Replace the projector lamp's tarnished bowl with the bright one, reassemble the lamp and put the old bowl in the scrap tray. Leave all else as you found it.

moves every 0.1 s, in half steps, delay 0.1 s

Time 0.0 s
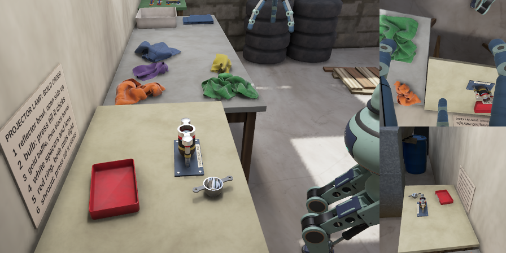C532 R574567532499600500470500404142t500418647i571541647m429541647e643488481

hold
B503502503
B511506510
B523511519
B534517528
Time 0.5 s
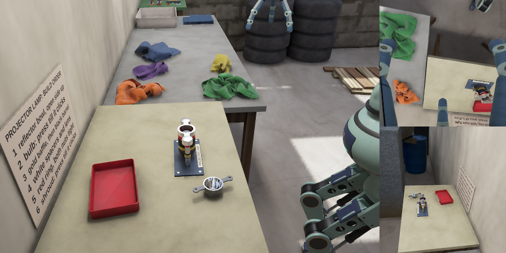C532 R572567531499600500472500404142t500418647i571541647m429541647e641488481

B543522536
B550527543
B553529546
B555530548
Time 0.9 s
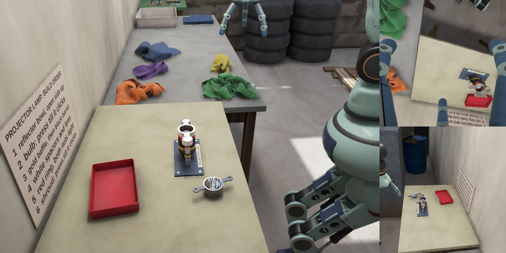C532 R542567515499600500483500401142t500418647i571541647m429541647e621488475

B556530549
B553529546
B548526542
B540522535
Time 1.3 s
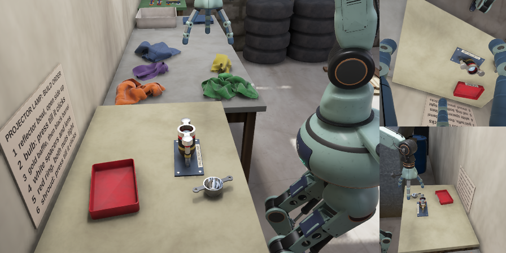C532 R511567492499600500498500400142t500418647i571541647m429541647e594488463

B531517527
B521511519
B510505509
hold
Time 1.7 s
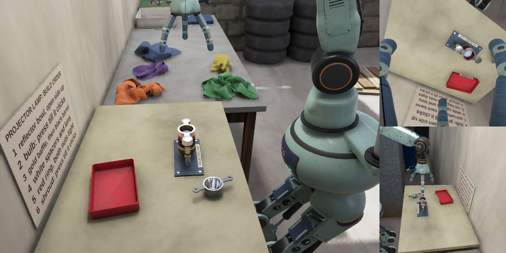C532 R496567478500600500505500400142t500418647i571541647m429541647e579488455

hold
hold
hold
hold
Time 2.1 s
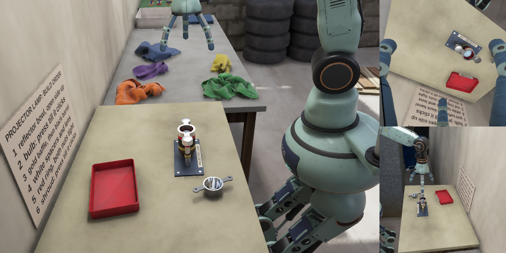C532 R497567479499600500505500400142t500418647i571541647m429541647e579488454

hold
hold
R499512492500508500500t500508500i493496500m507496500
R498524482500516500500t500512500i490494500m510494500
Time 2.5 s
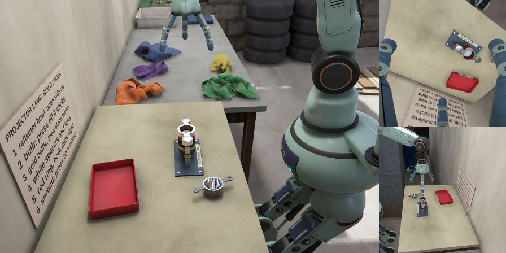C532 R497567478499600500504500400142t500419647i570541647m430541647e579488454

R498532475500522500500t500511500i491495500m509495500
R500534475500526500500t500508499i491495499m509495499
R501532477500528500500t500506500i491495500m509495500
R500532475500530500500t500505500i491495500m509495500
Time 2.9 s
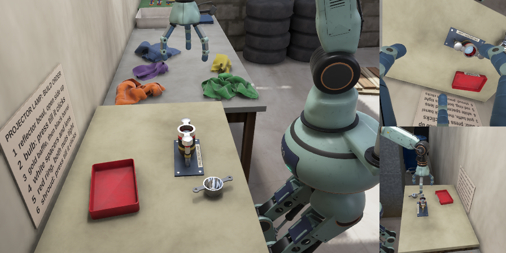C532 R496574473499600500487500401116t500433647i557533647m443533647e578489454

R500534473500534500500t500506500i490494500m510494500
R500534475500534500500t500507500i490494500m510494500
R498532475500534500500t500508500i490494500m510494500
R498534475500536500500t500508500i490494500m510494500
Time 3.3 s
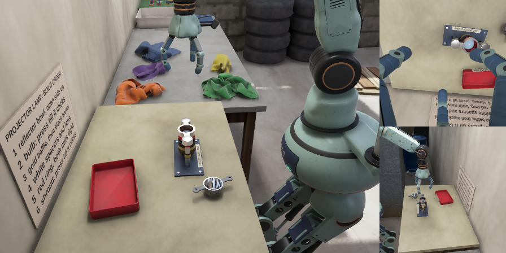C532 R496581468499600501466501406096t500440647i547527647m453527647e577489453

R498534475498538501500t500508500i496498500m504498500
R500534475498538501500t500508500i496498500m504498500
R500532475500538500500t500508500
R500534475500538500500t500504500i493496499m508496499
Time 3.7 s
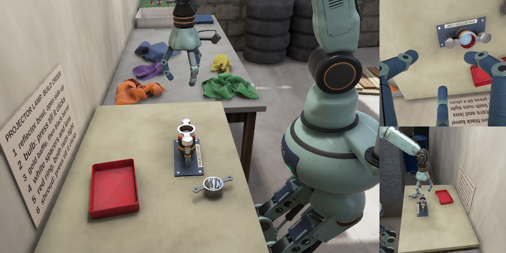C532 R496589462500600500438500421076t500451647i538522647m462522647e575490453

R498534475500538500500t500520496i473484491m527484491
R499532477500538500500t500506499i493496499m507496499
R500532475500538500500t500499501i508504502m492504502
R498532475500538500500t500493502
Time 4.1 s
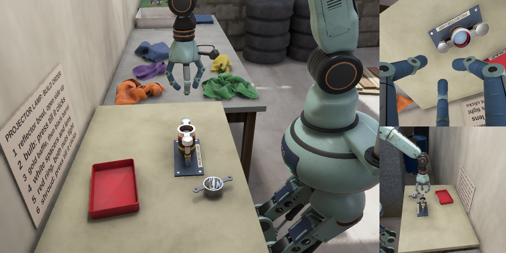C532 R496596457500600500418500443045t500463645i524514644m476514644e572491452

R498534475500536500500
R498534475498534501500i503502500
R500534475498532501500
R500532475500532500500m499501500
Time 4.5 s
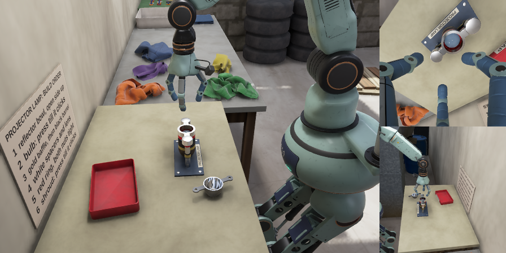C532 R496604451500600500406500467067t500458647i536520647m464520647e568492451

R500532475500530500500
R500534475500526500500
R499532477500522500500
R498526482500518500500
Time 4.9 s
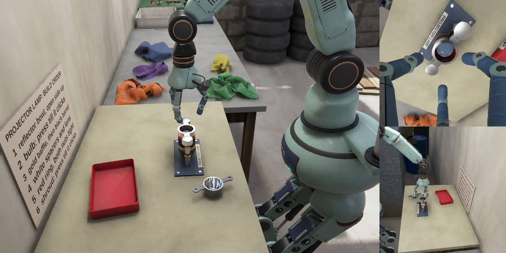C532 R496611446500600500401500487067t500458647i536521647m464521647e564494450

R499514490498510501500
hold
R502500499500500500500
hold
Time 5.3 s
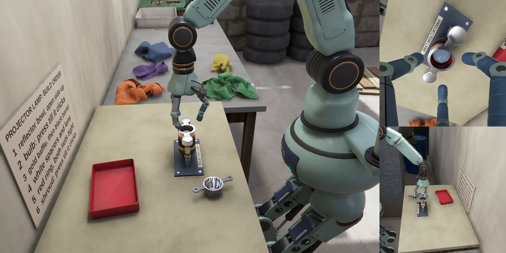C532 R495614444500600500400500494067t500458647i536521647m464521647e561495449

hold
hold
R498512501
R499524503
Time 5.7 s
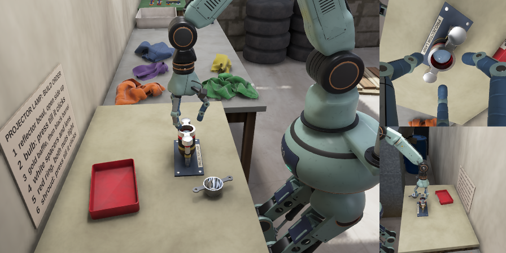C532 R495614444500600500400500493067t500458647i536521647m464521647e561495449

R499536503501502502500
R500540500
R500532500
R500520500
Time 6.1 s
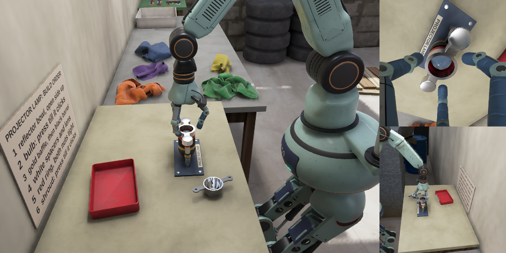C532 R495621444500600500400500494067t500458647i536521647m464521647e557497449

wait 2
R500500500
hold
Rt500505500i496498500m505497500
R503502501
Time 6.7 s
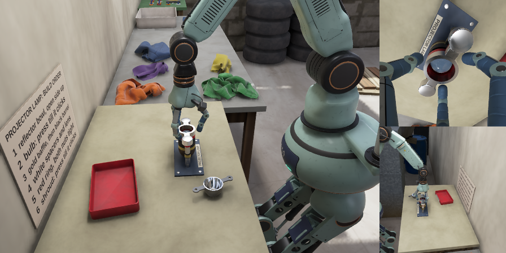C532 R495623444499600500400499494067t500458647i536521647m464521647e555498449

R504504501t500505500i496498500m505497500
Rt500506500i495497500m505497500
Rt500506500m505497500
Rt500501500i495497500m505497500
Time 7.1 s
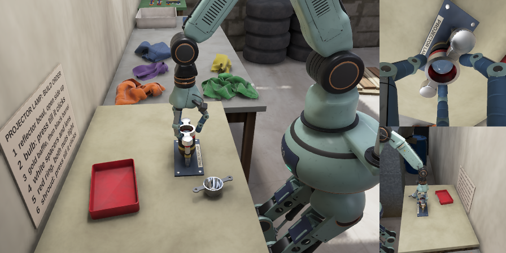C532 R496624444499600500400499494055t500465647i531518647m469518647e555498449

Rt500502500i499500500m501499500
Rt500514495i485491494m516491493
Rt500527489i471483485m530483484
Rt500534483i462478475m539478474
Rt500533484i463478476m538478475
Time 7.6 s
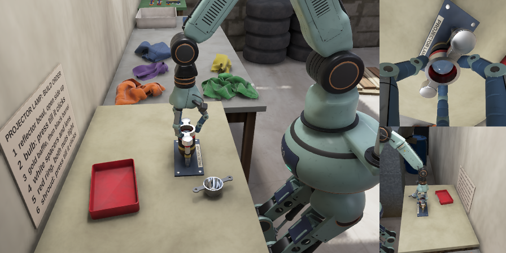C532 R496624444500600500400500494048t500468646i527517646m473516646e555498449

Rm537478476
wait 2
R500494500
R500490500
R500486500
R500480500
R500486500
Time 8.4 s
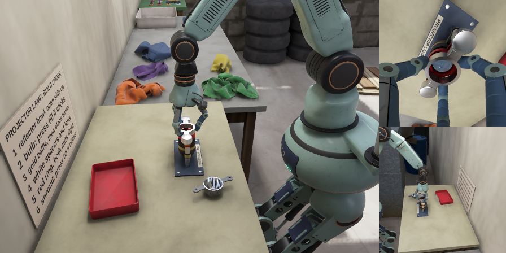C532 R496622444499600500400499494047t500468646i527517646m474516646e556497449

R500488500i464476477m536477476
R500484500
R500482500
R502488499
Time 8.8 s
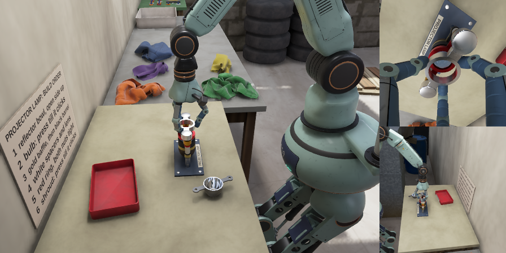C532 R496619444499600500400499494047t500468646i527517646m473516646e559496449

R500496500
hold
Ri465475477
R498498501
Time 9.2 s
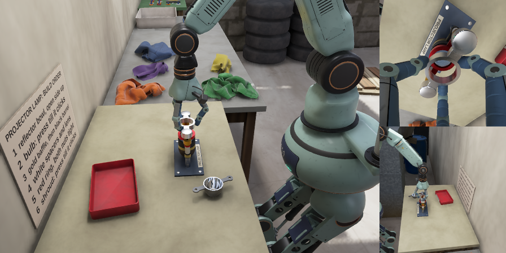C532 R496618444499600500400499494047t500468646i527517646m473516646e559496449

R489494504
R473492509
R447508517
R424526525
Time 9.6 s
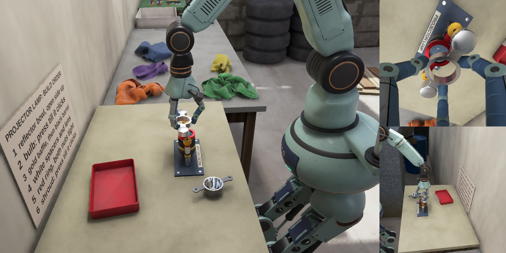C532 R492617446499600500400499494047t500468646i528517646m473516646e558496449

R412542528500498500500
R412548528
R412554528
R414558528
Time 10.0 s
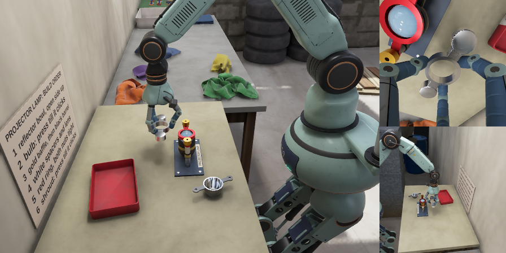C532 R473626452500600500400500493047t500468646i528517646m473516646e543507451

R416560527
R420562526
R431562522501498502500
R445556518
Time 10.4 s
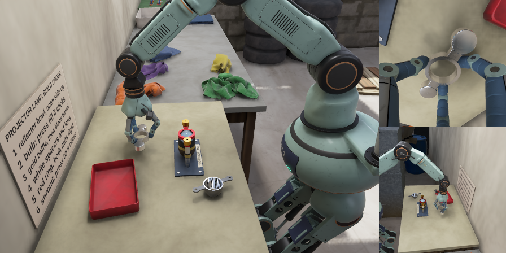C532 R457637457500600500400500493047t500468646i528517646m474516646e527523454

R468542510i465474476
R487526504
R498512501
R500504500
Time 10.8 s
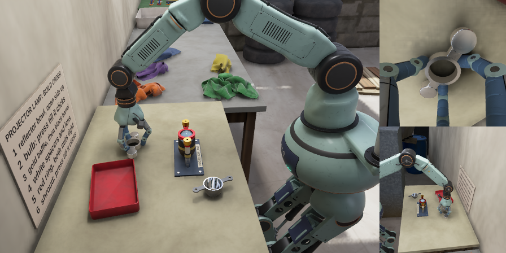C532 R449647460500600500400500493047t500468646i528516646m474516646e520533455

hold
hold
R500502500t500525490i471480485m528482485
Rt500509498i490493497m510493497
Rt500499500i501500500m499500500
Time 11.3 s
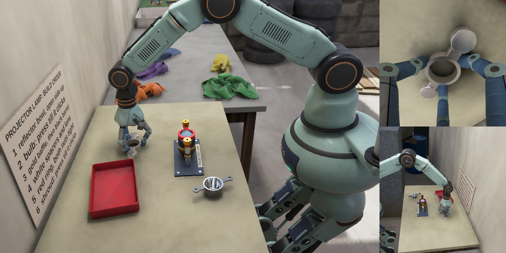C532 R449647460500600500400500493048t500468646i528516646m474516646e520534455

Rt500497500i502501500m498501500
Rt500496500i504502500m496502500
Rt500492500i507504500m491505500
Rm492504500
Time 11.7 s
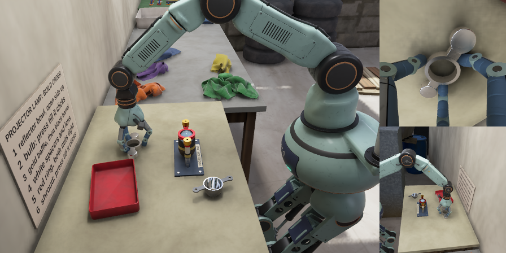C532 R449647460499600500400499493056t500463647i532518646m470518647e520534455

Rt500497500i503502500m495502500
R497494499
R496486499
R497476499
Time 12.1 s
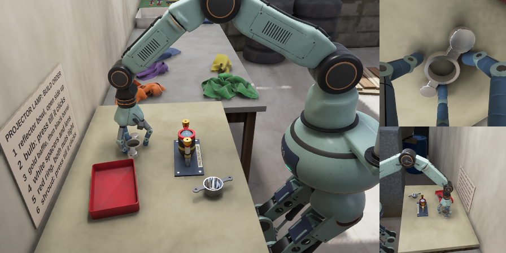C532 R449646459499600500400499493067t500458647i536521646m464521647e520534455

R500472500
R500482500
hold
R500498500
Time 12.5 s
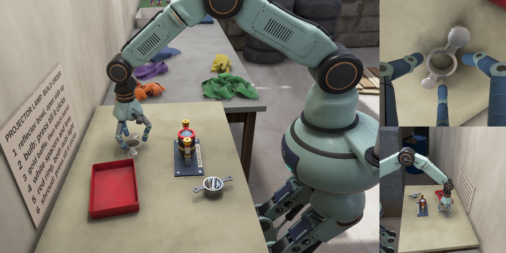C532 R449642459499600500400499493067t500458647i536521646m464521647e521531455

hold
R500500500
hold
R503490497500508500500t500512500i490494500m510494500
R512472492500524500500
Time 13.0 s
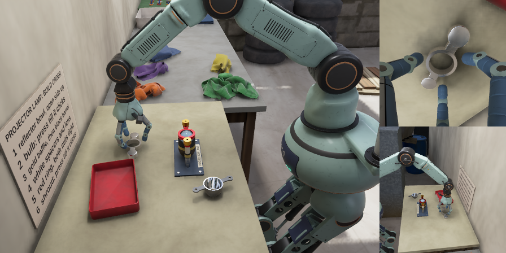C532 R449642459499600500400499493067t500458647i536521646m464521647e521531455

R527460485500544500500t500512500i490494500m511494500
R541458476500564500500t500504499i496498499m504498499
R548462472500576500500t500514495i484491493m517491493
R548466472500578500500t500504499i496498499m504498499
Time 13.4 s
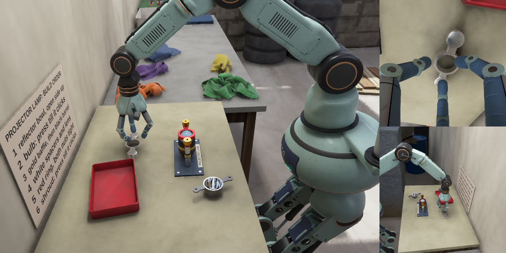C532 R454635456499600500403499524042t500472646i526514646m475514646e527523453

R546470473499580498500t500512496i485492494m515491494
R544472475499580498500t500496503i504503504m495502504
R544476475500580500500t500506499i493496498m508495498
R544478473500580500500t500493503i507504504m492505504
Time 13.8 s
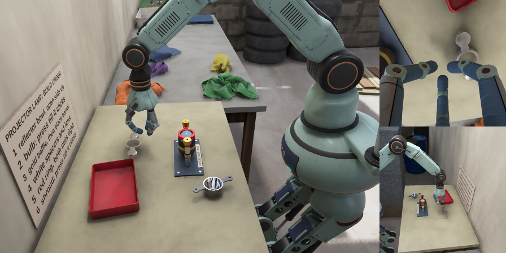C532 R464628450499600500433499574018t500482644i514508643m486508643e535514451

R542478474499580498500
R542478474499580498500t500494502i507504503
R544480473500580500500
R546480474500580500500
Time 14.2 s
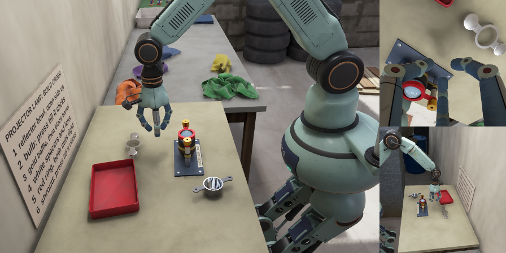C532 R474623444500600500487500599032t500476647i520512646m479512647e542507448

R548480474500580500500
R548482472500578500500
R551484469499578498500
R558486464499580498500
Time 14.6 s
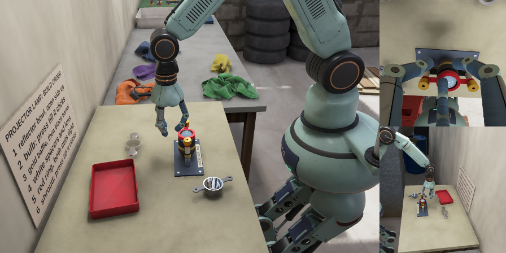C532 R484619438499600500545500589034t500475647i521513647m478513647e551501447

R555496468500570500500
R541514476500550500500
R525530486499530498500
R509536495499514498500
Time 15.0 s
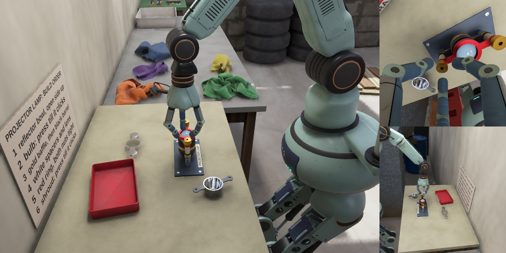C532 R495618432499600500582501557034t500475647i521513647m478513647e558497445

R502530499
hold
hold
hold
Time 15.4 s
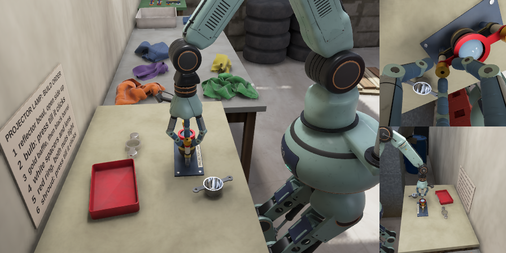C532 R497624431500600500586500551033t500475647i521512647m478513647e555499444

hold
R500502500500498500500t500505500i496497500m505497500
R499504498
R499504498500496500500t500505500i496497500m505497500
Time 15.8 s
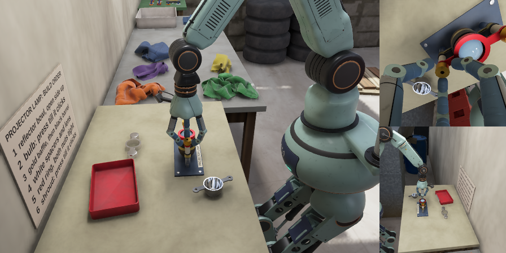C532 R497624431500600500585500552029t500478647i520511647m480511647e555499444

R500502500t500505500i495498500m505497500
R500500500500496500500t500505500i495498500m505497500
R500500500500490500500t500505500i495498500m501499500
R500500500500454500500t500504498i495497497m506496497
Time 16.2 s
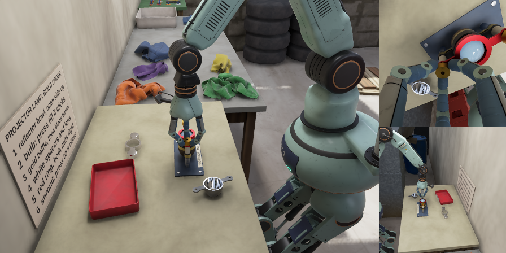C532 R497625431500600500583500555020t500483647i516509647m484509648e555499444

R500500500500414500500t500510494i487492491m515492491
R502500499500394500500t500515492i482488488m521490487
R502500499500394500500t500515492m522490487
R501498502500392500500t500516492i481489489m522490487
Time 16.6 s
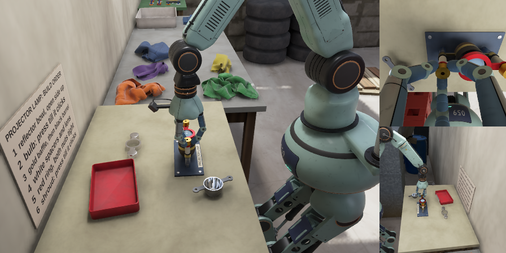C532 R496625431499600500535500594017t500484646i514507646m485508646e555499444

R501498502500392500500t500516491i480490488m523489486
R501498502500392500500
R501498502499390498500
R501498502499390498500
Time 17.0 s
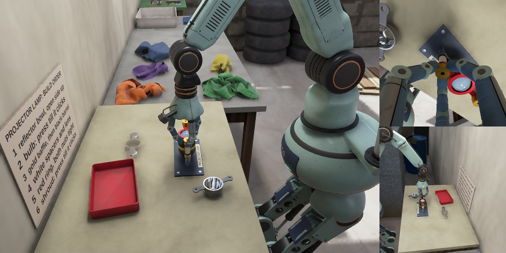C532 R497625431499600500457499590016t500484646i514507646m485508646e555499444

R501498502500390500500
R501498502500390500500
R499498503500392500500
R499498503500394500500
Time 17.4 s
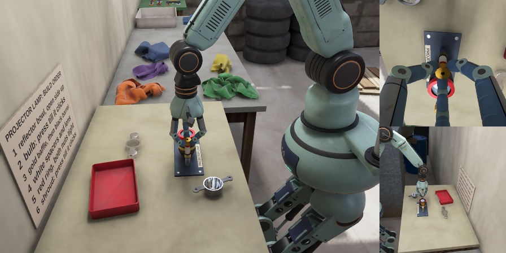C532 R497625431499600500405499530016t500484646i514507646m485508646e555499444

R499498503500392500500
R499498503500392500500
R498498501499392498500
R498498501499392498500
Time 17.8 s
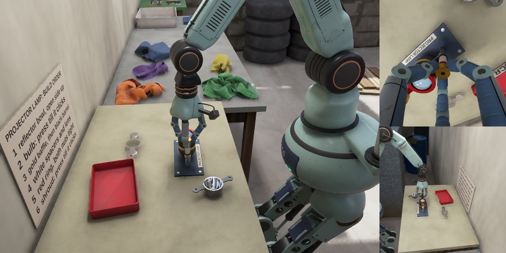C532 R497625431499600500412499452016t500484646i514507646m485508646e555499444

R498498501500392500500
R498498501500392500500
R498498501500392500500
R498498501500394500500
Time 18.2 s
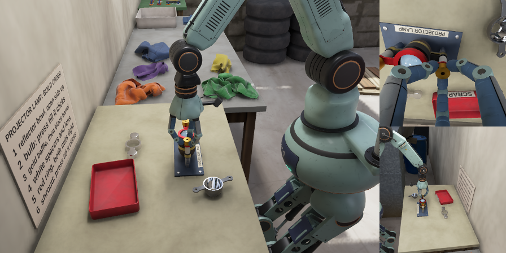C532 R497625431500600500475500403016t500484646i514507646m485508646e555499444

R498498501500392500500
R497498499500392500500
R499498498500392500500
R499498498500392500500
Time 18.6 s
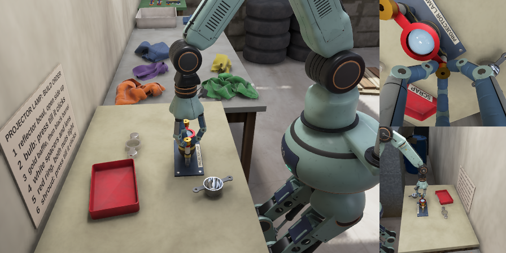C532 R497625431500600500553500415016t500484646i514507646m485508646e555499444

R499498498500392500500
R500498500500392500500i479491488
R500498500500398500500
R499498498500436500500
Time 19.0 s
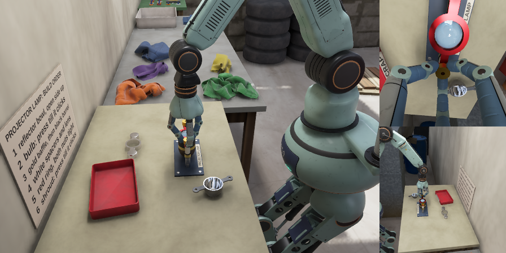C532 R497625431499600500598501479016t500484646i514508646m485508646e555499444

R500498500500478500500
R502498499500496500500
hold
Rt500512494i484493491m517491490
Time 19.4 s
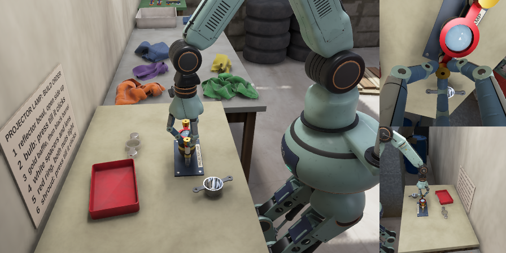C532 R496625431499600500600501498016t500484646i514508646m485508646e555499444

R500498500500502500500t500504498i494498497m506497497
R500498500500510500500t500499500i501501500m499501500
R502498499500548500500t500497500i503501500m498502500
R502498499500588500500t500495500i504502500m496502500
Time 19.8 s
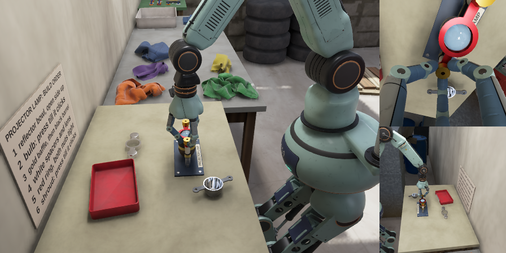C532 R496625431500600500600500495019t500483646i515508646m484509647e555499444

R500500500500606500500t500494500i505504500m495503500
R500500500500610500500i504503500m496502500
R500500500500610500500i502502500
R500500500500610500500
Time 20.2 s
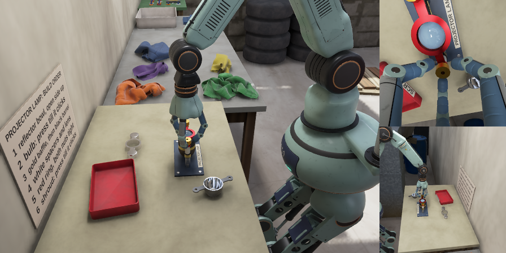C532 R497624431500600500564500423031t500477646i521512646m479512647e555499444

R500500500500610500500
R500500500500610500500
R500502500500608500500t500499501m501500500
R500502500500608500500
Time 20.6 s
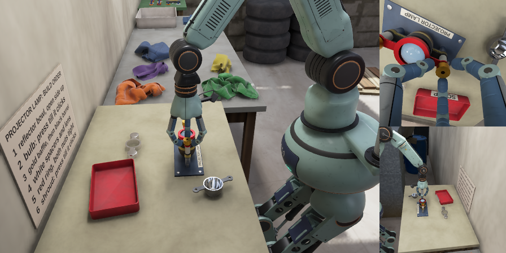C532 R497624431499600500487500401031t500477646i521512646m479512647e555499444

R500500500500610500500t500498501
R500500500500612500500t500499500
R500500500500610500500
R500500500500610500500
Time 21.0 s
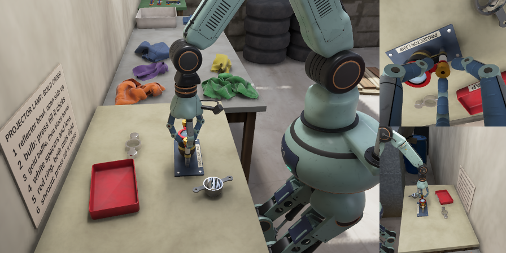C532 R497625431499600500419499442032t500475647i521512646m479512647e555499444

R500500500500610500500t500501500
R500500500500610500500
R500500500500610500500
R500500500500612500500
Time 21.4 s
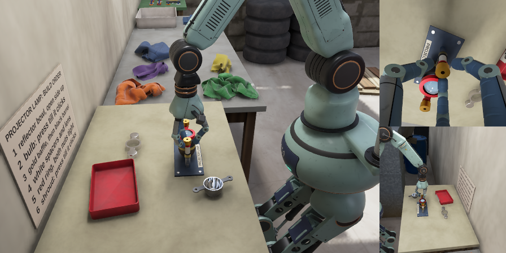C532 R497625431499600500402499519031t500476647i521512646m480512647e555499444

R500500500500612500500m499500500
R500500500500610500500m498500500
R500500500500610500500m498500500
R500500500500608500500m499500500
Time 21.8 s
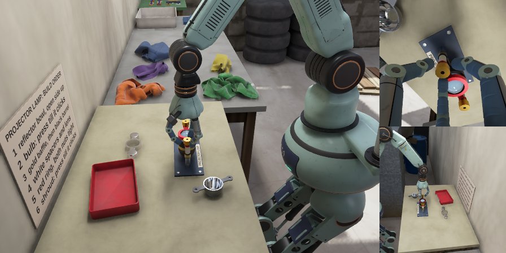C532 R497625431500600500448500586032t500476647i521512646m479512647e555499444

R500500500500608500500
R500500500500608500500
R500500500501610502500
R500500500501610502500
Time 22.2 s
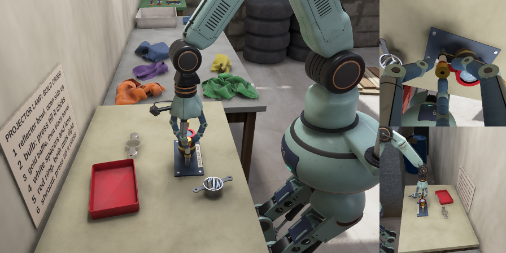C532 R497625431500600500527500596032t500476647i521512646m479512647e555499444

R500500500500608500500
R500500500500602500500
R500500500500564500500
R500500500500524500500
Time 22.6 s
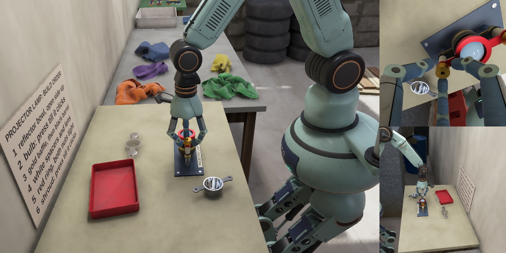C532 R497625431499600500586501551032t500476647i521512646m479512647e555499444

Ri500500501
hold
Rt500505500i496498500m504498500
R500500500500498500500
R500500500500496500500t500505500i496497500m504498500
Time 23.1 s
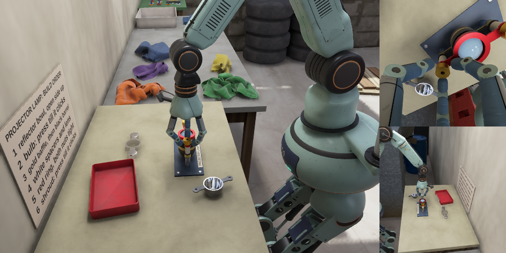C532 R497624431499600500588501547031t500477647i520512647m479512647e555499444

Rt500505500i496498500m504497500
R500500500500490500500t500505500i496498500m504497500
R500500500500452500500t500501500i499500500m501500500
R500500500500412500500t500505497i493496496m507496496
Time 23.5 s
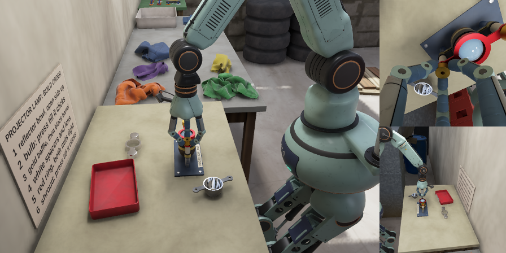C532 R497624431499600500586501551020t500483647i516509647m484509647e555499444

R500500500500396500500t500511494i487491492m514493492
R502500499500392500500t500515492i483489489m518491489
R502498499500392500500t500514493i484490491m517491490
R502498499500390500500
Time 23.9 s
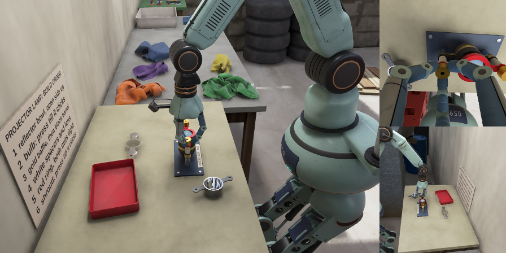C532 R496625431499600500540500592017t500484646i514508646m485508646e555499444

R501498502500390500500m516491491
R501498502500390500500
R501498502500390500500
R501498502502390499500
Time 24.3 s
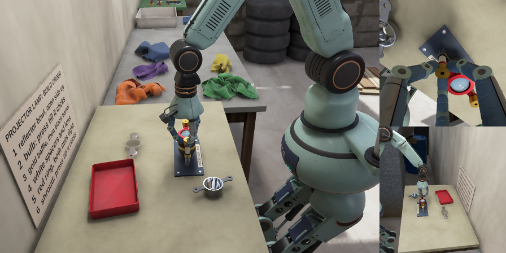C532 R496625431499600500452500588017t500484646i514508646m485508646e555499444

R501498502502388499500
R501498502499390498500
R501498502499390498500
R499498503500392500500
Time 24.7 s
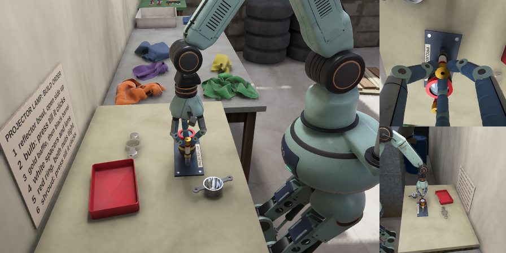C532 R497625431499600500406499533017t500484646i514508646m485508646e555499444

R499496503500388500500
R499496503500392500500
R498498501500392500500
R498496501500390500500
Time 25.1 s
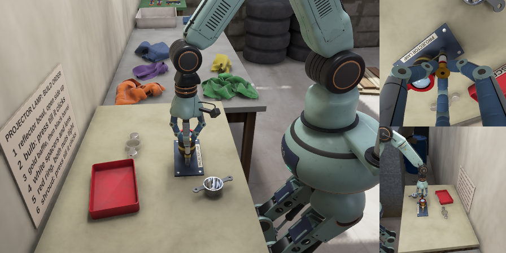C532 R497624431500600500416500445017t500484646i514508646m485509646e555499444

R498496501500390500500
R498496501500390500500
R498496501500390500500
R498496501500392500500
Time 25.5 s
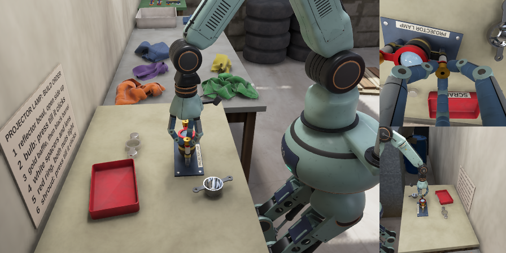C532 R497624431500600500483500401017t500484646i514508646m485509646e555499444

R498496501498392501500
R497496499498390501500
R497496499500390500500
R499496498501390502500
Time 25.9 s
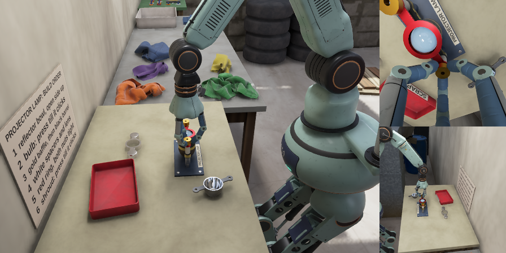C532 R497624431500600500560500420017t500484646i514508646m485509646e555499444

R499496498500390500500
R499496498500398500500
R499496498500434500500
hold
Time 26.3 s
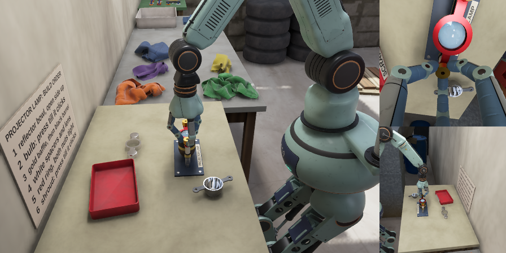C532 R497624431500600500598500479017t500484646i514508646m485509646e555499444

hold
hold
R500500500500500500500
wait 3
R502498499500502500500t500508496i491494495m510494495
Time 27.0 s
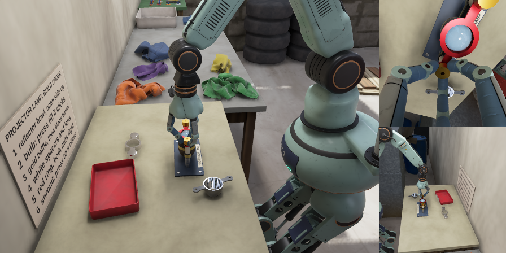C532 R496624431500600500600500498017t500484646i514508646m485509646e555499444

R502496499498510501500t500501499i498499499m502499499
R502496499498548501500t500498500i501501500m499501500
R500496500500588500500t500497500i503502500m497502500
R500498500500606500500t500494500i504504500m495502500
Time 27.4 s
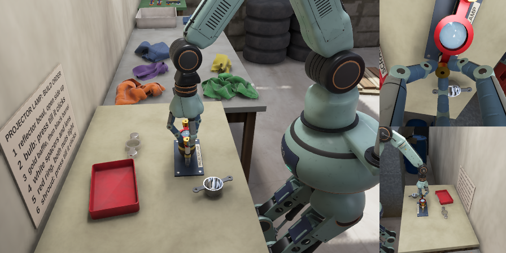C532 R497624431499600500596501473021t500482646i516509646m484510646e555498444

R499500498500608500500i505503500m494502500
R500502500500610500500m497501500
R500502500500610500500i502501500
R500500500500610500500
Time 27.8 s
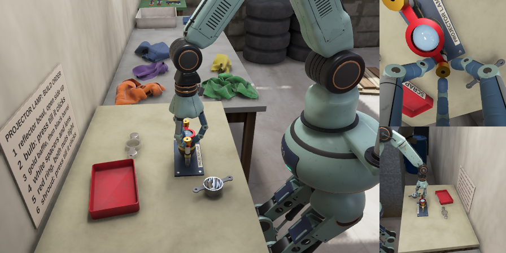C532 R497624431499600500547500412032t500477646i520512646m479512646e555498444

R500500500500608500500
R500500500500610500500
R500500500500610500500
R500500500500608500500
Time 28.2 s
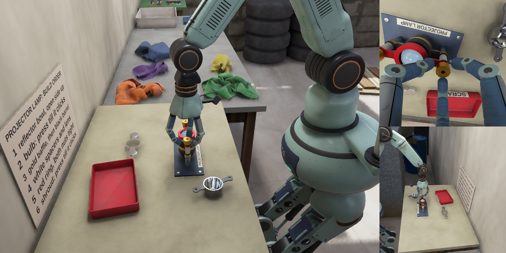C532 R497624431499600500467500406032t500477646i521512646m479512646e555498444

R500500500500608500500
R500500500500610500500
R500500500500610500500
R500500500500608500500
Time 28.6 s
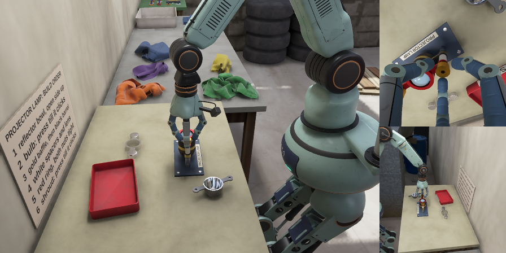C532 R497624431499600500409499459032t500477646i521512646m479512646e555498444

R500500500500610500500
R500502500500612500500
R500502500500610500500
R500500500500610500500
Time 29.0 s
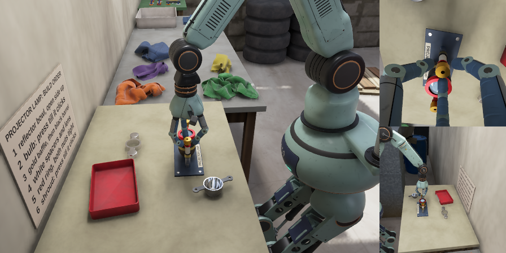C532 R497624431500600500408500539032t500477646i521512646m479512646e555499444

R500500500500610500500
R500500500501610502500
R500500500501610502500
R500500500500610500500
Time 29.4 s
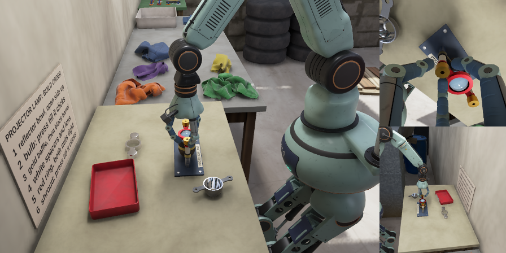C532 R497624431499600500466499594032t500477646i521512646m479512646e555499444

R500500500500610500500
R500500500500608500500
R500500500500610500500
R500500500501610502500
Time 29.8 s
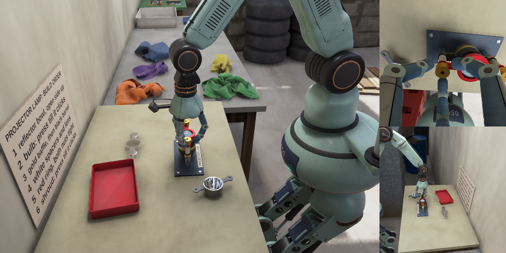C532 R497624431500600500546500589032t500477646i521512646m479512646e555499444

R500500500501602502500
R500500500500564500500
R500500500500524500500
R500500500500504500500
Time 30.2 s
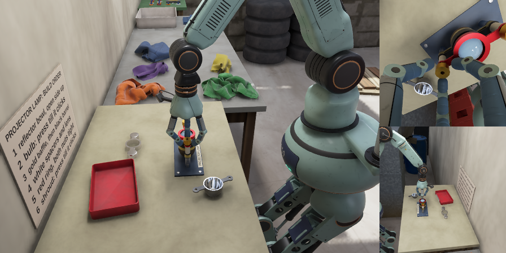C532 R497624431499600500588501548032t500477646i521512646m479512646e555498444

hold
Rt500504500i496498500m504498500
R500500500500498500500
Rt500504500i496498500m504498500
R500500500500496500500t500504500i496498500m504498500
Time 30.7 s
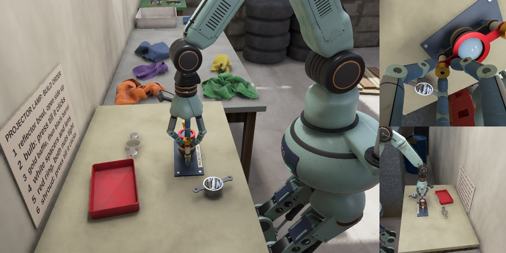C532 R497624431499600500588501548026t500479646i518511646m481511646e555498444

R500500500500488500500t500504500i496498500m504498500
R500500500500452500500t500505500i496498500m504498500
R500500500500414500500t500502499i497498499m503498499
R500500500500396500500t500507496i491494495m509495495
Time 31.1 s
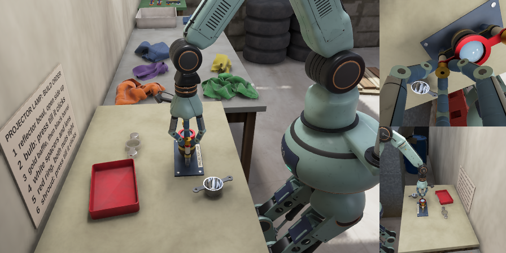C532 R497624431499600500579501562020t500483647i515510647m484509647e555498444

R502500499500390500500t500512494i485490491m516491491
R502500499500390500500t500514493i484489490m517491490
R500498500500390500500
R500498500500388500500
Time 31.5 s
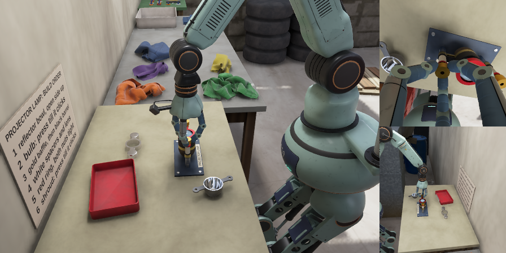C532 R497624431499600500511500599017t500483646i514509646m486509646e555498444

R500498500500390500500i485489490
R500498500500390500500
R500498500500392500500
R501498502500390500500
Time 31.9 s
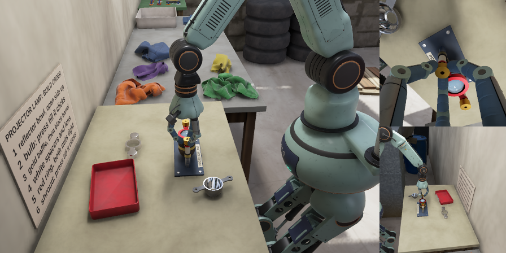C532 R497624431499600500434499575017t500483646i514509646m486509646e555498444

R501498502500390500500
R500498500502390499500
R500498500502390499500
R501498502499390498500i485489490m514490491
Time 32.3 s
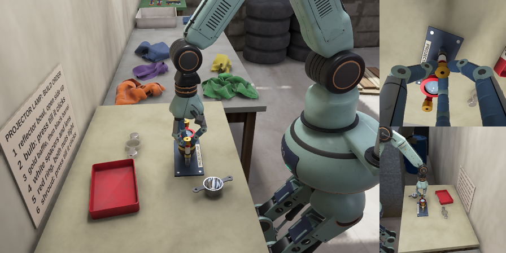C532 R497624431499600500400499504017t500483646i514509646m486509646e555498444

R501498502499390498500
R501498502500392500500
R501496502500392500500
R501496502500390500500
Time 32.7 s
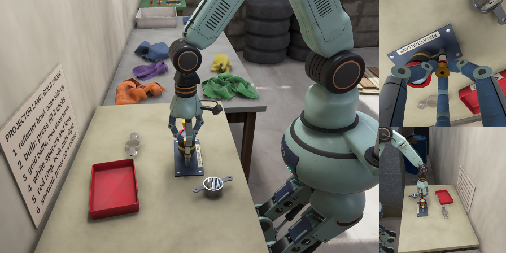C532 R497624431500600500429500430017t500484646i514509646m486509646e555499444

R501498502500390500500
R501496502500388500500
R501496502500390500500
R498496501500390500500
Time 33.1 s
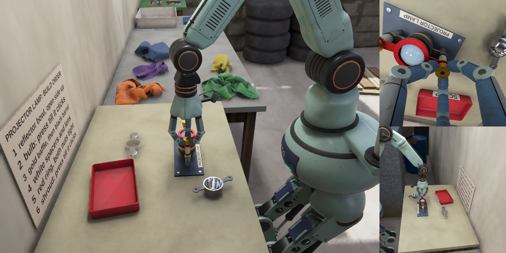C532 R497624431500600500493500400017t500484646i514509646m486509646e555498444

R498496501500390500500
R500496500500390500500i485488490m515489491
R500496500500392500500
R498496501500390500500
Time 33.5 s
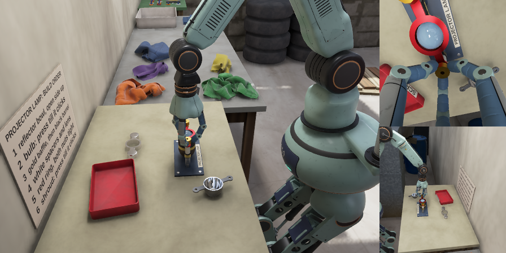C532 R497624431500600500575500434017t500484646i514509646m486508646e555498444

R498496501498398501500
R500498500500436500500
R500500500500476500500
hold
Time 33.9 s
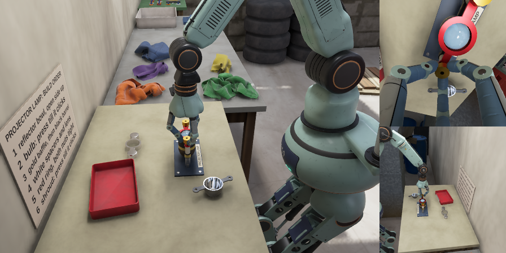C532 R497624431499600500600501496017t500483646i514508646m486508646e556498444

hold
R500482500i486488491m514489491
R502466499500506500500
R516474499500528500500
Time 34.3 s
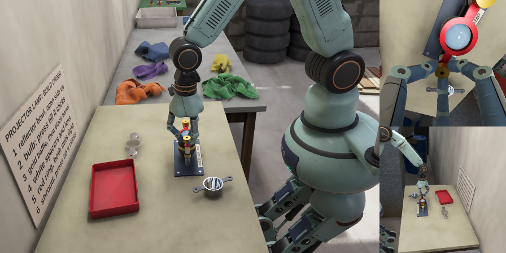C532 R497622431499600500600501498017t500483646i514508646m486508646e557498445

R528492497500554500500
R534510495500568500500
R532522496500574500500
R530526496500578500500
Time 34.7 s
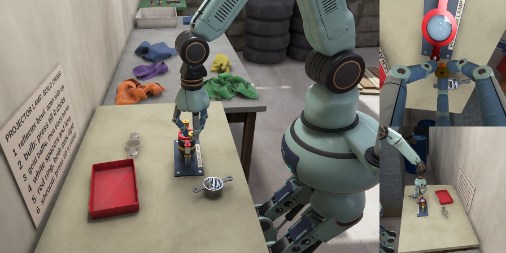C532 R502620430499600500594501465017t500483646i514508646m486508646e561495445

R528526497500578500500
R527526498499578498500
R524524496499578498500
R522524497500578500500
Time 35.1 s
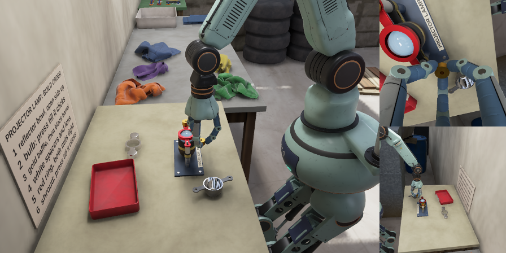C532 R508626430499600500559500419017t500483646i514508646m486508646e561495444

R522524497500576500500
R522524497500576500500
R522526497500578500500
R520528498500578500500
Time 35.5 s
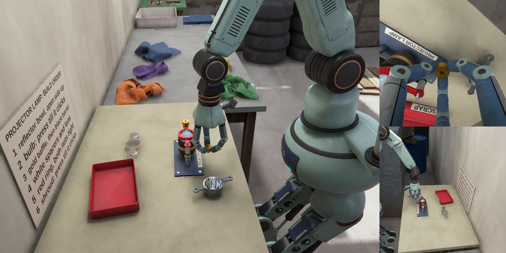C532 R513631429499600500505500400017t500483646i514508646m486508646e559496443

R520528498500576500500
R522528497500578500500
R523530499500578500500
R520536498500578500500
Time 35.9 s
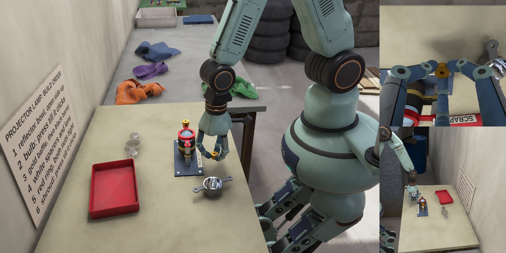C532 R517637428499600500449500414017t500483646i514508646m486508646e556498442

R520538498500572500500t500514493m513489492
R514534498500554500500
R508526499500532500500
R502514499500514500500
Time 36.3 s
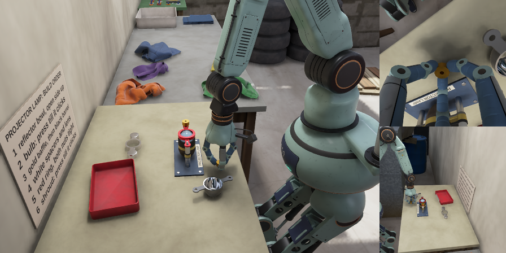C532 R521645428499600500413500450017t500483646i514508646m486508646e551502439

hold
hold
hold
R500500500500502500500t500507496i493494496m507494496
R500502500t500499500i499500500m501500500
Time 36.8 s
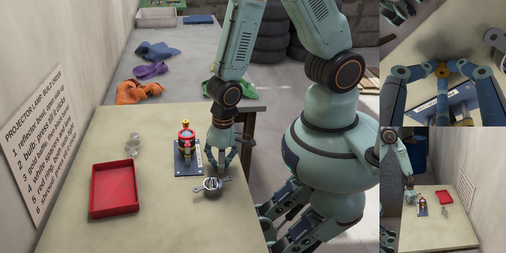C532 R522647428499600500410500456017t500483646i514507646m486508646e549503439

Rt500498500i502501500m498501500
Rt500497500i504502500m496502500
Rt500494500i506503500m494503500
Ri505504500m495503500
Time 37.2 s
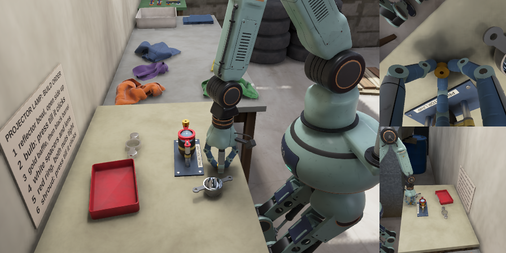C532 R522647428499600500410500457022t500480646i516509646m484509646e549503439

hold
hold
R501482502500518500500
R499464503500538500500i501500501m499501501
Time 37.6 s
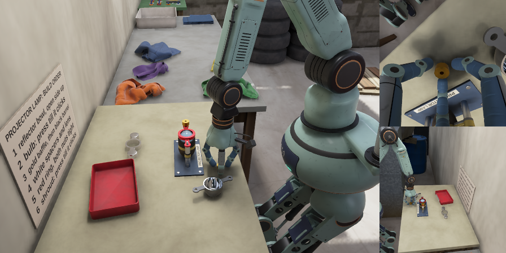C532 R522647428499600500410500457033t500475646i521512646m479512646e549503439

R496454506500556500500
R492452509500568500500
R489456512500572500500
R486462515500572500500
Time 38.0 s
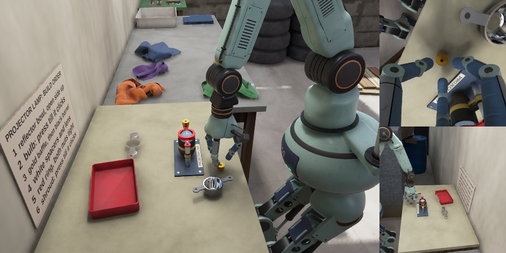C532 R521638429499600500400499495035t500475646i522513647m478513647e557498442

R484464516500574500500
R484466516500574500500
R483470518500576500500
R481474521500574500500
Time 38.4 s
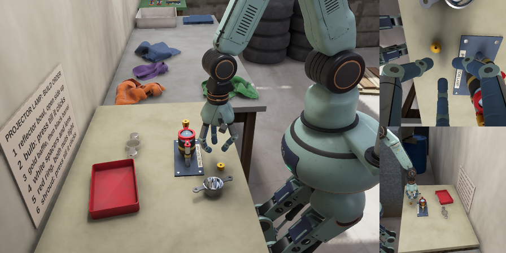C532 R518630432499600500412499548035t500475646i522513647m478513647e563494445

R480476521500574500500
R480478521500574500500
R478480524500574500500
R478482524502574499500
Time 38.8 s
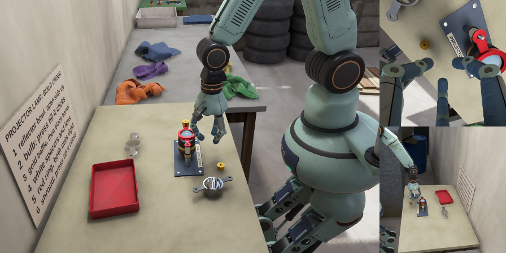C532 R514625436499600500445500584035t500475646i522513647m478513647e566493447

R478484524502574499500
R476486524500574500500
R477488526500574500500
R475490527500574500500
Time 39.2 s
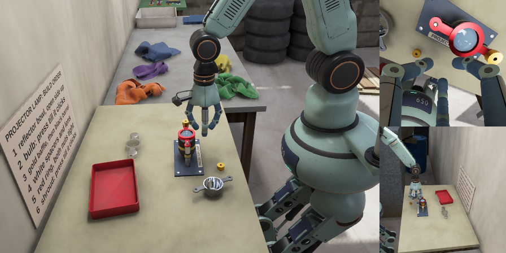C532 R509621442500600500505500600035t500475646i522513647m478513647e566493449

R474492529500574500500
R474492529502574499500
R472496530502572499500
R471502533502574499500
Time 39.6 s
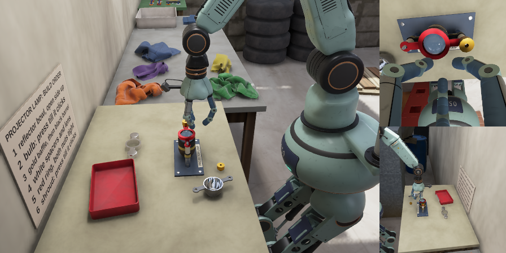C532 R503619449500600499557501582035t500475646i522513647m478513647e564494451

R469510535501574502500
R469518533501570502500
R478524524500554500500
R489526512500536500500
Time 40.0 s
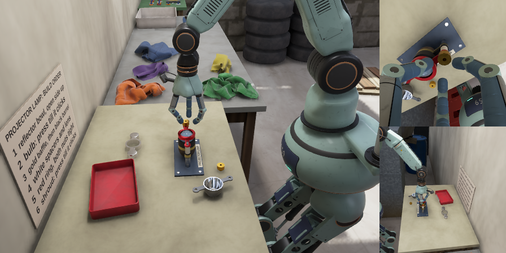C532 R497621456500600500592501540035t500475646i522513647m478513647e558496453

R497518503503518501500
hold
R500500500500500500500
hold
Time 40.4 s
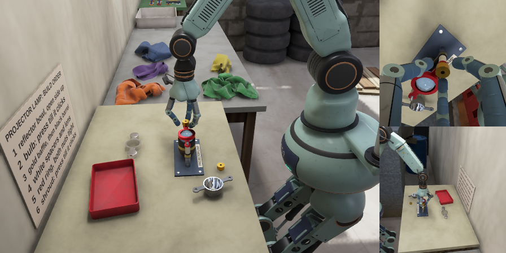C532 R495624458499600500597501524035t500475646i522513647m478513647e555498453

hold
hold
R500502500500498500500t500505500i495497500m505497500
R500504500
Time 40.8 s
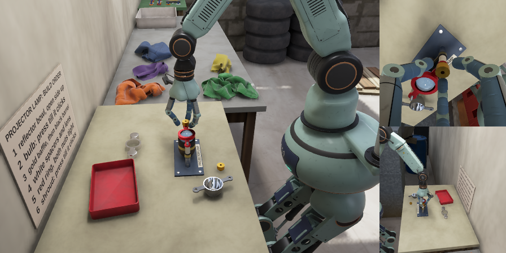C532 R495624458500600500597500524034t500475646i522512647m478513647e555498453

R500502500500496500500t500505500i495497499m505497499
Rt500505500i495497499m505497499
R500500500500496500500t500505500i495497500m505497500
R500500500500490500500t500505500m501500500
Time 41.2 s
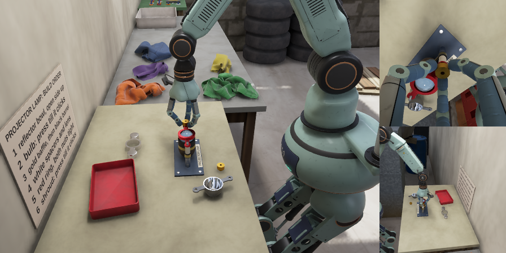C532 R495625458500600500596500526021t500482647i516509646m483509647e554499453

R500500500500454500500t500503499i497498499m504498498
R500502500500414500500t500509495i489493493m513493493
R500502500500396500500t500512493i485490490m517491490
R500500500500392500500t500513493i486489490
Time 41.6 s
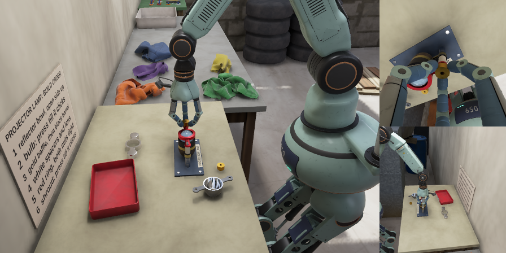C532 R495625458500600500576500565017t500483646i513509646m485508646e554499453

R500498500498392501500t500514493i485488490m518490490
R500498500498392501500t500516492i483487488m520489488
R500498500500392500500i482486488
R500498500500392500500
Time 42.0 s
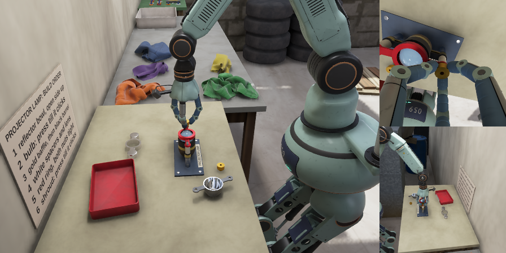C532 R495625458499600500505500600016t500483646i513509646m486508646e554499453

R500498500500394500500
R500498500500392500500
R502498499500392500500
R502498499500390500500
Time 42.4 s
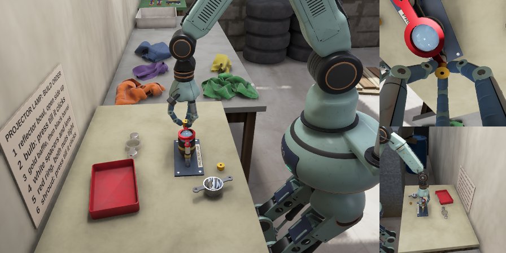C532 R495625458500600500440500580016t500483646i513509646m486508646e554499453

R501498502500392500500
R501498502500392500500i483485487
R501498502500394500500
R501498502500392500500
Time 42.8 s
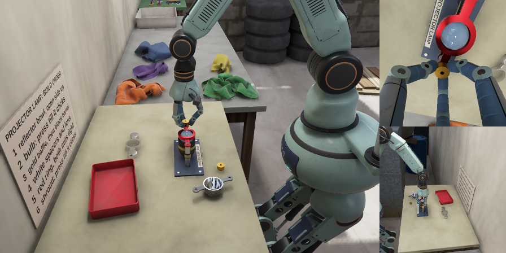C532 R495625457499600500400499501016t500483646i514508646m486509646e554499453

R501498502500390500500
R501498502500392500500t500517491i481486487m517488489
R501498502500390500500
R501498502500392500500
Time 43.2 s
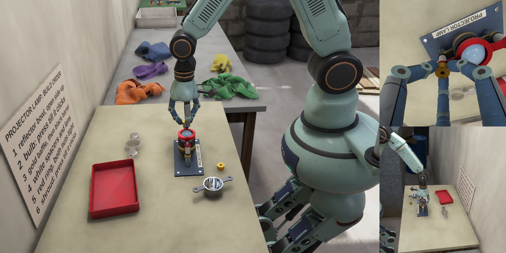C532 R495625457499600500431499428016t500484646i514508646m487509646e554499453

R501498502500392500500
R501498502500394500500
R501498502500390500500
R499498503500390500500
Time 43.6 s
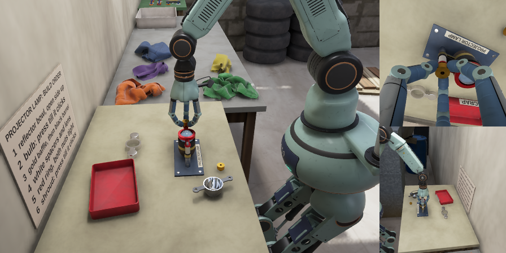C532 R495625457500600500504500400016t500484646i514508646m487509646e554499453

R499498503500392500500m517487489
R499498503500392500500
R499498503501394502500
R498498501501400502500
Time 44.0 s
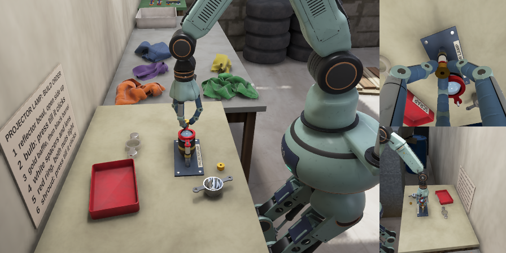C532 R495625457500600500576500435016t500484646i514508646m486509646e554499453

R498498501500438500500
R498500501500476500500
hold
hold
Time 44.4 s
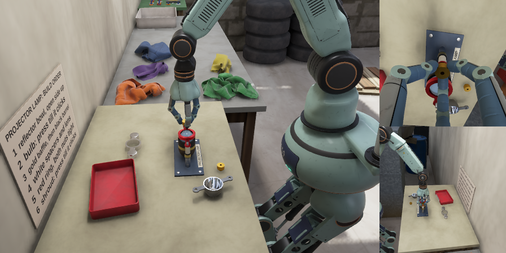C532 R495625458500600500595500468016t500484646i513508646m486509646e554499453

R498498501500502500500t500512494i486488491m513490492
R498498501500510500500t500504498i495496497m505496498
R498500501500548500500t500499500i501501500m499500500
R498500501500588500500t500497500i503502500m497501500
R498500501500608500500t500495500i504502500m496502500
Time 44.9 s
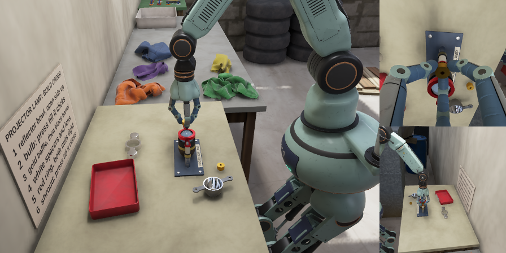C532 R495625457500600500589500454019t500482646i515509646m485510647e554499453

R500500500500610500500t500494500i505503500m495502500
R500500500500610500500t500496500
R500500500500610500500
R500500500500610500500m499500500
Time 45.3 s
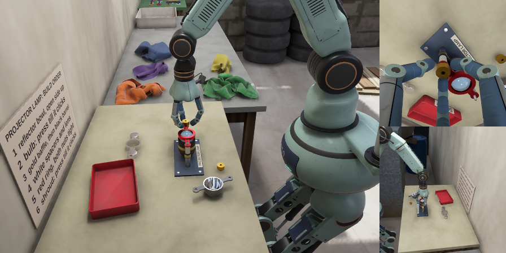C532 R495625458499600500528500404030t500476646i520512646m480512647e554499453

R500500500500612500500
R500500500500608500500
R500500500500608500500
R500500500500608500500
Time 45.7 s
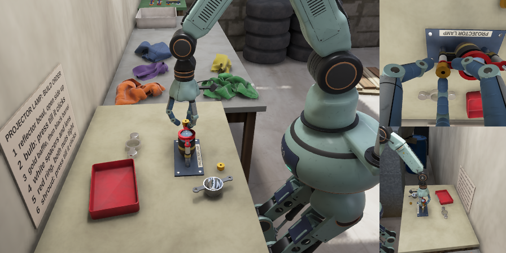C532 R495625458499600500448499415032t500476646i521512646m479512647e554498453

R500500500499610498500
R500500500499610498500
R500500500500610500500
R500500500500608500500
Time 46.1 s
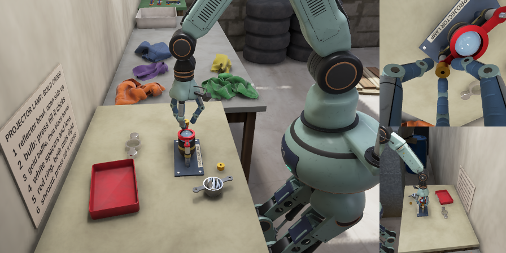C532 R495625458500600500402500480032t500476646i520512646m479512647e554499453

R500500500500608500500
R500500500500610500500
R500500500500610500500
R500500500500610500500
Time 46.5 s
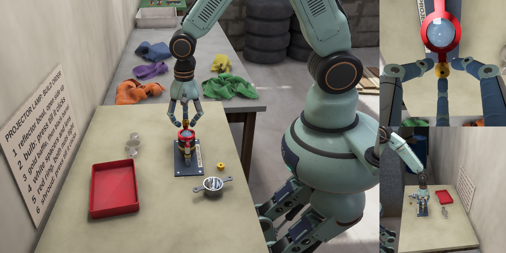C532 R495625458499600500418500558032t500476646i520512646m479512647e554499453

R500500500502610499500
R500500500502610499500
R500500500500608500500
R500500500500610500500
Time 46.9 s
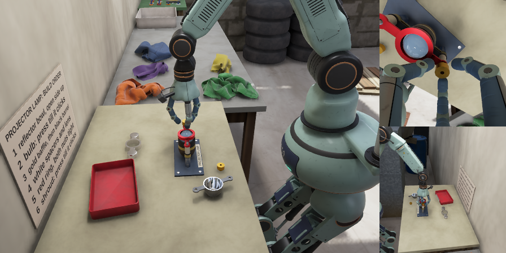C532 R495625458500600500476500597031t500477646i520512646m479512647e554499453

R500500500500610500500t500499501
R500500500500612500500
R500500500500612500500
R500500500500610500500
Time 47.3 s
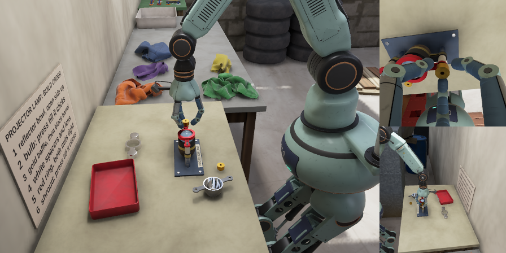C532 R495625458500600500564500577032t500476647i520512646m479512647e554499453

R500500500502602499500
R500500500502564499500
R500500500500524500500
hold
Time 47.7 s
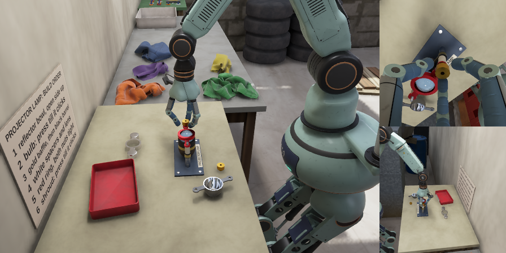C532 R495625458500600500598500520032t500476647i520512646m479512647e554499453

hold
R500500500500498500500t500506500i496498500m504497500
R500500500500496500500
Rt500506500i496498500m504497500
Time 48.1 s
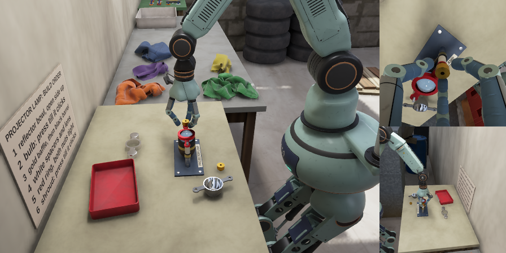C532 R495625458500600500598500518032t500476647i520512646m480512647e554499453

R500500500500490500500t500506500i496497500m505498500
R500500500500452500500t500506500m501500500
R500500500500412500500t500500499i496497500
R502500499500394500500t500505497i497498498m506497497
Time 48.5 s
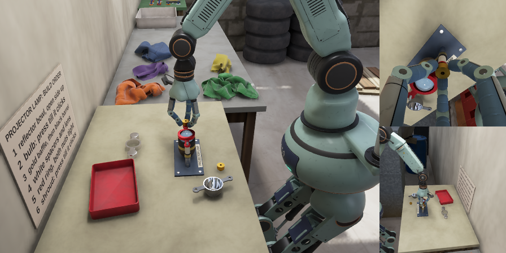C532 R495625458500600500596500527020t500483648i516509647m483509647e554499453

R502500499500392500500t500510495i491495495m513493494
R502500499500390500500t500516493i485492491m518490490
R502500499500390500500t500517492i484491491m518489490
R503500501498390501500
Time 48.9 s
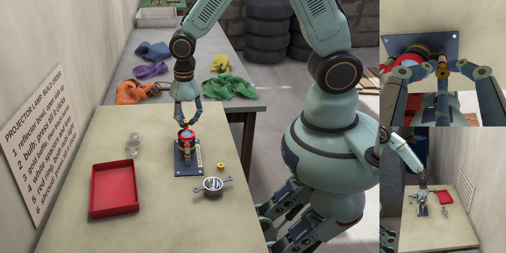C532 R495625458500600500550500587017t500483647i514508646m485509646e554499453

R501498502498392501500i484492491
R501498502500392500500
R501500502500388500500
R501498502500388500500
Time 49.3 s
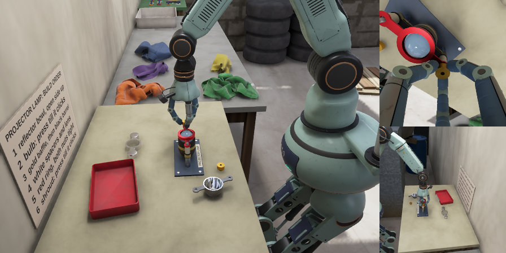C532 R495625457499600500462500592016t500484647i514507646m485509646e554499453

R501498502500392500500
R501500502500390500500
R499498503500392500500m516488490
R499498503500390500500
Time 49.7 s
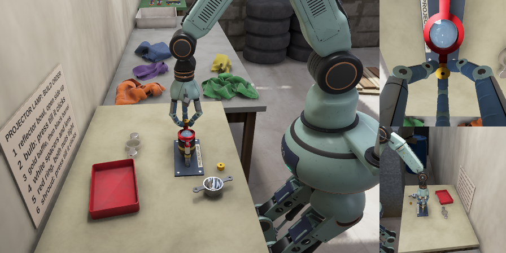C532 R495625457500600500406500534016t500484647i514507646m485509646e554499453

R499500503500392500500
R499498503500392500500
R499498503500390500500
R497500503498390501500
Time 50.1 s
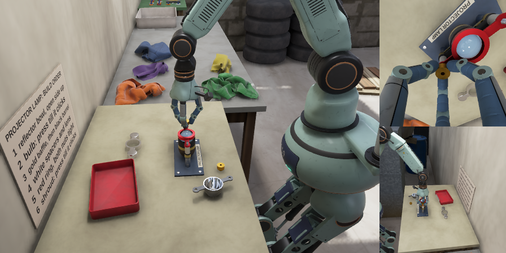C532 R495625457500600500407500464016t500484647i514508646m485509646e554499453

R496498501498390501500
R498498501501390502500
R498500501501392502500
R498498501500392500500
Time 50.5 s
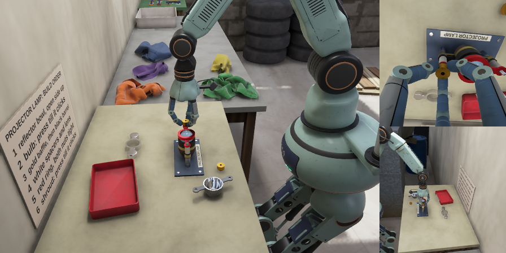C532 R495625458500600500473500404016t500484647i514508646m485509646e555498453

R498498501500390500500m516487490
R497500499500390500500
R497498499500392500500
R497498499500390500500
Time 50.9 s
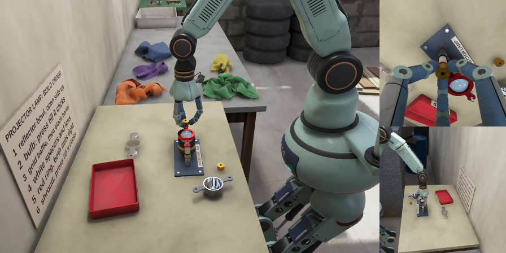C532 R495625458500600500543500410016t500484647i514508646m485508646e554498453

R499500498500398500500
R499500498500438500500
R499498498500478500500
hold
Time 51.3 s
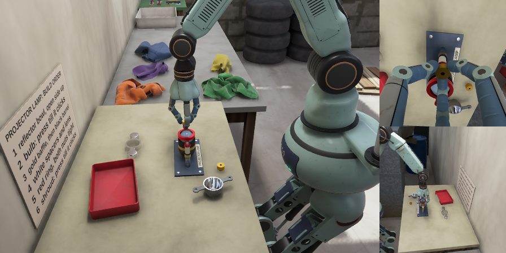C532 R495625458500600500594500466016t500484647i514508646m485508646e554499453

hold
Rt500512495i487494493m512490493
R499500498500510500500t500504498i496498498m504496498
R499500498500548500500t500499500i501500500m499500500
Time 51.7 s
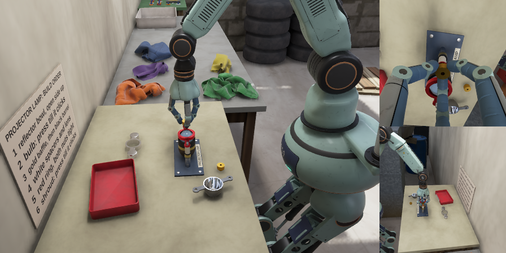C532 R495625458500600500594500467017t500484647i514508646m485508647e554499453

R500500500500590500500t500497500i503502500m497501500
R500500500500608500500t500495500i503503500m495502500
R500500500500610500500t500493500i505505500m494503500
R500500500500612500500i504503500m497502500
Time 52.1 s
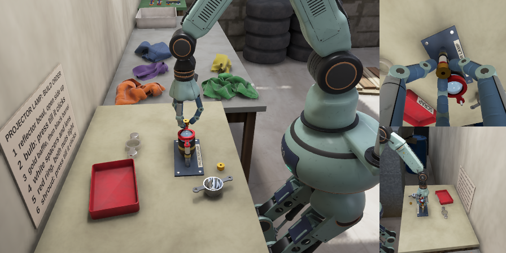C532 R495624458500600500556500417026t500480647i518510646m481510647e554498453

R500500500500608500500t500498500
R500500500500608500500
R500500500500610500500
R500500500500610500500
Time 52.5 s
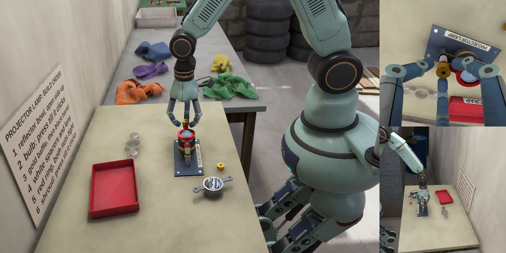C532 R495624458499600500476500403032t500476647i521512646m479512647e555498453

R500500500500608500500
R500500500500608500500
R500500500500610500500
R500500500500612500500
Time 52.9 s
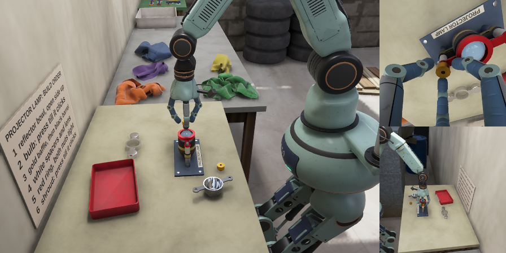C532 R495624458499600500413499451032t500476647i521512646m479512647e555498453

R500500500500610500500
R500500500500608500500
R500500500500610500500
R500500500500610500500
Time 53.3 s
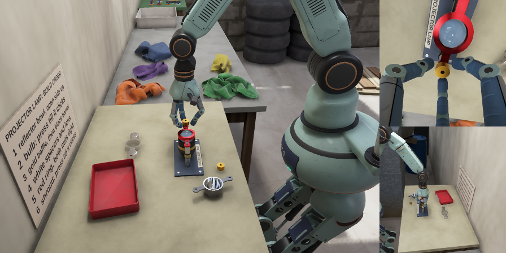C532 R495624458499600500405499530032t500476647i521512646m479512647e555498453

R500500500500610500500
R500500500500608500500
R500500500500610500500
R500500500500612500500
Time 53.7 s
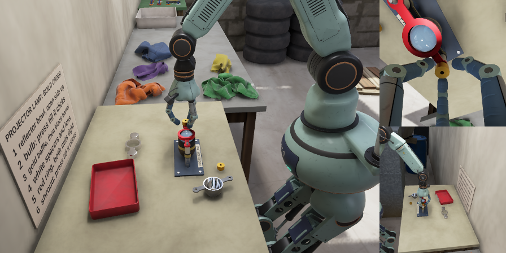C532 R495624458500600500457500590032t500476647i521512646m479512647e554498453

R500500500500612500500
R500500500500610500500t500499500
R500500500500608500500
R500500500500608500500
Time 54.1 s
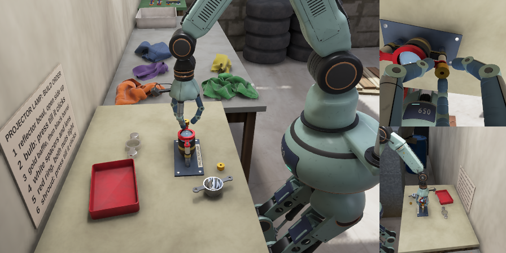C532 R495624458500600500538500593032t500476647i521512646m479512647e554499453

R500500500500608500500
R500500500502608499500
R500500500502602499500
R500500500500564500500
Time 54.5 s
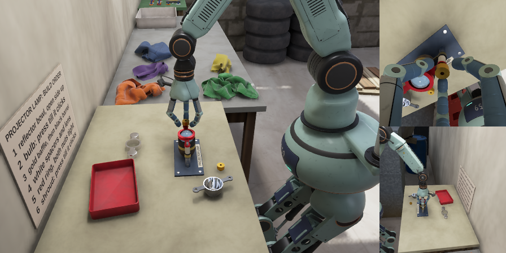C532 R495624458500600500593500537033t500476647i521512646m479512647e554499453

R500500500500524500500
hold
hold
R500500500500498500500t500506500i497498501m505497500
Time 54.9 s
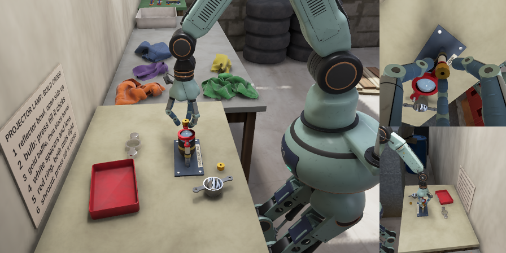C532 R495624458500600500598500518033t500476647i521512646m479512647e554499453

hold
R500500500500496500500t500506500i496497500m505497500
R500500500500488500500t500506500i495497500m505497500
R500500500500452500500t500506500i495497500m503499500
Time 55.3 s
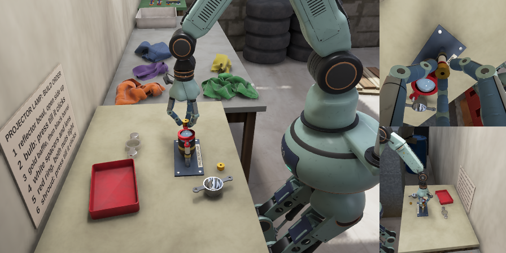C532 R495624458500600500598500521022t500482647i518510647m483509647e554499453

R500500500500414500500t500500499i495497499m501500499
R502500499500394500500i494497500
R502500499500390500500t500508497i493496497m509495496
R502500499498390501500t500515494i488493493m515491493
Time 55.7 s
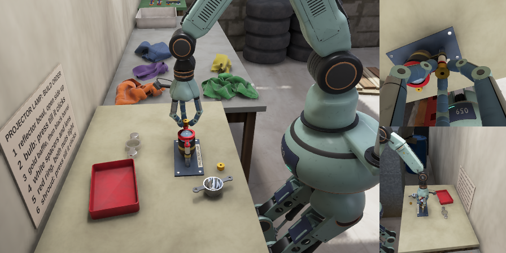C532 R495624458500600500567500574020t500482647i514508648m483509647e554498453

R502500499498388501500t500520491i483489488m520489489
R501500502500390500500
R501498502500390500500t500517492
R501498502500390500500
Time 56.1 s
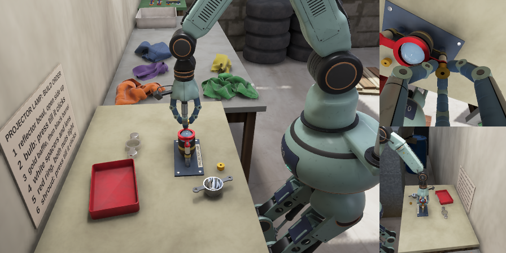C532 R495624457499600500491500600017t500484647i513508647m485508647e555498453

R501498502500390500500
R501498502500392500500
R501498502500392500500
R499498503500390500500i483489489m517489490
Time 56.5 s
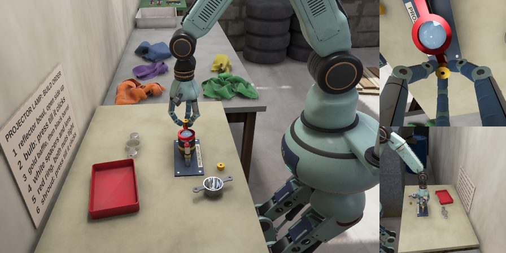C532 R495624457500600500421500561017t500484647i514508647m485508647e555498453

R499498503500392500500
R499498503500390500500
R499498503500388500500
R499498503498390501500
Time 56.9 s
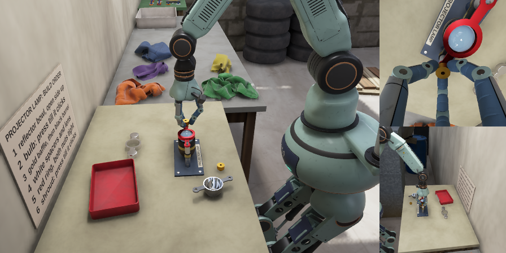C532 R495624457500600500401500484017t500484647i514508647m485508647e555498453

R498498501498390501500
R498498501501390502500t500517492i483487489m517488490
R498498501501392502500
R498496501500392500500
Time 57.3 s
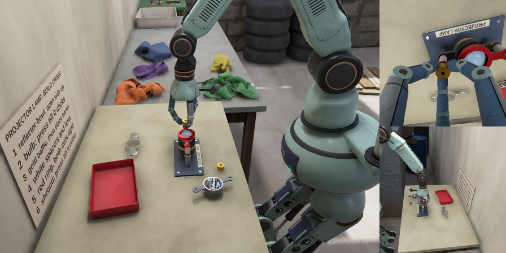C532 R495624458499600500445500417017t500484647i514508647m485508647e555498453

R498496501500390500500
R498498501500390500500
R498498501500390500500
R500496500500390500500
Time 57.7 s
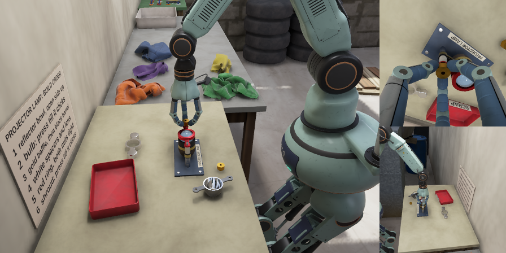C532 R495624458500600500523500403017t500484647i514508647m485508647e555498453

R500496500500390500500
R500498500500392500500
R500496500498396501500
R500496500498436501500
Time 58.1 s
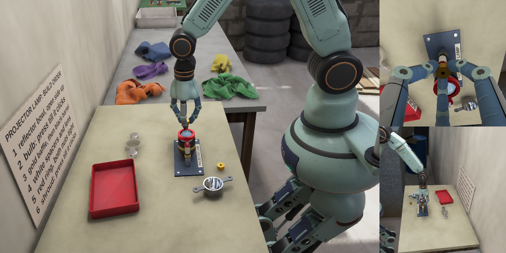C532 R495624458500600500587500450017t500484647i514508647m485508647e555498453

R500498500500478500500
hold
Ri483487488m516487490
Rt500513494i487490492m512490493
Rt500505498i495496498m504497498
R500496500500510500500t500499500i501501500m499501500
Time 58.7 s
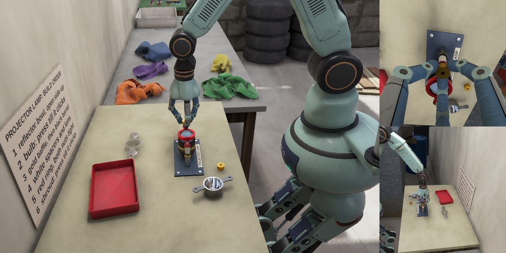C532 R495624458499600500595500467017t500484647i514508647m485508647e555498453

R500498500500548500500t500497500i503502500m498501500
R500498500500586500500t500495499i504502499m496502499
R500500500500606500500t500492499i506504499m493504499
R500502500500610500500t500495499m495503499
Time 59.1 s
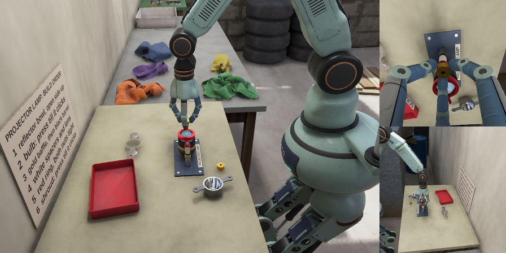C532 R495624458499600500578500438024t500480647i517510647m482510647e555498453

R502502499499608498500i503502500m498501500
R502500499499610498500m501500500
R500500500502610499500i499500500
R500500500502608499500
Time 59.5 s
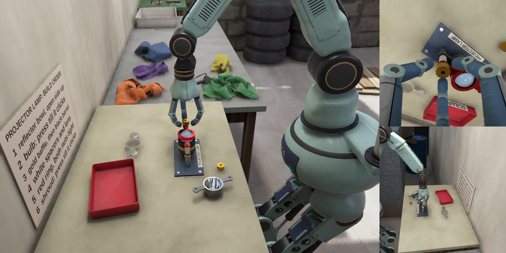C532 R495624458500600499507500400033t500475646i521512647m478512646e555498453

R500500500500610500500
R500500500500610500500t500501500
R500500500500610500500
R500500500500612500500
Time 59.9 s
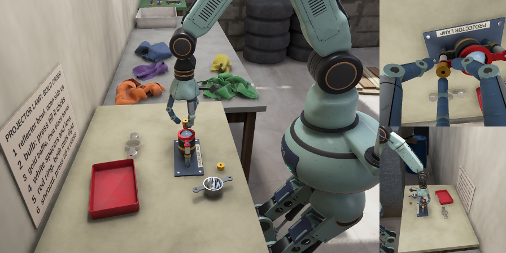C532 R495624458500600500432500426032t500476646i521512646m479512646e555498453

R500500500500610500500
R500500500500608500500
R500502500500608500500
R500502500500610500500
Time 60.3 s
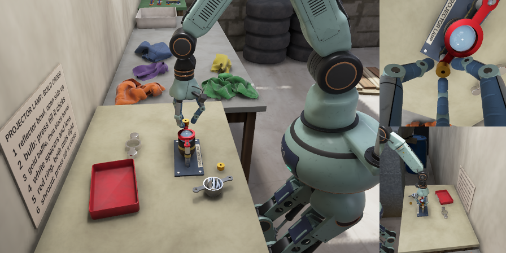C532 R495624458500600500400500500032t500476646i521512646m479512646e555498453

R500500500500612500500
R500500500500610500500
R500500500500608500500
R500500500500610500500
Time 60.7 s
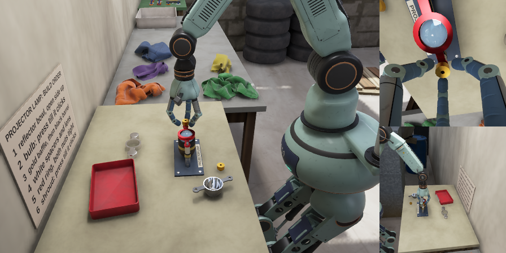C532 R495624458500600500425500566032t500476646i521512646m479512646e555498453

R500500500500608500500
R500500500500608500500
R500500500500608500500
R500500500502610499500
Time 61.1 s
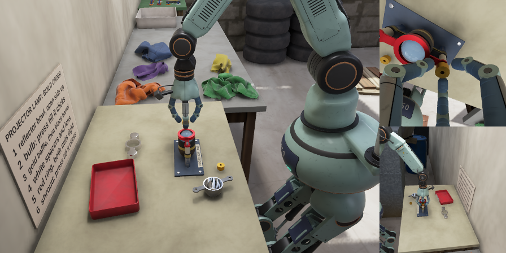C532 R495624458500600500507500600032t500476646i521512646m479512646e555498453

R500500500502610499500
R500500500500612500500
R500500500500610500500
R500500500500602500500
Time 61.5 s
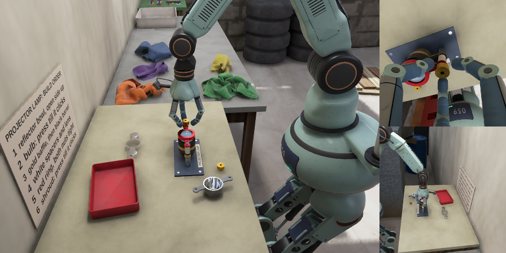C532 R495624458500600500578500562032t500476646i521512646m479512646e555498453

R500500500500564500500
R500500500500524500500
hold
hold
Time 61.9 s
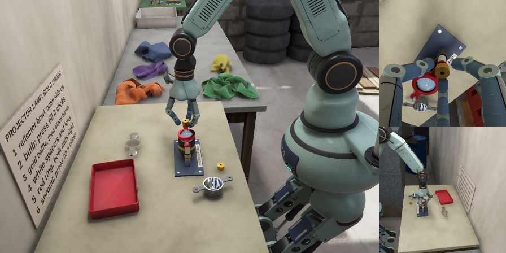C532 R495624458500600500598501518032t500476646i521512646m479512646e555498453

Rt500504500i496497500m503498500
R500500500500498500500
R500500500500496500500t500504500i496497500m504498500
R500500500500488500500t500504500i496497500m504498500
R500500500500452500500t500504500i496498500m504498500
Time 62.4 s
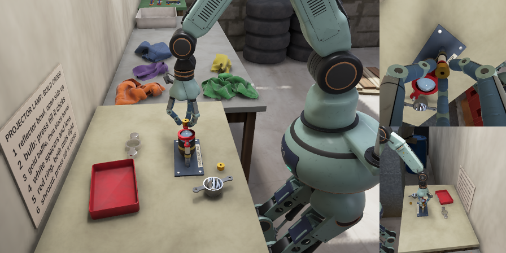C532 R495624458500600500598501519024t500480646i517510647m482511646e555498453

R500500500500414500500t500502500i495498500m504498500
R500500500500396500500t500502499i497498499m502498499
R500500500500390500500t500508496i491494495m509495495
R500500500500390500500t500513494i485491491m516491491
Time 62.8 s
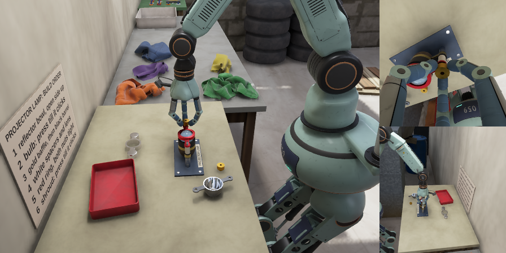C532 R495624458500600500574500567019t500482647i514508647m484509647e555498453

R500500500500392500500t500514493i483491489m517490490
R500500500500390500500
R502498499498390501500
R502498499498390501500i484493491
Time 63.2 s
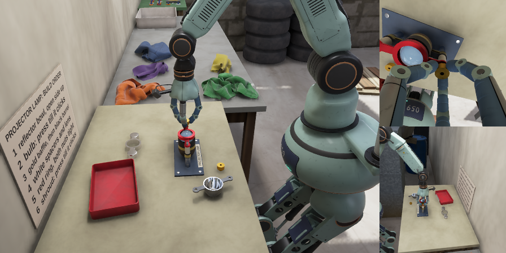C532 R495624458500600500512500599016t500483646i514507646m485509646e555498453

R501500502500390500500
R501500502500390500500
R501500502500390500500
R501498502500392500500
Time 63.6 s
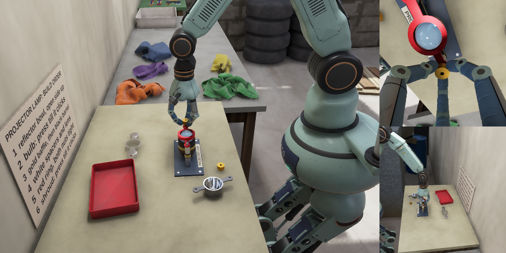C532 R495624457499600500427500569016t500484646i514507646m485509646e555498453

R501498502500392500500
R501500502500390500500
R501500502500392500500
R499500503500390500500
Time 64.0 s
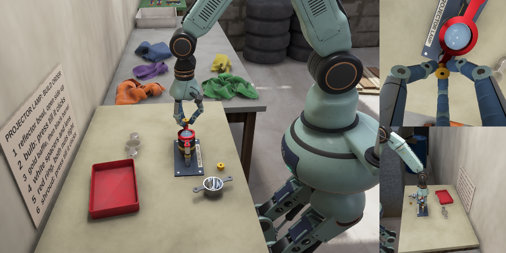C532 R495624457499600500400499505016t500484646i514507646m485509646e555498453

R499498503500390500500
R499498503500390500500
R498498501500390500500i483493491m515489490
R498500501500390500500
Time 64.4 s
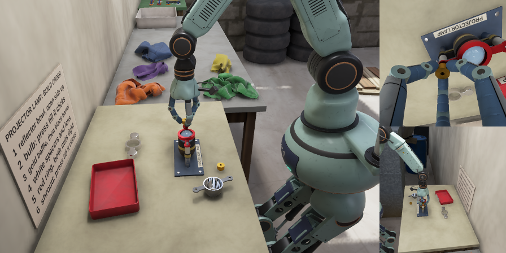C532 R495624458500600500436499423016t500484646i514507646m485509646e555498453

R498500501500390500500
R498500501501390502500
R498498501501390502500
R500498500500390500500
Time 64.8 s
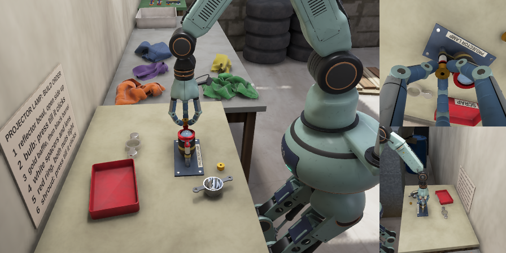C532 R495624458500600500512500401016t500484646i514507646m485509646e555498453

R498500501500390500500
R498500501500390500500
R500500500500396500500
R500500500500434500500
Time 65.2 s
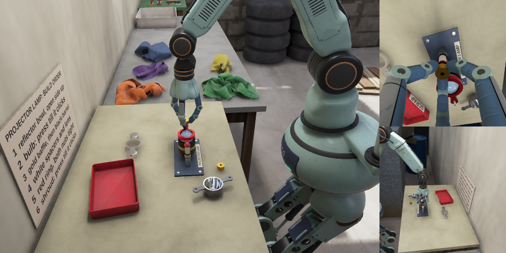C532 R495624458500600500581500441017t500484646i513508646m485509646e555498453

hold
R500498500500496500500
hold
hold
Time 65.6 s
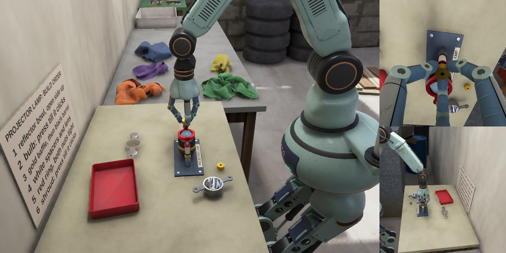C532 R495624458500600500594500467016t500484646i513507646m485509646e555498453

R500482500500504500500
R503468503500508500500
R518480515500526500500
R532502527500546500500
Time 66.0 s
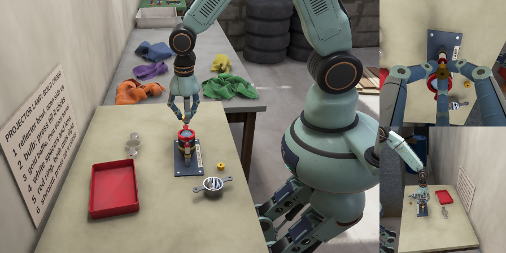C532 R495620458500600500594501465016t500484646i513507646m485509646e558497453

R540522533500564500500
R540534533500574500500
R537538530500578500500i484493491m517489490
R532538527500578500500
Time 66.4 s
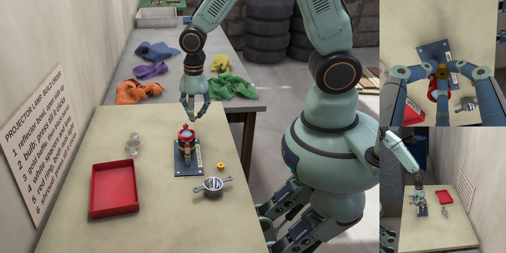C532 R503624464499600500569500428016t500484646i513507646m485509646e560496455

R529538526500578500500
R529540526500578500500
R531542526502578499500
R531546524501578497500
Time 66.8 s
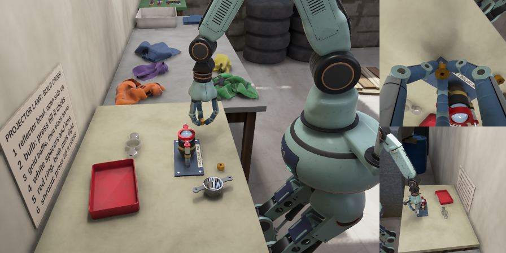C532 R510632470499600500517500402016t500484646i513508646m485508646e557497458

R528550522500574500500
R524552522500568500500
R515542514500546500500
R508530506500524500500
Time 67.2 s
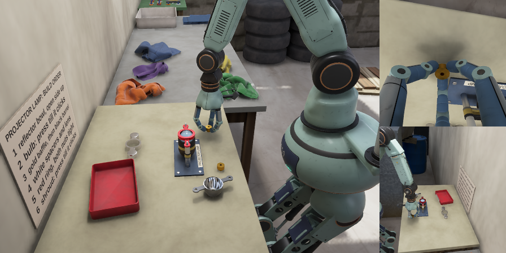C532 R515642475499600500468500405016t500484646i513508646m485508646e550502462

R503514501
R500504500502502499500
R500500500
R500500500500500500500
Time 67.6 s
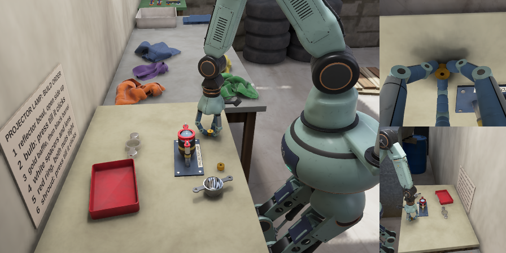C532 R517647476500600500453500412016t500484646i513508646m485508646e547504464

hold
hold
R500502500t499509496i488494494m514492493
Rt500503499i496498498m505497498
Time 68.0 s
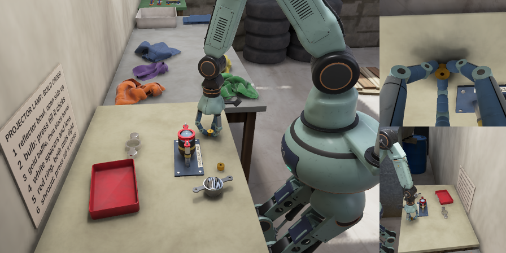C532 R517647476500600500452500412016t500484646i513508646m485508646e547504464

R500502500t500499500i501501500m499500500
Rt500497500i502502500m497501500
Rt500495500i504502500m496502500
Rt500493500i507504500m494503500
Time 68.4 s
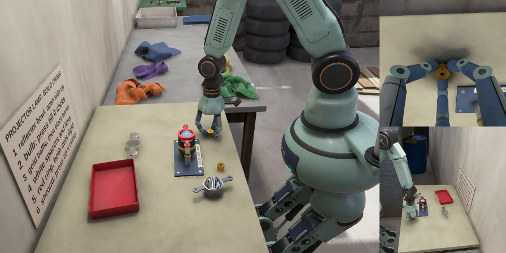C532 R517647476500600500452500412021t500482646i515509646m483510646e547504464

Rm496503500
hold
R500498500t500494500i506504500m495503500
R497482499500506500500t500483500i515509500m486508500
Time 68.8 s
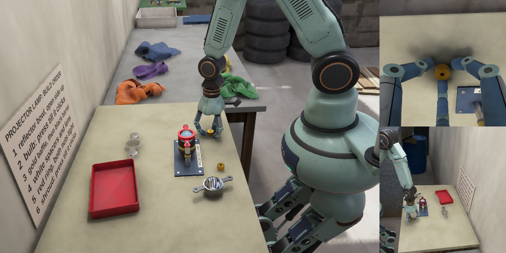C532 R517648476500600500453500412034t500475646i521512646m478512646e547504464

R496460493500516500500
R486438477500532500500t500490500
R475424462500548500500i504502500
R464424448500558500500m498501500
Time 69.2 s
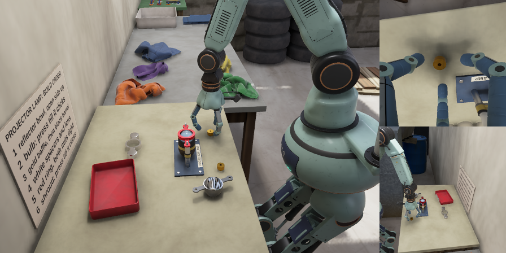C532 R515639474499600500441500419065t500459646i535520646m465520646e553500461

R459432438500566500500
R451440427499570498500
R448450422497568499500
R447462420498562501500
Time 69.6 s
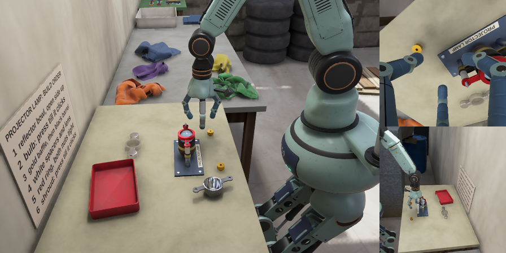C532 R507624461500600501411500454067t500458646i536521646m464521646e562495454

R451478427500550500500
R466506448498534501500
R480530471498520501500
R492538488
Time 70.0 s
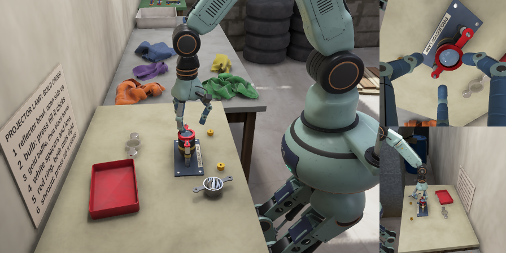C532 R497620446500600500401500490067t500458646i536521646m464521646e559496450

R497534497
R500520500
hold
R503500501500502500500
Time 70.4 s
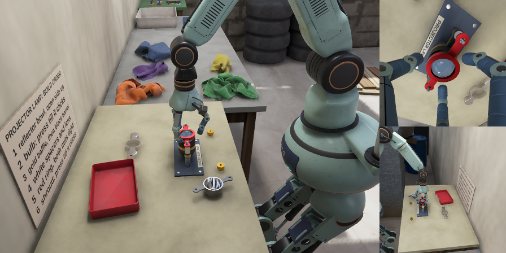C532 R496626444500600500400500493067t500458646i536521646m464521646e554499449

hold
R500500500
Rt500505500i496498500m504498500
R499502498
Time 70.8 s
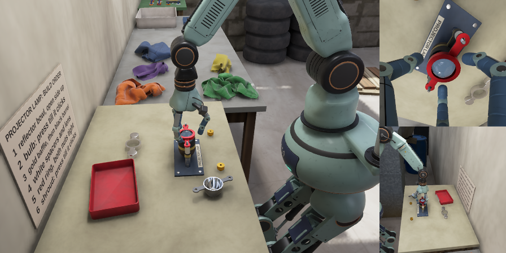C532 R496626444500600500400500494067t500458646i536521646m464521646e554499449

R499504498i496498500m504498500
Rt500504500i496498500m504498500
Rt500504500i496497500m504498500
Rt500504500i496498500m504498500
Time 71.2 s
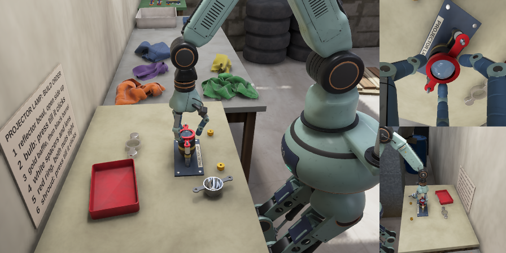C532 R496627444500600500400500494055t500465646i531518646m469518646e553499449

Rt500504500i496498500m504498500
Rt500501500i498499500m502499500
Rt500505499i493495498m507496498
R500498500t500509497i487492496m512493496
R500484500t500511497i486491495m514492495
R501468502
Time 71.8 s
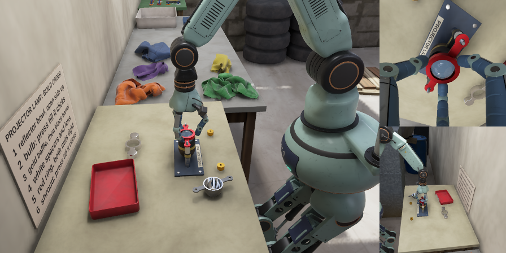C532 R496627444500600500400500494050t500467647i529517647m471517646e553499449

R501456504
R499452511
R495462537
R494480567
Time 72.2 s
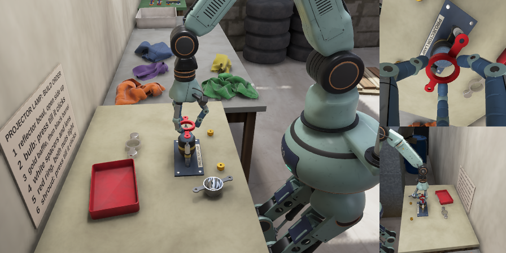C532 R496618445500600500400500494050t500467646i529516647m472516646e559496449

R493498588
R493512597
R492526599
R493538595
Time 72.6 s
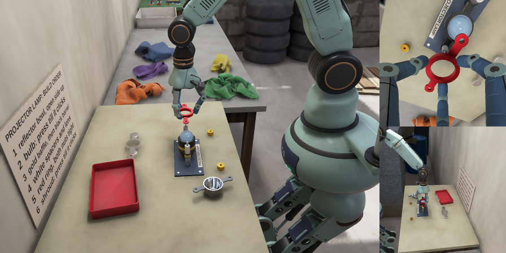C532 R495617463500600500400500494050t500467646i529516647m472516646e559496455

R495548588
R495558582501500502500
R496572571
R497582556
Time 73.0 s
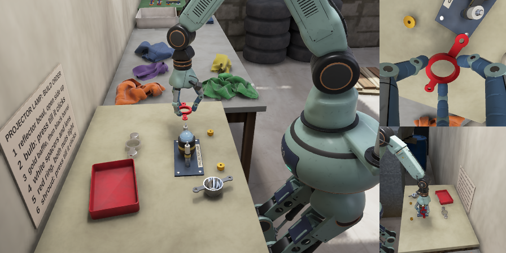C532 R493625480500600499400500494050t500467646i529516647m472516646e550502463

R498580534
R500570519
R499550509
R499530503
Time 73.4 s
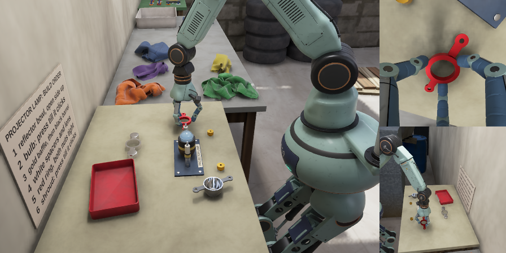C532 R493644491499600499400499494050t500467646i529516647m472516646e540511470

R500512500
hold
hold
Rt500505498i493496498m506496498
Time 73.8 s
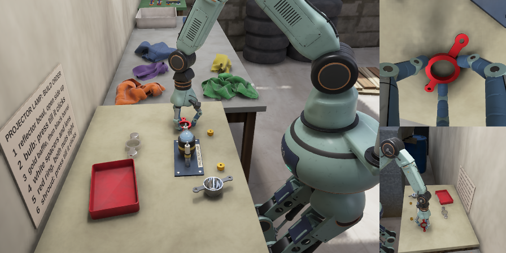C532 R493648492499600500400499494050t500467646i529516647m472516646e538513471

R500502500t500501500i499500500m501500500
Rt500498500i502501500m498501500
Rt500496500i504502500m497502500
Rt500492500i508504500m493504500
Rt500492500i508505500m492505500
R499498498t500493500i508505500m492505500
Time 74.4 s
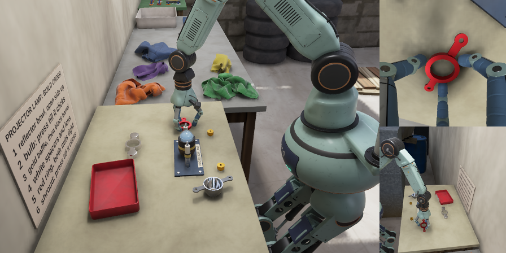C532 R493648492499600500400499494058t500462647i532518646m469518646e538513471

R500492500t500498500m494504500
R500484500t500501500i501501500m499501500
R500478500i498499500m502499500
R500484500
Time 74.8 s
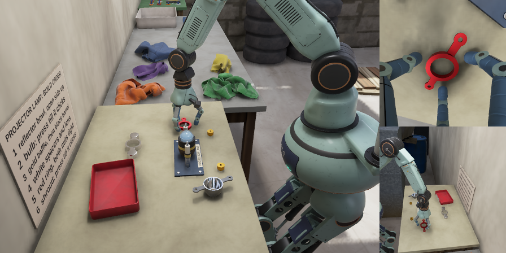C532 R493646492499600500400499494073t500457647i539522646m461523646e539512471

hold
hold
hold
R499482498500498500500t500512500i490494500m510494500
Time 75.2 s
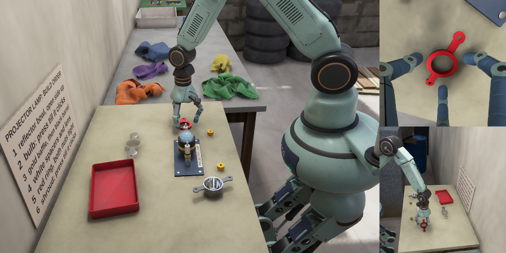C532 R493644492499600500400499494069t500458647i537521646m463521646e540511470

R500462494500496500500
R503440476500492500500t500512500i490494500m510494500
R503428457500490500500t500512500i490494500m510494500
R505430437500488500500t500505500i490495500m509494500
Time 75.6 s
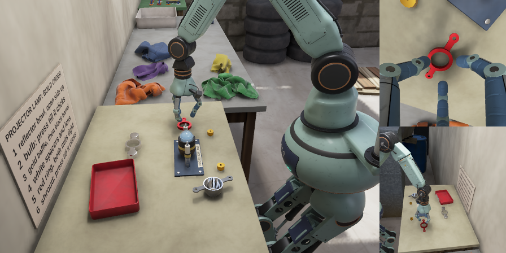C532 R493634488499600500401499490044t500471647i527515647m474515646e545507468

R506440420499484498500t500505500i496498500m504498500
R505454410499482498500t500501500i499499500m501499500
R505466406500482500500t500505498i496497498m504498498
R506476401500484500500t500502500i498499500m502499500
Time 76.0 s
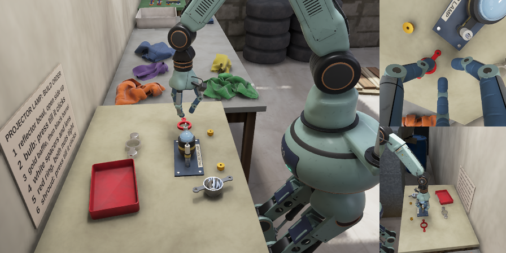C532 R494622470499600500402499478031t500477647i520512647m480512646e554499459

R507484399499484498500t500504499i495497499m504498499
R507492397497484499500t500507498i492495497m508495497
R505498399498484501500t500499501i501500501m500500501
R507508403498486501500
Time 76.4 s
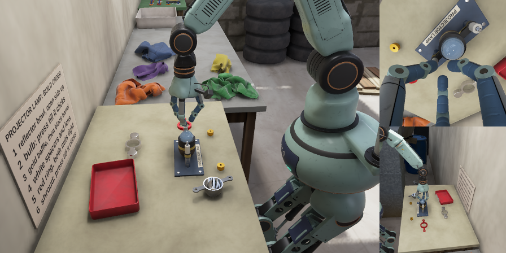C532 R495619448499600500406499467016t500484645i514508645m486508644e558496451

R506518410500488500500i504503502
R504532436499492498500
R502542466497494499500
R500540487
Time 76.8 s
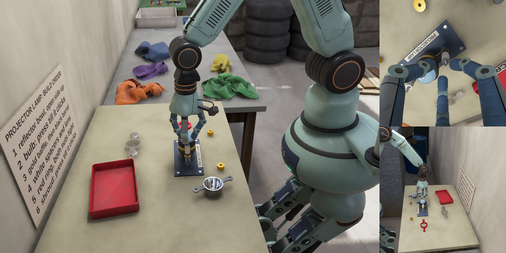C532 R496624432500600501409500459025t500479647i518510647m482510647e556498445

R501532497
R500518500
R500506500
hold
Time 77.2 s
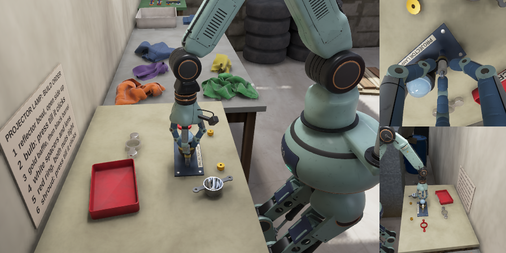C532 R496630431500600500409500458025t500479647i518510647m482510647e551501443

hold
R501502502t500506500i496497500m504498500
hold
R500502500t500506500i495497500m505497500
Rt500506500i495497500m505497500
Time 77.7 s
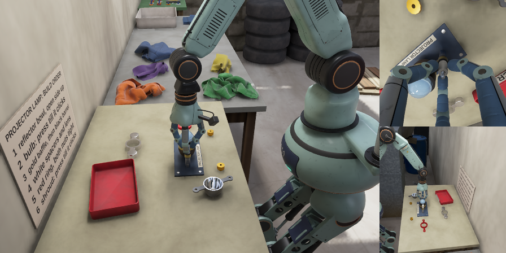C532 R497630431500600500409500458017t500484647i515508647m485509647e551501444

Rt500506500i495497500m505497500
Rt500502499i499499499m501499499
Rt500504497i494497497m505497497
Rt500508495i490495494m509495494
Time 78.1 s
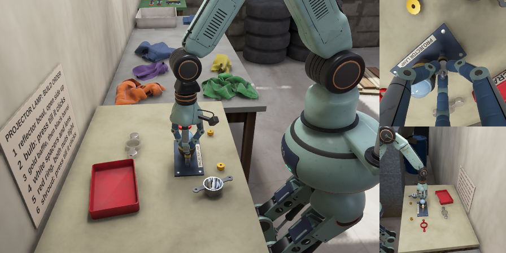C532 R497630431500600500409500458012t500487648i513507647m488507647e551501443

R500498500t500510495i488493493m512493493
R500482500
R500466500t500509496
R500454500m510494495
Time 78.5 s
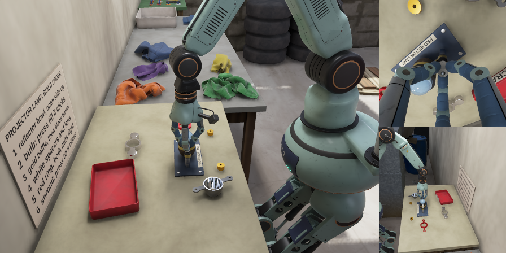C532 R497628431500600500409500458010t500488646i511507646m489507646e552500444

R500448500
R503446501501502502500
R510454505500504500500
R530486515500508500500
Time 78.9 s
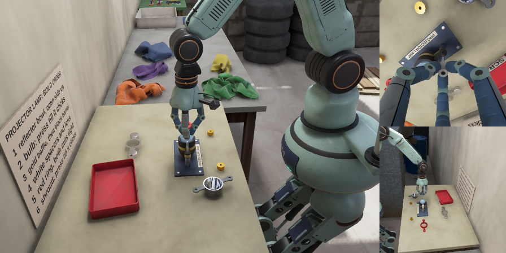C532 R497617431499600500409499459010t500488647i511507646m489507646e559496445

R548522526500512500500
R565550532500520500500
R571566536500528500500
R572576535500530500500
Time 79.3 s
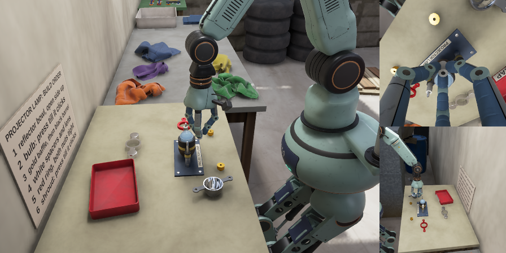C532 R508623437499600500404499470010t500488647i511507646m489507646e564494447

R570578534499528498500
R557574528499524498500
R543566522502520499500
R527550512502512499500
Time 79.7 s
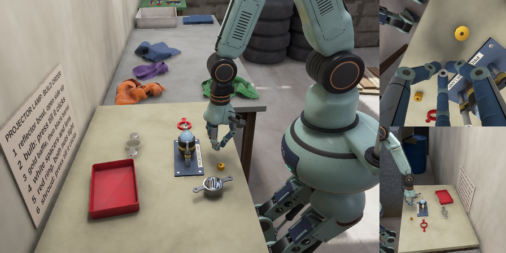C532 R521637443499600499401499488010t500488647i511507646m489507646e559496448

R510530505500504500500
R503514501
hold
R500500500
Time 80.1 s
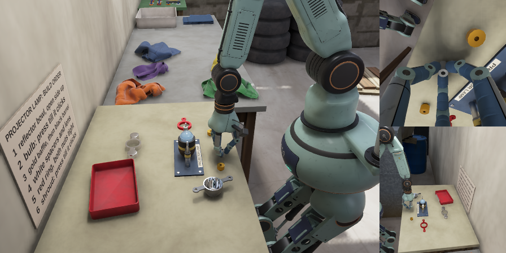C532 R524645445499600500400499494010t500488647i511507646m489507646e552500448

hold
Rt500507497i492494496m508495496
Rt500502499i497498499m503498499
R500502500t500499500i501501500m499501500
Rt500497500i502502500m497502500
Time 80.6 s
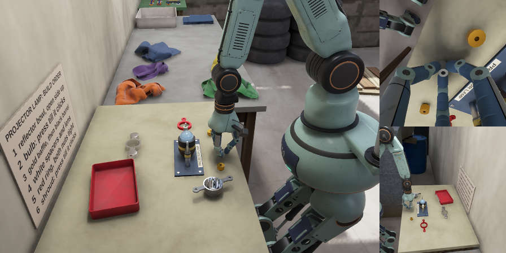C532 R524645445499600500400499494011t500487647i512507647m488507647e552500448

Rt500495500i504503500m496502500
Rt500491500i507504500m493504500
Rt500494500i504502500m496502500
hold
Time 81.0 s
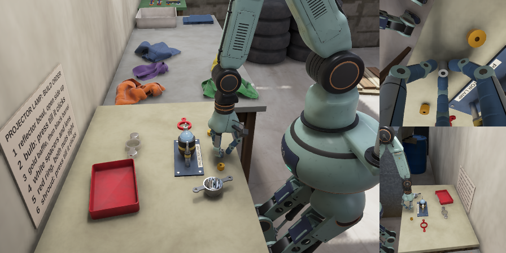C532 R524645445499600500400499494024t500480647i517510647m483510647e552500448

hold
R494482502500504500500
R489460504500508500500
R473440513500512500500
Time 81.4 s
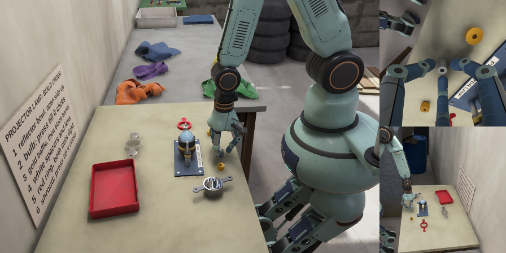C532 R523643445499600500400499496026t500479647i518511647m482510647e553499448

R454430521500518500500
R437428527500524500500
R428434530500526500500
R419448535500526500500
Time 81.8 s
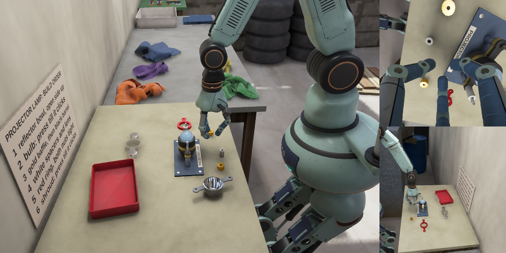C532 R513628450499600500401499510026t500479647i518511647m482510647e563494451

R417468535500524500500
R432502530500520500500
R450532522502516499500
R474540511503510501500
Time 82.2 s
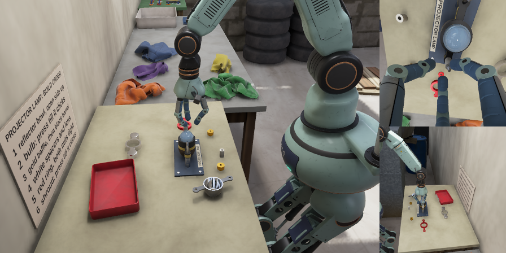C532 R498623456499600499403500525026t500479647i518511647m482510647e558497453

R490534503501504502500
R500520500
hold
hold
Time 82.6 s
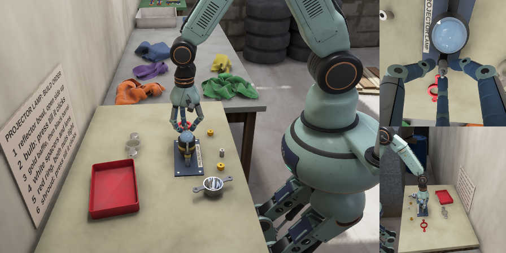C532 R495630458499600500405499530026t500479647i518511647m482510647e551501454

hold
Rt500506500i495497500m504497500
R500502500
Rt500506500i495497500m505497500
Rt500506500i495497500m505498500
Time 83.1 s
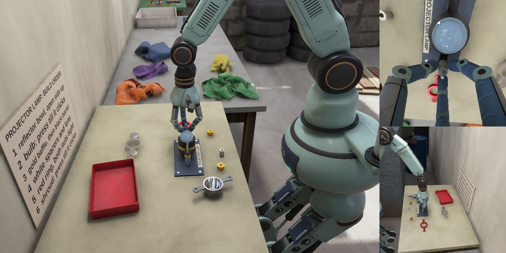C532 R495630458499600500405499530019t500483647i515509647m484509647e551501454

Rt500506500i495497500m505498500
Rt500502500i499499500m505497500
Rt500504498i495497497m504497498
Rt500507496i491494494m508495495
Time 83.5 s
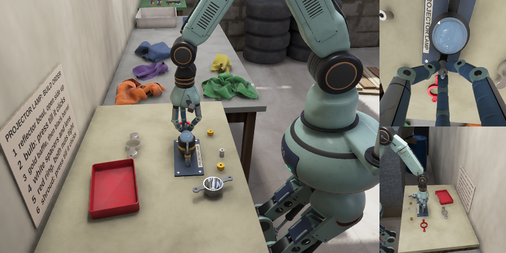C532 R495630458499600500405499530011t500487648i512508648m488507648e551501454

R499498498i490494494
R502484499i491495495
R500468500
R500458500i492495496
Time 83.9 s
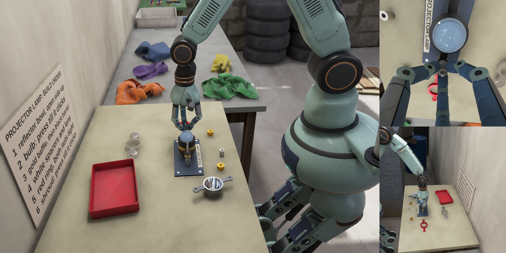C532 R495629458499600500405499530010t500487647i511507647m489507647e552500453

R500452500
R502452499
R506456500
R523484501500494500500
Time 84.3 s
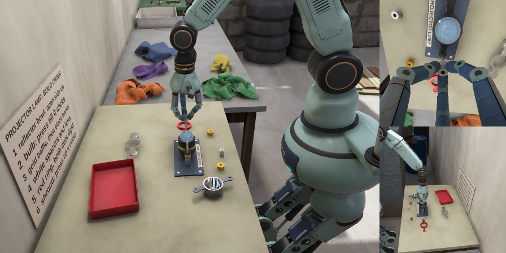C532 R495618457499600500405499530010t500487647i511507647m489507647e559496453

R543516503500488500500
R558546504499480498500
R563564505499472498500
R564578502500470500500
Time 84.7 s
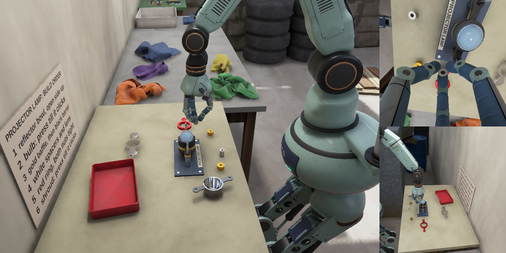C532 R505623458499600500402499518010t500487647i511507647m489507647e562494453

R559582502500470500500t500507496i492494495m508495495
R549572503500474500500t500508496i491493495m509494495
R537562503500480500500t500509496i490492494m510494494
R521546501i489492494
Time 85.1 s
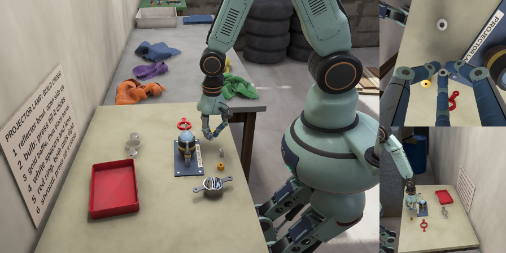C532 R517639459499600500400499498010t500487647i511507647m489506647e556498454

R508530499502496499500t500508496i491494495m509495495
R502514499m508495495
hold
hold
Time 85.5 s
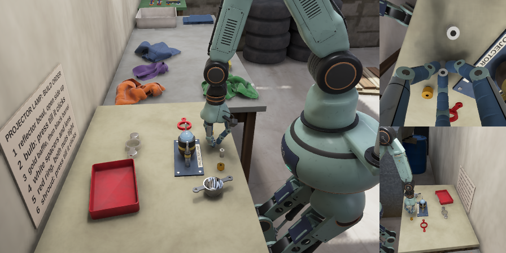C532 R519645459499600500400499494010t500487647i511507647m489506646e550501454

Rt500506497i493495496m506496497
R500502500t500502499i498498499m502498499
Rt500499500i501500500m499501500
Rt500497500i503502500m497502500
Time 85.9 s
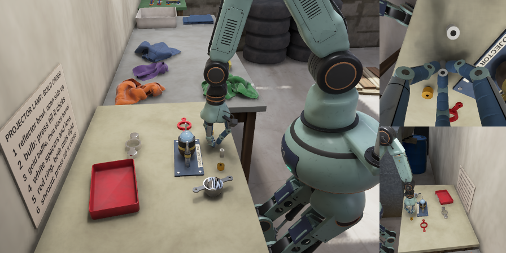C532 R519645459499600500400499494011t500487647i512507647m488507646e550501454

Rt500495500i504502500m496503500
Rt500492500i506504500m493504500
Rt500495500i505503500m496502500
Ri503501500
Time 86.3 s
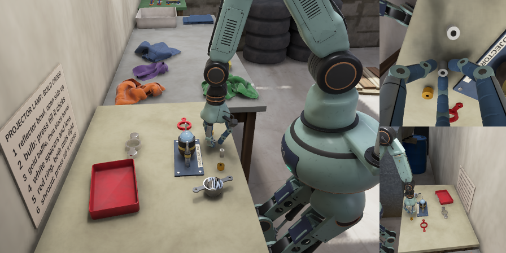C532 R519645459499600500400499494024t500480647i517510647m483510646e550501455

R498496501t500495499i504502499m496502500
R497480499t500484499i514508499m485508500
R494458496t500480500i517510500m482510500
R481434487
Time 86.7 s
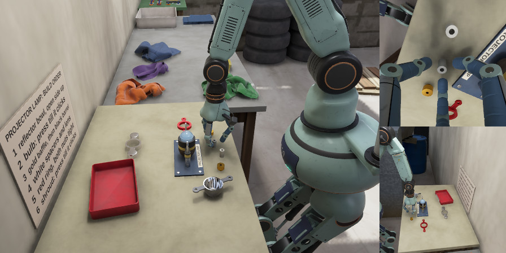C532 R518642459499600500400499494045t500468646i526515646m474515647e551500454

R466418479
R450416470
R439422461
R429434456
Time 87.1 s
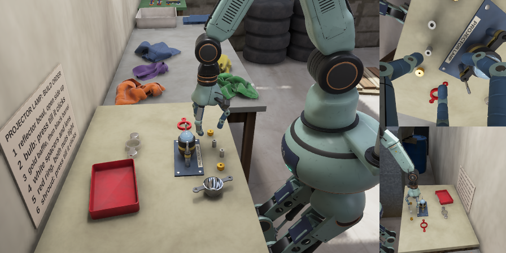C532 R510625453499600501400499494067t500458647i536520647m464521646e563494452

R429452456
R445486467
R465520478
R484554488
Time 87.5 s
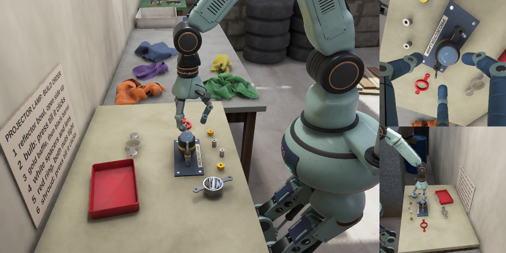C532 R497618445500600501400500494067t500458647i536520647m464521646e561495450

R495572497
R500566500
R501546502
R500520500
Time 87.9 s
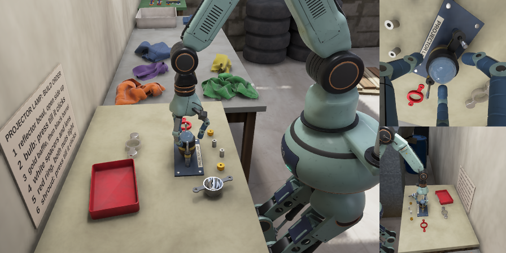C532 R496630444500600500400500494067t500458647i536520647m464521646e551501448

R502506499
hold
hold
R498500501t500505500i495498500m504498500
R498502501
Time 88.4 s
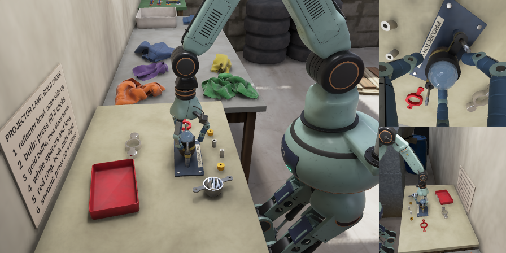C532 R496633444499600500400499494067t500458647i536520647m464521646e550502448

Rt500505500i496497500m504498500
Rt500505500i496497500m504498500
Rt500505500i496497500m504498500
Rt500505500i495497500m504498500
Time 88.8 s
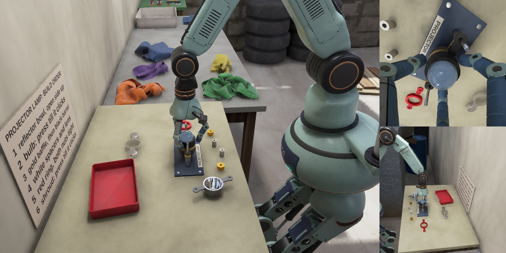C532 R496633444499600500400499494058t500463647i531518647m467519647e549502448

Rt500500499i499500500m504498500
Rt500502499i498499499m501499500
R500498500t500507498i492495497m507496498
R500484500t500513497i485491495m513492496
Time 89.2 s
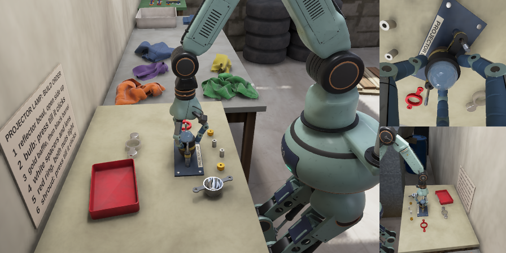C532 R496633444499600500400499494052t500465646i530517647m471517647e549502448

R500466500t500515495i482489493m517490493
R500454500
R500450500t500514496
R499448503
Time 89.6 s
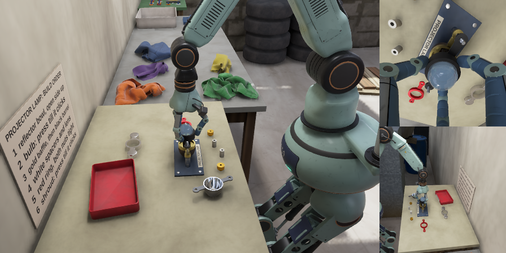C532 R496625444499600500400499494049t500468646i528516646m472517646e554499449

R496450506
R480468521
R460490540
R444516556
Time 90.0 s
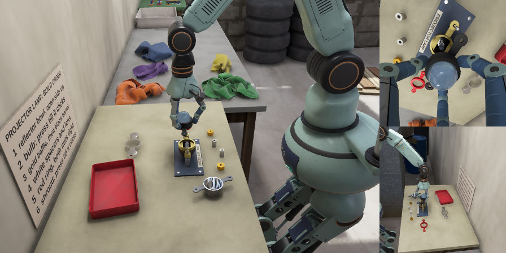C532 R494617446499600500400499494049t500467646i528516646m472516646e559496450

R434534563
R435548565
R440556561
R444566556
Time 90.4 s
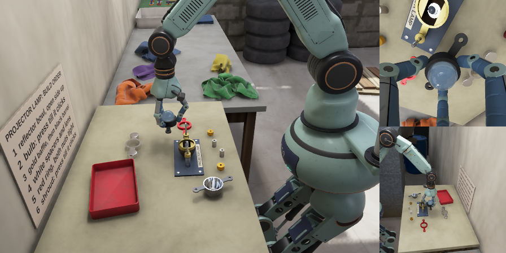C532 R479625461500600500400500494049t500467646i528516646m472517646e546504454

R451574550
R463576535
R478570522
R490550509
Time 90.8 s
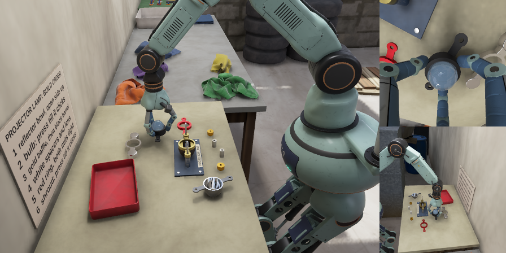C532 R470641471500600500400500494049t500467647i528516646m472517646e533516460

R497530503
R500512500499500503500
hold
hold
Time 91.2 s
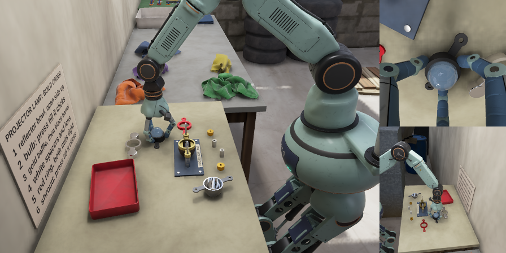C532 R469646471499600500400499494049t500467647i528516646m472517646e529521461

hold
R500502500t500510497i487492496m512493496
Rt500504499i496497499m504497499
R500502500t500499500i501500500m499500500
Rt500497500i502502500m497501500
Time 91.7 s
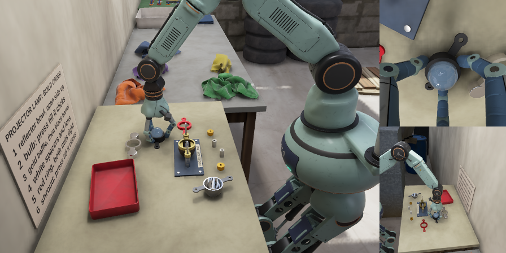C532 R469647471499600500400499494050t500467647i529516647m472517646e529521461

Rt500495500i504502500m496502500
Rt500491500i507504500m493504500
Rt500494500
Rm497502500
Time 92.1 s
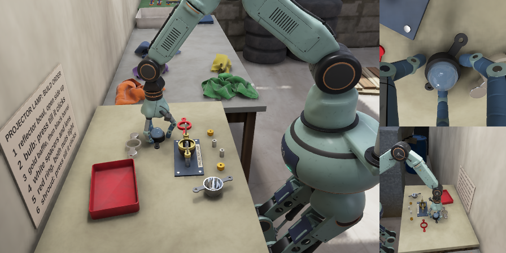C532 R469647471499600500400499494061t500461647i533519647m467519646e529521461

R500496500i501501500
R500482500
R500464500
R503438497
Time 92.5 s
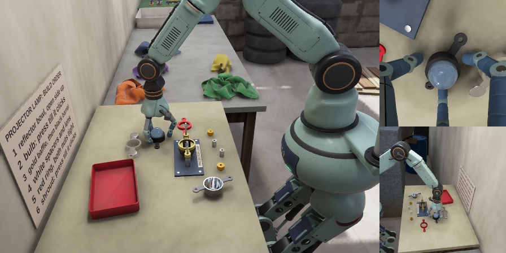C532 R469645471499600500400499494068t500458647i536521647m464521646e529520461

R508420491
R522418478
R536424463
R552440447
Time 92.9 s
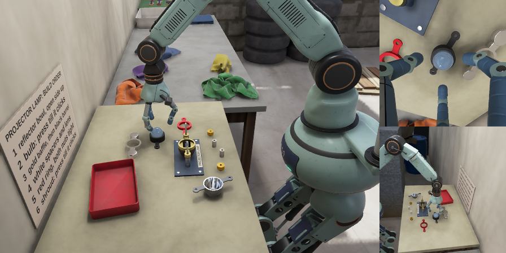C532 R471630469499600500400498494068t500458647i536521647m464521646e538511459

R562462438
R566486432
R568504432
R562520438
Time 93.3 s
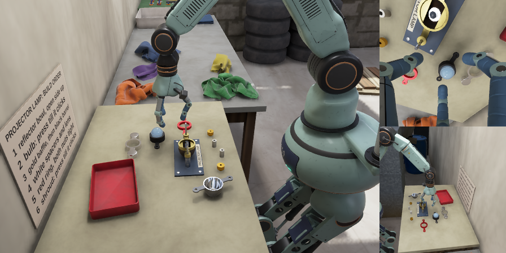C532 R482621458498600500400498494068t500458647i536521647m464521646e550501453

R554534447
R533550466
R514558485
R503548497
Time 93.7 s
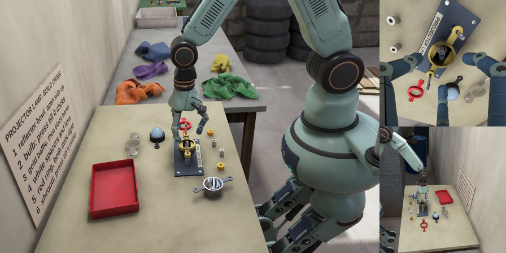C532 R495626445498600500400498494068t500458647i536521647m464521646e553500449

R502534499
R502518499
R500506500
hold
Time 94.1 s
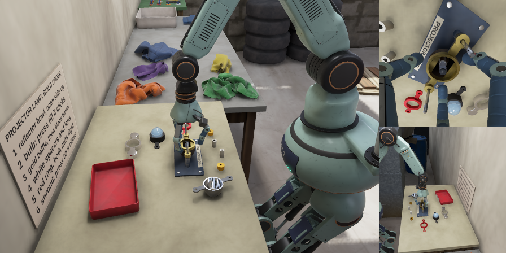C532 R496636444499600500400499494068t500458647i536521647m464521646e547503448

hold
R500502500502500499500t500505500i496497500m504498500
hold
R500502500t500505500i495497500m504497500
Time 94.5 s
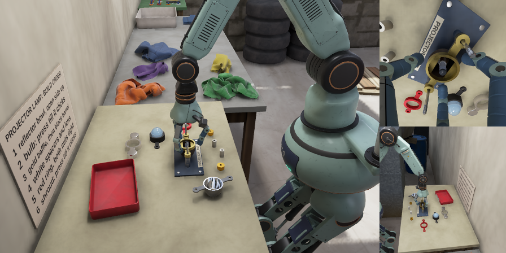C532 R496636444499600500400499495063t500460647i535520647m466520646e547503448

Rt500505500i495497500m504497500
Rt500505500i495497500m504497500
Rt500505500i495497500m504498500
Rt500500499i499500500m504498500
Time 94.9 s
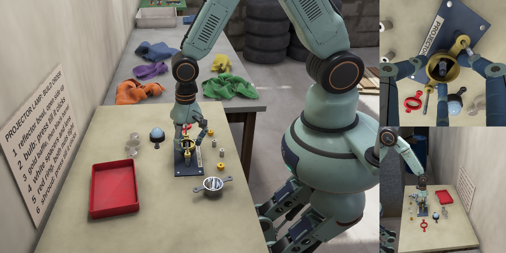C532 R496636444499600500400499494053t500466647i530517647m470517646e547503448

Rt500502499i497498499m502499499
R500498500t500507498i491495497m507496498
R500484500t500512497i486492495m512493496
R500466500t500512496i485491494m514492495
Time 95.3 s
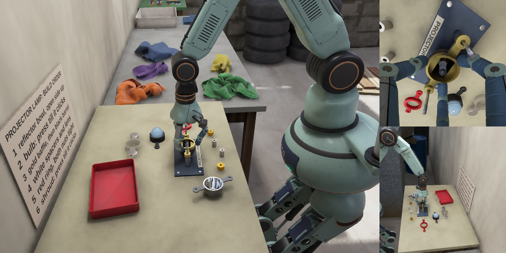C532 R496636444499600500400499494051t500466646i529517647m471516646e547503448

R500454500
R500450500t500511497
R500446500
R499446496
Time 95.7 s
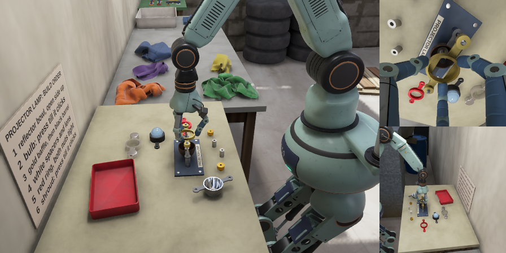C532 R496626444499600500400499494049t500467646i528517646m472516646e553499449

R496452487
R489464472
R480490445
R472512419
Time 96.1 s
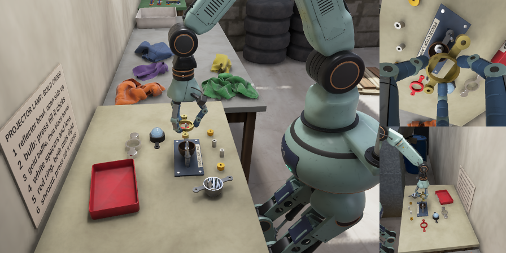C532 R495617441499600500400499494049t500467646i528517646m472516646e559496448

R468528407
R467538405
R469546409
R470554413i487490495
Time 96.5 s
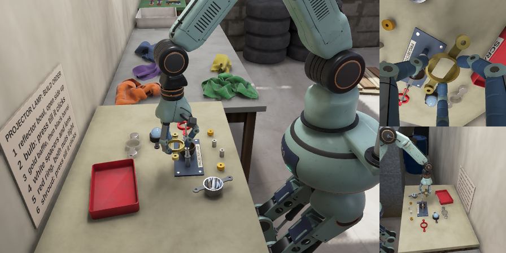C532 R488622423500600501400500494049t500467646i528517646m472516646e551502441

R471564417
R475572424
R482574443
R488570462
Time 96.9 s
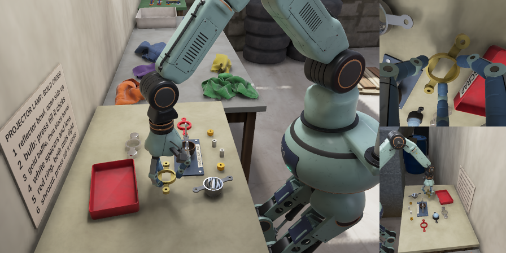C532 R482637403500600501400500494049t500467646i528516646m472516646e540513430

R494550483
R498532494
R500514500
hold
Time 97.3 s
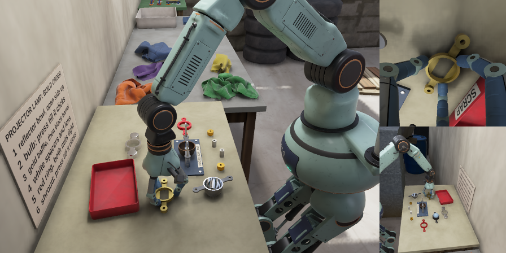C532 R481647399500600500400500494049t500467646i528516646m472516646e534521425

hold
R500500500t500509498i490493497m510494497
R500502500t500503499i496498499m503498499
Rt500499500i501501500m499501500
Rt500497500i503502500m497502500
Rt500495500i504502500m496503500
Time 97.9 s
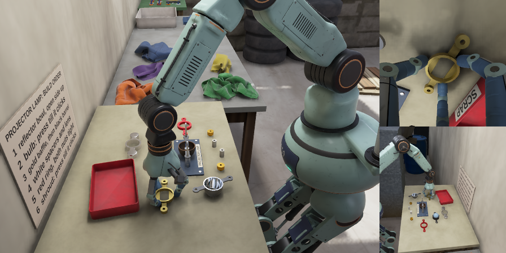C532 R480647399499600500400499494050t500466647i529516647m471516646e534521425

Rt500492500i508504500m493504500
R500496500t500494500i508505500
R500490500t500497500i507505500
R500482500i502502500
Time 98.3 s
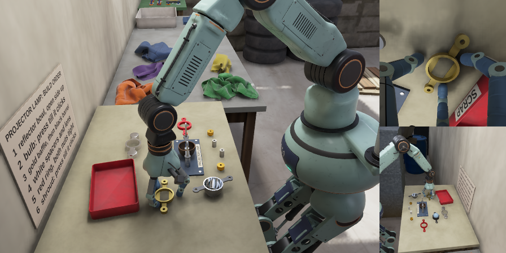C532 R480647399499600500400499494066t500458647i536520646m465520646e534521426

R500480500i499500500
R500486500i498499500
hold
hold
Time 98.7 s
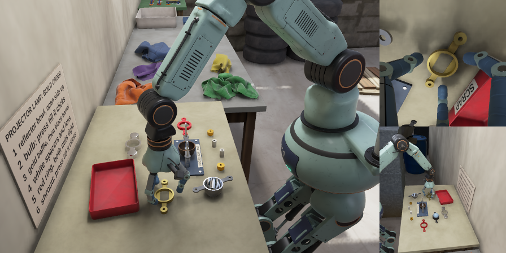C532 R481644399499600500400499494069t500458647i537522646m464521646e535519426

hold
R502484506t500512500i490494500m510494500
R505464515
R511448534t500512500i490494500m510494500
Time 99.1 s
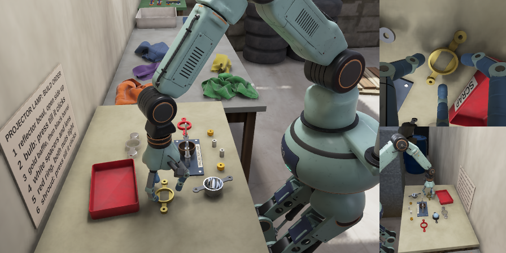C532 R481641400499600500400499494057t500464647i532519647m468518646e536518427

R517442553t500512500i490494500m510494500
R521442565t500511500i490494500m510494500
R523446570t500506500i496497500m504498500
R526454574t500503500i495497500m504498500
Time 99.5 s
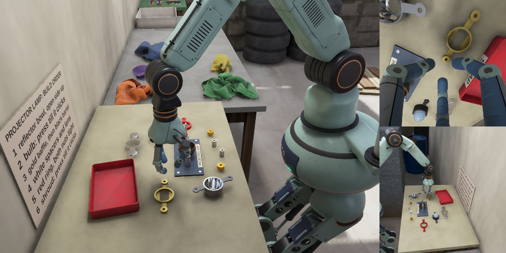C532 R484630410499600500400499494032t500478647i521512647m479512647e543508434

R527460577t500503499i496498499m503498499
R529468583t500507497i492495496m508496496
R529482583t500502499i498499499m502499499
R528506581t500504499i495497498m505497498
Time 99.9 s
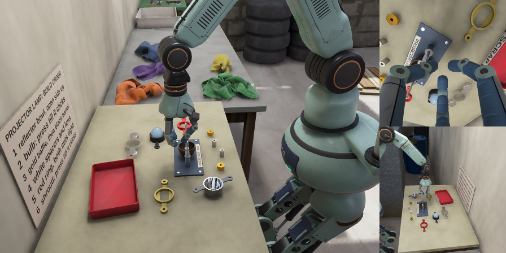C532 R491621429499600500400499494017t500484645i514508645m485508644e553500443

R523530572t500498501i501501501m498501501
R517554551t500503499i496498499m504498499
R512568532t500496501i504502502m497502502
R505558515
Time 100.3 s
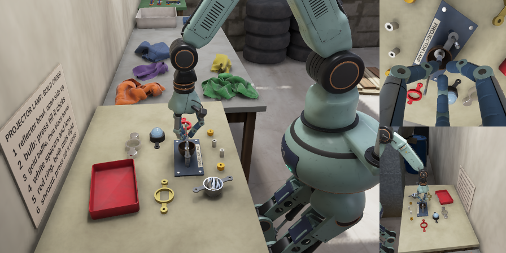C532 R495629443499600500400499494013t500485645i512507644m487508644e553500448

R502538506i504502502m497502502
R500520500
hold
hold
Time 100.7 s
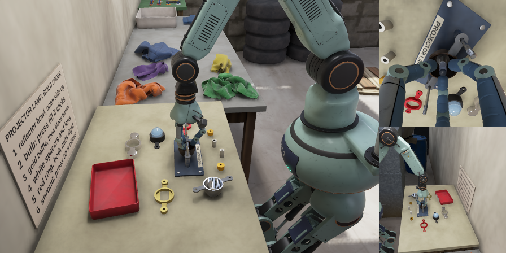C532 R496637444499600500400499494022t500481646i516509647m484510646e547503448

hold
R500502500t500504500i496498500m504498500
hold
Rt500504500i495498500m504497500
Rt500504501i495497500m504497500
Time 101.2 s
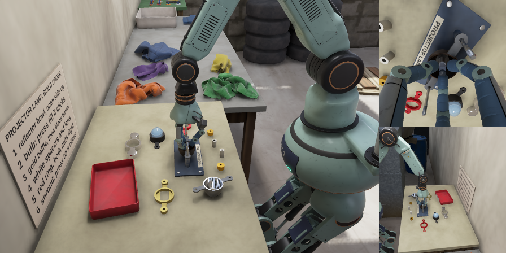C532 R496637444499600500400499494015t500485646i513508647m487508647e547504448

Rt500504501i496497500m504497500
Rt500505500i495497500m505497500
Rt500500499i500500499m503499500
R500502500t500512493i485491490m514492491
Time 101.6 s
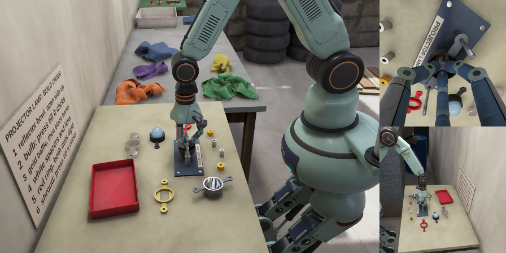C532 R496637444499600500400499494008t500487648i510506648m490506648e547504448

Rt500524485i472483477m527484477
Rt500525485i470483476m528484476
Rt500522487i473484479m525486480
hold
R500498500t500521487
R500494500
R500490500
R500486500t500524485i471482475m528484476
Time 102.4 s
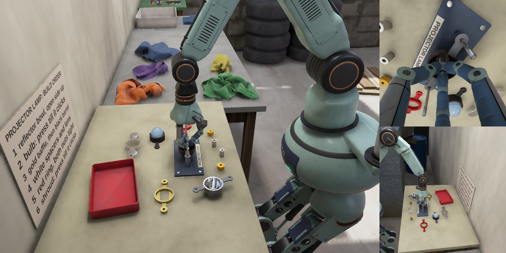C532 R496637444499600500400499494005t500489646i509506646m492505646e547504448

R500482500t500526483i468480471m531482472
R502484499i469480472m530483473
R500488500t500521487i474483479m525486480
R500484500
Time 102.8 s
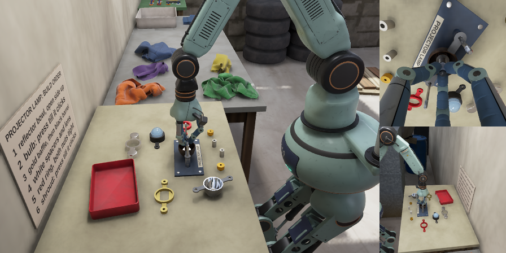C532 R496634444499600500400499494004t500489646i509506646m492505646e549502448

R500480500
hold
R500496500
R500500500
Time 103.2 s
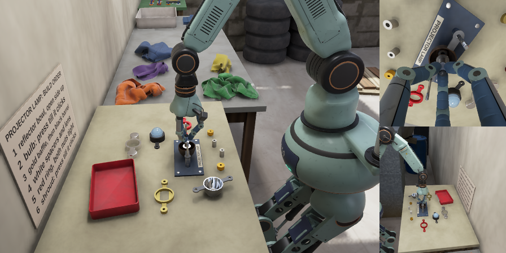C532 R496631444499600500400499494005t500489646i509506646m492505646e551501448

hold
R500498500
R500484500
R498466501
R491458499
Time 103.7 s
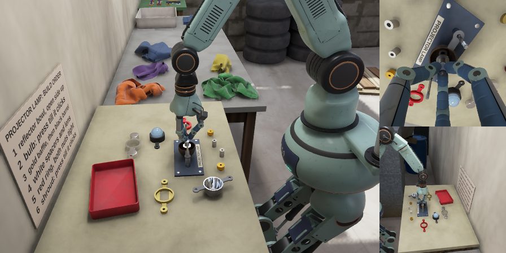C532 R496629444499600500400499494005t500489646i509506646m492505646e552500449

R480460498
R453486496
R425512497
R410538495
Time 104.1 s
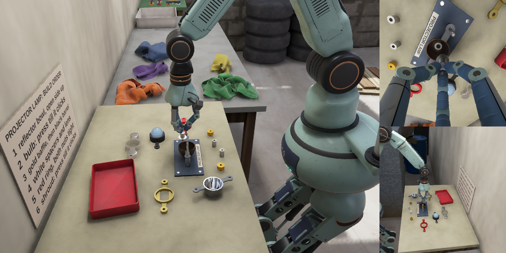C532 R493622444499600500400499494005t500489646i509506646m492505646e553499449

R412550495t500522486i472481477m526485478
R427558494t500525484i470480473m529483474
R444556497t500528481i467479468m532482470
R468542498t500529480i465478466m533481468
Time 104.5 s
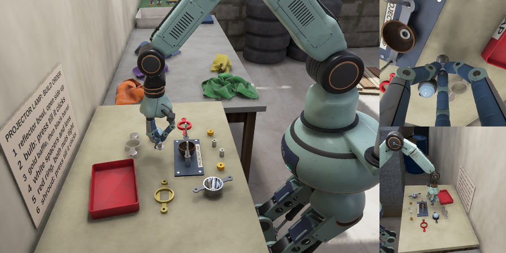C532 R473632443500600500400500494004t500489646i509505646m492505646e537512447

R487528500
R497514499t500527482i468479470m531482472
Rt500521487i474482478m525486480
Ri474482479m524486481
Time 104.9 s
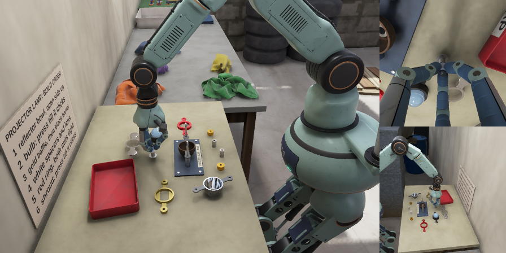C532 R468639443500600500400500494004t500489646i509506646m492505646e532517447

hold
Rt500516491i480486485m519489486
Rt500506497i493495496m507496496
R500502500t500499500i501501500m499501500
Rt500497500i502502500m498502500
Rt500495500i504502500m496502500
Rt500493500i506503500m493504500
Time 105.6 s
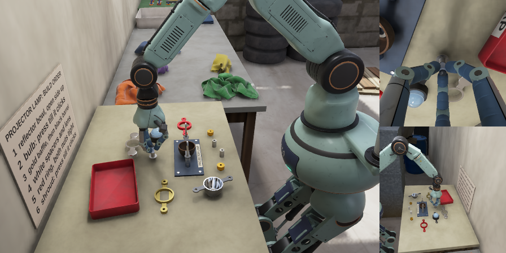C532 R468639443499600500400499494008t500487647i511507647m490506646e532517447

Rt500496500
Ri503501500
hold
hold
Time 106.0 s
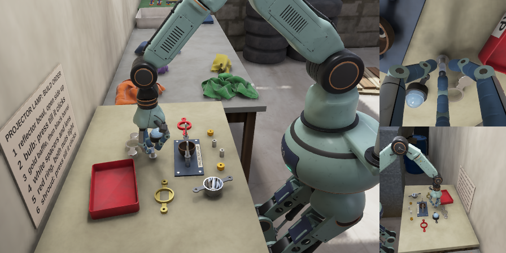C532 R468639443499600500400499494021t500481646i516509647m484509646e532517447

hold
hold
hold
R503484501t500490500i508505500m492505500
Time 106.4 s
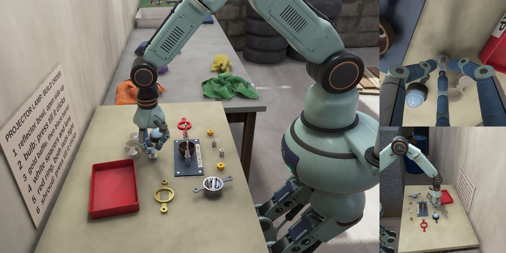C532 R468639443499600500400499494022t500481646i517509647m483510646e532517447

R506468500t500478500i519511500m481511500
R530458501t500479500i518511500
R556458503m488507500
R578466506
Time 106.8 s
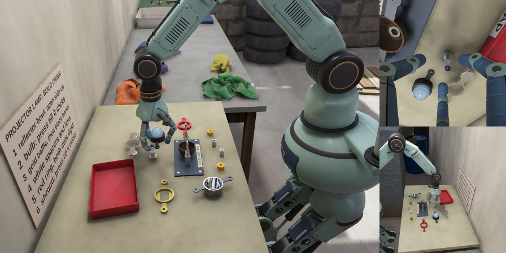C532 R471633443499600500400499494057t500462647i531518647m469518646e536513447

R590478506t500499500
R588496505
R575514505
R549534503
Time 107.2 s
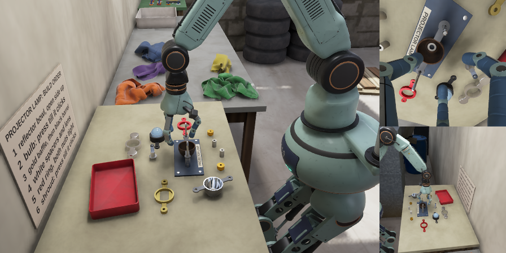C532 R491629444499600500400499494068t500458647i536521647m464521646e549502448

R523546501
R506544500
R500534500
R500518500
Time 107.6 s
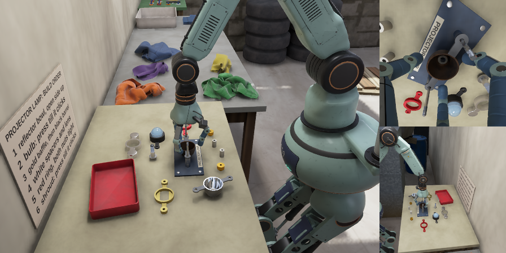C532 R496637444499600500400499494068t500458647i536521647m464521646e547504448

hold
hold
hold
R500502500t500505500i496497500m504497500
hold
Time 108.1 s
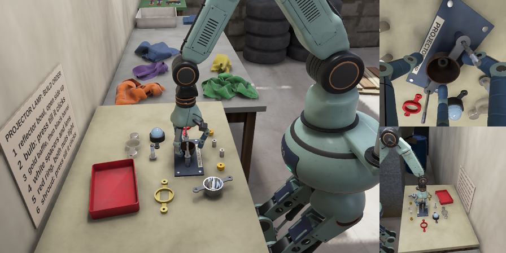C532 R496639444499600500400499494067t500458647i536521647m464521646e545505448

R500502500t500505500i495497500m504498500
Rt500505500i495498500m504498500
Rt500505500i495498500m504498500
Rt500505500i495497500m504498500
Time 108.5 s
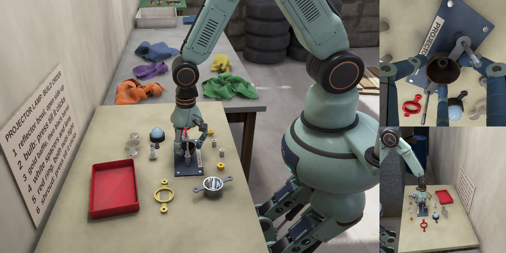C532 R496640444499600500400499494056t500464647i531518647m468518646e545505448

Rt500501500i499500500m501500500
Rt500505499i494496498m506496499
R498498501t500510497i487492495m512493496
R498484501t500514495i482489493m517490493
R500468500i483490493
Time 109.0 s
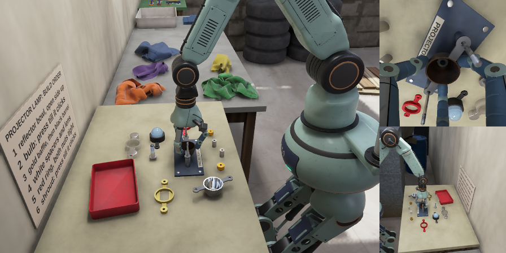C532 R496639444499600500400499494050t500467647i529516647m471517647e545505448

R500456500m516491494
R500450500i483491494
R500450500
R500450500
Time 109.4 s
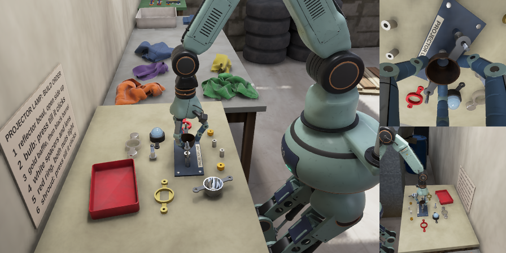C532 R496631444499600500400499494049t500468646i528516646m471516646e551501448

R499442496
R498436486
R499450458
R501466430
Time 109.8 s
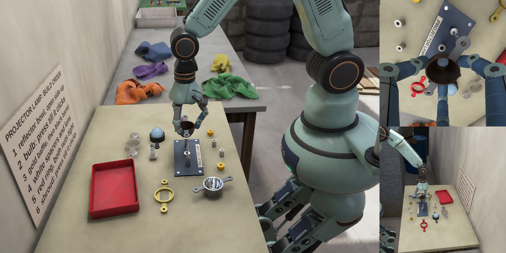C532 R496618443499600500400499494049t500468646i528516646m471516646e559496449

R498490410
R498510402
R499522399
R500528401
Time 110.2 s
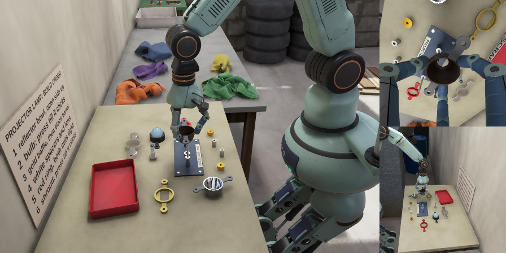C532 R495615425499600501400499494049t500468646i528516646m471516646e559496443

R500534403
R501540405
R500544408
R498548408
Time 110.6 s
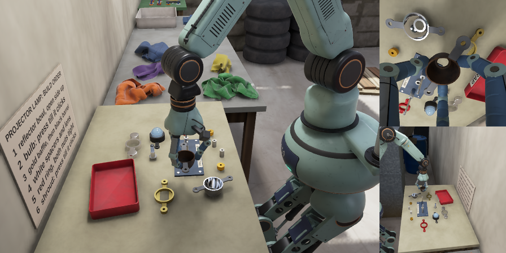C532 R495622404500600501400500494049t500468646i528516646m471516646e553502434

R499550412
R499554414
R499552427
R499548446
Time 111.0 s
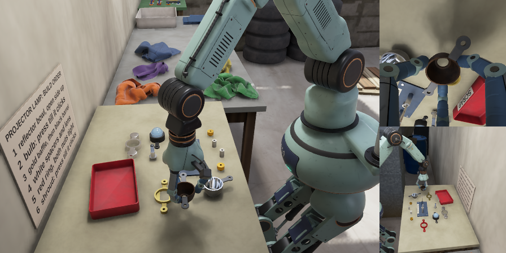C532 R495633384500600501400500494049t500468646i528516646m471516646e546511421

R500538468
R501524489
R499512498
hold
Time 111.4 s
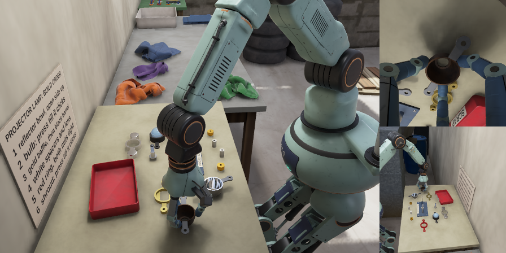C532 R495642376500600500400500494049t500468646i528516646m471516646e542517415

hold
hold
R500502500t500507498i491496497m508495497
Rt500501500i499500500m501500500
R500502500t500498500i502501500m498501500
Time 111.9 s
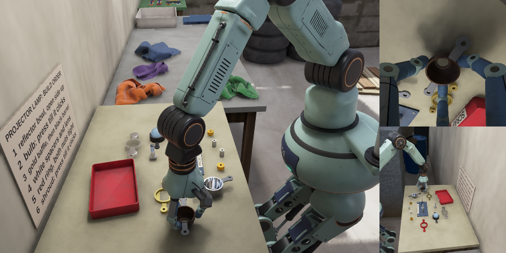C532 R495642376499600500400499494049t500468646i528516646m471517646e542518415

Rt500496500i504501500m497502500
Rt500491500i507504500m493504500
Ri507504500
Ri504503500m496502500
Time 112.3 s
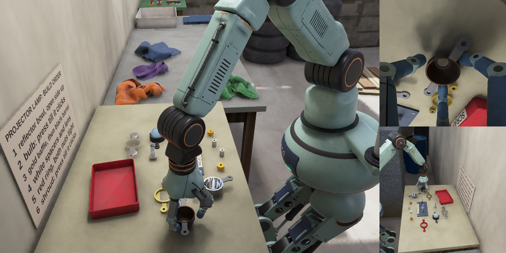C532 R495643376499600500400499494062t500461647i534519647m466520646e542518415

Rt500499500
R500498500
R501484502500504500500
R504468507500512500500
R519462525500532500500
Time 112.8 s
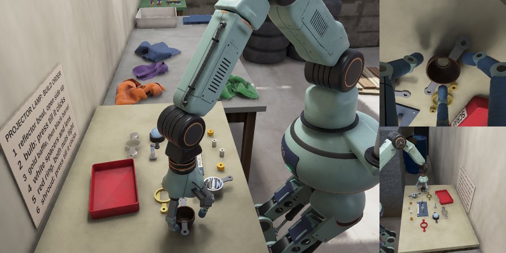C532 R495641376499600500400499496068t500458646i536521647m464521646e542517416

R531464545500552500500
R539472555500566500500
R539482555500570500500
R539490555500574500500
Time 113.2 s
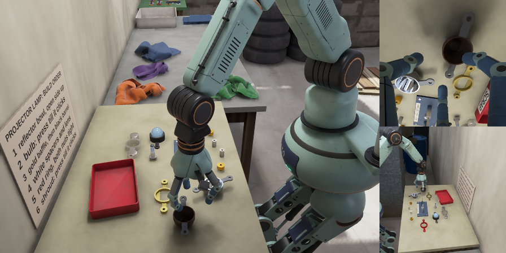C532 R501634384499600500405499530068t500458646i536521647m463521646e548509422

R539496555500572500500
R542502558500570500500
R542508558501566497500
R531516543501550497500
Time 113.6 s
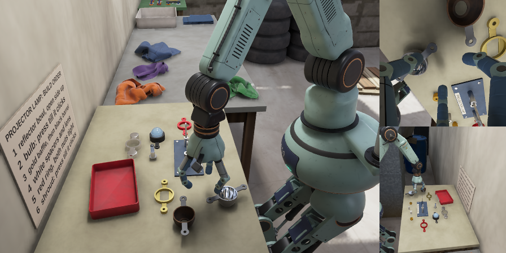C532 R510633397499600499434500575068t500458646i536521647m463521646e554502429

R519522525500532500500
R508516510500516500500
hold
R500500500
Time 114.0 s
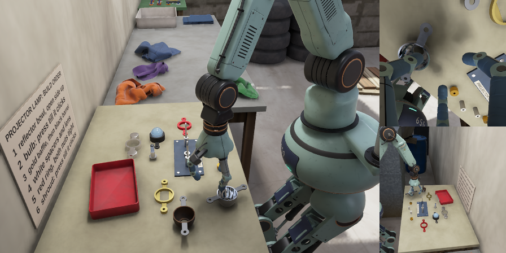C532 R514636403499600499457500590068t500458646i536521647m463521646e554501431

hold
R502500499
R508496491
R515494482
R528500470500498500500
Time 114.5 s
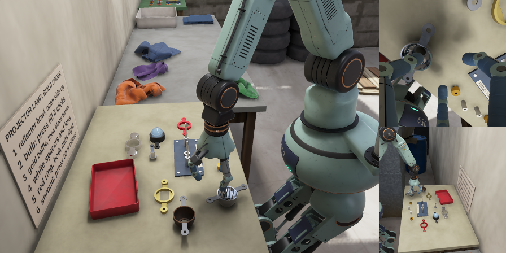C532 R516636402500600500456500590068t500458646i536521647m463521646e555501431

R538510460500496500500
R533520464
R524526476500498500500
R511524488
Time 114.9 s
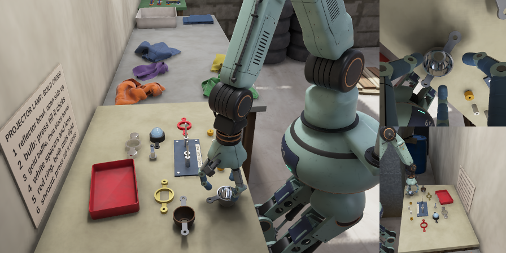C532 R522638395499600500455500589068t500458646i536521647m463521646e556502427

R503518497
R500510500500500500500
hold
hold
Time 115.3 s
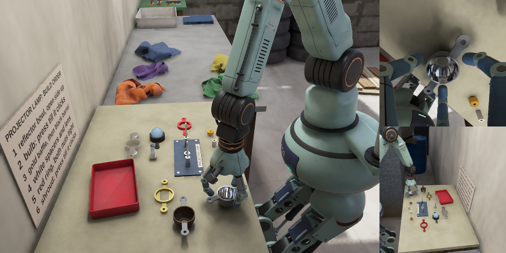C532 R523642394499600500454500589068t500458646i536521647m463521646e554504424

R499502498t500505500i496497500m504498500
R499504498
Rt500505500i496497500
Rt500505500i496498500m504498500
Rt500505500i496498500m504498500
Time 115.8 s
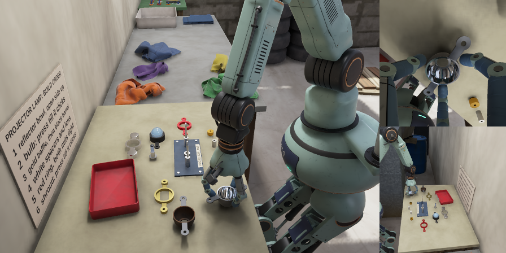C532 R523643394499600500455500589059t500464647i532518647m467519646e554504424

Rt500505500i496498500m504498500
Rt500505500i496498500m504498500
Rt500502499i496498499
R501498502t500507497i490494496m509494497
R496484508500494500500t500512496i484490494m515490494
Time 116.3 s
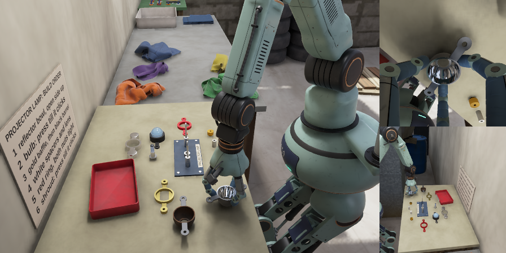C532 R523643394499600500455500589052t500468647i530517647m470518647e554504424

R490466516500488500500t500513496i483490494m517490494
R481450533500478500500i484491494
R471440554500466500500
R463438567500456500500
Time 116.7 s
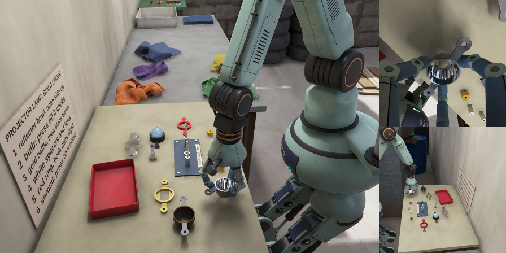C532 R521636398499600500446500584049t500469646i528516646m470517646e557500429

R461442574500452500500m517492494
R458446577502446499500
R458452577502444499500
R455456582502444499500
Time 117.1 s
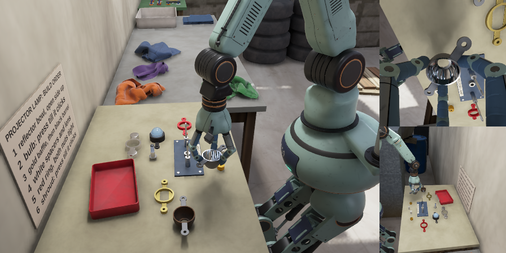C532 R513623413499600499420500560049t500469646i528516646m471517646e564495440

R454462584502444499500
R452476587502446499500
R452492587500448500500
R461518574500456500500
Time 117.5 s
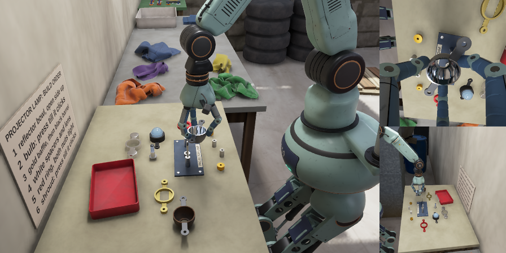C532 R503615431500600500403500524049t500469646i528516646m471517646e565493446

R471540554503466501500
R482546529503476501500
R493536511503486501500
R501520502501494502500
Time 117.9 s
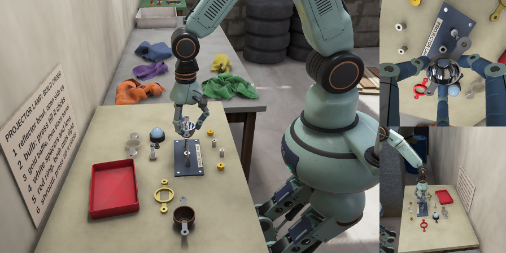C532 R496620443500600500400500499049t500469646i528516646m471517646e557497449

R502506499500498500500
R500500500
hold
hold
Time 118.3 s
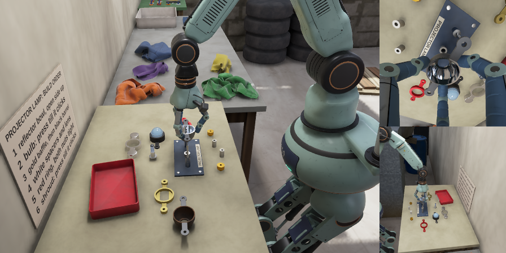C532 R496624444500600500400500494049t500469646i528516646m471517646e555498449

R500504500
R500506500
R500508500502502499500i484493494m516491494
R500508500
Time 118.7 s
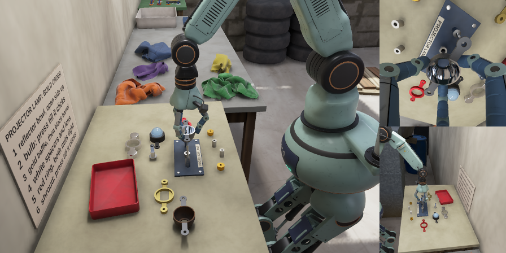C532 R496625444500600500400500494049t500469646i528516646m471517646e555498449

R500510500
R500508500
R500506500
hold
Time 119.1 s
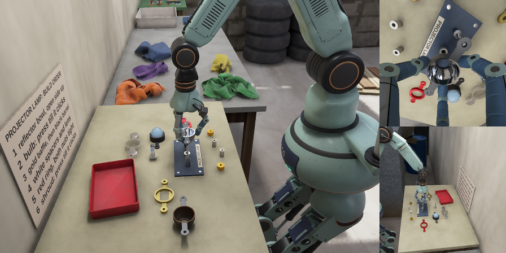C532 R496627444500600501400500495049t500469646i528516646m471517646e554499448

hold
hold
R500512500
R500526500
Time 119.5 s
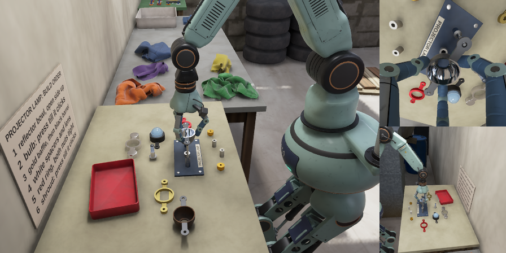C532 R496627444500600501400500495049t500469646i528516646m471517646e553499448

R500534500
R500536500
R500536500
R500534500
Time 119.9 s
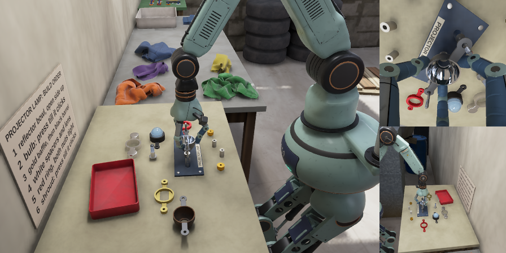C532 R496635444500600501400500495049t500469646i528516646m471517646e549502448

R500526500
R500516500
R500508500
hold
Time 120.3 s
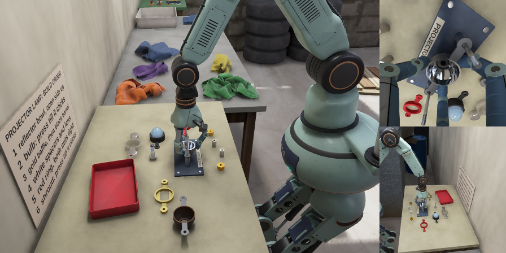C532 R496640444500600501400500495049t500469646i528516646m471517646e545505448

hold
Rt500509497i487495496m513494496
R500502500t500503499i496498499m505498499
Rt500499500i501500500m499500500
R500502500t500497500i502501500m497501500
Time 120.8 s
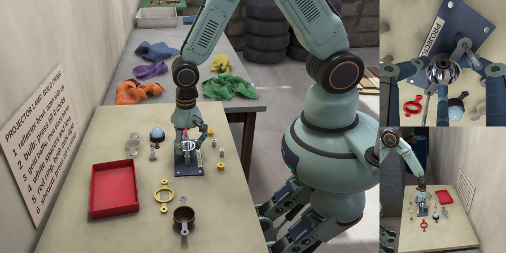C532 R496640444500600501400500495050t500469646i529516646m470517646e545505448

Rt500495500i504502500m496502500
Rt500490500i507505500m493504500
R500494500t500492500i505504500m496503500
R500486500t500496500i503502500
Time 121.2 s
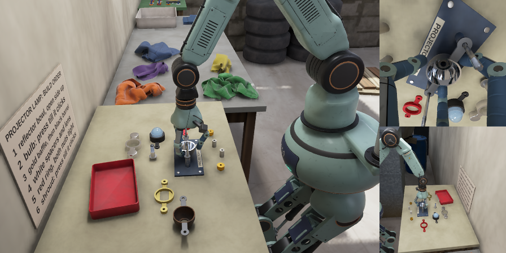C532 R496640444500600501400500495061t500462646i533519646m466519646e544505448

R500478500
R500474500
R500482500
hold
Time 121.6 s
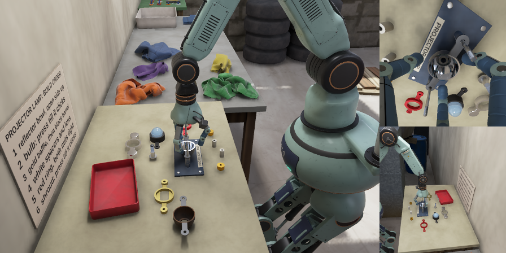C532 R496636444500600501400500495067t500458646i536521646m464521646e547503448

hold
R500500500
R500496500t500505500i495497500m505497500
R496486499t500511500i490494500m510494500
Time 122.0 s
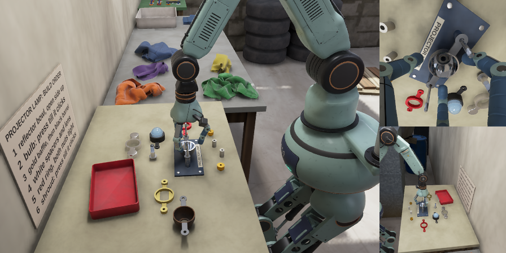C532 R496635444500600501400500495067t500459646i536521646m464521646e548503448

R487478500t500511500i490494500
R477476499t500511500i490494500m510494500
R470478499t500511500i490494500m509494500
R466482498t500510500i491495500m510494500
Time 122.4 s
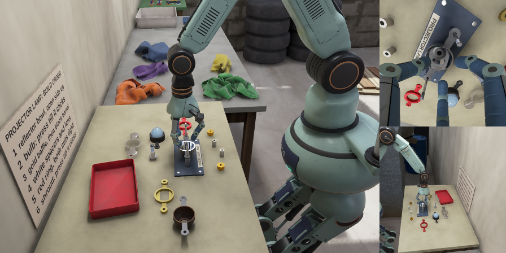C532 R493631444500600501400500495040t500473646i524514646m475514646e549502448

R463486497t500503499i496498499m504498499
R461490498t500503500i497498500m503499500
R460492498t500503499i496498498m504498498
R460494498t500508498i490494496m510494496
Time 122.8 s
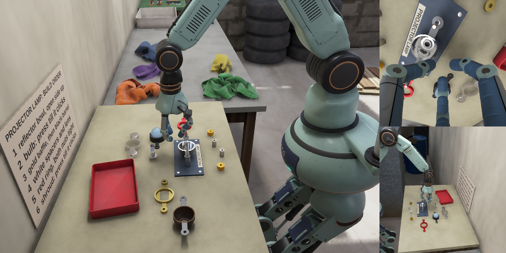C532 R485628444500600501400500495025t500480646i518510646m482510646e547504448

R461498498t500501500i498499500m501499500
R461500498499500503500t500504499i495497498m505497498
R461502498t500497502i505503503m496502503
R461506498
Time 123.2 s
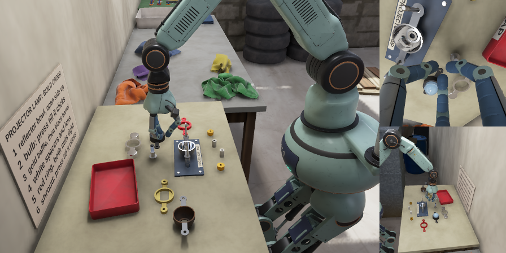C532 R477627443500600501400500495014t500484645i512507644m487507644e542507448

R464512499
R470518499m498501501
R480520498
R489514499
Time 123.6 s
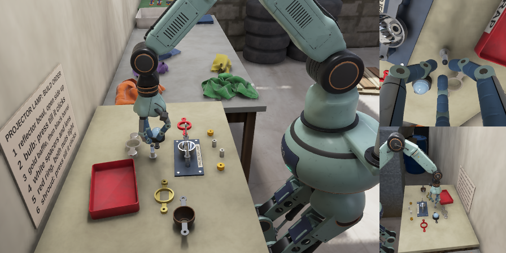C532 R469630443499600500400499495021t500481647i517509647m484509647e537512448

hold
hold
hold
R500514500
R500528500
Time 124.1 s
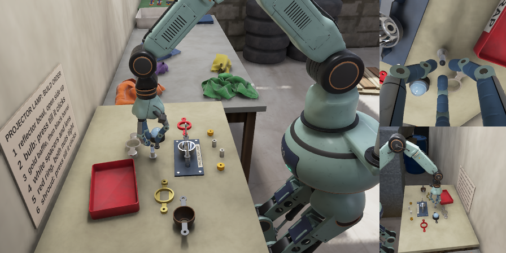C532 R468631443499600500400499495022t500481647i517510647m484509647e536513447

R502534499
R502530499
R500518500
R500506500
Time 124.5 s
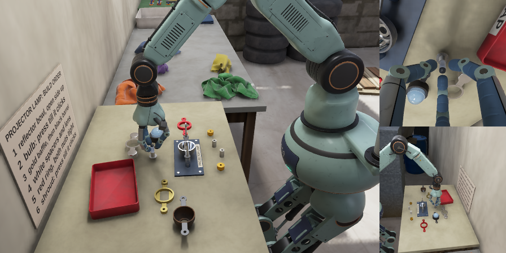C532 R468637443499600500400499495022t500481647i517510647m484509647e533516447

hold
hold
R500502500t500505500i495497500m505498500
R500504500499500498500
Rt500505500i495497500m505497500
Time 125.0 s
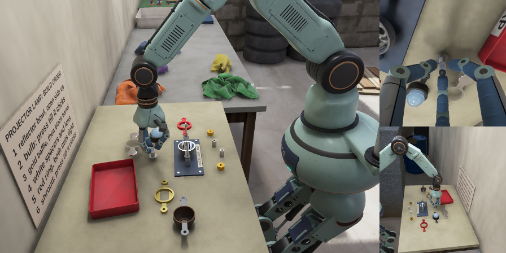C532 R468638443499600500400499495021t500482647i517509647m484509647e532517447

Rt500505500i495497500m505497500
Rt500505500i495497500m505497500
Rt500502499i498499499m501499499
Rt500507496i490494494m510494494
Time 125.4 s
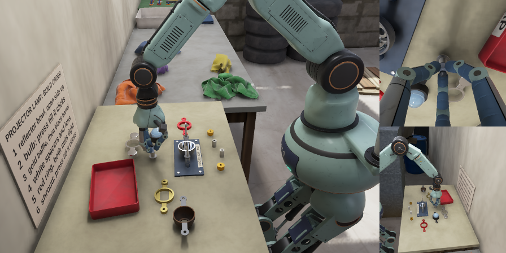C532 R468639443500600500400500495008t500488647i511506648m489506648e532517447

Rt500514492i481489487m519489487
R503496501t500519489i476486482m524486482
R509482501
R517464501i477487483
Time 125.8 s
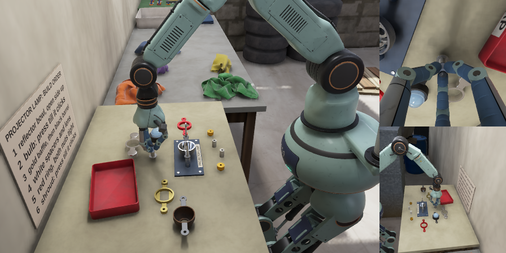C532 R468638443500600500400500495005t500489646i509505646m491505646e532517447

R540450502
R564440504
R582440505
R588450505
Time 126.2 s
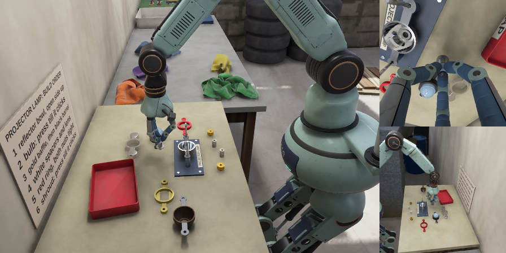C532 R475630443499600500400499495005t500490646i509505646m491505646e542508448

R581470503
R566492504
R539526502
R515554501
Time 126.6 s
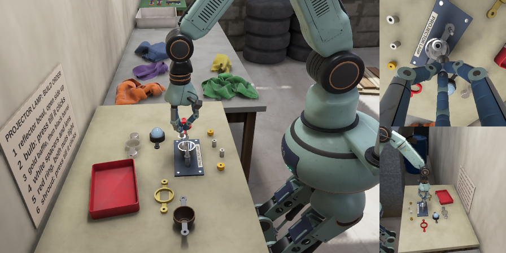C532 R494622444499600500400499495005t500490646i509505646m491505646e556498449

R502556499
R500542500
R500522500
R500508500
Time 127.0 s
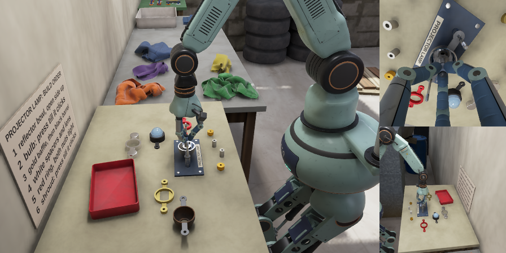C532 R496632444500600500400500495005t500490646i509505646m491505646e550501448

hold
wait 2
R502502499
R502504499499498503500
R502508499
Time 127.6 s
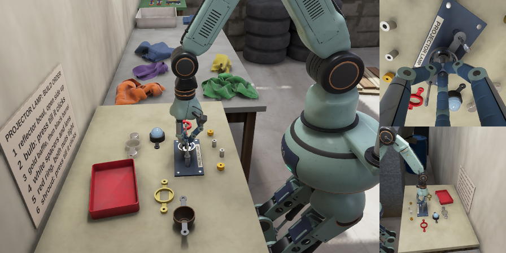C532 R496633444500600500400500495005t500490646i509505646m491505646e549502448

R500510500501500502500
R500510500
R500508500
R500506500
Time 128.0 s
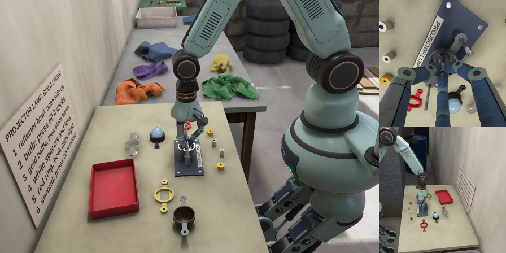C532 R496635444498600500400498495005t500490646i509505646m491505646e548503448

hold
hold
hold
R500506500t500525483i468483473m531482473
R500512500t500528480i466481469m534481469
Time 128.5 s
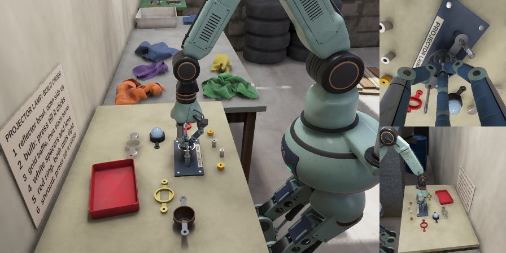C532 R496636444498600500400498495005t500490646i509505646m491505646e548503448

R500516500t500528480i466481468m534480468
R500516500
R500520500i466481468
R500526500
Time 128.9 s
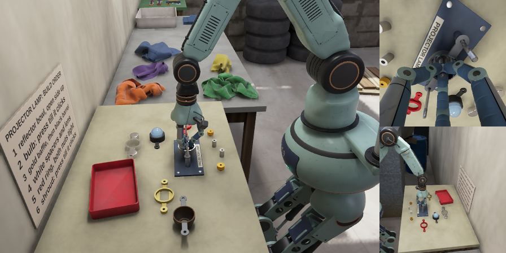C532 R496637444498600500400498495004t500491645i509505646m491506646e546504448

hold
hold
hold
R500522500t500530477i464479464m538478462
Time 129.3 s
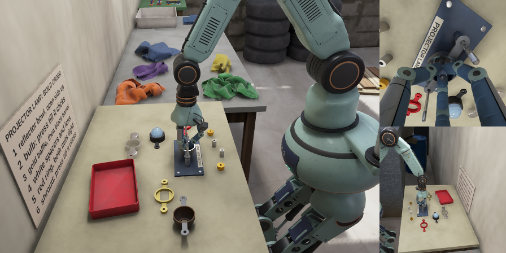C532 R496638444498600500400498495004t500491645i508505645m490505646e546504448

R500526500i464479463m539478461
hold
Rt500530477m539478460
hold
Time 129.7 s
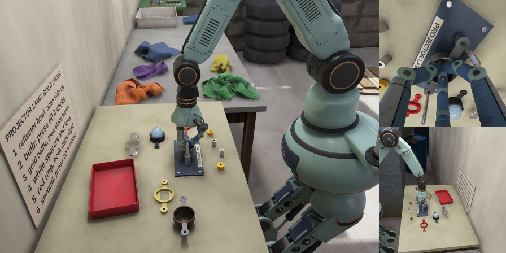C532 R496639444498600500400498495003t500492644i509503645m490506646e545505448

hold
R500514500
R500508500
R500504500
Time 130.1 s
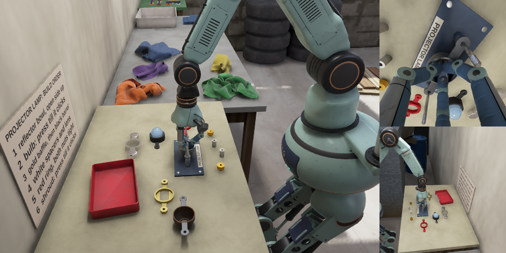C532 R496639444498600500400498495003t500492644i509503645m490506646e545505448

R500500500499500498500
hold
hold
hold
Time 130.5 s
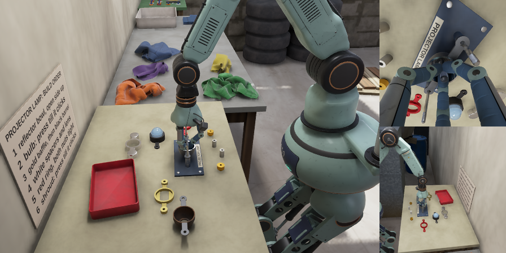C532 R496639444498600500400498495003t500492644i509502645m491507646e546504448

Rt500516490i477489484m523486483
Rt500499500i499500500m501500500
Rt500498500i502501500m499501500
R500502500t500496500i503502500m497502500
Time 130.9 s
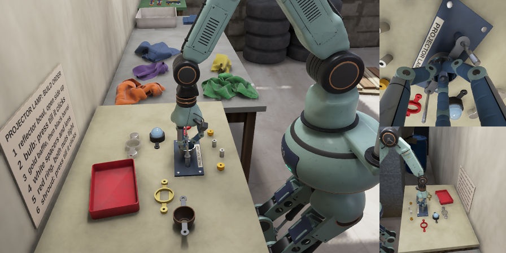C532 R496639444498600500400498495005t500491645i510502645m490507647e546504448

hold
Ri502502500
Rt500500499
Rt500501500i502502501m498501501
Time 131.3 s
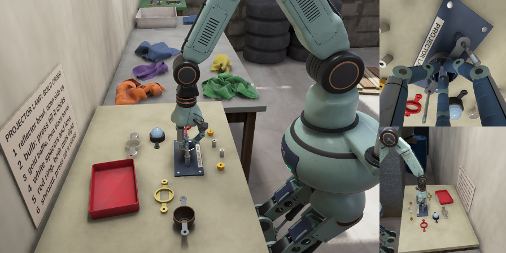C532 R496639444499600500400499495010t500487645i512503644m488508646e546504448

Ri503502501m497501501
Ri503503501
Rm497502501
Rm496502501
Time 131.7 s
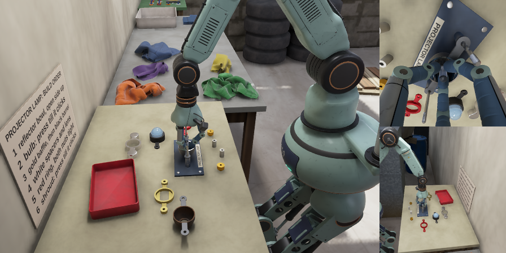C532 R496639444499600500400499495010t500488645i512504644m488508646e546504448

R498490501i503503502
R498472501
R498458501t500499500
R501454502t500497501m500499500
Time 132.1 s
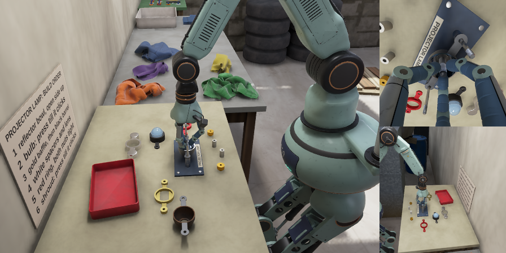C532 R496636444498600500400498495014t500488645i514506646m485510646e548503448

R501468502t500496501i500502500
R500486500t500496501
hold
Rt500499501i500501501
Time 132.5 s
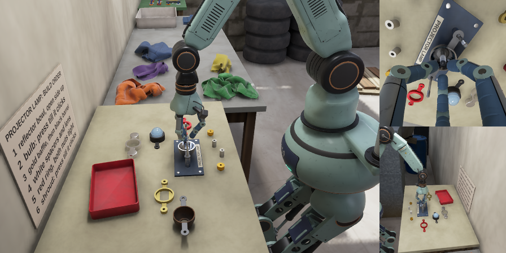C532 R496629444499600500400499495018t500483646i515508646m485509646e552500449

R500500500
Rt500504500i496498500m504498500
Rt500505500
Rt500505500i495497500m504497500
Rt500504500i496498500m504497500
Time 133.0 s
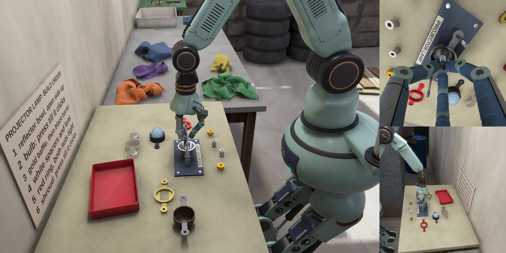C532 R496629444499600500400499495011t500487646i512507646m488507647e552500449

Rt500505500i496498500m504497500
Rt500505500i495497500m505498500
Rt500505500m505498500
Rt500501499i499499499m502499499
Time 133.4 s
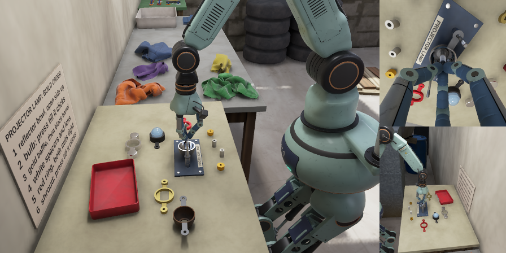C532 R496629444499600500400499495001t500492647i507504647m492505647e552500449

Rt500504498i494496497m506496497
Rt500505498
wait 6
R500506500
R500512500
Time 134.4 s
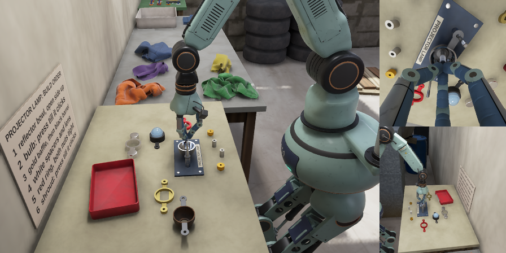C532 R496629444499600500400499495000t500493647i507504647m493504647e552500449

R500514500
R500516500
R500516500
R500514500
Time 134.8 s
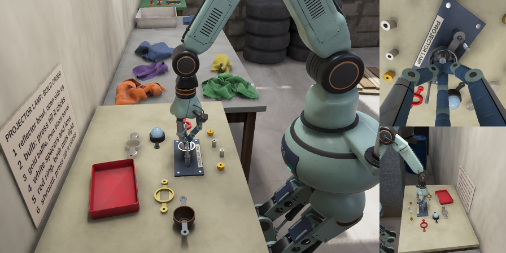C532 R496632444499600500400499495000t500493647i506504647m493504647e550501448

R500518500t500507496i492495495m509495495
R500524500
R502528499
R502532499
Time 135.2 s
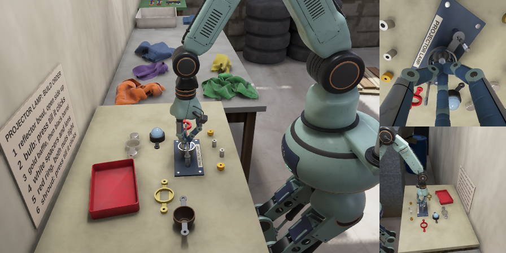C532 R495633444498600500400498495000t500493646i506504646m494504647e549502448

R503532501
hold
hold
R502518499
R502506499
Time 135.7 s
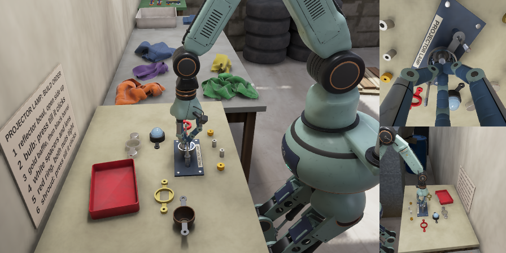C532 R495633444497600500400497495000t500493646i507504646m494504646e549502448

R500496500
R500488500
R500488500
Rt500507497i491495495m509495495
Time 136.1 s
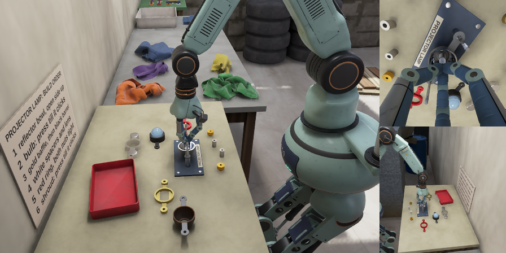C532 R496632444499600500400499495000t500493646i506504647m494504647e550501448

Rt500508496i490494494m510494494
Rt500509495i489493493m511493493
R500498500
R499482498t500498499i498499497m502499497
R498464492t500479501i516509500m484509500
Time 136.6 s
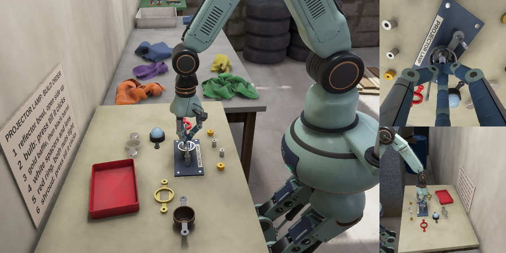C532 R496631444499600500400499495000t500494646i506504647m494504647e551501449

R492450475t500470500i528517500m471517500
R485450452t500471500i528516501m472516501
R475472430i518510500
R469498411
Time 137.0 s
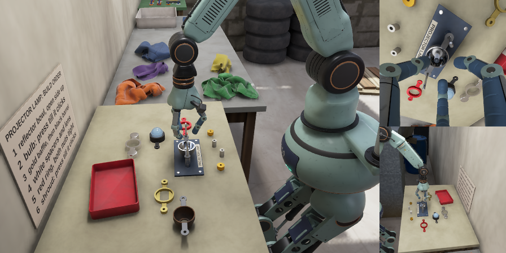C532 R494623441498600500400498495042t500469647i524514647m476514647e556498447

R467522405
R469536409
R470548413500498500500
R473554416
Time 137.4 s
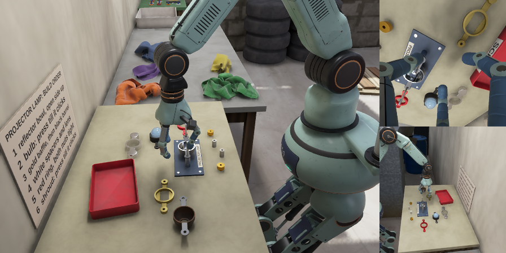C532 R487624419499600500400499495068t500458646i536521646m464521647e549503439

R475560424
R479562435
R486554456498500501500
R493540477
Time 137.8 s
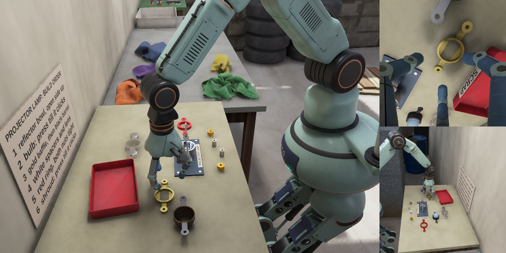C532 R482635404499600501400499494068t500458646i536521646m463521647e539514429

R498520492
R499506498
hold
hold
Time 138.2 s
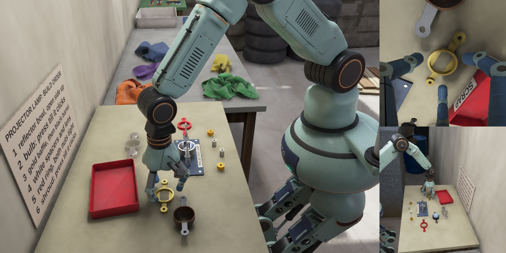C532 R481642399499600500400499494068t500458646i536521646m463521647e536518426

R500510500
R501520502
R501522502
R500520500
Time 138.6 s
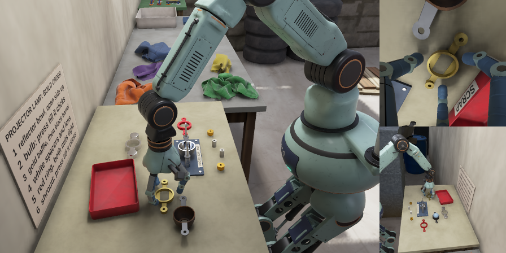C532 R481645399499600500400499494068t500458646i536521646m463521647e535519426

hold
R500504500
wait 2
R500502500t500505500i496498500m505497500
R500504500
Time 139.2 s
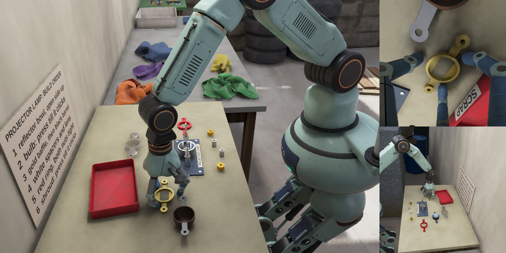C532 R481647399499600500400499494068t500459646i536521646m464521647e534521426

Rt500505500i496498500
Rt500505500i496498500m505498500
Rt500505500i496498500m505497500
R500502500499500498500t500505500i496498500m505497500
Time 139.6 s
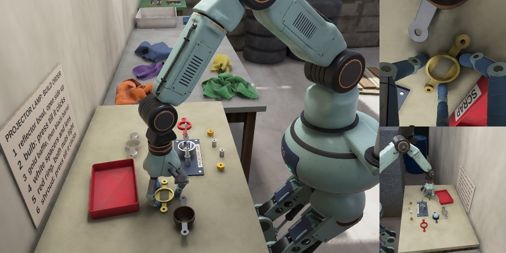C532 R480647399499600500400499494058t500465647i532519646m467519647e534521426

Rt500505500i496498500m505497500
Rt500499500i501500500m505497500
R500500500t500504499i495497499m506497499
R503484501t500508497i490494496m511494496
R502464506t500513496i484491495m514492495
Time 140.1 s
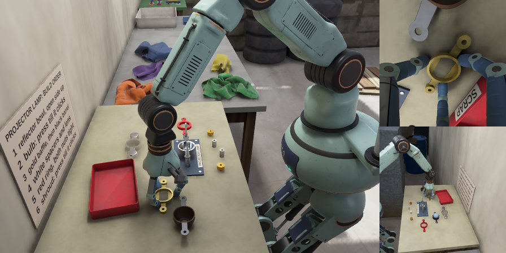C532 R480647400499600500400499494052t500467647i531518647m471517647e534521426

R506438519
R511422534
R517422553t500511496i486491495
R524432568m513493495
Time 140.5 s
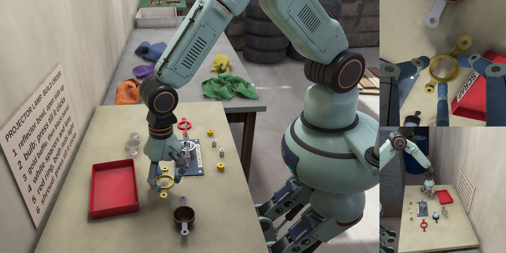C532 R482638402499600500400499494049t500469646i529517646m472516647e540513430

R528442579
R532454586
R531466591
R533476595
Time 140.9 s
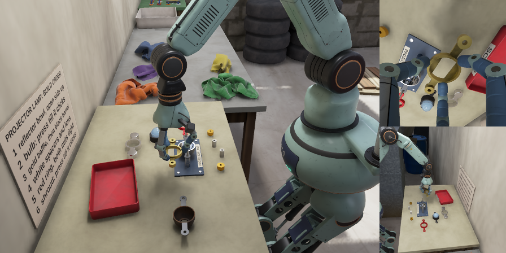C532 R488622420499600499400499494049t500469646i529517646m472516646e550502440

R531488591
R530498585
R521510558
R511518534
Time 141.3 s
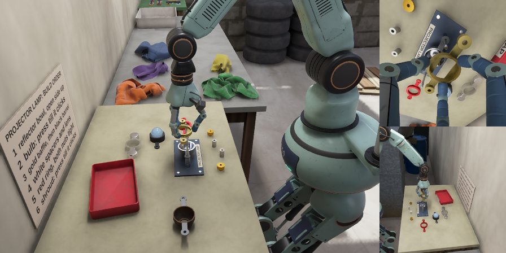C532 R494619438499600499400499494049t500469646i529517646m472516646e558497448

R505514515
hold
hold
hold
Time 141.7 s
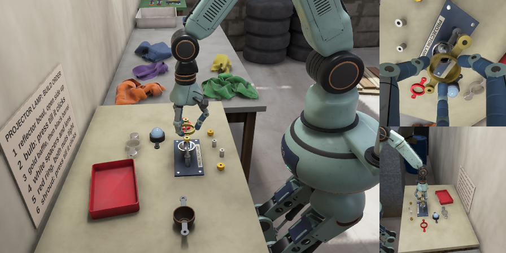C532 R496622445500600500400500494049t500469646i529517646m472516646e557497449

R499502498
R500504500
R500506500500498500500
R500508500
R500510500i487490495
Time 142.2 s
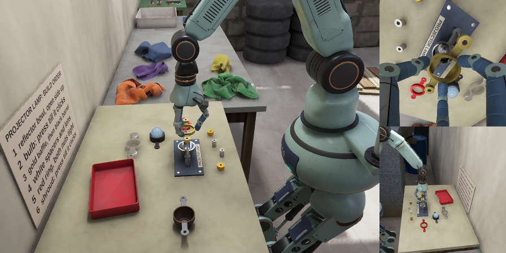C532 R496622444500600500400500494049t500469646i529517646m472516646e557497449

R500510500
R500508500
hold
hold
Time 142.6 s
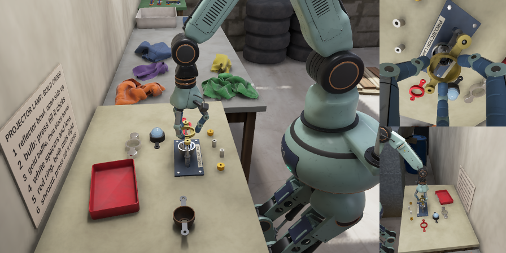C532 R496624444500600500400500493049t500469646i530517646m472516646e555498449

hold
R500516500
R500534500
R500544500
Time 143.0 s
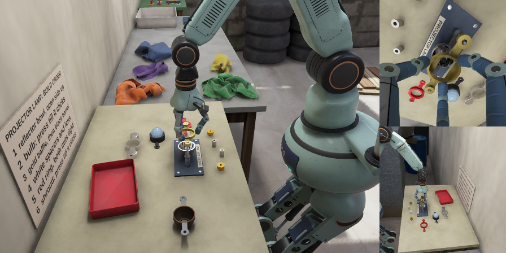C532 R496626444500600500400500493049t500469646i530517646m472516646e554499449

R500544500
R500536500
R500524500
R500512500
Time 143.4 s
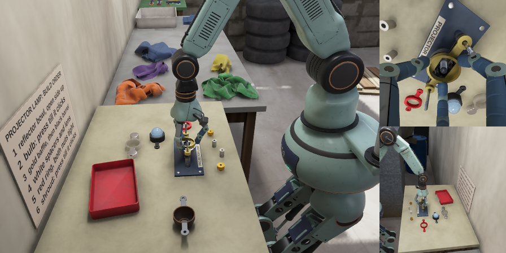C532 R496635444500600500400500493049t500469646i530516646m472516646e548503448

hold
hold
R500502500t500508498i489493497m509495498
Rt500503499i496498499m503498499
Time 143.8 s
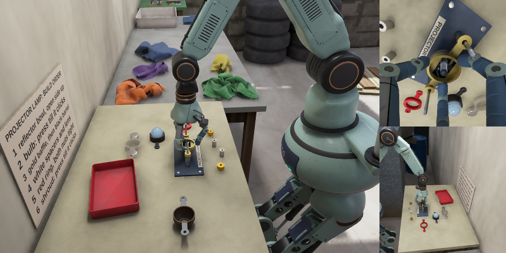C532 R496636444500600500400500493049t500469646i530516646m472516646e547503448

Rt500499500i501500500m499500500
Rt500497500i503501500m497501500
Rt500495500i504502500m496502500
Rt500490500i507504500m493504500
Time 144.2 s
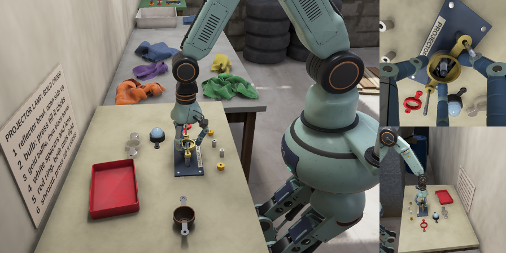C532 R496637444500600500400500493054t500466646i532518647m470517646e547503448

Rt500493500i504503500
hold
R500498500i500501500
R500484500
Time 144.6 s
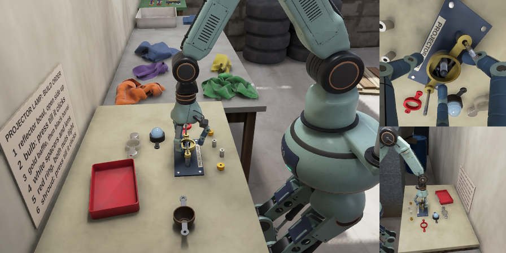C532 R496637444500600500400500493067t500459646i537521647m464520646e547503448

R498466501
R494450506
R486442515
R466448532
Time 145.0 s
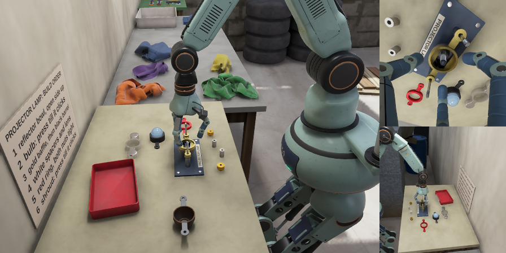C532 R496630445499600500400499493068t500458646i537521647m464521646e551500449

R447460551
R434476563
R431492566
R431508566
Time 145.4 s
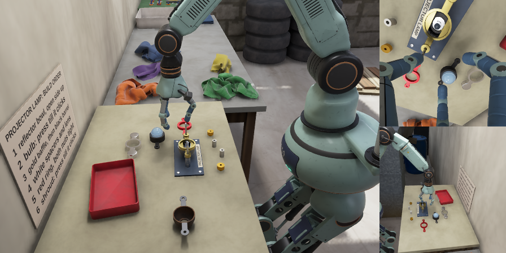C532 R484621457500600500400500493068t500458646i537521647m464521646e551501453

R434520563
R446538553
R459552541501502502500
R478550524
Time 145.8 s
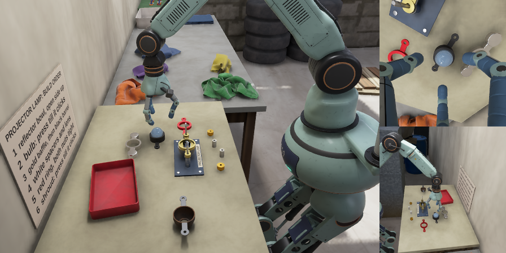C532 R471627469500600500400500493068t500458646i537521647m464521646e540509458

R492538509
R500520500
hold
hold
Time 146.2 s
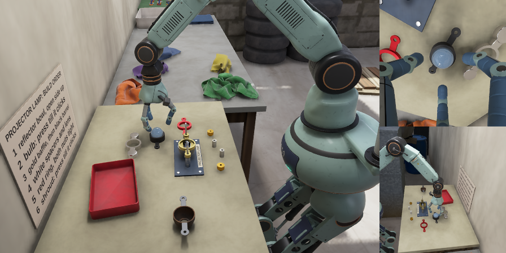C532 R469633471500600500400500494068t500458646i537521647m464521646e534515460

hold
R500512500
R500528500
R500544500
R500552500
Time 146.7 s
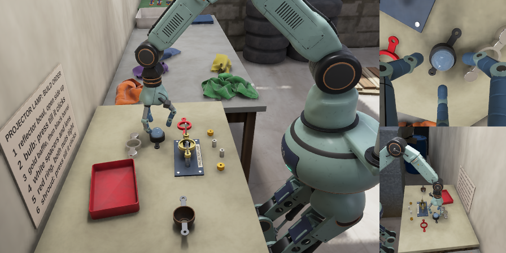C532 R469635471499600500400499494068t500458646i537521647m464521646e533516460

R500546500
R500530500
R500514500
hold
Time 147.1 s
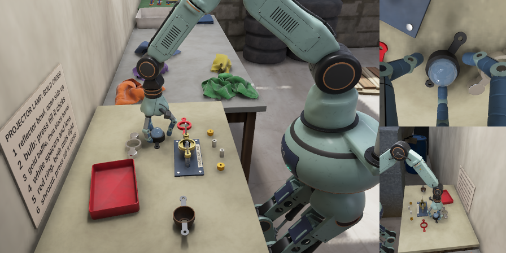C532 R469645472500600500400500494068t500458646i537521647m464521646e529521461

hold
R500500500
Rt500505500i496498500m504498500
R502502499
R502504499t500505500i496497500m504498500
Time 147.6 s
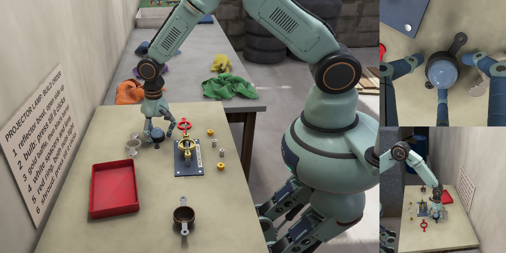C532 R469646472499600500400499494064t500461646i535520647m465520646e529521461

Rt500505500i496497500m504498500
Rt500504500i495497500m504498500
Rt500504500i495498500m504498500
Rt500505500i495498500m504498500
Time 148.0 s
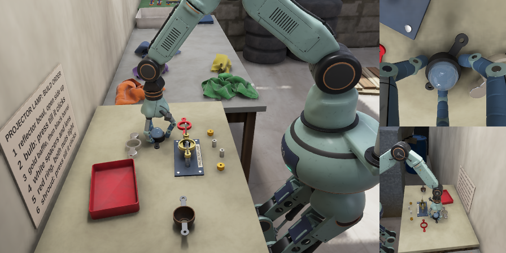C532 R469647471499600500400499494053t500467647i530517647m470517646e529521461

Rt500502500i496498499
Rt500507498i490494496m509495497
R500498500t500512496i484490494m516491494
R499480498t500513495i483490493m517490493
R503458495
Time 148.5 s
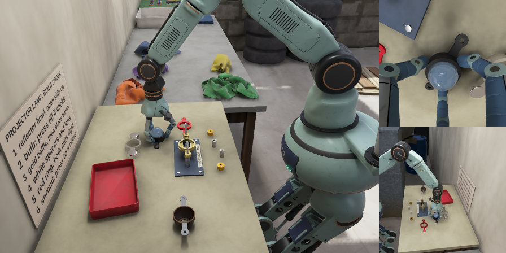C532 R469646471499600500400499494049t500468646i529516646m471517646e529521461

R514434485m516491494
R527416474
R543416459
R554428447
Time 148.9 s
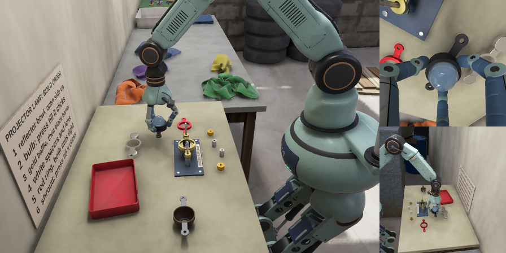C532 R472633468499600500400499494049t500469646i529516646m471517646e537512458

R562442438
R567456434
R568472432
R565488435
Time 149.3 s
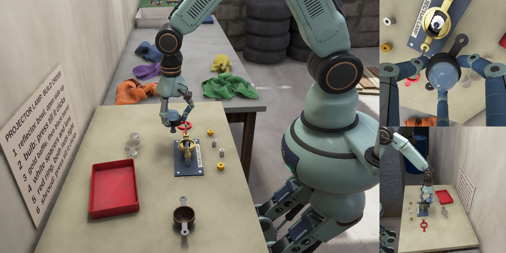C532 R487619453499600500400499494049t500469646i529516646m471517646e551500452

R549504450
R529514472
R511512490
hold
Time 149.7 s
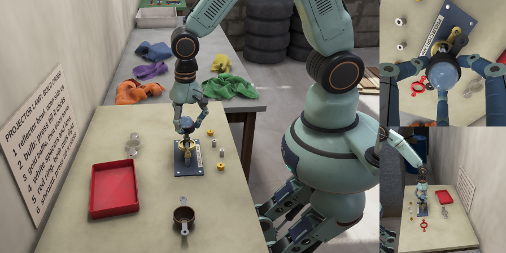C532 R496620444499600500400499494049t500469646i529516646m471517646e558497449

R500500500
hold
R500500500
R500502500500502500500
R500506500
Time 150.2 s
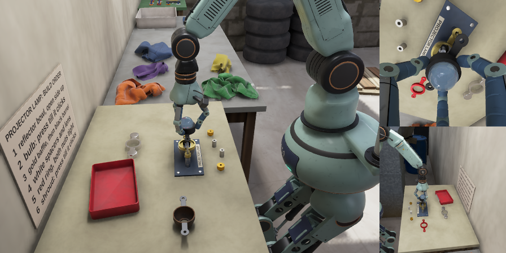C532 R496621444499600500400499494049t500469646i529516646m471517646e558497449

R499508498
R500508500
R500508500
R500508500
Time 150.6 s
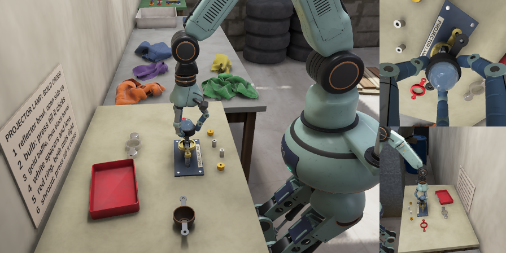C532 R496623444499600500400499495049t500469646i529516646m471517646e557497449

R500506500
R500502500
hold
hold
R500512500
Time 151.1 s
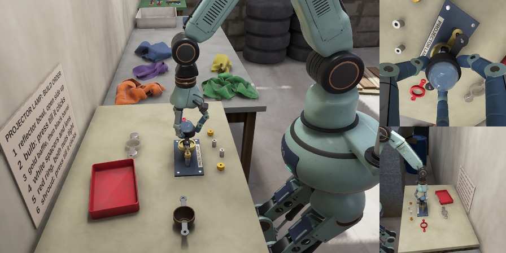C532 R496624444499600500400499495049t500469646i529516646m471517646e556498449

R500526500
R500536500
R500536500i483492494m517492494
R500528500
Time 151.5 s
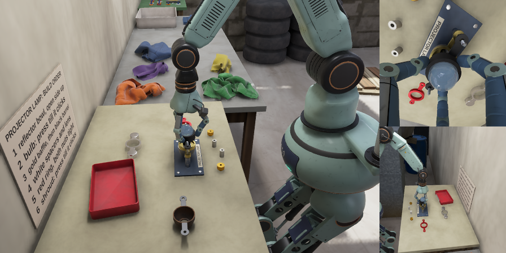C532 R496628444499600500400499495049t500469646i529516646m471517646e553500449

R500518500
hold
hold
hold
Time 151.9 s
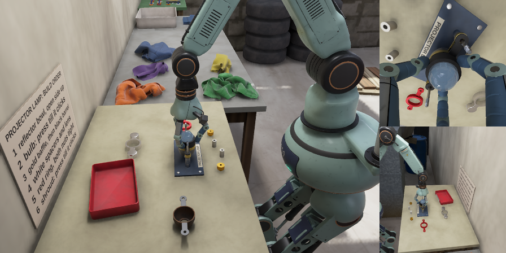C532 R496633444499600500400499495049t500469646i529516646m471517646e549502448

R500502500t500506498i491496497m509495497
Rt500499500i499500500m501500500
Rt500498500i502501500m498501500
Rt500496500i503502500m497502500
R500502500t500492500i507504500m493504500
R500500500t500492500
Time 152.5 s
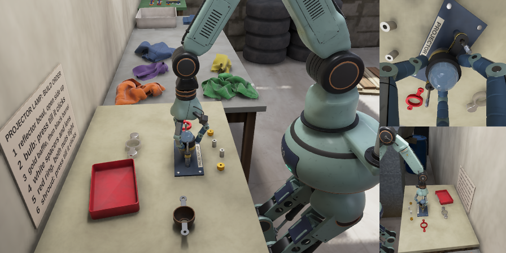C532 R496633444499600500400499495054t500466646i531518647m469518646e549502448

R500494500i504502500m496502500
R500486500
R500474500
R500468500
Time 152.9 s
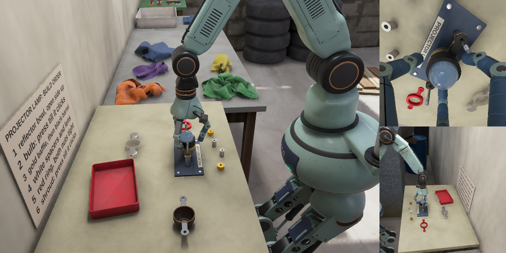C532 R496633444499600500400499495067t500458646i536521647m464521646e550501448

R500478500
hold
hold
hold
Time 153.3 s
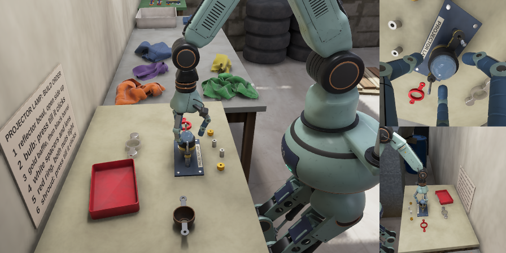C532 R496627444499600500400499495068t500458646i536521647m464521646e553499449

R500484500t500511500i490494500m510494500
R500466500
R503454503t500511500i489494500m510494500
R510454505t500511500i489494500m510494500
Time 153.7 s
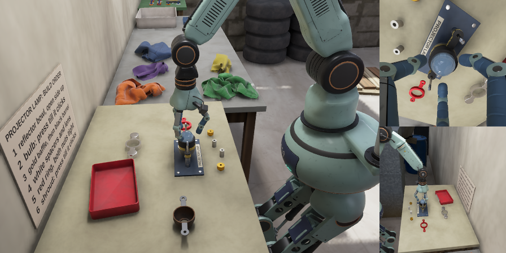C532 R496624444499600500400499495052t500466646i530517647m470517646e556498449

R526474515t500505500i496498500m504498500
R540498525t500503499i494497498m506497498
R545514529t500503500i496498500m504498500
R545522529t500503501
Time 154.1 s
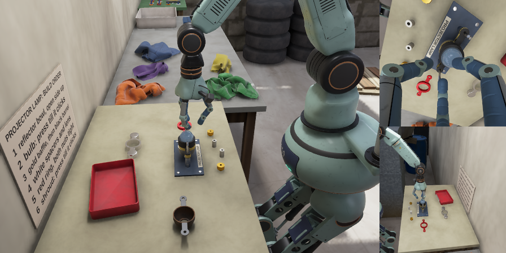C532 R501618447499600500400499495034t500475646i521512646m478513646e563494450

R543528528t500503501i499499501m502499501
R541532529t500502499i496497498m504498499
R538536526t500508497i489494495m510494496
R536540522t500501500i501500500m500500501
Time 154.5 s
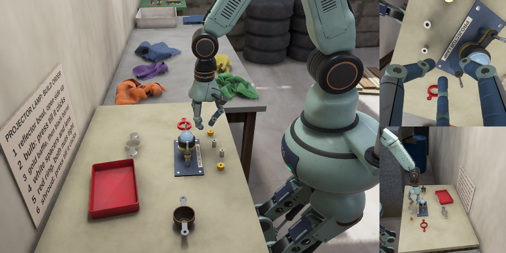C532 R510623453499600500400499495027t500478647i518510647m481511646e565493452

R532546521m497502502
R526548517
R518544511t500498501
R510536505m499500500
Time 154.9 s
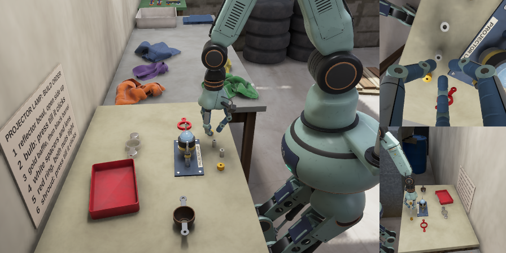C532 R518634458499600500400499495024t500480646i517510646m483510647e560495454

R505522503
hold
hold
hold
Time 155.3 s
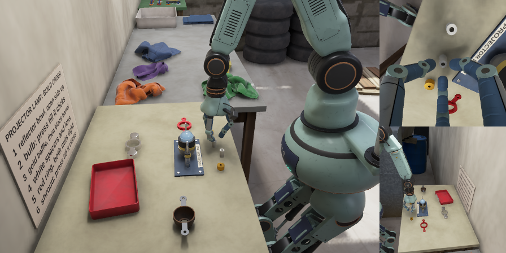C532 R519639459499600500400499495026t500479647i518510646m482510647e556498454

R497512499
R497524499
R500528500
R500524500
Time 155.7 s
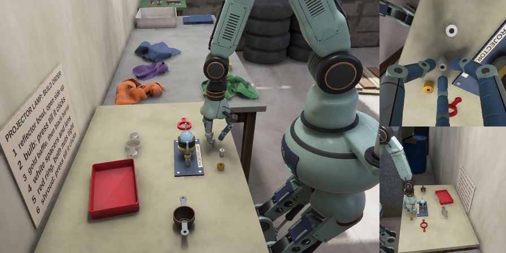C532 R519642459499600500400499495026t500479647i518510646m482510647e553499454

R500514500
hold
hold
hold
R500502500t500505500i496498501m505497500
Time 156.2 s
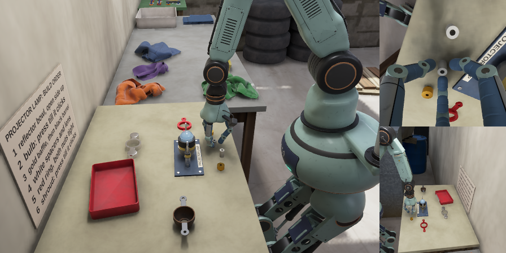C532 R519645459499600500400499495026t500479647i518510646m482510647e550501455

R501504502
Rt500505500i495498500m505497500
Rt500505500i494497500m505497500
Rt500505500i495497500m505497500
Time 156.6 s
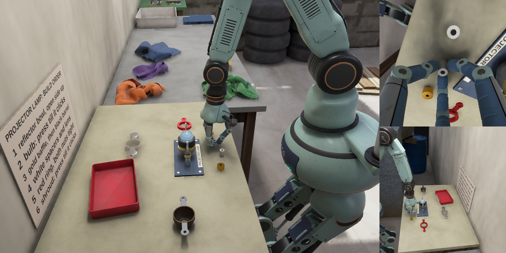C532 R519645459499600500400499495015t500484647i514508647m487507647e550501455

Rt500505500i495497500m505497500
Rt500503498i496498497m504498497
Rt500506496i492495494m508496494
R499498498t500509495i488493492m512493492
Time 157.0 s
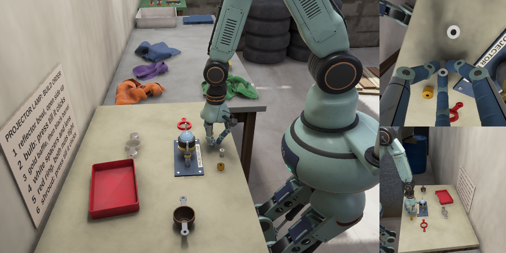C532 R519645459499600500400499495011t500487647i512507647m489506647e550501455

R496482499500504500500
R487464500500508500500m510494494
R470442499500514500500
R453428496500520500500
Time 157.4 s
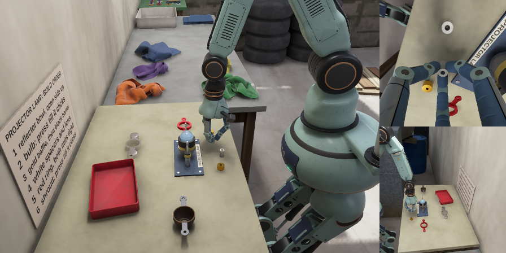C532 R517641459499600500400499498009t500487646i512507646m490506646e553499454

R440422496500524500500
R434424496500528500500
R432434497500526500500
R438450497500520500500
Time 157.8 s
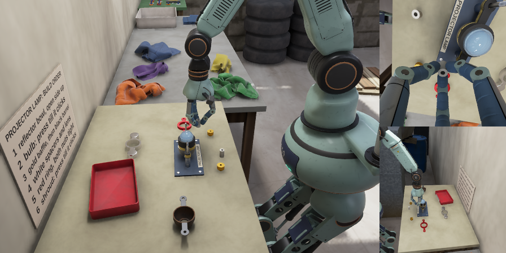C532 R504623458499600500402499518009t500487646i511507646m490506646e561495453

R455476498500512500500
R474502498500506500500
R489510499
R496504501
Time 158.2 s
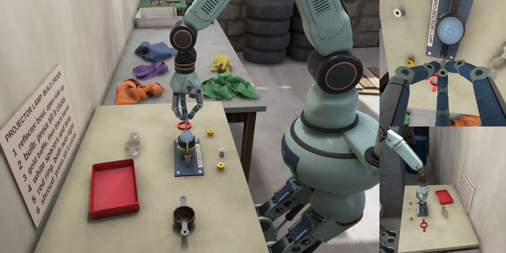C532 R495619458500600500403500526009t500487646i511507646m490506646e559496453

hold
hold
hold
R500502500497500499500
R500506500497502497500
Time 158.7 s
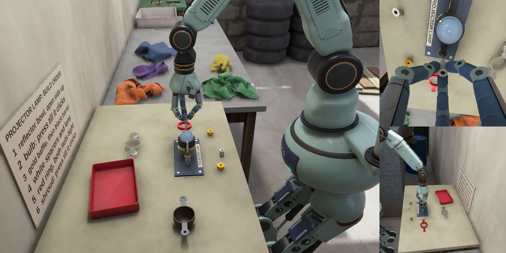C532 R495619458499600500403499525009t500487646i511507646m490506646e558496453

R500508500
R500510500
R500510500
R500508500
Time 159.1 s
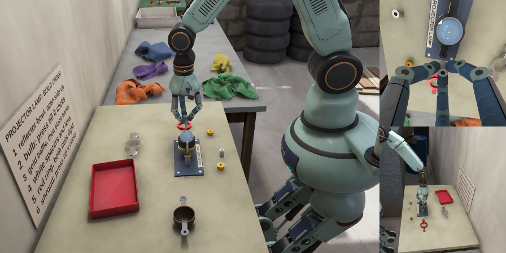C532 R495621458501600499404501526009t500487646i511507646m490506646e557497454

R500506500
Ri489492494m510495495
hold
hold
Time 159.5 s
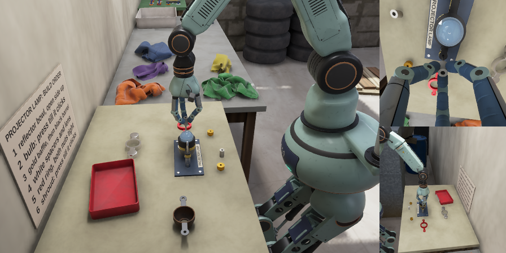C532 R495622458501600499404501526009t500487646i512507646m490506646e556498454

R500512500
R500524500
R500532500
R500532500
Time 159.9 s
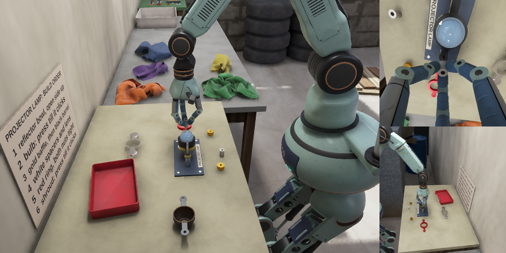C532 R495625458501600499404501526009t500487646i512506647m490506646e554499454

R500526500
R500516500
R500510500
hold
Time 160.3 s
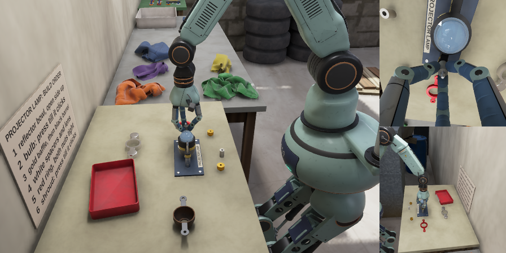C532 R495630458501600499404501526009t500487646i512506647m490506646e550501454

hold
hold
Rt500505498i494496497m505497498
R500502500t500500499i499500500m501500500
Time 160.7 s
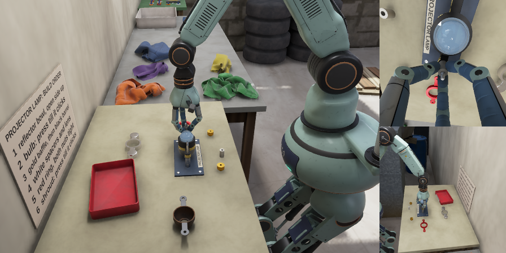C532 R495631458501600499404501526009t500487646i512506647m490506646e550501454

Rt500498500i502501500m498501500
Rt500496500i504502500m497502500
Rt500493500i506503499m493504499
Ri505503500m494504500
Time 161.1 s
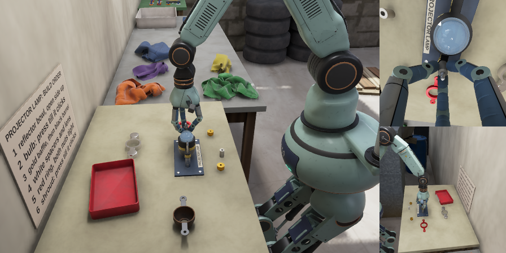C532 R495631458501600499404501526014t500484647i514508647m488507647e550501454

Ri503502500m496502500
Rt500499500
R500496500500498500500
R502484499
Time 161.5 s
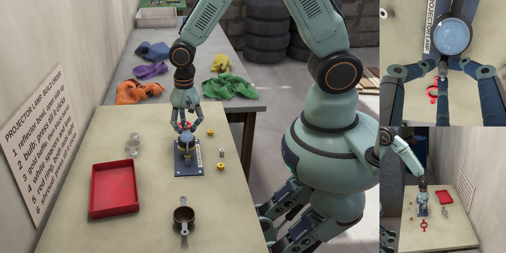C532 R495631458501600499404501526026t500479646i518510647m482510646e550501454

R506470498500496500500
R520460491500492500500
R537458484500488500500
R557480473501484502500
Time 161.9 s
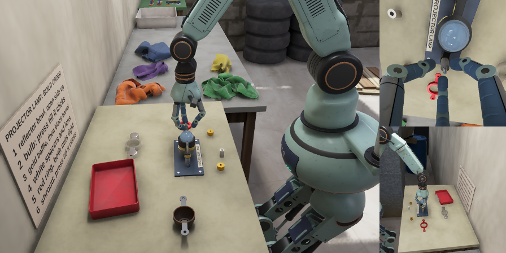C532 R496626457501600499403501524026t500479646i518510647m482510646e555498453

R571506466501480502500
R577528467500478500500
R576544467502478499500
R566552470502480499500
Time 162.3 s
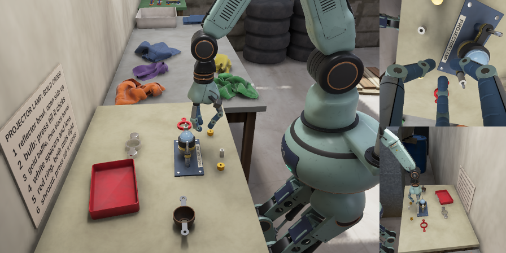C532 R511625450499600499400499509026t500479646i518510647m482510646e564493451

R555554476500484500500
R537546486500488500500
R518534492
R508518498499496498500
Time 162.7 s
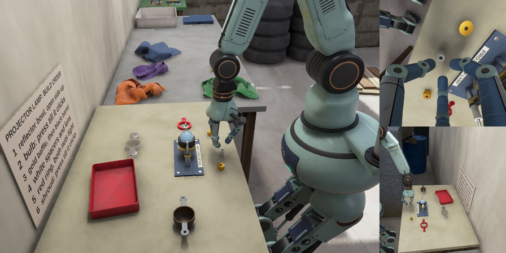C532 R523636445499600501400499496026t500479646i518510647m482510646e561495449

R502506499
hold
hold
R498512501
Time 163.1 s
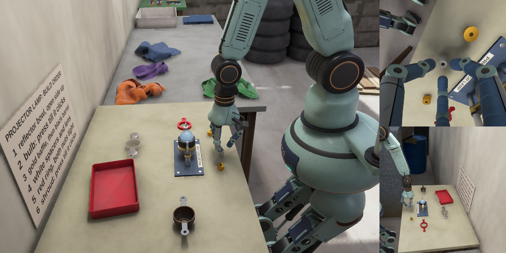C532 R524639445500600500400500494026t500479646i518510647m482510646e558496448

R498524501498502501500
R500526500
R500522500
R500514500
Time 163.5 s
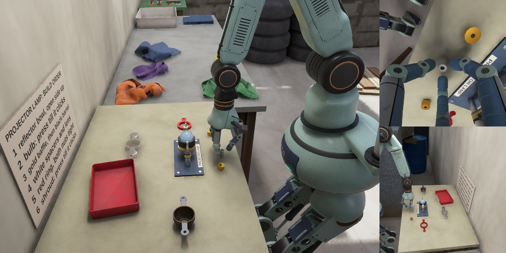C532 R524643445500600500400500495026t500479646i518510647m482510646e554499448

hold
hold
hold
R500502500t500505500i495498500m504498500
hold
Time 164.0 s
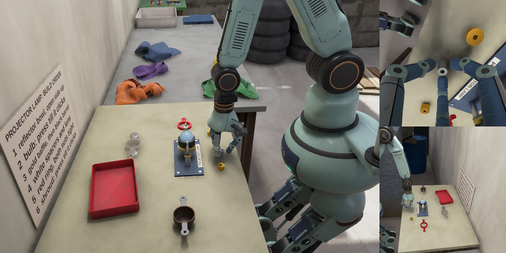C532 R524645445500600500400500495026t500479646i518510647m482510646e552500448

R500502500501500502500t500505500i495497500m504498500
Rt500505500i495497500m504498500
Rt500505500i495497500m504498500
Rt500505500i495497500m504497500
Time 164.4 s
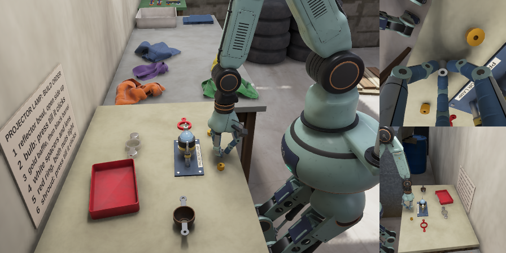C532 R524645445499600500400499495014t500485647i513508647m487508647e552500448

Rt500501499i498498498m501499499
Rt500504498i494496496m506497497
R499498498t500508495i490494493m510495494
R494482496500496500500t500509495i489493493m511494493
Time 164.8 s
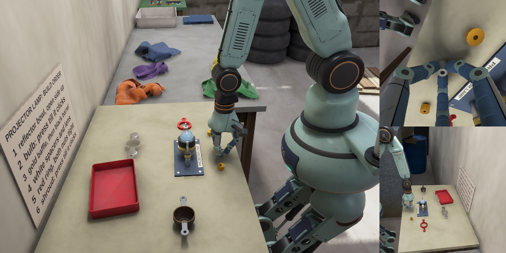C532 R524645445499600500400499495011t500486647i511507647m488507647e552500448

R485462492500492500500i489493494m510494494
R467442483502484499500
R447430473502476499500
R433426467500472500500i490493494
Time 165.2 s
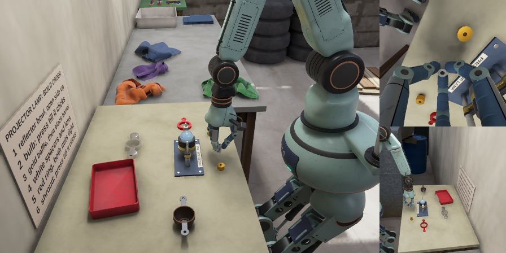C532 R520637443499600500401499489009t500487646i510507646m489507646e558496448

R428428465499470498500
R424436461499472498500
R429450462500476500500
R446476471500482500500
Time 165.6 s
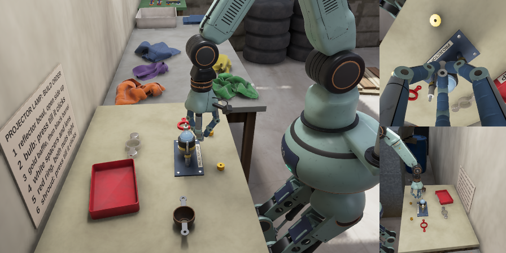C532 R505622435499600500405500468009t500487646i511506646m489507646e562495446

R465498484500490500500
R483504493
hold
R500500500499500503500
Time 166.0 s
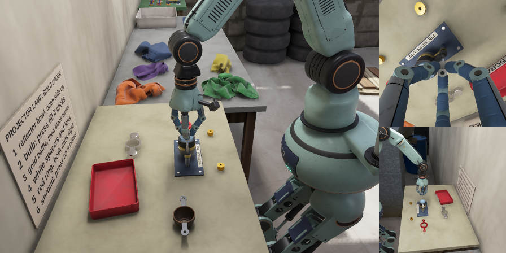C532 R497619431500600501409500459009t500487646i511506646m489507646e558497445

hold
hold
hold
R500504500499500498500
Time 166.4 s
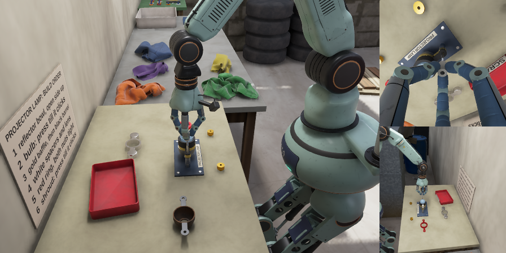C532 R497619431499600500409499459009t500487646i511506646m489507646e559496445

R500506500
R500508500499500498500
R500508500
R500510500
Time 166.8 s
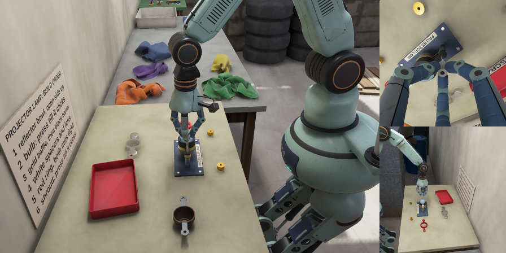C532 R497620431500600500409500459009t500487646i511506646m489507646e558497445

R500510500t500509496i490492494m508494495
hold
hold
hold
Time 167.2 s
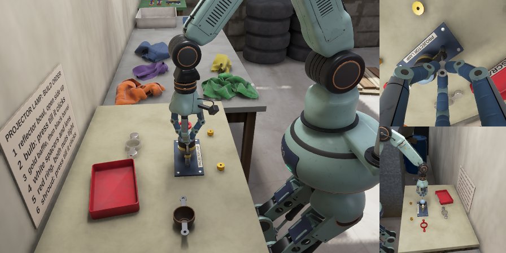C532 R497622431500600500409500459009t500487646i511506646m489506646e556498445

R500512500
R499526498
R499532498
R500532500
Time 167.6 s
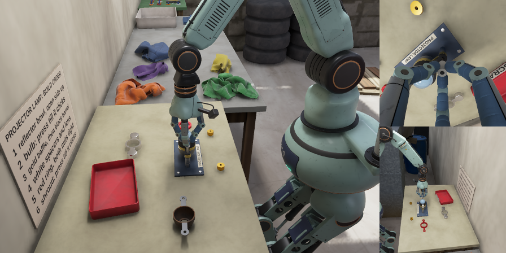C532 R497625431500600500409500459009t500487646i511506646m489506646e555499444

R501526502
R500516500
R502508499
hold
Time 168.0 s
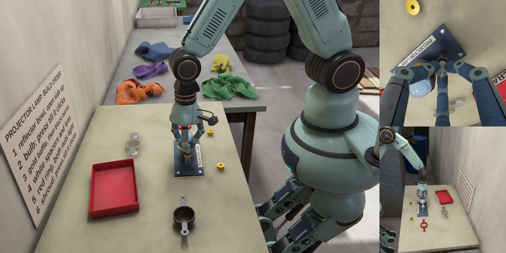C532 R496630431500600500409500459009t500487646i511506646m489506646e551501443

R500500500
hold
Rt500507497i493494496m507495497
R500502500t500502499i498498499m502498499
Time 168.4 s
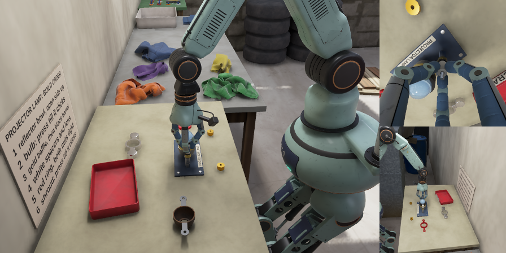C532 R497630431500600500409500459009t500487646i511506646m489506646e551501443

Rt500499500i501501500m499501500
R500502500t500497500i503502500m497502500
Rt500495500i504502500m496503500
Rt500493500i507504500m494503500
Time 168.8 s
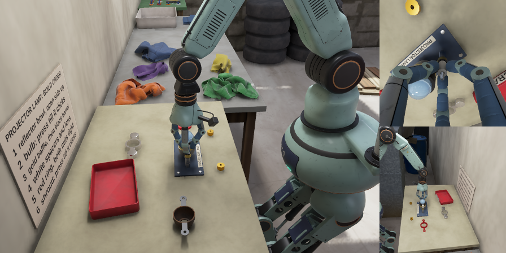C532 R497631431500600500409500459015t500484647i513508647m487508646e551501443

Rt500496500i505503500m496502500
hold
hold
R500482500t500494500i505503500m495503500
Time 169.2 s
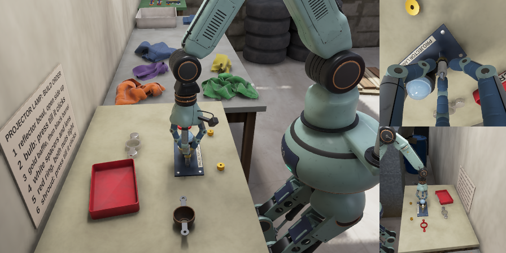C532 R497631431500600500409500459025t500479647i518511647m482510646e551501443

R501464502t500482500i515509500m484509500
R499454511t500480500i517510500m482510500
R498454526500504500500
R496466554500508500500
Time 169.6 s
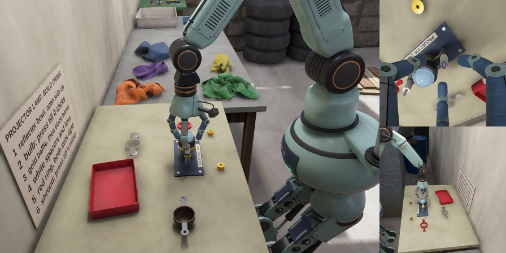C532 R497624432500600500409500459054t500464647i530517647m470517646e555499445

R494480580500510500500m498502500
R493492595500512500500
R493500601502514499500
R493508601502516499500
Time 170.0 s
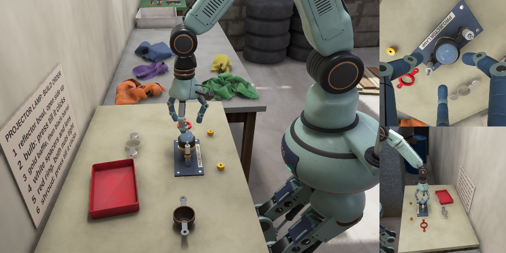C532 R495619450500600499405499467068t500458647i536521647m464521646e558496450

R492514599502516499500
R494520599502516499500
R495528596503516501500
R494540590501516502500
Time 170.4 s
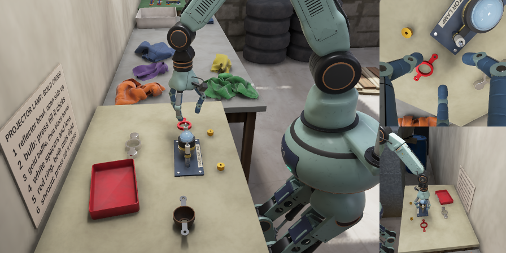C532 R494623472500600499402500479068t500458647i536521647m464521646e555498457

R494550584500516500500
R496564571502514499500
R496570552503510501500
R499560530503508501500
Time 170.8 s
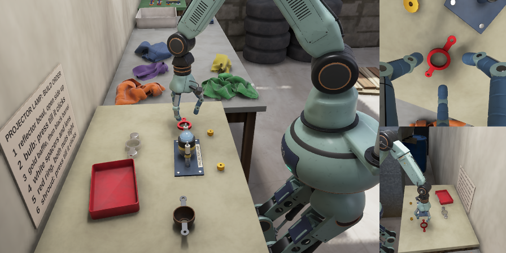C532 R493635489500600499401500490068t500458647i536521647m464521646e546505466

R500542513
R501522502
R500508500
hold
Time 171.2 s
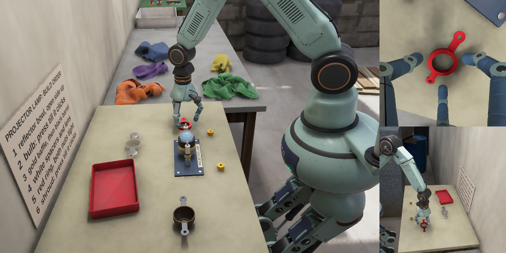C532 R493643492500600500400500493068t500458647i536521647m464521646e541511470

hold
R500508500500502500500
R500518500
R500522500
R500520500
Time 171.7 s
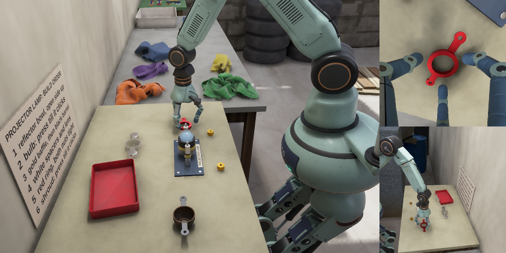C532 R493644492499600500400499493068t500458647i536521647m464521646e540512470

hold
hold
hold
R500504500t500505500i496497500m504498500
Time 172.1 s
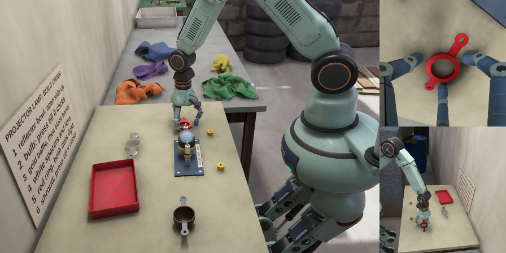C532 R493647492499600500400499493068t500458647i536521647m464521646e538513471

hold
R499502498t500505500i496497500m504498500
Rt500505500i495498500m504497500
Rt500505500i495498500m504497500
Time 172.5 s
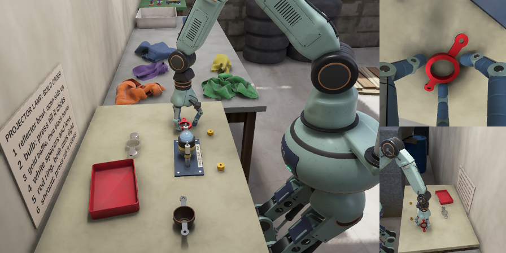C532 R493647492499600500400499493059t500463647i533519647m468519646e538513471

R501502502t500505500i496497500m504498500
Rt500501500i496497500m499500500
Rt500501500i498499500m501499500
R500498500t500506498i493496498m506496498
R500482500t500510497i488493496m513493496
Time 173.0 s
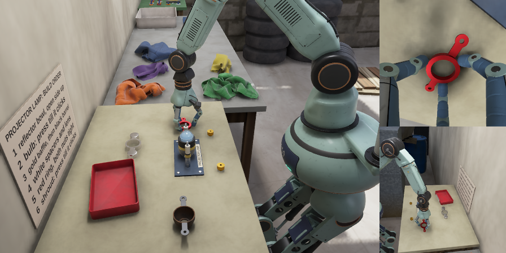C532 R493647492499600500400499493053t500466647i530517647m470518647e538513471

R501458496t500512496i486492495m515491495
R501430485
R503412470
R503410451
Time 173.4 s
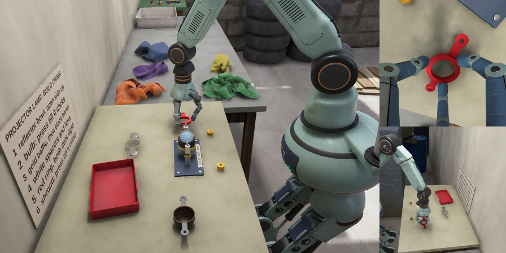C532 R493641491499600500400499494049t500468646i529517646m471517646e543508468

R505418431i486493495
R506436416500502500500
R507450405
R507466397
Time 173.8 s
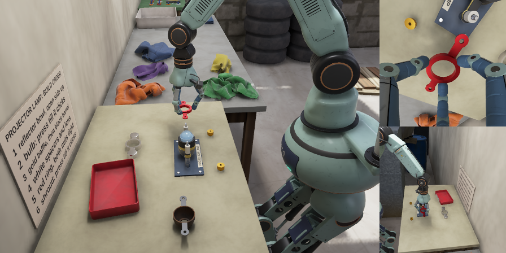C532 R494621476499600501400499494049t500468646i529517646m471517646e555498459

R506482395
R507500397
R507512405497502499500
R504524436
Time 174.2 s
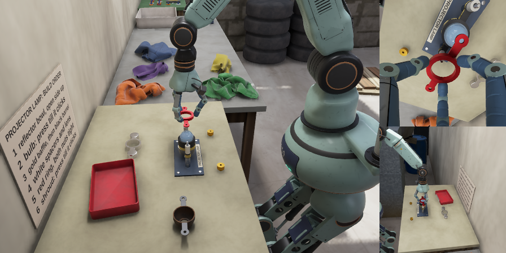C532 R495617456499600501400499494049t500468646i529517646m471517646e560495452

R502528468
R501520489
hold
hold
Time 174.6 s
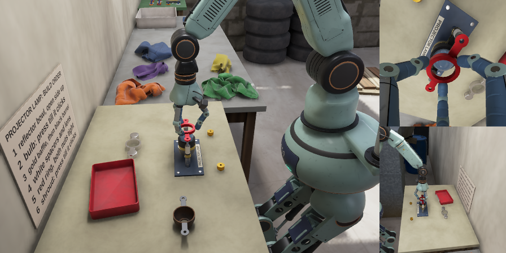C532 R496622444500600500400500496049t500468646i529517646m471517646e557497449

hold
R500500500
R500502500
R500506500500502500500
R500510500
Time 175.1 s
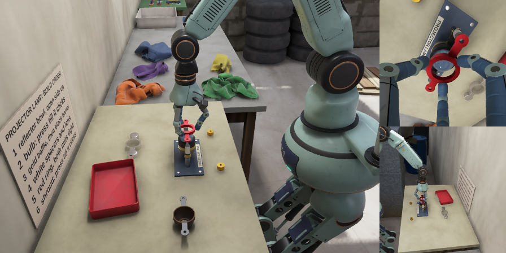C532 R496622444499600500400499495049t500468646i529517646m471517646e557497449

R500510500
R500510500
R500512500
R500512500
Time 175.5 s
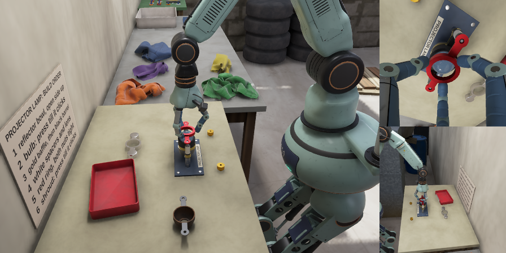C532 R496624444499600500400499496049t500468646i529517646m471517646e556498449

R500508500
hold
hold
hold
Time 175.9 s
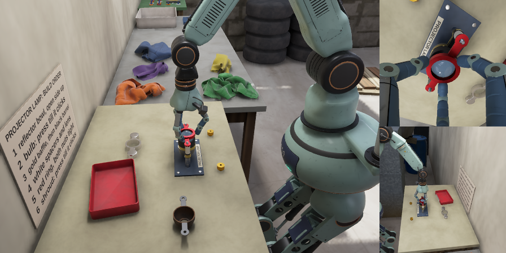C532 R496626444499600500400499496049t500468646i529517646m471517646e554499449

R500502500
R500504500
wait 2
Ri485494495
hold
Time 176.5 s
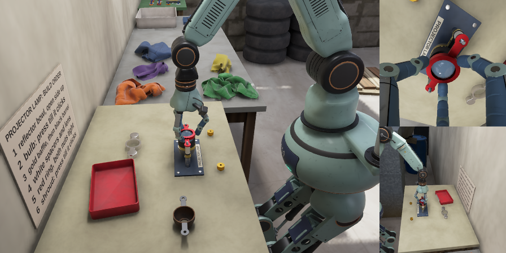C532 R496626444499600500400499496049t500468646i529517646m471517646e554499449

Rt500508498i489495497m510494497
Rt500503499i497498499m504498499
R500502500t500499500i501500500m499501500
Rt500497500i503501500m498501500
Rt500495500i504502500m496502500
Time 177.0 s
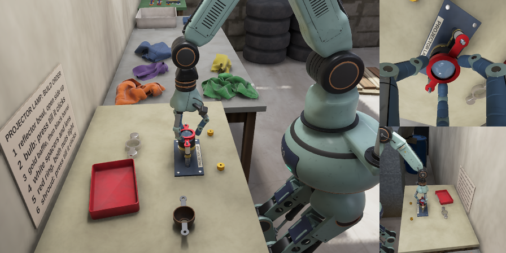C532 R496626444499600500400499496052t500467646i529518646m470517646e554499449

Rt500491500i507504500m493504500
Rt500493500i505503500m495503500
R500496500
R500490500
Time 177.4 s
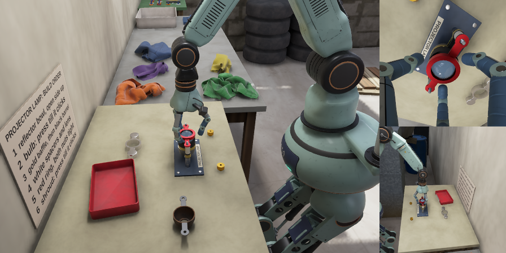C532 R496627444499600500400499496067t500459646i536521646m464521646e554499449

R500482500
R500478500
R500486500
hold
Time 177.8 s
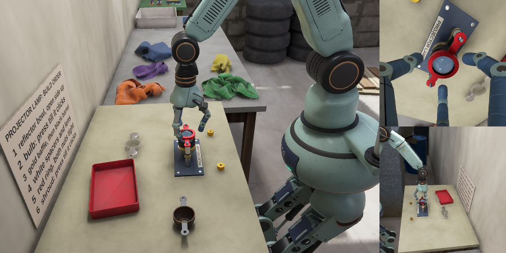C532 R496623444499600500400499496068t500458646i536521646m464521646e556498449

hold
R504486507500494500500t500506500i495497500m505497500
R512474517500488500500t500512500i490494500m510494500
R524482536500478500500t500512500i490494500m510494500
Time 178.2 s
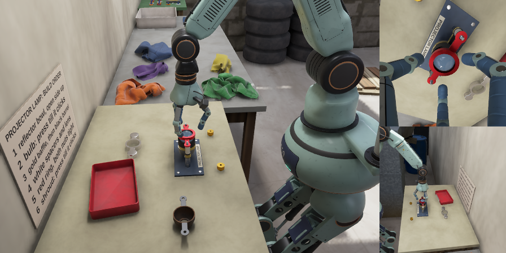C532 R497621445499600500400499493062t500462646i534520646m466520646e557497449

R532496553500468500500t500511500i490494500m510494500
R536510560500462500500t500502499i497498499m503498499
R539520561502458499500t500506498i492495497m508495497
R538528559502454499500t500501500i499499500m502499500
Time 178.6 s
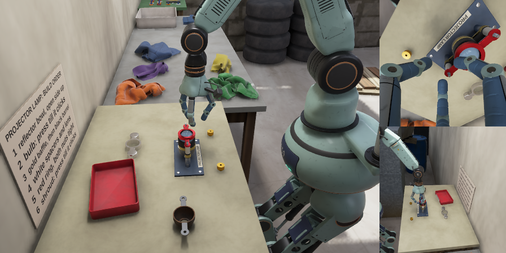C532 R504621456499600499405499469039t500472646i524514646m476514646e563494452

R536532558500452500500t500505500i495497499m506497499
R534538554500454500500t500507498i491495497m509495497
R533542550502456499500t500500501i499500500m500500501
R530550547502458499500i504502502m496502502
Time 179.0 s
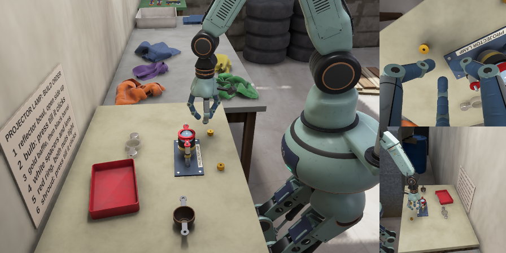C532 R511627467499600499418499442026t500478645i518510644m482510644e562495456

R526554540500462500500t500496502
R517548526500472500500
R509538514502482499500
R504522505
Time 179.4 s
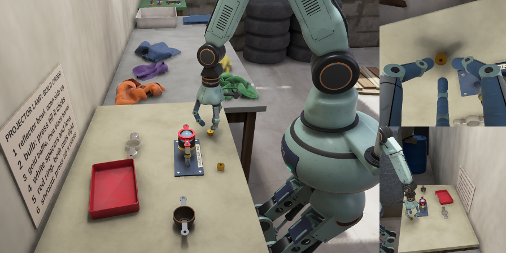C532 R516638476499600499437499422033t500475647i521512646m479512646e555499461

hold
hold
R500512500
R500524500500498500500
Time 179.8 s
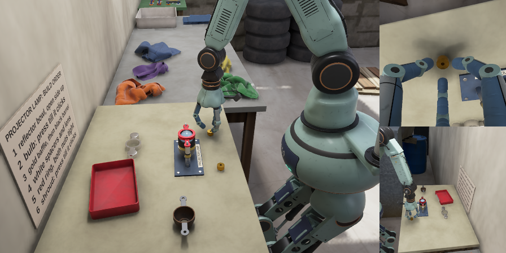C532 R516641477499600500440500420033t500475647i522512646m479512646e552500462

R500526500
R500522500
R502514499
hold
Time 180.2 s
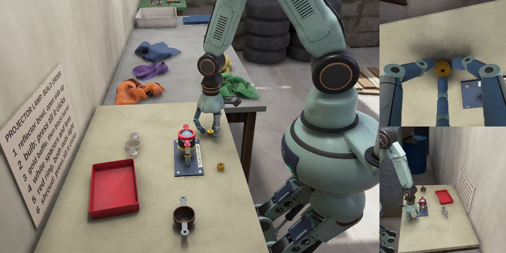C532 R516646477500600500440500420033t500475647i522512646m479512646e548503464

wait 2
R498502501t500505500i496498500m504498500
R498504501
Rt500505500
Rt500505500i496498500m504498500
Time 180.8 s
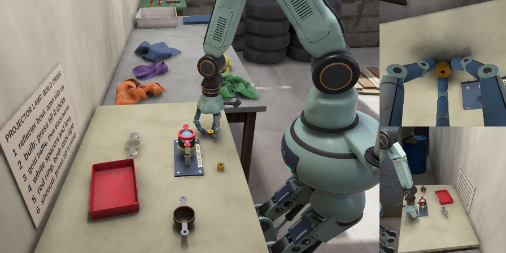C532 R516647477499600500440500420029t500478647i520511646m480511646e547504464

Rt500505500i496498500m504498500
Rt500505500i496498500m504498500
Rt500501500i500499500m500499500
Rt500506497i492495496m507495496
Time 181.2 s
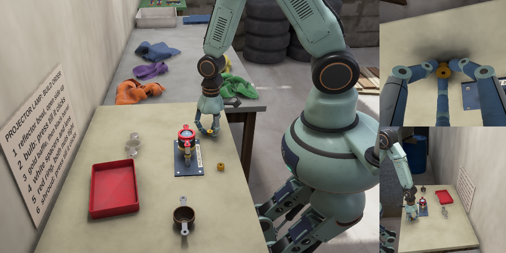C532 R516647477499600500440500420020t500483647i516510647m484509647e547504464

R500498500501498502500t500512493i485491491m515491491
R497484497501488502500t500517491i480488488m520489488
R494466494500472500500
R486454488500452500500t500515492
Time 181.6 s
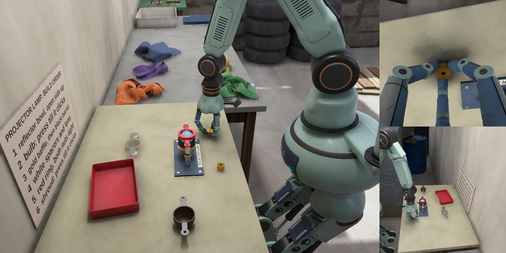C532 R516646476499600500443500418017t500485646i515509646m485509646e548503463

R479450481500436500500
R476454478500430500500
R474458479500430500500
R474462479500428500500
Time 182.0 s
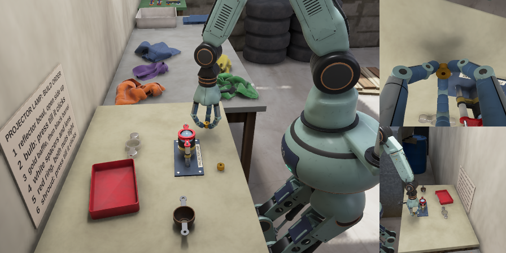C532 R512635473499600500483500401017t500485646i515509646m485509646e555498460

R474466479500428500500
R474468477500430500500
R471468476500430500500
R471468474500428500500
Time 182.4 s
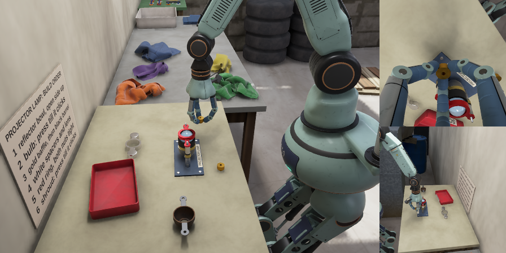C532 R506628468499600500536501407017t500485646i515509646m485509646e559496457

R468470473500430500500
R465472469500432500500
R462478468500434500500
R471494474500448500500
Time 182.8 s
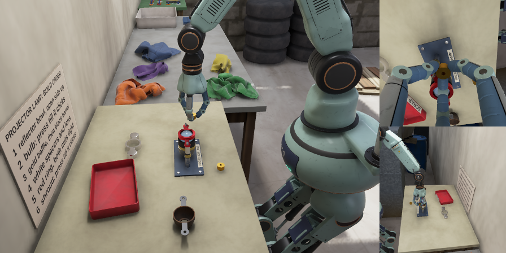C532 R500621462499600500579501438017t500485646i515509646m485509646e560496454

R480508483500466500500
R489510493500484500500
R497504497
R500500500498500501500
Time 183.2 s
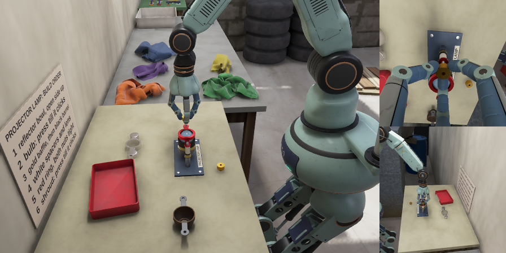C532 R495621458499600500593501462017t500485646i515509646m485509646e557497453

hold
R500500500
hold
R500502500
R500506500
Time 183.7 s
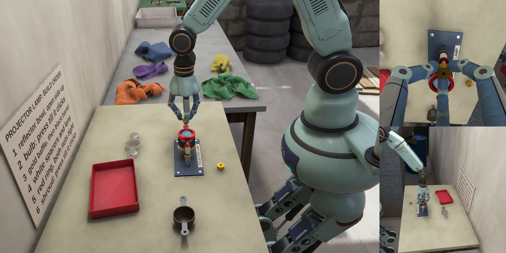C532 R495621458499600500593501463017t500485646i515509646m485509646e557497453

R500508500
R500508500
R502508499
R502508499
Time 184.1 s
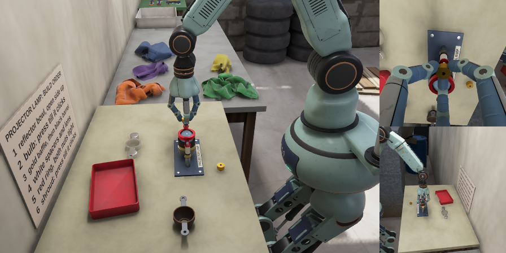C532 R495623458499600500593501463017t500485646i515509646m485509646e556498453

hold
hold
hold
R500504500
R500508500500506500500
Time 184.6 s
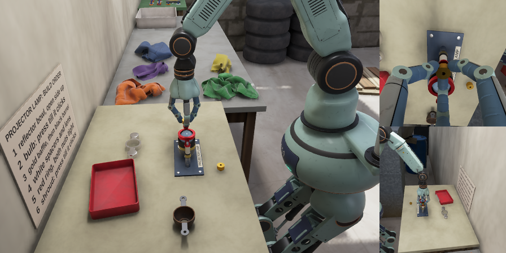C532 R495624458499600500593501463017t500485646i515509646m485509646e555498453

R500506500500544500500
R500502500500586500500
R500502500500606500500
R500502500500608500500i481490489m518488488
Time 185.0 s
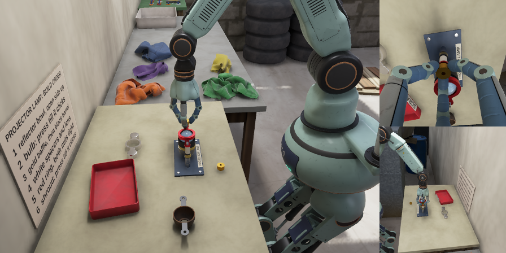C532 R495625458499600500576501435017t500485646i515509646m486509646e555498453

R500502500500608500500
R500502500500610500500
R499502498499612498500
R499502498499610498500
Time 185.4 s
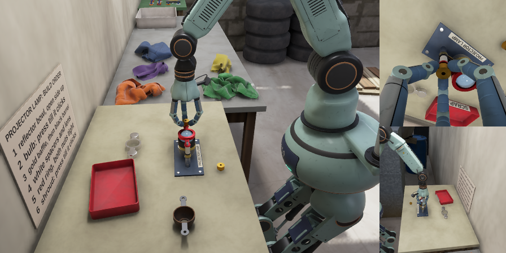C532 R495625458499600500505500400017t500485646i515509646m486509645e555498453

R498502501500610500500
R497502499500610500500
R497502499500608500500
R498502501500608500500
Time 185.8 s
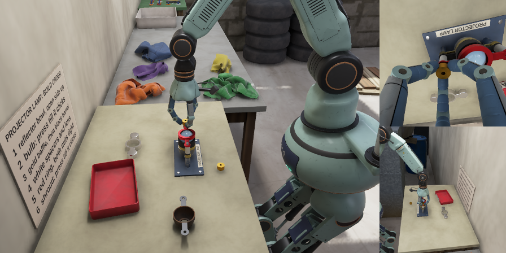C532 R495625458500600500430500429017t500485646i515508646m486509645e554499453

R498502501501610502500
R498502501501610502500
R498502501500610500500i480491489m517488489
R498502501500610500500
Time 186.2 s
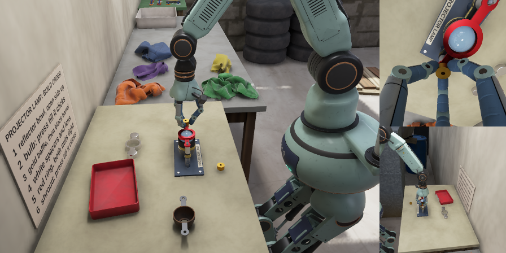C532 R495625458499600500400499491017t500485646i515508646m486508645e555498453

R498502501500610500500
R498502501500610500500
R498502501500610500500
R498502501501610502500
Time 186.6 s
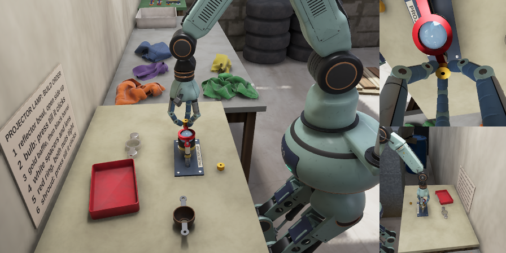C532 R495625457500600500433500574017t500484646i515509646m486508645e554499453

R498502501501610502500
R501502502500610500500
R501502502500608500500
R500502500500610500500
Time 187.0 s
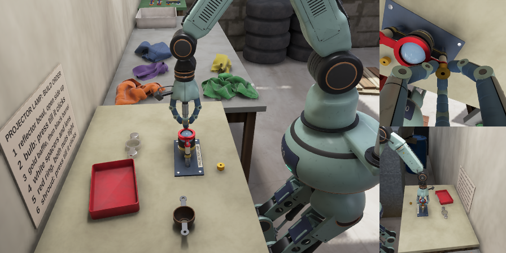C532 R495625457499600500508500600017t500484646i514509646m485508645e554498453

R500502500500610500500
R501502502500610500500
R500502500500610500500
R500502500500602500500i482490489m519489489
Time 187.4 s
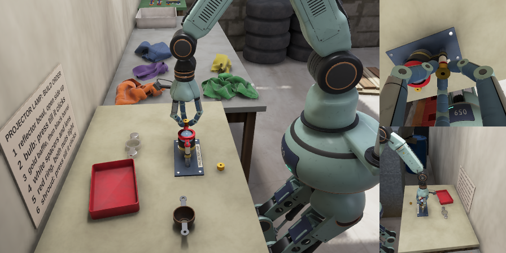C532 R495625458499600500579501562017t500485646i514509646m485508645e555498453

R500502500500564500500
hold
hold
hold
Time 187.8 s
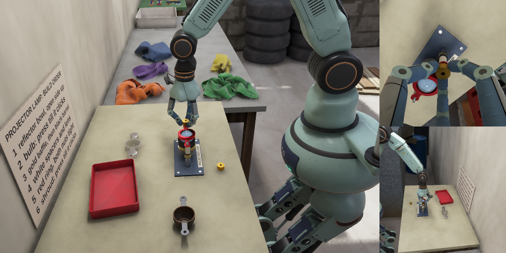C532 R495625458499600500598501518017t500485646i514509646m485508646e555498453

Rt500508496i491495495m510494495
R502502499499490498500t500501500i499500500m501500500
R502502499499452498500t500498500i502501500m498501500
R500502500500410500500t500496500i503502500m497502500
R500500500500392500500t500494500i505502500m495503500
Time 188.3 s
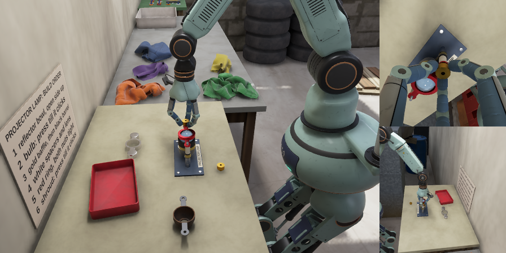C532 R495625457499600500595501532020t500483647i516510646m484509646e554499453

R502500499500390500500t500494500
R500500500500390500500t500496500
R500498500500390500500
R500498500500390500500
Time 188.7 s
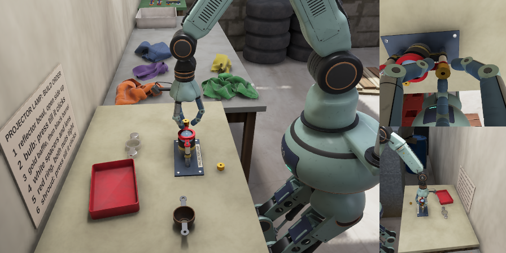C532 R495625457499600500542500591031t500476647i520512646m480511646e554499453

R500500500500390500500
R500502500500390500500
R500500500500390500500
R500500500500390500500
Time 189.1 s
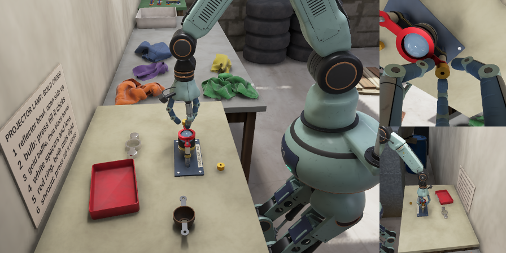C532 R495625458499600500462500592031t500477646i521512646m479512646e554498453

R500500500500392500500
R500500500500390500500
R500498500500390500500
R500498500500388500500
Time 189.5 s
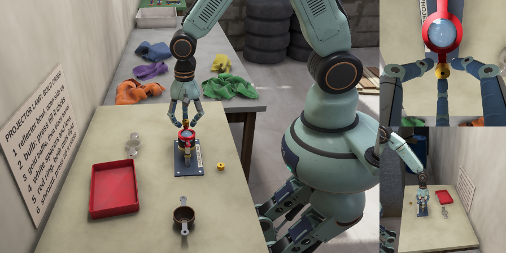C532 R495625457499600500411499545032t500476646i521512646m479512646e555498453

R500500500500390500500
R500500500500390500500
R500500500500390500500
R500500500500390500500
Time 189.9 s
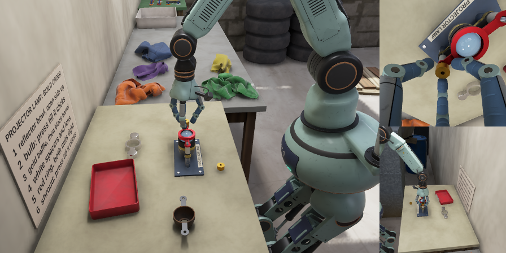C532 R495625457499600500411499455032t500476646i521512646m479512646e555498453

R500500500500390500500
R500500500500388500500
R500500500500390500500
R500498500500390500500
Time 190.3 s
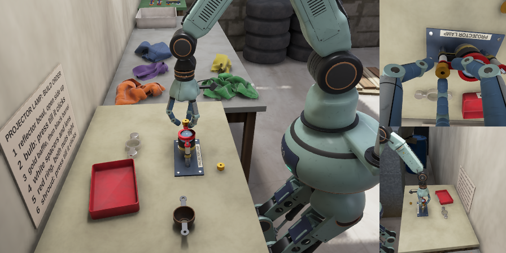C532 R495624457499600500463499407032t500476646i521512646m479512646e555498453

R500498500501392502500
R500500500501390502500
R500500500502390499500
R500500500502388499500
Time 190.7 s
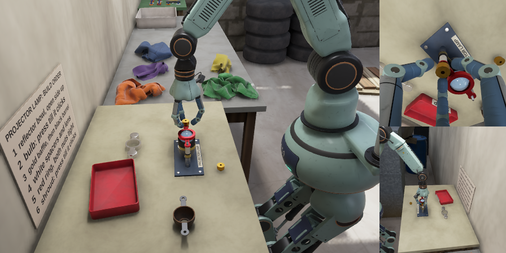C532 R495624458499600500542500409032t500476646i521512646m479512646e555498453

R500500500500396500500
R500500500500436500500
R500500500500476500500
hold
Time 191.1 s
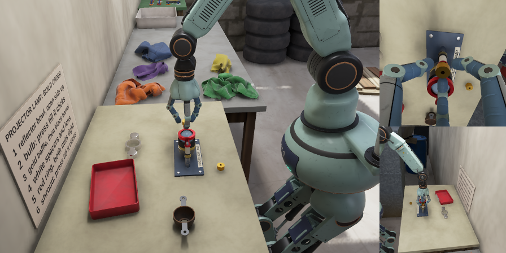C532 R495624458499600500593501464032t500476646i521512646m479512646e555498453

hold
R500500500500502500500t500505500i497498500m503498500
hold
R500500500500504500500t500505500i497498500m504498500
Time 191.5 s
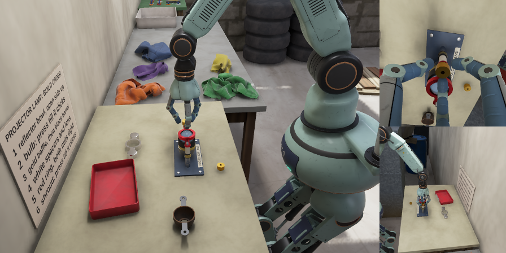C532 R495624457499600500595501468030t500477646i520512646m480511646e555498453

R500500500500512500500t500505500i497498500m504498500
R500500500500548500500t500505500i497498500
R500500500500586500500t500499500i497498500m504498500
R500500500500606500500i500501500m501499500
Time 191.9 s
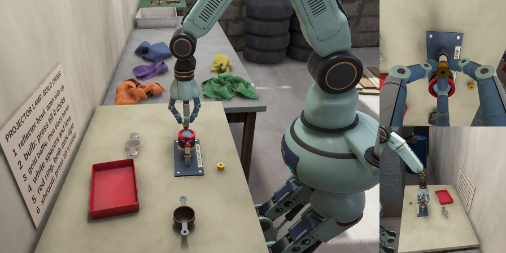C532 R495624458499600500588501453021t500483647i517509646m484509646e555498453

R500500500500610500500t500506497i494497497m506496497
R500500500500612500500t500513495i488493493m512492493
R500500500500610500500t500516493i483491490m517490490
R502500499500610500500
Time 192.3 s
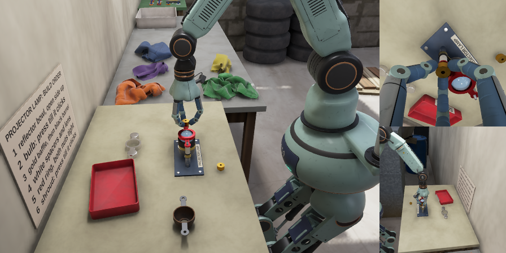C532 R495624457499600500537500407019t500482646i516508646m486509646e555498453

R502500499500608500500m515490491
R500500500500610500500
R499498498500608500500
R499498498498610501500
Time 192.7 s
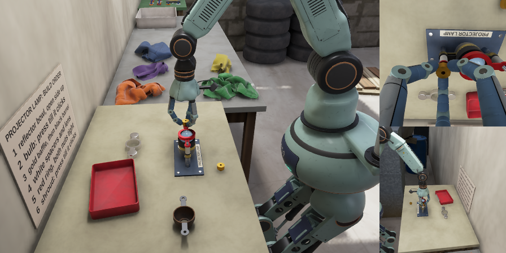C532 R495624458499600500448500414017t500484646i515508645m486509646e555498453

R499500498498610501500
R499500498500612500500
R499498498500608500500
R498498501500608500500
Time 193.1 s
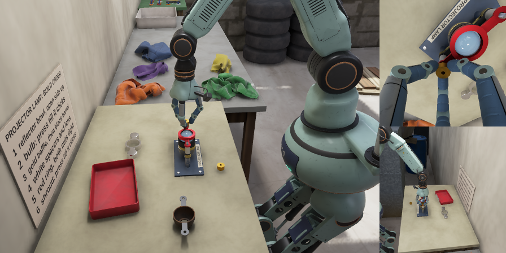C532 R495624458499600500405499470017t500484646i515508645m486509646e555498453

R498500501500612500500
R498500501500610500500
R498500501501608502500i484493492m515491491
R498500501501610502500
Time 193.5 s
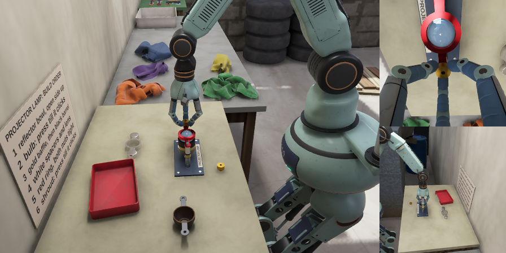C532 R495624457500600500418500558017t500484646i515508645m486509646e555498453

R498498501500610500500
R498500501500610500500
R498500501500610500500
R501498502501610502500
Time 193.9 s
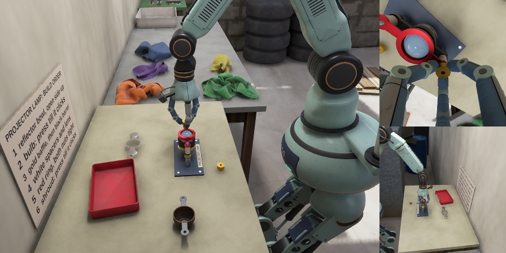C532 R495625457500600500486500599017t500484646i515508645m486509646e554498453

R501500502501610502500
R501500502500610500500
R501500502500608500500i483494491
R501500502500608500500
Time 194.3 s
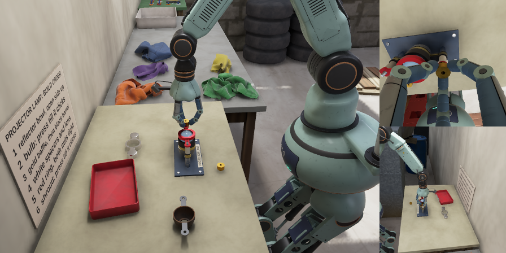C532 R495625457499600500556501583017t500484646i515508645m486509646e555498453

R501500502500602500500
R501500502500566500500
R502500499500524500500
hold
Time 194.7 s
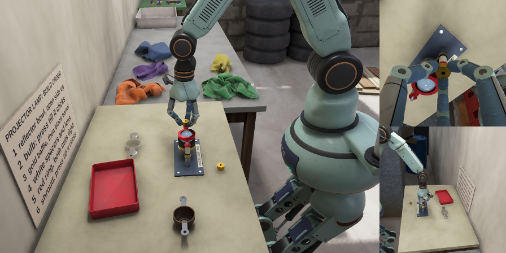C532 R495625457499600500598501520017t500484646i514509645m486509646e555498453

Rt500512494i486494493m513492493
Rt500510496i489495495m511494495
R503498501500498500500t500503498i496498498m504498498
R503500501500488500500t500499500i501500500m499500500
R500500500500452500500t500497500i503502500m497502500
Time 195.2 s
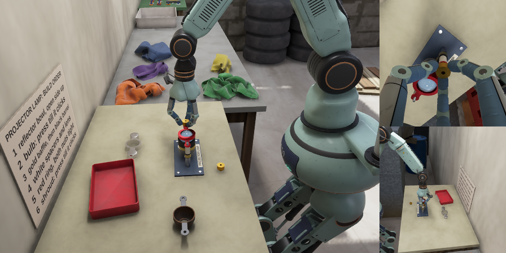C532 R495624457499600500598501518018t500483647i515509646m485509646e555498453

R500500500500412500500t500496500i504503500m496503500
R500500500500394500500t500494500i505503500m496503500
R500500500502392499500t500496500i503501501
R500500500502390499500
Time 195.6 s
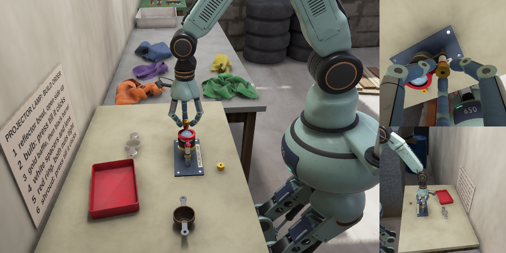C532 R495624457499600500575501567028t500478647i519511646m481511646e555498453

R500500500500390500500
R500500500500388500500
R500500500500390500500
R500500500500390500500
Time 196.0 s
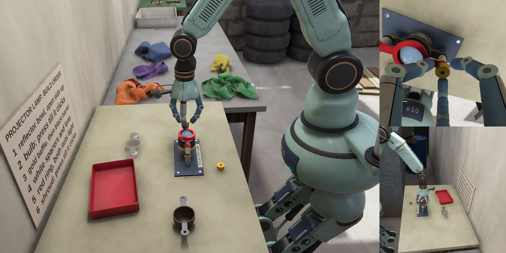C532 R495624458499600500512500599031t500477646i520512647m480512646e555498453

R500500500500390500500
R500500500500392500500
R500500500500392500500
R500500500500388500500
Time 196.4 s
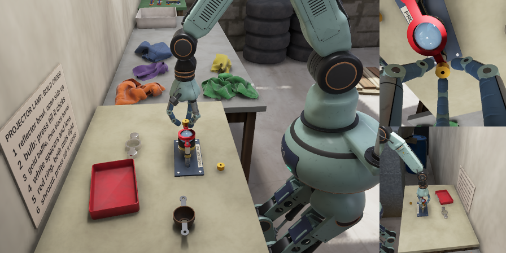C532 R495624457499600500428499569031t500476646i520512647m480512646e555498453

R500500500500392500500
R500500500502390499500
R500500500502390499500
R500500500500388500500
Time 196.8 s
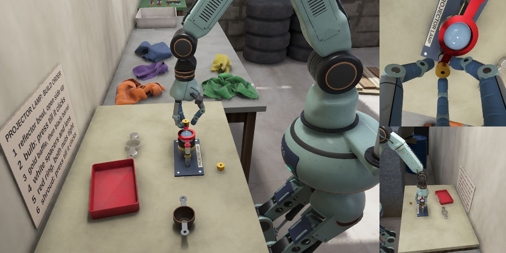C532 R495624458499600500400499495031t500476646i520512647m480512646e555498453

R500500500500390500500
R500500500500390500500
R500500500500390500500i501500500
R500500500502390499500
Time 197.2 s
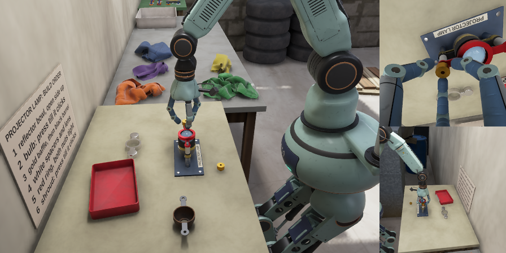C532 R495624457499600500437499423031t500476646i520512647m480512646e555498453

R500500500502390499500
R500500500500390500500
R500500500500390500500
R500500500500390500500
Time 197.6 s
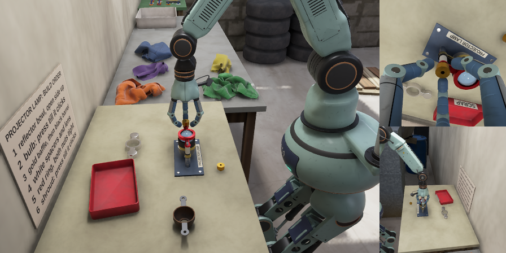C532 R495624458499600500514500401031t500476646i521512647m480512646e555498453

R500500500500392500500
R500500500500390500500
R500500500500396500500
R500500500500434500500
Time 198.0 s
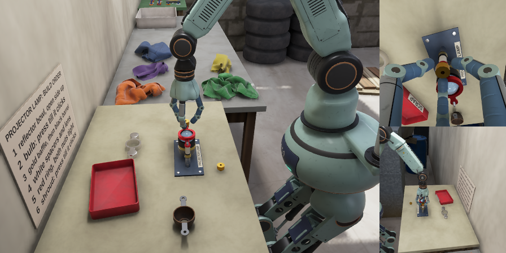C532 R495624458499600500582501442031t500476646i521512647m480512646e555498453

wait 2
R500500500500500500500
hold
Rt500505500i495498500m504498500
R500500500500502500500
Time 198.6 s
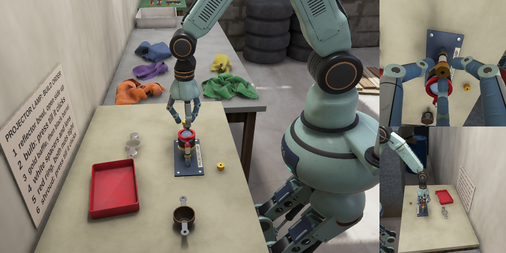C532 R495624458499600500595501468031t500476646i521512647m480512646e555498453

Rt500505500i495498500m504498500
R500500500500504500500t500505500i495497500m504497500
R500500500500512500500t500505500i495497500m504497500
R500500500500548500500t500501500i499499500m500499500
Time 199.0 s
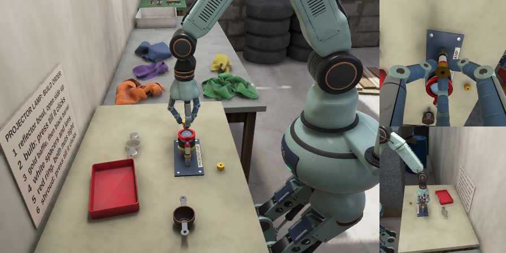C532 R495624458499600500595501467022t500482647i516510647m483510646e555498453

R500500500500586500500t500506497i492495495m507495496
R500502500500604500500t500512493i484491490m515491491
R500500500500610500500t500517491i479489487m520489488
R500500500500612500500
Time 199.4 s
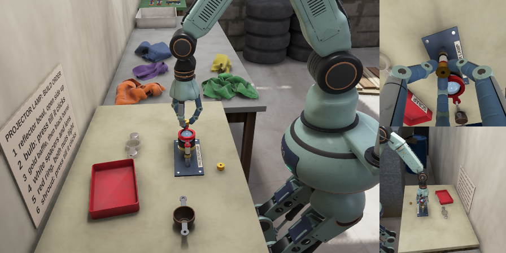C532 R495625458499600500564500423017t500484646i515508647m485508646e555498453

R500500500500610500500t500515492m518490489
R502498499500610500500i479489487
R502498499500610500500
R500500500500610500500
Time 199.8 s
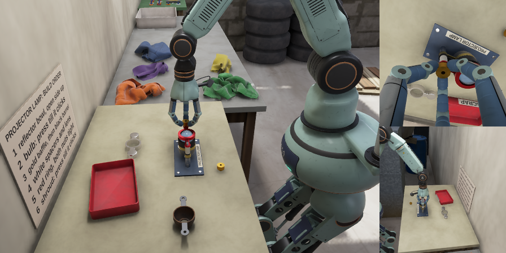C532 R495625458499600500486500401017t500484646i515508646m486508646e555498453

R500500500500610500500
R499498498500608500500
R499498498500610500500
R500500500500612500500
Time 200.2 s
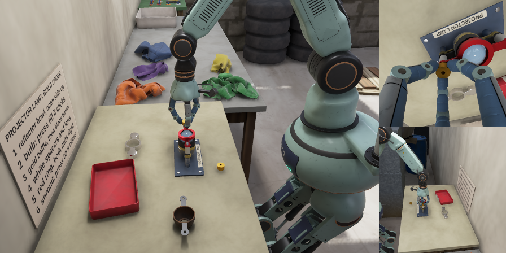C532 R495625458499600500418500442016t500484646i514508646m486508646e555498453

R500498500500610500500
R500498500500610500500
R500500500500610500500
R500500500500612500500
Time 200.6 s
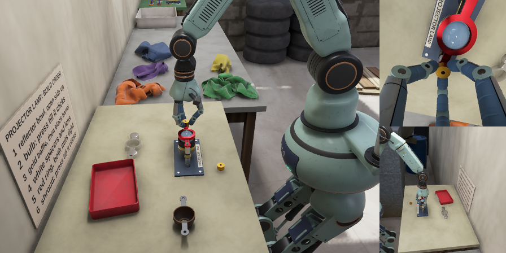C532 R495625458500600500401500511016t500484646i515508646m486508646e554498453

R498498501501608502500
R498498501501596502500
R500498500500586500500m518492489
R498498501500580500500
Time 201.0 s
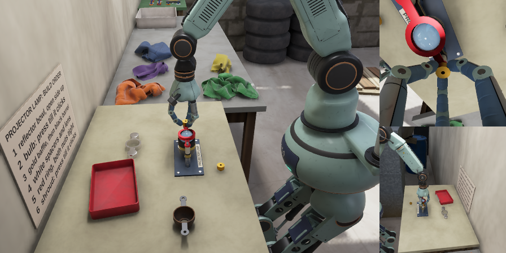C532 R495625457499600500446499584016t500484646i514508646m486508646e555498453

R498500501500578500500
R500498500500578500500
R498498501500578500500
R498498501500576500500
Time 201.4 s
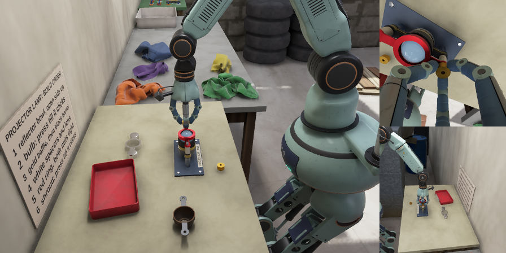C532 R495625457500600500502500600016t500484646i515508646m486508646e554499453

R500498500501578502500
R501498502501578502500
R501498502500578500500
R500498500500578500500
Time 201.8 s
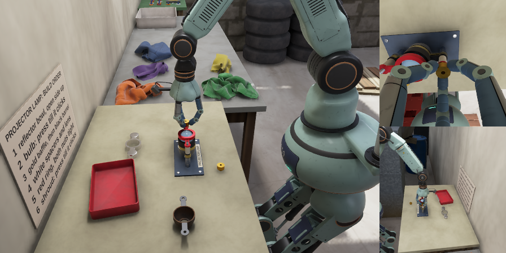C532 R495625457499600500556500583017t500484646i515508646m486508646e555498453

R501498502500578500500
R501498502500576500500
R501498502500572500500
R501498502500546500500
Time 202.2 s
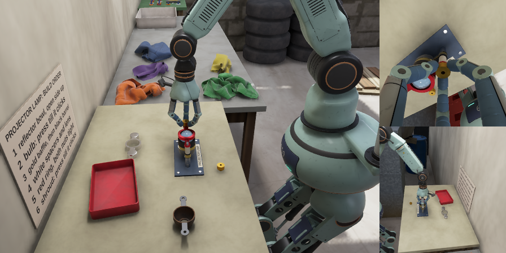C532 R495625457499600500593501538017t500484646i515508646m486508646e555498453

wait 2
Ri478490487m518491490
Rt500511495i483493491m514493493
Rt500504498i494497497m505497498
R501498502500490500500t500499500i501500500m499500500
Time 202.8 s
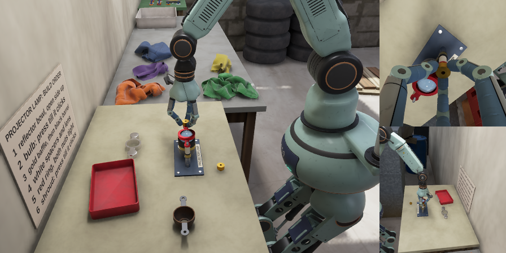C532 R495625457499600500598501518017t500484646i515508646m486509646e555498453

R500498500500452500500t500497500i503501500m498501500
R500500500500414500500t500495500i504502500m496503500
R500500500500398500500t500494500i505503500m496504500
R500500500500392500500t500496500i504503500m496503500
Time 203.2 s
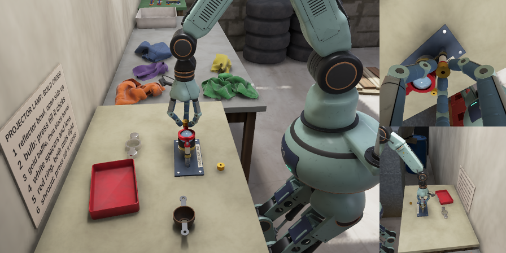C532 R495625457499600500587501549024t500480646i518509647m483510646e555498453

R500500500500392500500i502502500m498501500
R500500500500394500500
R500500500500394500500
R500500500500394500500
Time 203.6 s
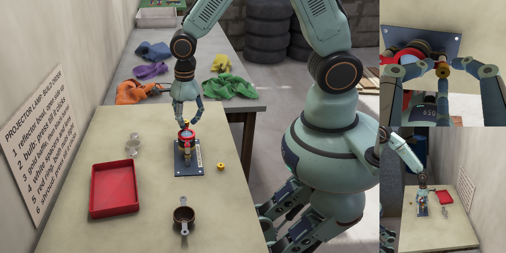C532 R495625457499600500525500597032t500476646i521512647m479512646e555498453

R502500499500392500500
R502500499500394500500
R500500500500392500500
R500500500500392500500
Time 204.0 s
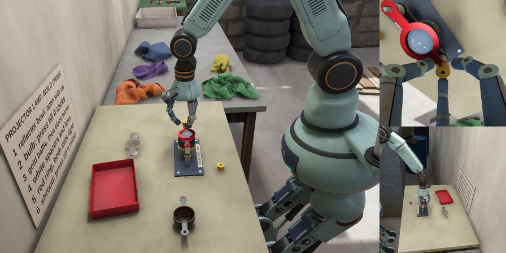C532 R495624457499600500449500586032t500477646i521512647m479512646e555498453

R500500500500392500500
R500500500502394499500
R500500500502394499500
R500500500500402500500
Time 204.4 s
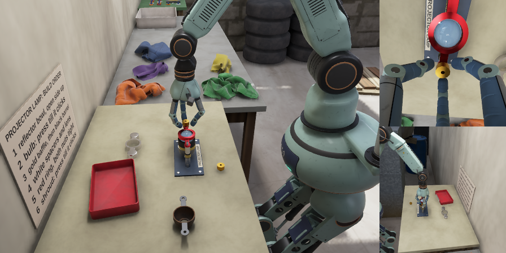C532 R495624457499600500403499522032t500477646i521512647m479512646e555498453

R500500500500436500500
R500500500500476500500
hold
hold
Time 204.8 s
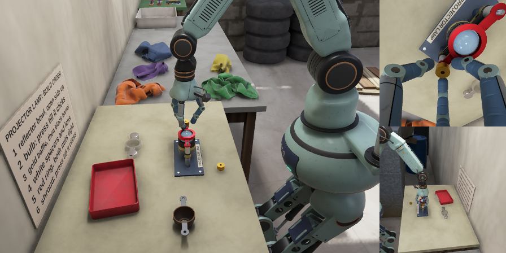C532 R495625457499600500403499475032t500477646i521512647m479512646e555498453

R500500500500502500500t500504500i495498500m504497500
R500500500500504500500
Rt500504500i495497500
R500500500500508500500t500504500i495497500m504498500
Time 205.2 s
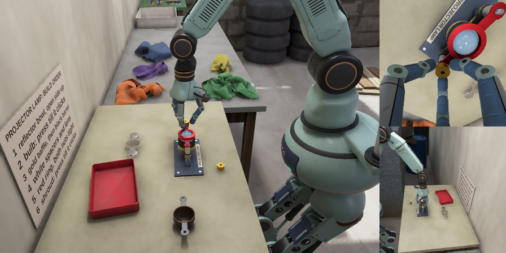C532 R495625457499600500403499476025t500480646i518511647m482510646e555498453

R500500500500532500500t500504500i495497500m504498500
R500500500500560500500t500499500i498498500m502499500
R498500501500574500500t500505497i492496495m507496496
R498502501500576500500t500511495i485493491m513491492
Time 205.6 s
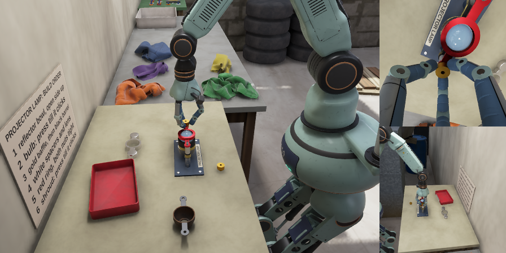C532 R495624457499600500400499507020t500481646i516507648m484510647e555498453

R501500502500578500500t500512495i482492490m515490491
R501498502500576500500t500509496i484496492m512491493
R501500502500578500500t500510496i483496492m512490493
R501500502500578500500t500511495i481495490m514488491
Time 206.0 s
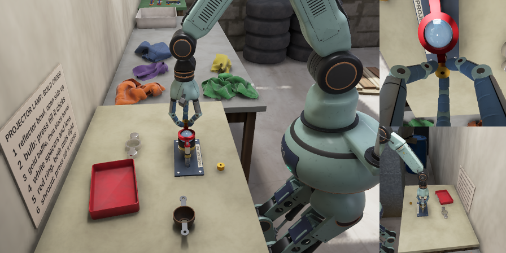C532 R495625457499600500416499554017t500484646i515505646m487510646e554498453

R500498500500578500500t500513494i478495489m515487490
R500498500500574500500t500513493i477495488m515485489
R500500500501558502500i477496488
R501498502501538502500t500513493i476497488
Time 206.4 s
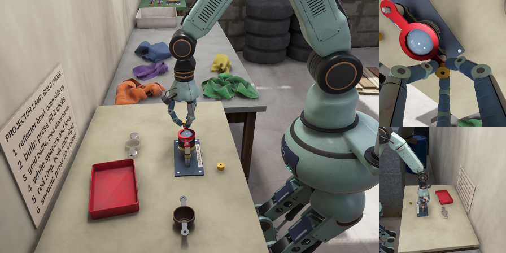C532 R495625457499600500464500593016t500484645i516503646m488511646e554499453

R501498502500528500500
R500500500500490500500i476498488m514483489
hold
hold
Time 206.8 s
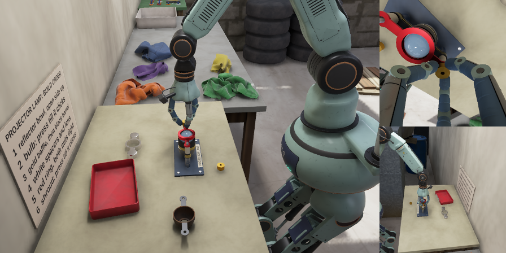C532 R495625457499600500469499595016t500484645i515504646m487511646e555498453

hold
Ri476499488m514482489
R500500500500494500500t500507497i488497495m508492495
R500500500500484500500t500501500i500499500m501500500
R500500500500482500500t500498500i502501500m499501500
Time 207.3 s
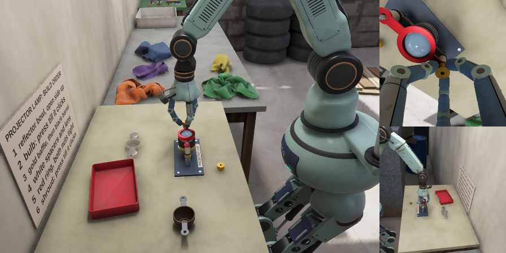C532 R495625457499600500466499594017t500484645i515504646m487511646e555498453

Rt500496500i503502500m497502500
Rt500493500i506505500m494502500
Rt500493500i505506500m494501500
Rt500496500i503505500
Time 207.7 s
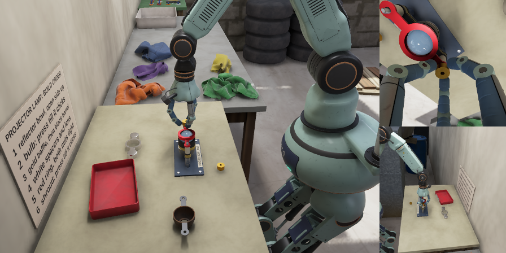C532 R495625457499600500459499591025t500479646i519507646m483513646e555498453

Rt500498501i501503500
Ri500502500
R502490499500498500500m499499500
R502474499t500498501
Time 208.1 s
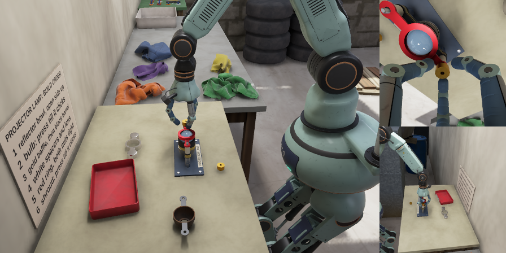C532 R495625457499600500459499591033t500476646i522512646m479513646e555498453

R510466491500482500500
R524472476500458500500
R533486464500440500500
R537498459499428498500
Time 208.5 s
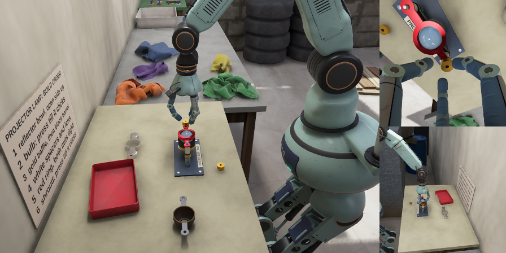C532 R497619455499600500445499584034t500475647i521512646m478512646e560495452

R535506459499424498500
R533510464500426500500
R533514466500426500500
R531514467499424498500
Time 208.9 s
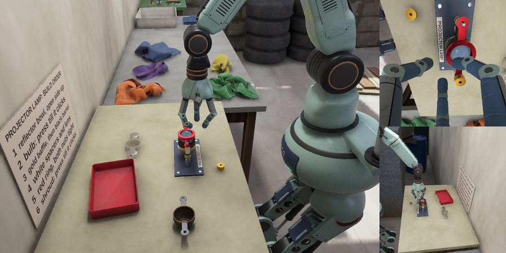C532 R505620446499600500409499542034t500475647i521512646m478512646e565493450

R529516467499424498500
R528518470500426500500
R528520470500426500500
R528524470499424498500
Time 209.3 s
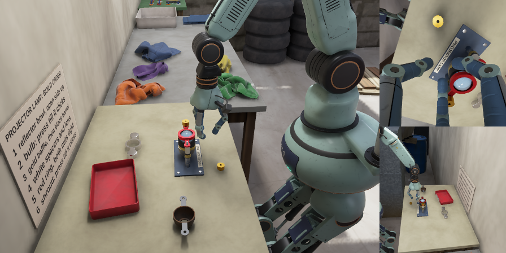C532 R511623440499600500400499494034t500475647i522512646m478512646e566493448

R527528472499424498500
R527530472500424500500
R527536472500424500500
R523544474497424499500
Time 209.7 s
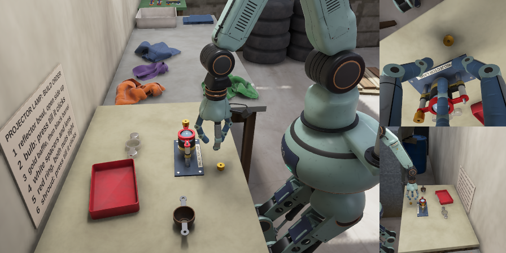C532 R517628434500600500419500441034t500475647i521512646m478512646e564494445

R519546481497434499500
R511544488500448500500
R506532494500466500500
hold
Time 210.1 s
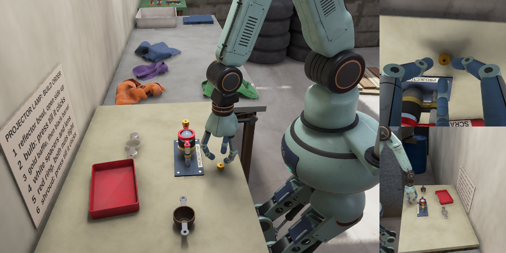C532 R521639428500600500463500407034t500475647i521512646m478512646e557498442

R500502500
hold
hold
R500512500500494500500
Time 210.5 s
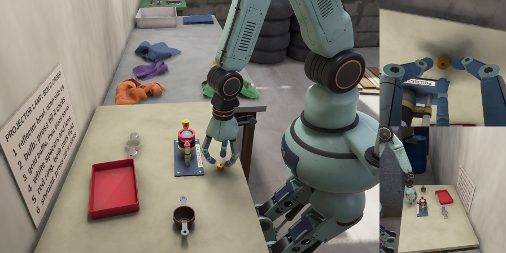C532 R522641428500600500470500405034t500475647i521512646m478512646e555499441

R500524500500490500500
R500528500500492500500
R500524500
R500514500
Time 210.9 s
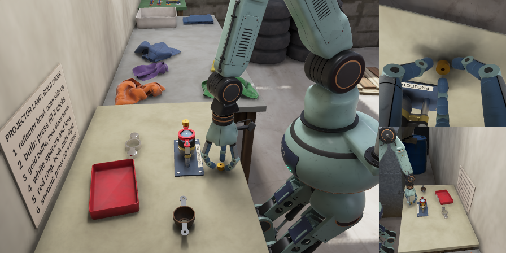C532 R522645428500600500475500403034t500475647i521512646m478512646e552501440

hold
hold
R500502500t500506500i496498500m504498500
hold
R500502500t500506500i496498500m504498500
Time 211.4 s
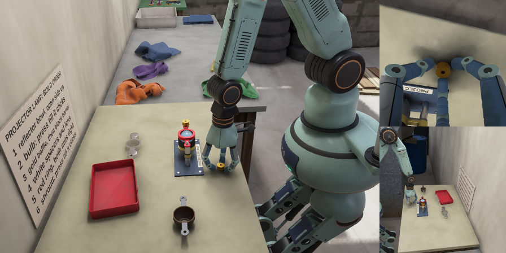C532 R522647428500600500475500403029t500478647i520511646m480511646e550503439

Rt500506500i496498500m504498500
Rt500506500i496498500m504498500
Rt500506500i496498500m504498500
Rt500503498i496497498m503498498
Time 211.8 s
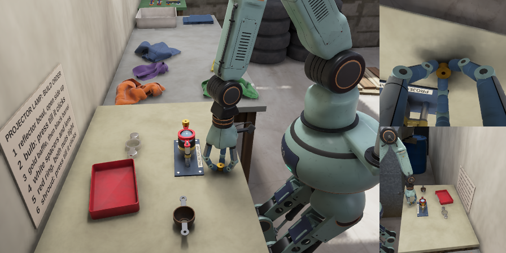C532 R522647428500600500475500403020t500484647i516510647m484510647e550503439

Rt500509495i489493494m511493494
R498498501500498500500t500514492i482489489m518489489
R496480499500484500500t500516492i480489488m520488488
R492460501500466500500t500515492
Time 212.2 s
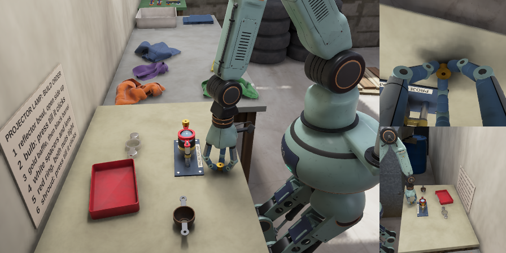C532 R522646428500600500477500403017t500486646i514508646m484509646e550503439

R484450501500446500500i482490489m520489488
R474446504500432500500
R468448504500424500500
R466452505500420500500
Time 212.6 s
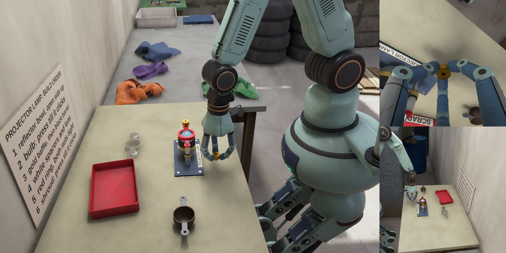C532 R517635429499600500520500402016t500486646i514509646m484509646e557498442

R463458503500422500500
R461460504500422500500
R459462505500422500500
R457464503500422500500
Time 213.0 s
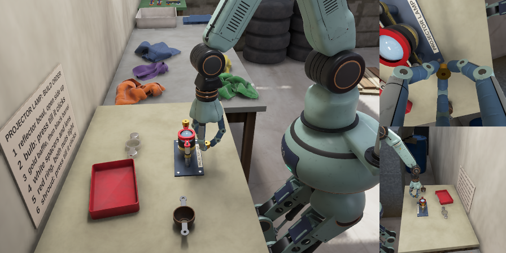C532 R510627429500600500566500424016t500486646i514509646m484509646e561495444

R451468505500422500500
R447474506500426500500
R456492506500444500500
R470508504501462502500
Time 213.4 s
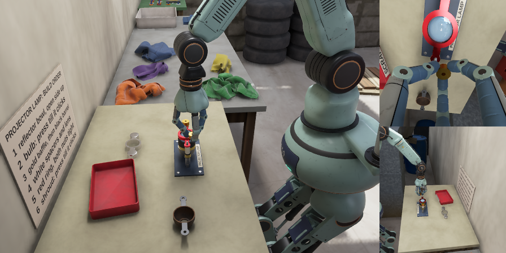C532 R499619431500600500597500478016t500486646i514509646m484509646e560496445

R485510501501480502500
hold
hold
hold
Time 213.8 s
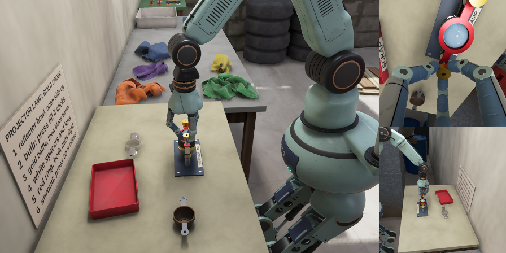C532 R496621431499600500600501490016t500486646i514509646m484509646e557497445

R500502500
R500504500
R501506502
R501506502
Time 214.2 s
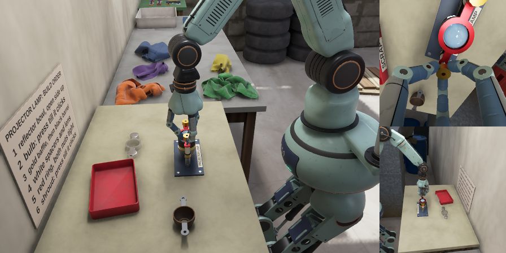C532 R496622431499600500600501490016t500486646i514509646m484509646e557498445

R500508500
R500508500
R500508500
hold
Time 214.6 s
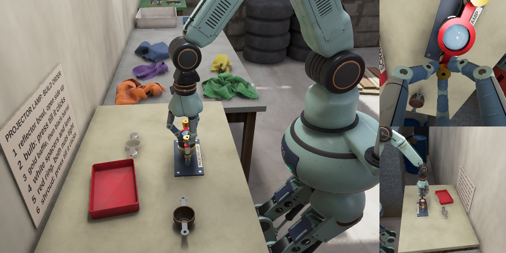C532 R496623431499600500600501490016t500486646i514509646m484509646e556498444

R500502500
hold
hold
R500504500t499514493i482491489m521489487
R500506500500506500500
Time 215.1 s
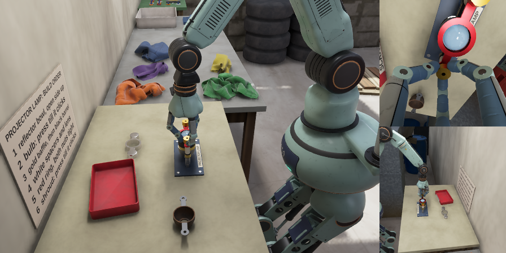C532 R496624431499600500600501490016t500486646i514509646m484509646e555498444

R500506500500544500500
R500502500500586500500
R500502500500606500500
R500502500500610500500
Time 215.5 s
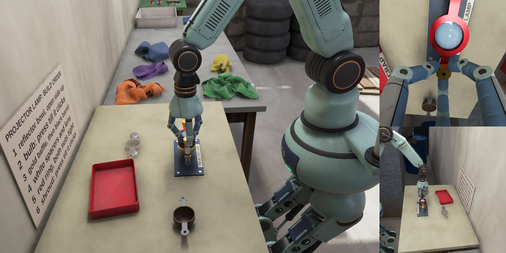C532 R496625431499600500591501459016t500486646i515508646m485509646e555499444

R500502500500608500500
R499502498500608500500
R499502498500608500500t499514493i480492489m519487488
R497502499500608500500
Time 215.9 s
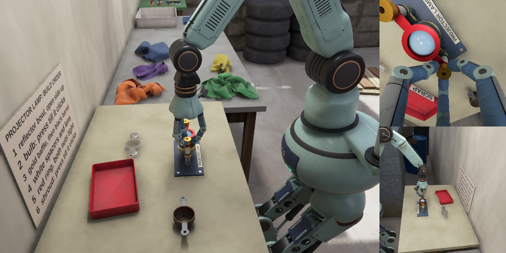C532 R497625431499600500532500405016t500486646i515508646m486510645e555499444

R497502499500610500500
R497502499500610500500
R497502499500608500500
R496502499500608500500
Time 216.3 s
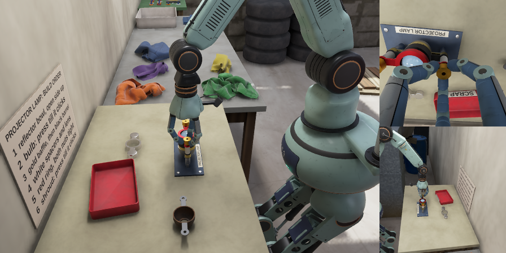C532 R497625431500600500454500411016t500486646i515508646m486509645e555499444

R496502499501610502500i479493489
R496502499501608502500
R496502499500610500500
R496502501500610500500
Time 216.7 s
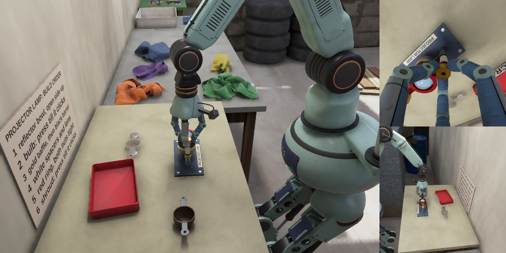C532 R497625431500600500404500472016t500485646i515508646m485509645e555499444

R496502501501608502500
R496502501501608502500
R497502503500608500500
R497502503500608500500
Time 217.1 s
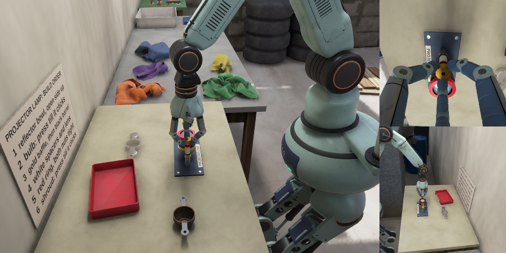C532 R497625431500600500414500551016t500485646i514508646m485508645e555499444

R499502503500608500500
R499502503501608502500
R499502503501608502500
R501502502500608500500
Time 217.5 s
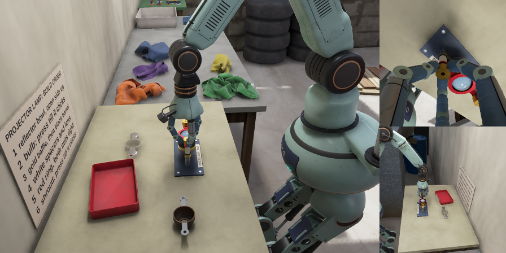C532 R497625431500600500468500595016t500485646i514508646m485508646e555499444

R501502502500606500500
R501502502502608499500
R503502501502610499500
R503502501500600500500
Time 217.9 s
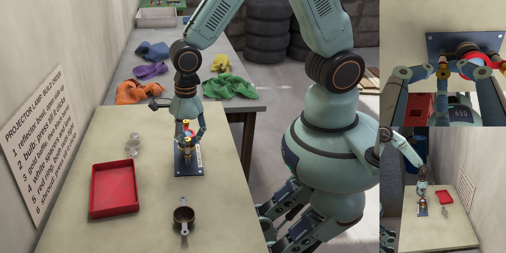C532 R496625431499600500556501583016t500485646i514508646m484508646e555499444

R503502501500562500500
R503502501500524500500
hold
hold
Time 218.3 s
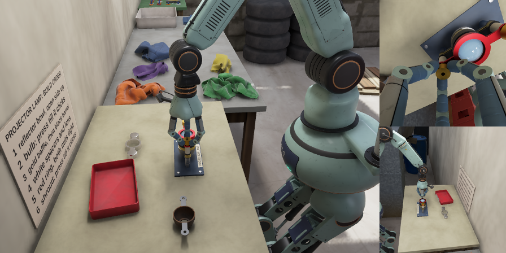C532 R496625431499600500588501547016t500485646i514508646m484508646e555499444

R502502499499498498500t499512495i485495493m515492492
R502502499499488498500t500504498i495498498m505497498
R502502499500452500500t500499500i501500500m499500500
R502502499500412500500t500497500i503501500m498502500
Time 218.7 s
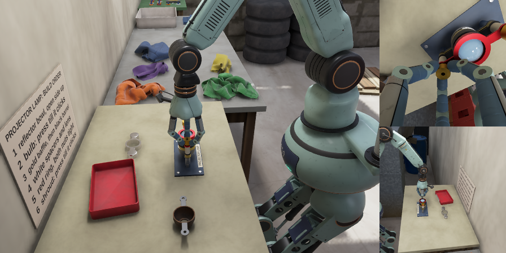C532 R496625431499600500587501550017t500485647i514509646m484508646e555499444

R502502499500392500500t500495500i504502500m497503500
R502500499500388500500t500493499i506503500m495505500
R500498500500388500500i504502500m497503500
R500500500500390500500t500497500m499501500
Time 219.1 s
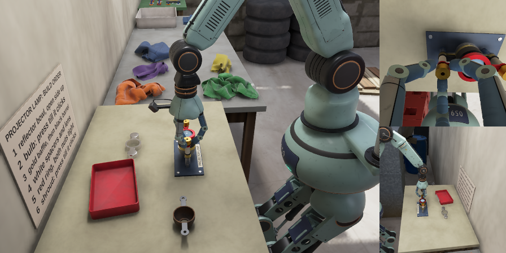C532 R497625431499600500532500595027t500479647i518511646m480511646e555499444

R500500500500390500500
R500500500500390500500
R500500500500392500500
R500500500500392500500i500500501m500500501
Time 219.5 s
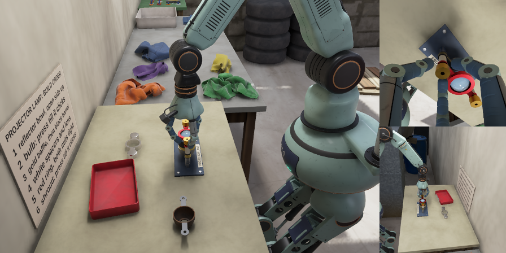C532 R497625431499600500452500588032t500476646i520512646m479512646e555499444

R500500500500390500500
R500500500500390500500
R500500500500392500500m499502501
R500500500499390498500
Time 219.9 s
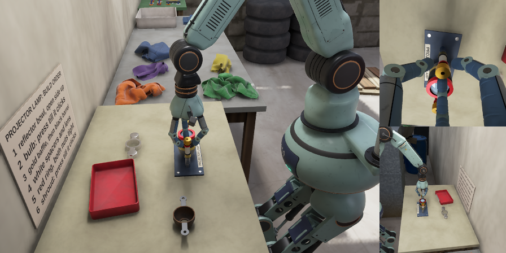C532 R497625431499600500403499524031t500476647i521512647m480511646e555499444

R500500500499388498500
R498500501500392500500
R498500501500392500500
R500500500500390500500
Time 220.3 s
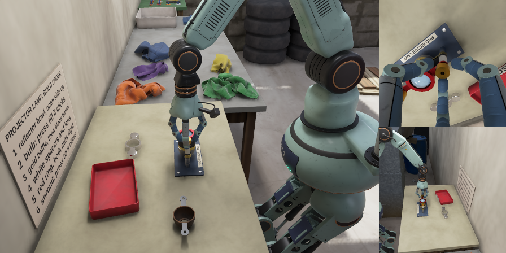C532 R497625431500600500416500445032t500476647i520512647m479512647e555499444

R500500500500390500500
R500498500500392500500
R500498500500390500500
R500500500500390500500
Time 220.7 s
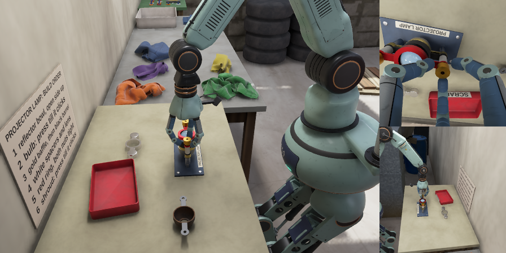C532 R497624431500600500482500402031t500477646i520512647m479512647e555499444

R500502500500390500500
R500500500500390500500t500498501
R501500502500390500500
R500500500500390500500
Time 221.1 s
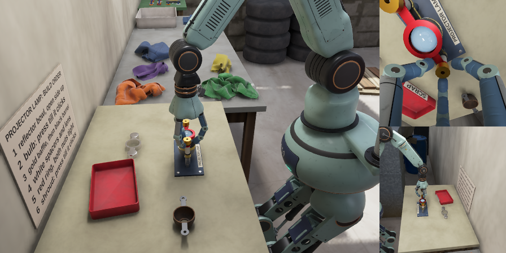C532 R497624431500600500561500420032t500476647i520512647m479512647e555499444

R500500500500390500500t500501500
R500498500500400500500
R500498500500436500500
R500500500
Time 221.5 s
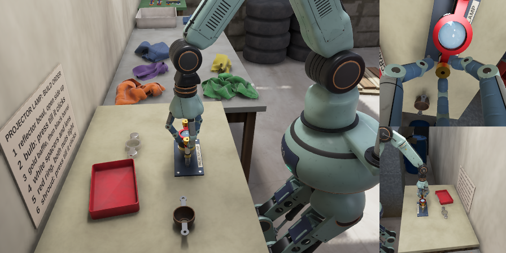C532 R497624431499600500598501480032t500476647i520512647m479512647e555498444

hold
hold
Rt500506500i495497500m505497500
R500500500500502500500
R500500500500504500500t500506500i495497500m505497500
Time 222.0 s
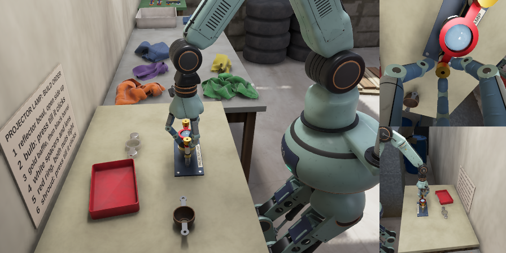C532 R497624431499600500600501498031t500477647i520512647m479512647e555499444

R500500500500512500500t500506500i495497500m505497500
R500500500500548500500t500500499i497498499m505497499
R500500500500586500500t500504498i495497498m504497498
R500500500500606500500t500509496i488494494m510493494
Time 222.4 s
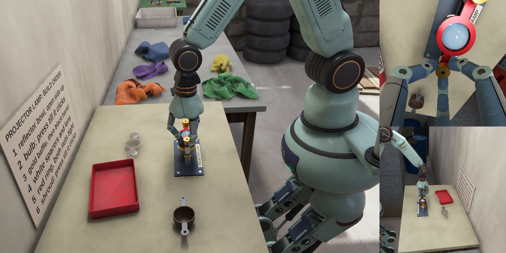C532 R497624431499600500599501489020t500483648i516509648m485509648e555498444

R500500500500608500500t500514494i482492490m516489490
R500500500500610500500t500515493i480491489m518488489
R500500500500610500500
R499500498500612500500i481492489m517488489
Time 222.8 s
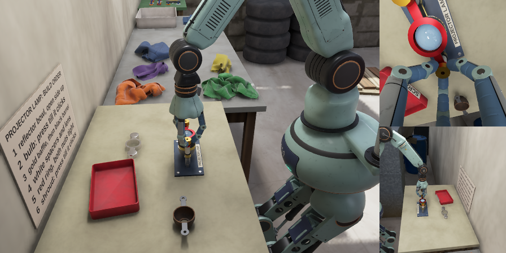C532 R497624431500600500556500417017t500484646i515507647m486509647e555499444

R499500498500610500500
R498500501500608500500i481493489
R498500501500608500500
R497500499500612500500
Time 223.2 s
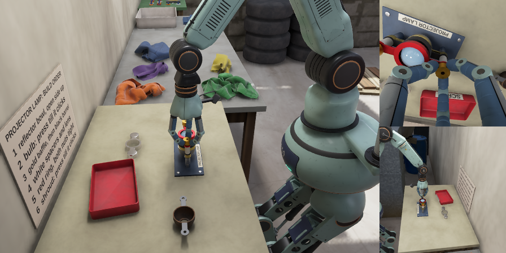C532 R497624431500600500487500401016t500484646i515507647m486509647e555499444

R498500501500608500500
R498500501500608500500
R498500501500610500500i480494489m517487489
R498500501500612500500
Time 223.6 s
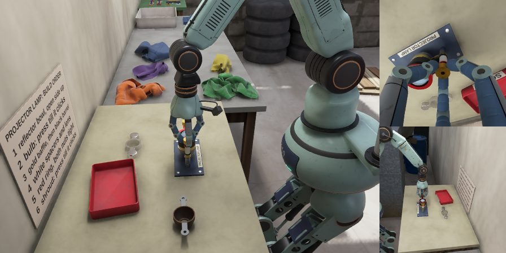C532 R497625431500600500413500450016t500484646i515507647m486509647e555499444

R498500501500610500500
R498500501500610500500
R499500503500608500500
R501500502500608500500
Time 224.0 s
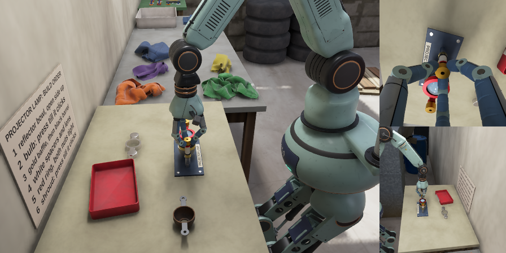C532 R497625431500600500405500531016t500484647i514507646m486509647e555499444

R501500502500610500500
R501500502502610499500
R501500502502610499500
R501500502500608500500
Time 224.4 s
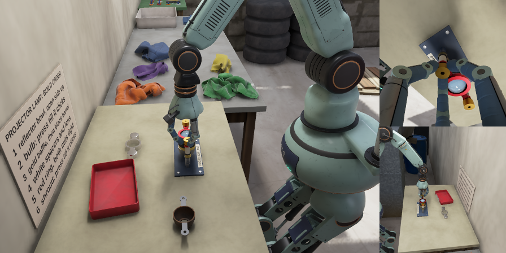C532 R497625431500600500457500590016t500484647i514507646m486509647e555499444

R501498502501608502500
R503500501500610500500
R502500499500612500500i481495490
R502500499502610499500
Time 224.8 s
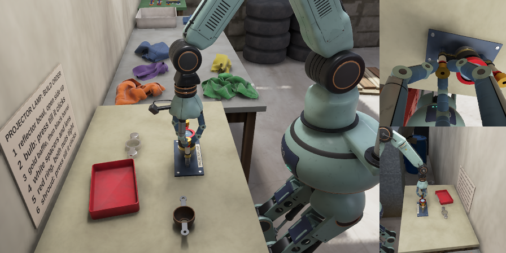C532 R496625431499600500527500596016t500484646i514508646m485509647e555499444

R502500499502602499500
R502500499500564500500
hold
hold
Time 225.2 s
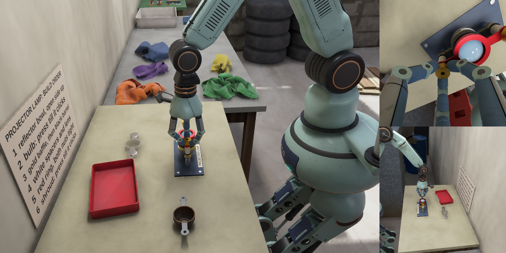C532 R496625431499600500587501549016t500484646i514508646m485509647e555499444

hold
Rt500507497i490497496m509493495
R502498499500490500500t500499500i499500500m501500500
R502500499500452500500t500498500i502501500m498501500
R502500499500412500500t500496500i503502500m497502500
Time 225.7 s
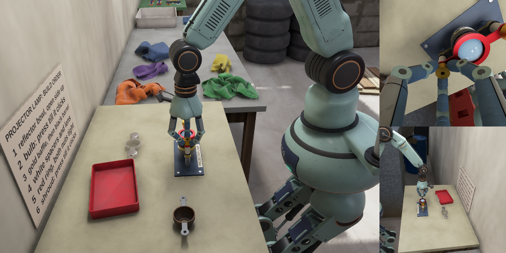C532 R496624431499600500587501550018t500483647i514508647m484509647e555499444

R502500499500394500500t500494499i506503499m495504499
R500500500500390500500t500494500
R500500500500390500500t500497500m497502500
R500500500500388500500m499500500
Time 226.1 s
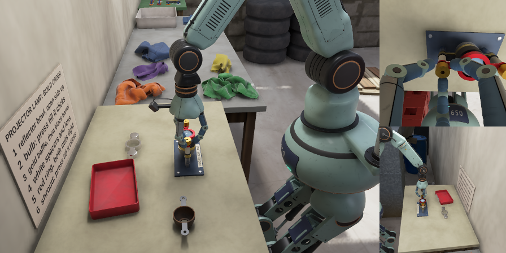C532 R497625431499600500532500595030t500477646i519511646m480512646e555499444

R500500500500392500500
R500500500500392500500
R500500500500392500500
R498500501500390500500
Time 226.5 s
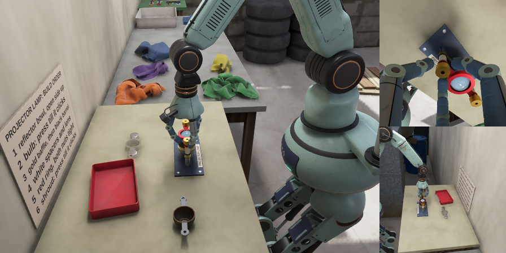C532 R497625431499600500452500588032t500476647i521512646m479512647e555499444

R498500501500390500500
R500500500499392498500
R500500500499390498500
R500500500500390500500m500501501
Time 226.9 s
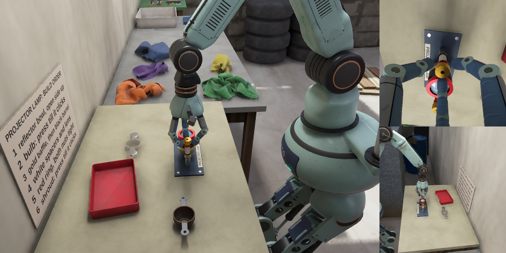C532 R497624431500600500403500525032t500476647i521512646m479511646e555499444

R500500500500390500500
R500500500500392500500
R500500500500392500500
R500500500500390500500
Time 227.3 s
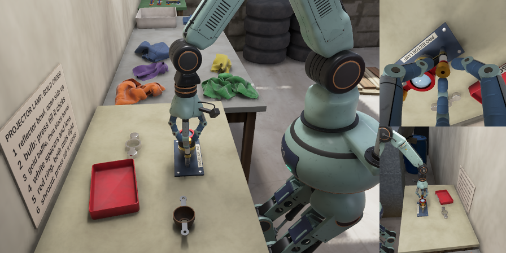C532 R497624431500600500416500446032t500476647i521512646m479512647e555499444

R500500500500390500500
R500500500500390500500
R500500500500388500500
R500502500500392500500
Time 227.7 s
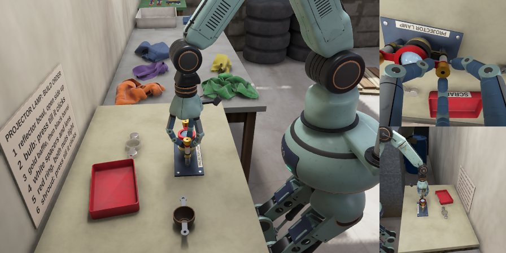C532 R497624431499600500483500401031t500478646i521512646m479512647e555499444

R500502500500392500500t500498501
R500500500500392500500
R500500500500390500500
R500500500500392500500
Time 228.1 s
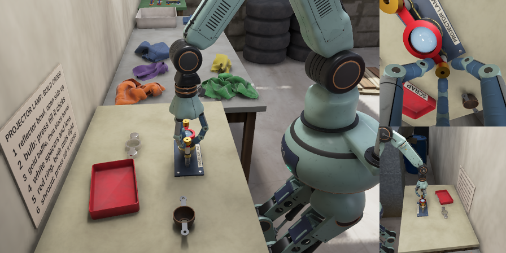C532 R497625431499600500552500414032t500476647i521512646m479512647e555499444

R500500500500390500500
R500500500500400500500
R500500500500436500500
R500500500500476500500
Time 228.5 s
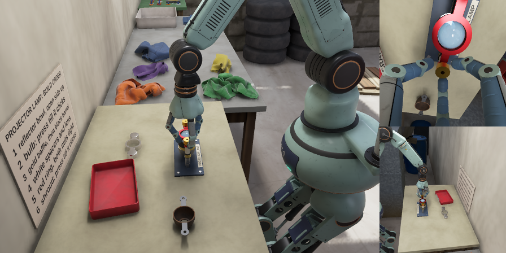C532 R497625431499600500598501478032t500476647i521512646m479512647e555499444

hold
hold
R500500500500502500500t500506500i497498501m505497500
hold
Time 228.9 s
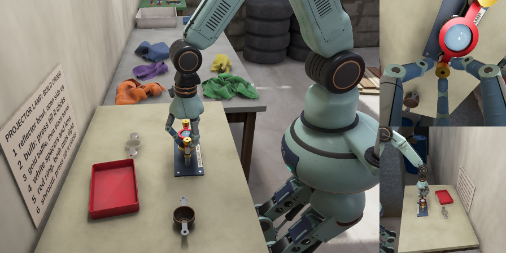C532 R497625431499600500600501497032t500476647i521512646m479512647e555499444

R500500500500504500500t500506499i496498500m506497499
R500500500500510500500t500506499i495497499m506497499
R500500500500544500500t500501500i495497500m505497500
R500500500500582500500i495498500m500499500
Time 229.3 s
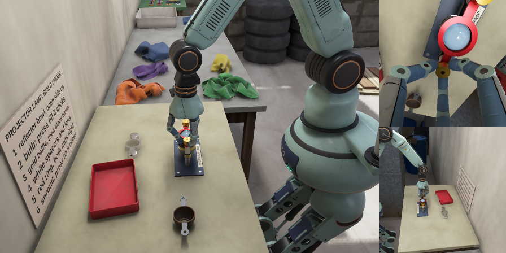C532 R497625431499600500599501489020t500482647i516509647m485509647e555499444

R501500502500598500500t500505498i495499498m505496497
R500500500500602500500t500512495i488495493m512491492
R499500498500602500500t500517492i482491488m520487487
R500500500500604500500t500516491i480491488m521486486
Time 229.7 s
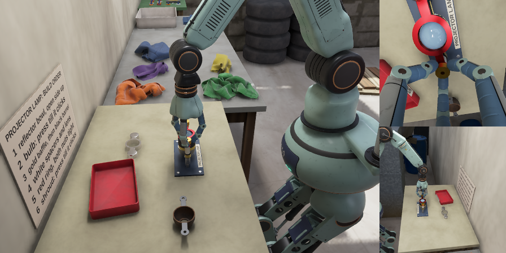C532 R497625431499600500574500433018t500483647i515507647m486509647e555499444

R500500500500602500500
R499498498500602500500t500515492i481493489
R499498498500602500500
R498498501500602500500i480493489m520485487
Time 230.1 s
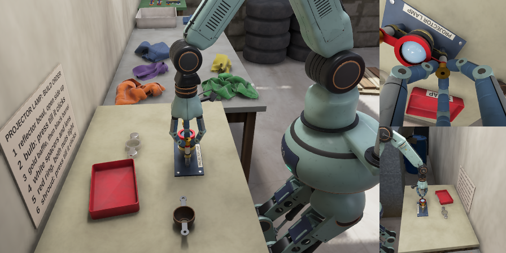C532 R497625431499600500507500400016t500484646i515507646m486510647e555499444

R498498501500602500500
R498498501500604500500
R498498501500602500500
R498498501500604500500
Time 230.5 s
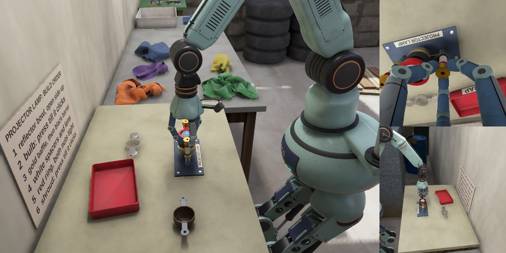C532 R497625431499600500428500430016t500484646i515507646m487509647e555499444

R498498501500602500500
R498498501500602500500i479494489m519484487
R498498501500602500500
R498498501500602500500
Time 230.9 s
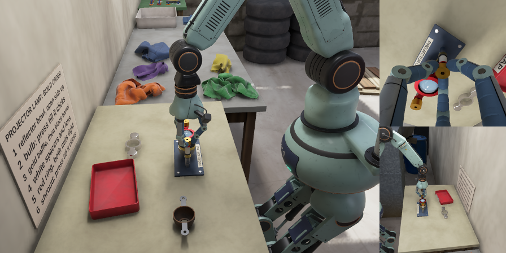C532 R497625431500600500400500499016t500484646i514507646m486509647e555499444

R499498503500602500500
R501498502500602500500
R501498502500602500500
R501498502500600500500
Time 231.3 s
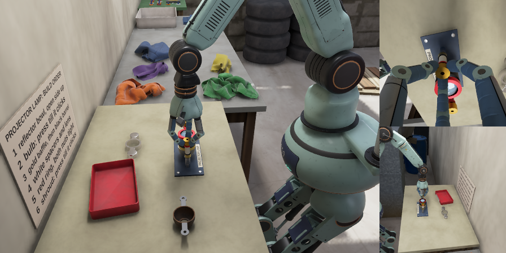C532 R497625431500600500428500569016t500484646i514507646m486508647e555499444

R501498502500602500500
R501498502500602500500
R501498502500604500500
R503498501502600499500
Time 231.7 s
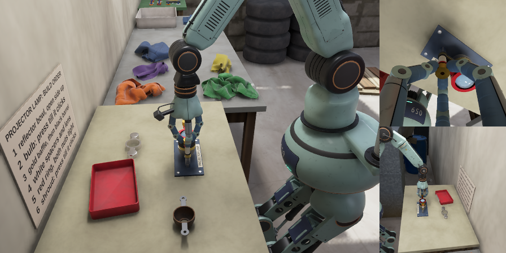C532 R496625431500600499495500600016t500484646i514507646m485508647e555499444

R502498499502588499500
R502498499500574500500i480495489m520486486
R502498499501568502500
R502498499500568500500
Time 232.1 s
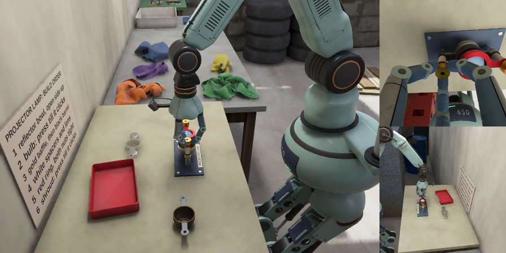C532 R496625431500600500556500583016t500484646i514507646m486509647e555499444

R502498499500568500500
R502498499500562500500
R502498499500540500500
hold
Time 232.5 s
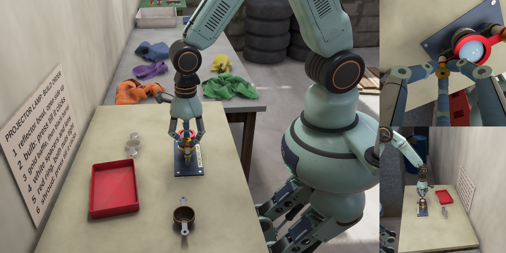C532 R496625431499600500587501550016t500484646i514507646m486509647e555499444

hold
R500500500
Ri479495489m519484486
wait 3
R502500499500490500500t500513494i483493491m518486488
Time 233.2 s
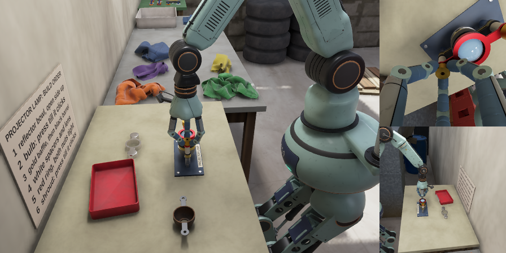C532 R496625431500600500588500548016t500484646i514508646m486509647e555499444

R502500499500480500500t500506497i491498496m508493495
R500500500500486500500t500499500i500501500m500501500
Rt500498500i502501500m498502500
Rt500496500i504502500m497503500
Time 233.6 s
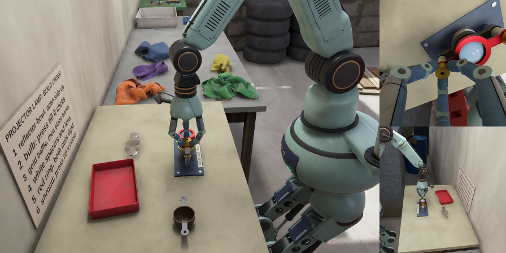C532 R496625431500600500583501555018t500483646i514508646m484509647e555499444

Rt500493500i507504500m494504500
Rm495503500
Rm497501500
R500498500t500496500i507505501m496501499
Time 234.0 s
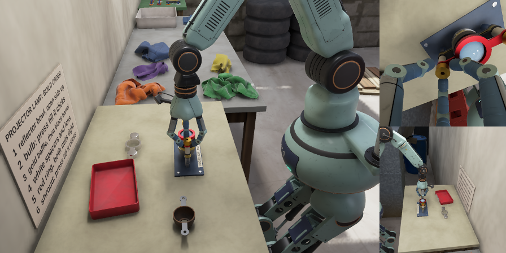C532 R497625431500600500583500555028t500477646i518510645m480512647e555499444

R500482500t500485500i519512501m487507500
R499464503500498500500t500483500i523514500m486508500
R490458508500486500500t500488500i514508500
R477464514500472500500i503502500
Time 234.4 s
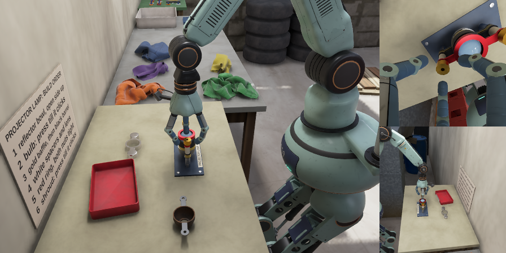C532 R496622431500600500583501555052t500466647i530518646m472516647e557497445

R459486524500452500500i497498501m498501500
R445506532500432500500
R443516533500422500500i498499500
R447518532500420500500
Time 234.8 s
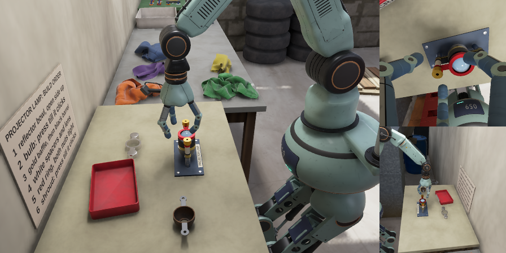C532 R489617436500600500559500581068t500458647i537522647m464521647e554499446

R451520531500422500500
R454520527500420500500
R456520527501420502500
R456522527499420503500
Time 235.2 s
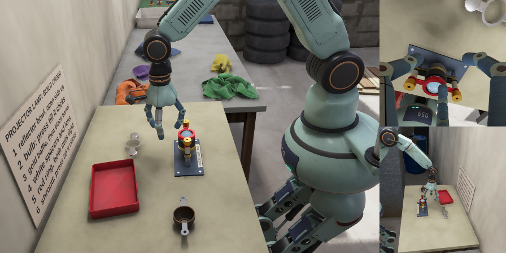C532 R479621442500600500512500599067t500458647i536521647m464521647e545505448

R457522524498422501500
R459522524500422500500
R460522526501422502500
R458524526501422502500
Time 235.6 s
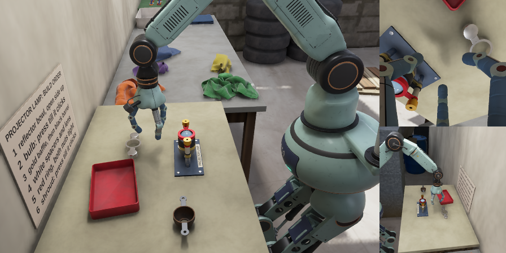C532 R468626448500600500447501585067t500458647i536521646m464521647e538511450

R456526527501420502500
R454528527501420502500
R452534528500422500500
R452538528500424500500
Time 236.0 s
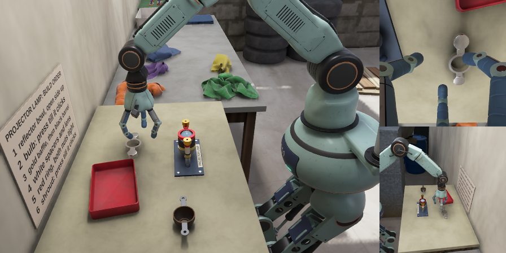C532 R459632454499600500409499541067t500458647i536521646m464521647e530519452

R461538523501438502500
R474536517501454502500
R486522509500474500500
hold
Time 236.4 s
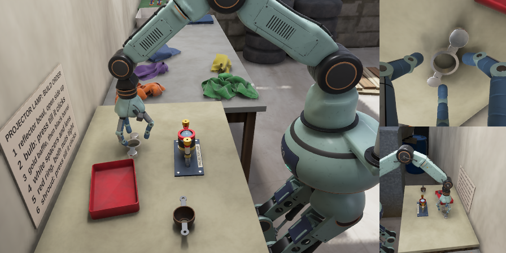C532 R451640459500600500400500495067t500458647i536521646m464521647e523529455

R500500500
hold
R500502500
R497510499
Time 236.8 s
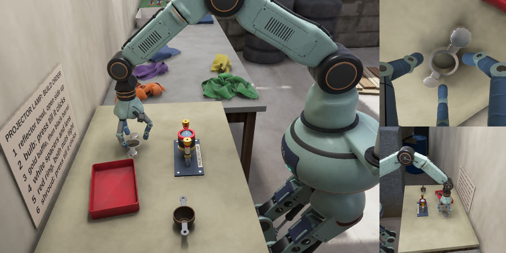C532 R450641460500600500400500491067t500458647i536521646m464521647e522530455

R497522497
R497528499501500502500
R498524501
R500516500
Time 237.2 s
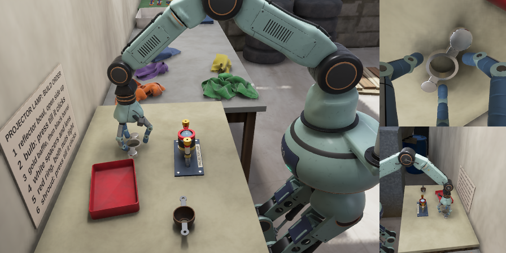C532 R449645459499600500400499491067t500458647i536521646m464521647e521532455

hold
hold
hold
R503500501t500505500i496497500m505497500
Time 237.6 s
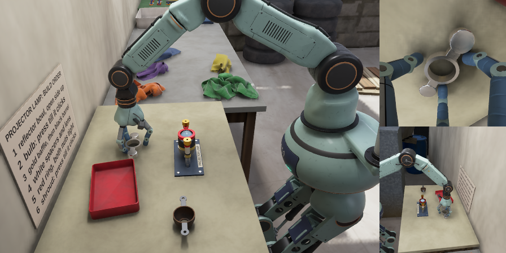C532 R449647459499600500400499491067t500458647i536521646m464521647e520533455

R503502501
Rt500505500i496497500m505497500
R502502499t500505500i496498500m505497500
Rt500505500i496498500m505497500
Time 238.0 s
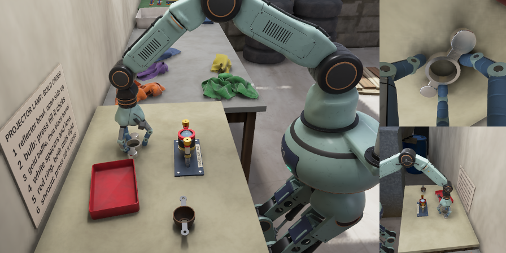C532 R450647459499600500400499491057t500464647i532518647m469518647e520533455

R500500500t500505500i496498500m505497500
Rt500501500i499499500m502499500
Rt500507497i490495497m510494496
R500498500t500514495i482490493m518489492
R506484498t500518493i477487490m523487489
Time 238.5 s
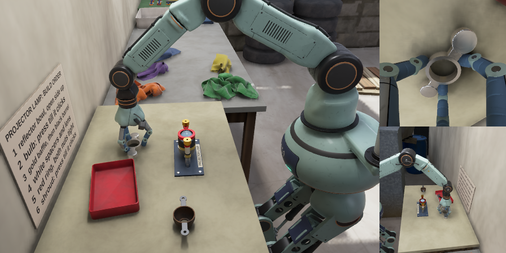C532 R450647459499600500400499491050t500467646i530517647m472516647e520533455

R515468495m522488490
R536450488t500517494
R555440482
R569436478499502498500
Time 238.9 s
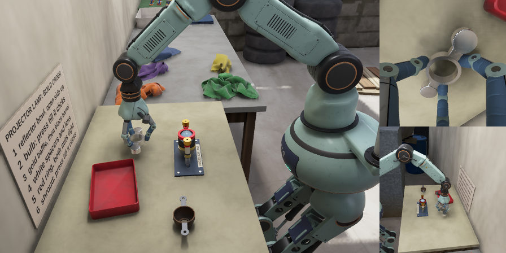C532 R455639458499600500400499491048t500468646i529517646m473515646e524527454

R577440477
R579444477499502498500
R582448474
R584452473499502498500
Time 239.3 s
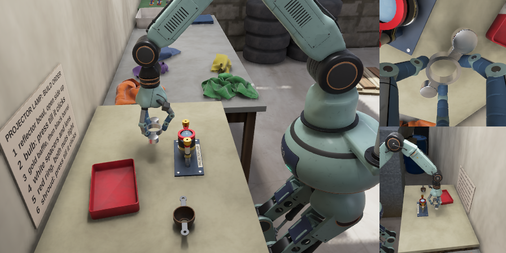C532 R472626452499600500400499493048t500468646i529517646m473515646e538511452

R586456474
R584466475
R576480475
R555496482499502498500
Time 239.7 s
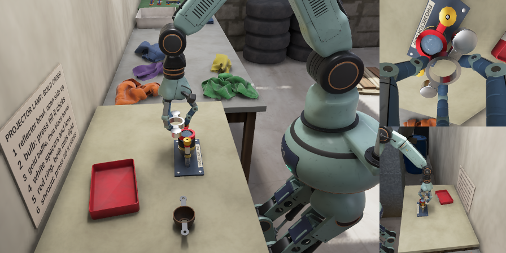C532 R490618447499600500400499493048t500468646i529517646m473515646e554499450

R530512490
R511512496
hold
R502500499
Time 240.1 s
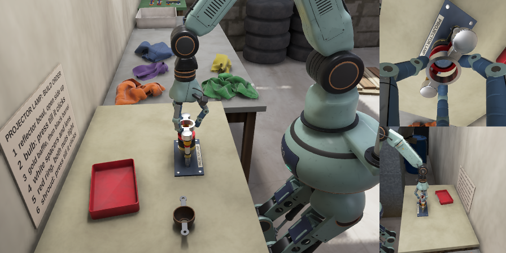C532 R496619445499600500400499494048t500468646i529517646m473515646e559496449

hold
hold
R498504501
R498506501
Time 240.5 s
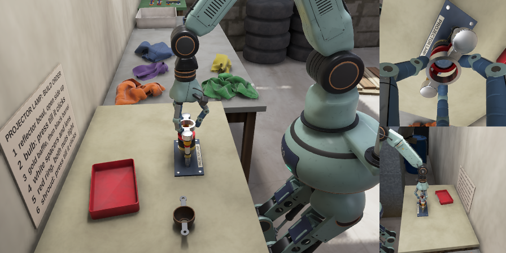C532 R496619445499600500400499494048t500468646i529517646m473515646e559496449

R500508500
R500508500
R500508500
R500508500
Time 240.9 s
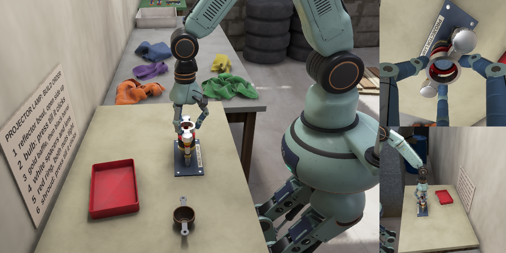C532 R496621445500600500400500494048t500468646i529517646m473515646e557497449

R500508500
R500506500
R500504500
hold
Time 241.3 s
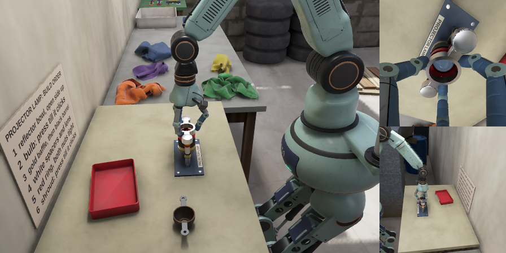C532 R496623445499600500400499494048t500468646i529517646m473515646e556497449

Ri478486491m522489491
hold
Rt500520492i473484487m526487487
R500506500t500531485i461477475m538479475
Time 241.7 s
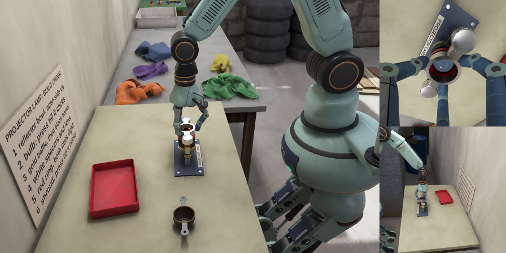C532 R496623445499600500400499494048t500468646i530517646m474516646e556498449

R500514500t500535482i457475470m541477471
R500516500
R500518500i457475470
R500524500
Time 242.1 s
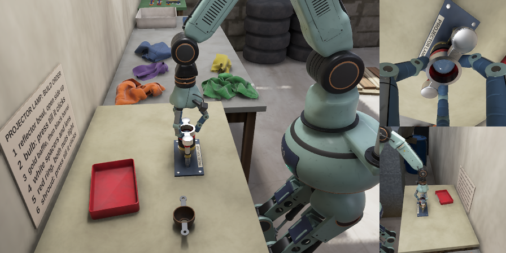C532 R496624445499600500400499494047t500469645i530517646m475515645e555498449

R499528498i457476471m540476471
hold
R499526498
hold
R499526498500500500500
hold
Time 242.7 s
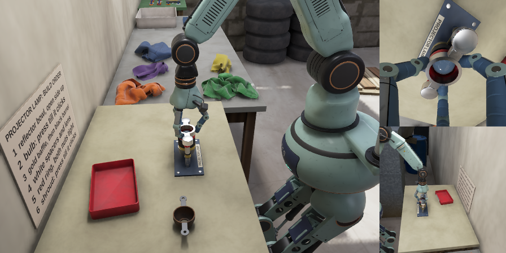C532 R496625445499600499400499494047t500469645i529517645m475515645e555498449

hold
R499518498
R499510498
R499504498
R499498498
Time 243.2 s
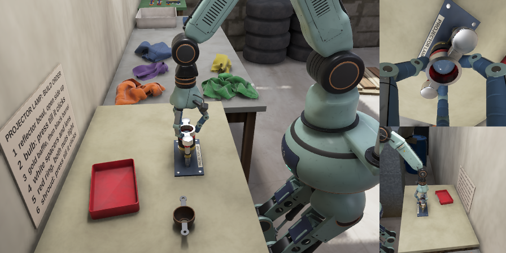C532 R496624445499600499400499494047t500469645i529517645m475515645e555498449

R499498498
R499498498
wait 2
R499500498t500519493i476486490m523487489
Rt500501500i499500500m501500500
Rt500498500i501501500m499501500
R499502498t500496500i503502500m497501500
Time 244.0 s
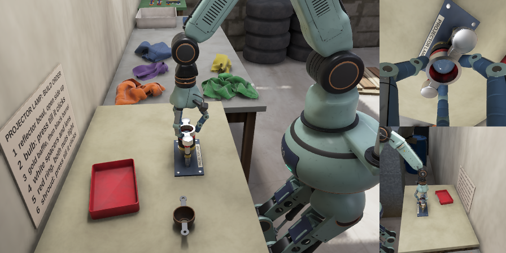C532 R496624445499600499400499494050t500467646i531518646m473516646e556498449

Rt500493500i506503500m492504500
Rt500491500i506504500m491505500
Rt500495501i503502501
Rm497502501
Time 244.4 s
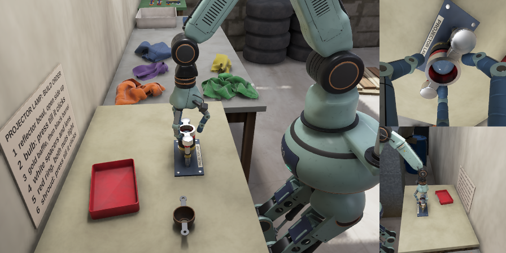C532 R496624445499600499400499494063t500460646i535521646m467519646e555498449

hold
hold
R500480500
R501462496
R501462470
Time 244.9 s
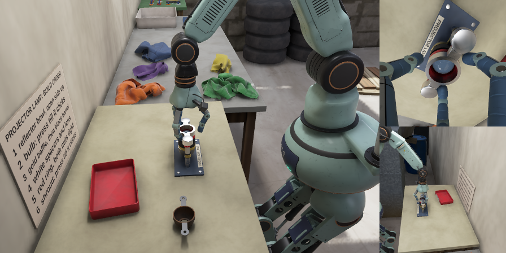C532 R496623445499600499400499494068t500458647i536521647m463521647e557497449

R500472441
R499490414
R498506398
R498516391
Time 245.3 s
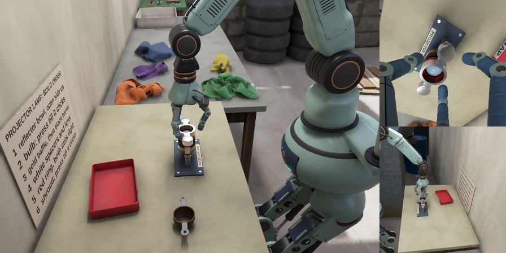C532 R496617433499600500400499494068t500458647i536521647m463521647e560496446

R498522391500500500500
R499528393
R497532394
R497534394
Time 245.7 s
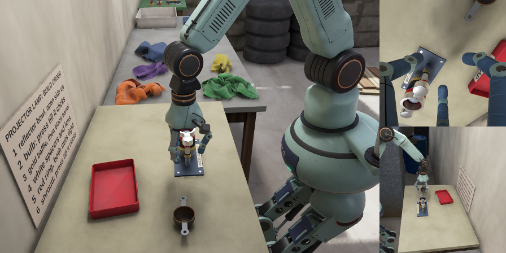C532 R496621409499600501400499494068t500458647i536521647m463521647e554500436

R500538395
R499542399
R498544410
R499540433
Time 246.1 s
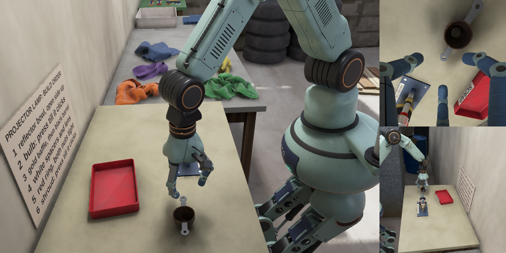C532 R495629386499600500400499494068t500458647i536521647m463521647e548508424

R500532460
R501518483
R499506496
hold
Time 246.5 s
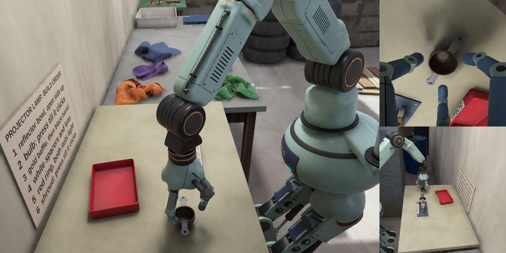C532 R495636376499600500400499494068t500458647i536521647m463521647e544514417

hold
R501512502
R501522502
R500526500
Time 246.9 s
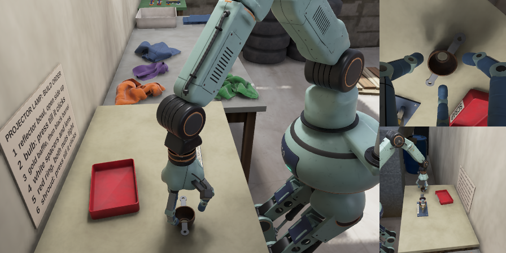C532 R495637376499600500400499494068t500458647i536521647m463521647e544515417

R500524500
R498514501
hold
R500500500
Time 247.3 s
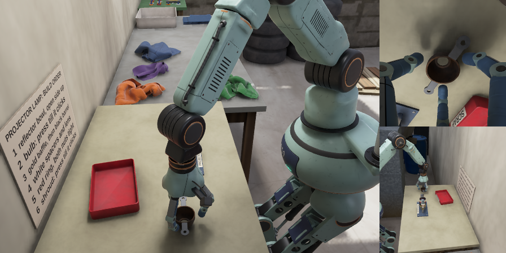C532 R495642376499600500400499494068t500458647i536521647m463521647e542517415

hold
Rt500505500i495497500m504497500
R500502500502500499500
Rt500505500i495497500m505497500
R500502500t500505500i495497500m505497500
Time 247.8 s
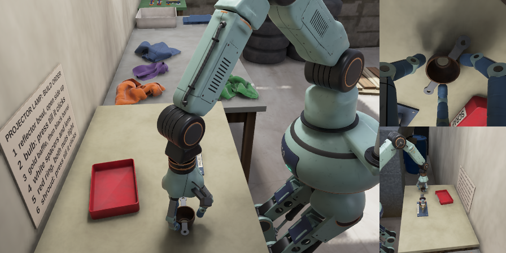C532 R495642376499600500400499494060t500463647i532519647m466519647e542517415

Rt500505500i495497500m505497500
Rt500505500i495497500m505497500
Rt500501499i498498499m502499499
Rt500506498i492495497m508495497
Rt500511496i485491494m514492494
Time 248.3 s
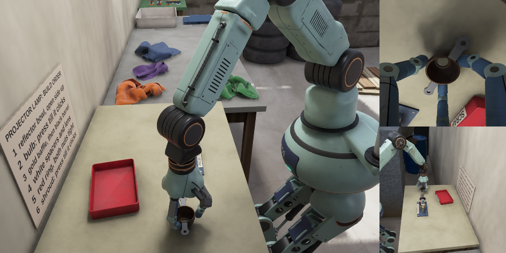C532 R495642376499600500400499494052t500466647i529517647m470517647e542518415

R500498500t500515496i482490493m517490494
R494484502500498500500
R483468507
R459462524500496500500m517490494
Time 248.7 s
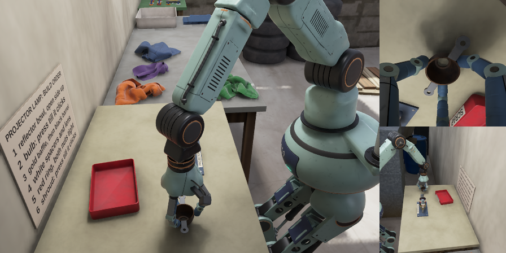C532 R494640377499600500400499493049t500468646i528517646m471516646e542517416

R436460535500494500500
R421466542500494500500
R414476547500494500500
R413486549500492500500
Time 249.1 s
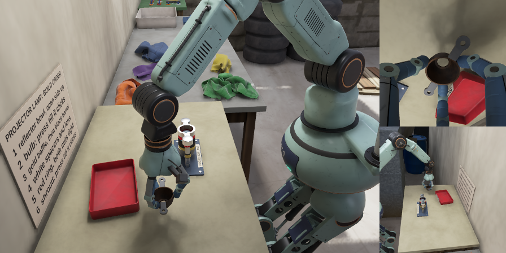C532 R480632385499600500401499489049t500468647i528517646m471517646e540517421

R411490550500492500500
R409496550500492500500
R409502550500492500500
R410512548501492502500
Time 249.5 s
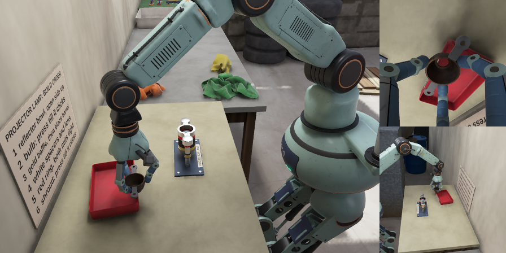C532 R460630396500600500401500483049t500468647i528517646m471517646e531524425

R416522546501494502500
R433536539501496502500
R452544526501496502500
R475536512
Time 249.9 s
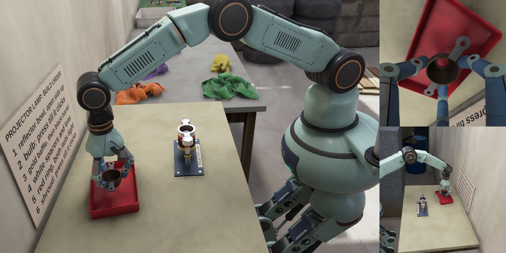C532 R444636405500600500402500479049t500468647i528517646m471517646e521538429

R491526505
R498512501
R500504500
R500500500
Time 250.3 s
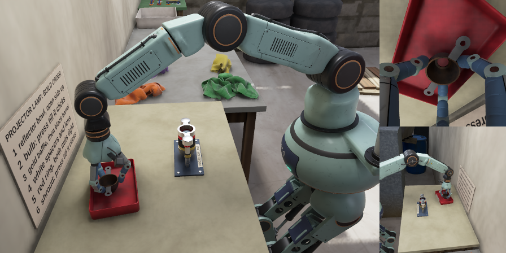C532 R442641406499600500402499478049t500468647i528517646m471517646e518544429

hold
Rt500510497i487492496m513493496
R500502500t500503499i496497499m504497499
Rt500499500i501501500m499500500
R500502500t500497500i502502500m497501500
Rt500495500i504502500m496502500
Rt500491500i508504500m493504500
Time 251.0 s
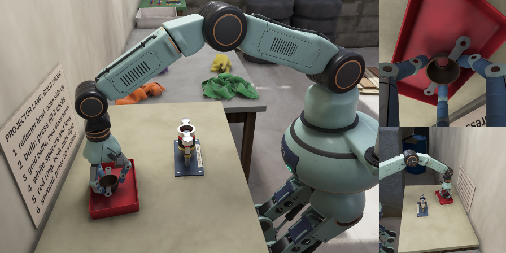C532 R442641406499600500402499478052t500466647i529518647m470517647e518544429

Rt500494500i506503500m495503500
hold
hold
R502484499
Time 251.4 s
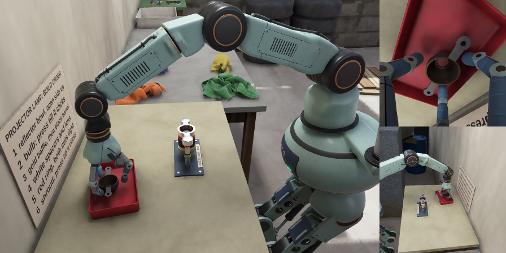C532 R442641406499600500402499478067t500458647i536521647m464521647e518544429

R504464501
R519446506
R535432512
R546422512
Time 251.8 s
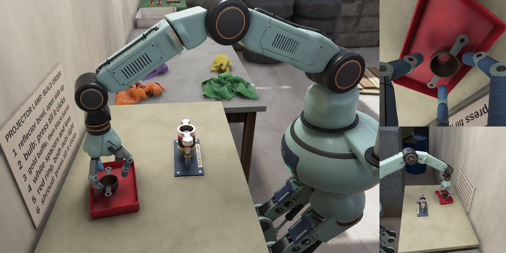C532 R443635407499600500402499478068t500458647i536521647m464521647e521538430

R549418514
R551418515
R551418515
R551416515
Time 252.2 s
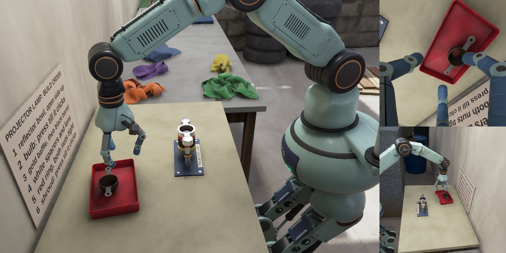C532 R454617410499600500402499478068t500458647i536521647m464521647e531521433

R551418515
R549422514
R544430511
R535448510
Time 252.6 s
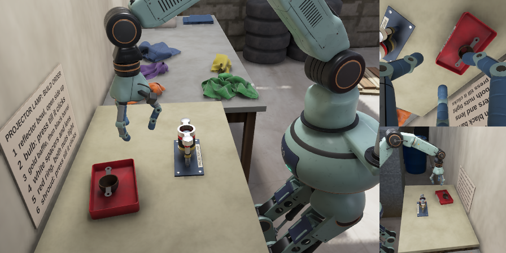C532 R465599413498600500402499478068t500458647i536521647m464521647e544507437

R523466507
R511484503
hold
hold
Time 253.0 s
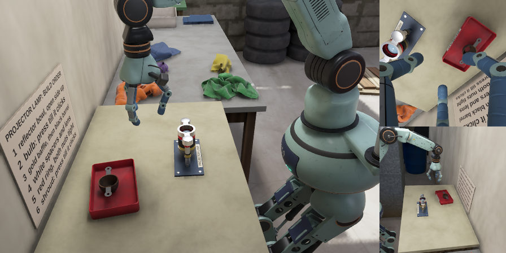C532 R470591414499600500402499478068t500458647i536521647m464521647e550502439

hold
hold
hold
hold
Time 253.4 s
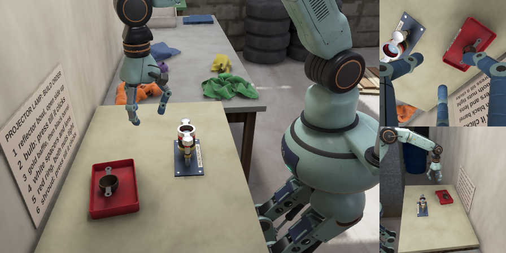C532 R470591414499600500402499478068t500458647i536521647m464521647e550502439

hold
hold
hold
hold
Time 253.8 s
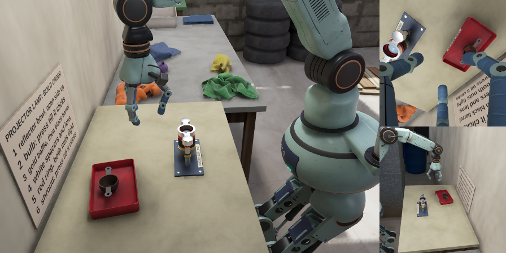C532 R470591414499600500402499478068t500458647i536521647m464521647e550503439

hold
hold
hold
hold
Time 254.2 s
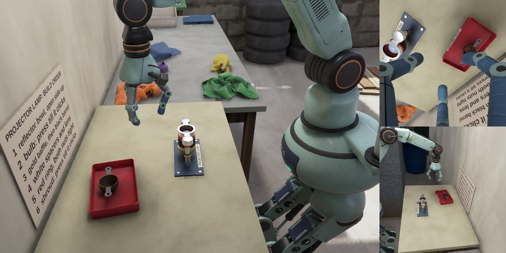C532 R470591414499600500402499478068t500458647i536521647m464521647e550503439

done
